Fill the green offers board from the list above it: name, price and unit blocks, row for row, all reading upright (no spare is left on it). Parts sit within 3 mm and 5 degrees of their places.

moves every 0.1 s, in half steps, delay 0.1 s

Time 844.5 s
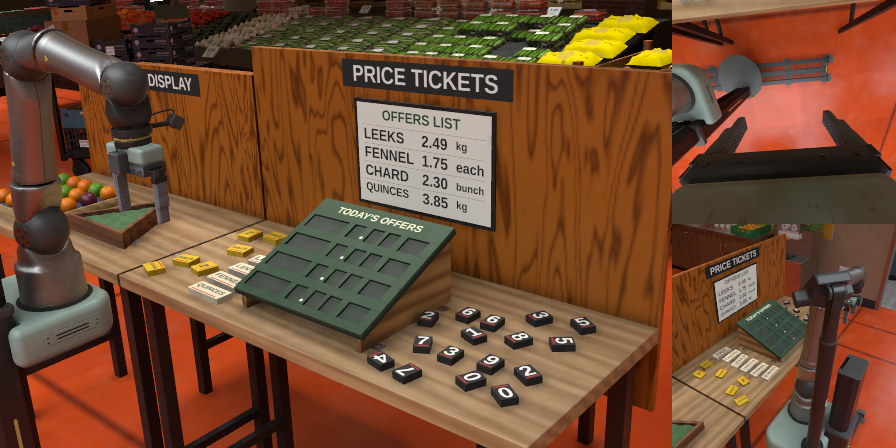C519 R409610583500600500572500431110e345544646

hold
R503502505
R510506514
R521514532500502500500
R534524551500508500460
R545534571500516500460
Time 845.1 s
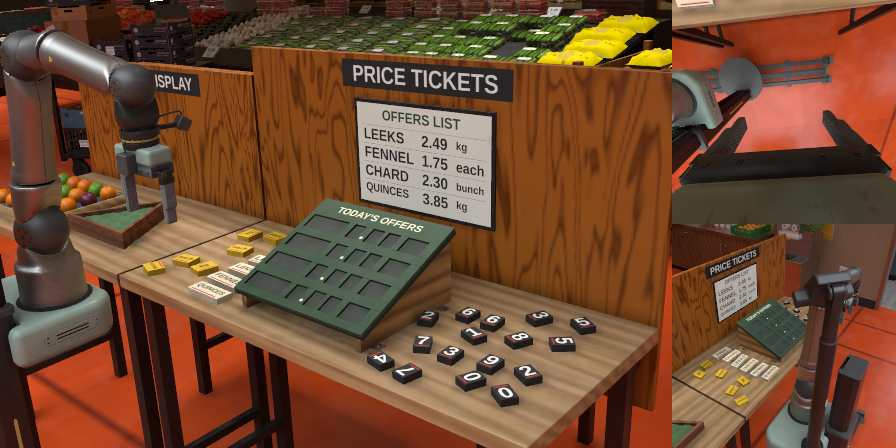C519 R413612588500600500571500430110e345544647

R556540589500522500460
R560544598500526500486
R560548602500530500500
R557550605500534500500
R555548607500536500500
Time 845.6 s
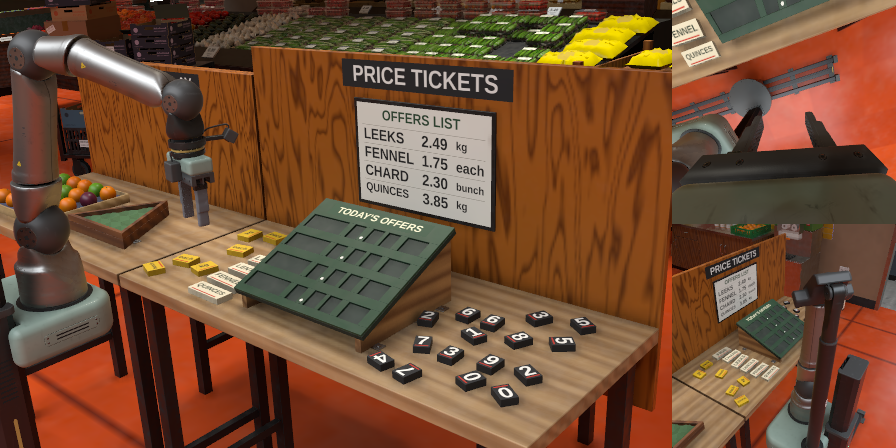C519 R428624613500600500553500415060e348544650

R553548607500538498500
R548550608502540498500
R544552609502540500500
R540552610500542500500
R535552614500542498500
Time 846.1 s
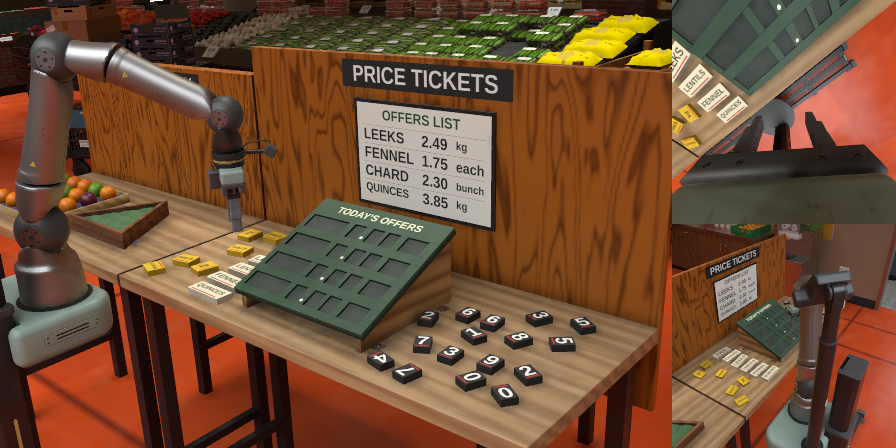C519 R442638643499600500518500402060e358546654

R529552613500542498500
R525552614500542500500
R518552617502540500500
R512554618502540498500
R509554615500540498500
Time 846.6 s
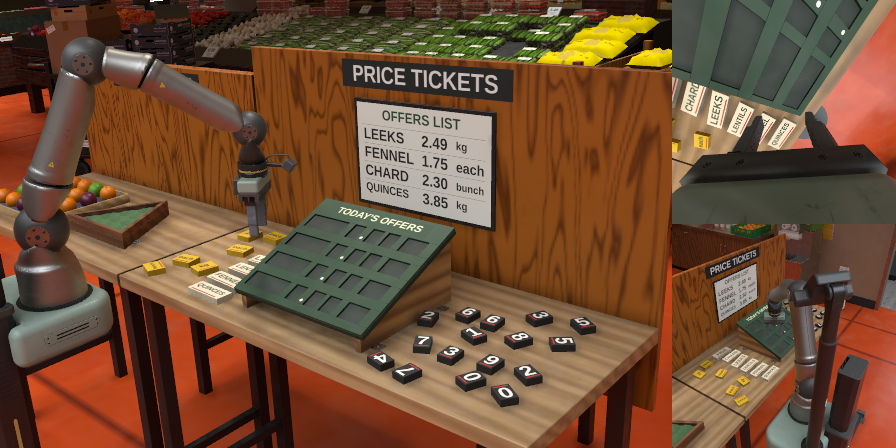C519 R449653675500600500479500402060e370551662

R504552616500538500500e537524545
R498552617500534500500
R495556613500532500500
R493558612502530498500
R493554598502524498500
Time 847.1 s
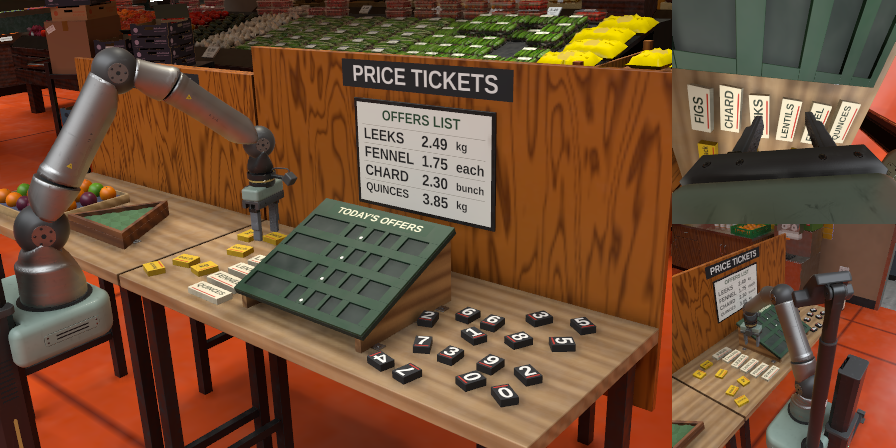C519 R449668707500600499448499415060e380558676

R493548578500518500500
R493542552500512500500
R496532526
R498518510
hold
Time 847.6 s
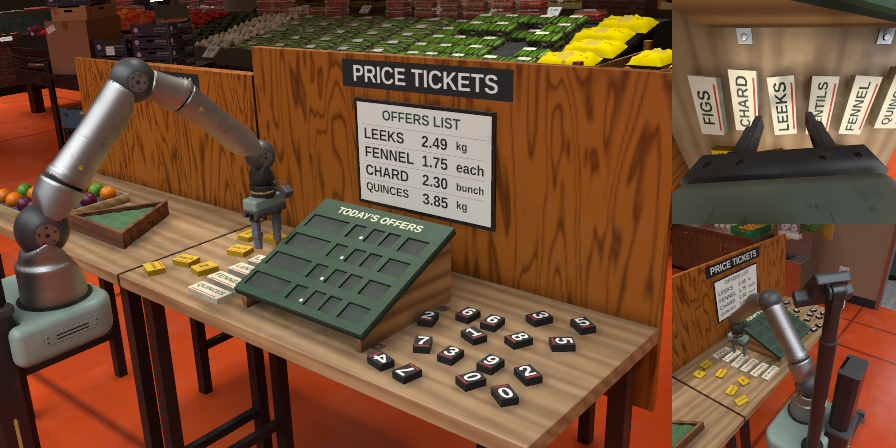C519 R448680722500600500438500422060e385565688

hold
hold
R500504498
R500520500
R498536500
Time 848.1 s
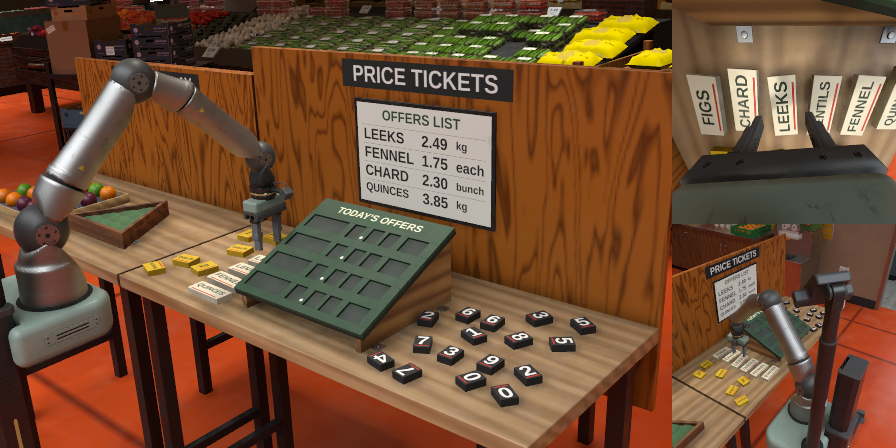C519 R448681722500600500438500422060e385566689

R498548500
R498550500
R500540500
R502526502
R500514500
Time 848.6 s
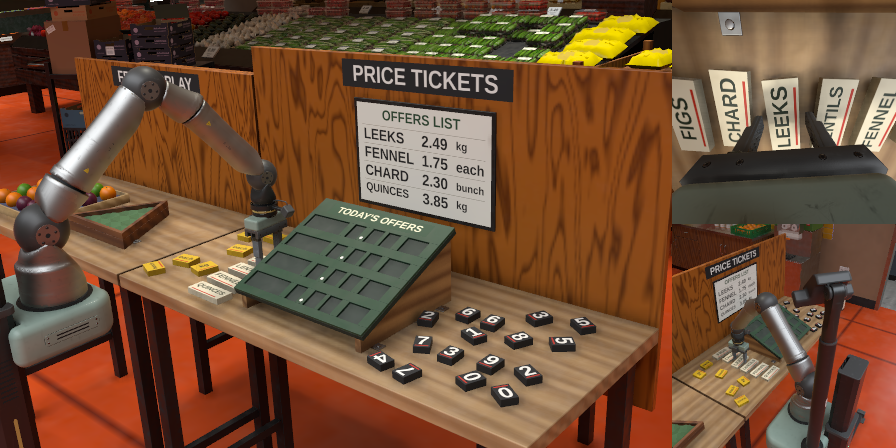C519 R448692722500600500438500422060e390571691

hold
hold
R500500500500502500474
hold
hold
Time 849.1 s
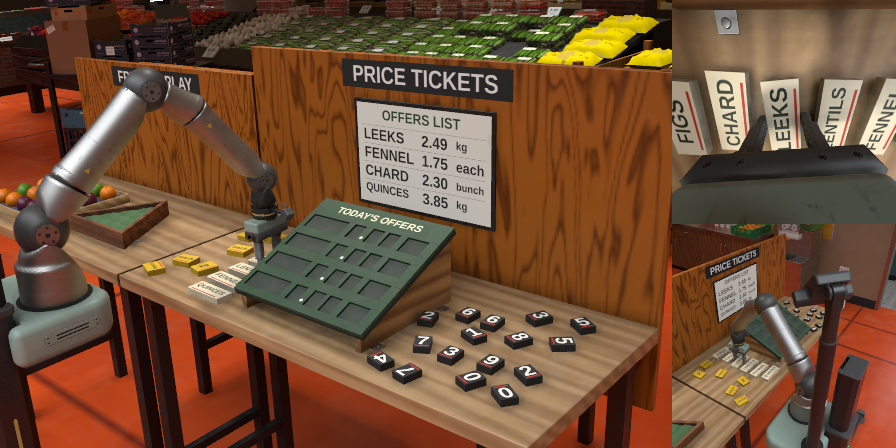C519 R448694722500600500437500422045e391572692

hold
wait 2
R500490500
R502476500
R504454499502500498500
R505432495505500497500
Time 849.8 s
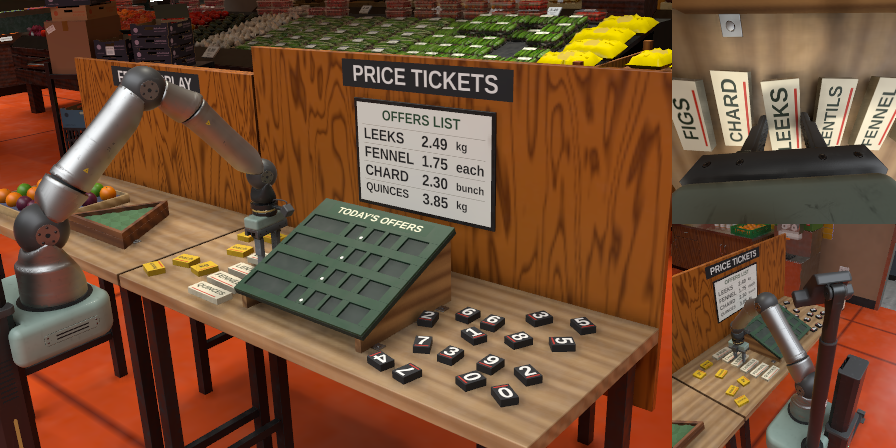C519 R448690723500600500437500422045e390571692

R508410491507502495500
R514394488510504492500
R521386481510504490500
R529384475512504488500
R542392469514504488500
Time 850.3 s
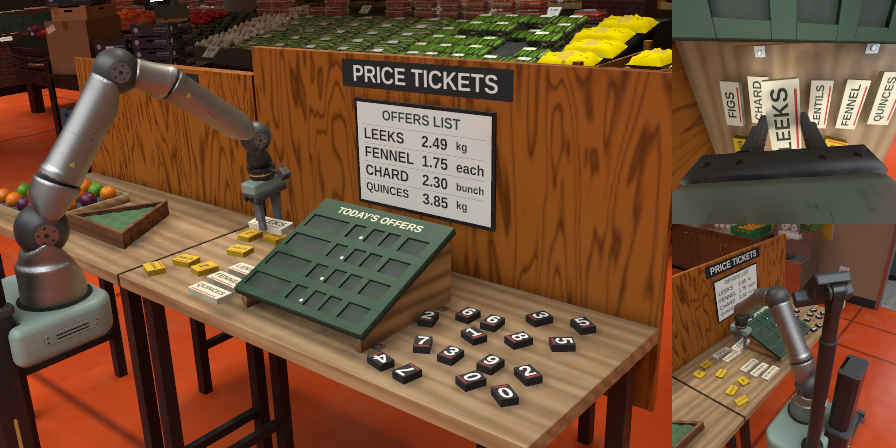C519 R452663719508599508436511424045e379559682

R554404457517504487500
R569430441515504486500
R583458431514504488500e521504459
R589492430514504490500e543516463
R587516430512504490500
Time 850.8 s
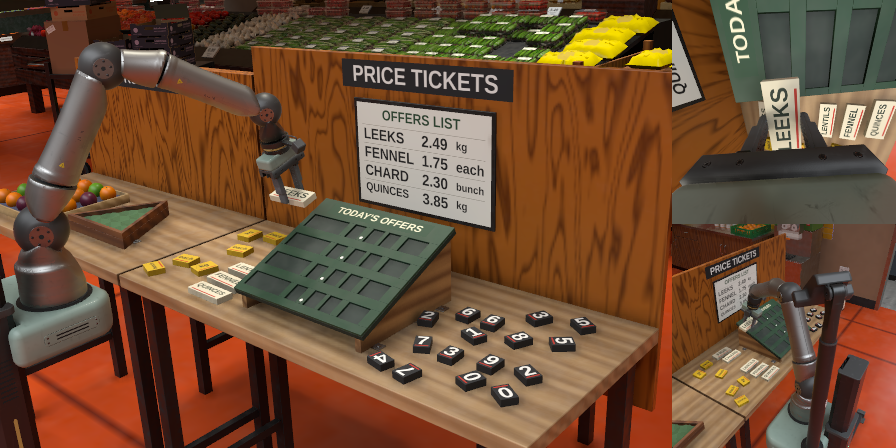C519 R470643704520596521435529430045e375554670

R572532447510502492500
R552540466507502493500
R531536485
R514524498
R506512503
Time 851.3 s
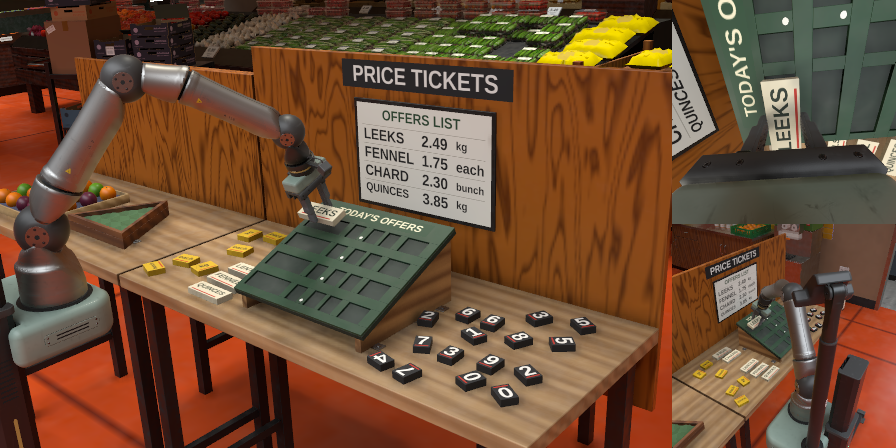C519 R485652693526593527436538433045e387561664

R502504502
hold
hold
R502506502
R505514505498500500500
R507520507
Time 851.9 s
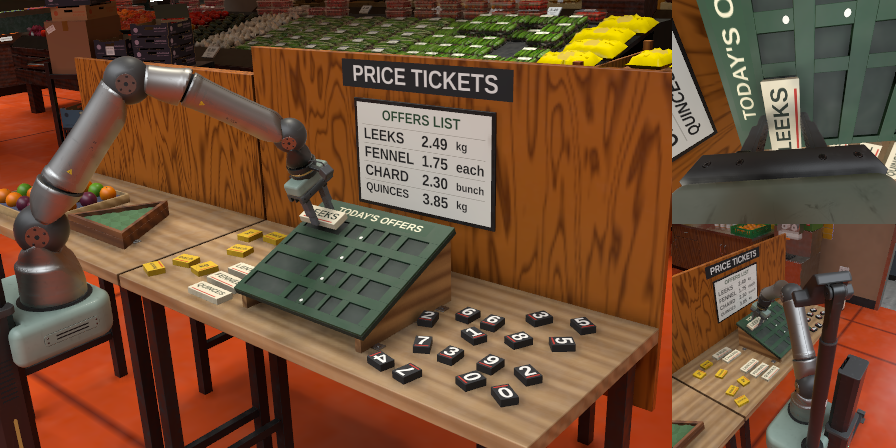C519 R486654694526593527436537433045e389562665

R505520505
R504516503
R504510503
hold
R500502500
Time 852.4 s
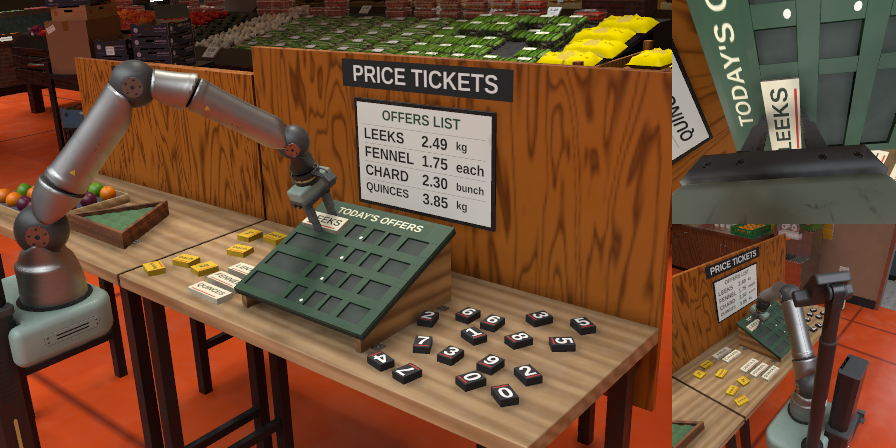C519 R487658695526593526436537433045e391564666

hold
hold
R500500500500500500512
hold
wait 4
R496490497
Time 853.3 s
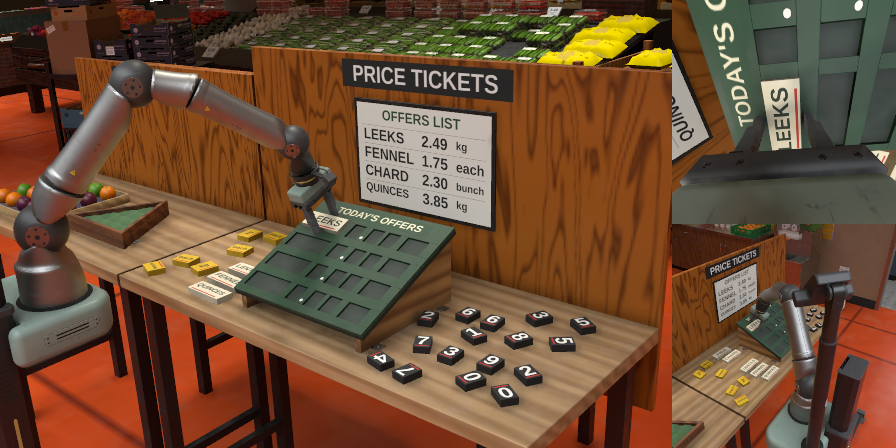C519 R487658695526593527436537433057e391564666

R489478494
R469466491498502502500
R447464491495502505503
R415486498492502509500
R392516504490502512500
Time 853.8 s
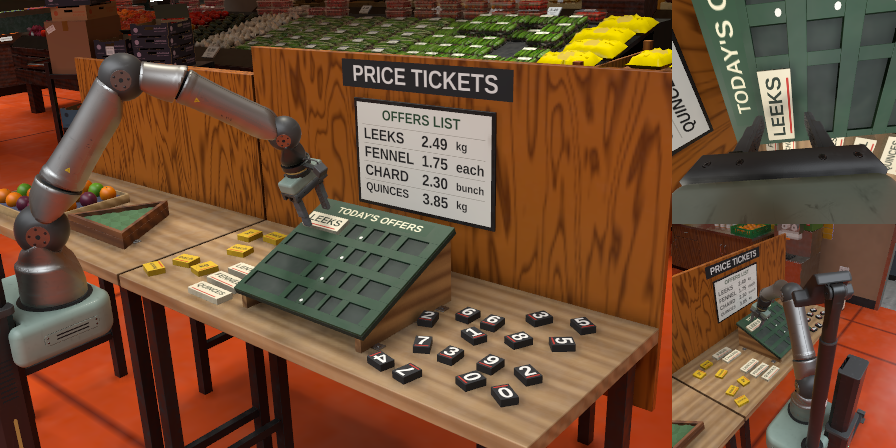C519 R480652694525594525435535433060e385559666

R381534508485502514500
R379542508483502517500
R381550508483504517500
R383556508485504518500
R389562507485504518500
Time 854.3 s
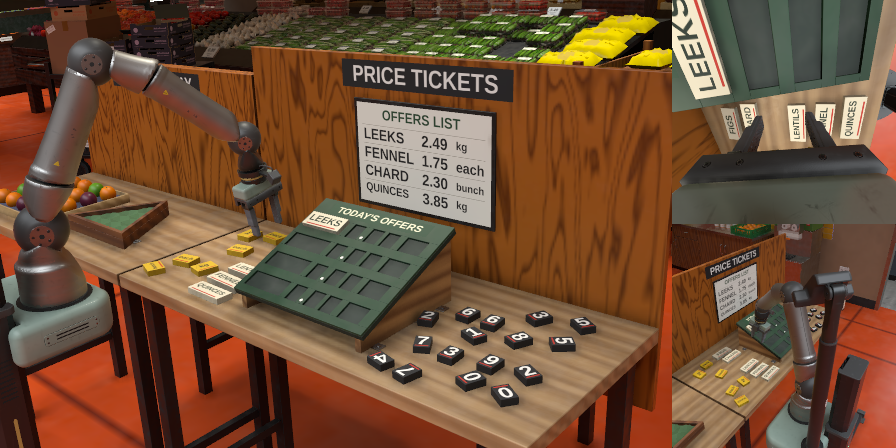C519 R448661696512599512430517431060e369551669

R402568505485502514500
R426570504488502510500
R453566502492502509500
R475550502
R490532500
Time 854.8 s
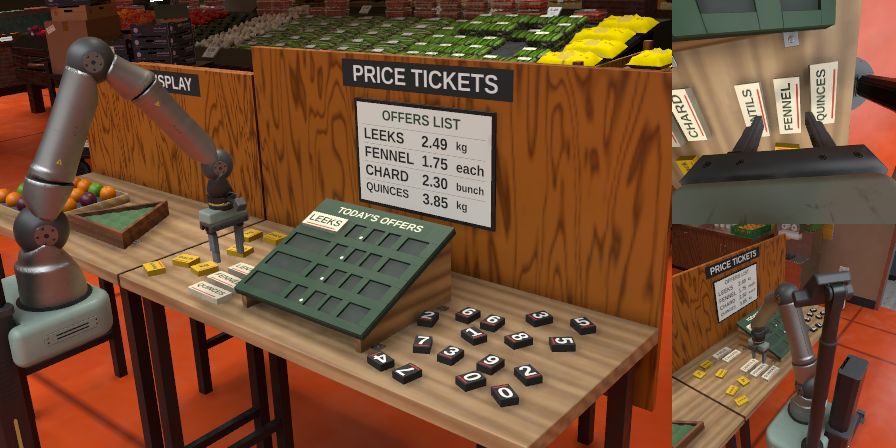C519 R425679697501600500427501432060e369552676

R498514500
hold
R500500500
hold
R500502500
R500514500
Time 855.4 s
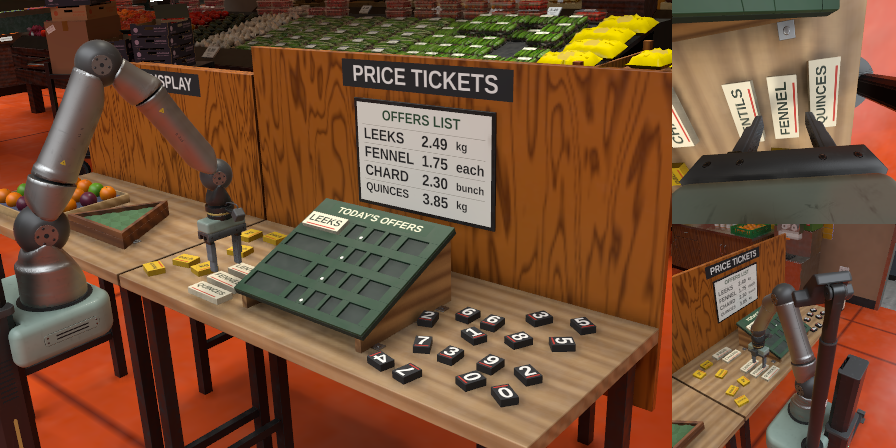C519 R424683697500600500427500432060e371554677

R498528500
R498538500
R498538500e530516505
R500530500
R500520500
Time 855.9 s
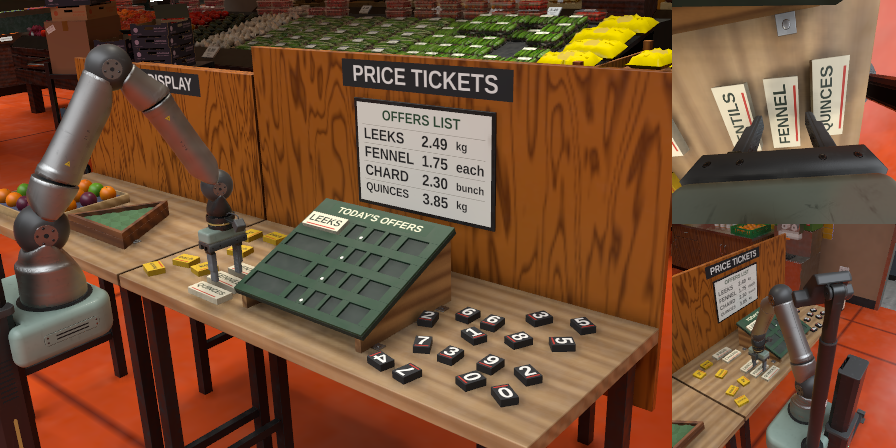C519 R424691697500600500427500432060e377557679

R500510500
R500504500
hold
hold
R500500500500500500474
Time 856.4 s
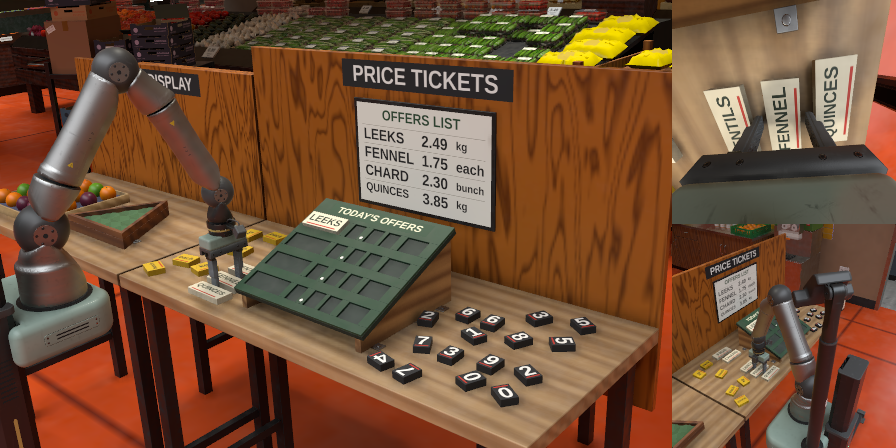C519 R424694697500600500427500432060e379558679

hold
hold
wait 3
R500488500
R502474500
R505450497502498498500
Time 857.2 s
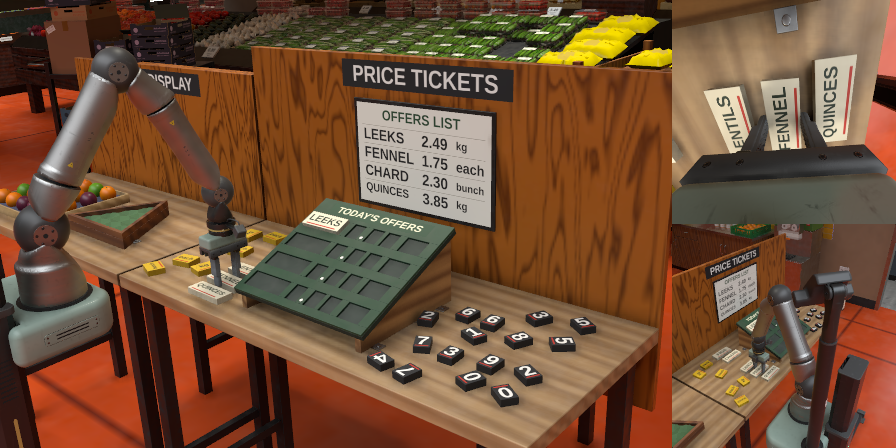C519 R424693697500600500427500432045e378558679

R511430496505498497500
R526408490507498493500
R541396487512498488500
R563398478515498486500
R582412474515496484500
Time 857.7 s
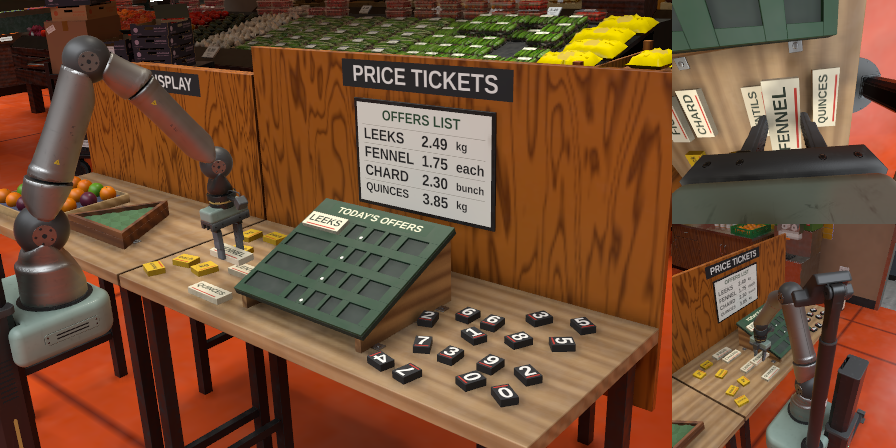C519 R429672695506600506428509431045e365550670

R603436469517496485500
R612456464517498483500
R616476461515498484500
R614490463513498486500
R596508472510498488500
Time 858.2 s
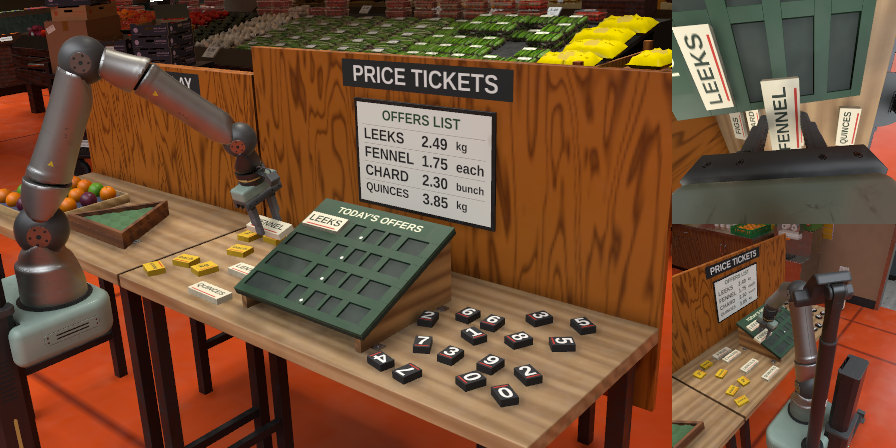C519 R460655685521595522433531432045e373552662

R574520482508498491500
R543526495
R520524501
R506512503500500498500
R502504502
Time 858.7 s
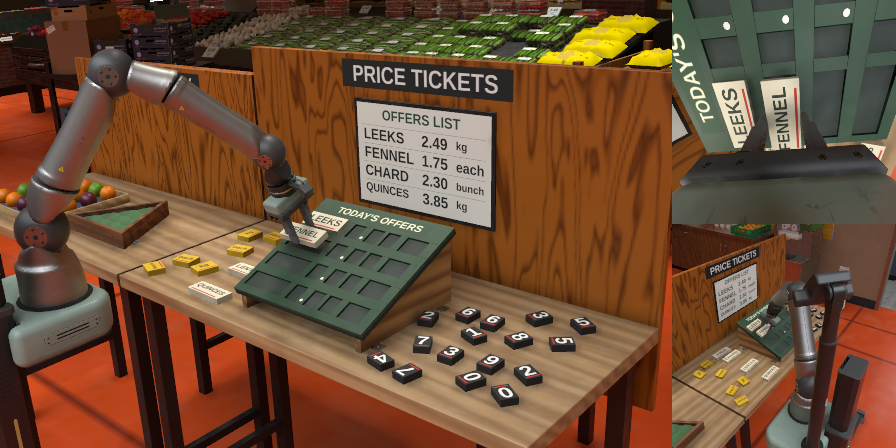C519 R474660682525593527436537433045e383557660

hold
hold
R500506502
R502512502
R505516505
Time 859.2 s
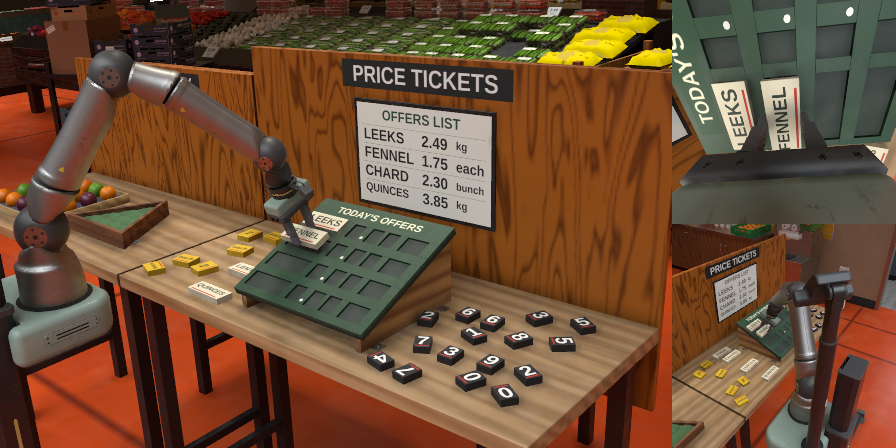C519 R474661682526593527436537433045e383558660

R505514505
R503512505
R502510502
R502506502
hold
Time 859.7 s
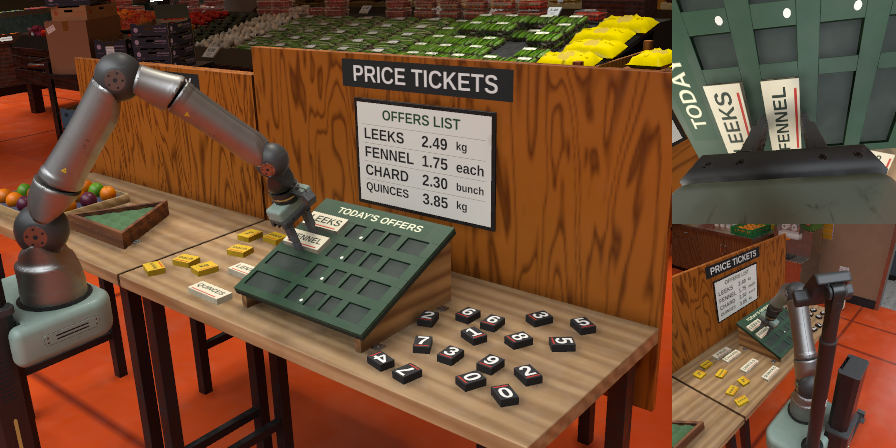C519 R475665683526593527436537433045e386559661

R500500500
hold
R500500500498502500512
hold
R500502500500500500500
hold
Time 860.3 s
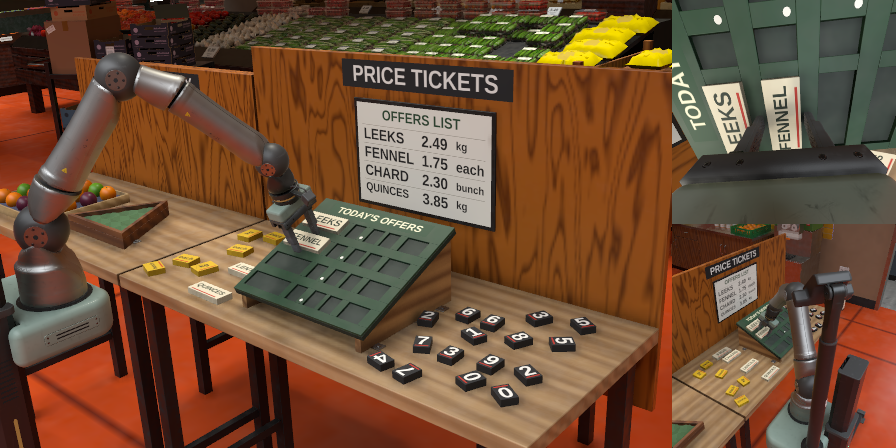C519 R475665684526593526436537433057e386559661

hold
hold
R498488500
R494474501
R486454512498500502500
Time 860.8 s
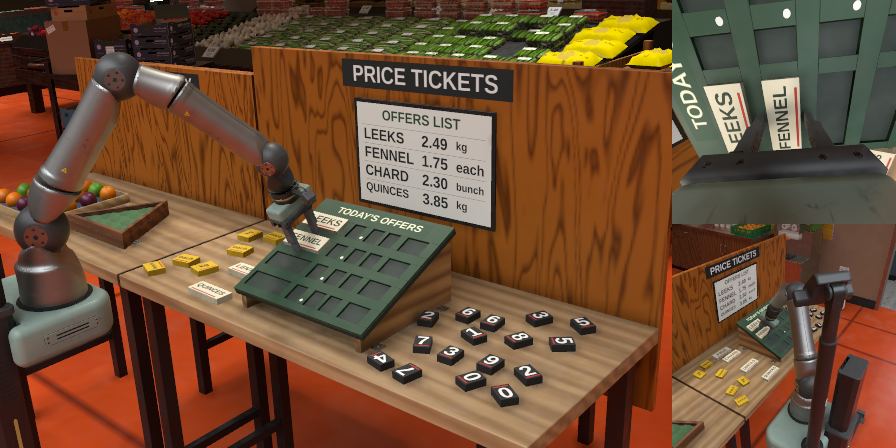C519 R475663683526593527436537433057e385559661

R481440529495500505503
R477436565492502509500
R473448595488502512500
R474480613485502514500
R474514615485504516500
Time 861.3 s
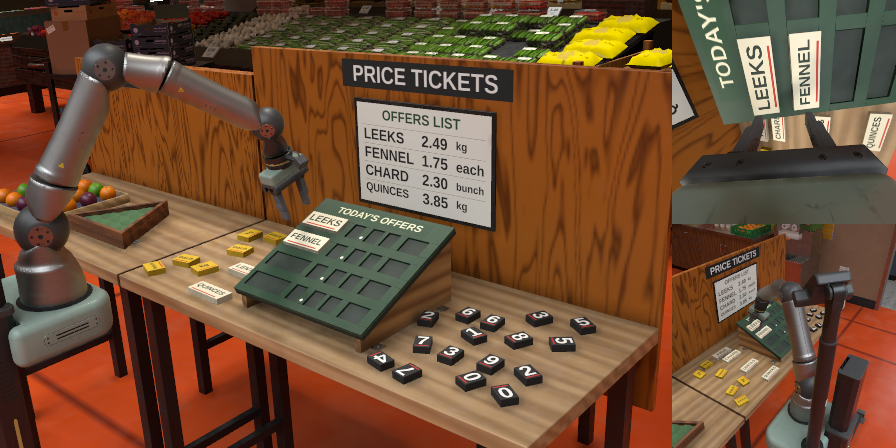C519 R468649703518597518432525431060e378556672

R475550609483504517500
R479578598483502515500e545550569
R482596582485502514500
R484600568487504514500
R487590553490502510500
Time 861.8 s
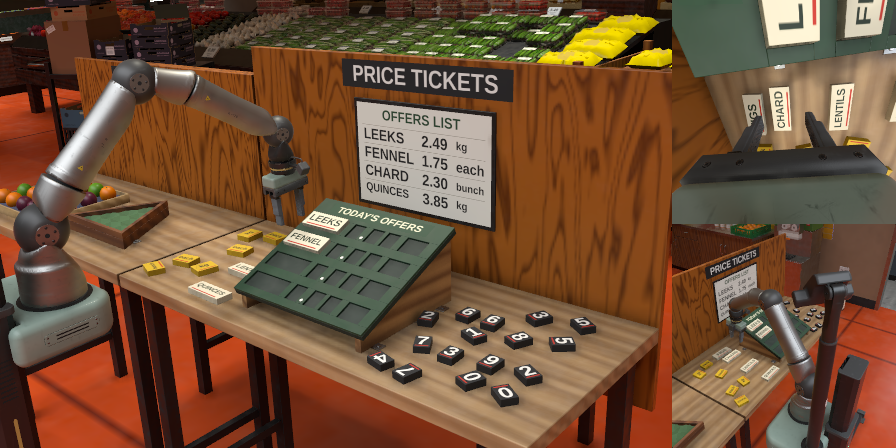C519 R463667726505600504428506431060e386566687

R492576537493500507500
R497552520
R498534510
R500516502
hold
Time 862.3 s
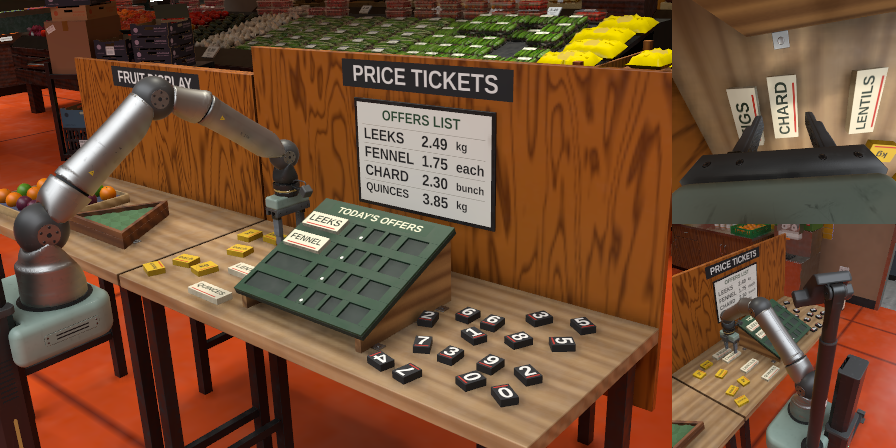C519 R462683734500600500427500431060e393577698

hold
hold
hold
R500514500
R500530500
R498538500
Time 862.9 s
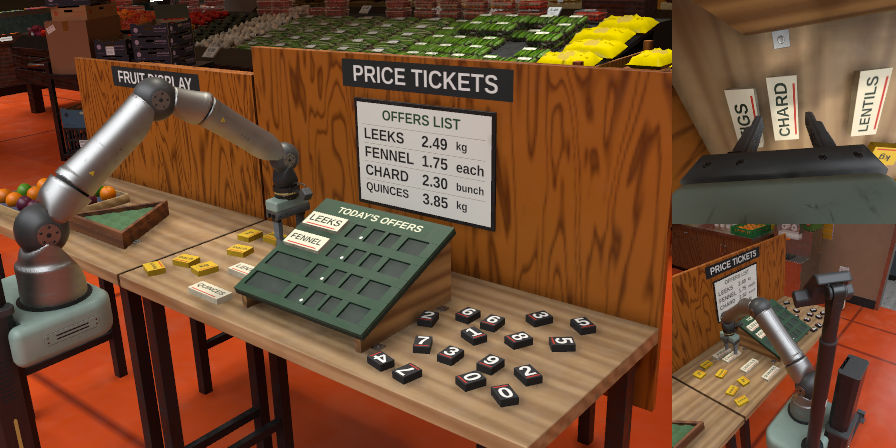C519 R462685734500600500427500431060e394578698

R498538500
R500530500
R500520500
R500510500
R500504500
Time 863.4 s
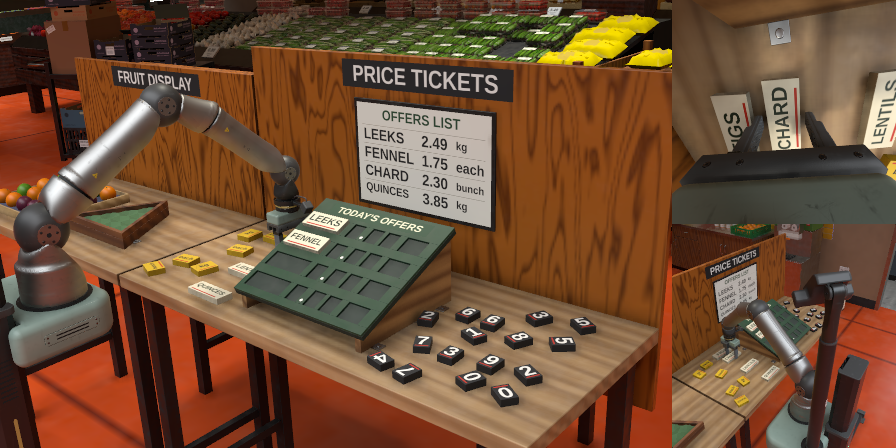C519 R461693734500600500427500431060e396582700

hold
R500500500500502500474
hold
hold
hold
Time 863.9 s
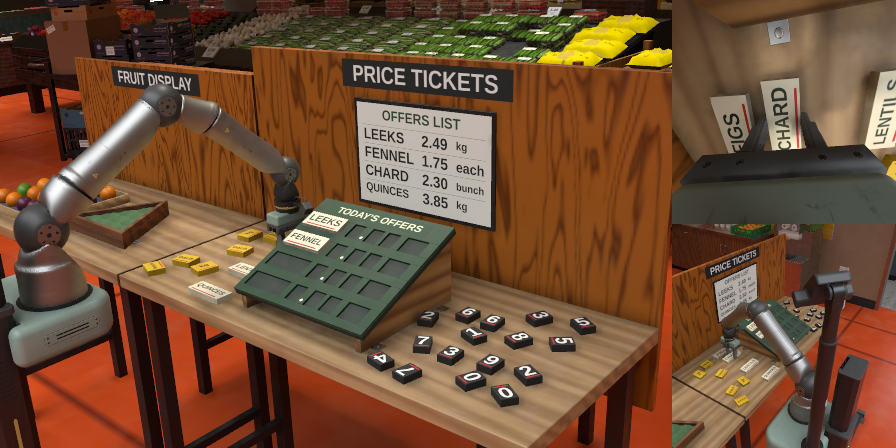C519 R462694734500600500427500432045e396582700

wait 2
R500490500
R500476500
R500454500
R500432498
R499408496
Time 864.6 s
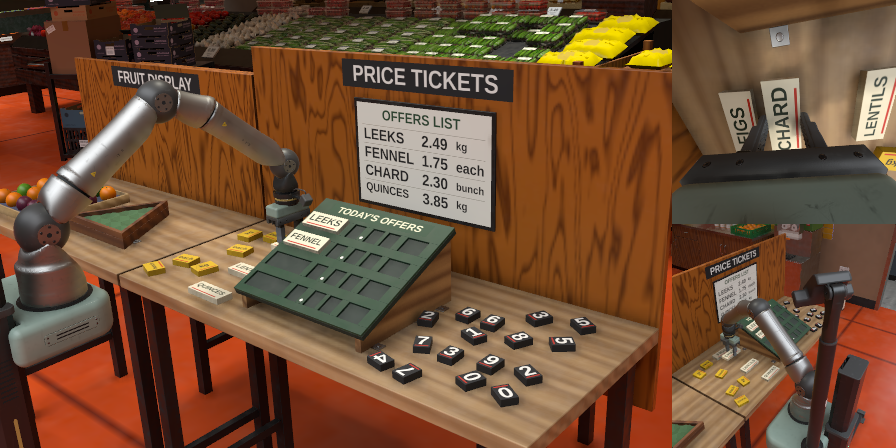C519 R462686734500600500427500432045e395580699

R499392494
R500384488502498500500
R499382480502498498500
R501386460505500495500
R500402439510498492500
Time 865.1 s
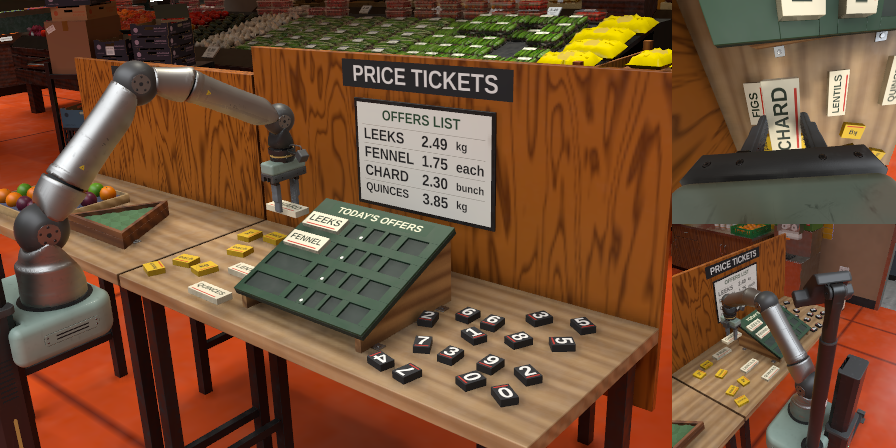C519 R461656730502600502428502431045e386567692

R501432411512498490500
R501462391512498488500
R500492382515498486500
R498512380515498486500
R500532382513498486500
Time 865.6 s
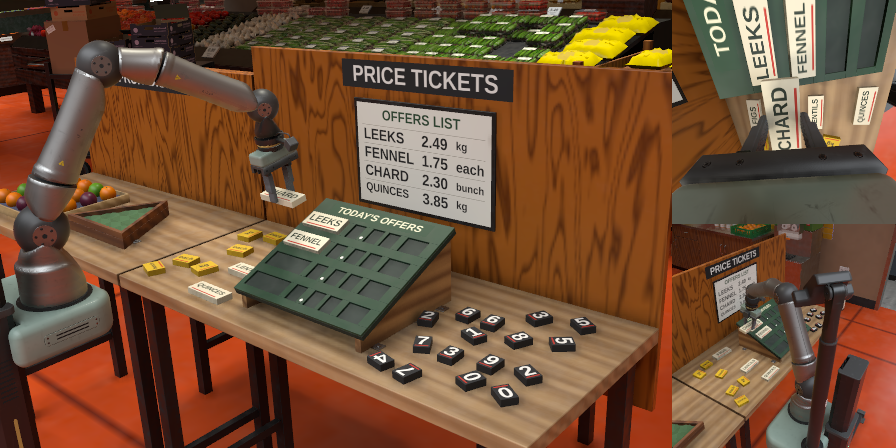C519 R461644702513598514430519431045e373554674

R501546389513498486500
R502560397512498488500
R502566409510498490500
R504566432508498491500
R506560454505498495500
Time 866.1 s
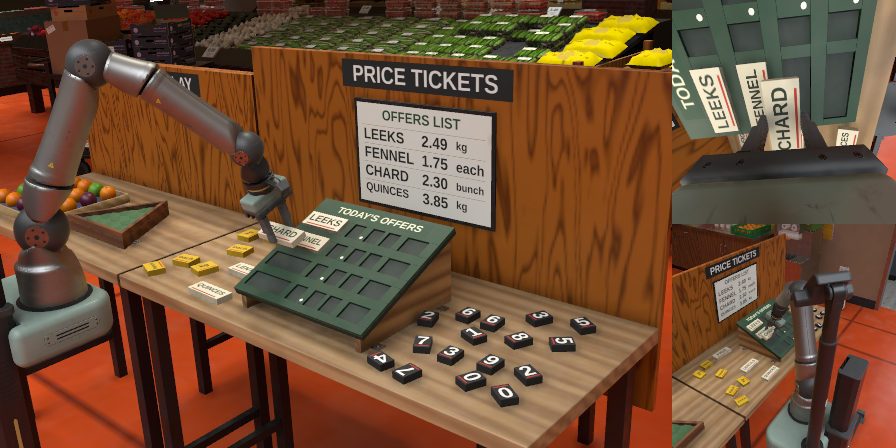C519 R461659675524594525435535433045e372552661

R506544477
R505528493500500498500
R502512500
hold
hold
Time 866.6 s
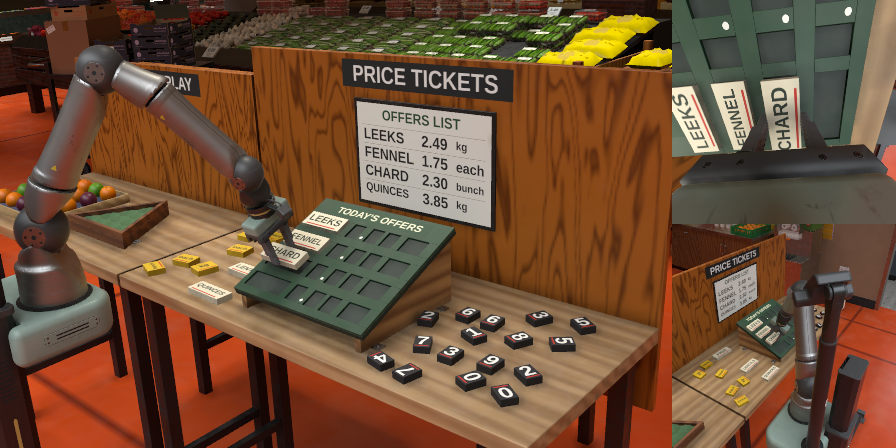C519 R462667670526593527436538433045e378554657

R502506502
R504512503
R505514505
R505514505
R504512503
R504510503
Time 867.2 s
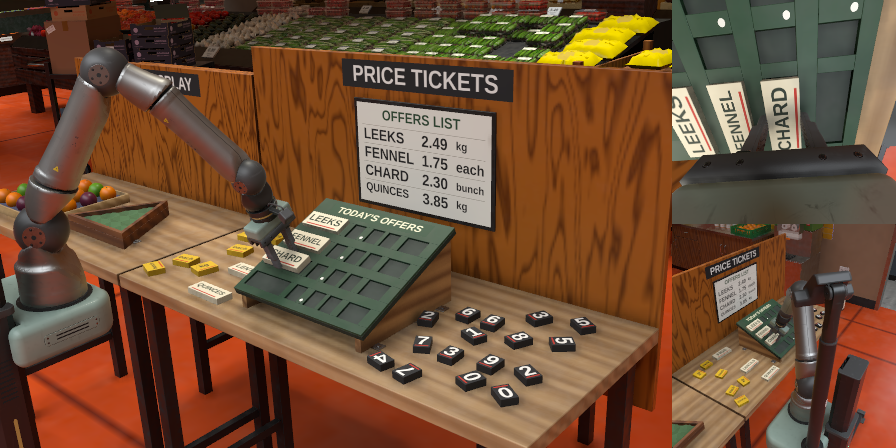C519 R463670671526593527436537433045e380556657

hold
hold
R500500500
hold
R500500500500500500512
hold
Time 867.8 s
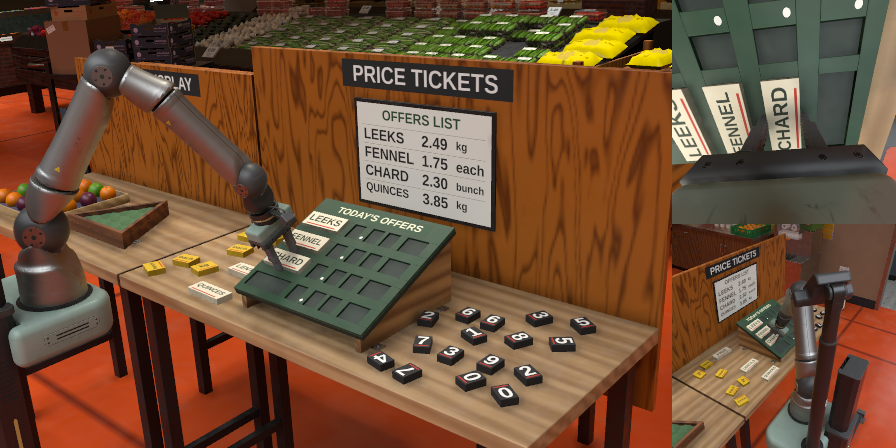C519 R464672671526593527436537433045e381556657

hold
hold
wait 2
R496490497
R489480496
R468470497498500502500
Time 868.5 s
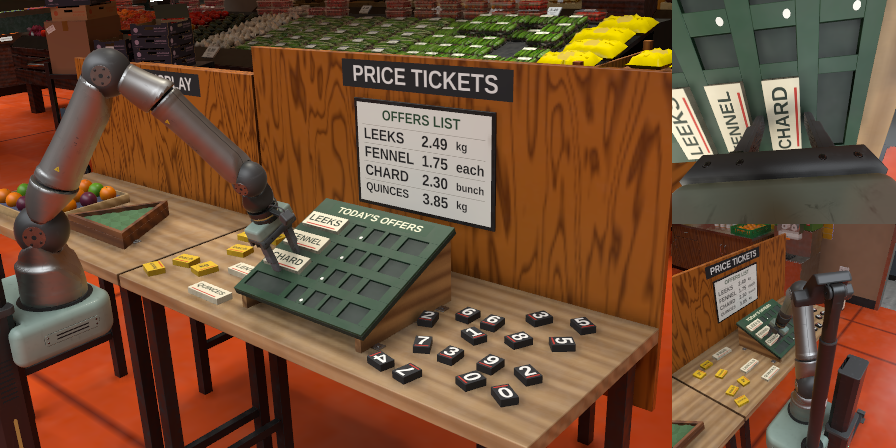C519 R463670671526593527436538433057e381556657

R447466501493500505503
R420478515488500510500
R398500525485502518500
R387518529480502521500
R385530531478502521500
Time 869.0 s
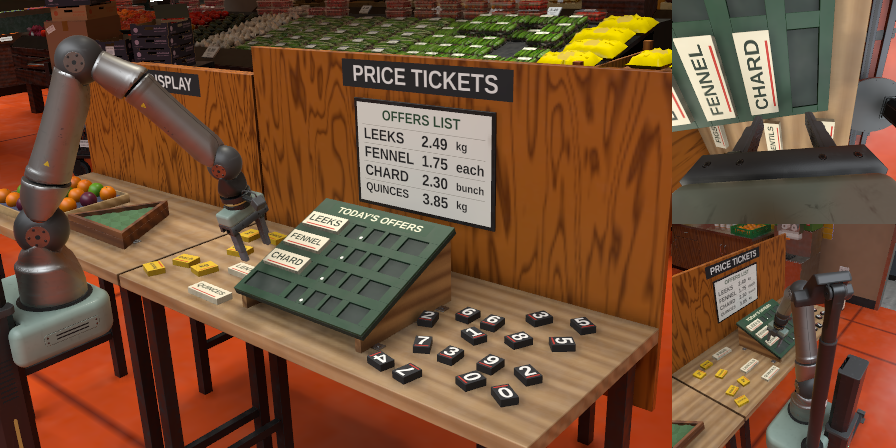C519 R443666675517597518432525431060e367549661

R389540532480502521500
R400546529482500519500
R423552523485500514500
R447552515490500510500e523510518
R472542507
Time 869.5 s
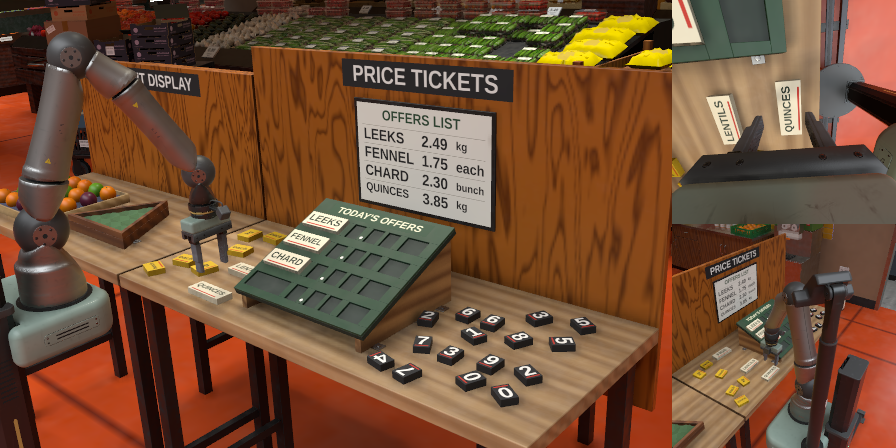C519 R417678682502600501430502429060e361548668

R491528503
R498514500
R500504500
hold
R500500500
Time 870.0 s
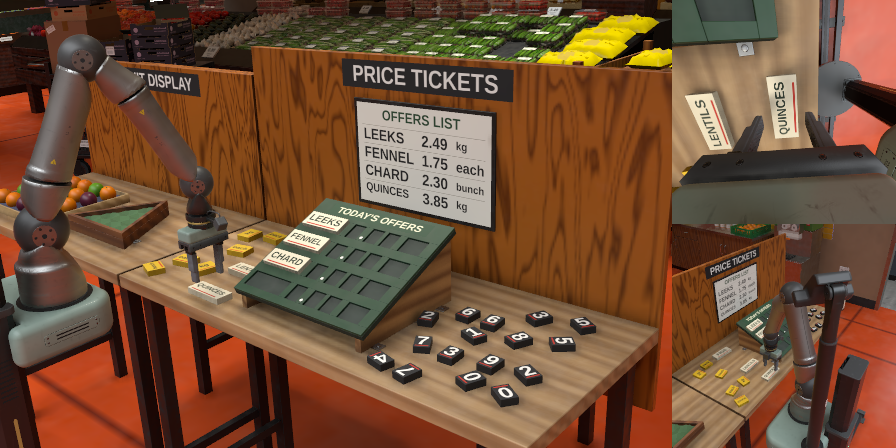C519 R415683683500600500430500429060e365550670

R500502500
R500514500
R500528500
R500538500
R498538500
R500530500
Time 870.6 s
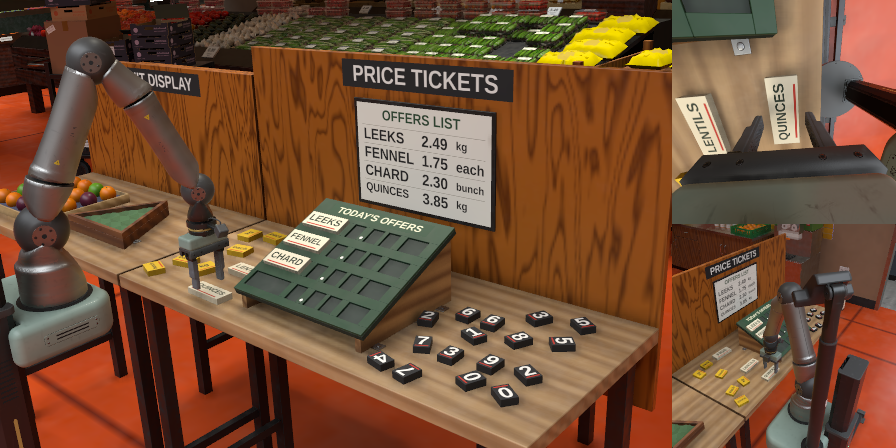C519 R415690683500600500430500429060e372553672

R500520500
R500510500
R500504500
R500502500
R500502500498500500474
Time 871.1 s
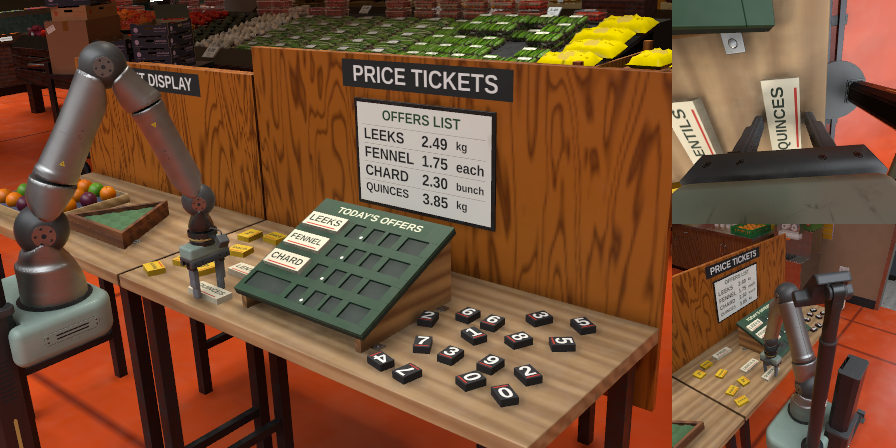C519 R415694683500600500430500429060e374554673

R500500500
R500500500500500500500
hold
hold
hold
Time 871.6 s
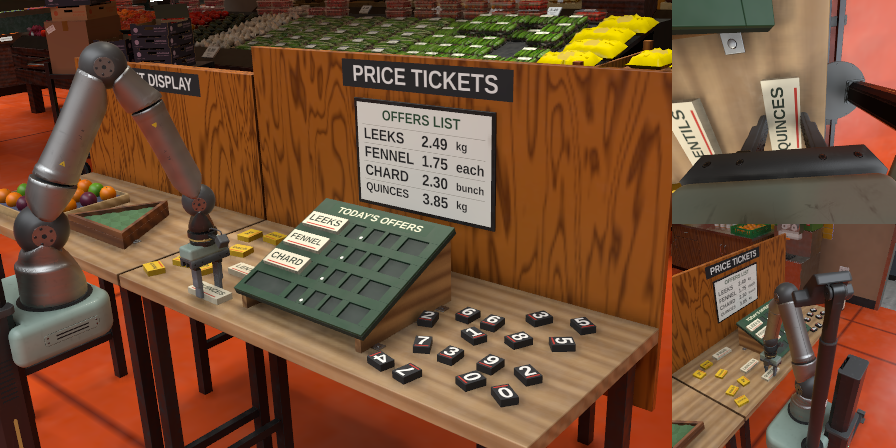C519 R415694683500600500430500429045e374554674

R500488500
R502472498
R505448495502500498500
R514426490507500495500
R528408478512500490500
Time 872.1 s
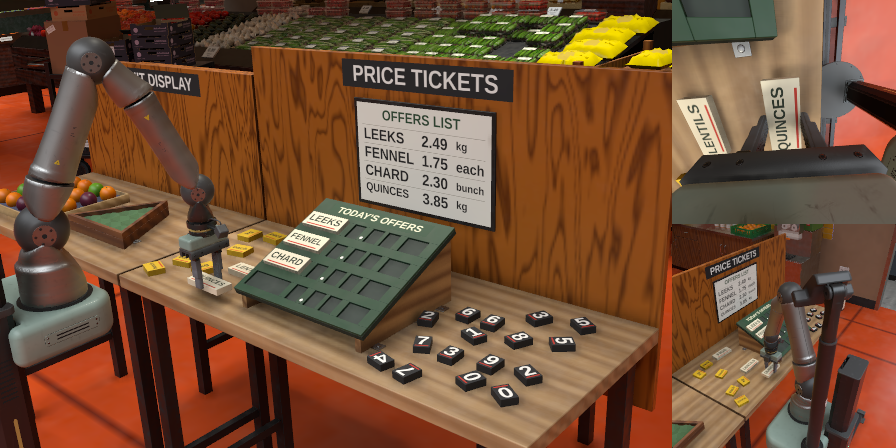C519 R415685682501600501430502429045e369551671

R547402465515498484500
R570420449520498481500
R588448436521500481500
R600480428520500481500
R597506430517498483500
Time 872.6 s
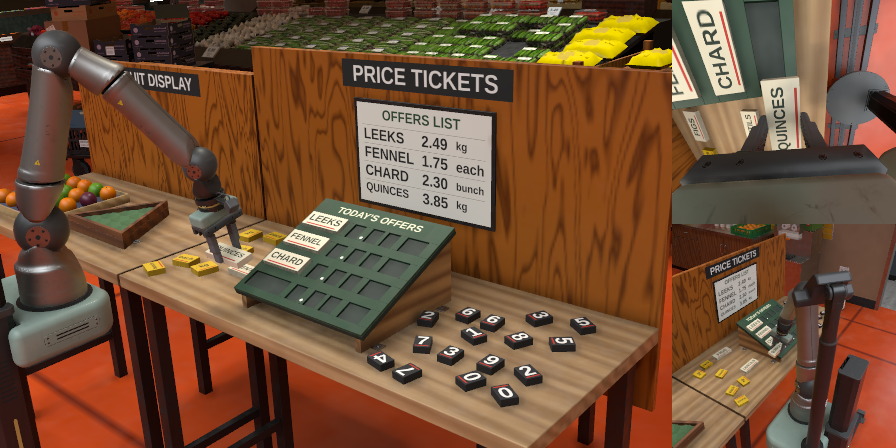C519 R436665667518596520433527431045e359547658

R583528443513498486500
R563540462508500489500
R539538484505500493500
R519528497
R506514503
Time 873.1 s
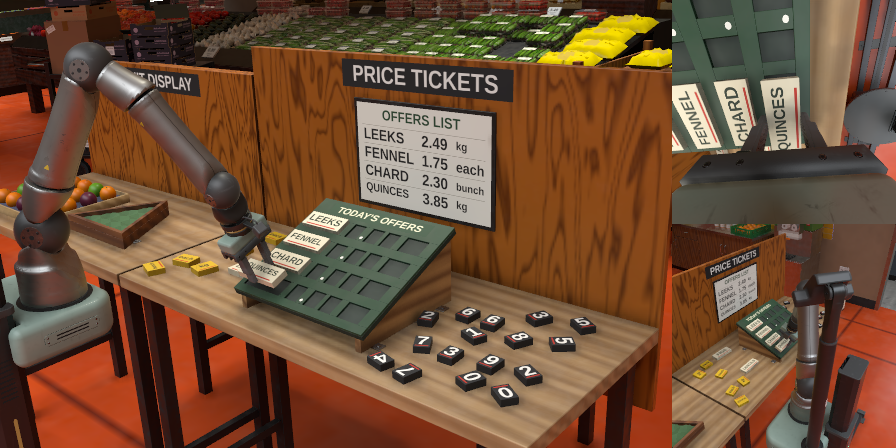C519 R451673658526593527436538433045e373552653

hold
hold
hold
R502508502
R504514503498500500500
R504516503
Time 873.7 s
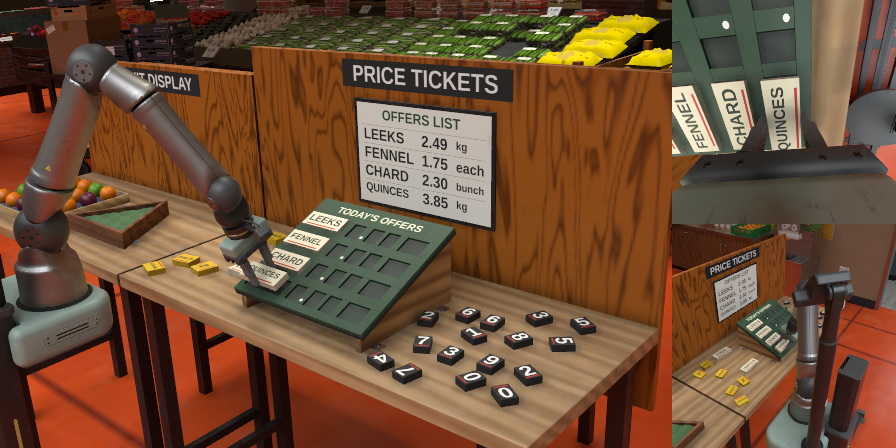C519 R451675658526593527436538433045e376553652

R503514505
R503512505
R504510503
hold
R500502500
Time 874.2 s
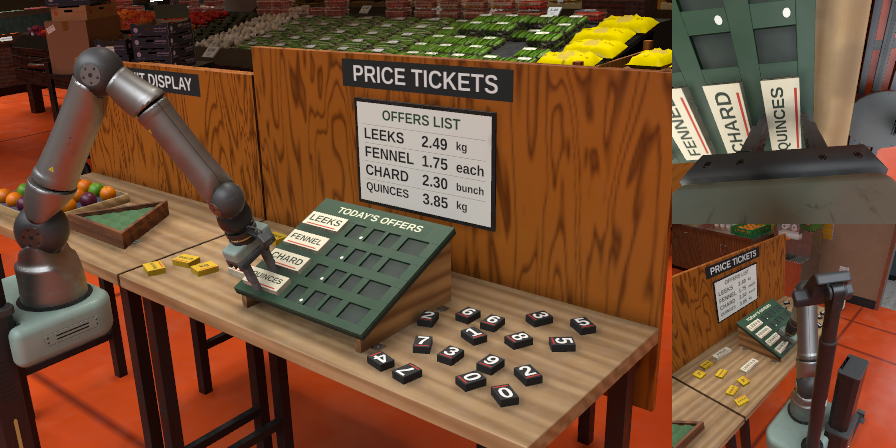C519 R452678659526593526436537433045e379555652

hold
hold
R500500500500500500512
hold
hold
hold
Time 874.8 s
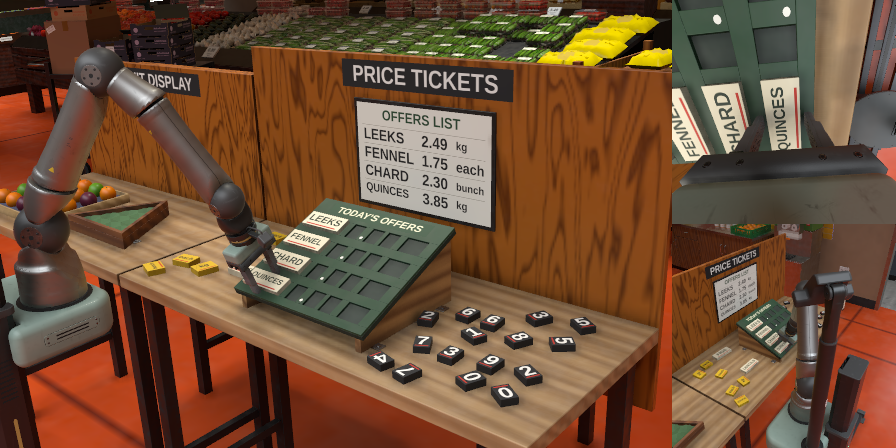C519 R452679659526593527436537433057e379555652

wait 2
R498492498
R495482495
R490468490
R488462490
R490466490
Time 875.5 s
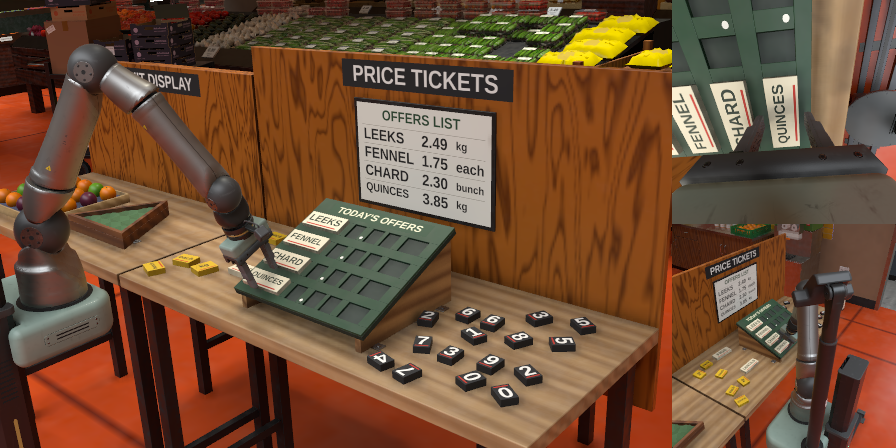C519 R451673658526593526436537433057e375553652

R493478493
R498490498
hold
R500500500
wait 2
B500497500
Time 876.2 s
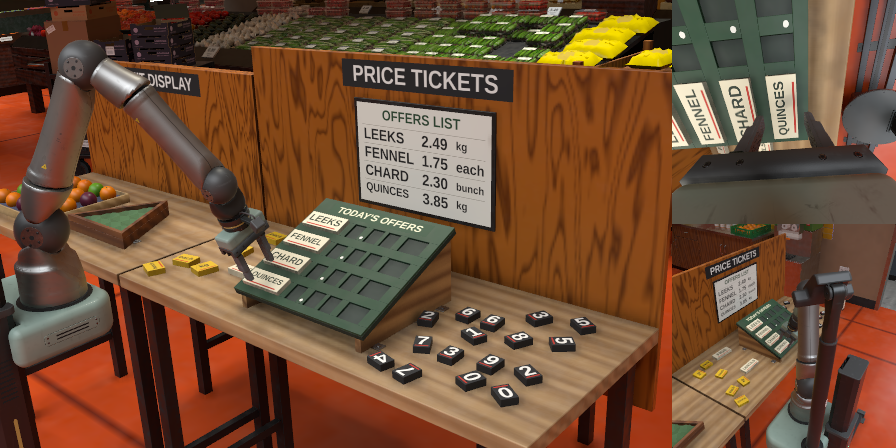C519 R449669657526593526436537433057e371551653

B500491500
B500483500
B500477500
B500471499
B500465499
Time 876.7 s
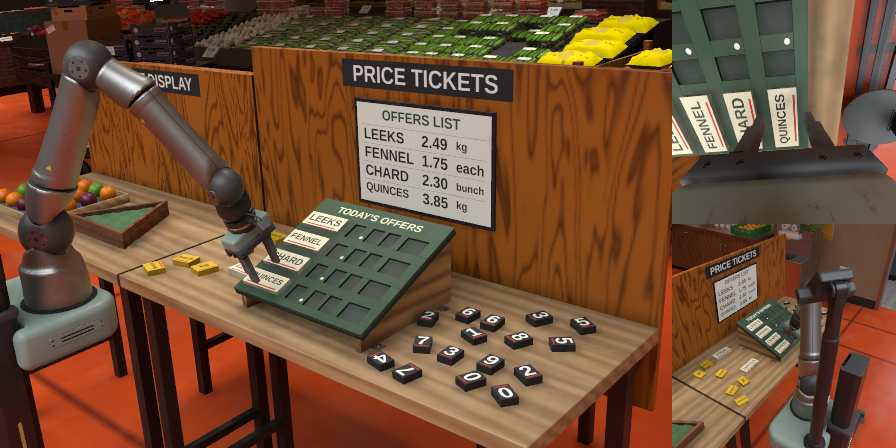C519 R455669651526593526436537433057e378551646

B500459499
B500454500
B500449500
B500444499
B500440499
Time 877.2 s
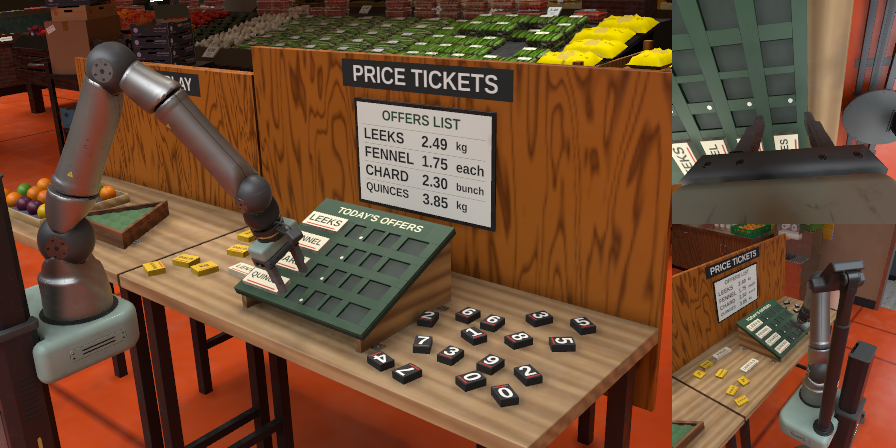C519 R471669636526593526436537433057e393551632

B501437499
B501434499
B500432499
B500430499
B501429499
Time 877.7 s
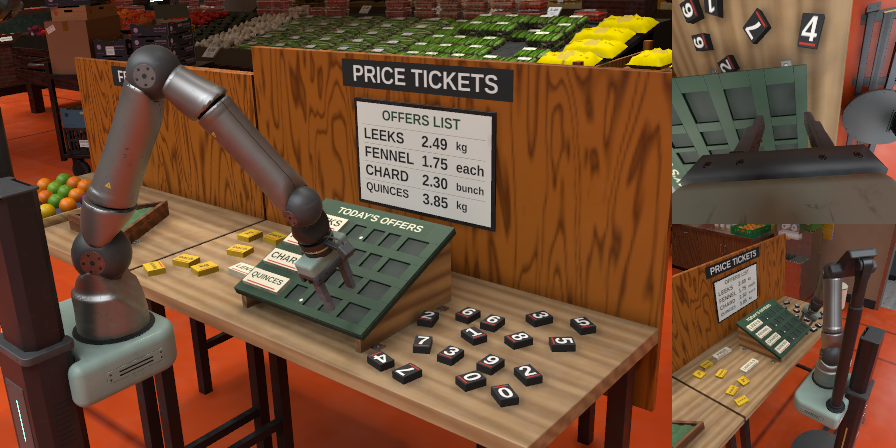C519 R497669611526593526436537433057e418551608

B501429499
B500429499
B500429499
B501430499
B501432499
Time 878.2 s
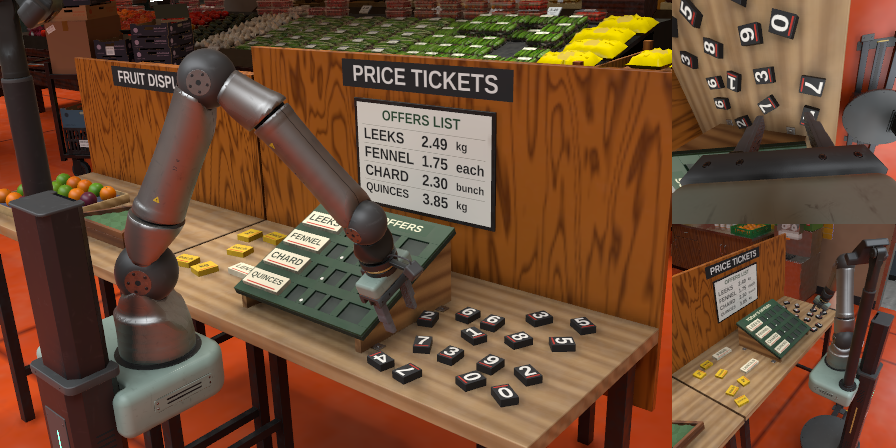C519 R526669583526593526435537433057e447551580

B501436499
B501439499
B500442499
B501446499
B501451500
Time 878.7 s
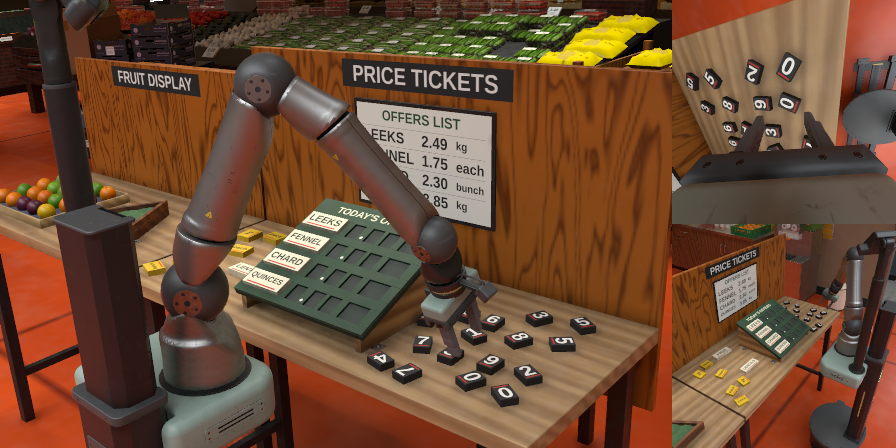C519 R551669558527593526435537434057e473551556

B500456500
B501461499
B501467499
B500474500
B500480500
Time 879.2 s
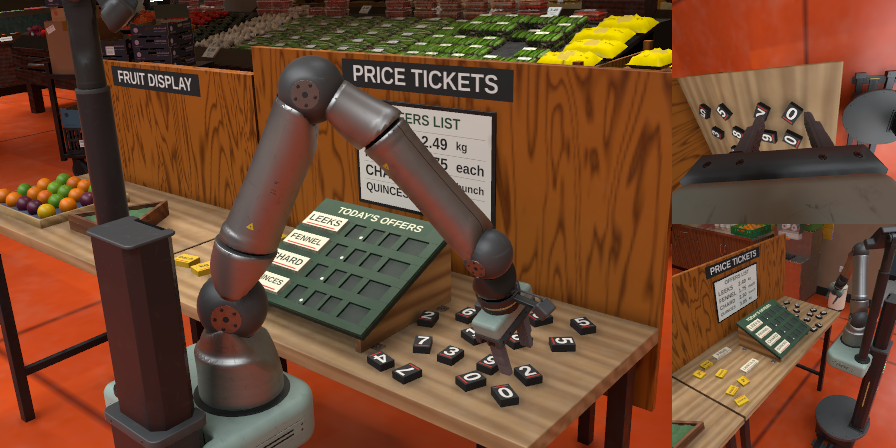C519 R569669542526593526435537434057e490551540

B501486500
B500493500
hold
hold
hold
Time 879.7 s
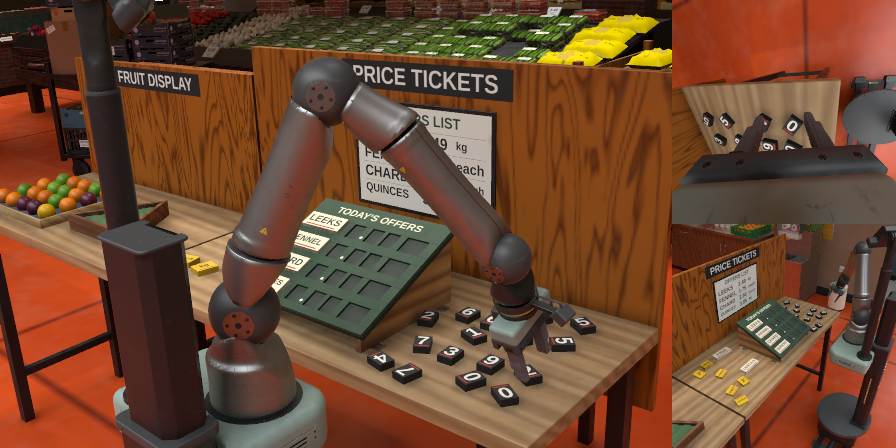C519 R573669537527593526435537434057e494551535

hold
hold
hold
hold
R498492498
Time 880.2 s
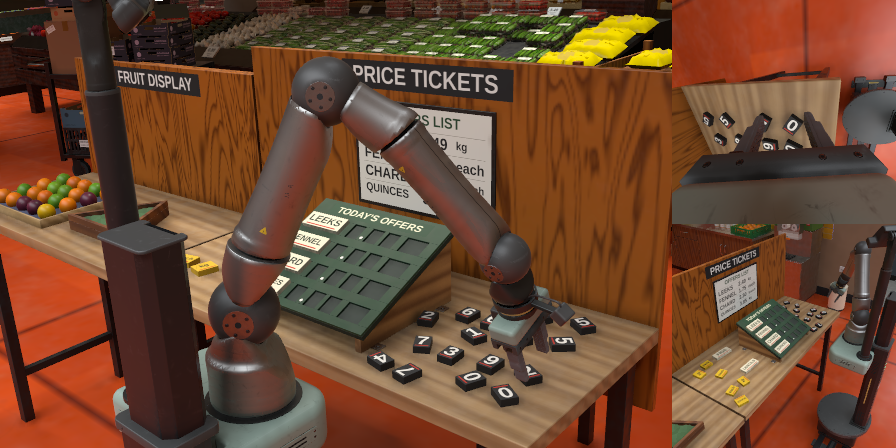C519 R573669537527593526435537434057e494551535

R494482497
R493474505498494500500
R495478515494488501503
R502496533486474502500
R510516550480460501500
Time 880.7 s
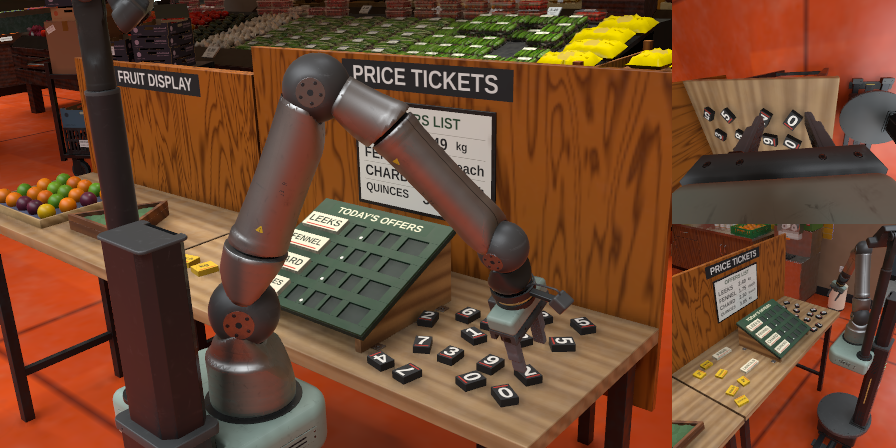C519 R572665539525594524440535428060e491550537

R514526559475448502500
R514530561473438505500
R513530563472434507500
R514530561474434508500
R512530559478438508500
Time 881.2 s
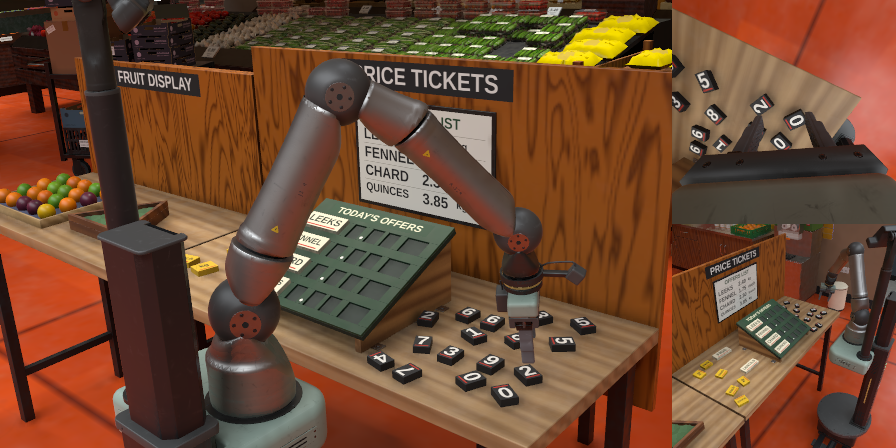C519 R576672556510599511487512402060e502555547

R512532557482444511500
R510534546488456510500
R507534532493470507500
R503528517
R501522508500496500500
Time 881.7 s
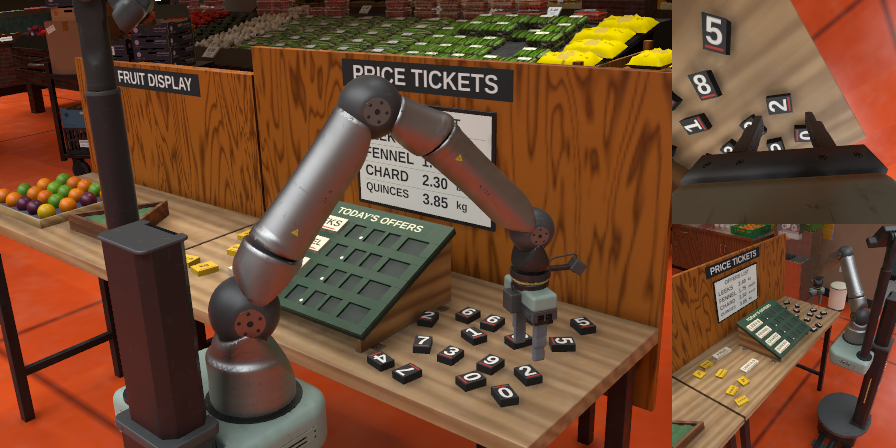C519 R578680567500600500527500404060e511562554

R500512502
hold
hold
R502514500
R502530502
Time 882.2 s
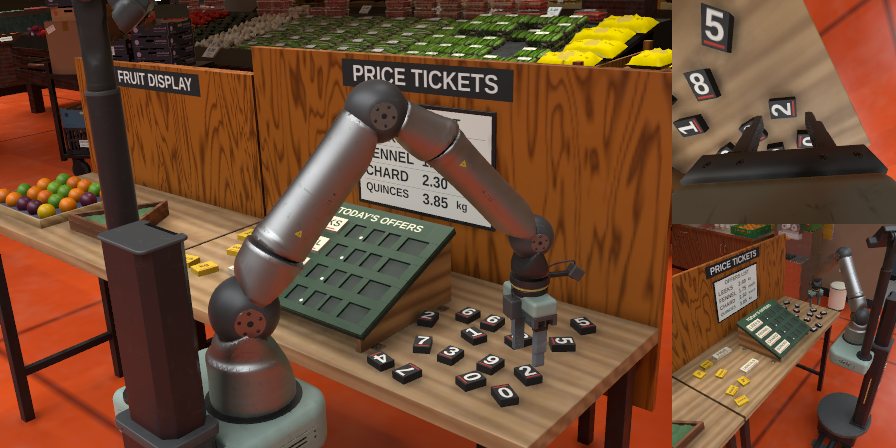C519 R578683569500600500529500404060e514564555

R502538502
R502538502
R502530500
R502520500
R500510500
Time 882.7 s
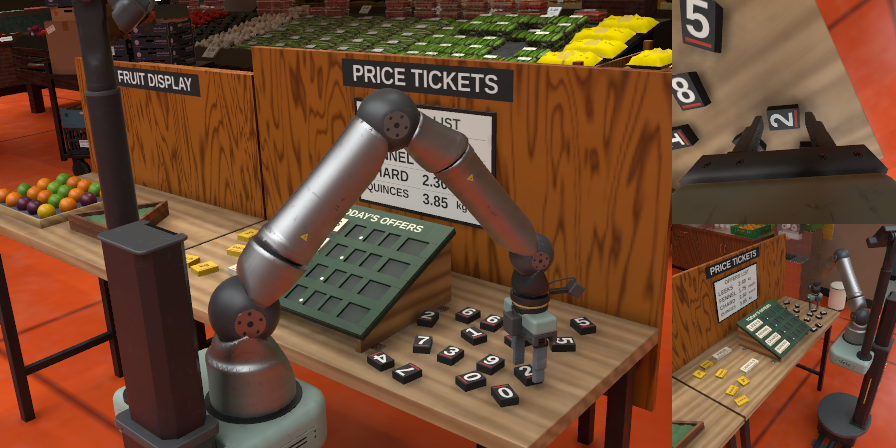C519 R579692569500600500529500404060e518568556

hold
R500502500
R498500500500500500474
hold
R500500500
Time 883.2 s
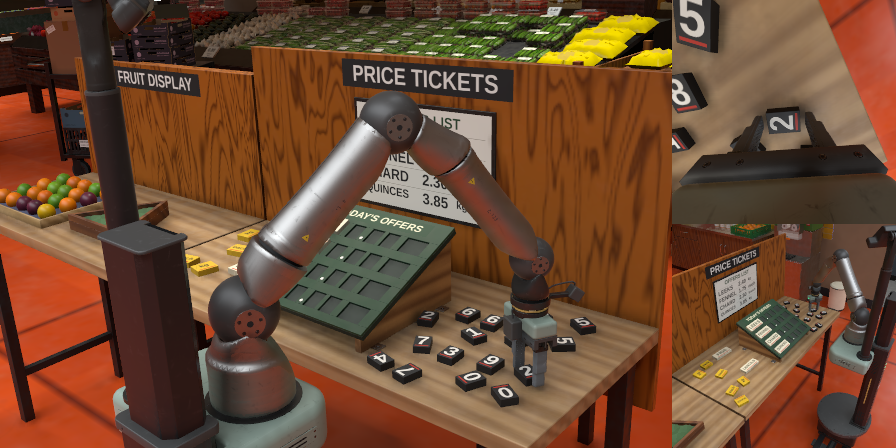C519 R579694569500600500529500404048e519569556

hold
hold
hold
R500488502
R497474504
R489456514500502498500
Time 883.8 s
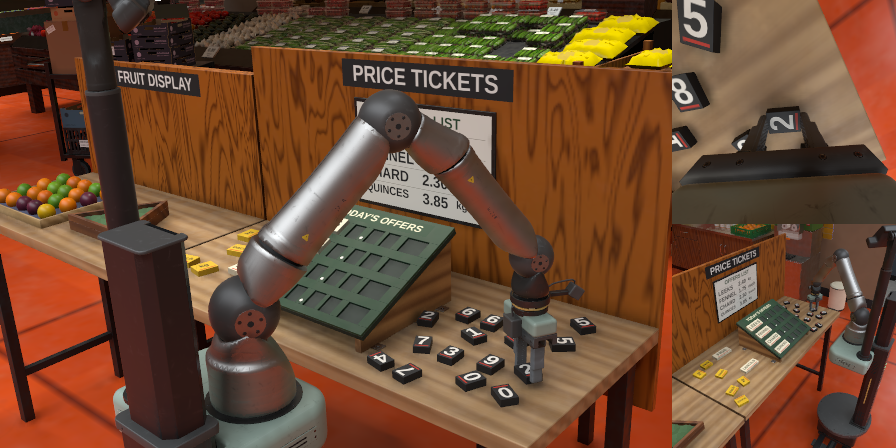C519 R579691569500600500529500404045e517567556

R478444531502506498500
R460436554504514499500
R445436572505520497500
R436442586507524495500
R433448592507526495500
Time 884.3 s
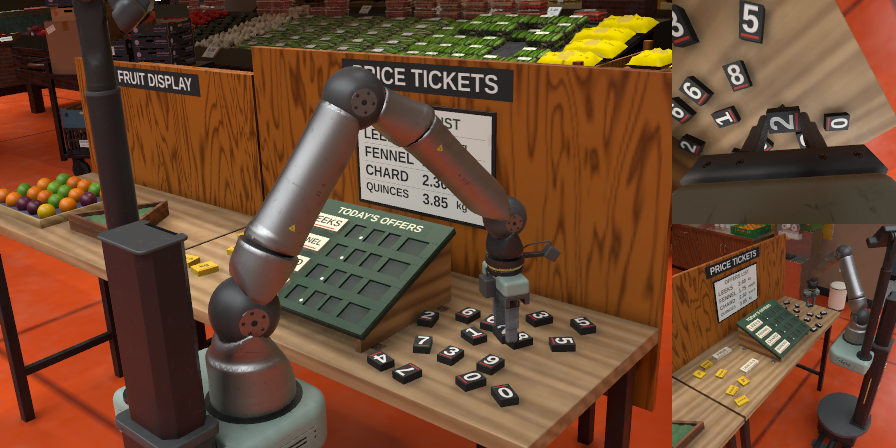C519 R569676583503600503517503401045e505559559

R431452594509528495500
R431454596511528496500
R431458596511530496500
R431460596511532496500
R428462597513532496500
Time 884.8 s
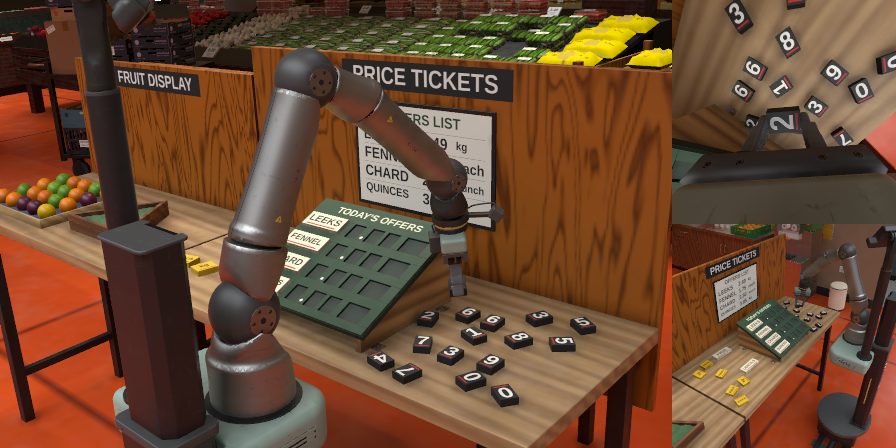C519 R550663609510599510490511401045e486551563

R428464597515532496500
R428468599514532498500
R428470599514532498500
R428472599514532498500
R426476599514530498500
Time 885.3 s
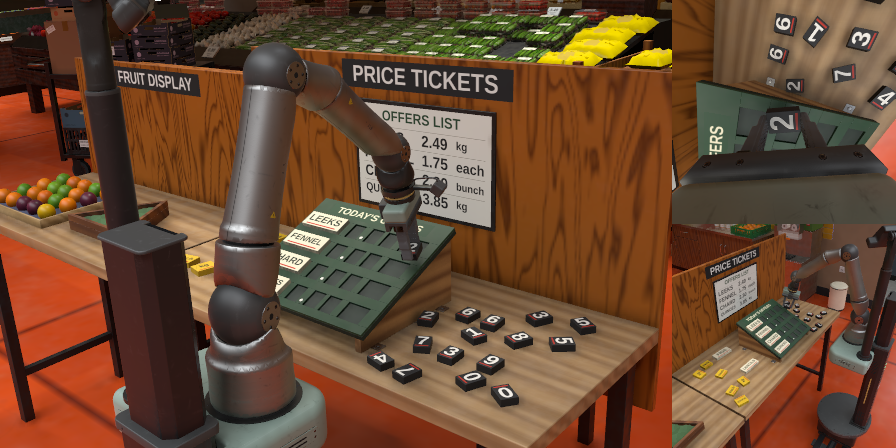C519 R530654637518597519461524411045e474548565

R428482601514528498500
R428486601514526500500
R428492599512524500500
R433498596512522500500
R445506584510516500500
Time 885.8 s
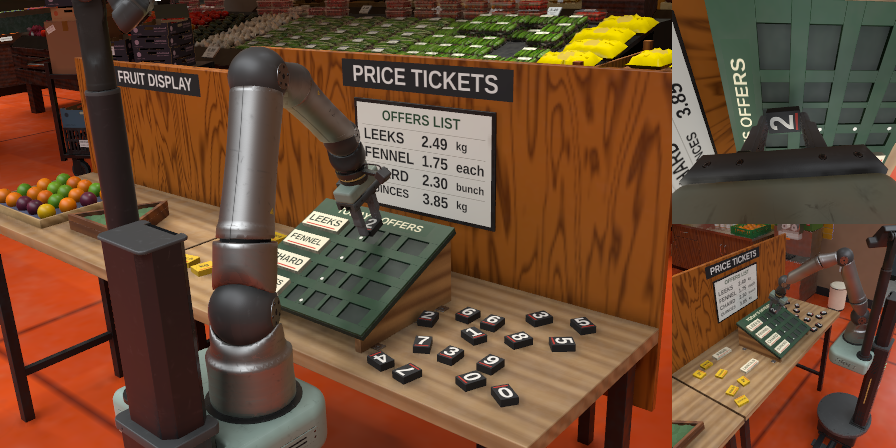C519 R510650665524594525441534427045e466551575

R458512566506512501500
R476518543504506501500
R492518523
R501510508
hold
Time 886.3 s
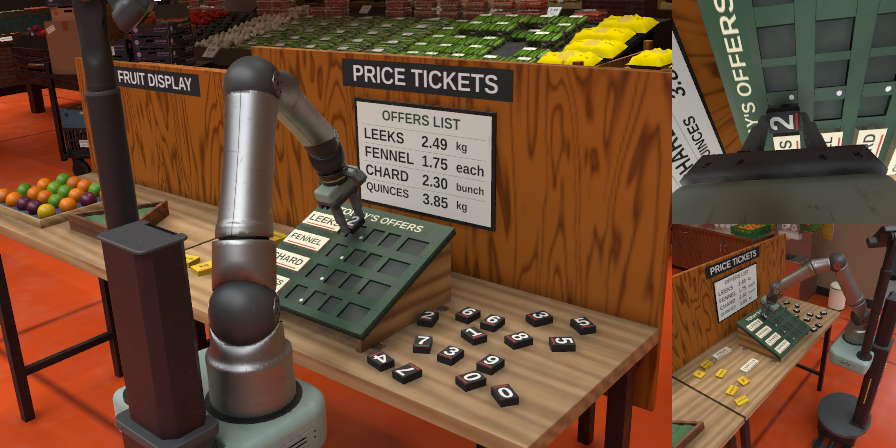C519 R503654678526593527436537433045e462556586

R500500500
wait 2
R502506502
R503512505
R503516505
R504514503
R504512503
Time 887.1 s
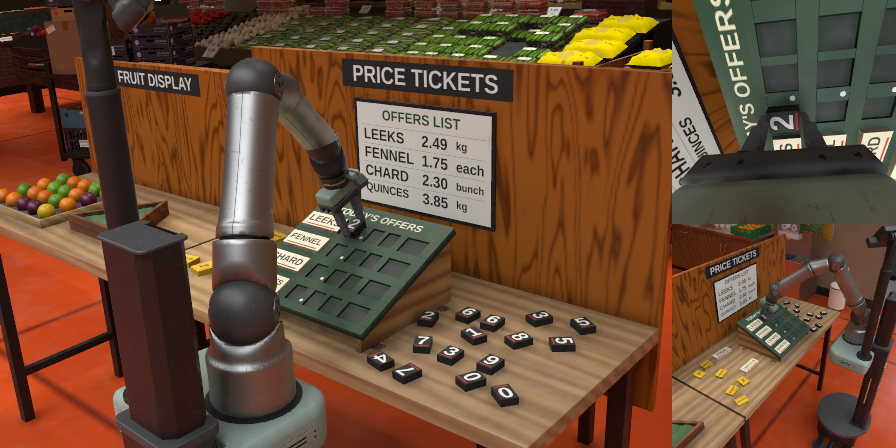C519 R503656679525593527436537433045e463557588

R503510505
R502508502498502498500
hold
R500500500500500500500
hold
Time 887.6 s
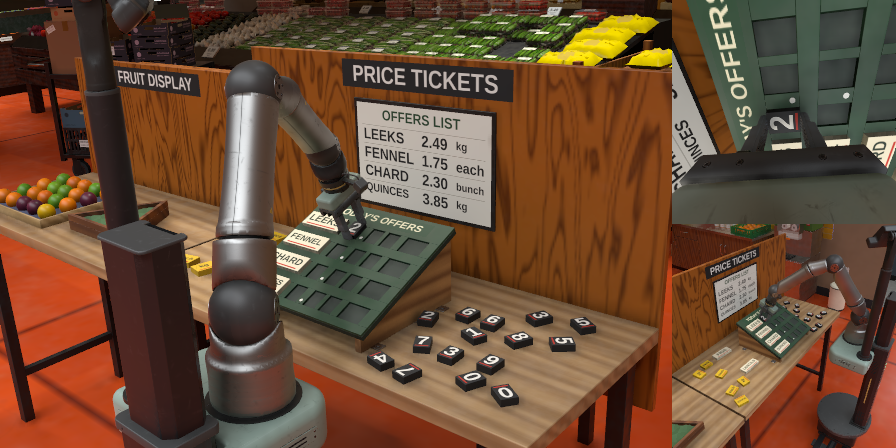C519 R504658679527593526436537433045e463558590

hold
R500500500500500500512
hold
hold
hold
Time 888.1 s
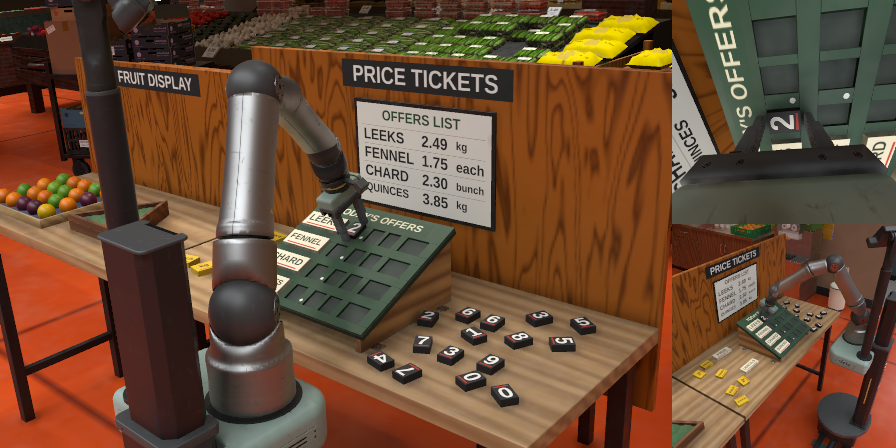C519 R504658679526593527436537433057e463558590

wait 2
R499490496
R496478489
R493466470496494499500
R495464448492486499500
R502476417488476498500
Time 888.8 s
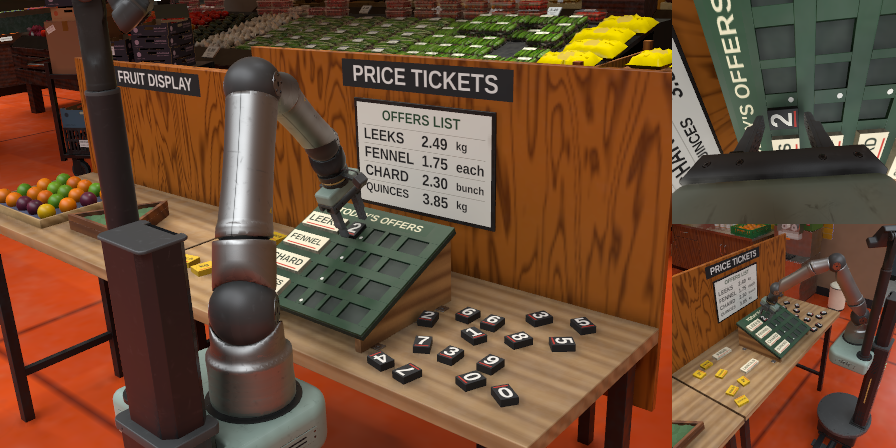C519 R503654676526593526437537431057e462555586

R510494392484466499500
R513510380480456501500
R515520377478450500500
R515526379478448500500
R515530379477444502500
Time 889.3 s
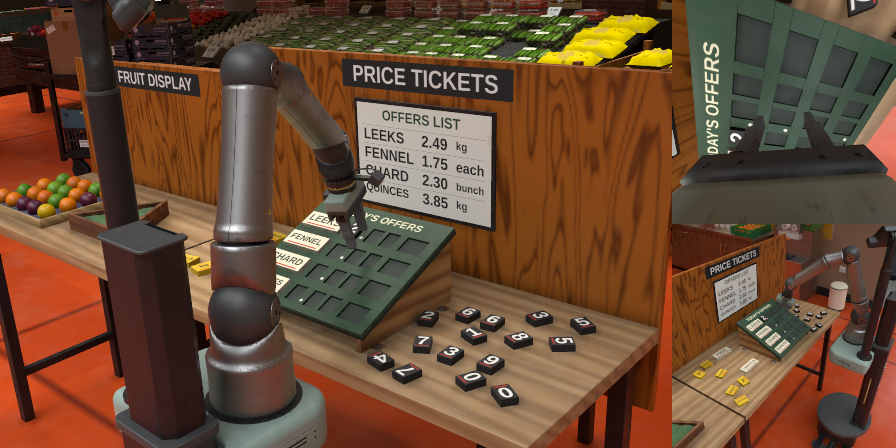C519 R505653648519596520466525409057e464547566

R515536381479442504500
R514540383481442505500
R514546385481444505500
R513552387483446507500
R514558395486450508500
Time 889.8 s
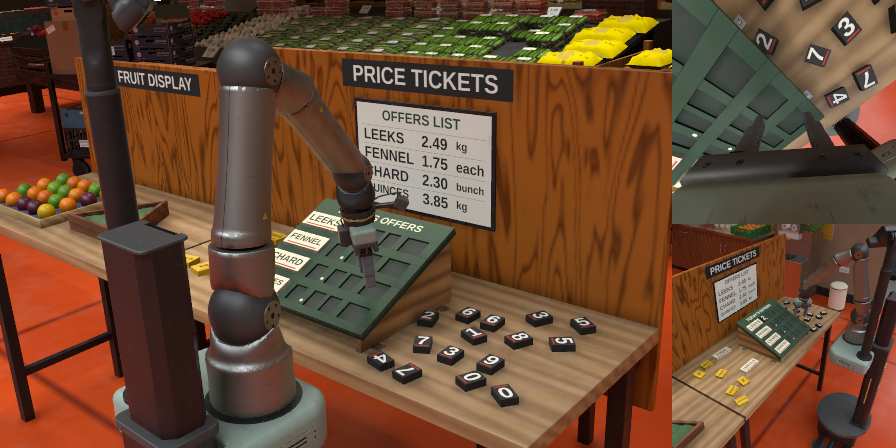C519 R509663615508599508518507402057e465545555

R512562405489456506500
R509560422491466505500
R506554442493476505500
R504542466
R502528486498496500500
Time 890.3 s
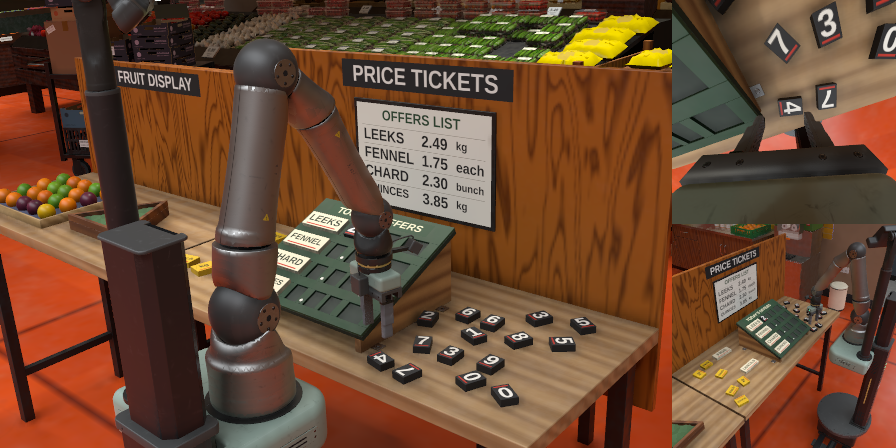C519 R511679591500600501552501414057e472546557

R501514496
hold
R500500500
hold
R500502500
R500514500
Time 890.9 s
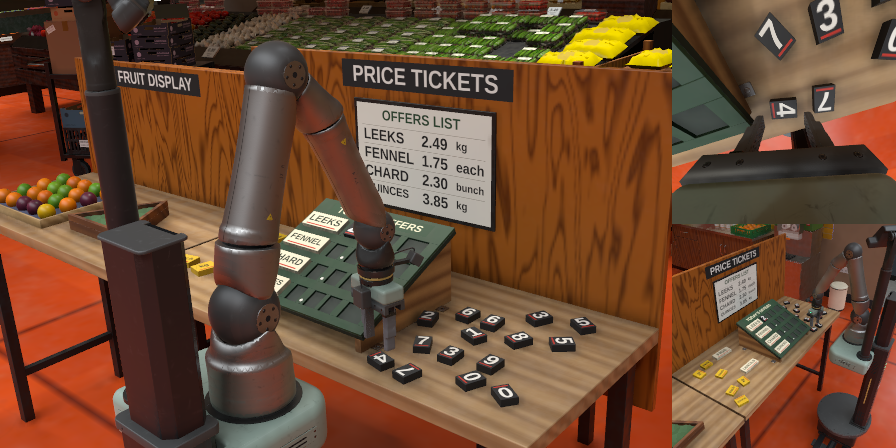C519 R512683589500600500553500415057e475547560

R500528500
R502536502
R500538500
R500530500
R500520500
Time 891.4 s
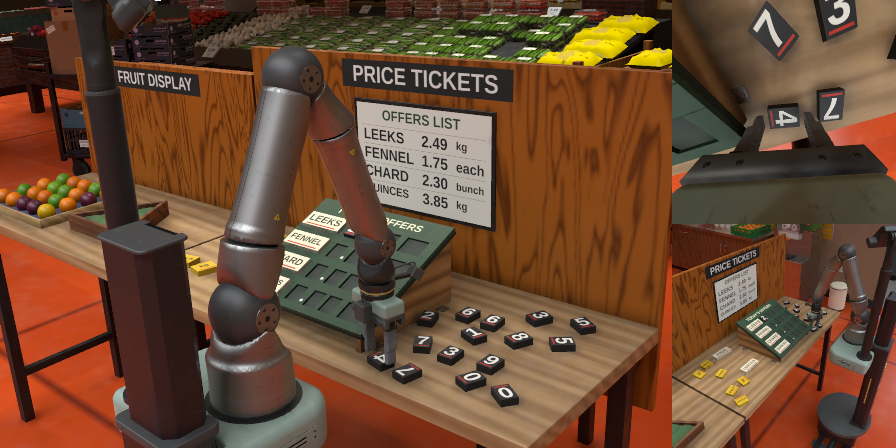C519 R512691589500600500553500415057e481550566

R500510500
R500504500
R500502500
hold
hold
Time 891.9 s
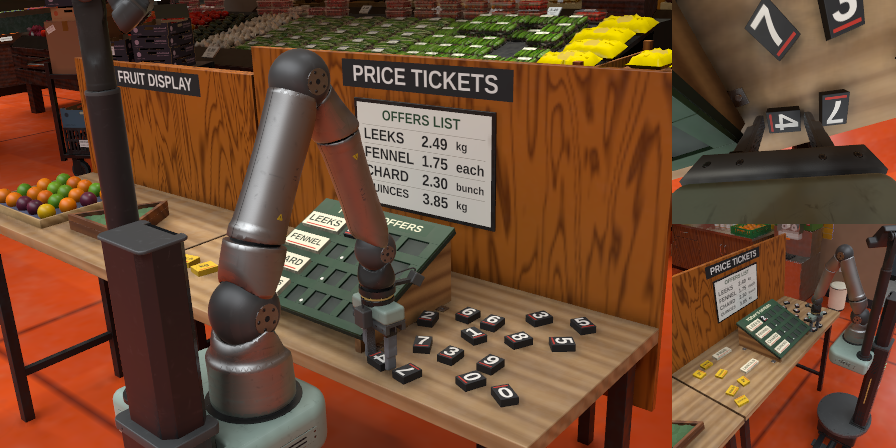C519 R512694589500600500553500415057e483552568

R500500500500500500477
hold
hold
hold
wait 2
R500488500
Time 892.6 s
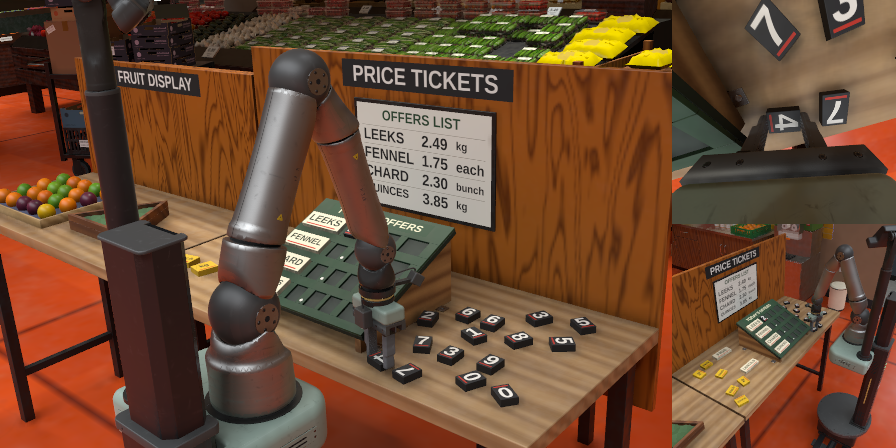C519 R512694589500600500553500415045e483552568

R500474500
R500452498
R500432500
R499418504502494500500
R500416512502486498500
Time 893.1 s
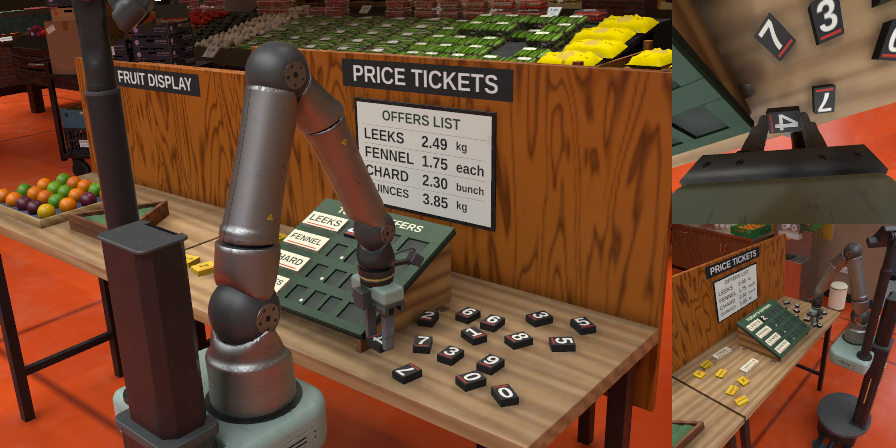C519 R512681589500600500554500416045e475547560

R500422536503470494500
R499434567506452491500
R498446593506438489500
R498458605506428487500
R498466607505424485500
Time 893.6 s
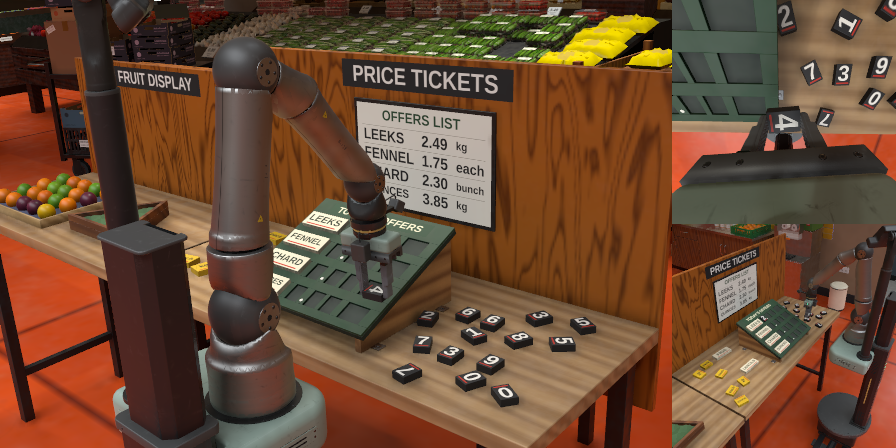C519 R512662606507600506583498445045e464544550

R498470603505424481500
R499472601506426479500
R499474601502426478500
R500476606500426478500
R497476609498426475500
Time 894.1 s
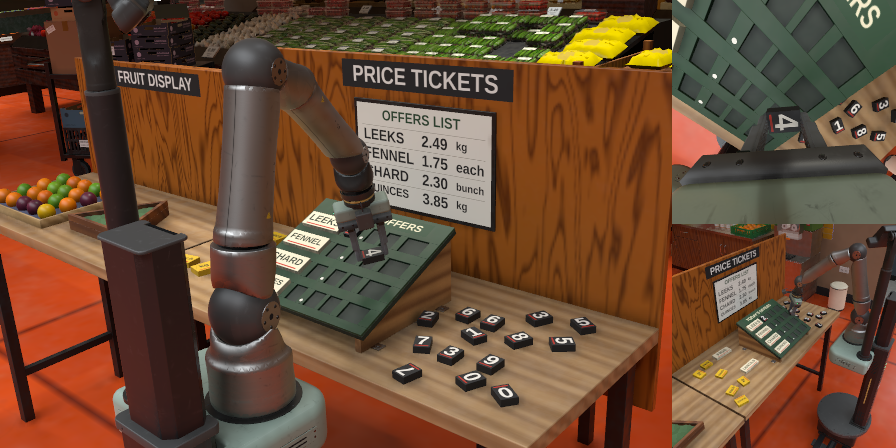C519 R512654635517597517597481514045e467545558

R499480611499430473500
R499486611496438475500
R501498598497452479500
R505508578498466486500
R506514548499482492500
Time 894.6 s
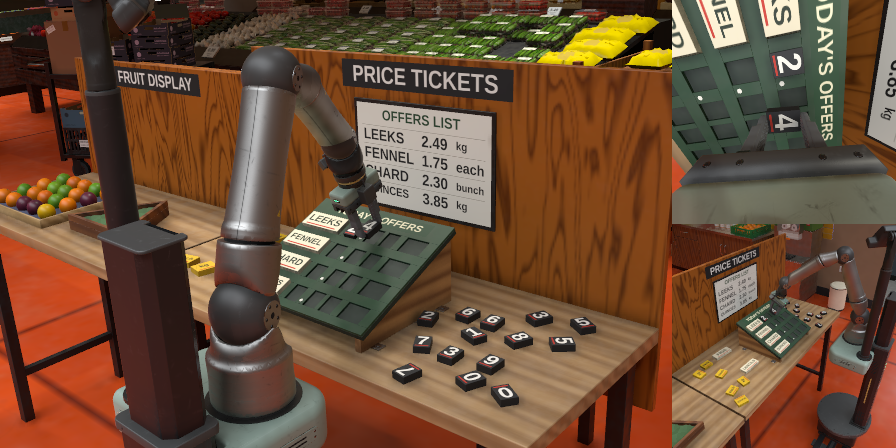C519 R512651663525593526568464564045e472550572

R506516523
R503510507
hold
hold
R500500500
hold
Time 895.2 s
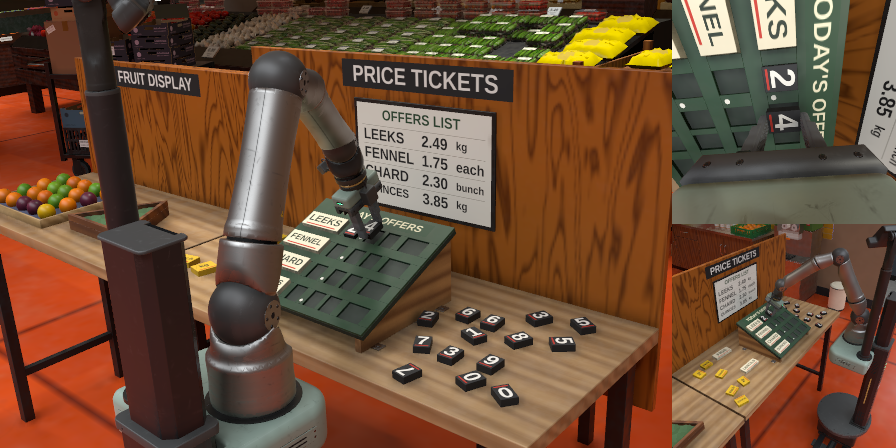C519 R513654668526593527564463567045e474553578

R502506502
R505512505502498500500
R505514505
R504514503
R504514503
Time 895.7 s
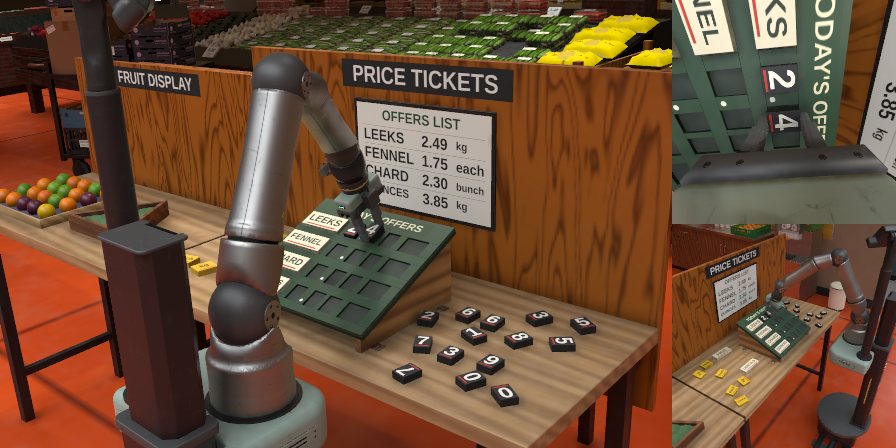C519 R514656669526593528564462567045e475554579

R503512505
hold
hold
R500500500500500500512
hold
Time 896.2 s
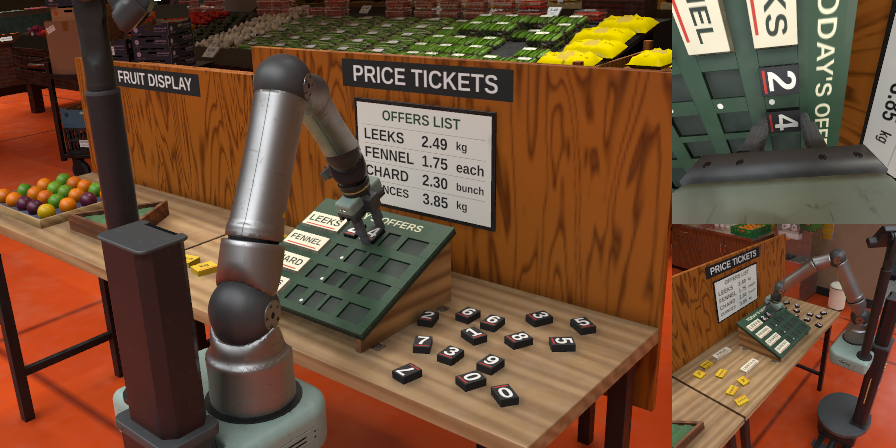C519 R514658670526593528564462567047e476555581

hold
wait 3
R499490496
R498482487
R508476467498500502500
R519476447497500504503
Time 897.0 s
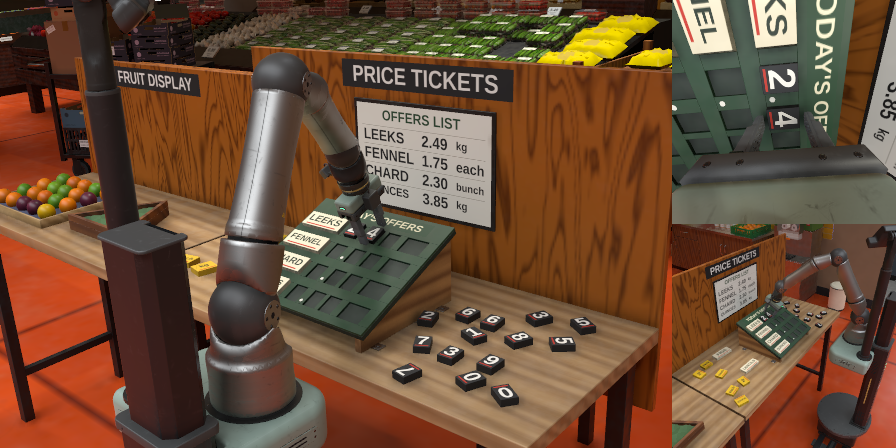C519 R514656668526593528564462567057e475554579

R536484423495500505500
R549496407493500507500
R558508398492502509500
R560516397490502508500
R560520397488500508500
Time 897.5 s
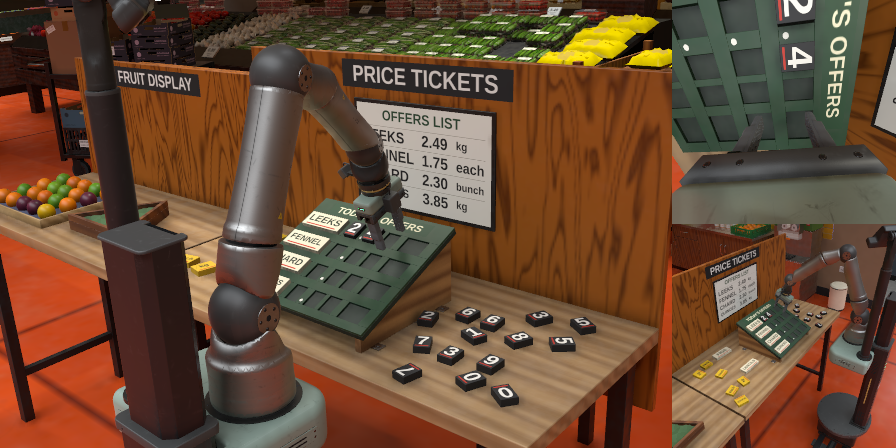C519 R524653647521595523566469568060e476549566

R562522397488500510500
R562524397488502510500
R562528399488502510500
R562530399488500510500
R562530399490500510500
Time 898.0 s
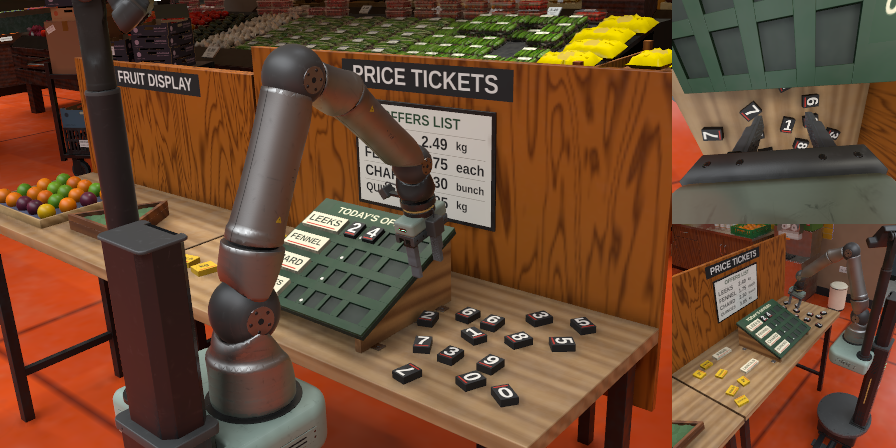C519 R541660618512598513569482570060e483549559

R560534401490502508500
R559540403488502508500
R556548408490500508500
R551554417493500507500
R538554435493502505500
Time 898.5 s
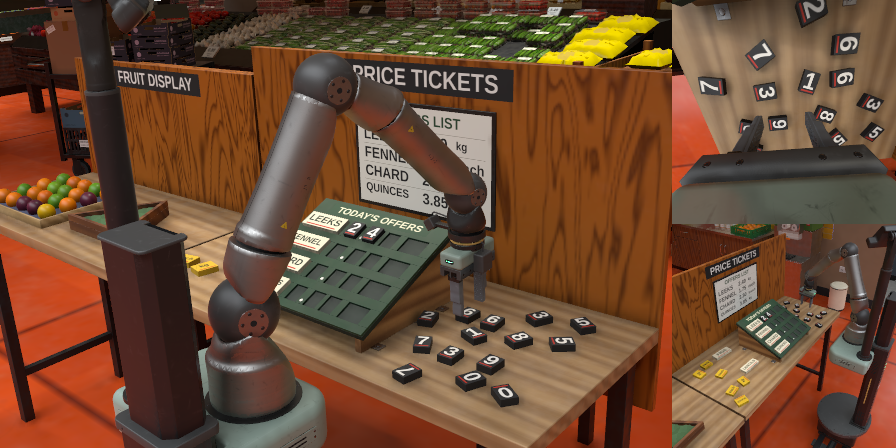C519 R559672589502600503570496571060e499554555

R526552456
R514542478498500502500
R506528491498500500500
R502512498
R500504500
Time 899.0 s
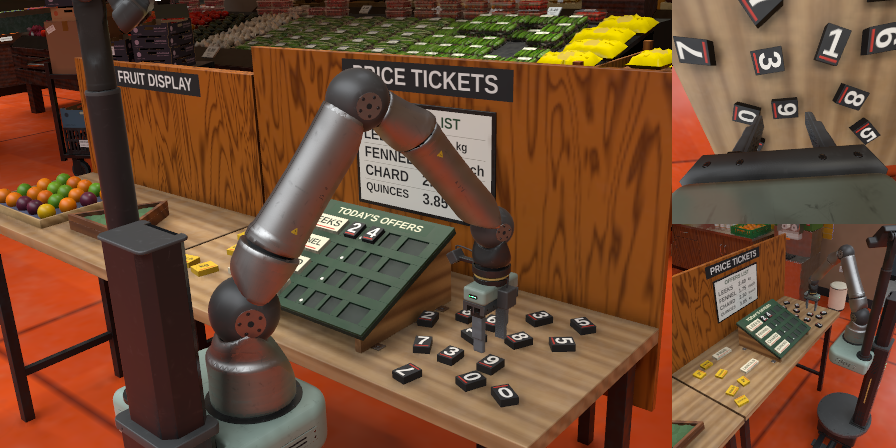C519 R564683580500600500571500571060e506559555

hold
hold
R500514502
R500530502
R502538500
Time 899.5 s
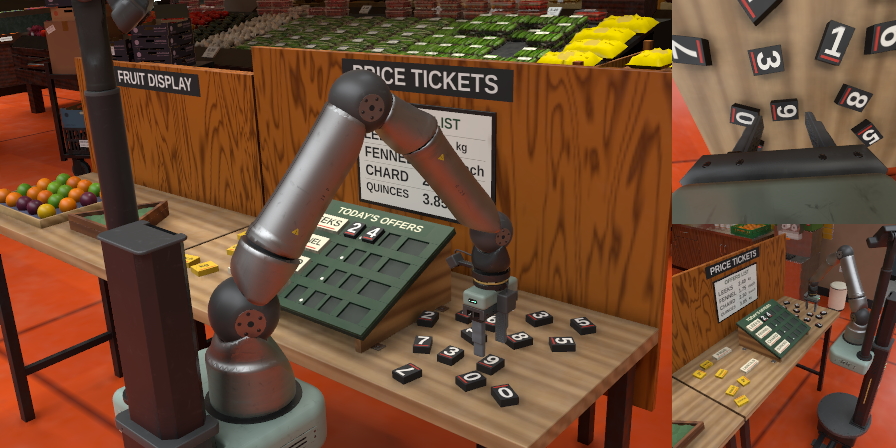C519 R563685580500600500571500571060e507559555

R502538500
R502530500
R500520500
R500510500
hold
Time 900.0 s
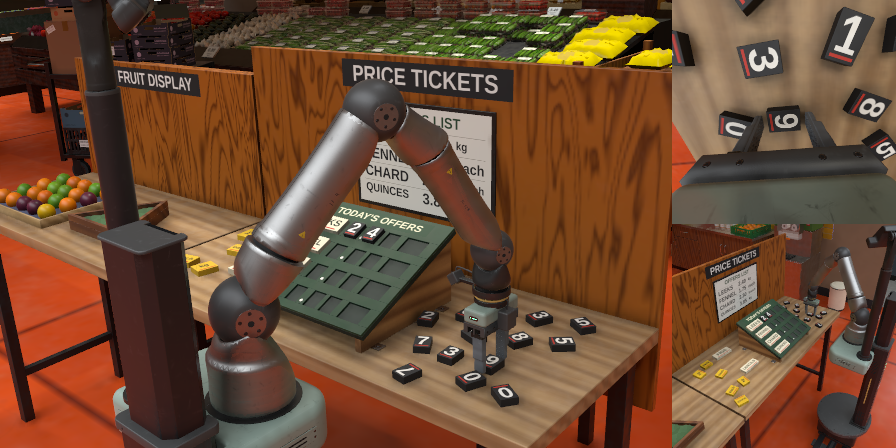C519 R564693580500600500571500571060e512564557

hold
R500500500500500500474
hold
hold
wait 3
R498490502
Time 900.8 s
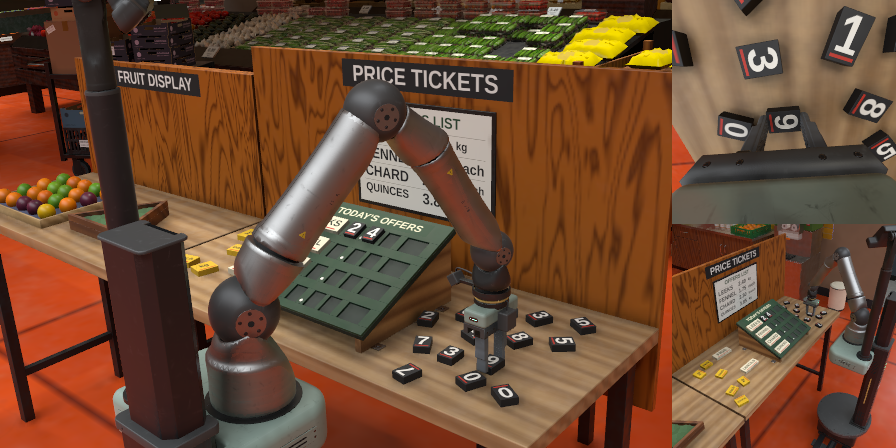C519 R564694581500600500571500571045e513564557

R495476505
R489456518502500498500
R482440535
R468428555505500495500
R456424576507498493500
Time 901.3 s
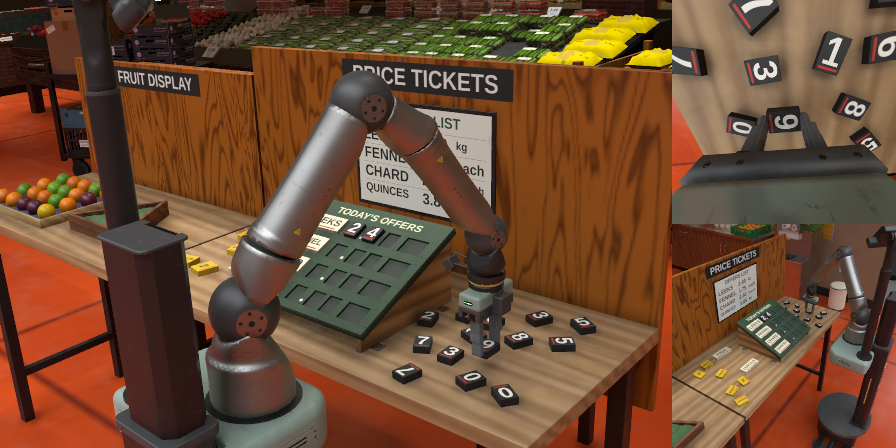C519 R561685585501600501571498571045e506559557

R449426587510498492500
R448430592512500490500
R445434594512500490500
R445438596512498490500
R444444602512498490500
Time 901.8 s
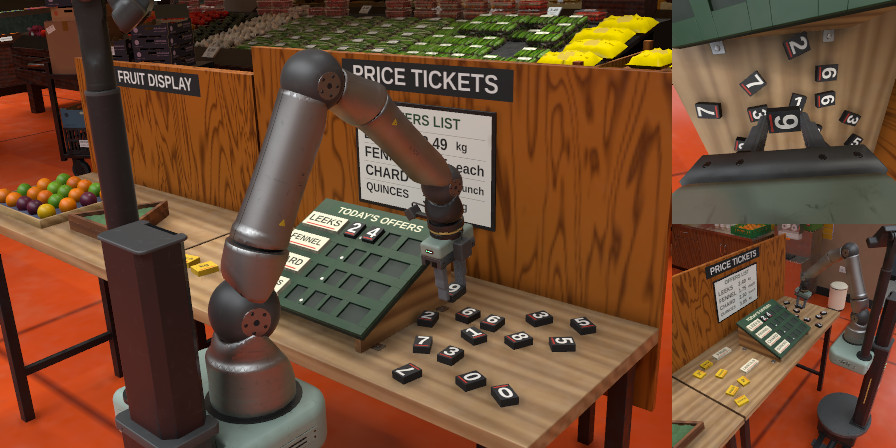C519 R547663611511599511569484570045e484549558

R442448604512500488500
R440456603512500488500
R439464605512498490500
R441476608512498492500
R443488606510500492500
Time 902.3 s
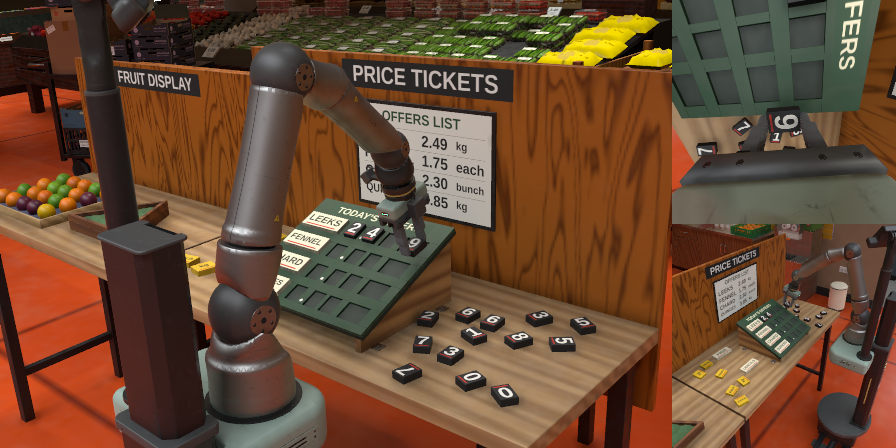C519 R532651637521596521566471569045e477548561

R454502591507500493500
R465512573507498495500
R482518546
R494518523
R500512510
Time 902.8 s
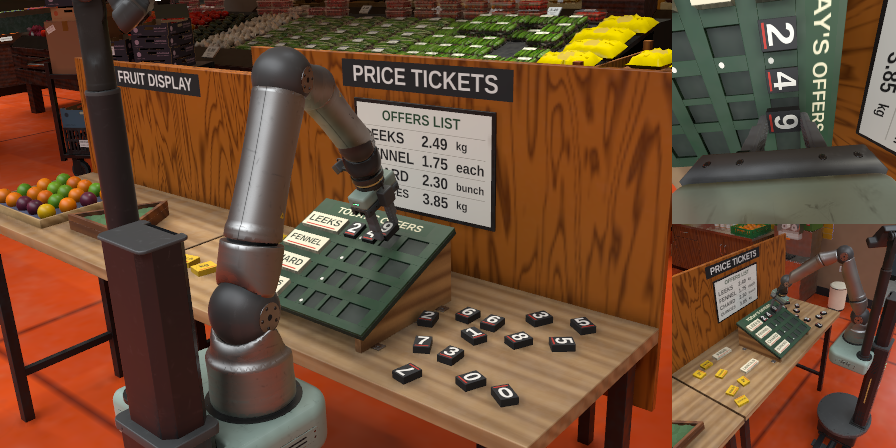C519 R521652659525593527564463567045e477551571

hold
hold
hold
R504506503
R505512505
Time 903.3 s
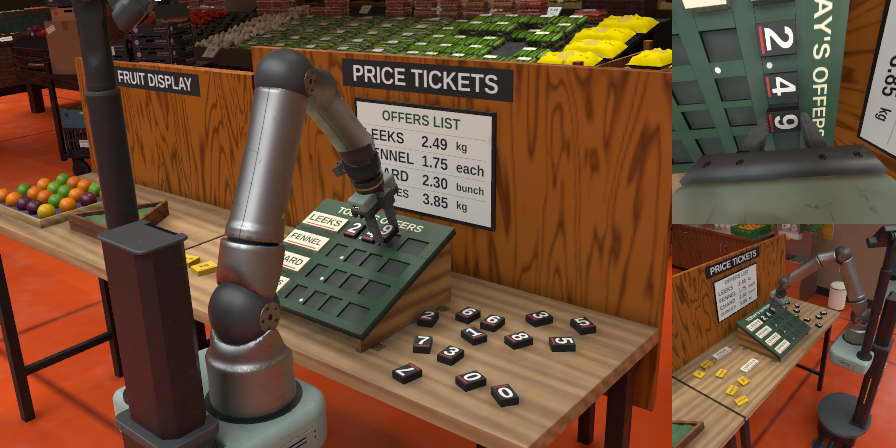C519 R521654660525593527564463567045e477552573

R505516505
R504514503
R504512503
R504510503
R502506502
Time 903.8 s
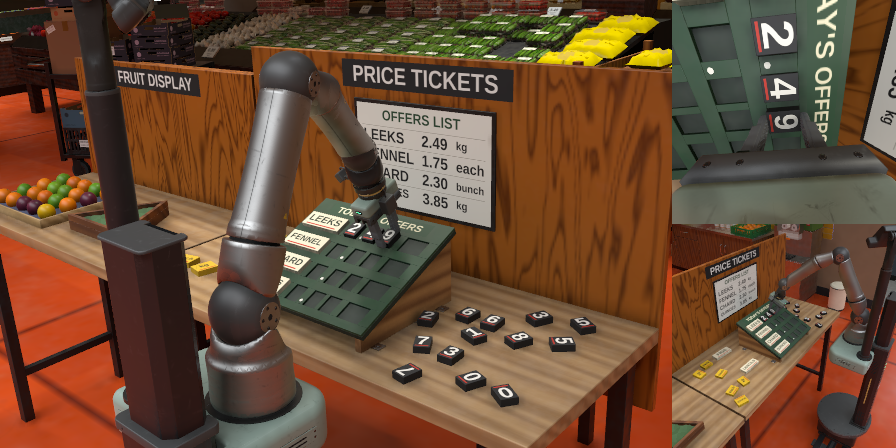C519 R522658662525593527564463567045e479553575

hold
hold
R500500500500500500512
hold
hold
hold
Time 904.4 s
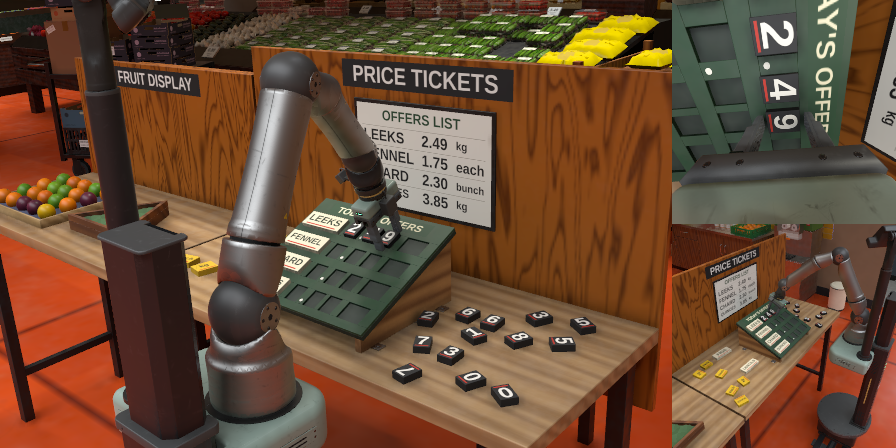C519 R522658662525593527564463567057e479553576

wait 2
R499488496
R498476489502502500500
R502466478502508502500
R510462465501518508503
R532470447503538517500
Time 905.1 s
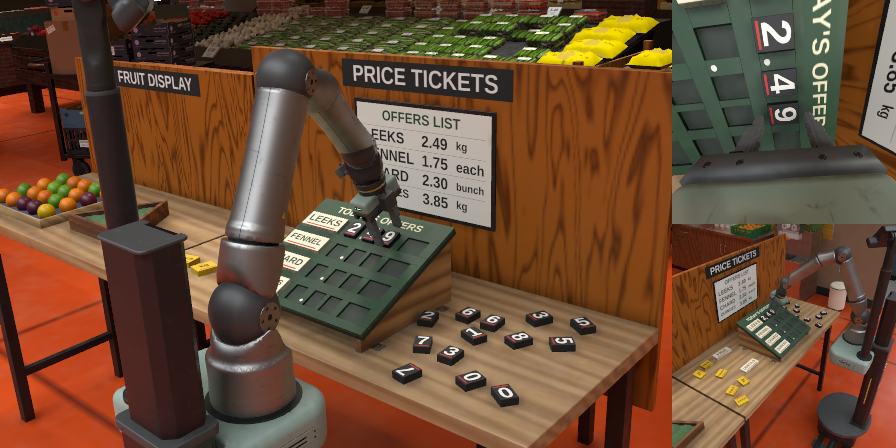C519 R522653659526593527566463565057e477551572

R553484430504554521500
R562498423504566525500
R562506423503572527500
R561516427504574525500
R559524431502576525500
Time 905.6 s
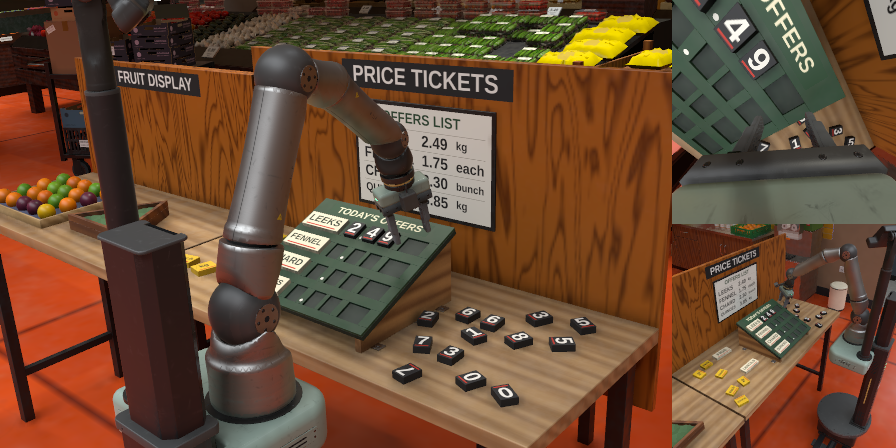C519 R535650641518596519595478520060e479549565

R554532434498576522500
R551540438497576520500
R549552441497576518500
R548560445495576517500
R544570447493576515500
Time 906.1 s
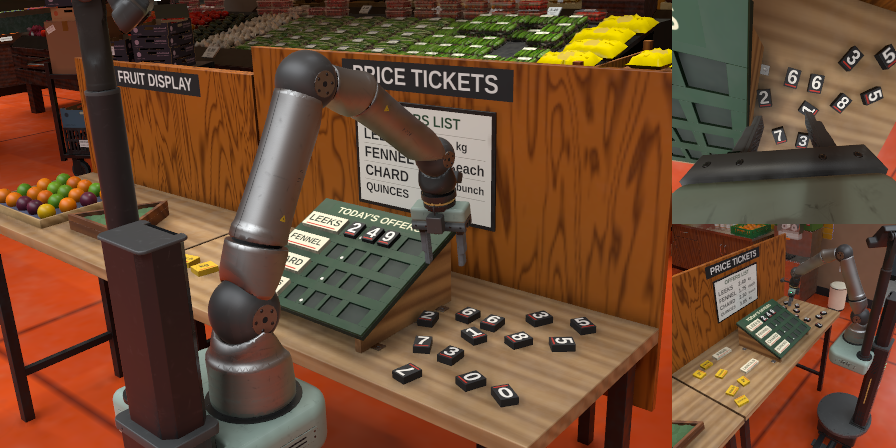C519 R550660623509599509587497450060e487553568

R541578450492570513500e543536542
R533574461492556509500
R523562474495540505500
R513544484498520502500
R506530491
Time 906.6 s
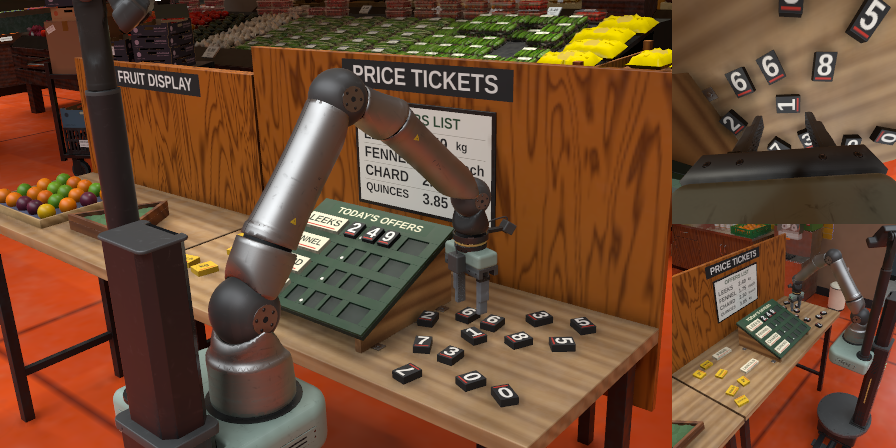C519 R560679611500600501544501410060e499562577

R503516496
R500504500500500500500
hold
hold
R500514500
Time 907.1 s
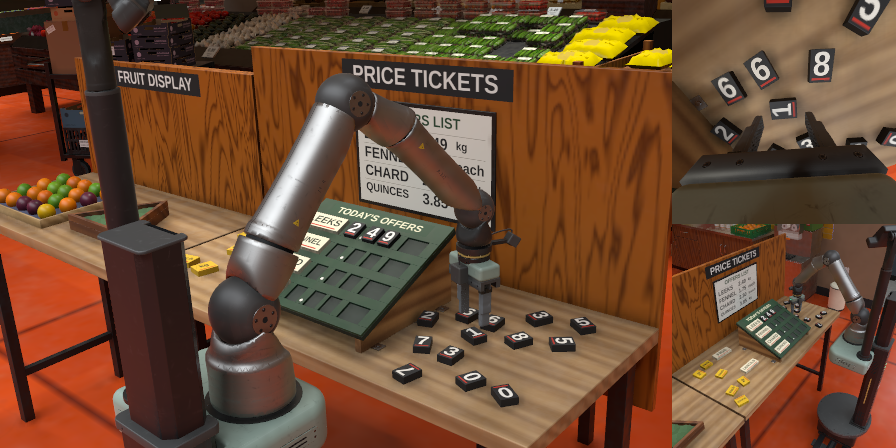C519 R561683610500600500542500409060e501564578

R500530500
R500538502
R500538500
R500532500
R500520500
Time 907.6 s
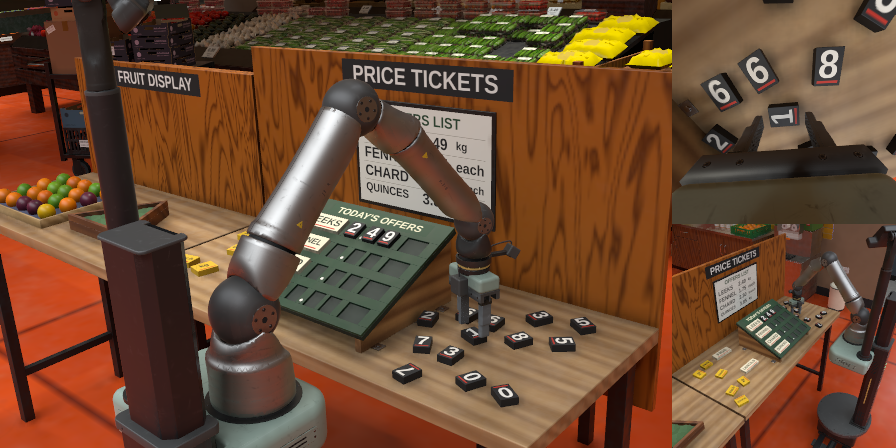C519 R561691610500600500542500409060e504567581

R500510502
hold
hold
R500500500500500500474
hold
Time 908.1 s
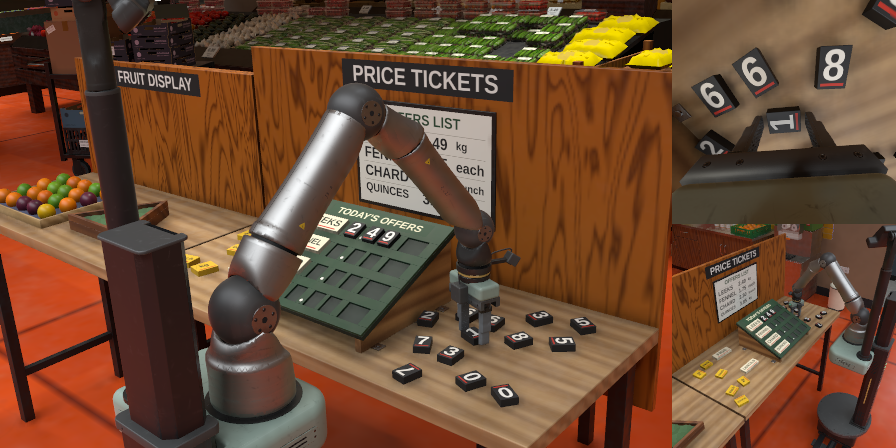C519 R561694610500600500542500409060e506569582

hold
hold
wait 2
R498488500
R495474503
R488452508500504498500
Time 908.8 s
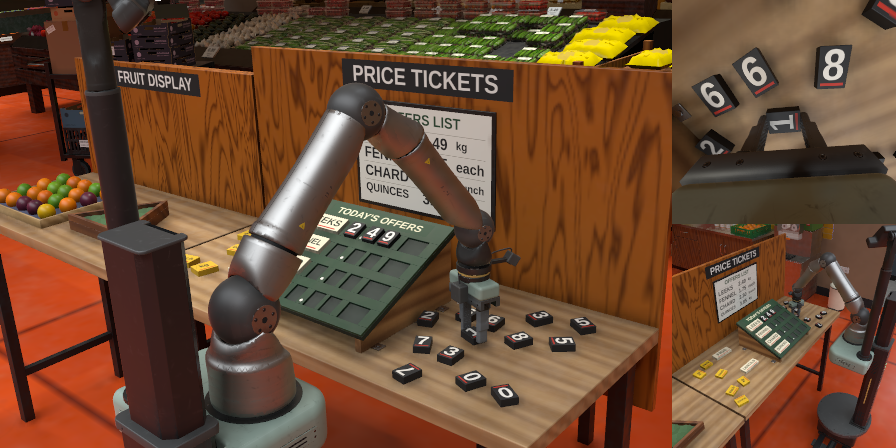C519 R561693610500600500542500409045e505568581

R479434517503512496500
R463414526505520497500
R453402537507528495500
R444398543509534495500
R435402546511538496500
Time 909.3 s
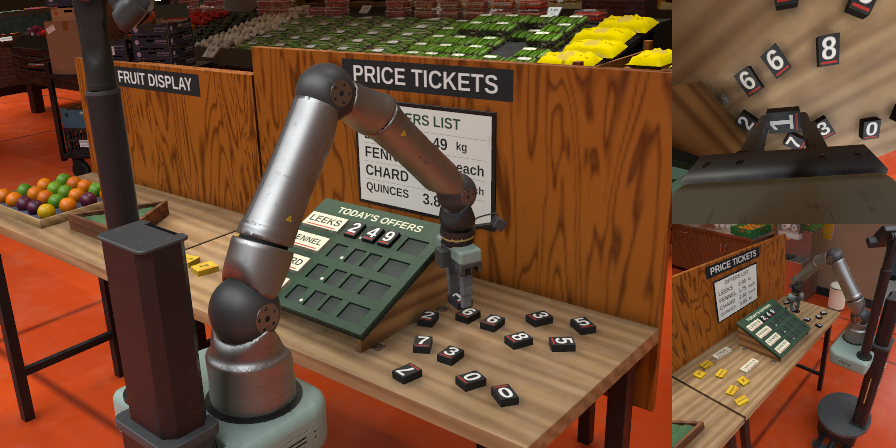C519 R553673616504600504528502404045e491558577

R432406551513542494500
R425412556513544494500
R418424561515546496500
R413438566517546497500
R407458571517546497500
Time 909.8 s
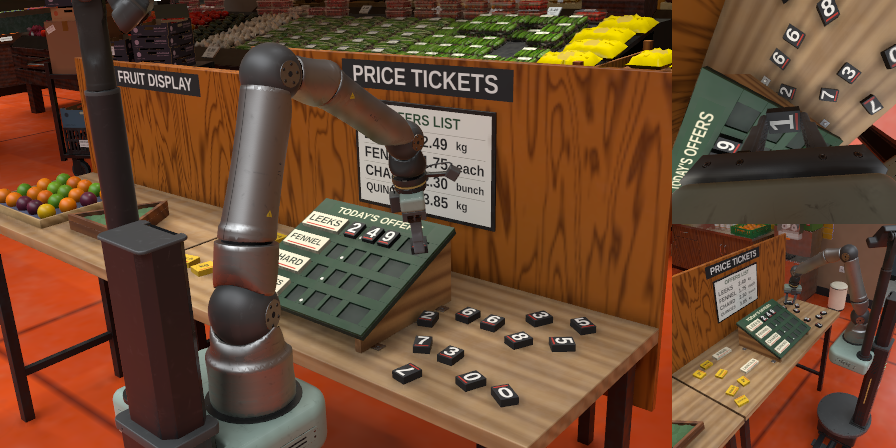C519 R533648631512598513489514402045e471548566

R402480574518544499500
R400506576518542499500
R402526574518540499500
R408544573518538501500
R417554567516532501500
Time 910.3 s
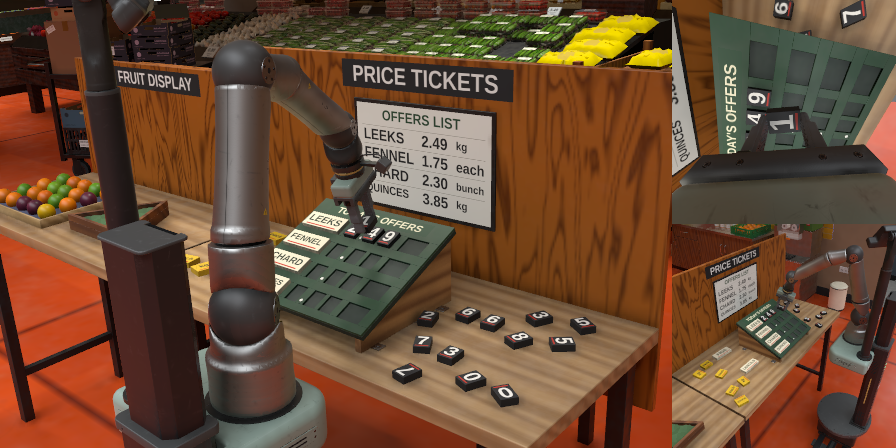C519 R507645651522595522452530417045e461547566

R436558554512524502500
R454554541510518502500
R477540526506510501500
R491528515
R501514506
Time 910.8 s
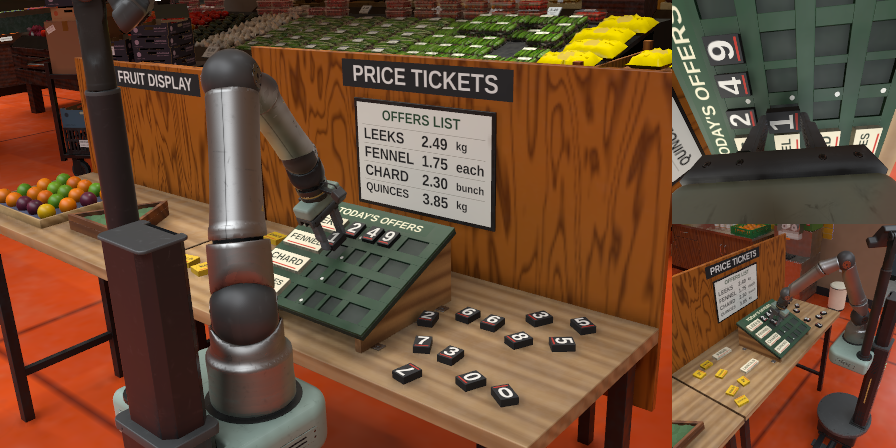C519 R491659665526593527436537433045e455552579

hold
hold
R502506500
R504512503
R503516505
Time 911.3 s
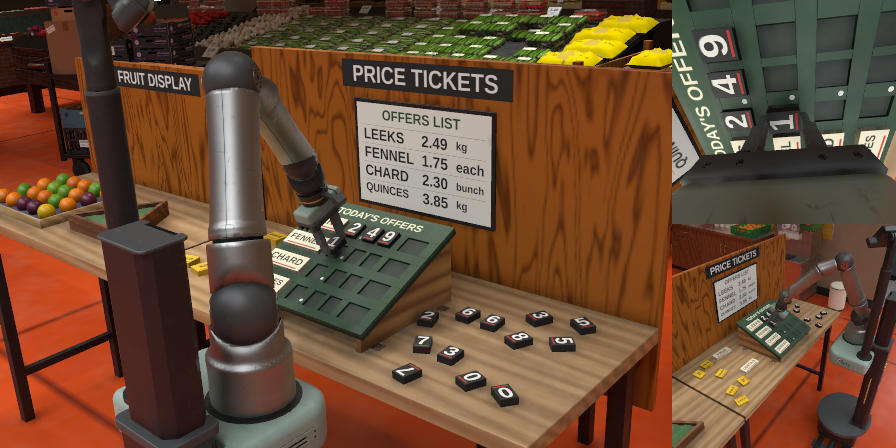C519 R492661666526593527436537433045e455553581

R503514505
R503512505
R501510504
hold
hold
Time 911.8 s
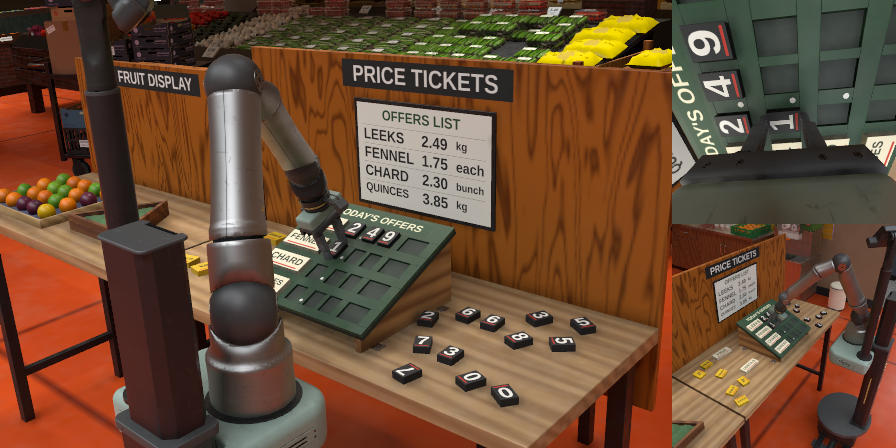C519 R492665667526593527436537433045e455554584

hold
R500500500500502500512
hold
hold
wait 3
R499490496
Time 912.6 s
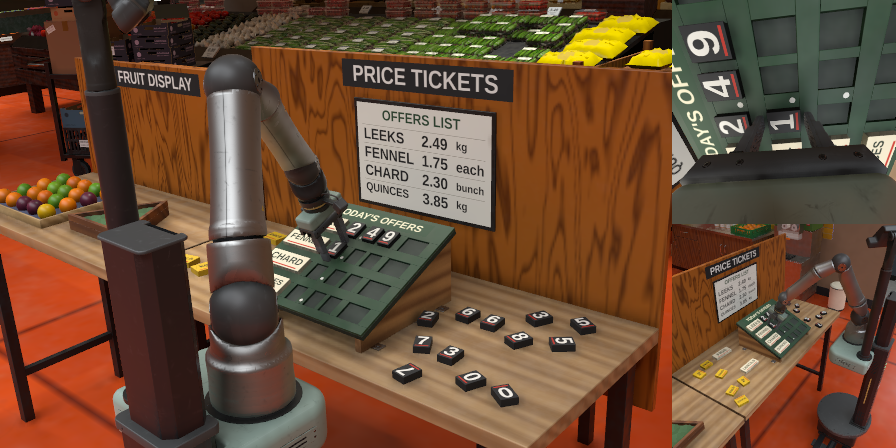C519 R492665667526593527436537433057e455554584

R500480490500498500500
R504468474
R516460456496496501503
R534460435491490503500
R552468420489486504500
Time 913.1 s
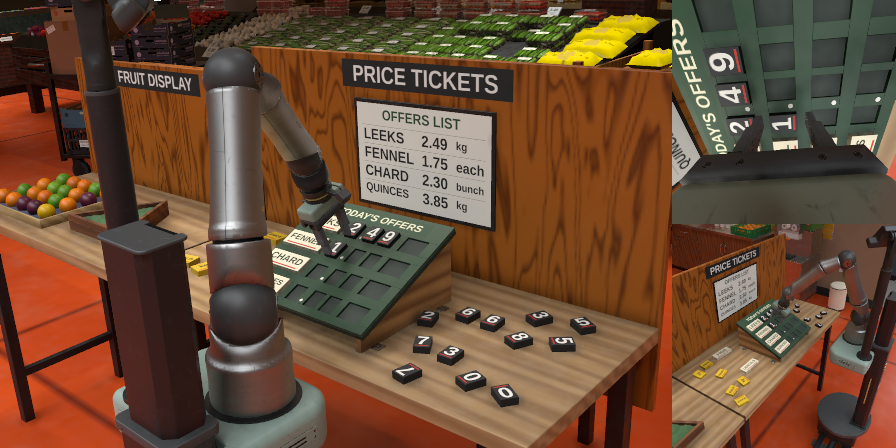C519 R494657660525593526438536431060e456551577

R562476409487484506500
R567482404485482506500
R572490403483478507500
R571498405483478507500
R569510406483478507500
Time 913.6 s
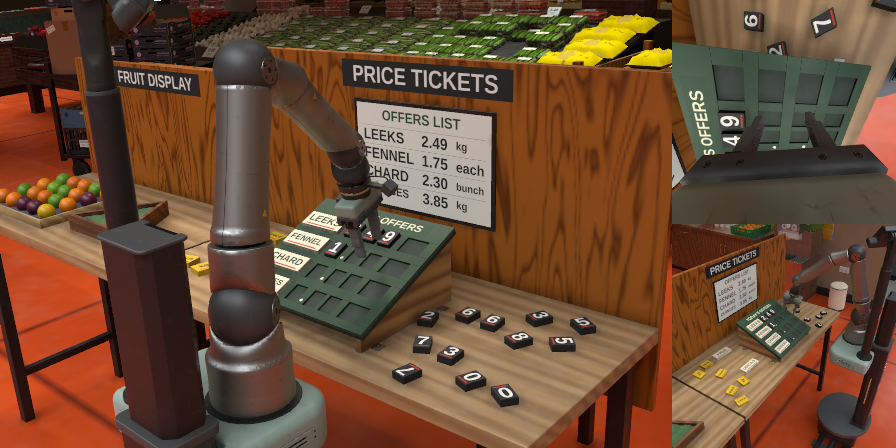C519 R512652634515597516449522417060e463546561

R569524406484476509500
R564544414486476510500
R556564422486478510500
R545582437486480508500
R537590452489484506500
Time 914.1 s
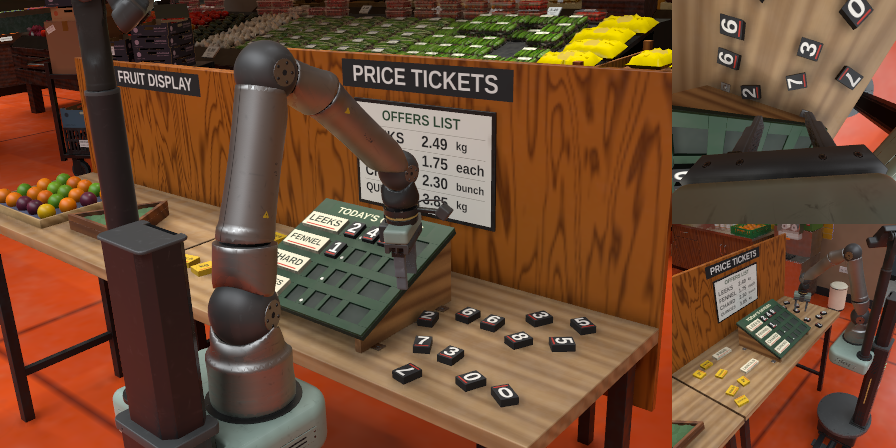C519 R529664610504600505467506406060e471547562

R524582468493488505500
R514568480495492503500
R508548491498496502500
R503530496
hold
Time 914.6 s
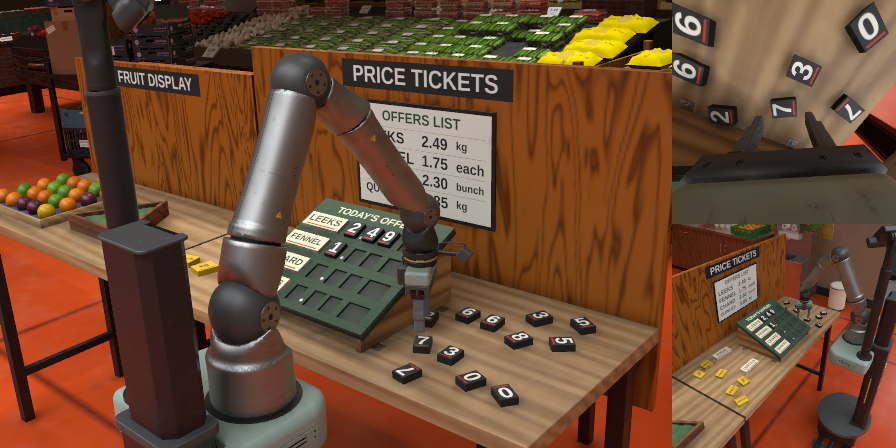C519 R534682604500600500475500403060e483554574

R500502500
hold
hold
R500514500
R500530502500498500500
R500540502
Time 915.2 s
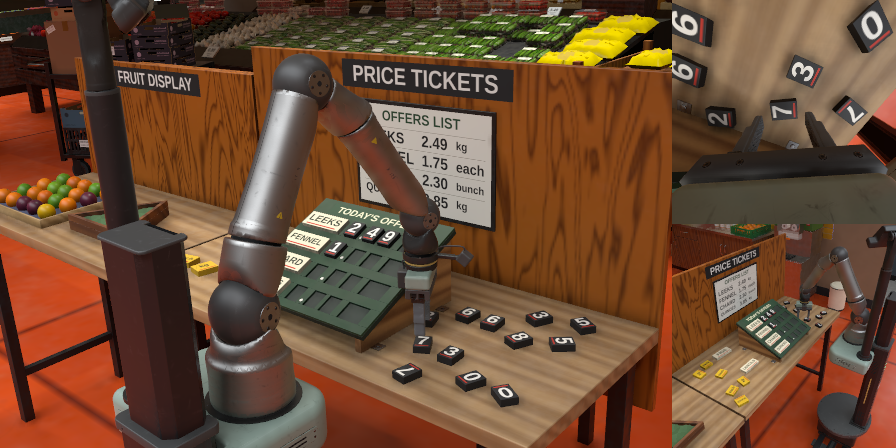C519 R534684604500600500475500403060e485555575

R500538500
R500530500
R500520500
R500510500
R500504500
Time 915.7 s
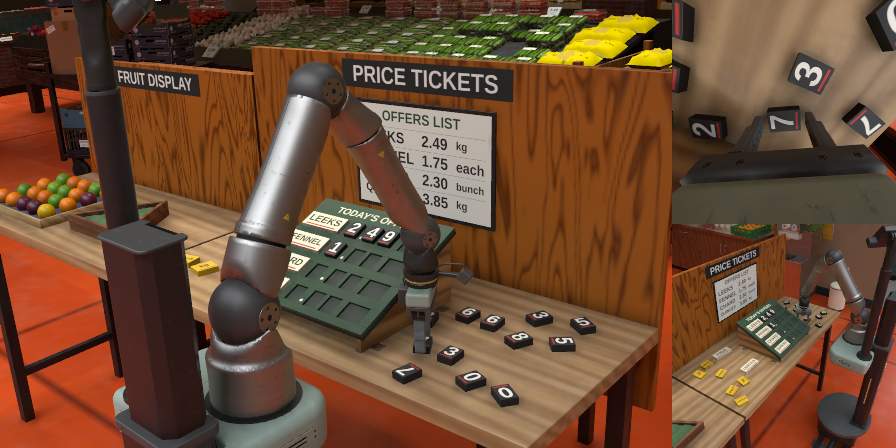C519 R534693604500600500476500403060e490559580

hold
hold
R500500500500500500474
hold
hold
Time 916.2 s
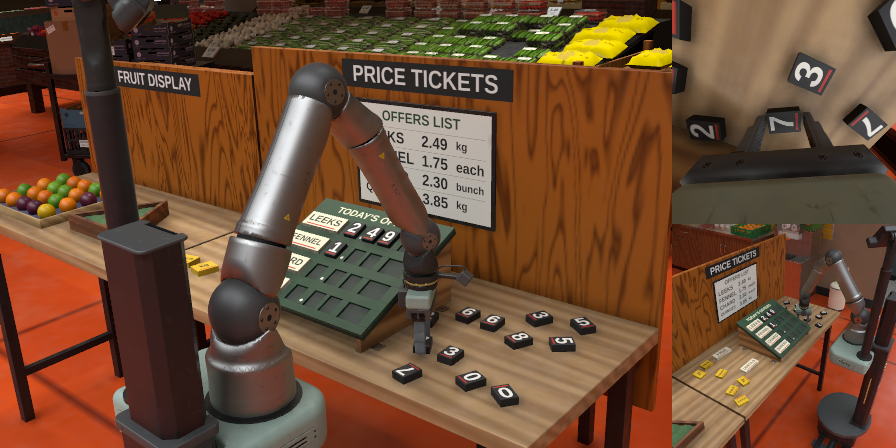C519 R534694604500600500476500403045e490559580

hold
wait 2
R500488500
R500474502
R498450502
R497428504
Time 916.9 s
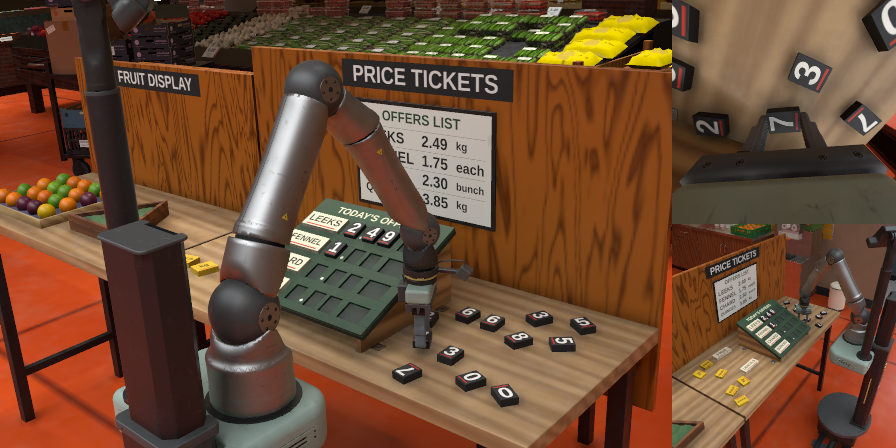C519 R534690604500600500476500403045e488558579

R492404511502506498500
R486388522505510495500
R471388538509516493500
R460402558514524490500
R448424580516528489500
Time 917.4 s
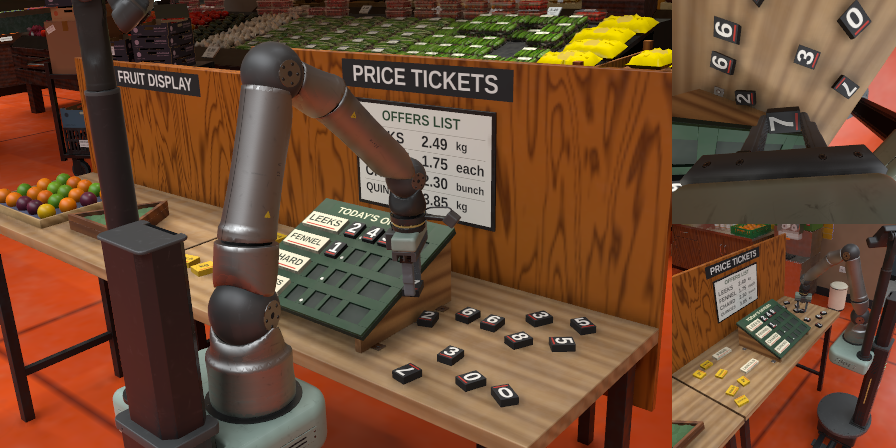C519 R529662611505600506466507406045e473548564

R437448595518528489500
R429470603520530489500
R427488605522530490500
R429504603522528492500
R434516600519524493500
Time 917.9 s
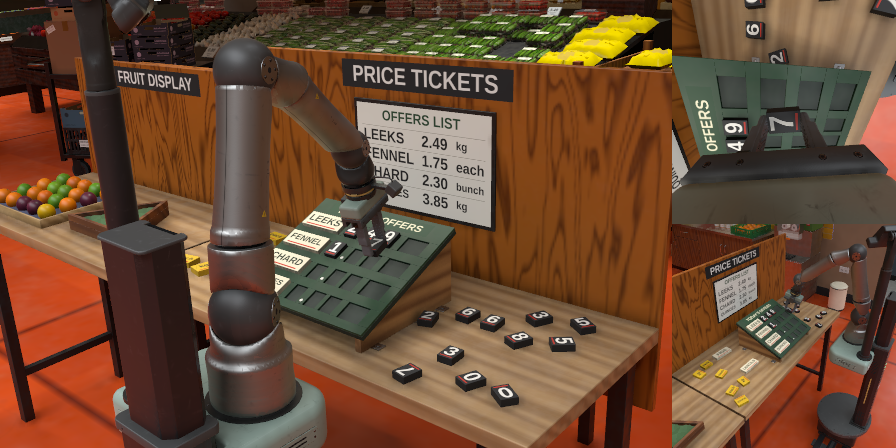C519 R511652638519596520444528422045e463545559

R449528585515518494500
R464534565511514496500
R483532540
R495526519502502500500
R501514506
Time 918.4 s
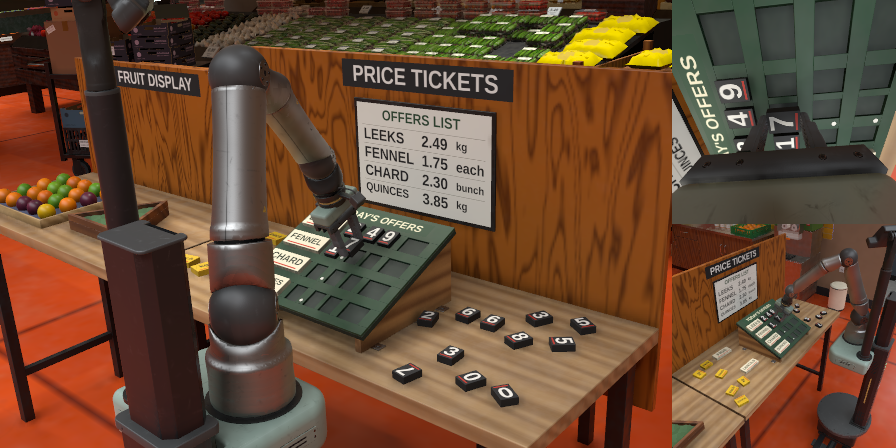C519 R501659656526593526436537433045e459549573

hold
hold
R502506500
R504512503
R505516505
R505516505500500498500
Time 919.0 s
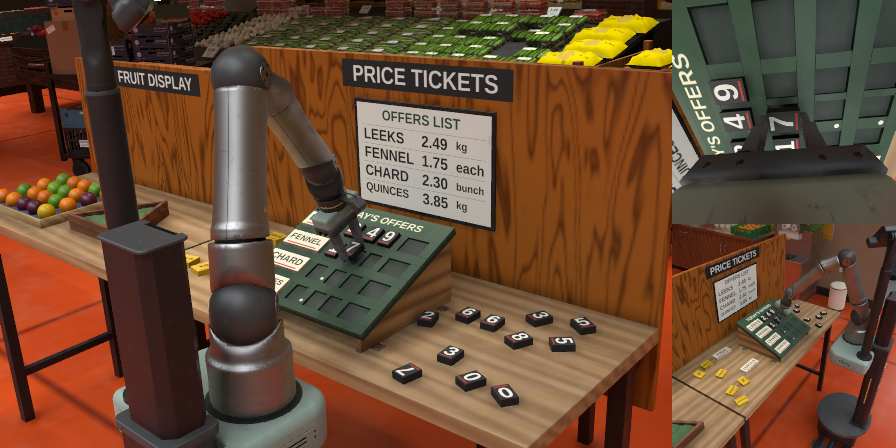C519 R502662657526593527436537433045e459550576

R504512503
R502508502
R502506502
hold
hold
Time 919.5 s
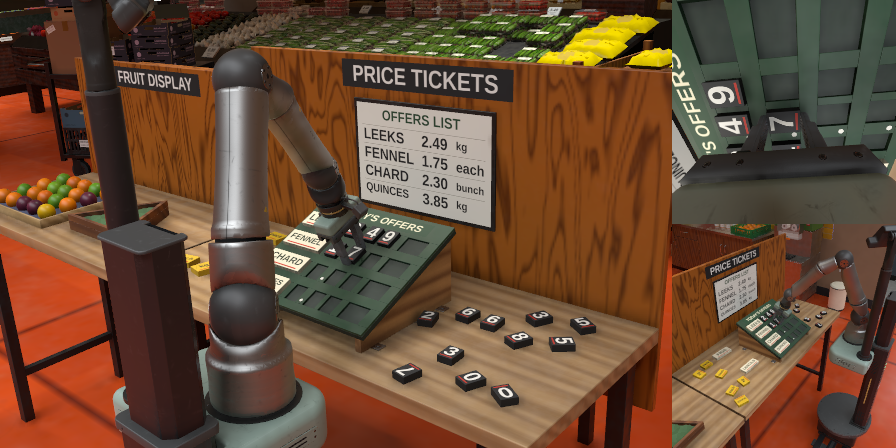C519 R502665658527593527436538433045e459552579

R500500500500500500512
hold
hold
hold
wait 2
R499490496
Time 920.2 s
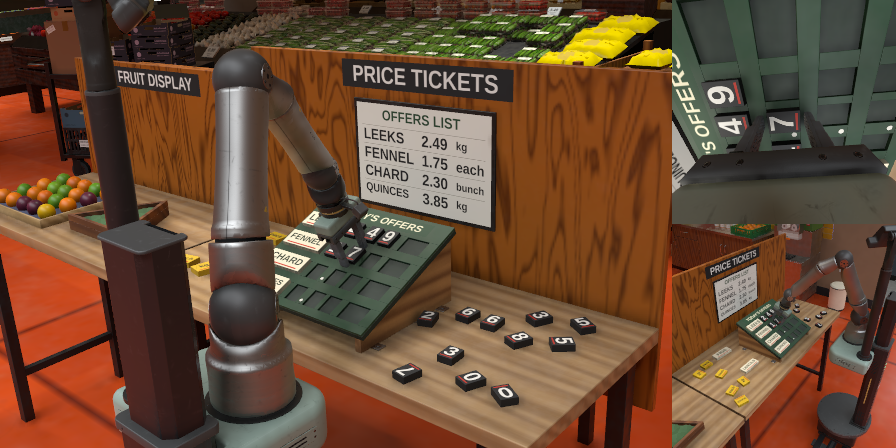C519 R502665658527593527436538433057e459552579

R499476492
R509460481500502502500
R527450470499506504503
R558454455499512508500
R584468446498518510500
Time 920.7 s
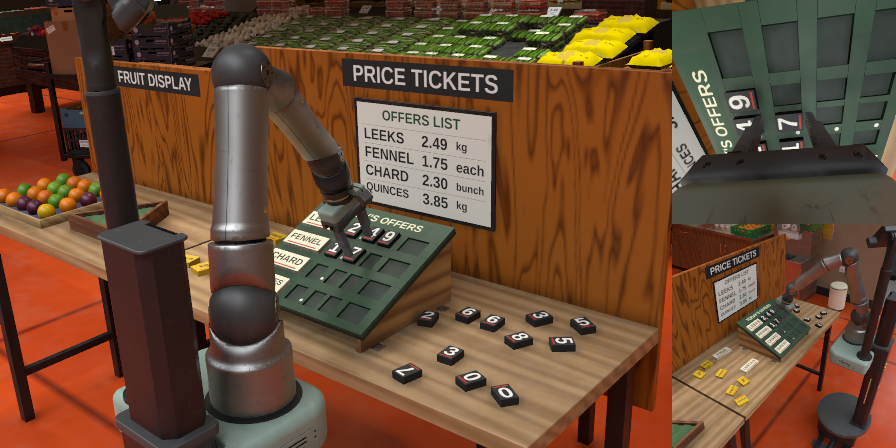C519 R507656652525593526433536435060e460549572

R602484440498522512500
R606494439498524514500
R608506439498526514500
R610512440496528513500
R608518438496528513500
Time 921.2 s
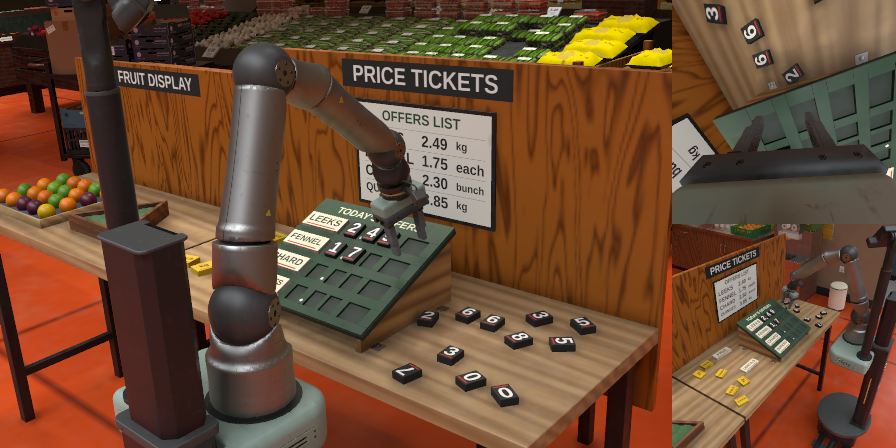C519 R535653635519596519417526451060e469548568

R606522439496530513500
R606526439494530513500
R608530441494530513500
R606534441494530511500
R604538441494530511500
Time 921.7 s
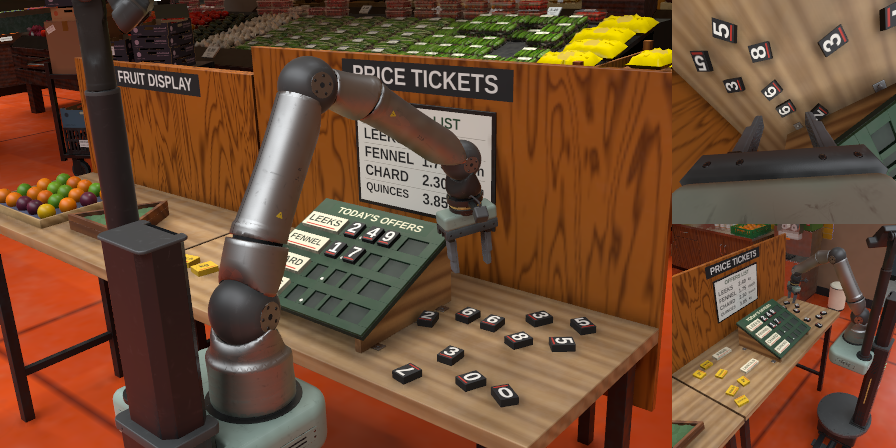C519 R564660618510599510404512476060e486556576

R601542442494528509500
R601546444492526509500
R597550446493524507500
R590554449495520505500
R572552458495516503500
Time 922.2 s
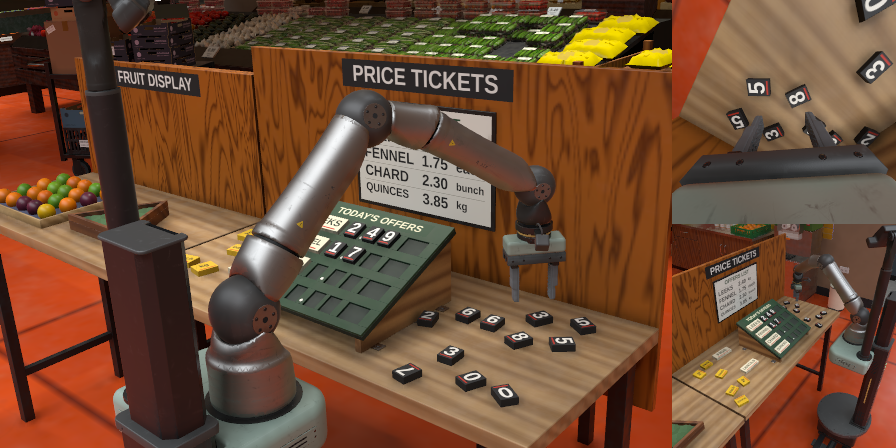C519 R594674601501600502400501502060e513576583

R554548471495512503500
R531536483
R514526490
R505512497
hold
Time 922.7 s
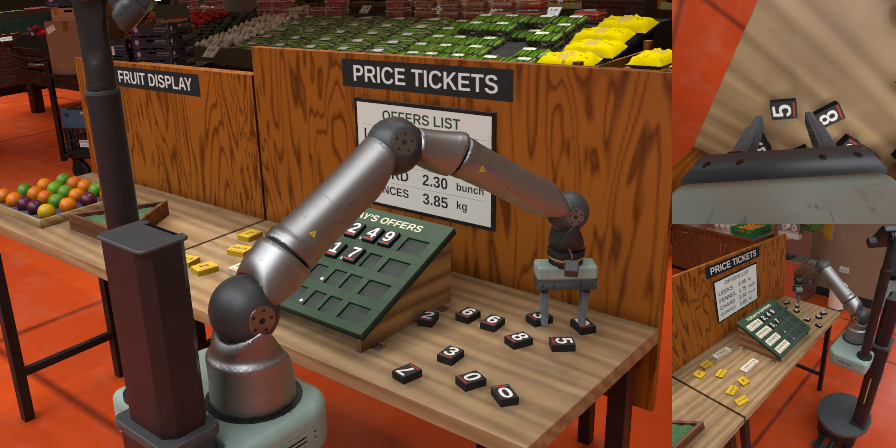C519 R602683596500600500400500507060e522585583

R500500502
hold
hold
hold
R500514500
R500530500
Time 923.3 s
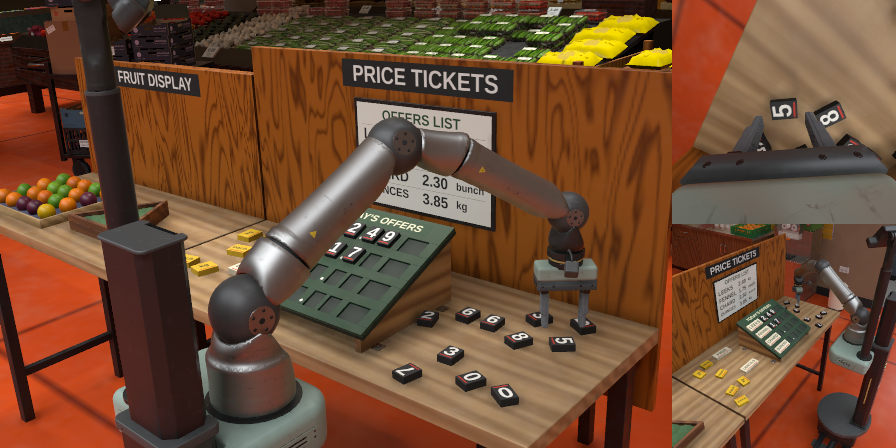C519 R602683597500600500400500507060e522585583

R500540500
R500538500
R500530502
R500520502
R500510500
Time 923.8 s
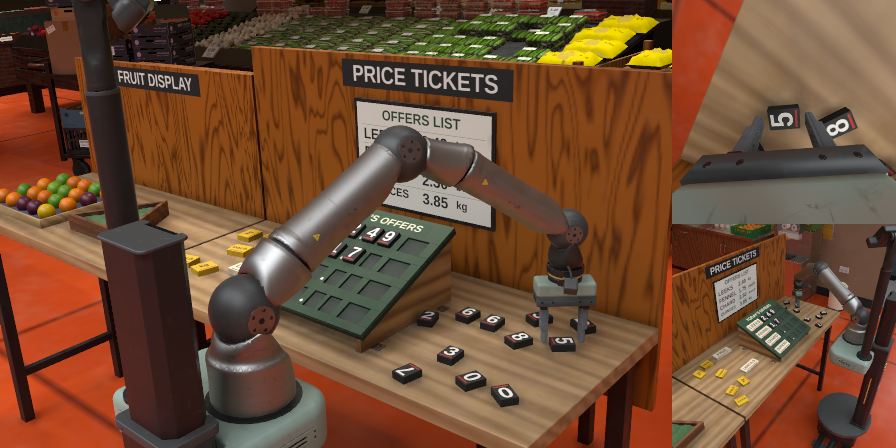C519 R602692597500600500400500507060e524589584

R500504500
R500502500
R500500500502500500474
hold
R500500500500500500500
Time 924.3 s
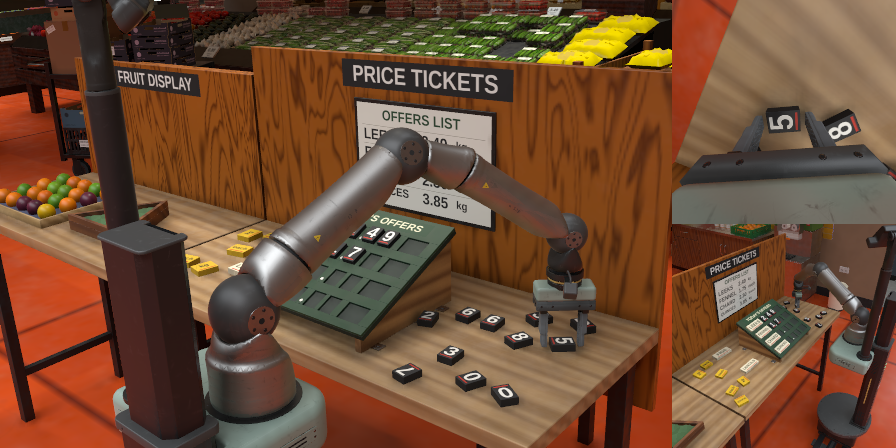C519 R602694597500600500400500507054e525590584

hold
hold
hold
R498488502
R493474503
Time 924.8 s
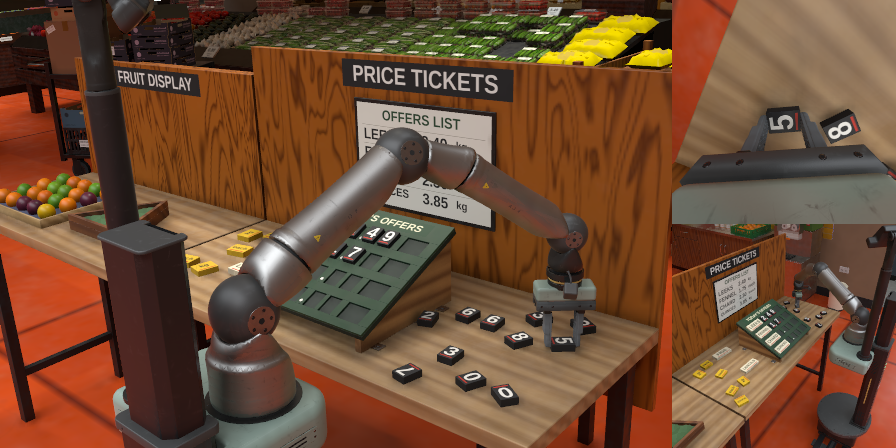C519 R602693597500600500400500507045e525590584

R482454509500496498500
R466440519503490496500
R442426529505484495500
R424422540505480495500
R411424546505476493500
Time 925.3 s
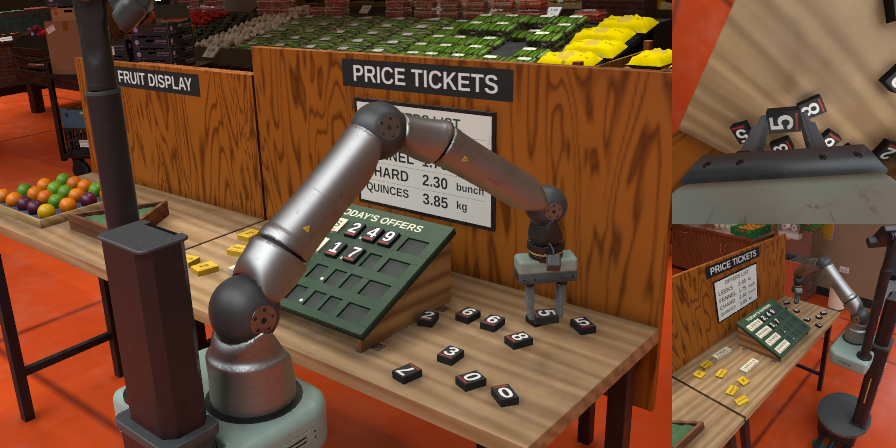C519 R592678602503600503400504498045e515578583

R404432550508472491500
R398442551508468489500
R395450555506468489500
R393458557506468487500
R391466556506466487500
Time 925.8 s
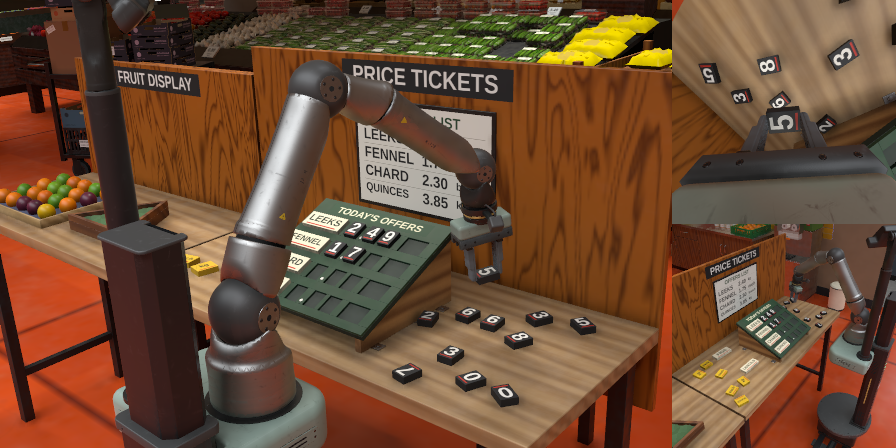C519 R565661617512599512405515471045e490558577

R389474558506466487500
R386480560504468487500
R386486560505470485500
R386492560505472485500
R388496560502474486500
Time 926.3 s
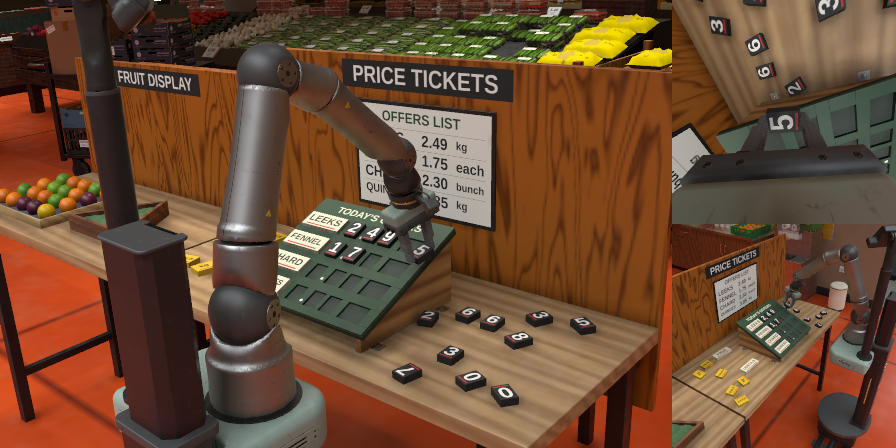C519 R534655633521595522422530445045e471548567

R392502559502476488500
R410510551502482490500
R434520541501488494500
R467526529500494498500
R489524514
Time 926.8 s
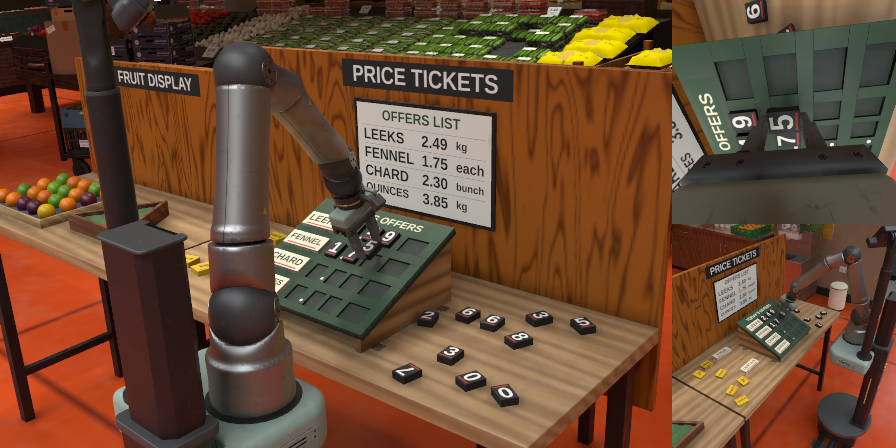C519 R510658647526593527436537433045e462547568

R499514506
hold
hold
hold
R504504503500500498500
R505512505
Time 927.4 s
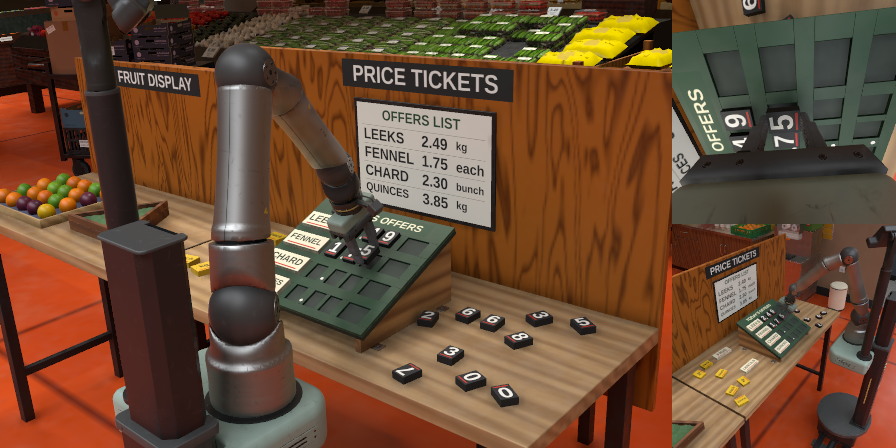C519 R510661648526593527436537433045e462549571

R505516505
R506514503
R504512503
R501510504
hold
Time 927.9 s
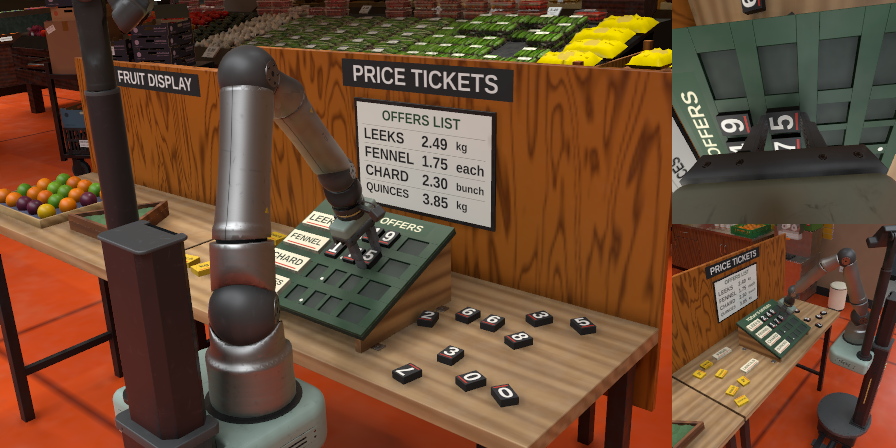C519 R511665650526593527436538433045e462550575

hold
hold
R500500500500500500512
hold
hold
hold
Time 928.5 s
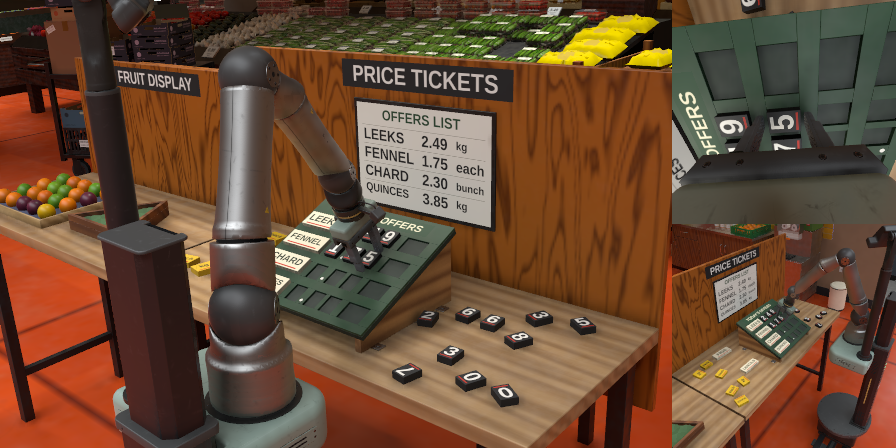C519 R511665650526593527436538433057e462550575

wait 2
R499492496
R499480492
R507462485499496504500
R520448477497494508503
R551448464495490515500
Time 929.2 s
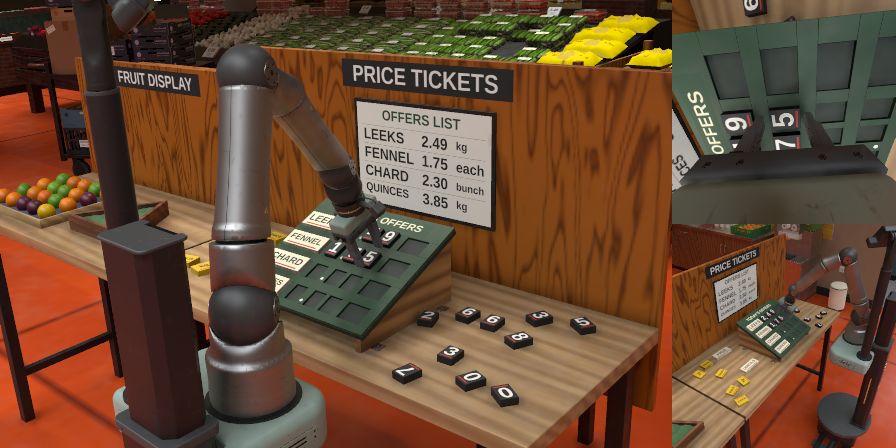C519 R511660648525593527436537432057e463548571

R577454456494484525500
R596466452493480531500
R602480451492476533500
R606500451494474535500
R604522453496476536500
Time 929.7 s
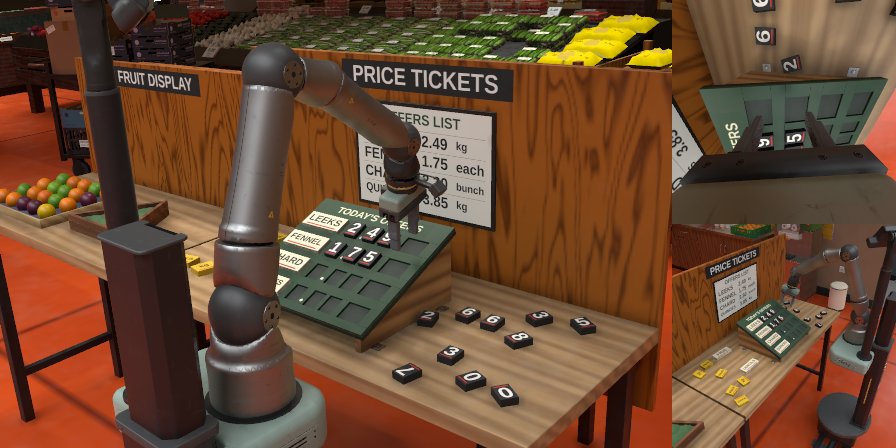C519 R532649636499597523441518421060e475549567

R579558463498478534500
R551588474499480530500
R518600491500484522500
R491598503500490512500
R478584510499496504500
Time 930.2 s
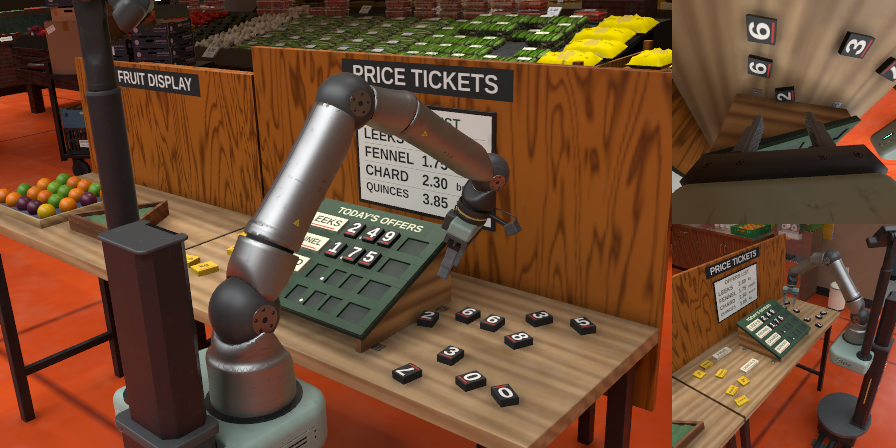C519 R550666627466592518455501411060e503565578

R476568510
R483546507
R489526504
R495512503
hold
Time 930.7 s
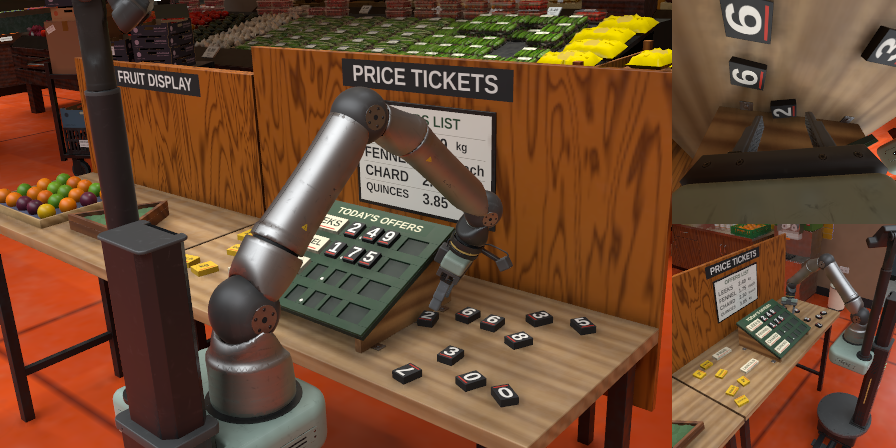C519 R545683629463591517457500410060e507571583

hold
hold
R493512503
R489526506
R486534508
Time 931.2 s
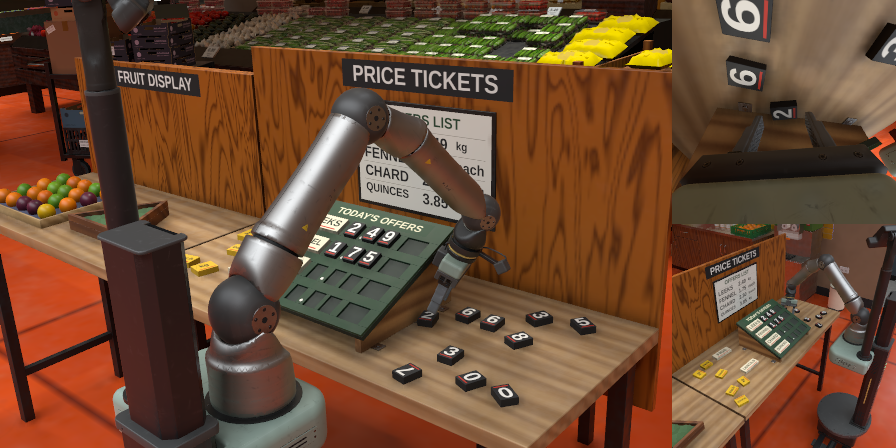C519 R544685630464592518457500410060e507571584

R487534506
R487528504
R493518503
R496510501
hold
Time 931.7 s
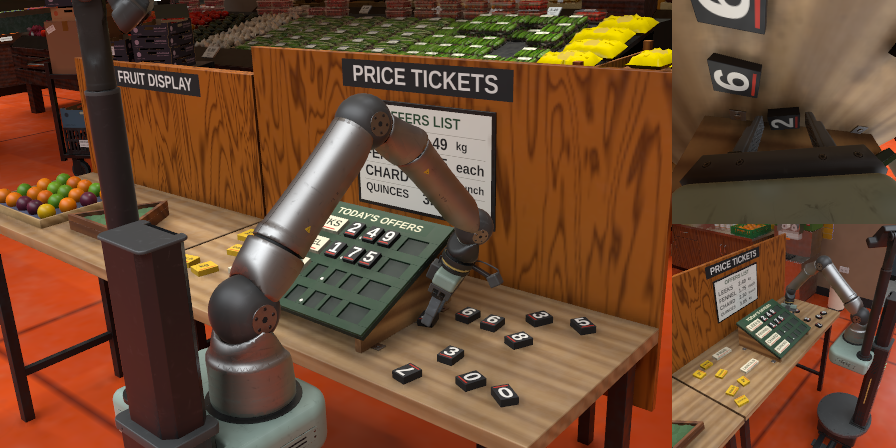C519 R541692632464592518457500410060e509574586

hold
R500500500500500500474
hold
hold
hold
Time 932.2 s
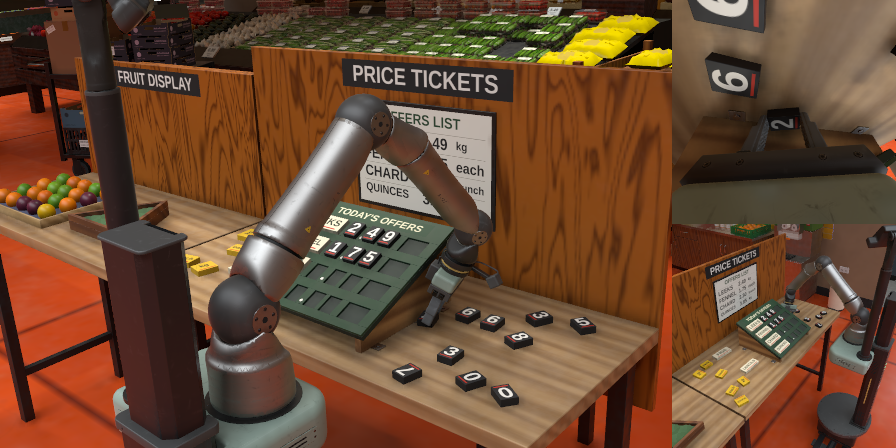C519 R541692632464592518457500410045e509575587

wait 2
R504492499
R509478495
R515458493
R524440490
R533416485
R536400482
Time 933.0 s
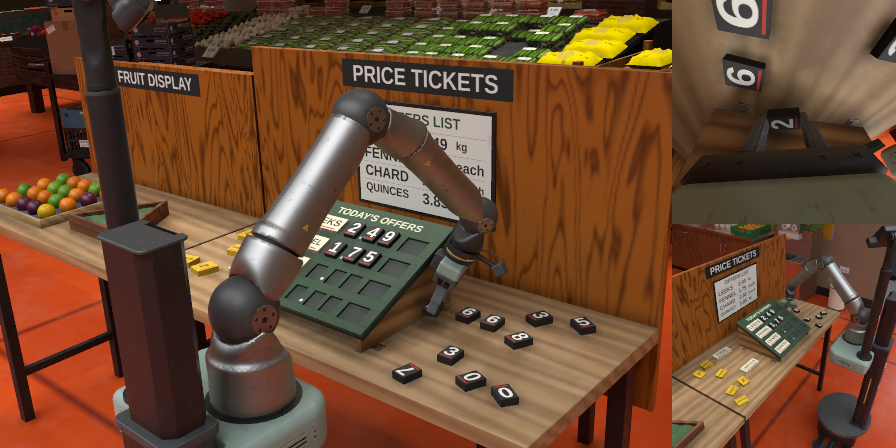C519 R544684630464592518457500410045e507571584

R531390483502500500500
R524386488502502498500
R496390497505506497500
R461404512507510493500
R423438525510510492500
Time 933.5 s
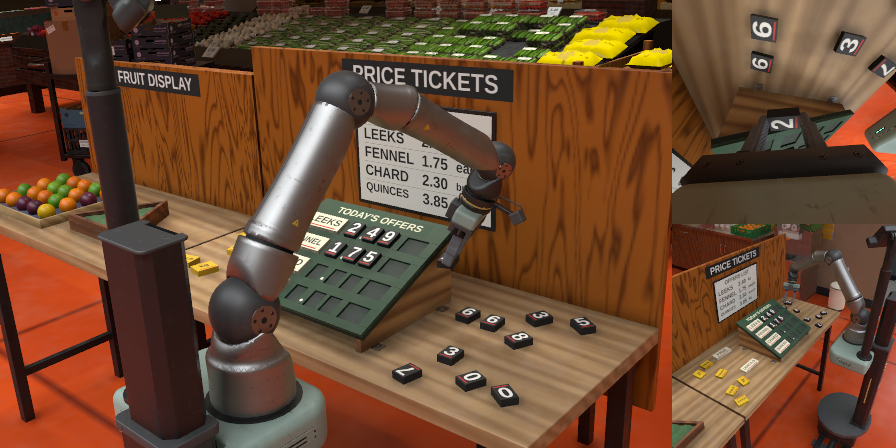C519 R551654627466592520455503411045e499561575

R397474535512512492500
R386500539514514490500
R384510539514514490500
R386518537514514490500
R388524537514514490500
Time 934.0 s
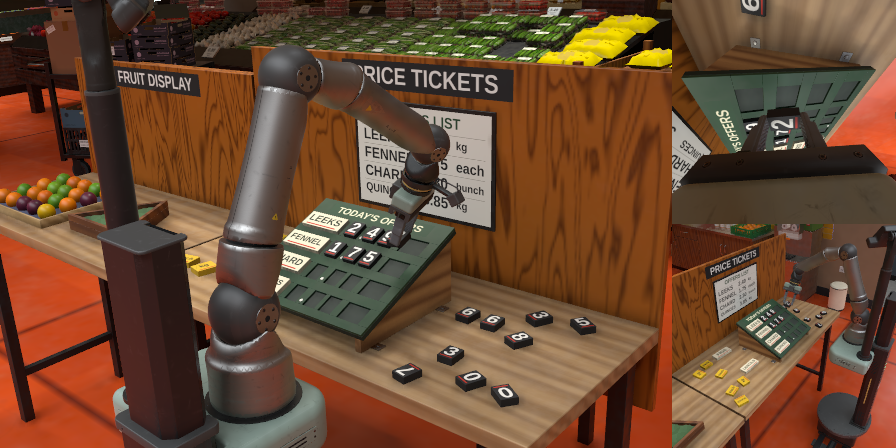C519 R524647636478591534445517418045e478549564

R386528537515512493500
R388532537515512493500
R397538535514512492500
R403542534511510494500
R424542531509506495500
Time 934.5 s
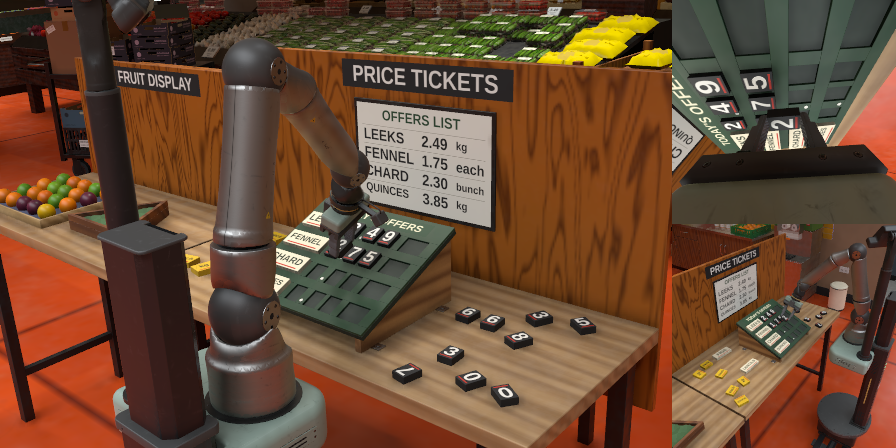C519 R493656646490587548438533429045e466545558

R447542525507504497500
R473534518
R490524508
R499512504
hold
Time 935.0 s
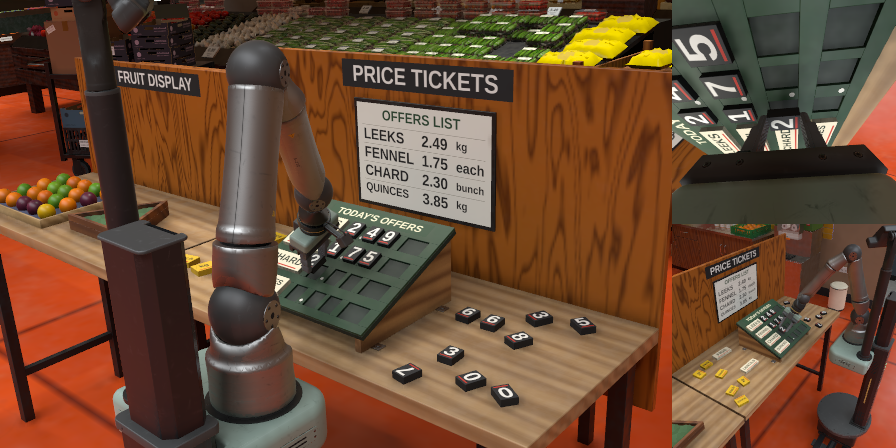C519 R480666652494585553436538433045e468547565

hold
R500500500
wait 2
R502506502
R503512505500502500500
R505514505
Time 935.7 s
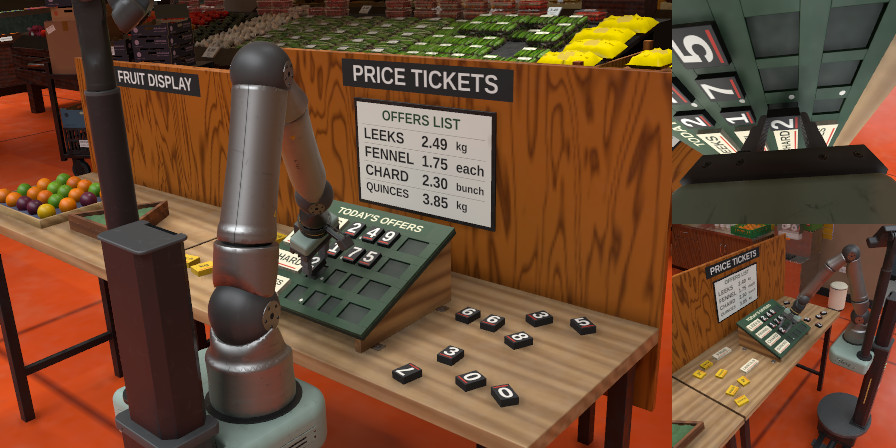C519 R481667653494585553436537433045e469548566

R503514505
R503512505
R504510503
hold
hold
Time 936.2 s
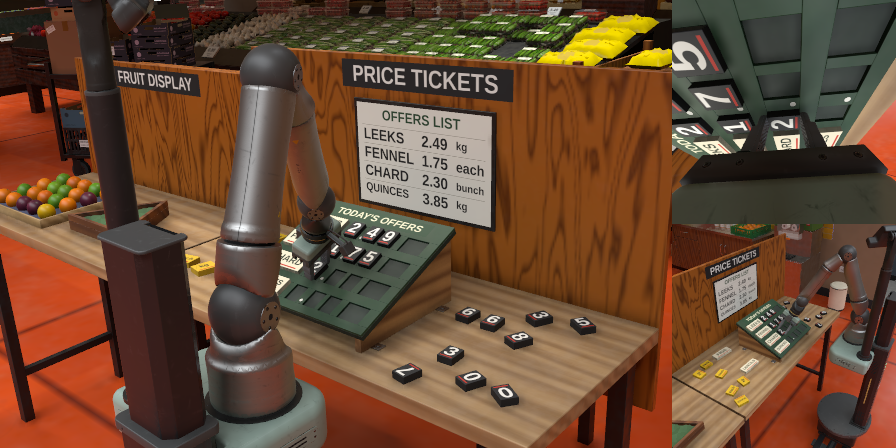C519 R482670654495585553436538433045e472549569

hold
R500500500500500500512
hold
hold
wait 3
R501492494
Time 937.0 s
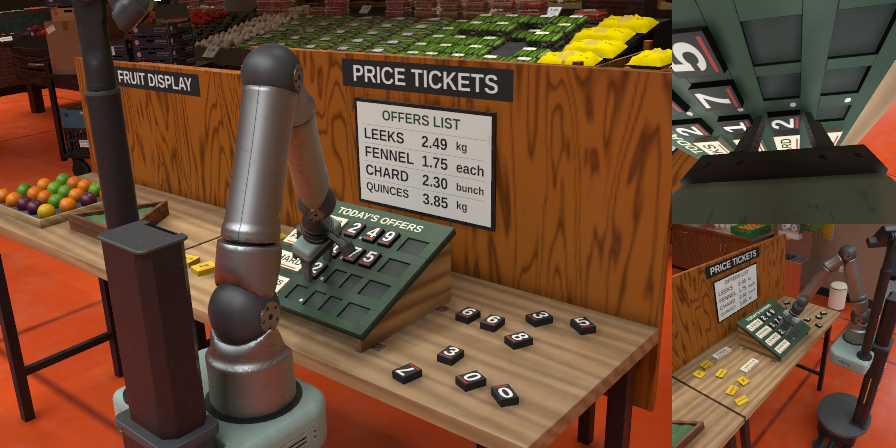C519 R482670654494585553436537433057e473549569

R504482487500498498500
R510472477499492494500
R518468469498484489503
R532470457495468481500
R547478449493452472500
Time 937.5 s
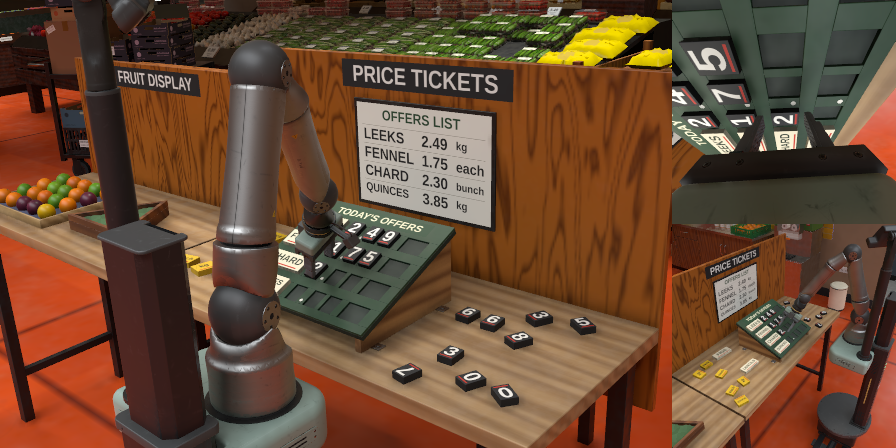C519 R484665649495585552442540429057e468546562

R558490447490440466500
R560498445490434464500
R558504447490430466500
R555506451489430468500
R555508455489430468500
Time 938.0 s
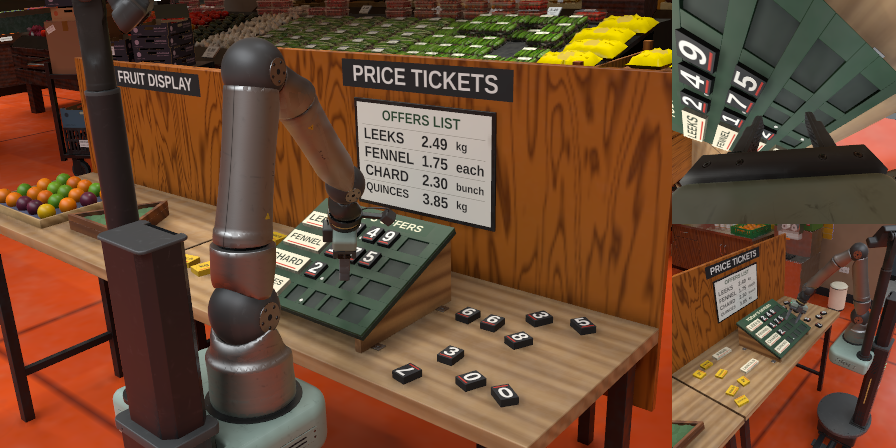C519 R498662634495591542503542409060e467545555

R553508454489428470500
R548510456489428472500
R548510458488428474500
R550510458488426476500
R548514458487426480500
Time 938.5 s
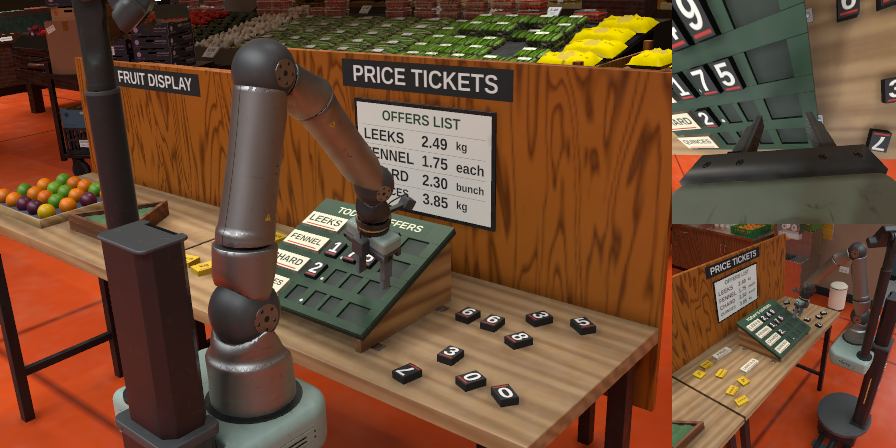C519 R512664622497596529570523432060e471546556

R548516456489424482500
R550514456489424482500
R550516456489424484500
R550518456488424486500
R553522452488424488500
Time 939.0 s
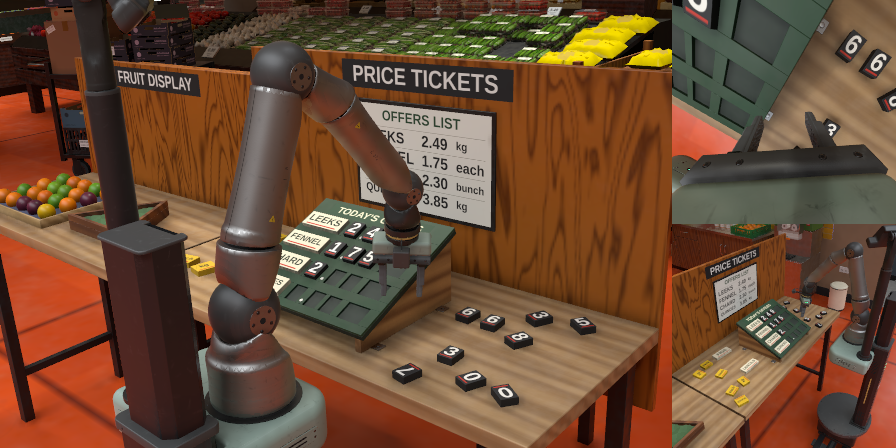C519 R526668610498599516600503495060e479547557

R555524451488424490500e534512512
R555530451487426492500
R553536452487430494500
R546536459491444494500
R534534469494462497500
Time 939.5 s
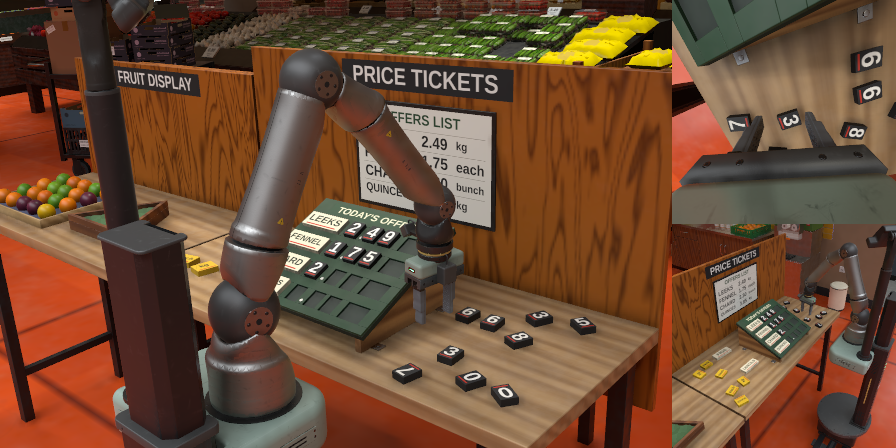C519 R542677595499600502575499566060e492552560

R521530481496480497500
R512524492
R503512496
R500504498
hold
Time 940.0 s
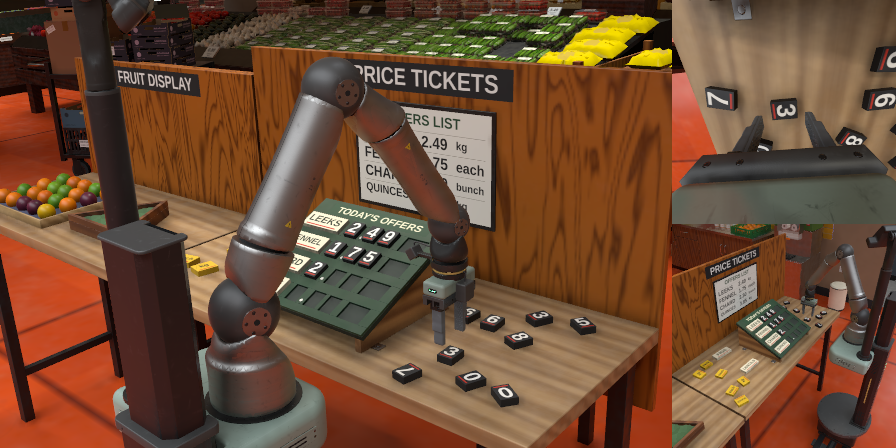C519 R546683591500600500566500575060e497555561

hold
hold
hold
R500514500
R500530500
R502538502
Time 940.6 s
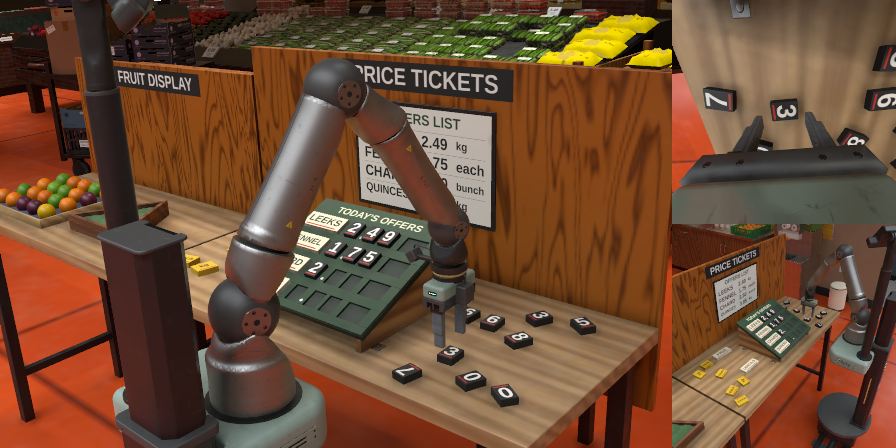C519 R546685591500600500566499575060e497555561

R500538502
R500530500
R500520500
R500512500
hold
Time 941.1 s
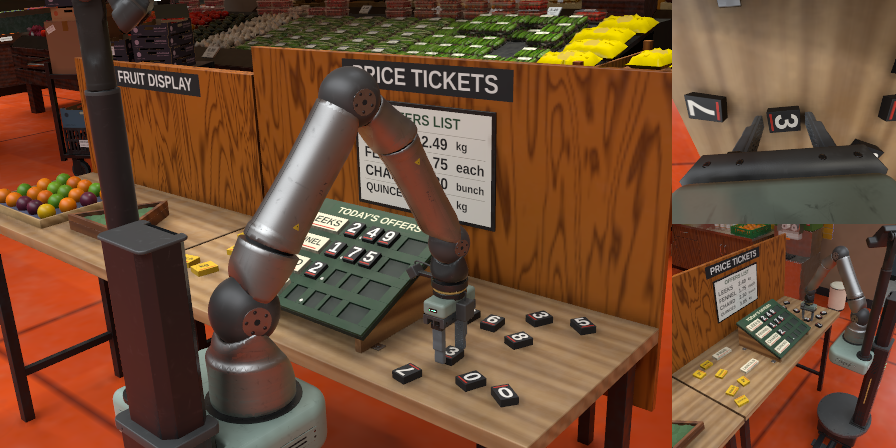C519 R546693591500600500566500575060e503559564

hold
R500500500500500500474
hold
hold
hold
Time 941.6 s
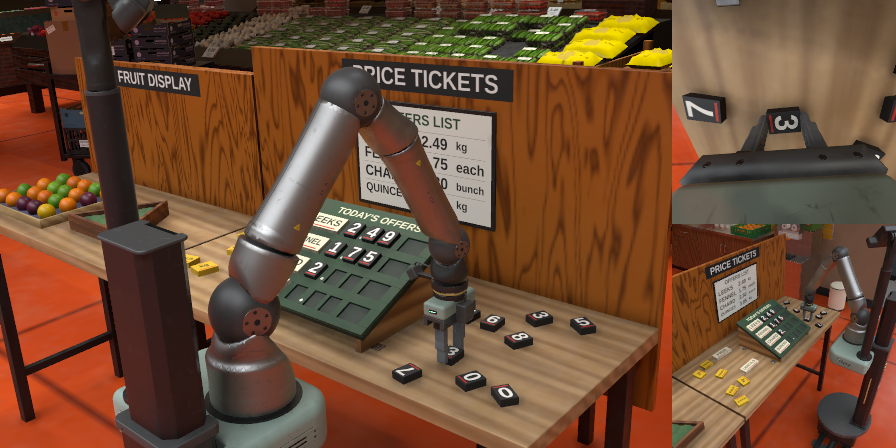C519 R546694591500600500566500575045e504560565

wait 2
R500488500
R498472502
R491448507502500498500
R481430517505500497500
R462414532507500495500
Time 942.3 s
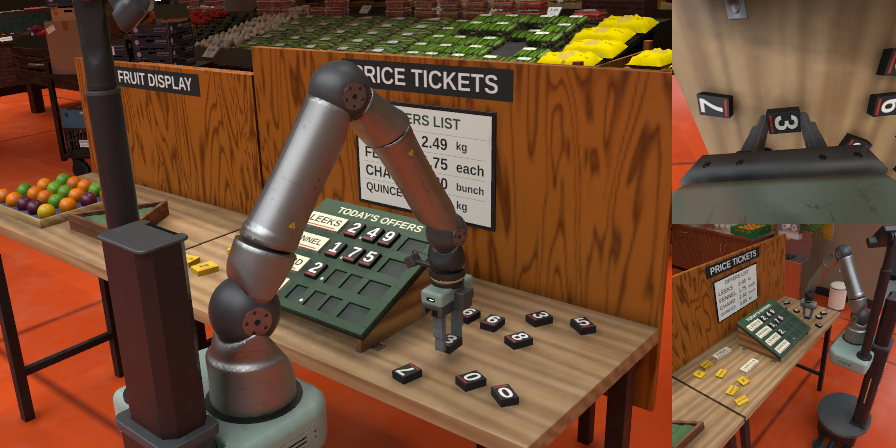C519 R544683593502600502566497575045e495554561

R443410549510502492500
R426420564510502490500
R414438572512502490500
R409456580514502488500
R404468583514502488500
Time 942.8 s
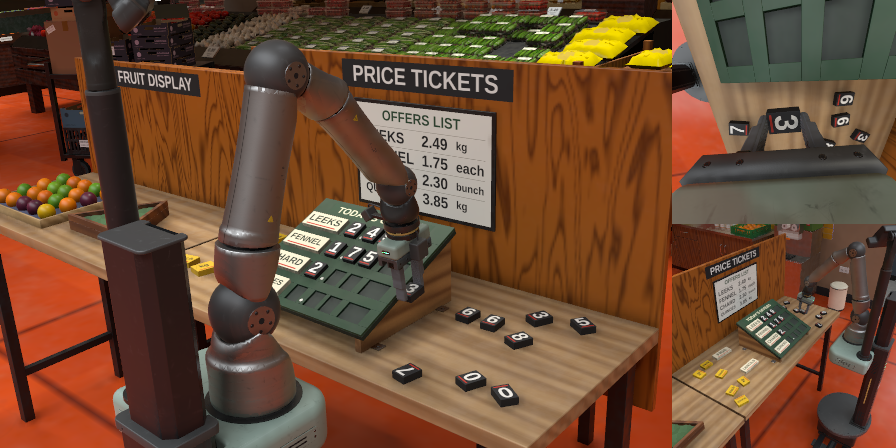C519 R526665609511599511567484573045e475546555

R402478587514500488500
R402488587514500488500
R404498585514502490500
R408508584512502490500
R425518572509502493500
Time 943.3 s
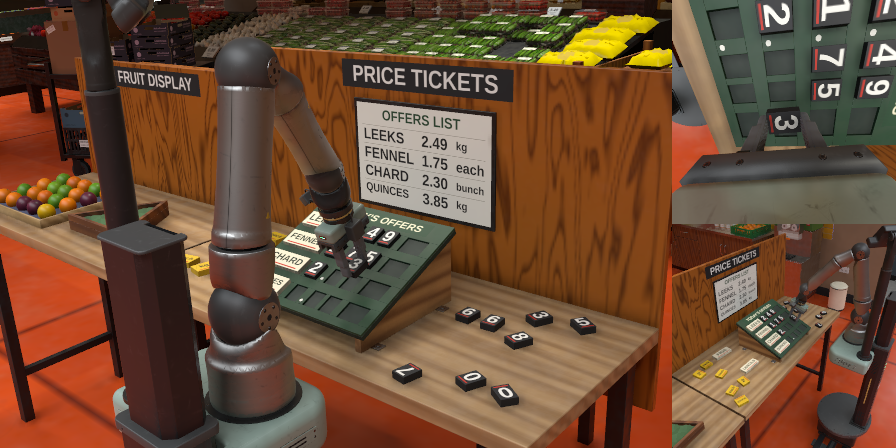C519 R500661632522595523565468569045e465545555

R443526559509502495500
R469528537
R488524520
R499512508
R502504502
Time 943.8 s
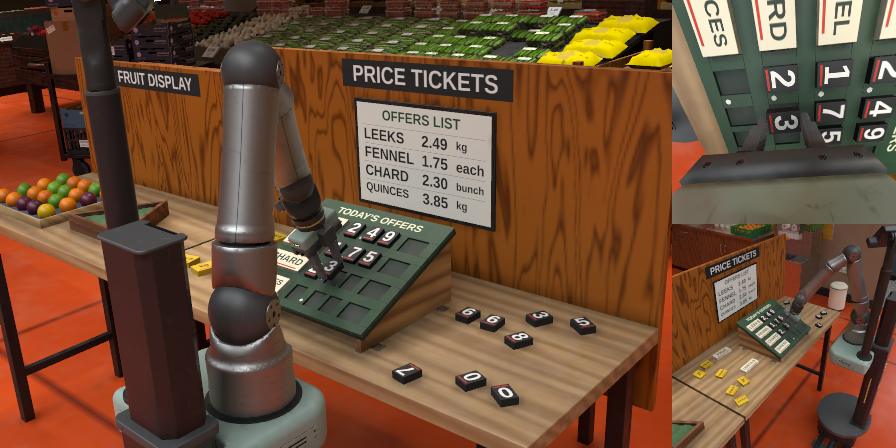C519 R489667644526593527564463567045e465547566

hold
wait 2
R502506500
R506512503
R505516505
R503514505
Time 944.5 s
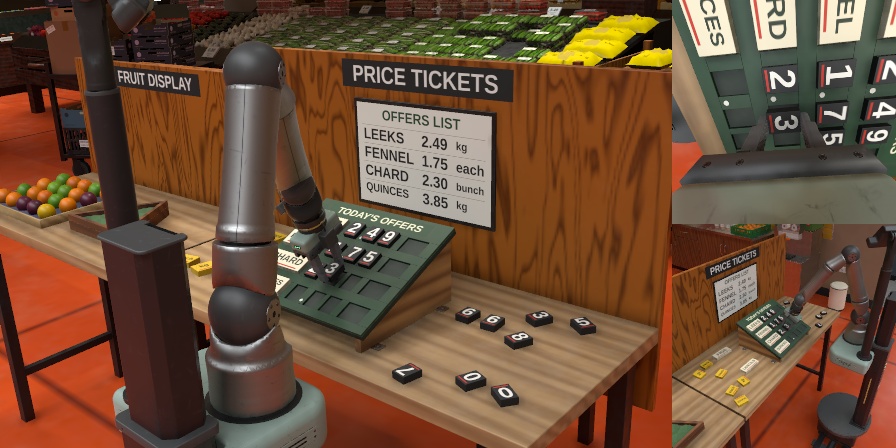C519 R490669645526593527564463567045e466548568

R503512505
R504510503
hold
R500502500
R500500500
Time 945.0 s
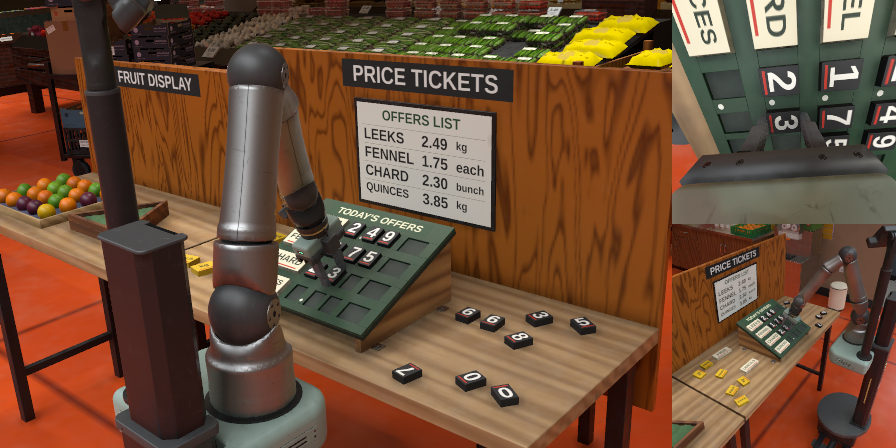C519 R491672646526593527564463567045e467549571

hold
R500500500500500500512
R500500500
hold
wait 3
R499490496
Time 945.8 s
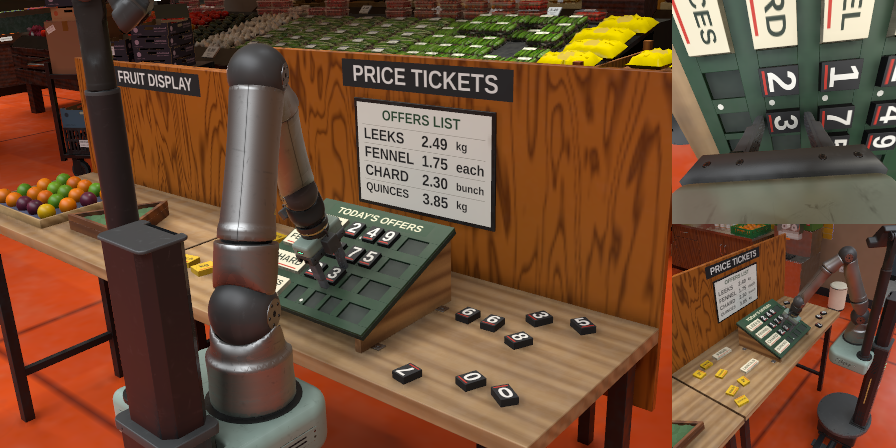C519 R491672646526593527564463567057e467549571

R498476489
R511464471500502502500
R528460454499504506503
R557472431497508508500
R576490414494510509500
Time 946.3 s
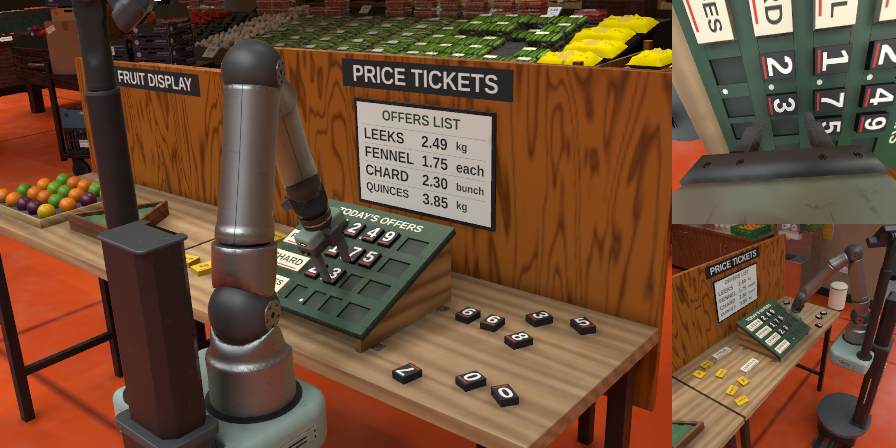C519 R494665640524593527566464566058e465546561

R585504407492512513500
R585512405491514515500
R586516403491516515500
R584518403490516512500
R584520403488516512500
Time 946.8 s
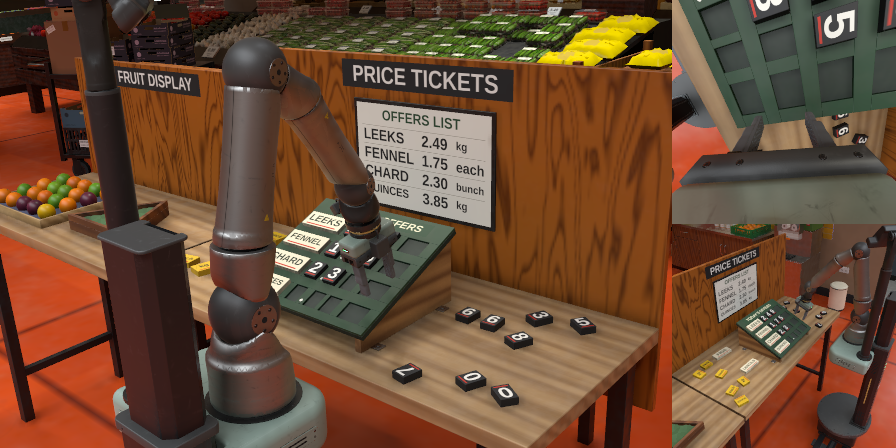C519 R518666611515598517579478558060e470545552

R582520401488516512500
R582522401490516512500
R580524400490516512500
R578528402488514510500
R571532405490512508500
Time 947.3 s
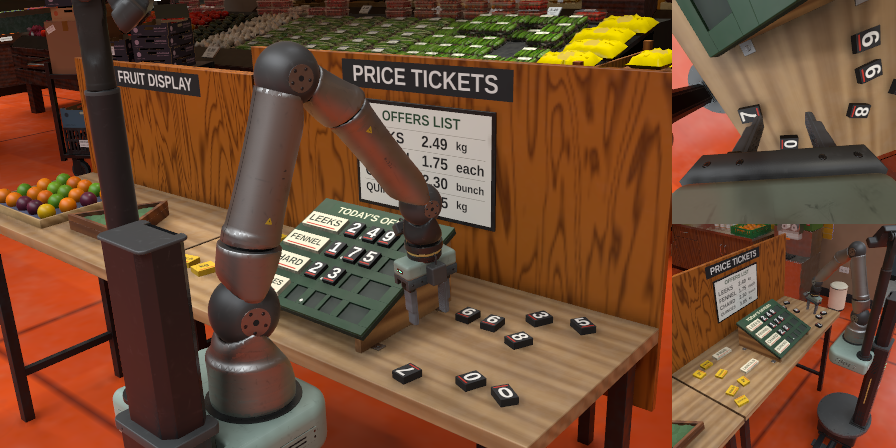C519 R538671586505600507588492548060e481547552

R557538418493510505500
R541540440493508503500
R522534467
R509528485
R501516496
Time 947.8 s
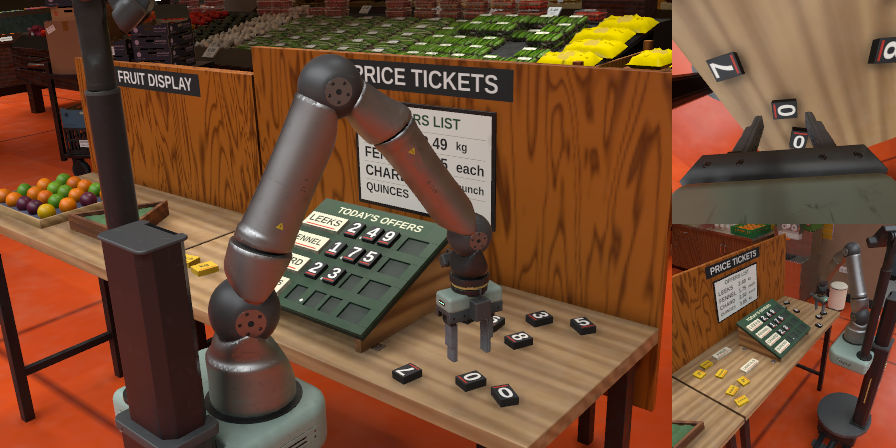C519 R552681567500600500591500541060e496553551

hold
hold
R500498500
hold
hold
R500514500
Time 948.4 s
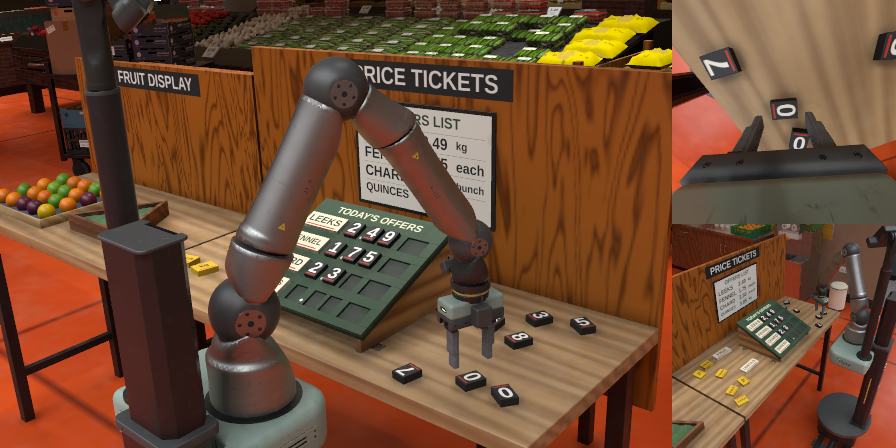C519 R552683567500600500591500541060e498553551

R500530500
R502538500
R500538500
R500530500
R500520500
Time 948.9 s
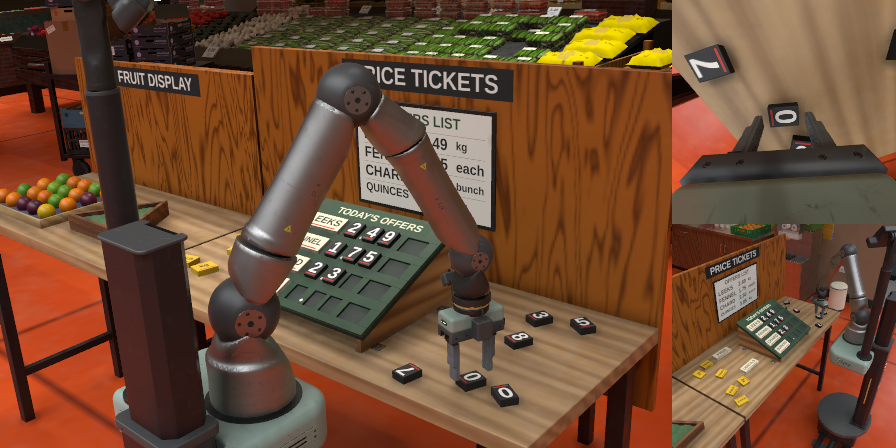C519 R552691567500600500591500541060e503557553

R500512500
hold
hold
R500500500500500500474
hold
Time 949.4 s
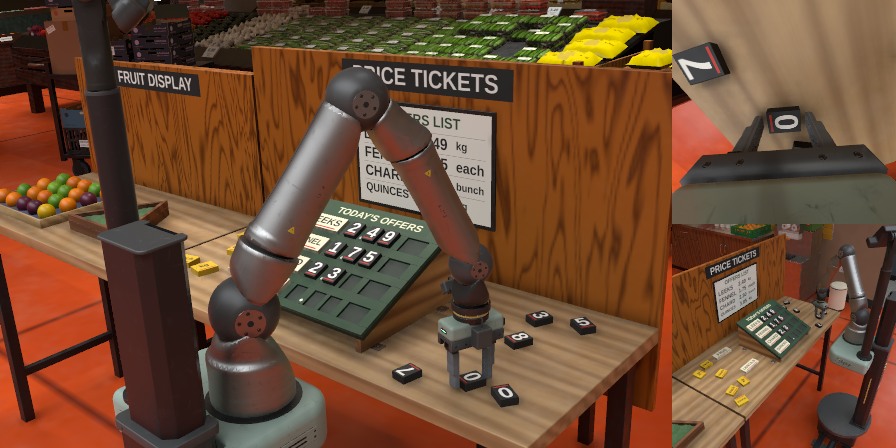C519 R552694567500600500591500541060e506558554

hold
hold
hold
hold
R500490500
R497476504
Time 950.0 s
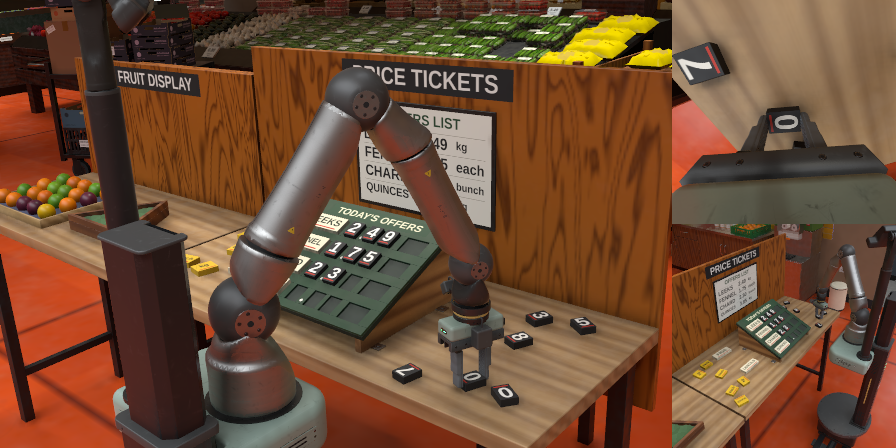C519 R552693567500600500591500541045e506558554

R490460512500498498500
R479448525502496498500
R459446548505492497500
R441450569507490493500
R431456583510486490500
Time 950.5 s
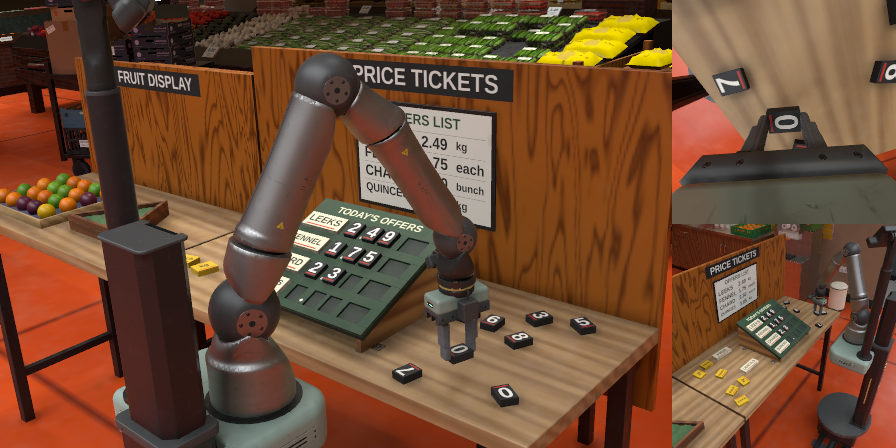C519 R545681575503600503589496545045e494552552

R428460587512484490500
R428464587510484490500
R426466589510484488500
R424468590511482486500
R425468591511482486500
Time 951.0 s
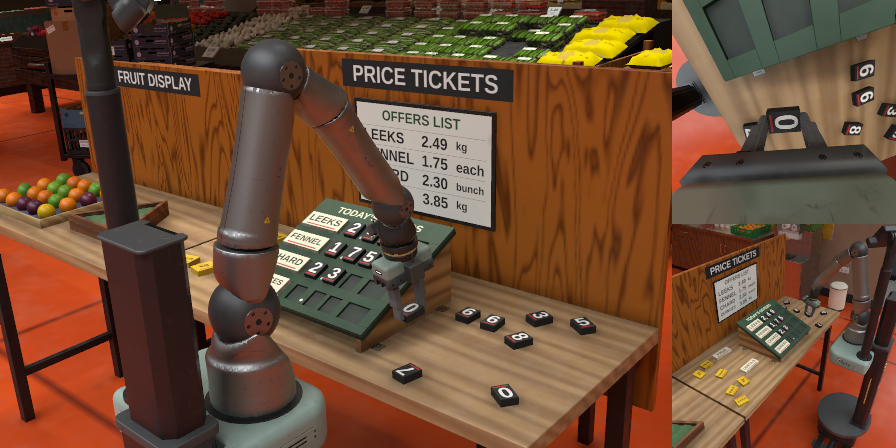C519 R526671599514598513581481556045e475546552

R425472591510482488500
R425476591510484488500
R427482591508486487500
R430488587508488489500
R444500576505492493500
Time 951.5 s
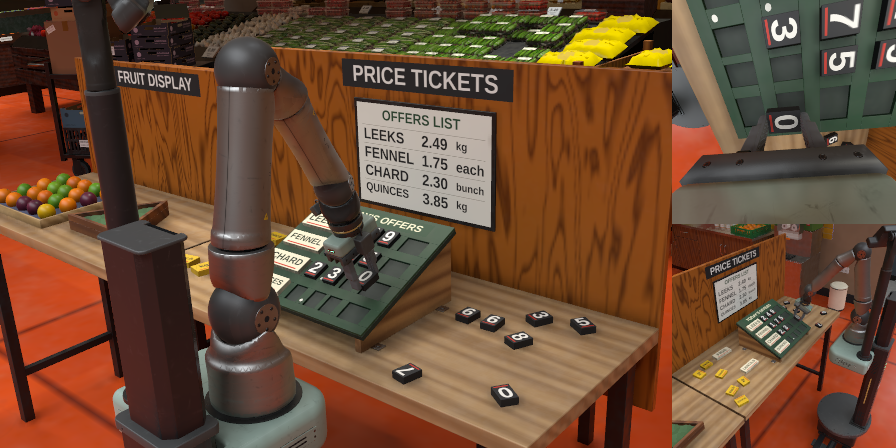C519 R505664624523594524568467566045e465544552

R459512560503494494500
R479516539
R493516519
R501510508502500500500
R502504502
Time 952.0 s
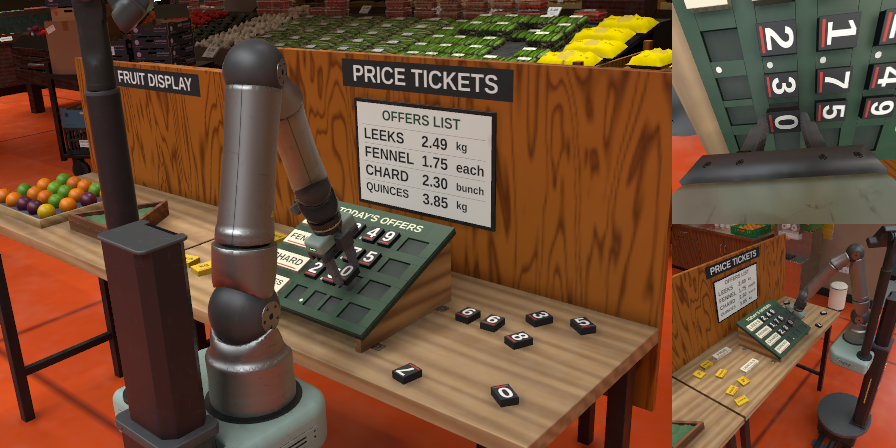C519 R498667636526593527564463567045e467546561

hold
hold
R502506502
R504512503
R505516505
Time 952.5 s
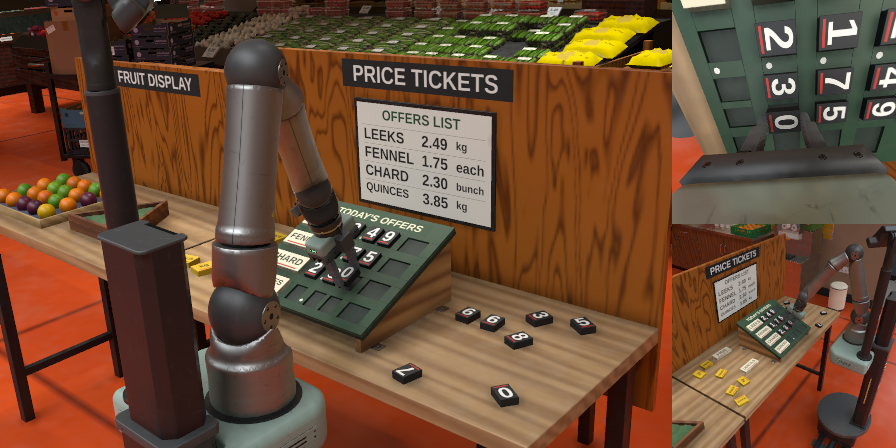C519 R498668637525593527564463567045e467546562

R505516505
R503512505
R504508503
R502504500
R500502500
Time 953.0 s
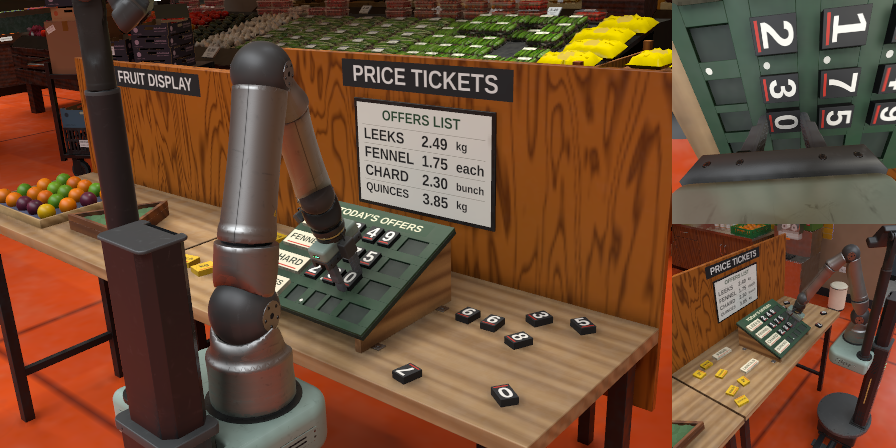C519 R499671638525593527564463567045e469547566

hold
hold
R500500500500500500512
hold
hold
hold
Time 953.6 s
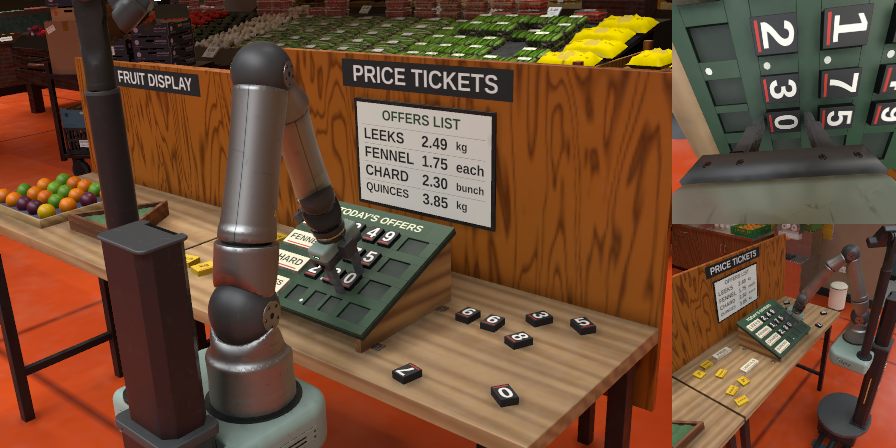C519 R499672638525593527564463567057e469548566

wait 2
R499490496
R499478494
R514462488500502502500
R537452486499504504503
R572456484497506506500
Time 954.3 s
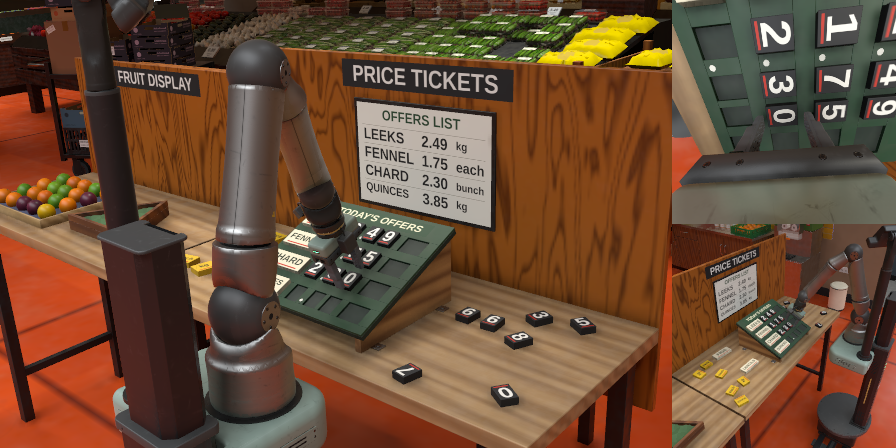C519 R500667636525593527564463567057e468546561

R600466487494510509500
R615476489494512511500
R622480489494514511500
R622484489494516513500
R624490489492516513500
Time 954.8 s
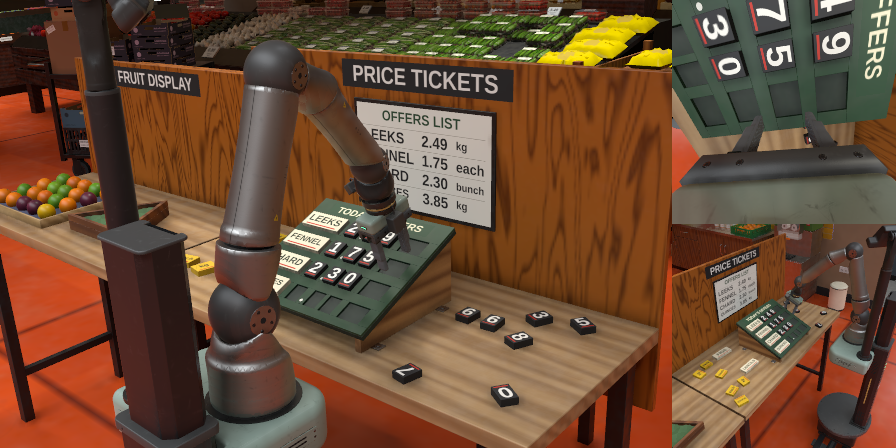C519 R527658632519596521574472562060e477547559

R624496489492516511500
R624504489492518511500
R622518489492518513500
R619530490490518510500
R615542489490516508500
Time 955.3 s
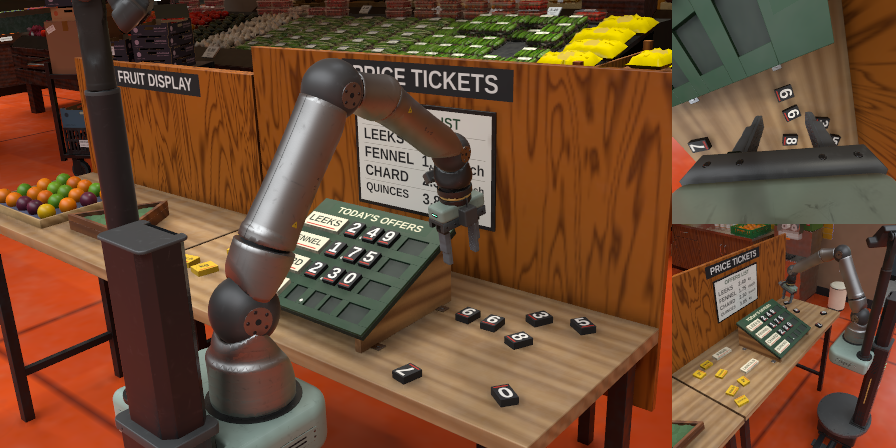C519 R561658629509599511585487550060e499557566

R609552490492516509500
R603562489493516507500
R593566492493512507500
R572564496495508505500
R551558497496506501500
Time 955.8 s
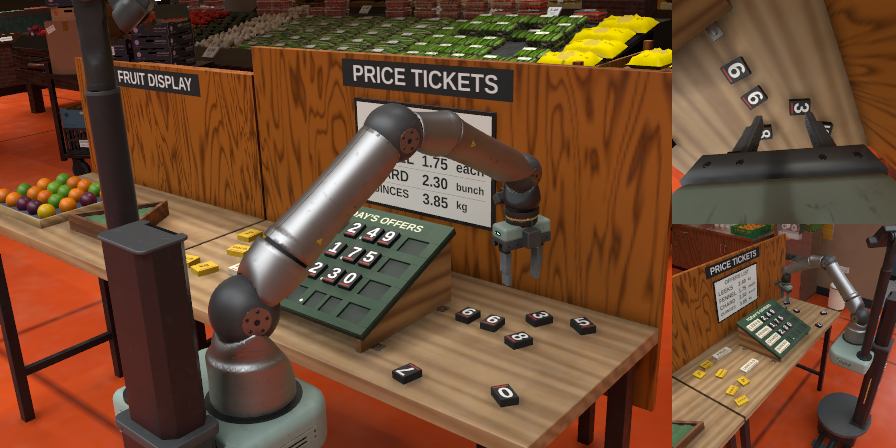C519 R590673626501600502593498538060e522580575

R529542497498504500500
R512528500
R504514501
hold
hold
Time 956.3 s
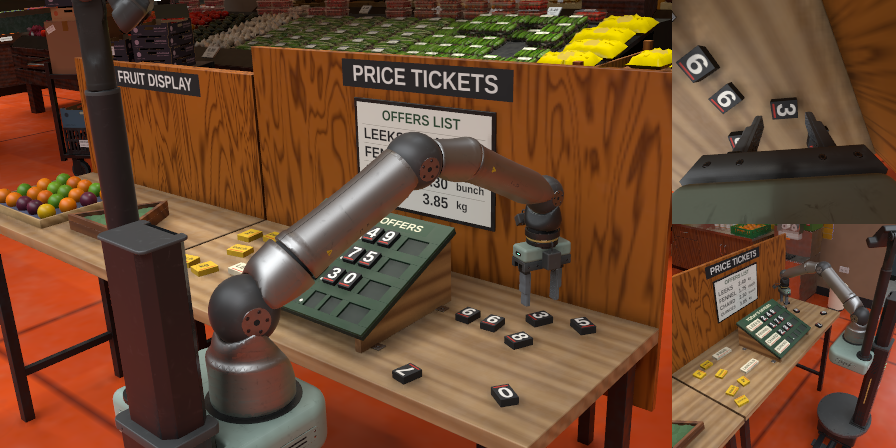C519 R598683625499600500594500535060e529591578

hold
R500514500
R500528500
R500538500
R500538500
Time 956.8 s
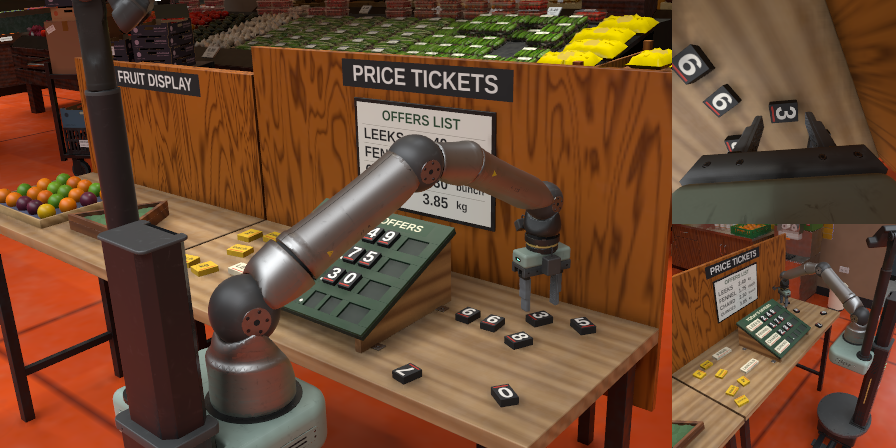C519 R598687625500600500594500535060e530592578

R500530500
R500520500
R500512500
hold
R500500500
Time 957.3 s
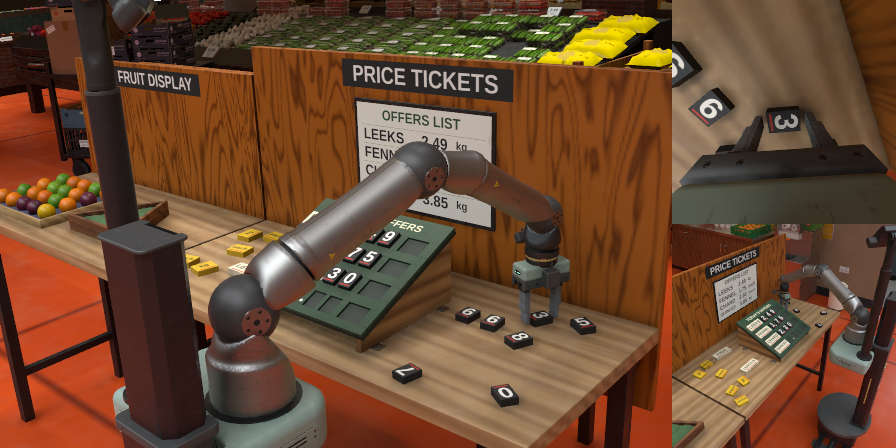C519 R598694625500600500594500535060e531595579

R500500500500500500474
R500500500
hold
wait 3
R498488500
R492474501
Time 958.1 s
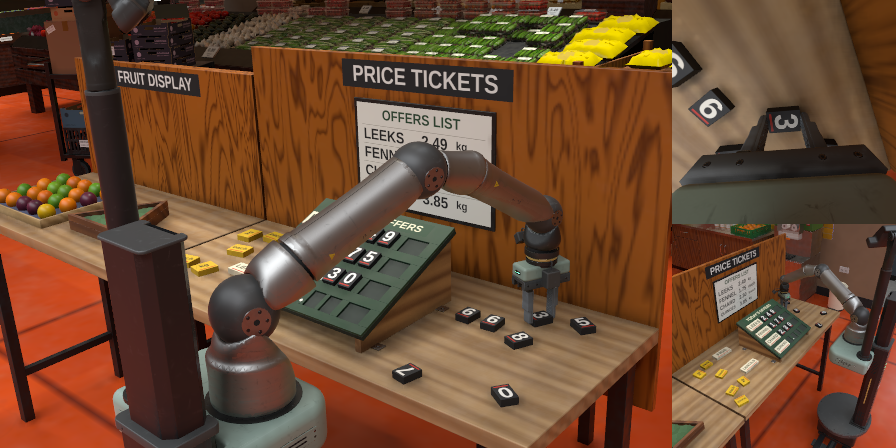C519 R598693625500600500594500535045e531595579

R477454502500498498500
R461436503502496498500
R440418506505494497500e443418488
R421412509505492495500e428408483
R407414510505490495500
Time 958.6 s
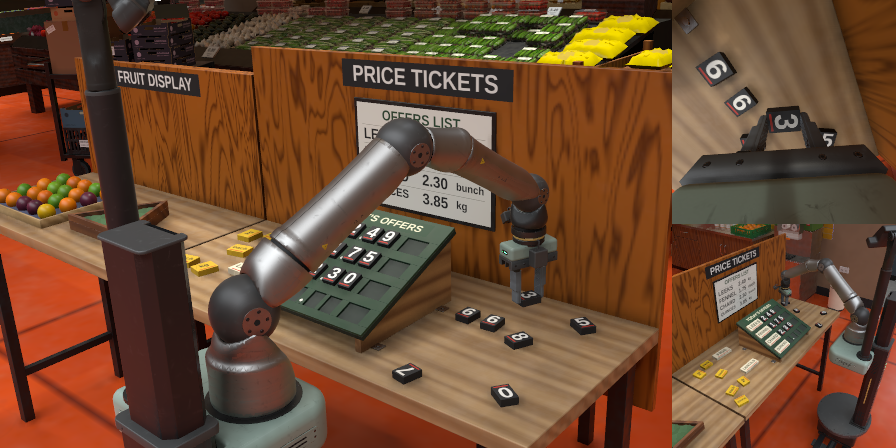C519 R590679626502600502593498537045e523581576

R401418509505490495500
R394426512505488493500
R386436513507486493500
R380448512507486493500
R378460511505488493500
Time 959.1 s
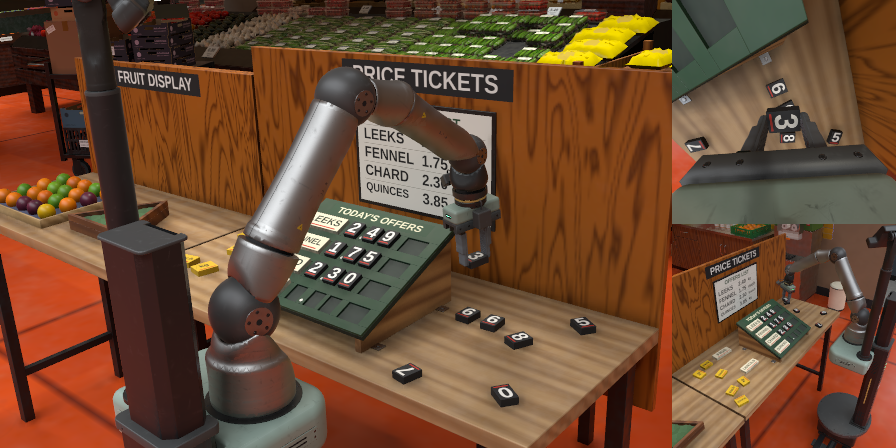C519 R561658629509599509588488547045e499558568

R374476515506486491500
R372490514508486491500
R372504512508486491500
R374514513506486491500
R374524515506488491500
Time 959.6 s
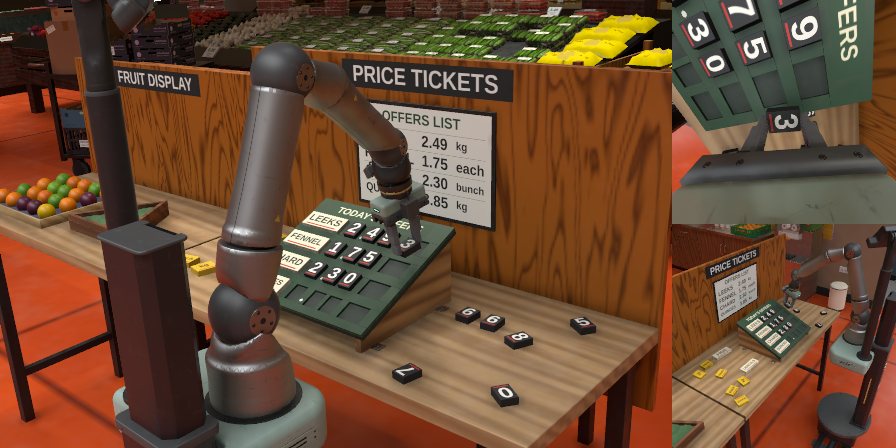C519 R527652633516597517579477557045e476547559

R376530513506488491500
R376534513504488490500
R376536513503488492500
R378540515505490493500
R386544515505492493500
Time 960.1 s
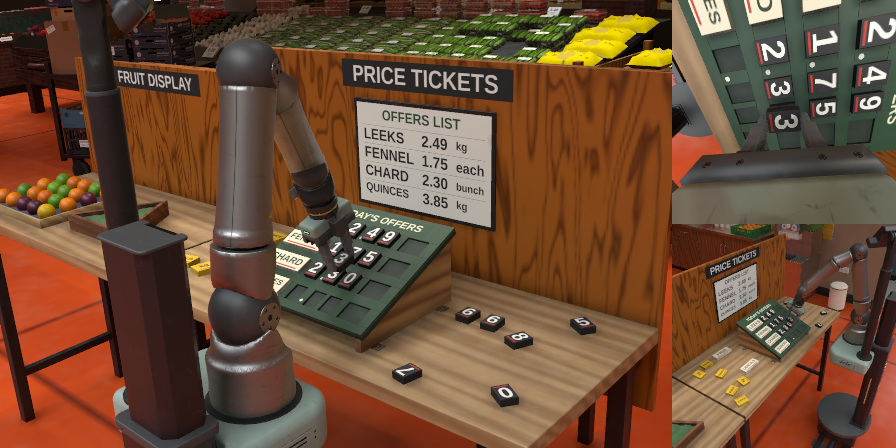C519 R492661637523595523569468564045e464545557

R404544514503494494500
R429542514501496496500
R458536511
R481528507502498500500
R495514503
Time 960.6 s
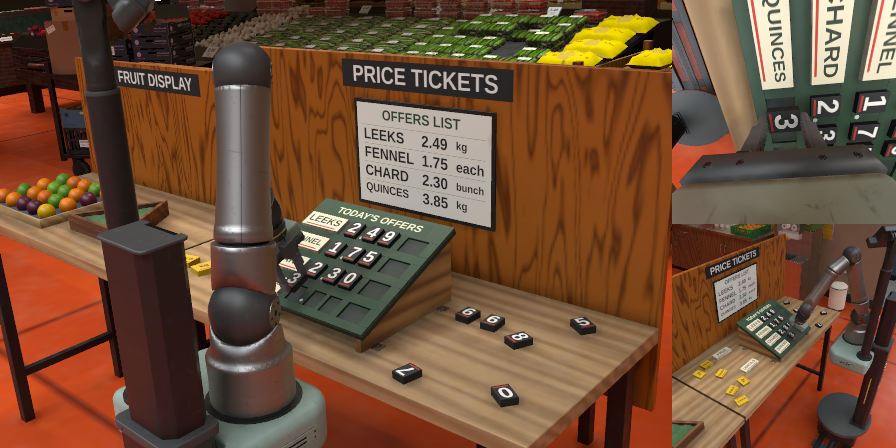C519 R469672641526593527564463567045e461548568

hold
hold
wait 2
R502506502
R503512505
R505516505500500502500
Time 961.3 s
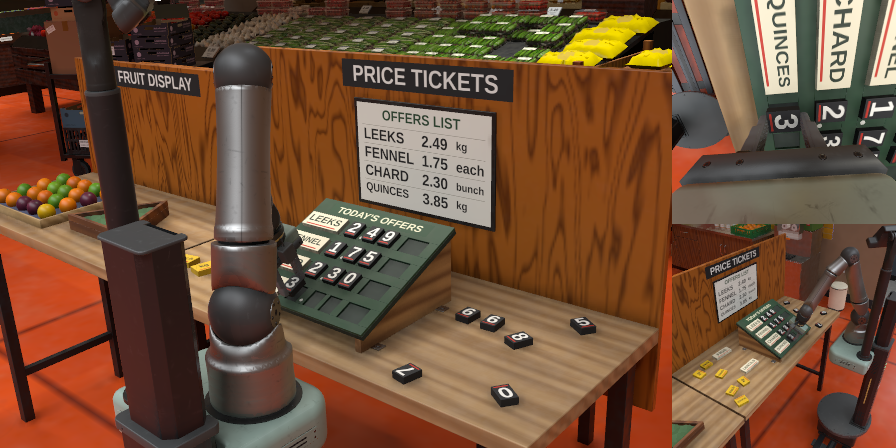C519 R468674642526593528564462567045e461548571

R505514505
R503512505
R501510504
hold
hold
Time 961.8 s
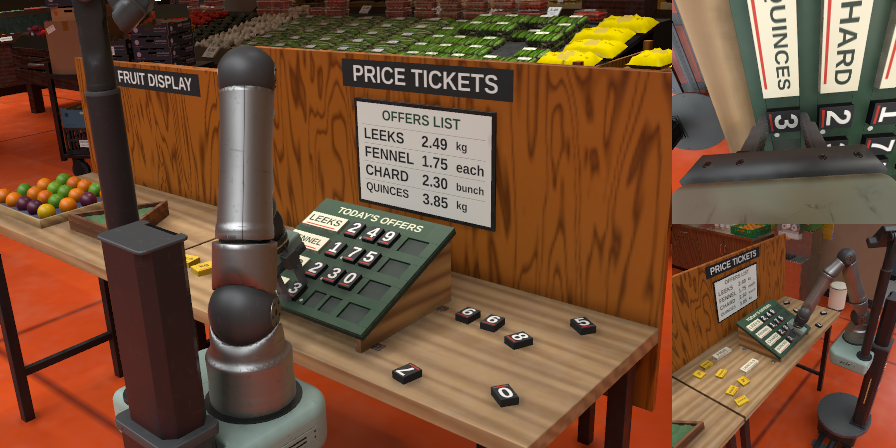C519 R469678643525593527564463567045e462550575

hold
R500500500500500500512
hold
hold
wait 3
R499490496
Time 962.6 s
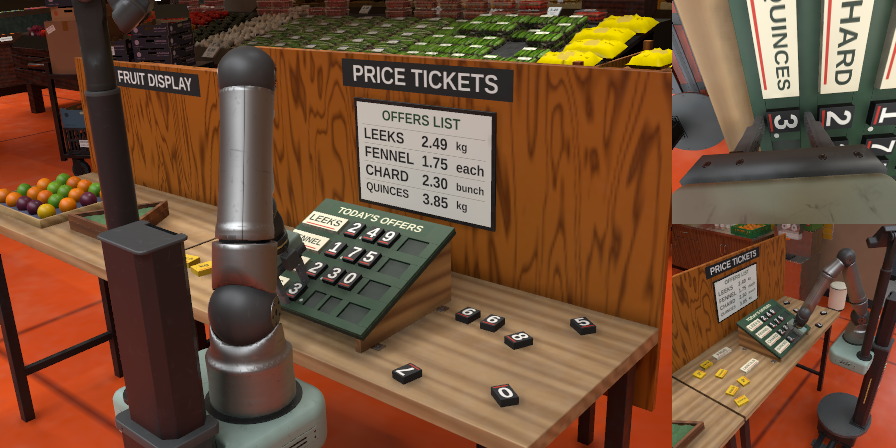C519 R469678643525593528564463567057e462550575

R499476492
R513458484500502500500
R530446477499504504503
R564446470497506506500
R593452465495508507500
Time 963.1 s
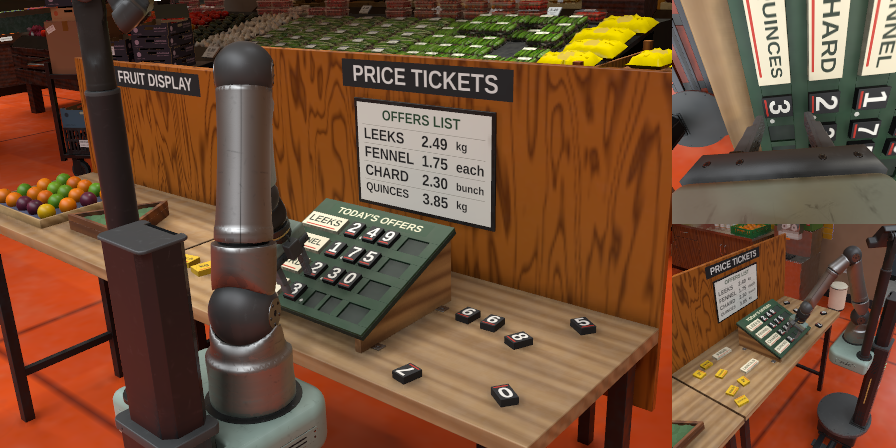C519 R472670640524593527565464566060e462547564

R610464464494510509500
R616476461494510509500
R620486462494512511500
R620492462494512511500
R620498462492512511500
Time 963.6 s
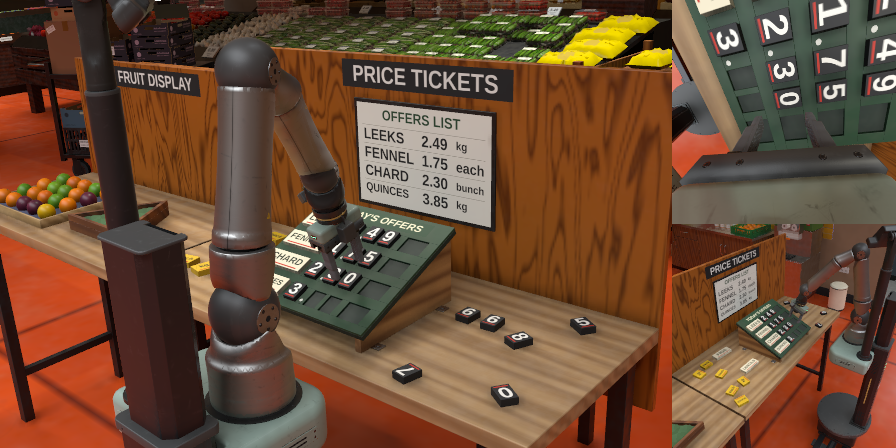C519 R502661629518596520575473561060e465545554

R620502462492514511500
R622508462492514509500
R620512462490514508500
R618518462490514508500
R618526462492514509500
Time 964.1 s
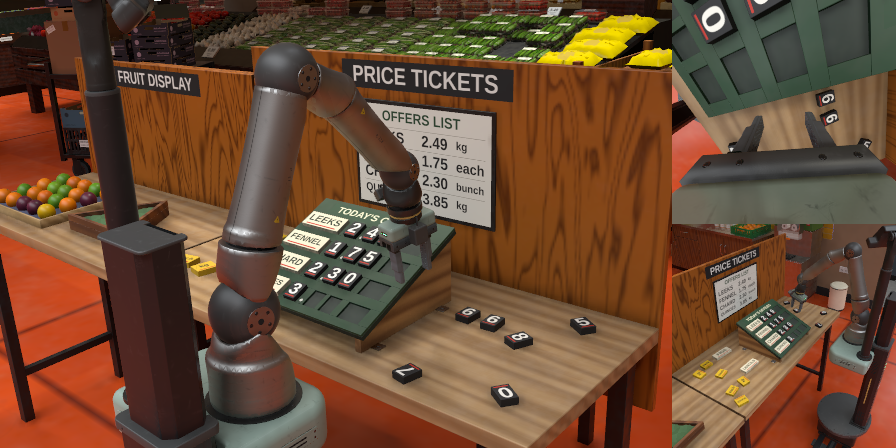C519 R535662618510599511584486552060e481549559

R618532462492514509500
R616538463493514507500
R609544466493512507500
R601548467493510505500
R584550474493508503500
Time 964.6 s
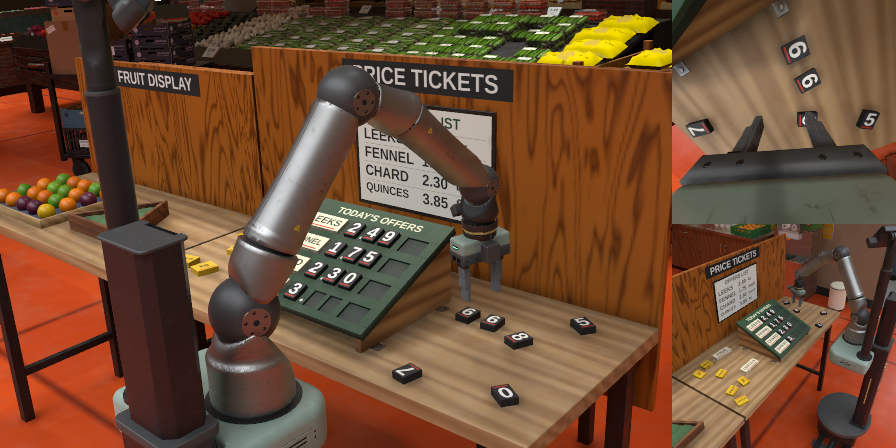C519 R567671608502600503591497541060e505560564

R562548480496506501500
R537538488
R517526495500500500500
R506512499
hold
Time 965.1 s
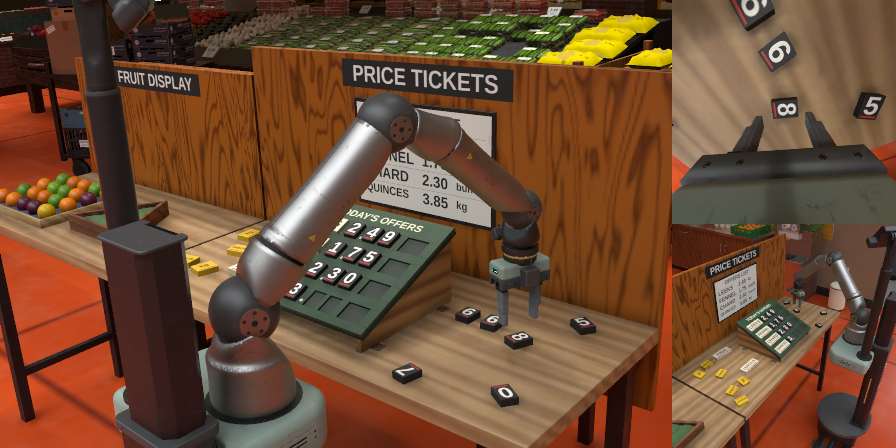C519 R582683603500600500593500538060e518571566

hold
hold
R498514500
R498530500
R500538500
R500538500
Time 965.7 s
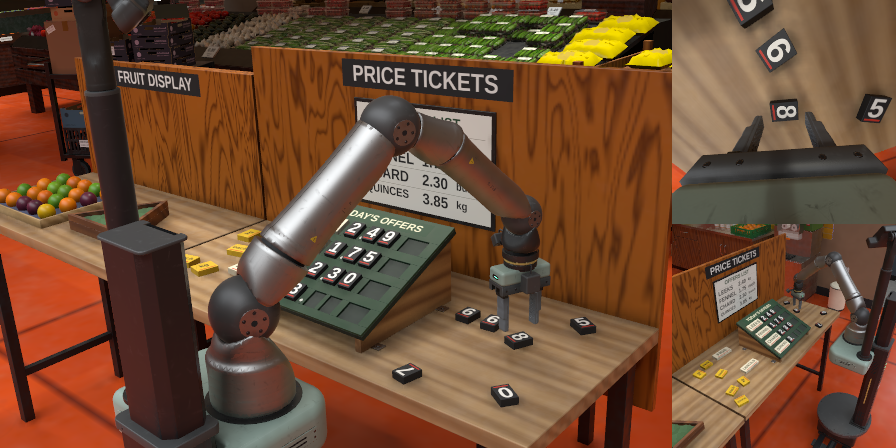C519 R582686603500600500593500538060e519573567

R500530500
R500520500
R500510500
R500504500
hold
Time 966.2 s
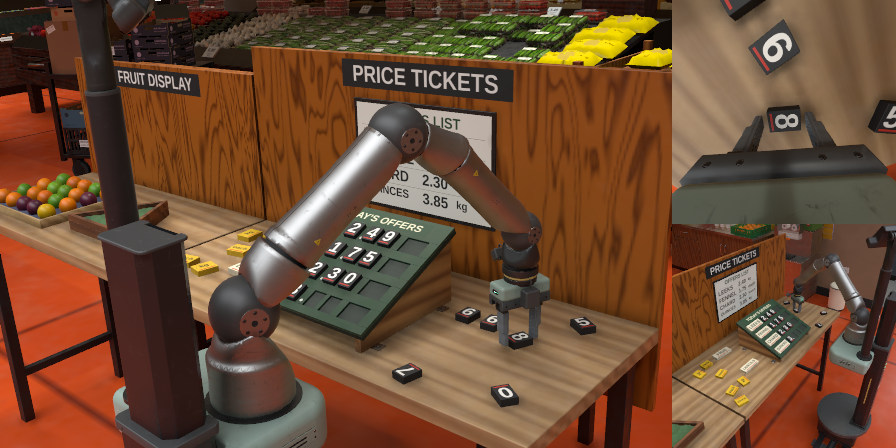C519 R582693603500600500593500538060e522576568

R500500500500500500474
hold
hold
hold
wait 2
R498490502
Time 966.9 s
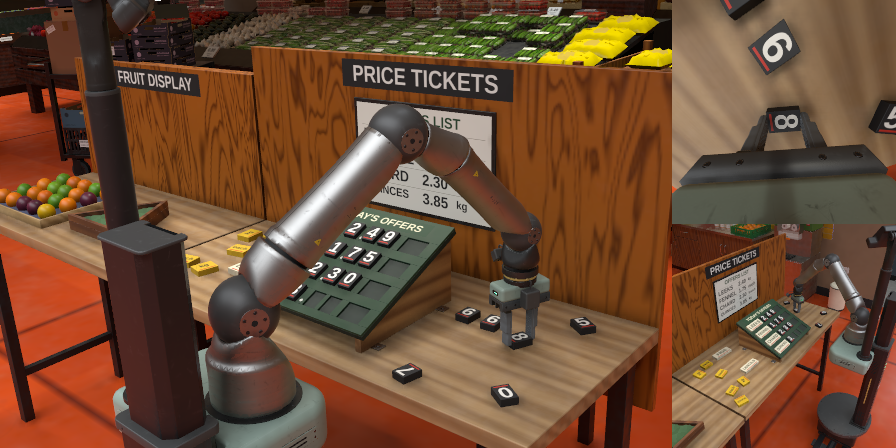C519 R582693603500600500593500538045e522576568

R491476503
R477456506502498498500
R456442511503496496500
R430434518505492497500
R408432525507490495500
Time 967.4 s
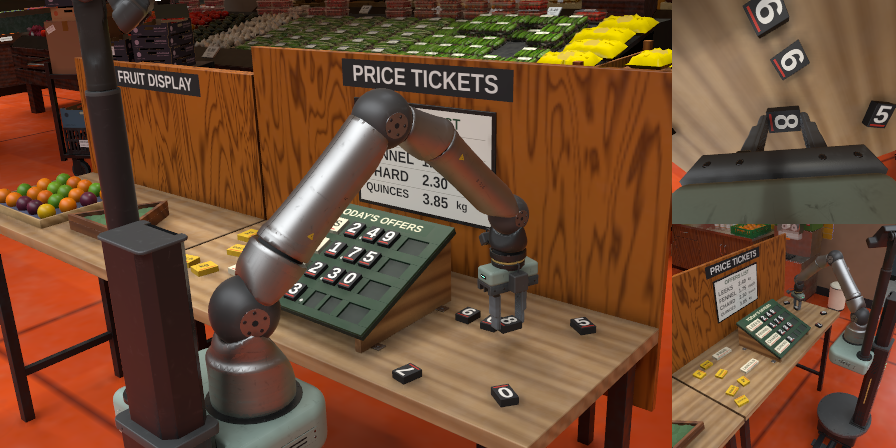C519 R575683604502600502592498540045e516569567

R394436526507488493500
R388442527508486491500
R385448529508484491500
R383452531508484489500
R381460530508484489500
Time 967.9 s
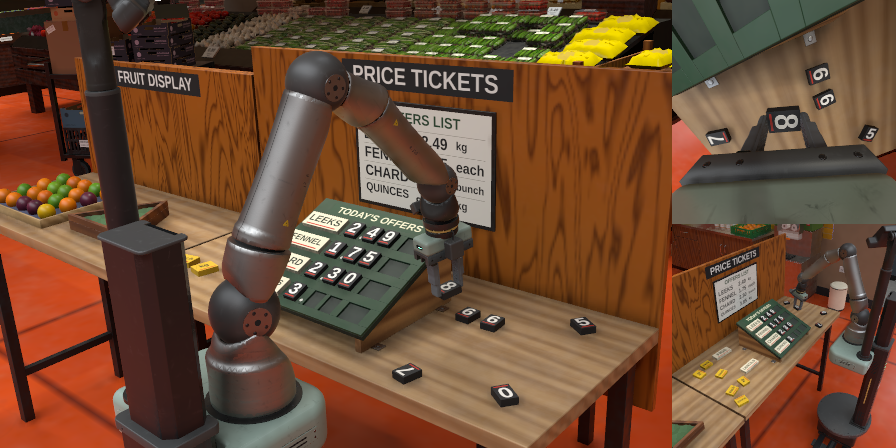C519 R545666612510599510585487551045e491552560

R379468532508484489500
R377478531508484489500
R377488531508484489500
R377502531508486489500
R377514531508486489500
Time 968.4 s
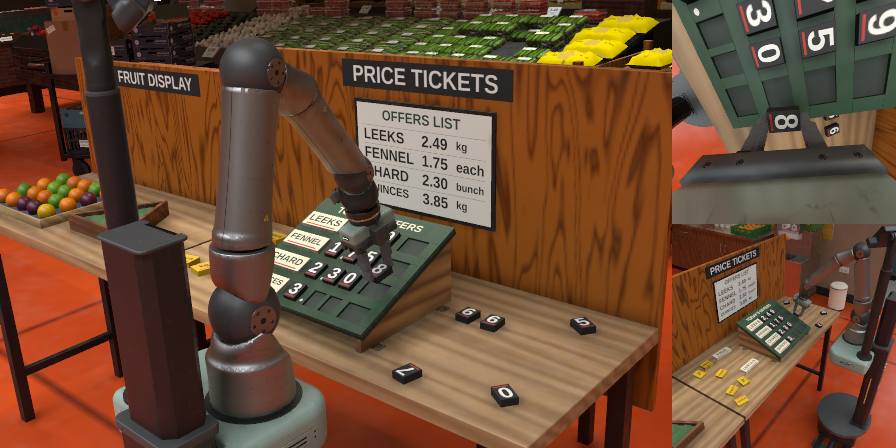C519 R511660621519596519574473561045e467544552

R381528532506486489500
R389536532506490491500
R407542531505492495500
R431542525503494496500
R461538516
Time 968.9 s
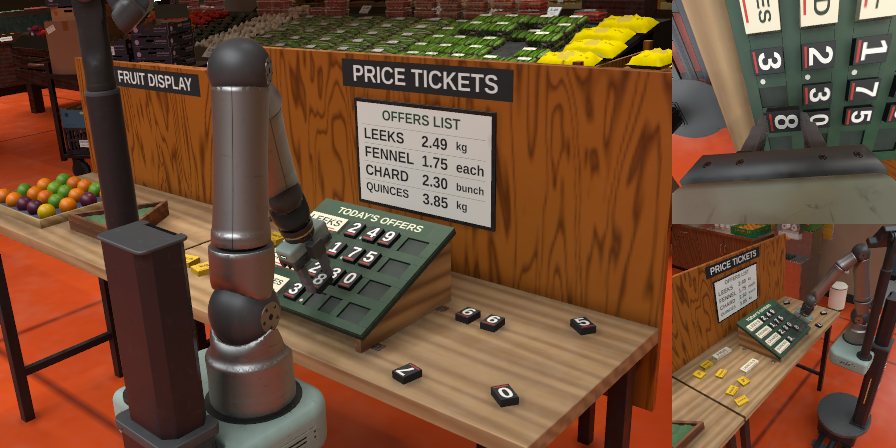C519 R482669630525593527565463567045e462545555

R484528509
R497514506
hold
hold
R500500500500500498500
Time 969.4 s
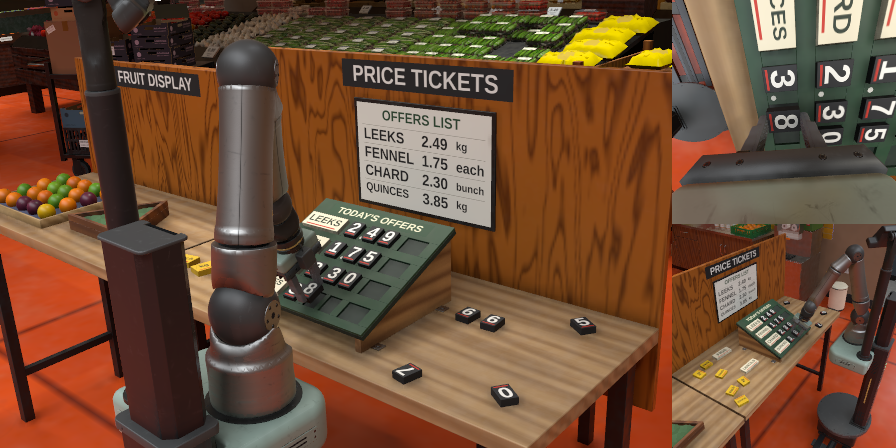C519 R478674632525593527564463567045e464546563

hold
hold
R502500498
hold
R502500500
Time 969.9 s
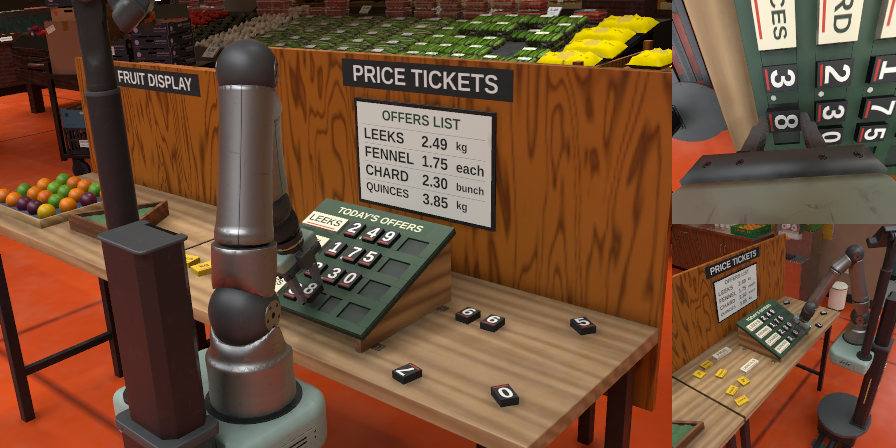C519 R478674632526593527564463567045e463546563

R504500501
hold
hold
hold
R500506500
R502512502
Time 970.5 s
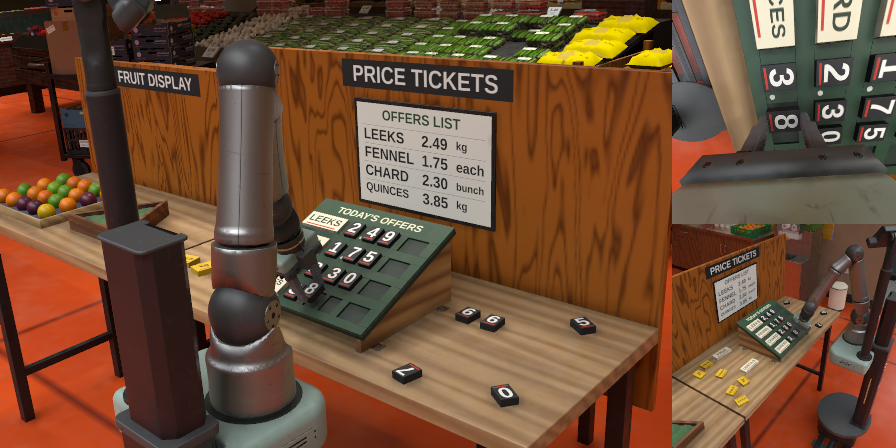C519 R479674632526593527564463567045e464546563

R503514505
R505514505502500502500
R503512505
R502510502
R502506502
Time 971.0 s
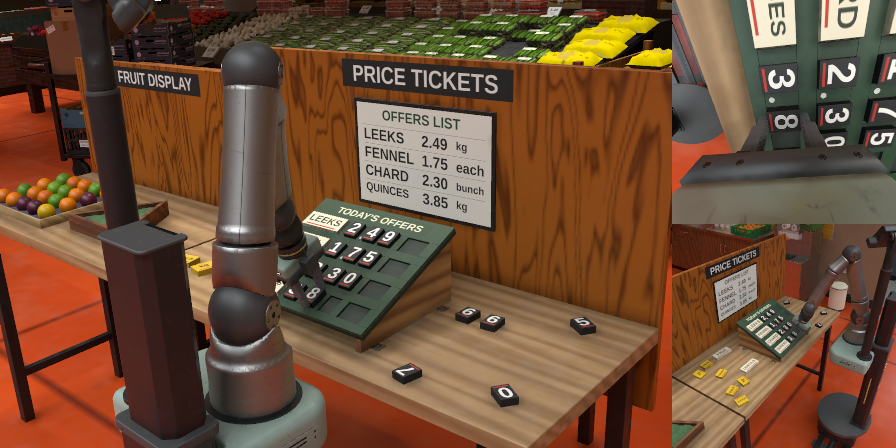C519 R479677633525593528564463567045e465547567

hold
hold
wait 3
R498500502
hold
hold
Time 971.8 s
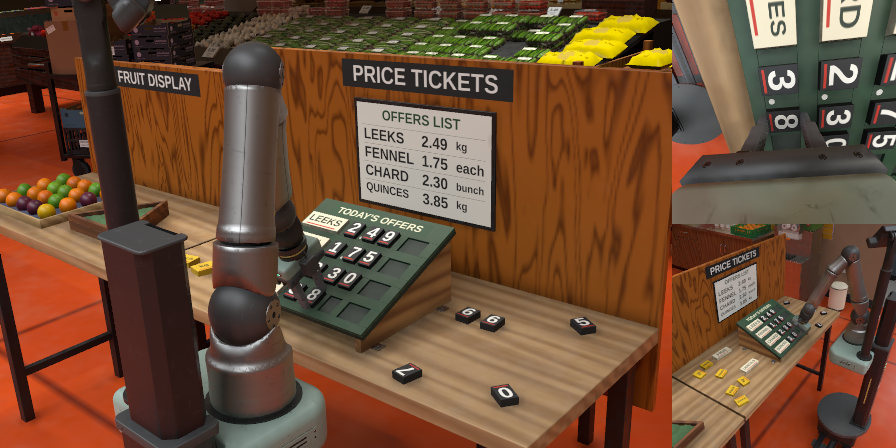C519 R480678633525593527564463567045e465548568

R500500500500500500512
hold
hold
R500500500
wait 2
R498490498
R499476494
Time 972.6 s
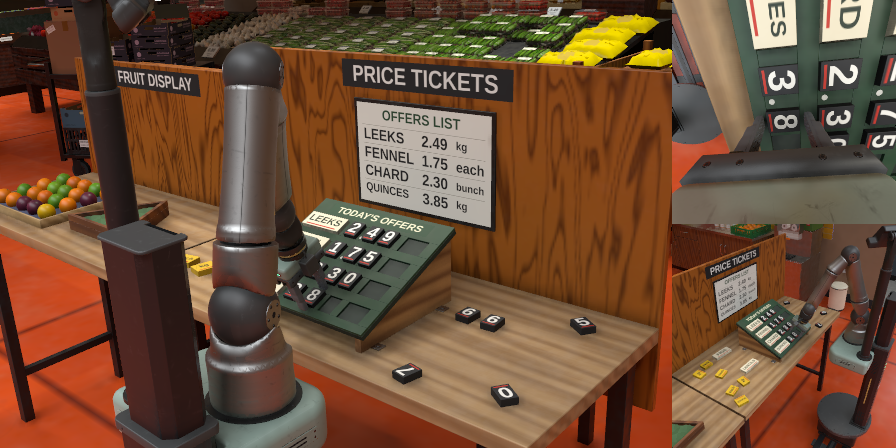C519 R479678633525593527564463567057e465548568

R512460488500506502500
R533448485501512504503
R564446485503522509500
R590450485504532513500
R610458488505540517500
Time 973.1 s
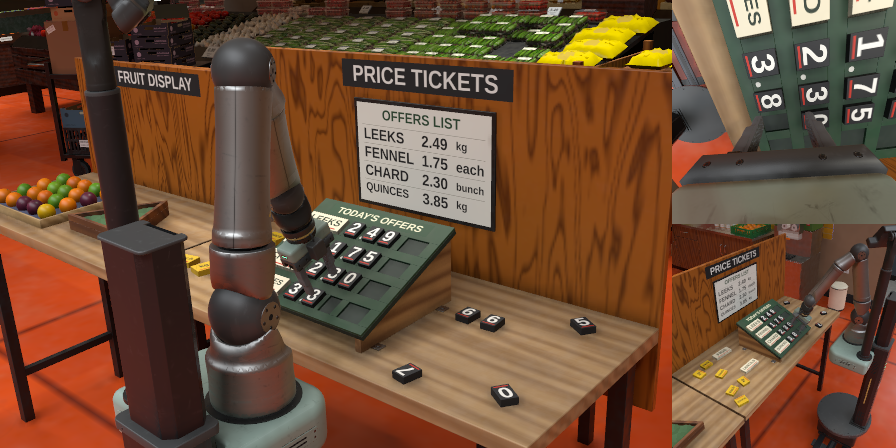C519 R489666630524594525574465557060e463544553

R616466488505544517500
R620474486503548517500
R620480486503552519500
R620484486503554519500
R622486487503556517500
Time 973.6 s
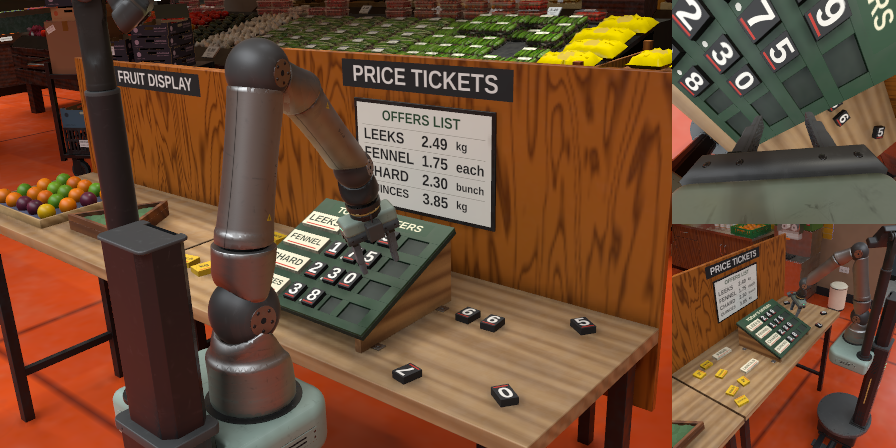C519 R518658626519596520595477522060e470545554

R622492487501560516500
R622498489501560516500
R622502489499560516500
R622506487500560514500
R622514487498560512500
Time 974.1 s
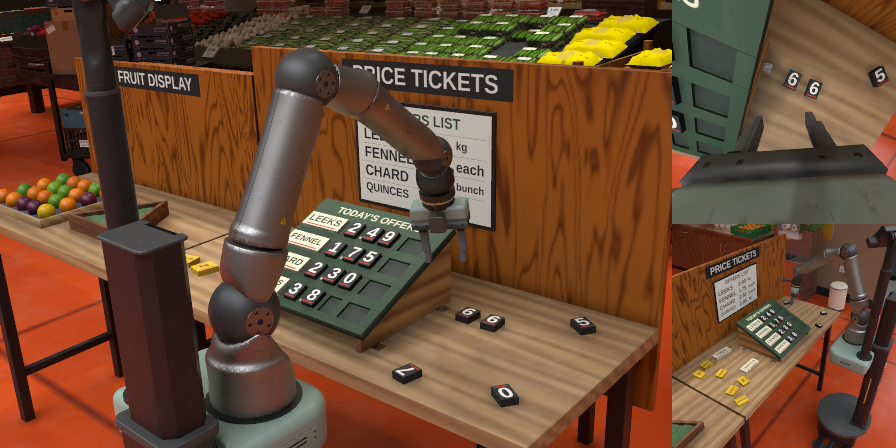C519 R552656622511598513594493467060e489552562

R620520486498560512500
R618528488498558512500
R618534488496556510500
R615542489495552507500
R611548491495550505500
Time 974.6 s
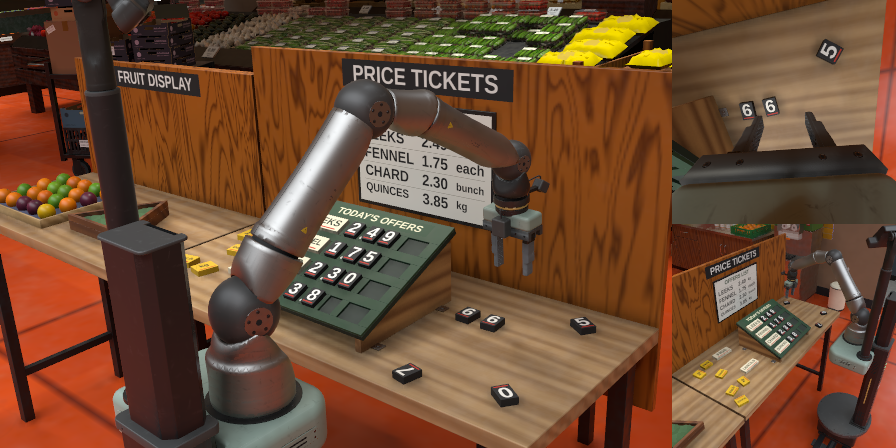C519 R585662618505600506561502421060e511568572

R605554490497544506500
R599556491497538504500
R581554492498530502500
R558548496498522502500
R535538496498512500500
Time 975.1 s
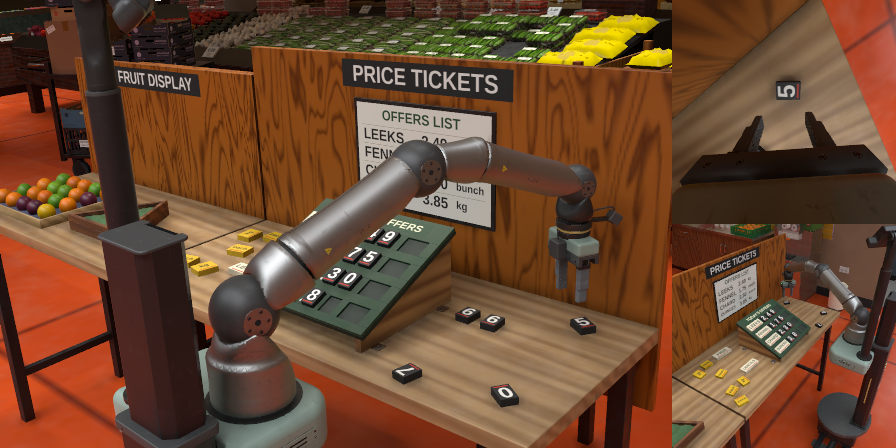C519 R613677615500600501526501403060e532597579

R516526499
R506510501
R502504500
hold
hold
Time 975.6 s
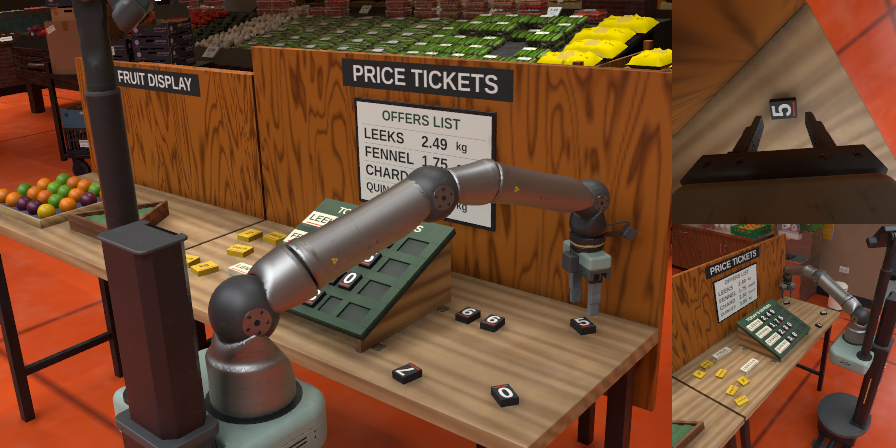C519 R618683614500600500521500402060e536606580

R500514502
R500530502
R500538500
R500538500
R500532500
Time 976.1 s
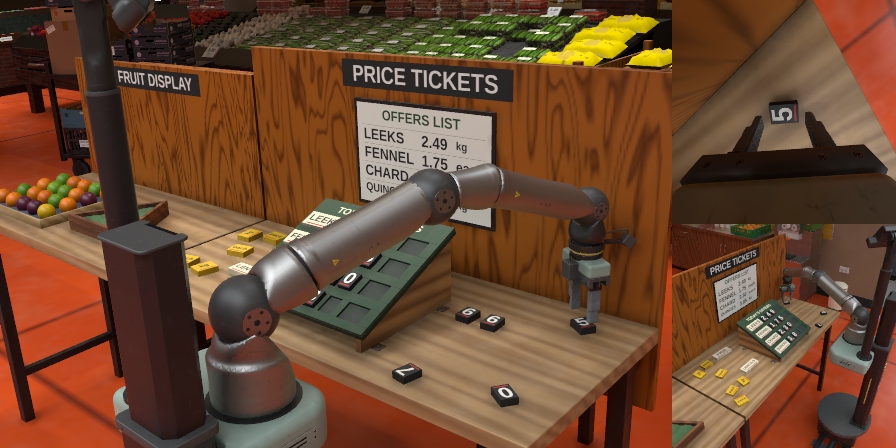C519 R618688615500600500521500402060e537608580

R500520500
R500508500
R500504500
hold
R500500500500500500474
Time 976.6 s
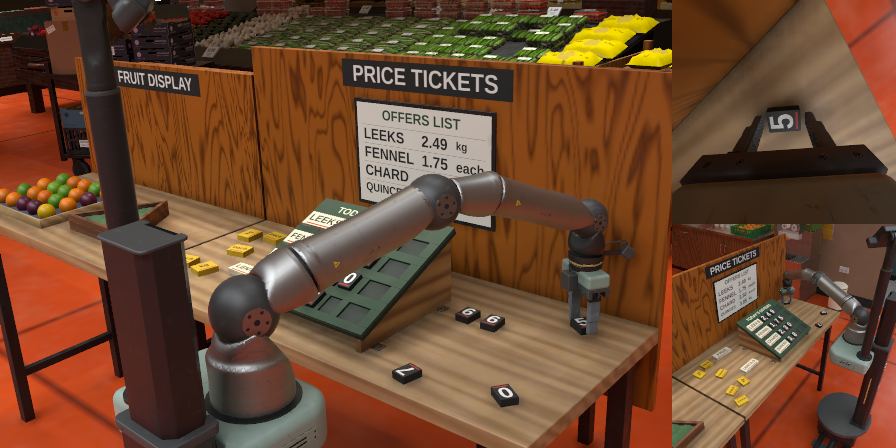C519 R618693615500600500521500402060e537610580

R500500500
hold
hold
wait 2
R498492498
R497480495
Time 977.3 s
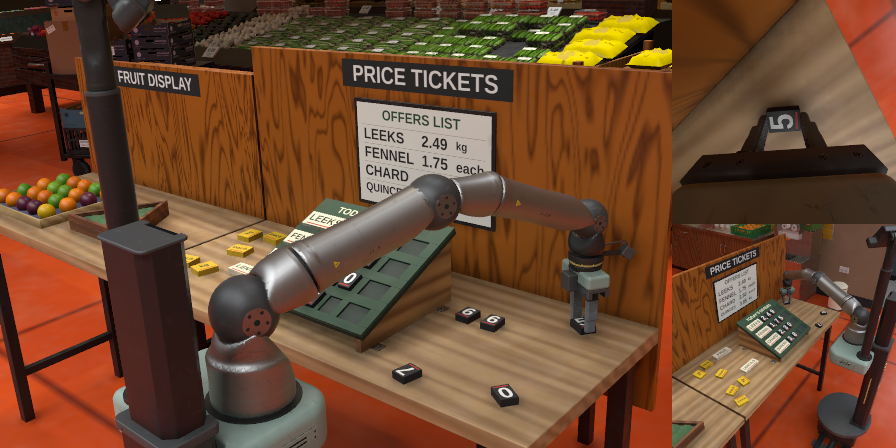C519 R618693615500600500521500402045e537610580

R493458493
R492440490
R490418488
R488404488
R486390487
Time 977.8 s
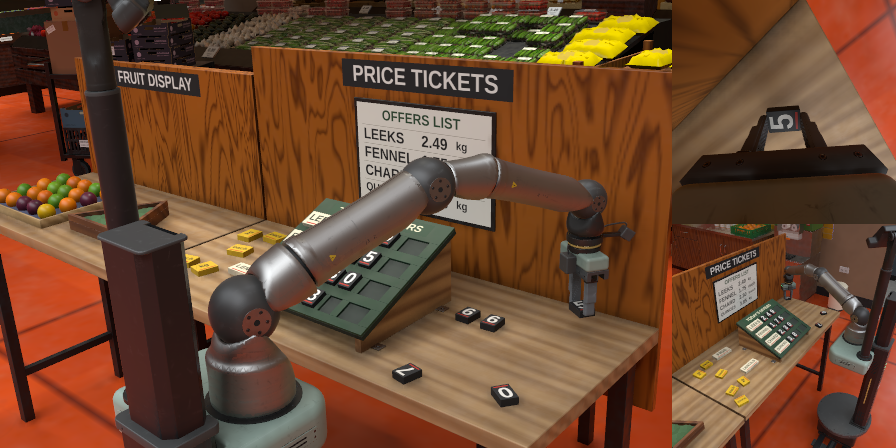C519 R616680613500600500521500402045e534601578

R486388487
R488390488
R490396488
R492412490
R493432491
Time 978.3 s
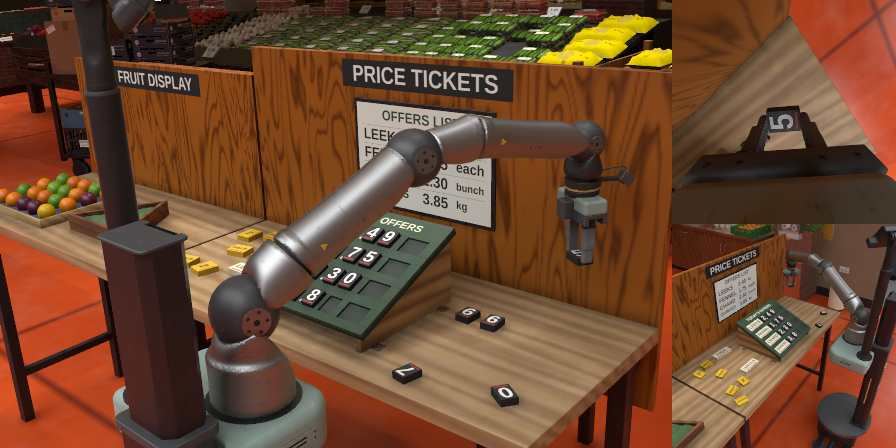C519 R612650609501600500521500402045e528588575

R497456493
R498474498
R498488500
hold
hold
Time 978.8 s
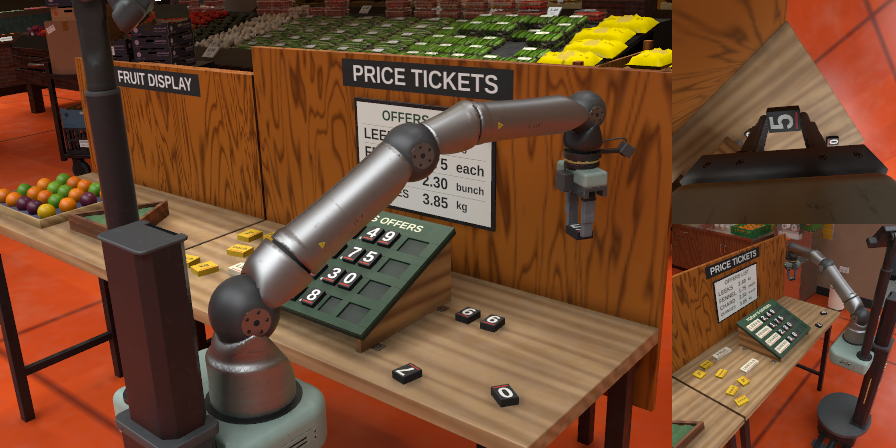C519 R611639608500600500521500402045e527586574

hold
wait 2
B500505500
B500513500
B500521500
B500529501
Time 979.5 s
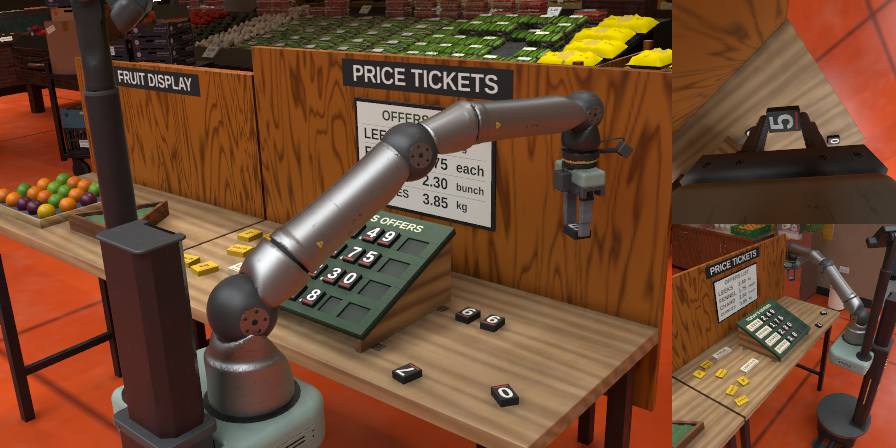C519 R610639609500600500521500402045e526586575

B499538501
B499545501
B500552501
B499557501
B499561500
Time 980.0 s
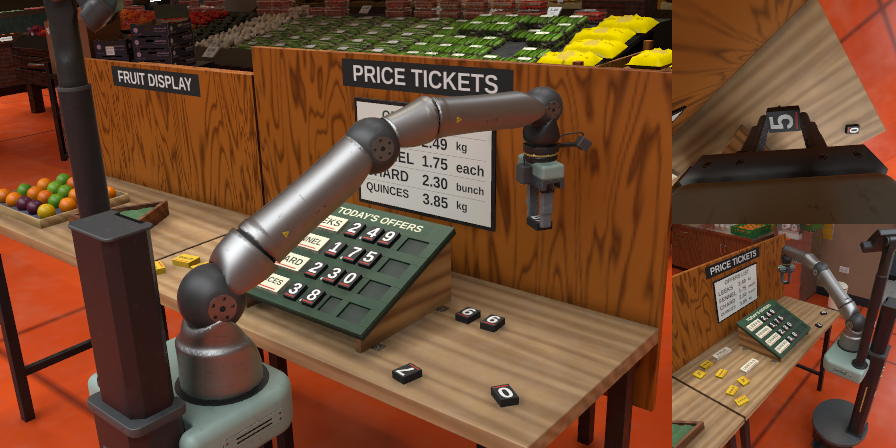C519 R594639625500600500521500402045e510585591

B499564501
B499567501
B500568501
B499569501
B499568501
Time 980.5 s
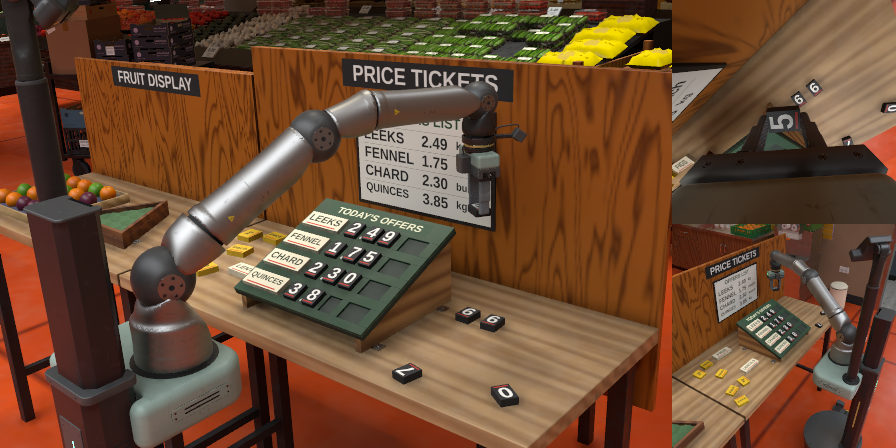C519 R567639651500600500522500402045e484585616

B500566501
B499562501
B499558501
B500553501
B500547501
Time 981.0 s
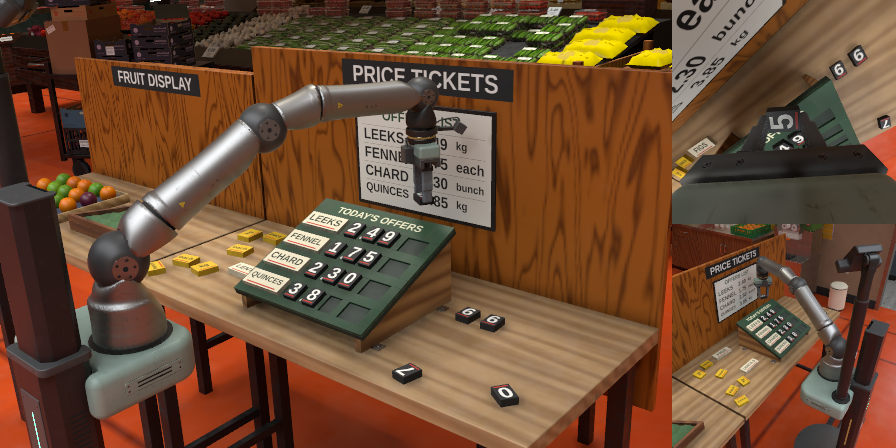C519 R541638675500600500522500402045e457585640

B500540500
B500533500
B499525500
B499517501
B500508500
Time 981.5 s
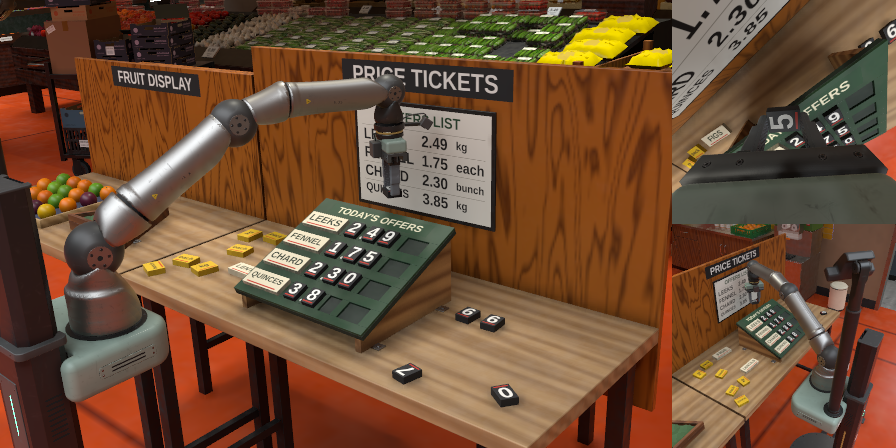C519 R525639690500600500522500402045e442585655

hold
hold
hold
hold
hold
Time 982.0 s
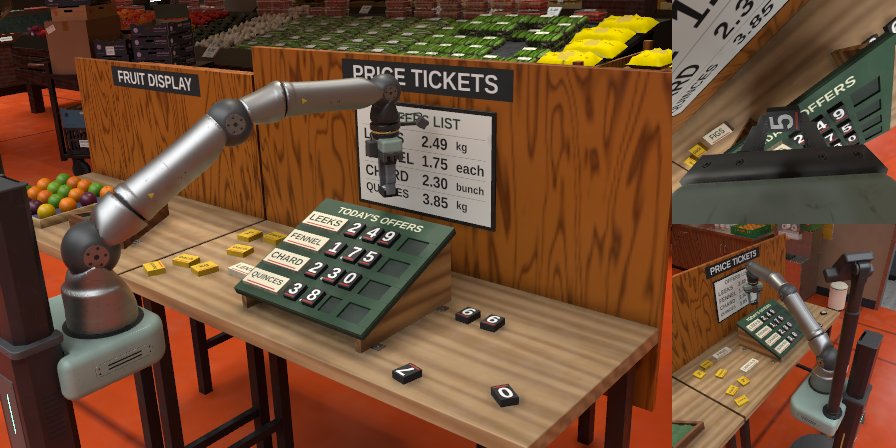C519 R524639691500600500522500402045e441585656

R500488500
R497478493
R484478473502506498500
R472486451505514497500
R460510428507522495500
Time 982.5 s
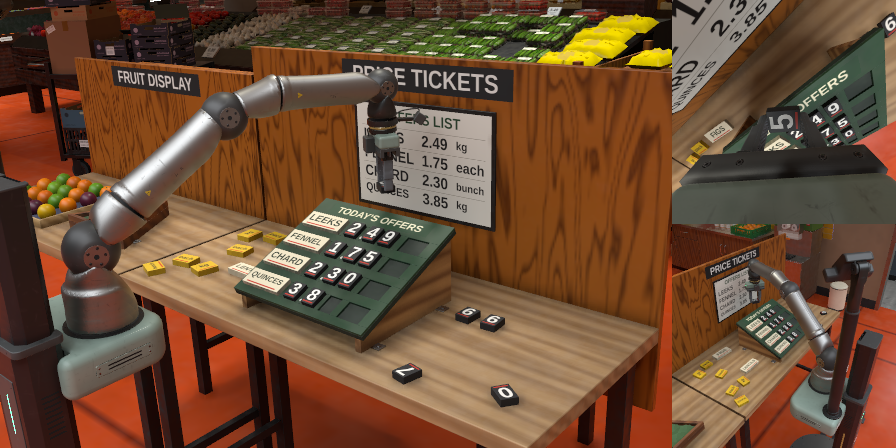C519 R522635688501600501519501402045e438582654

R454536415509530493500
R447550406514538492500
R442554401515544493500
R441556396517548493500
R443558397519550493500
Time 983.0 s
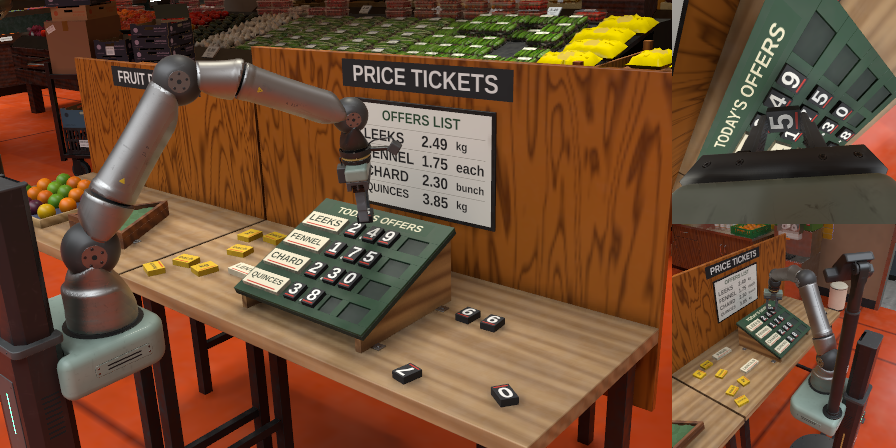C519 R508646663511599511485513402045e420560641

R442558399521548496500
R442558399521546497500
R442556399520542499500
R446556403520538499500
R457556420516530501500
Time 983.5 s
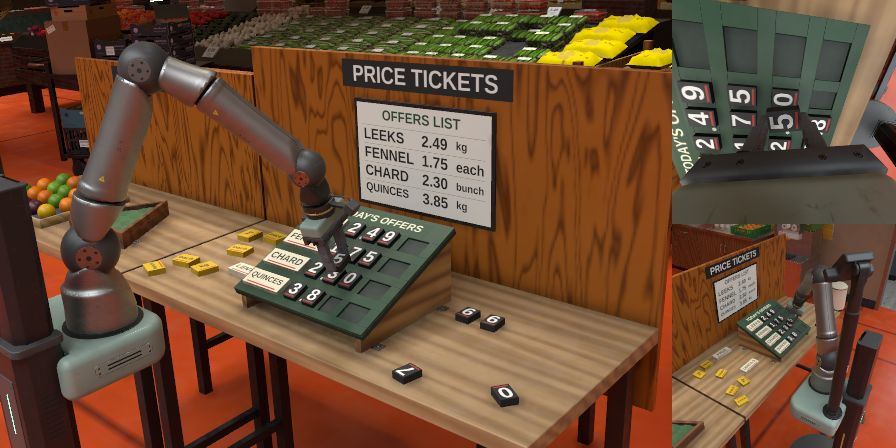C519 R492662635522595524446532422045e408551627

R468554440510522500500
R483546467506512501500
R496532489
R502518500500500500500
hold
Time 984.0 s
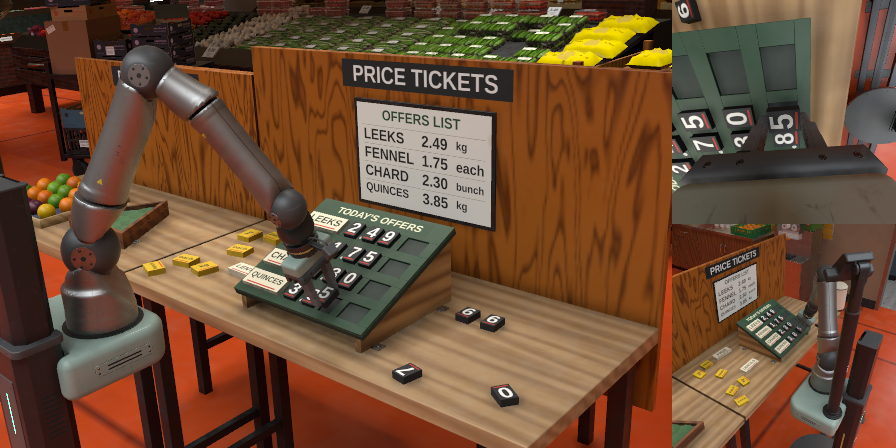C519 R486674624526593527436537433045e411552620

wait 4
R502500500
hold
hold
R502506500
R504512503498500500500
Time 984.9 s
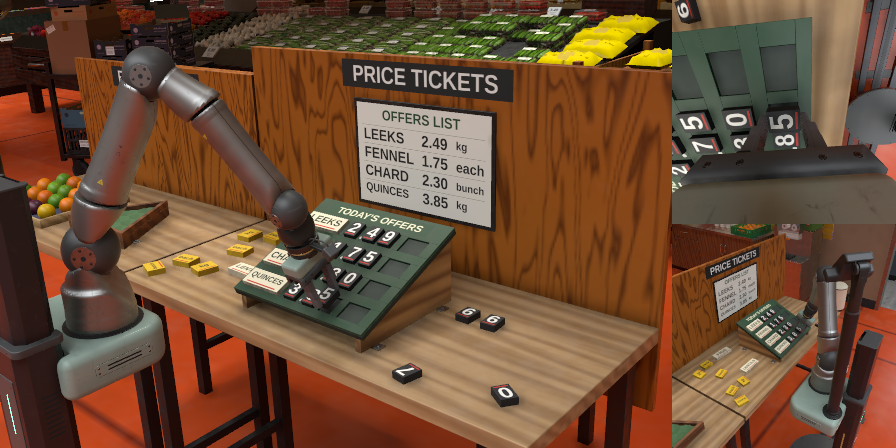C519 R487674624526593527436538433045e411553620

R505516505
R503514505
R504512503
R504510503
hold
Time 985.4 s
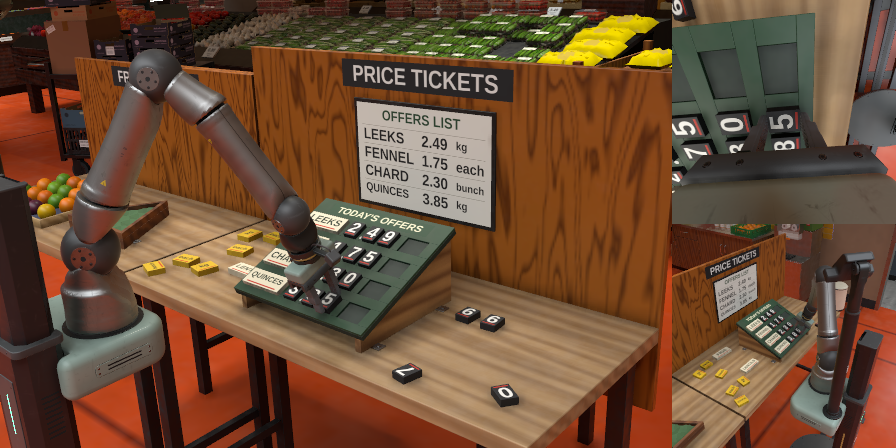C519 R488678625526593526436537432045e414554620

hold
hold
hold
R500500500500500498512
hold
hold
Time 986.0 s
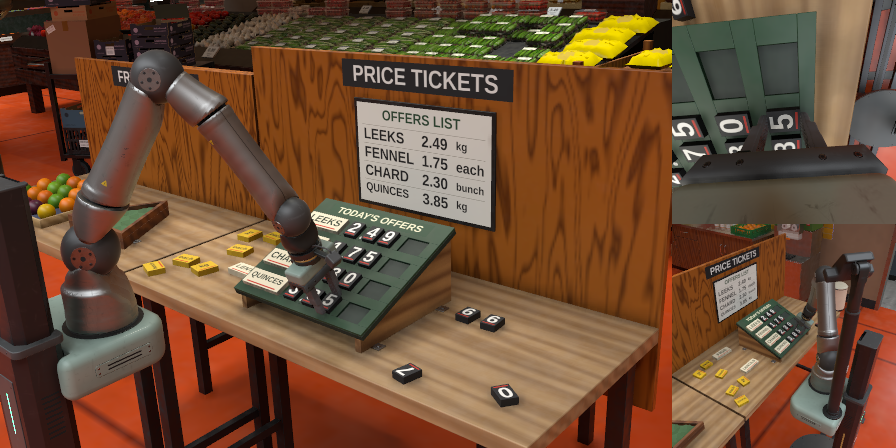C519 R488678625526593527436537433045e415554620

hold
hold
hold
R496490497
R490478498
R474464512498496500500
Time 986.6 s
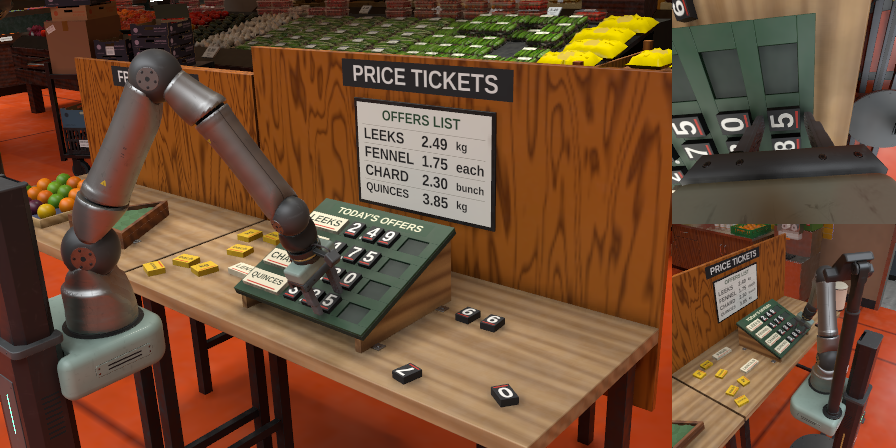C519 R487677625527593527436538433057e414554620

R458456529494490501503
R439462557490480500500
R428474579488474500500
R419484592486468500500
R418492598484464499500
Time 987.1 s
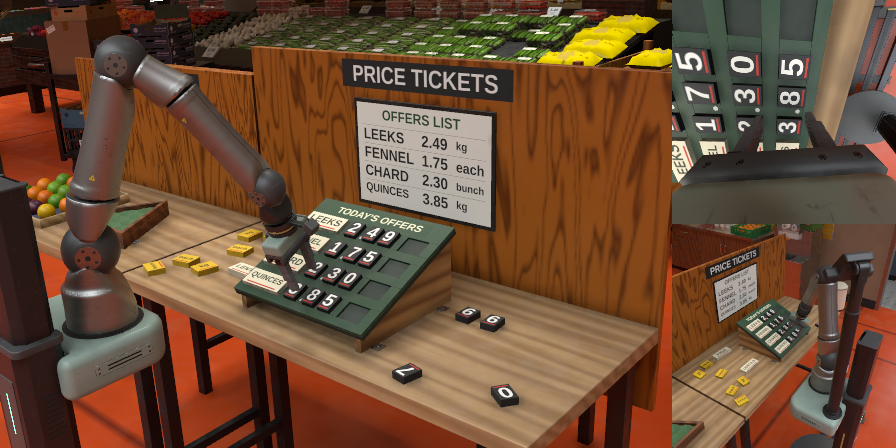C519 R472667639523595523449532420060e398547624

R418498599484460499500
R418500599484458501500
R418500598484458501500
R420502598483456503500
R418506599485454504500
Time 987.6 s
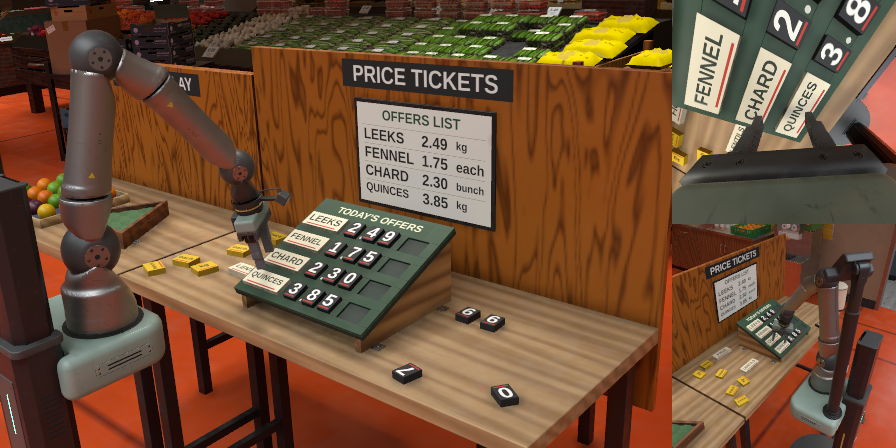C519 R450667667516598515484517403060e385545629

R418510598485454504500
R418512598487456506500
R420516600489456506500
R420520598489458506500
R421522596491460507500
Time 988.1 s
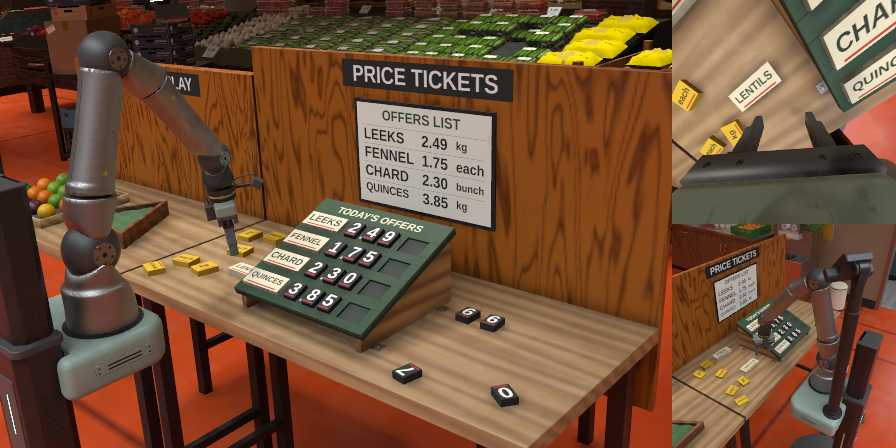C519 R428670694507600506526504404060e386546639

R423528594493464507500
R426534589493468507500
R438536575495474505500
R454536555497482504500
R472532534
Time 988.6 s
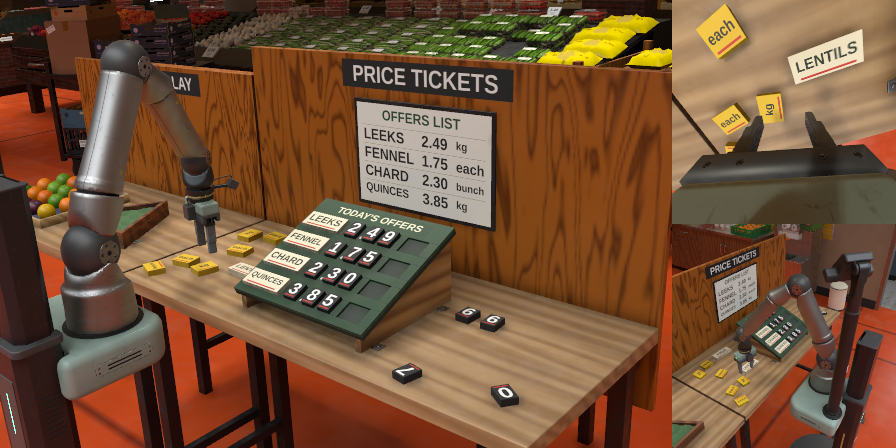C519 R409679718501600500553500415060e391553657

R487524516
R497512506
hold
R500500500
hold
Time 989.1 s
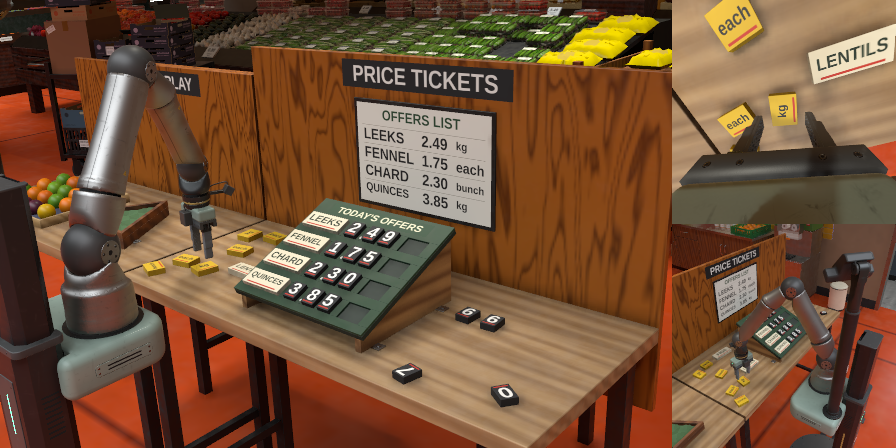C519 R406683721500600500555500416060e392556663

R500502500500498500500
R500514500
R498528500
R498538500
R498538500
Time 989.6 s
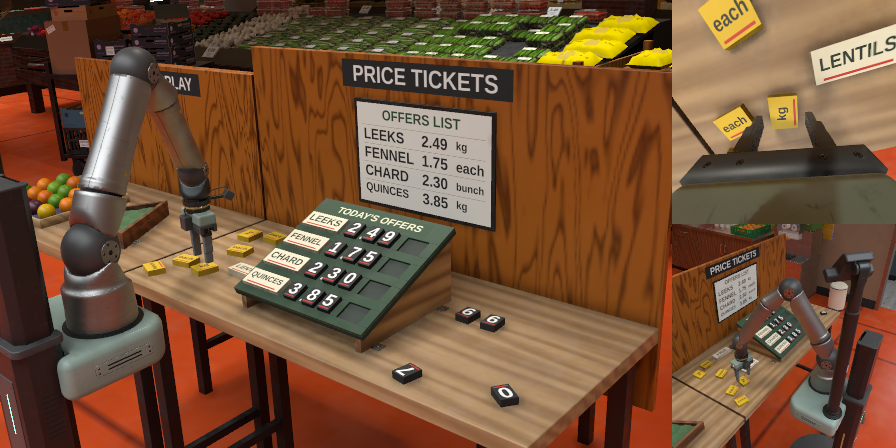C519 R406687721500600500556500417060e393557665

R500530500
R502520500
R502510498
R500504500
hold
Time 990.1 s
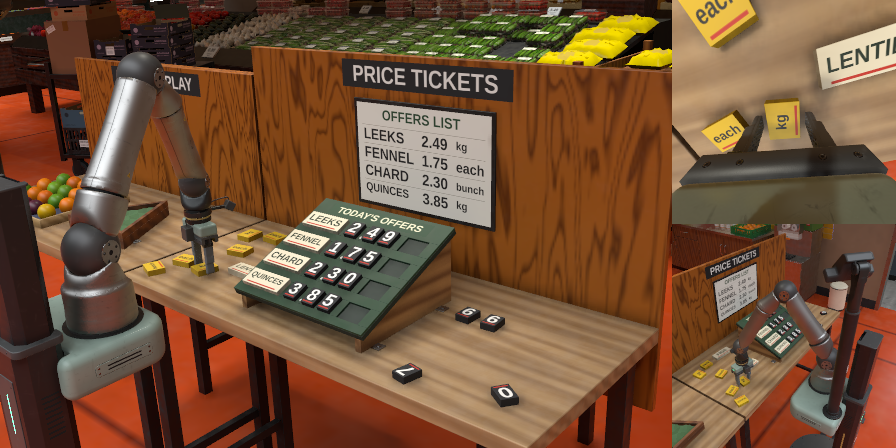C519 R406693721500600500556500417060e394561670

hold
R500500500500500500474
hold
hold
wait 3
R500490498
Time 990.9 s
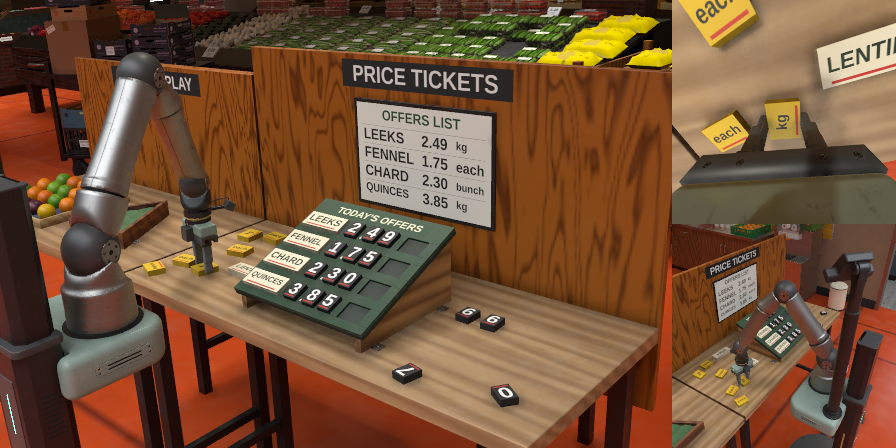C519 R406693721500600500556500417045e394561670

R505474497500502500500
R516454491500504500500
R529438483502508498500
R552426470505516497500
R572422460505522497500
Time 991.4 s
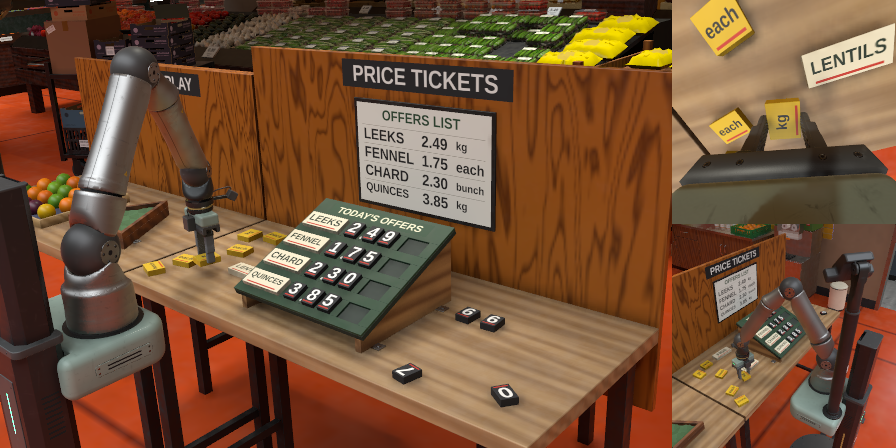C519 R409684719501600501553500415045e393556663

R588428450505526497500
R595434445507530495500
R597442444507532495500
R601448442507534495500
R603454443509534495500
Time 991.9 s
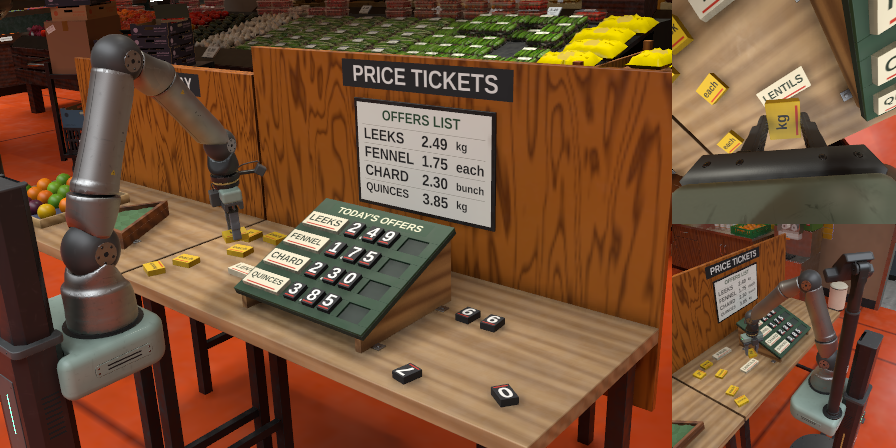C519 R433665705505600506529504405045e390548645

R606456441511536496500
R606460439511536496500
R608464439511536496500
R608468439513538496500
R608472439513538498500
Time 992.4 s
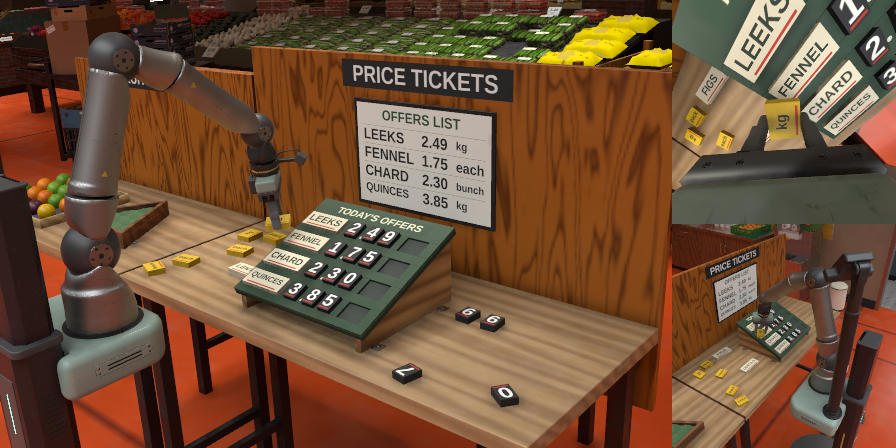C519 R461653688512598513496514401045e392547637

R610476438513536498500
R610480438514536498500
R610486438514534498500
R612490438514532498500e563522489
R612496438512532500500
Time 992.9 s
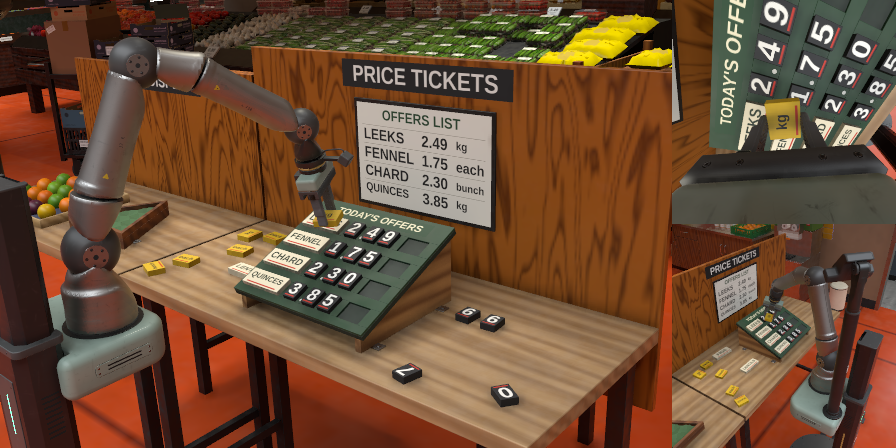C519 R492647671519596520463526411045e403550635

R611500436512530500500
R610508440512526500500
R605516443512524500500
R589522454510518500500
R571524468506512499500
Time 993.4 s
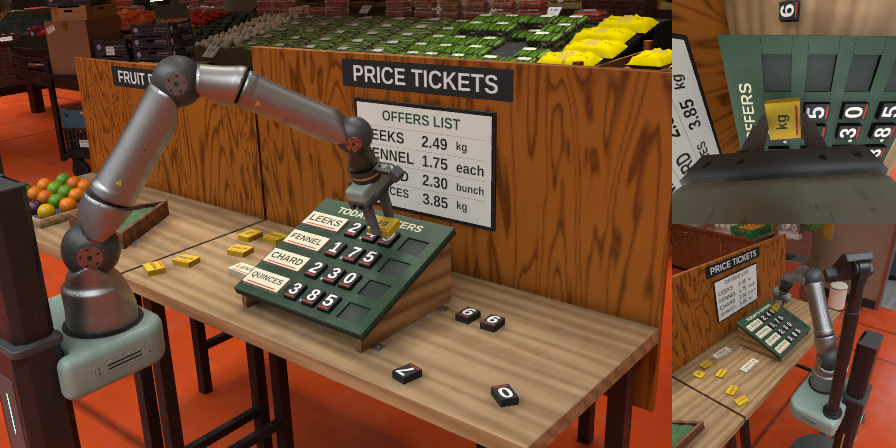C519 R522648654524594526440535428045e424560632

R545524483502508500500
R523522494
R508510501
R502502500
hold
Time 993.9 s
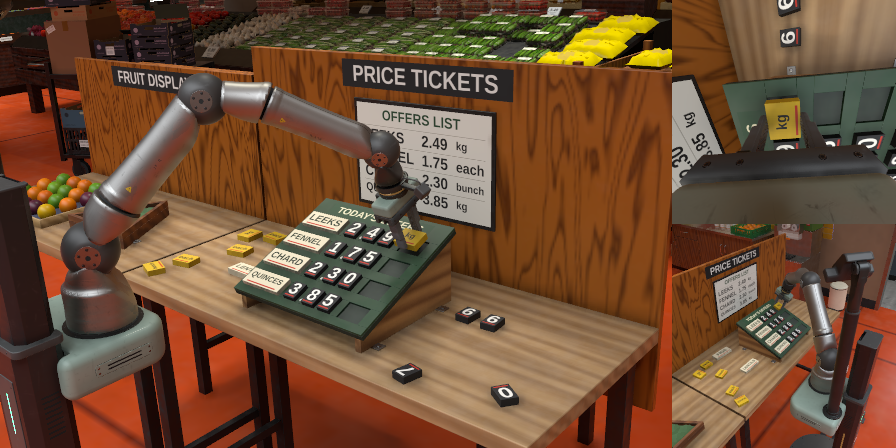C519 R533654649525593527436537433045e433568631

hold
hold
R501506504
R503512505
R505516505
R503516505
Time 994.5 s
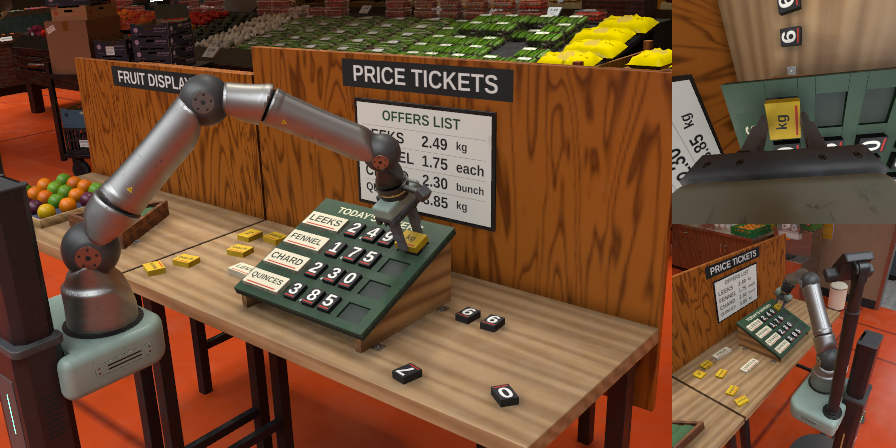C519 R534655650525593527436537433045e434569631

R503512505
R504508503
R502506500
R500502500500500498500
hold
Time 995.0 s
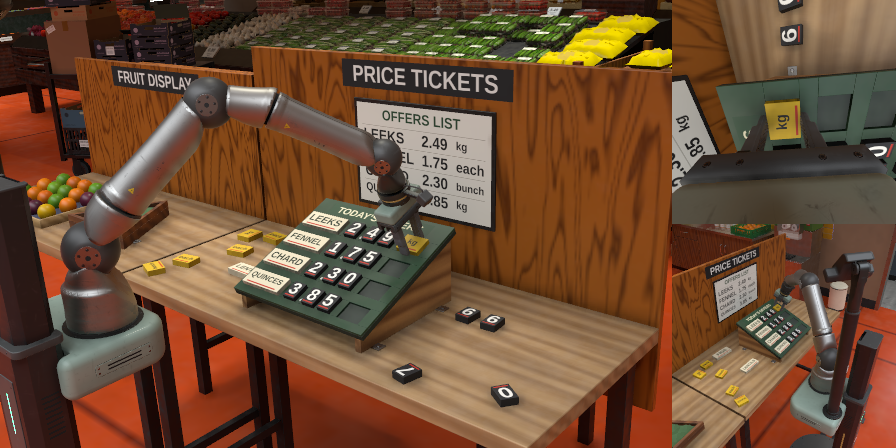C519 R534658650526593527436537433045e435570631

hold
R502502500500500500512
hold
hold
hold
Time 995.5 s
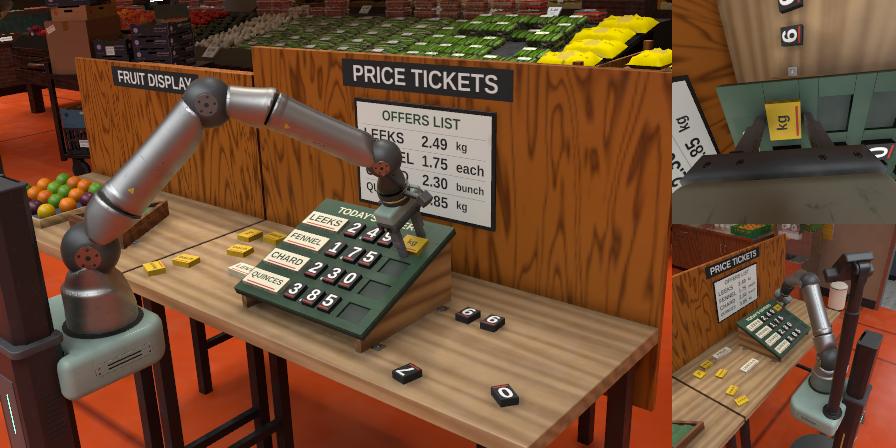C519 R534658650526593527436538433057e435570631

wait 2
R494488499
R486478502
R469466513498498502500
R452460530498498502503
R432460551497498504500
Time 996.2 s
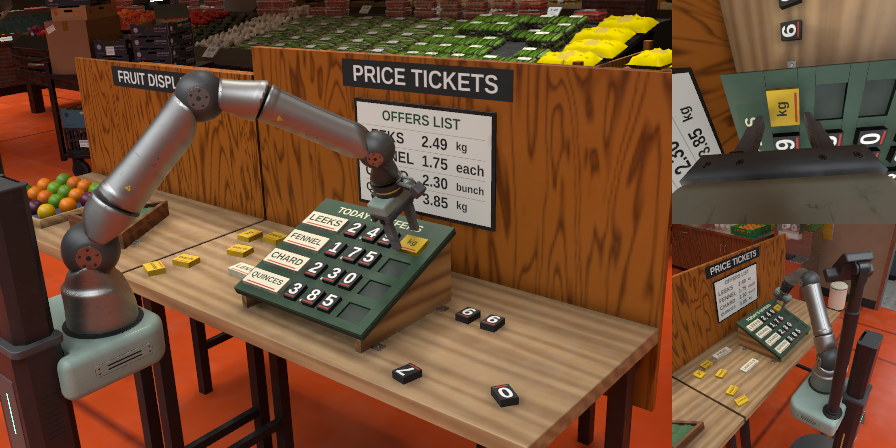C519 R530653652525593526437537432057e432567632

R417464567495498503500
R411472580493496505500
R406478583493496505500
R408486586493496507500
R408492588491496507500
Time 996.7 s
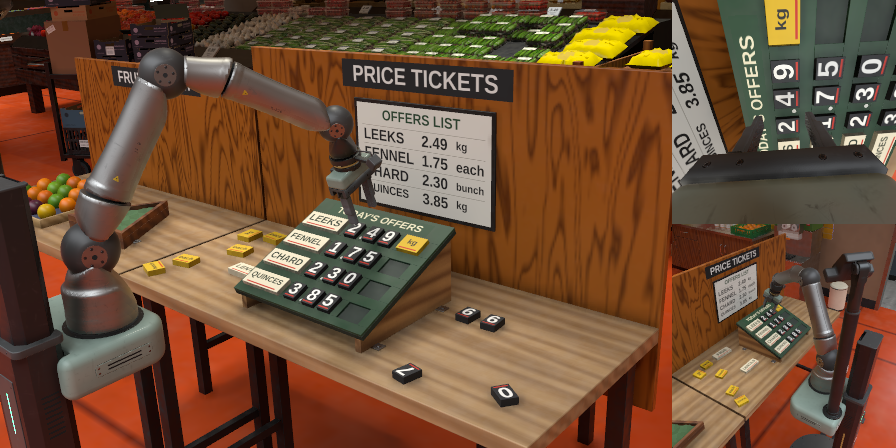C519 R506645673522595522437531429060e414556638

R408498588491496507500
R408504586493494507500
R408512584493494507500
R408518586491496507500
R410524586491496507500
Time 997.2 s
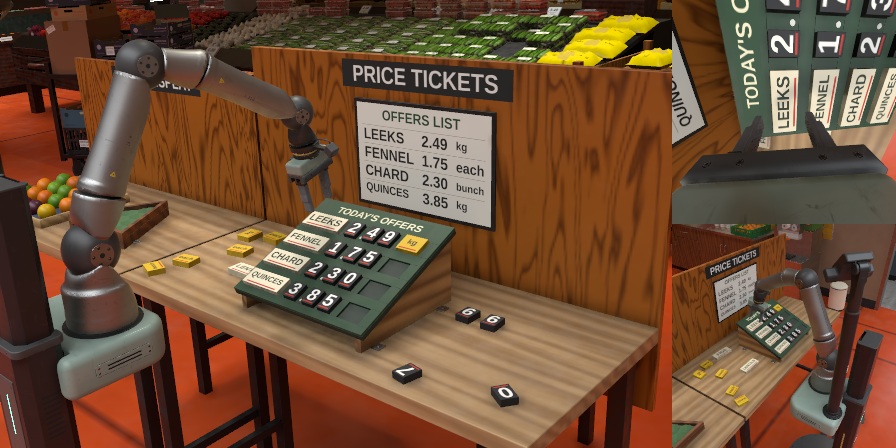C519 R481646697515598515439521424060e402552645

R410530584490494508500
R413536582492494509500
R413542582493494507500
R413548580493496507500
R415550581493496507500
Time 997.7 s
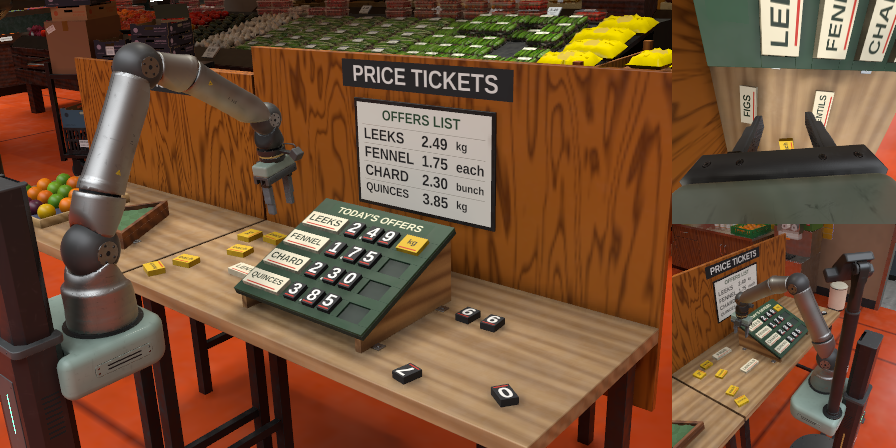C519 R457655720508599508442511419060e397554656

R417554579493496507500
R420558577495496505500e498534557
R422564574495496505500
R428564567495496505500
R439560557497496504500
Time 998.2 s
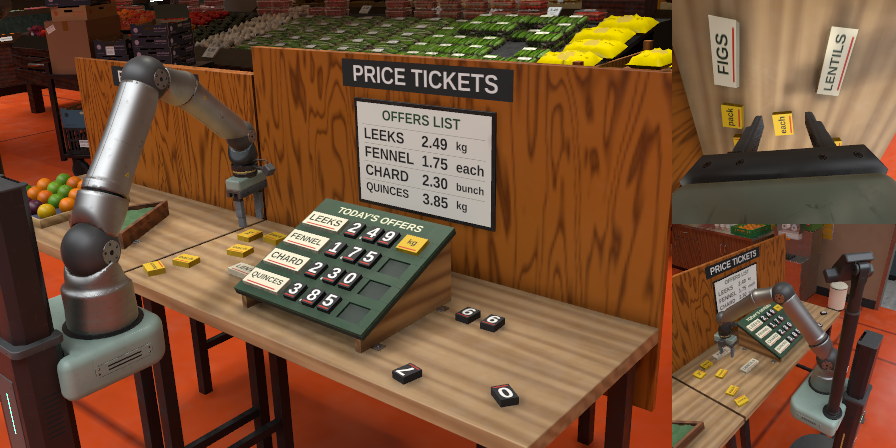C519 R435672741502600501444502417060e396563673

R456552541498498502500
R474540524500500502500
R488528512
R497512504
hold
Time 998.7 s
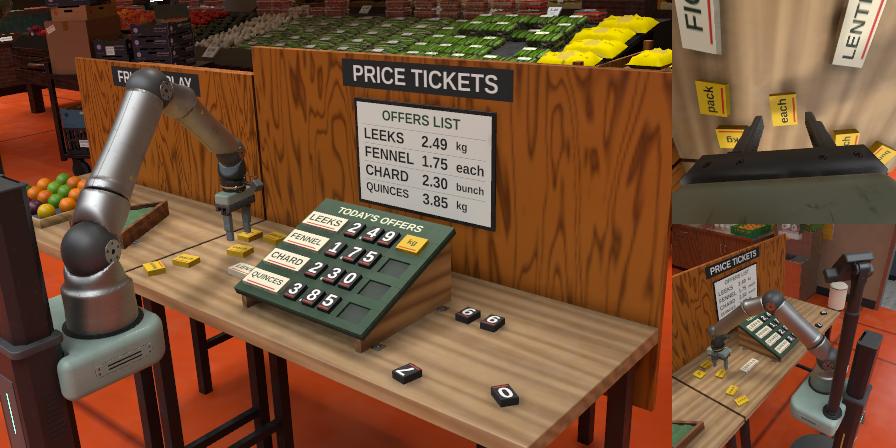C519 R426683750500600500445500416060e395571683

hold
R500500500
R500502500
R500514500
R498528500500498500500
R498538502
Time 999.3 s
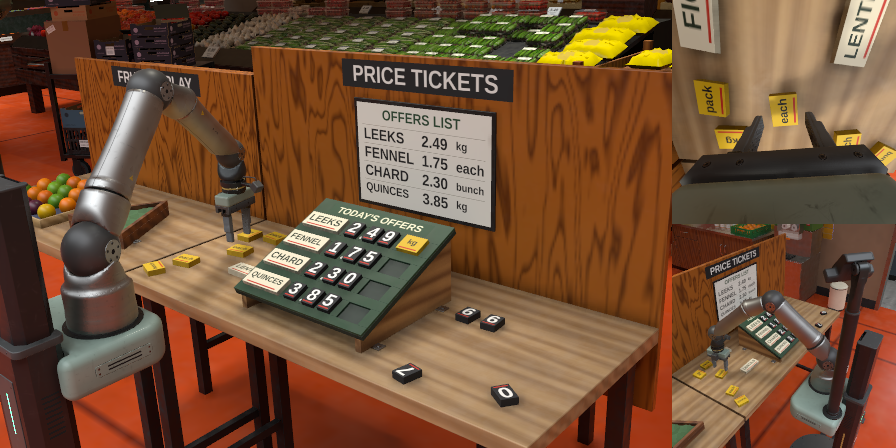C519 R426684750500600500445500416060e395572684

R498540500
R500532500
R500520500
R500510500
R500504500
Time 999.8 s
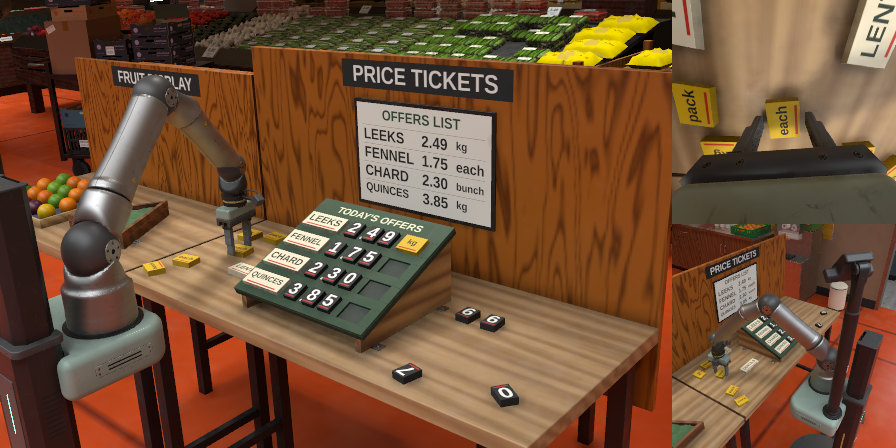C519 R425693750500600500446500416060e396576688

hold
R500500500500500500474
hold
hold
hold
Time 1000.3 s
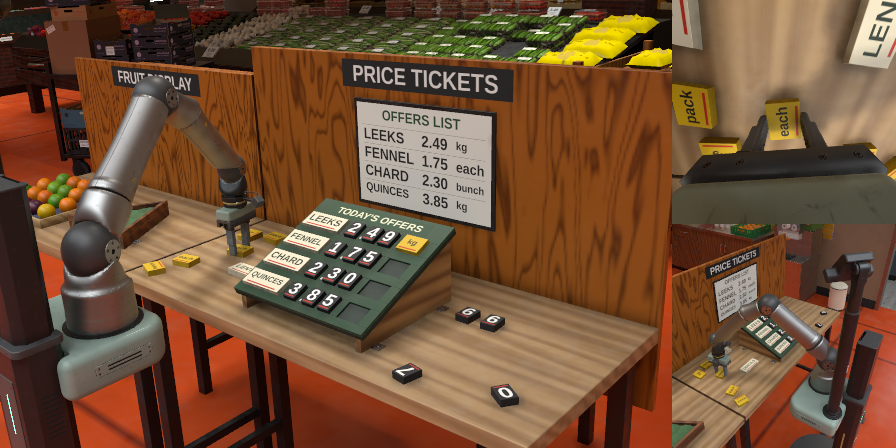C519 R425694750500600500446500416045e396576688

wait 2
R502488498
R505474493
R515454482
R528438468502502498500
R541422450503504496500
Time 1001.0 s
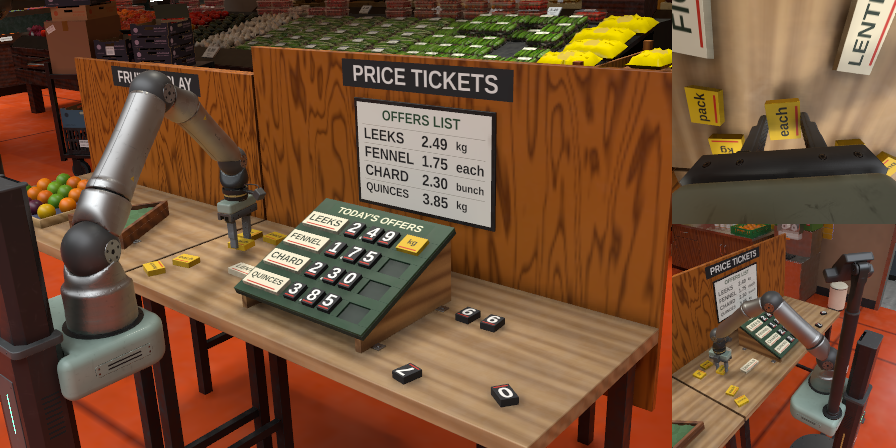C519 R429684746501600501445501416045e396570682

R554416436505504497500
R563416428505504495500
R567420420505504495500
R567426418505504495500
R573432415507504493500
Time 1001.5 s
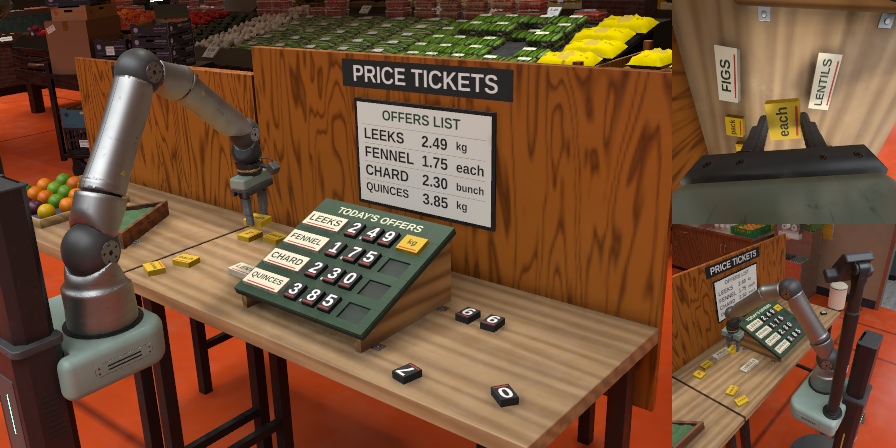C519 R444664728505600506443508418045e395558665

R576440414507504493500
R576448410507504493500
R579458406507506493500
R579466404507506493500
R584476403507506493500
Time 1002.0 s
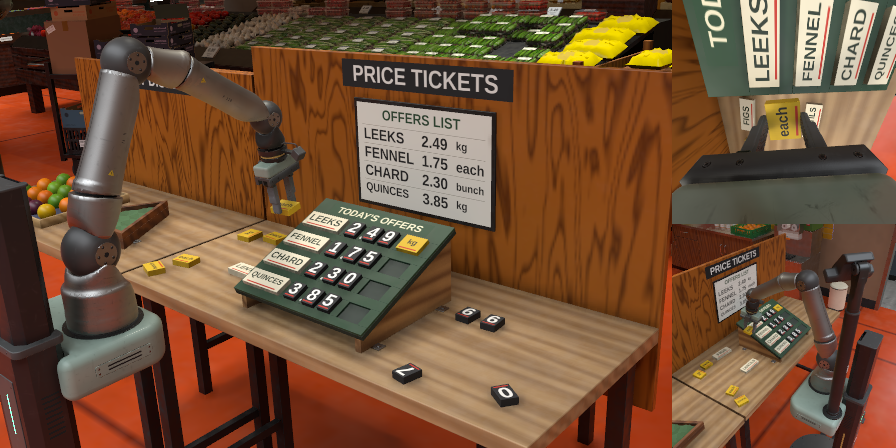C519 R465649703512598513440517422045e394550647

R584488401507506493500
R584496401509504493500
R584502401509504493500
R584508401507506495500
R584514401507506495500
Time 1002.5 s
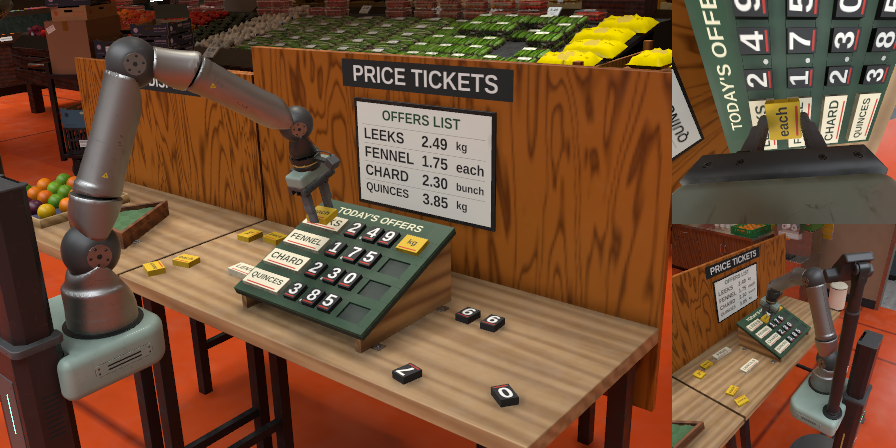C519 R487647675518596520438527427045e399550638

R584518401507504493500
R584522401507504493500
R583526405507504495500
R580528410507504495500
R569530427e561532466
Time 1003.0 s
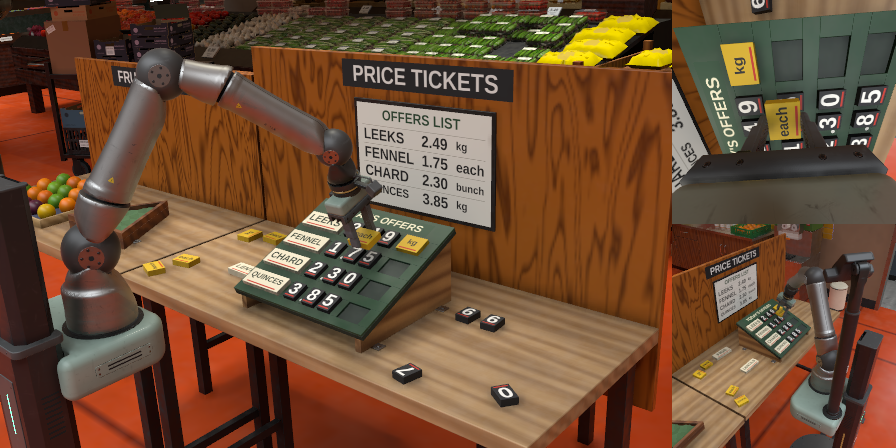C519 R510653648524594526436535431045e414555632

R556532445503502496500e552530470
R536528468e537522486
R518522487
R509512497
hold
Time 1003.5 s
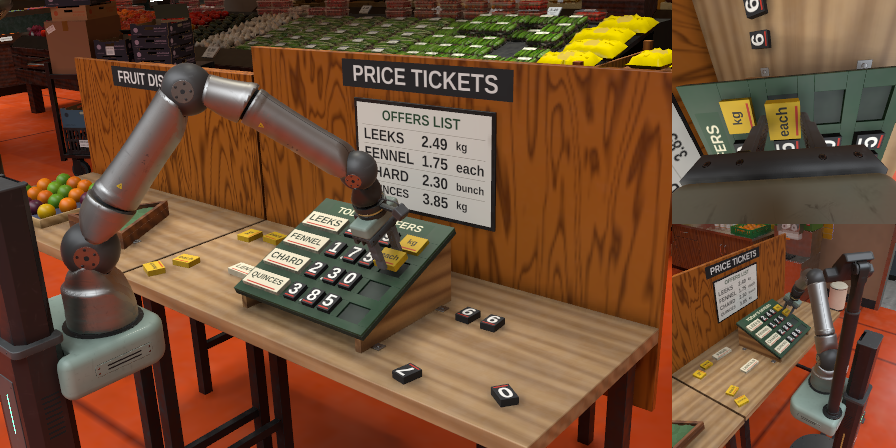C519 R521660637526593527436537433045e427562626

R500500500
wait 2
R502506502
R503512505
R505516505
R503514505
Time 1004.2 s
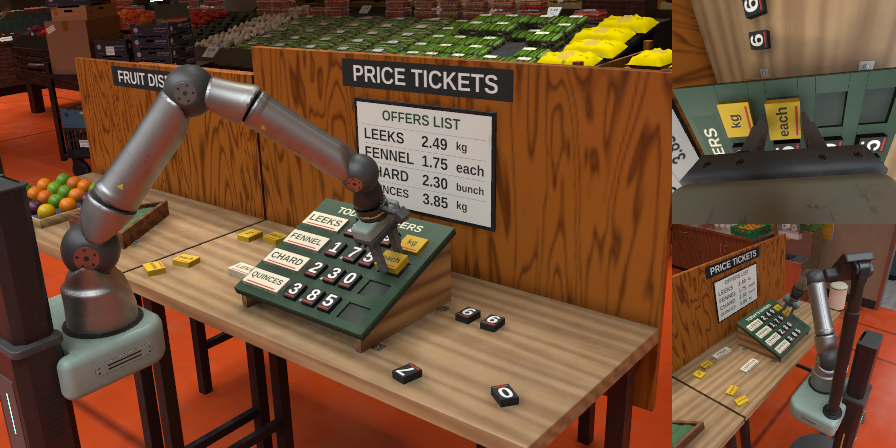C519 R522662638526593527436537433045e428563627

R504512503
R502510502
hold
hold
hold
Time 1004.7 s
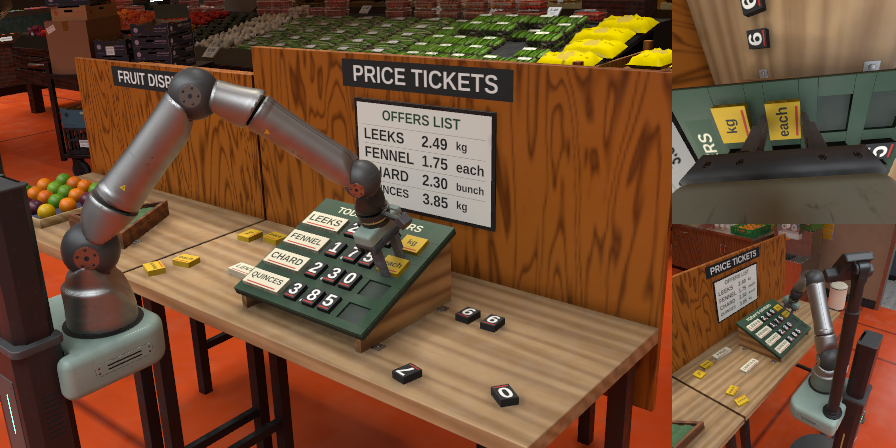C519 R523665638526593527436537433045e430564627

R500500500500500500512
hold
hold
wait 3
R496490499
R488478500
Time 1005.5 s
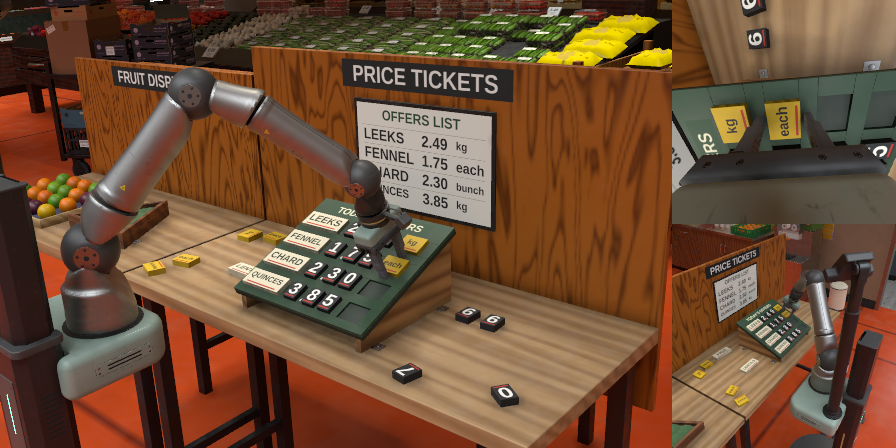C519 R523665638526593527436537433057e430564627

R466468508496492497500
R443466523492484497503
R419474545490472496500
R400488560487462494500
R391500566483454493500
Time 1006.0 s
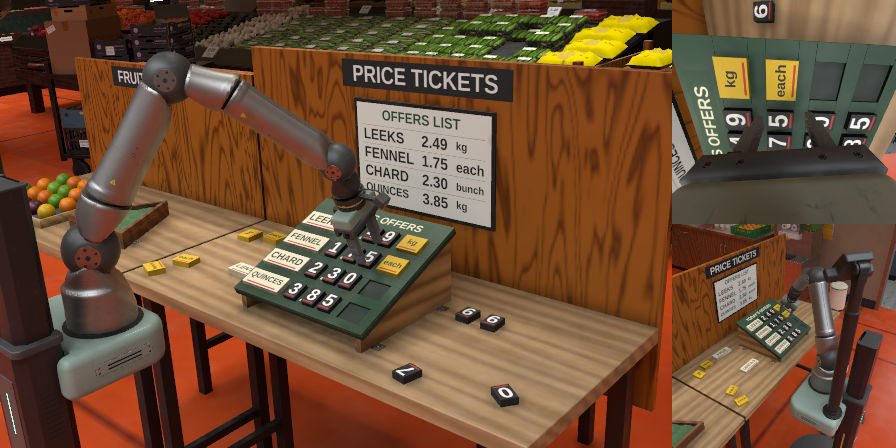C519 R508657645525593526449535421060e418557628

R388506570481448493500
R390510570481444493500
R389512568481442495500
R389514568481440495500
R391514568481436495500
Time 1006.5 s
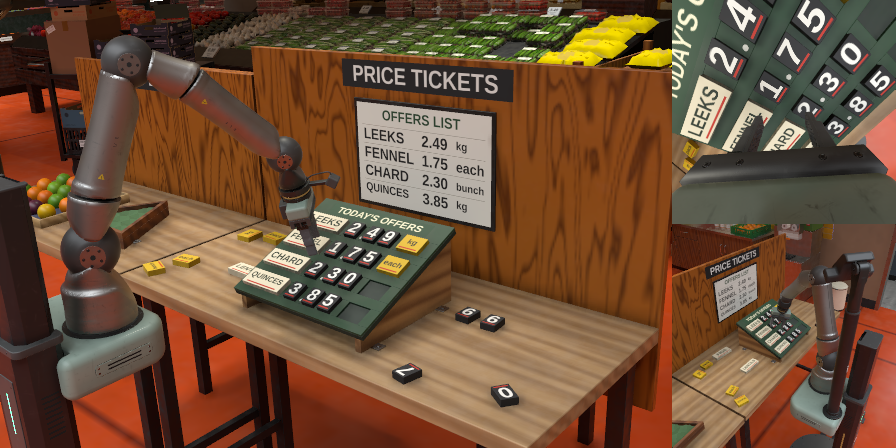C519 R477660665520596520499521402060e399548631

R389514566483434495500
R389516566483432495500
R389518566482432497500
R389518568484430499500
R389518566484430499500
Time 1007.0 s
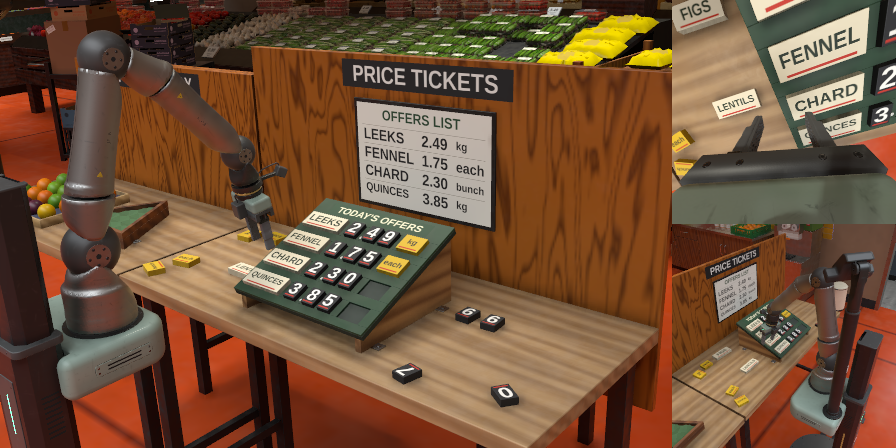C519 R447664684514598514559503420060e388545633

R389518564486430500500
R389518566488432500500
R387518566488434500500
R387518566487434502500
R387520566489436504500
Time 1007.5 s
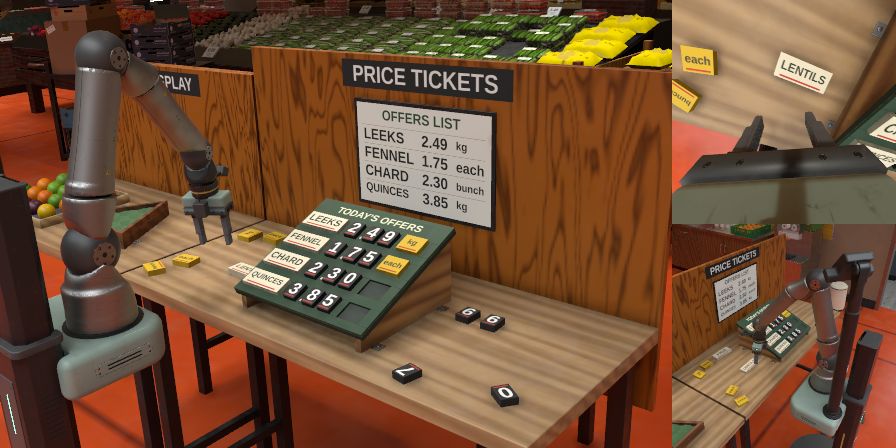C519 R416669702508599507596495473060e384546639

R388520564491440505500
R388522562493444503500
R390524560495450503500
R394526559495454505500
R410530549495462505500
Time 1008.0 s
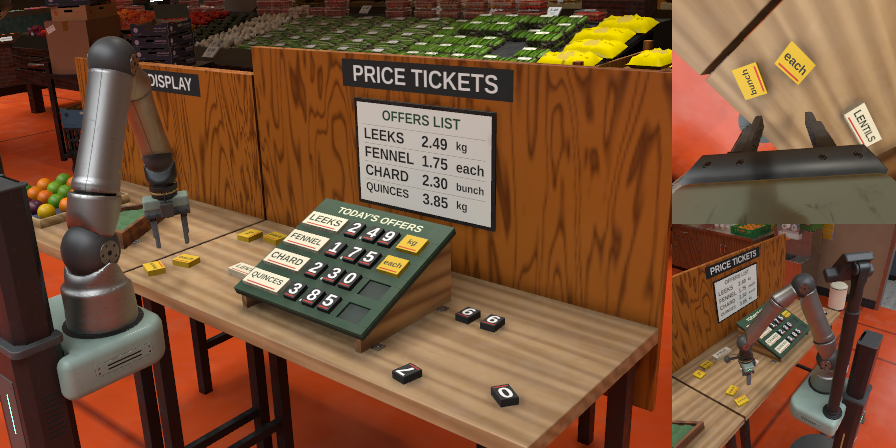C519 R385675719502600502596497527060e385550654

R431534535497474504500
R458530521500486502500
R480524509
R495514503
hold
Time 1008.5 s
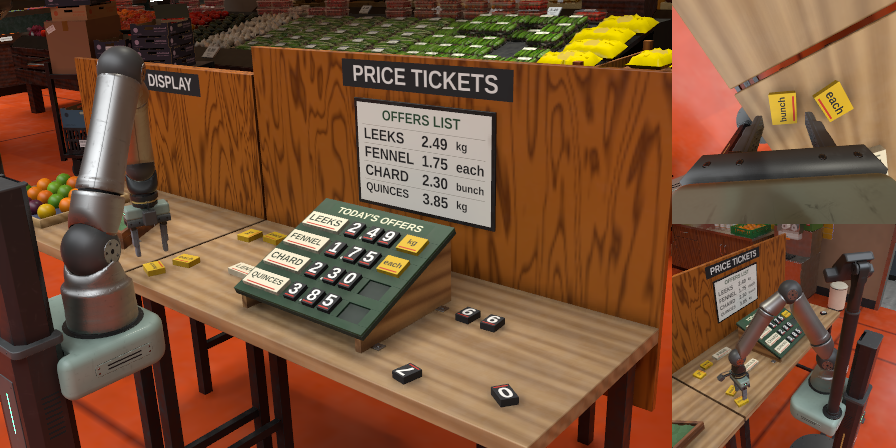C519 R372683726500600500590500543060e385557667

hold
R500500500
R500502500
R500514498
R500528498
R498538500
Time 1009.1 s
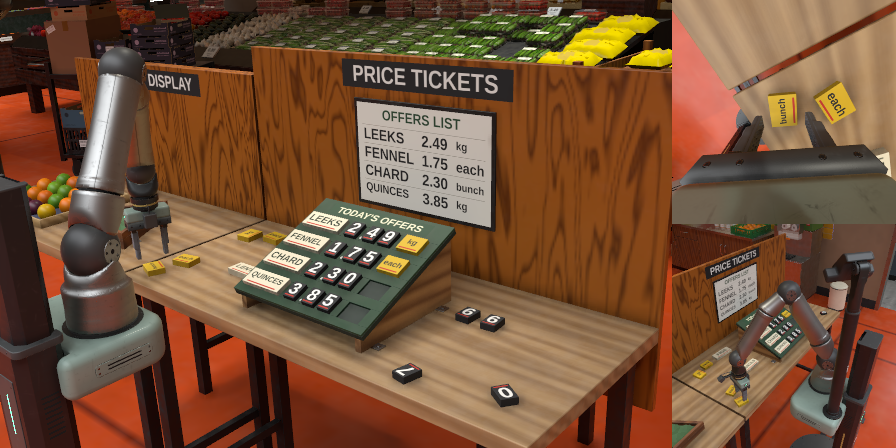C519 R372685726500600500590500543060e386557669

R498540500
R500530498
R500520498
R500510500
R500504500
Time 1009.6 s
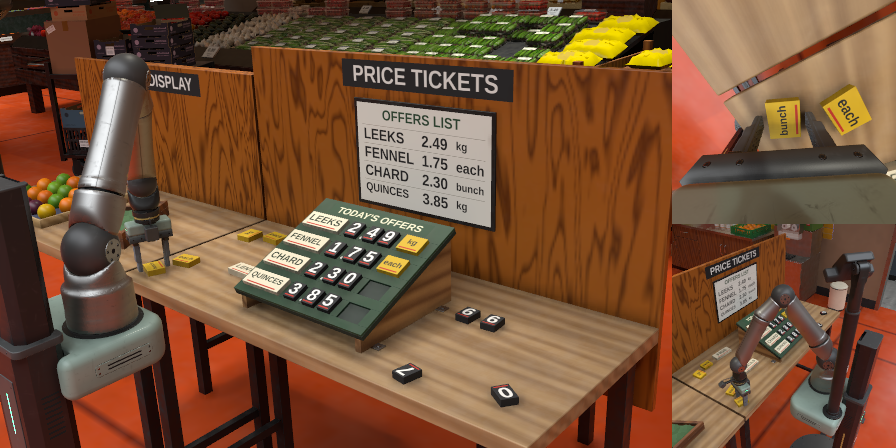C519 R372693726500600500590500543060e386561675

R500502500
R500500500500500500474
hold
R500500500
hold
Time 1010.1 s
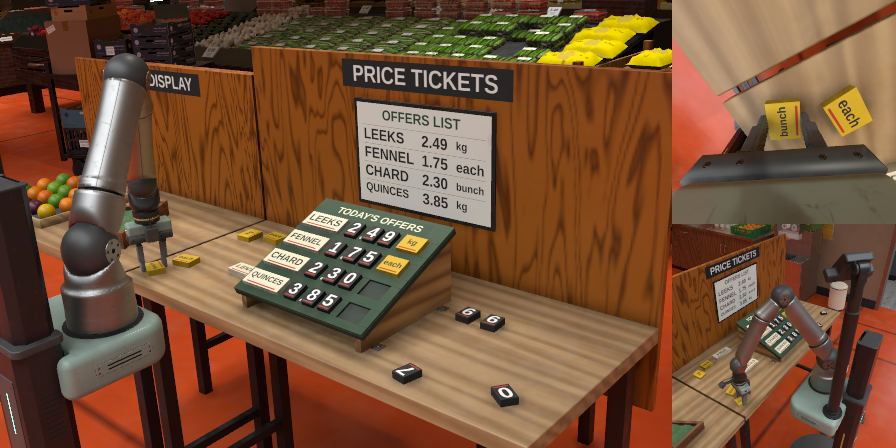C519 R372694726500600500590500543045e386562675

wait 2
R502490498
R509476493
R525462482502508498500
R546454469502518498500
R569448453502530498500
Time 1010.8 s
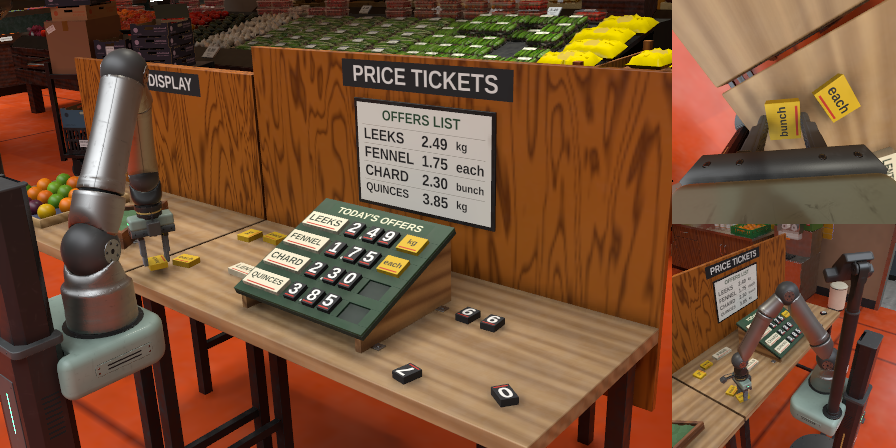C519 R376687723501600501592499539045e386558670

R587448440505540497500
R597454433505548497500
R601460430507554497500
R603464431507558497500
R604468429509562497500
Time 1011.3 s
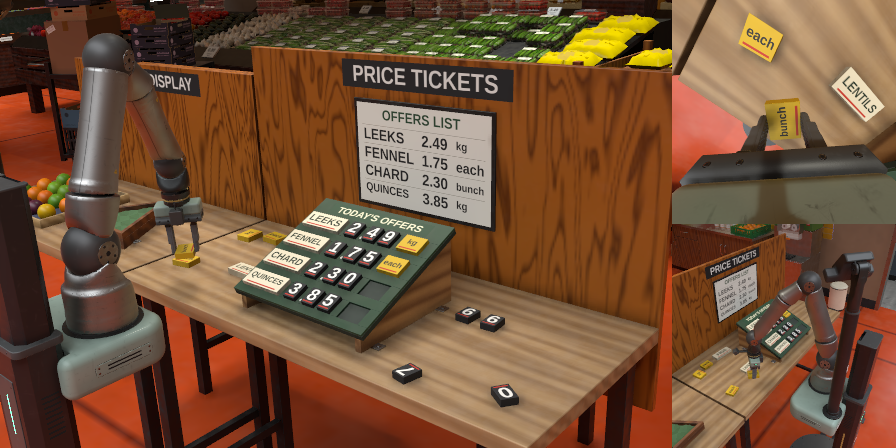C519 R401675706504600505600496497045e385548648

R604472429511564498500
R604474427511566498500
R602476426512568500500
R604480427514570500500
R604482425514570500500
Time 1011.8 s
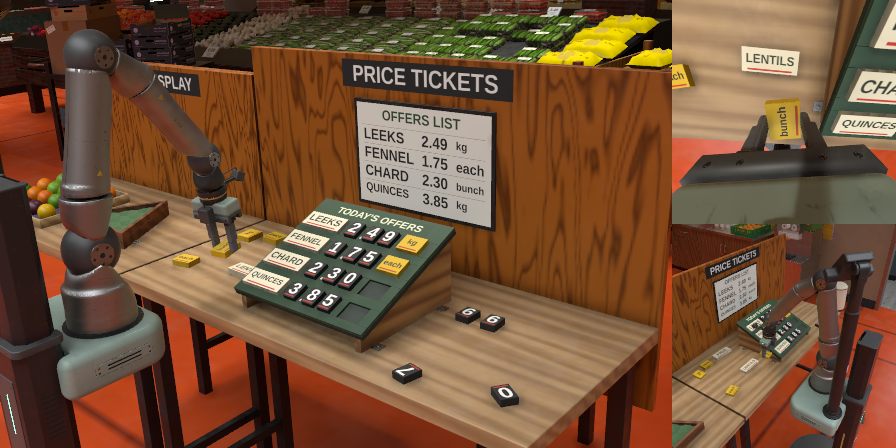C519 R429667686510599512578500438045e381544633

R604484425514570502500
R604486425515568505500
R604488425517568505500
R604488425517568505500
R605490423517566505500
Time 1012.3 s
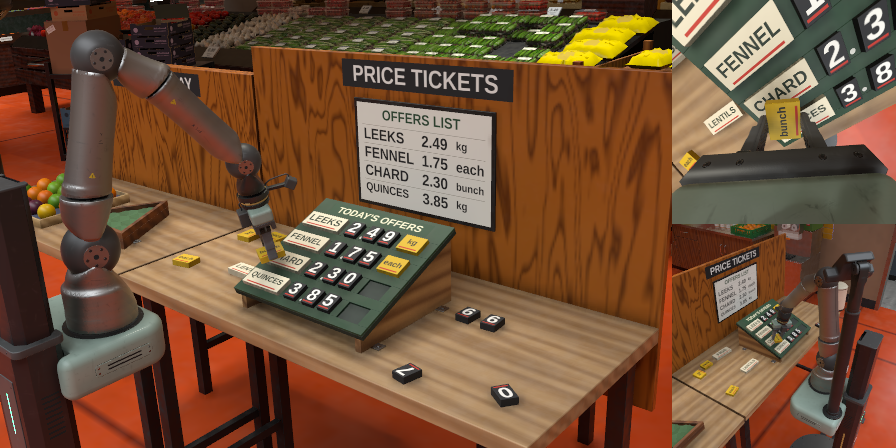C519 R458663664516597518522515404045e386545629

R605492423517564505500
R603494422519560507500
R603496422519556507500
R603498420517554507500e568524483
R599500422515548507500
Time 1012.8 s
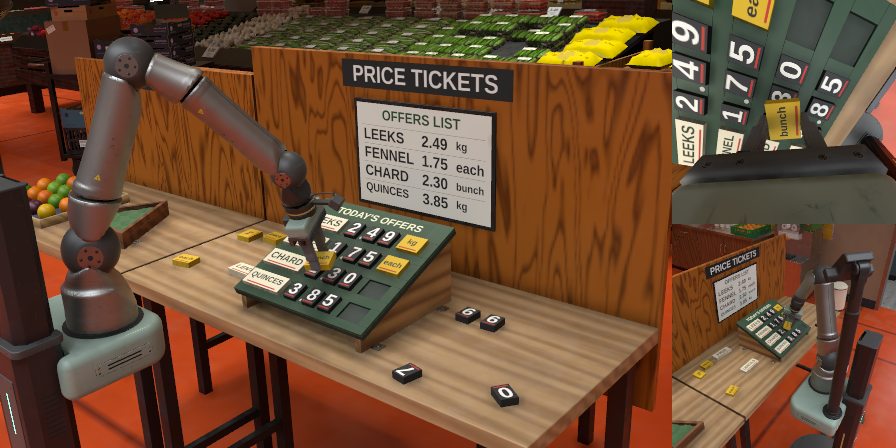C519 R486662642522595524465531412045e401549627

R594504423515544507500
R582514437513536504500
R565522454510526504500
R541522475
R521522494
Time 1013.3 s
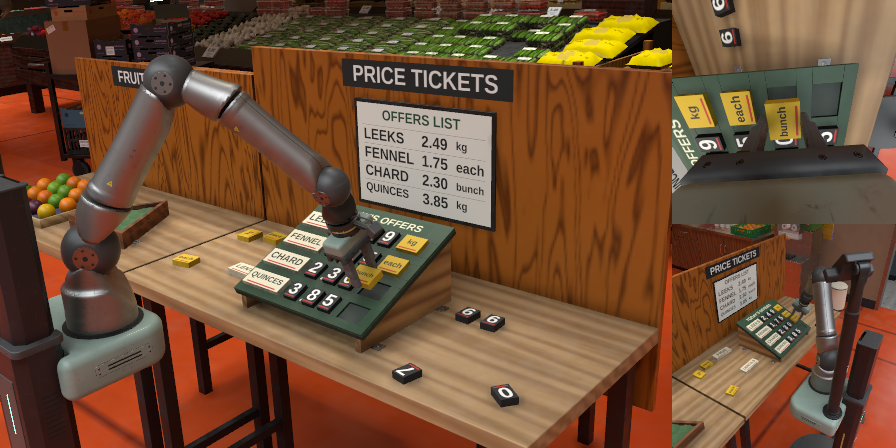C519 R508665625525593527436537433045e420557623

R508512501500500498500
R502504500
hold
hold
R502506502
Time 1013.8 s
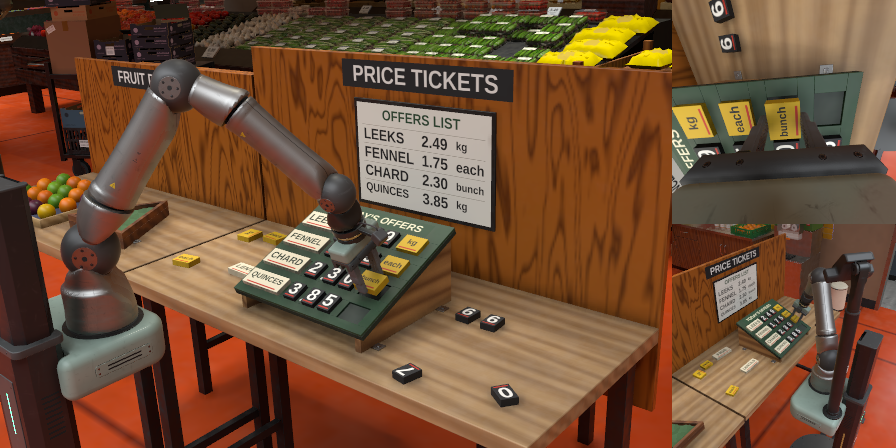C519 R510667625526593528436538433045e423559622

R503512505
R505516505
R505514505
R503512505
R503510505
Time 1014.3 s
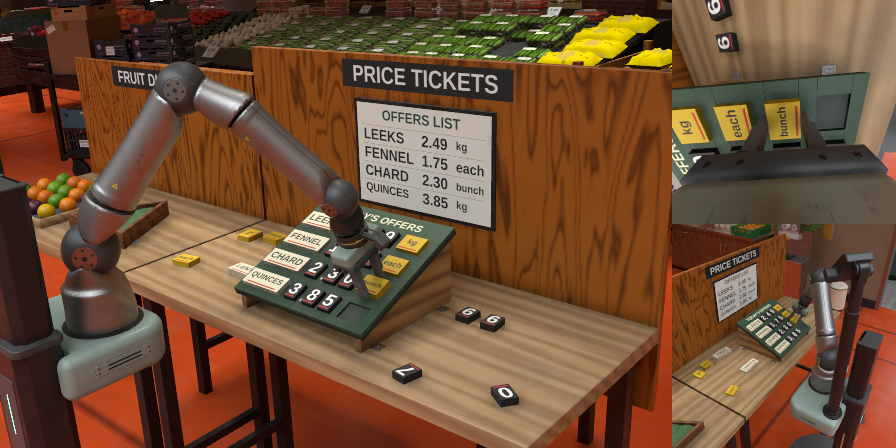C519 R511670626526593528436538433045e425561622

R502506502
hold
R500500500
hold
R500500500500502500512
hold
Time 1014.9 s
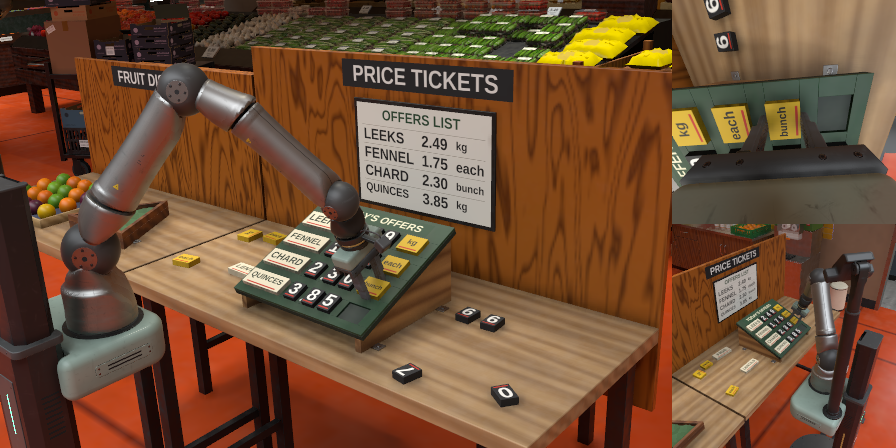C519 R511672626526593527436538433046e426561622

hold
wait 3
R496490499
R492476499498498500500
R482458511498496500500
R473446528496492499503
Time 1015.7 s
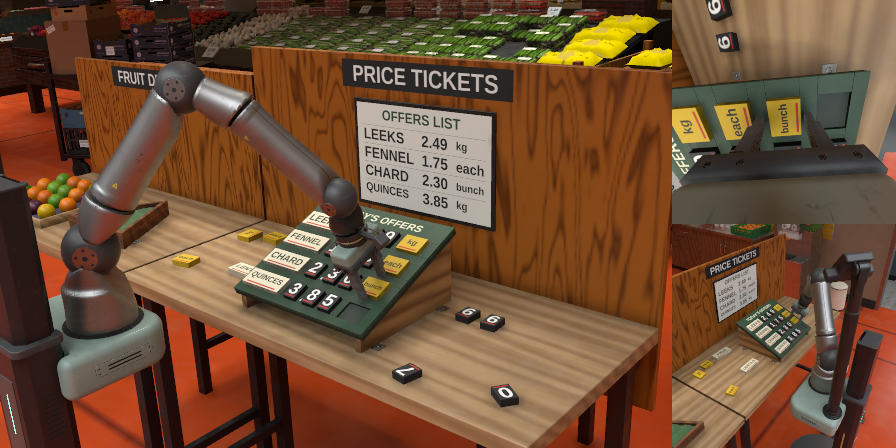C519 R511669626526593527436537433057e424560623

R460440556492486499500
R450442581490480498500
R445452598490474498500
R443464604490472498500
R442476610488470498500
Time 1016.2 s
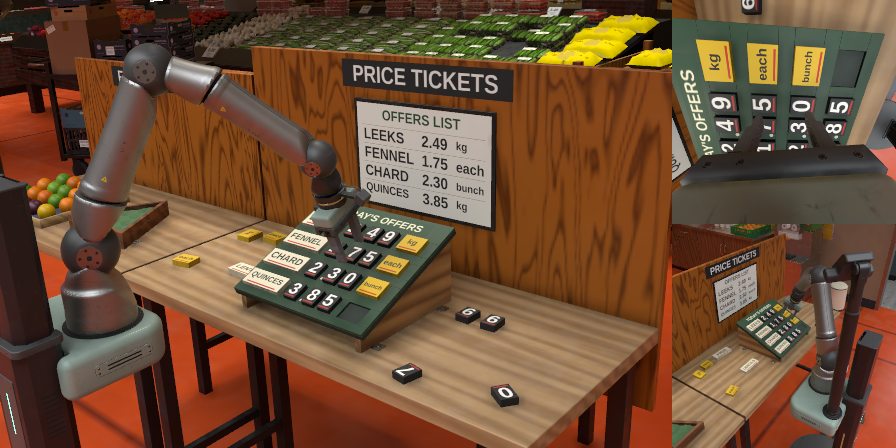C519 R498653646523594524451533419060e405550630

R442482612486470498500
R442488614486468500500
R442494612488466500500
R442498612488464500500
R440502611488462500500
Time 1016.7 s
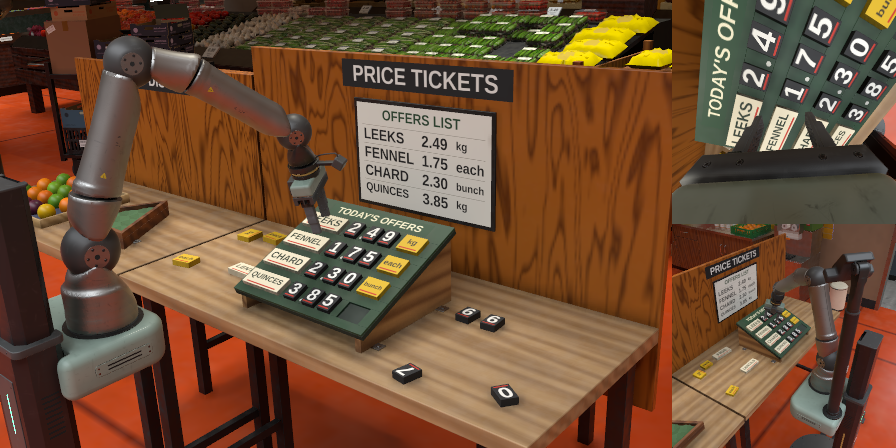C519 R483650674519596519475523406060e398549636

R442508612488462500500
R442510612488462500500
R442514614490462500500
R440516611489462502500
R442520610489460502500
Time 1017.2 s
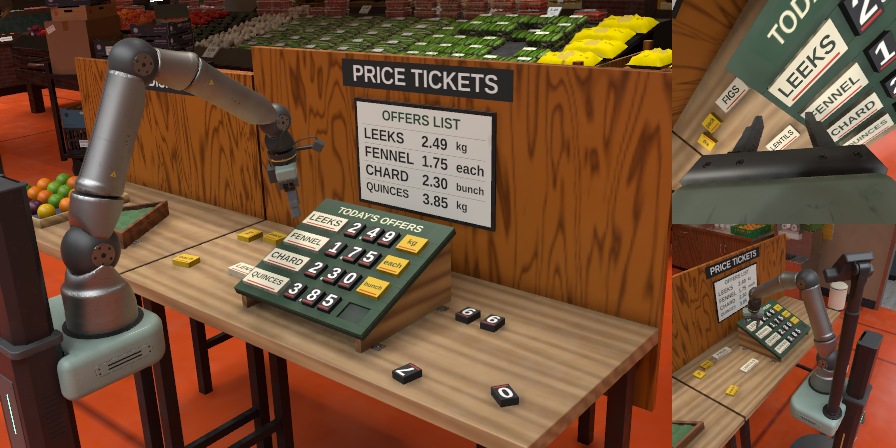C519 R467652706513598513511512401060e398551647

R442524610489462502500
R442528610491464503500
R442532610491464503500
R445536608493464503500
R445540606493466503500
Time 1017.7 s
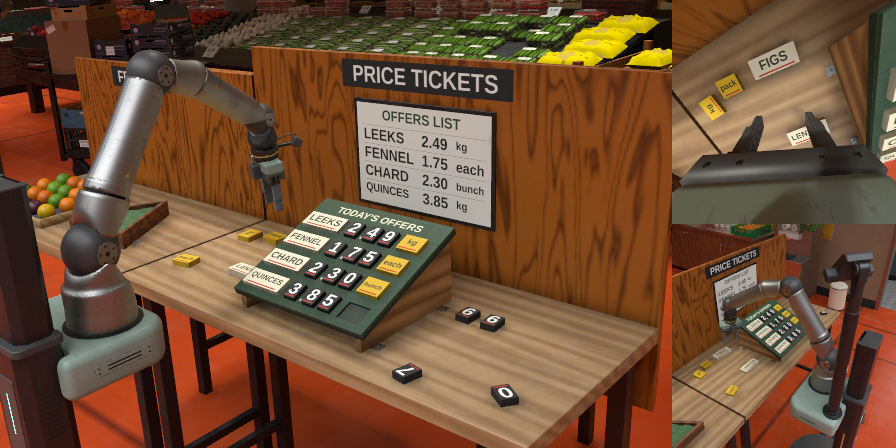C519 R452659736507600506545503411060e402560665

R445544604493468505500
R446548602495470505500
R448554599495472503500
R449554593495474503500
R458554578498480502500
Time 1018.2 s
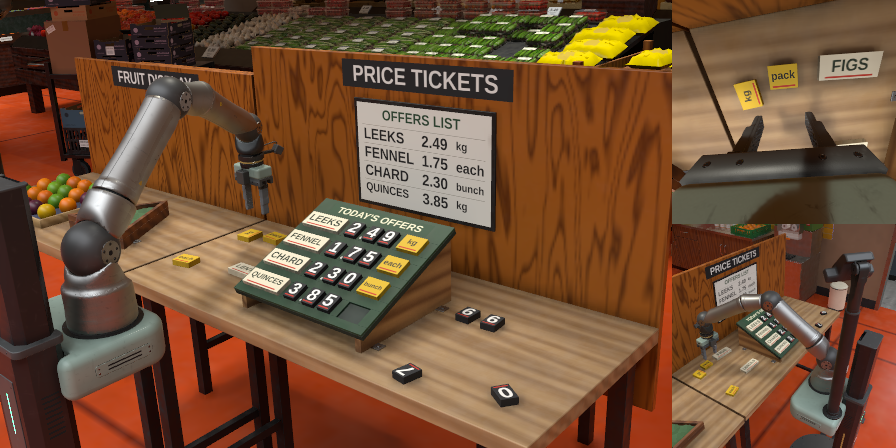C519 R437671765502600501570500428060e404579687

R470548558500486502500
R482536533
R491526517
R497512506
hold
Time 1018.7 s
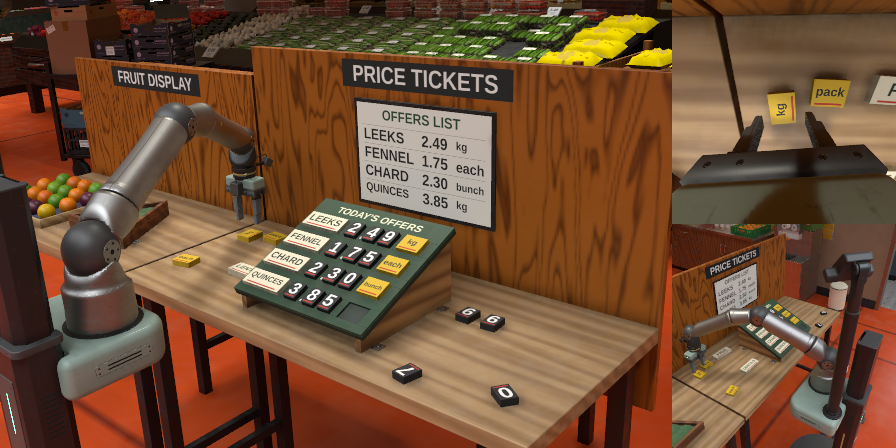C519 R430683779500600500577500437060e403594698

hold
hold
R500514500
R500530500
R500538500
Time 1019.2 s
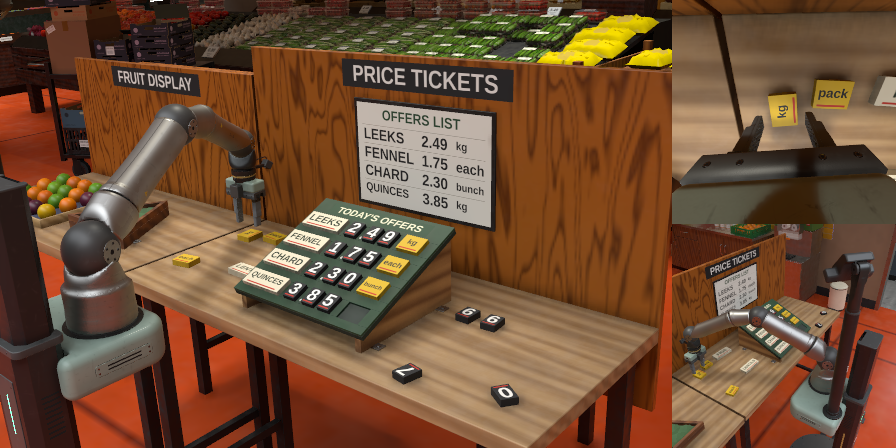C519 R430685779500600500577500436060e403594698

R500538500
R500530502
R500520502
R500510500
hold
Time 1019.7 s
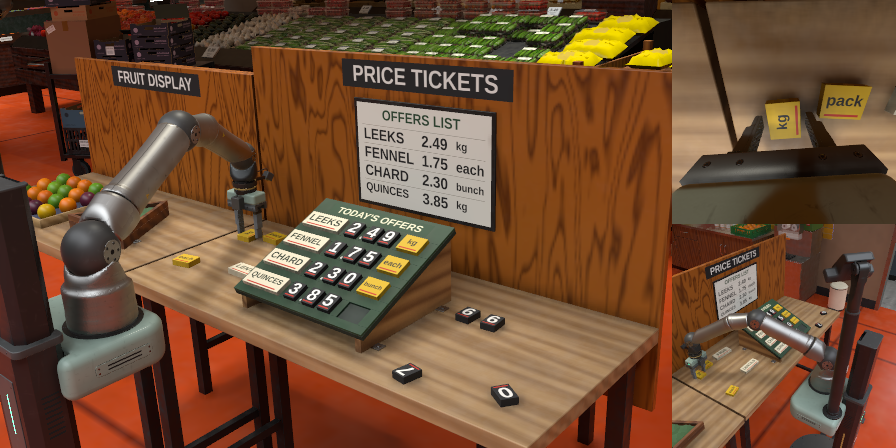C519 R429693779500600500577500436060e404598700

hold
R500500500500498500474
hold
R500500500500500500500
hold
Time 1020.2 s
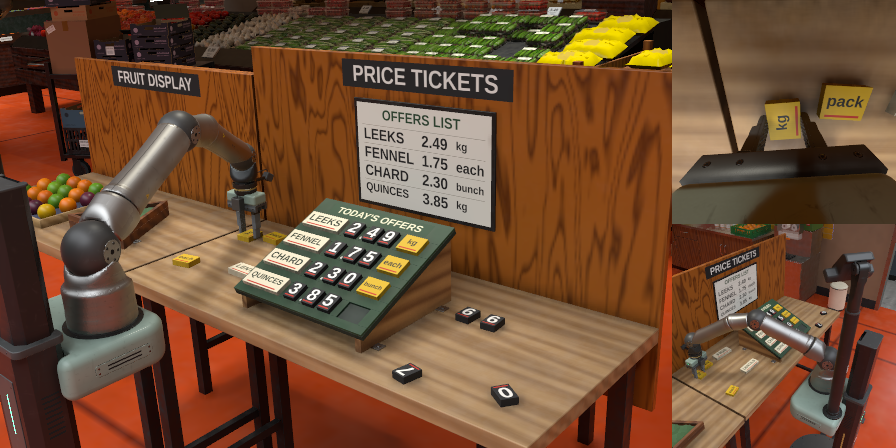C519 R429694779500600500578500437045e404598700

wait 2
R500488498
R501474496
R504454487500504500500
R510438475500508498500
R520418457502514498500
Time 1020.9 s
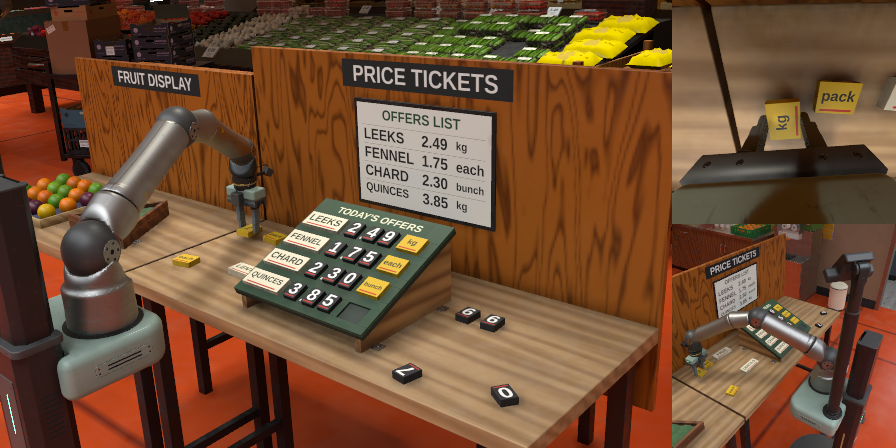C519 R430688778500600500577500436045e404594698

R527410438504520499500
R534414421505524497500
R536424411503526496500
R539436401505528497500
R545446394505530497500
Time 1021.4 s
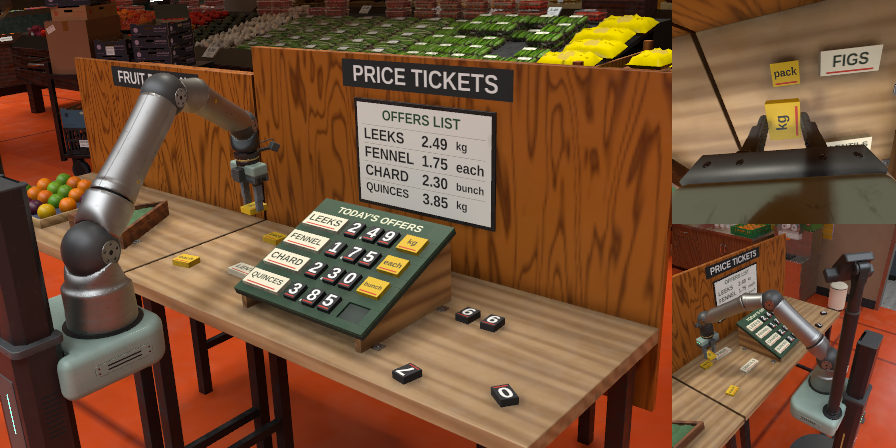C519 R437666760503600504563501423045e402572681

R545458390507532497500
R548470388507534497500
R548478387507534497500
R548484387508534499500
R548490385508534499500
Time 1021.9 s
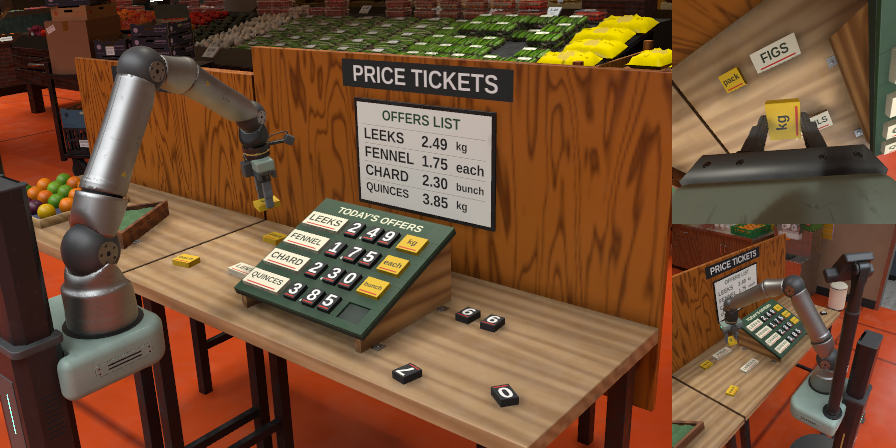C519 R450655729508599509537505407045e397555659

R549494383509536497500
R548498385509536497500
R548502385510536500500
R548506385510536500500
R548508385510536500500
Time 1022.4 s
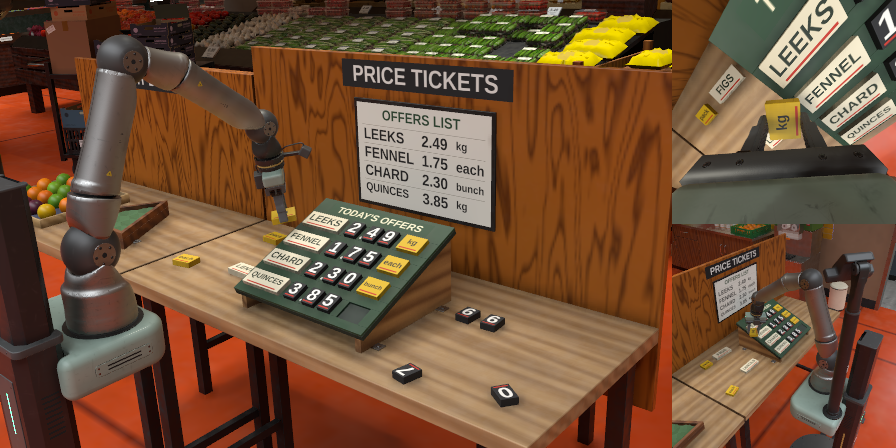C519 R463654697514598515504514401045e393549642

R548510385512534500500
R548512385512534502500
R548514385510534502500
R548516387510532500500
R546518384512530500500
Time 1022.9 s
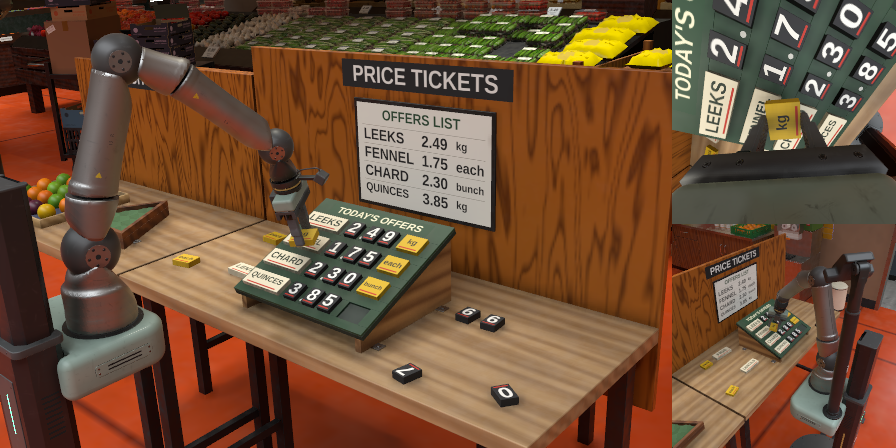C519 R476657665519596520471525408045e394547633

R548520385512530502500
R548522387512528502500
R548524388510526502500
R545528390510524502500
R546534398508522501500
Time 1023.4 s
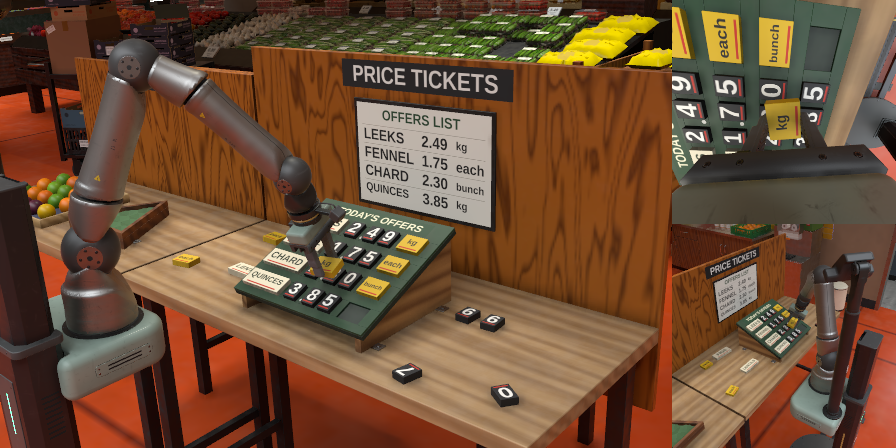C519 R488663633524594525447534422045e405550626

R541538416506516501500
R531538440506512501500e550526468
R520532467e535520476
R512524488500502500500
R506514501
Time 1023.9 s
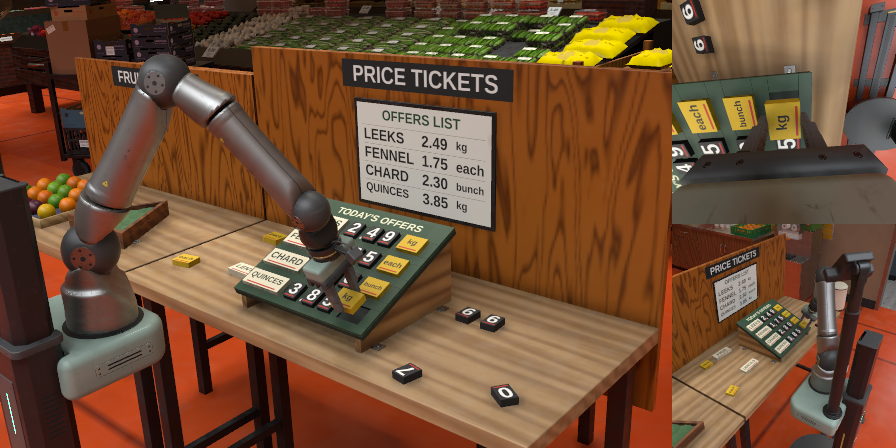C519 R498672613526593527436538433045e419557618

hold
hold
hold
R502506502
R504512503
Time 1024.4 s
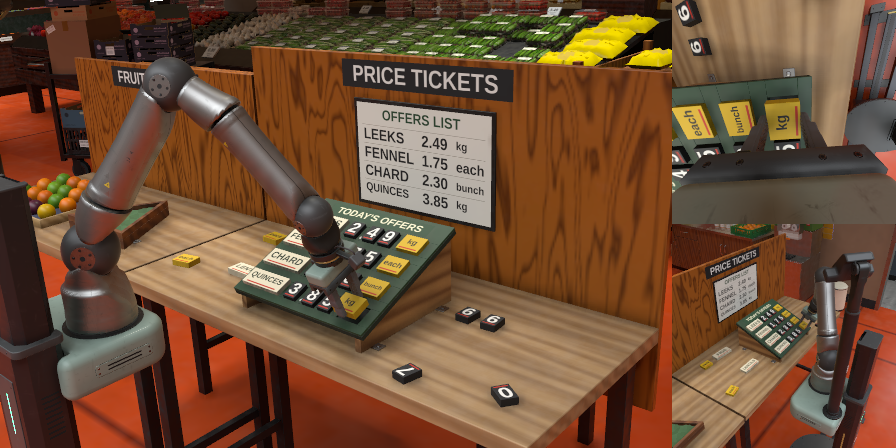C519 R499674613526593527436537433045e421558618

R504514503
R504514503
R503512505
R503510505
hold
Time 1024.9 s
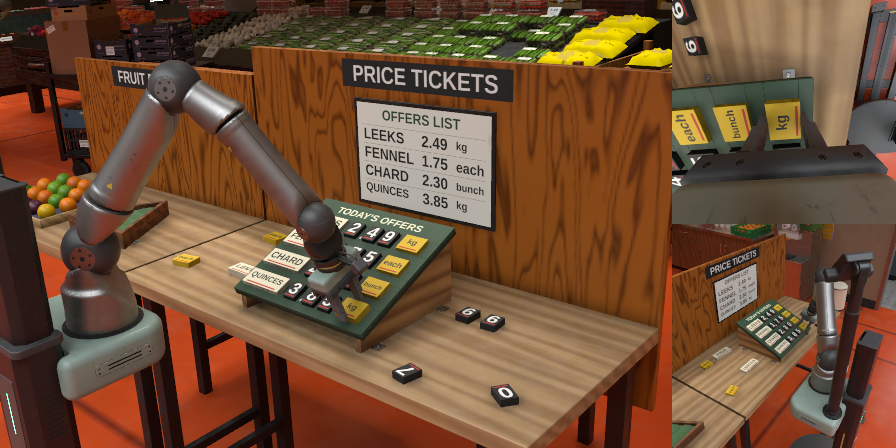C519 R500677614526593527436538433045e423559618

hold
hold
R500500500500500500512
hold
hold
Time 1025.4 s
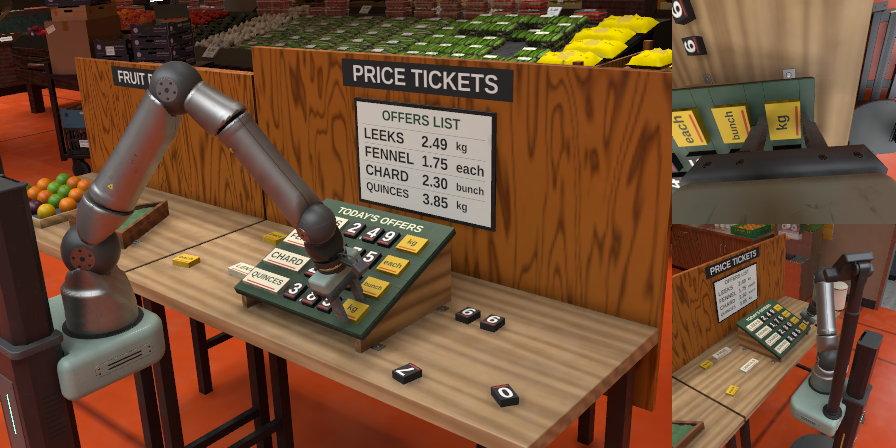C519 R500678614526593527436537433057e424560618

hold
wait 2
R496490497
R493476495
R486456500
R478438508
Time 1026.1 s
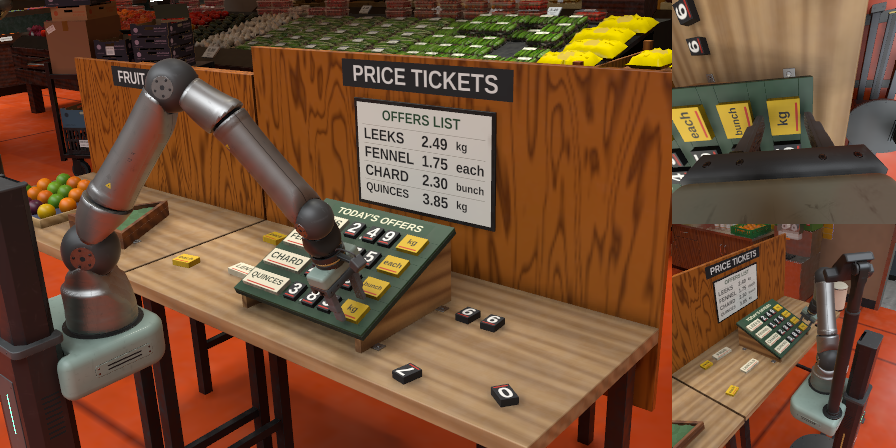C519 R499675613526593527436538433057e422559618

R471422527
R466414543500500500523
R469420541
R474436532
R484456522
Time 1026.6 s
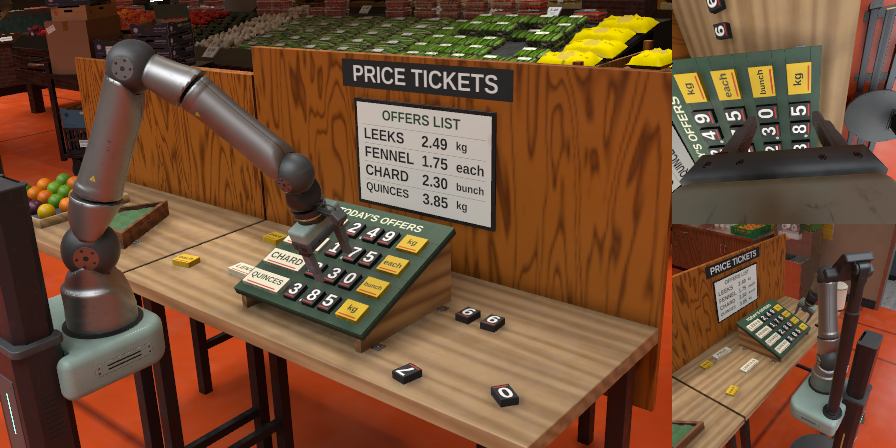C519 R491653622526593527436538433080e404549622

R490472512
R495486505
hold
hold
hold
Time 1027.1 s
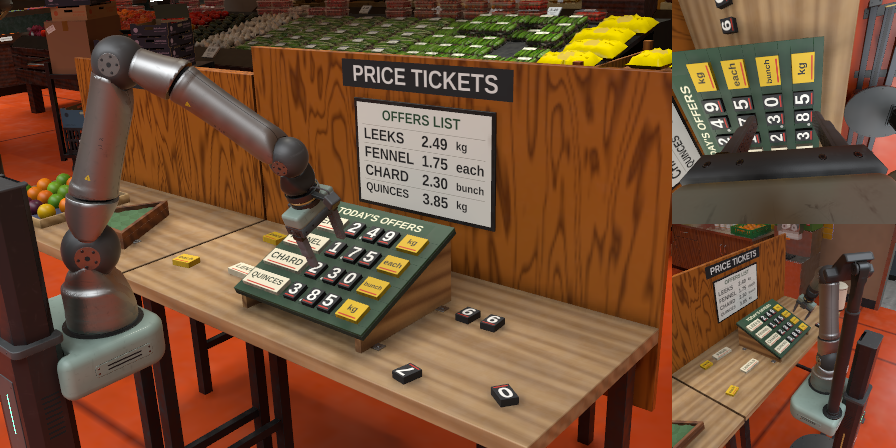C519 R489648624526593527436538433080e397547622

hold
hold
hold
hold
hold
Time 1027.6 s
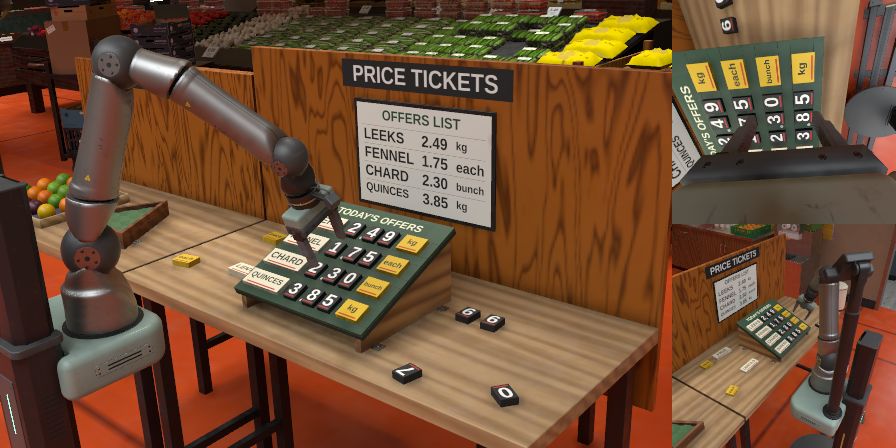C519 R489648624526593527436538433080e397547622

done
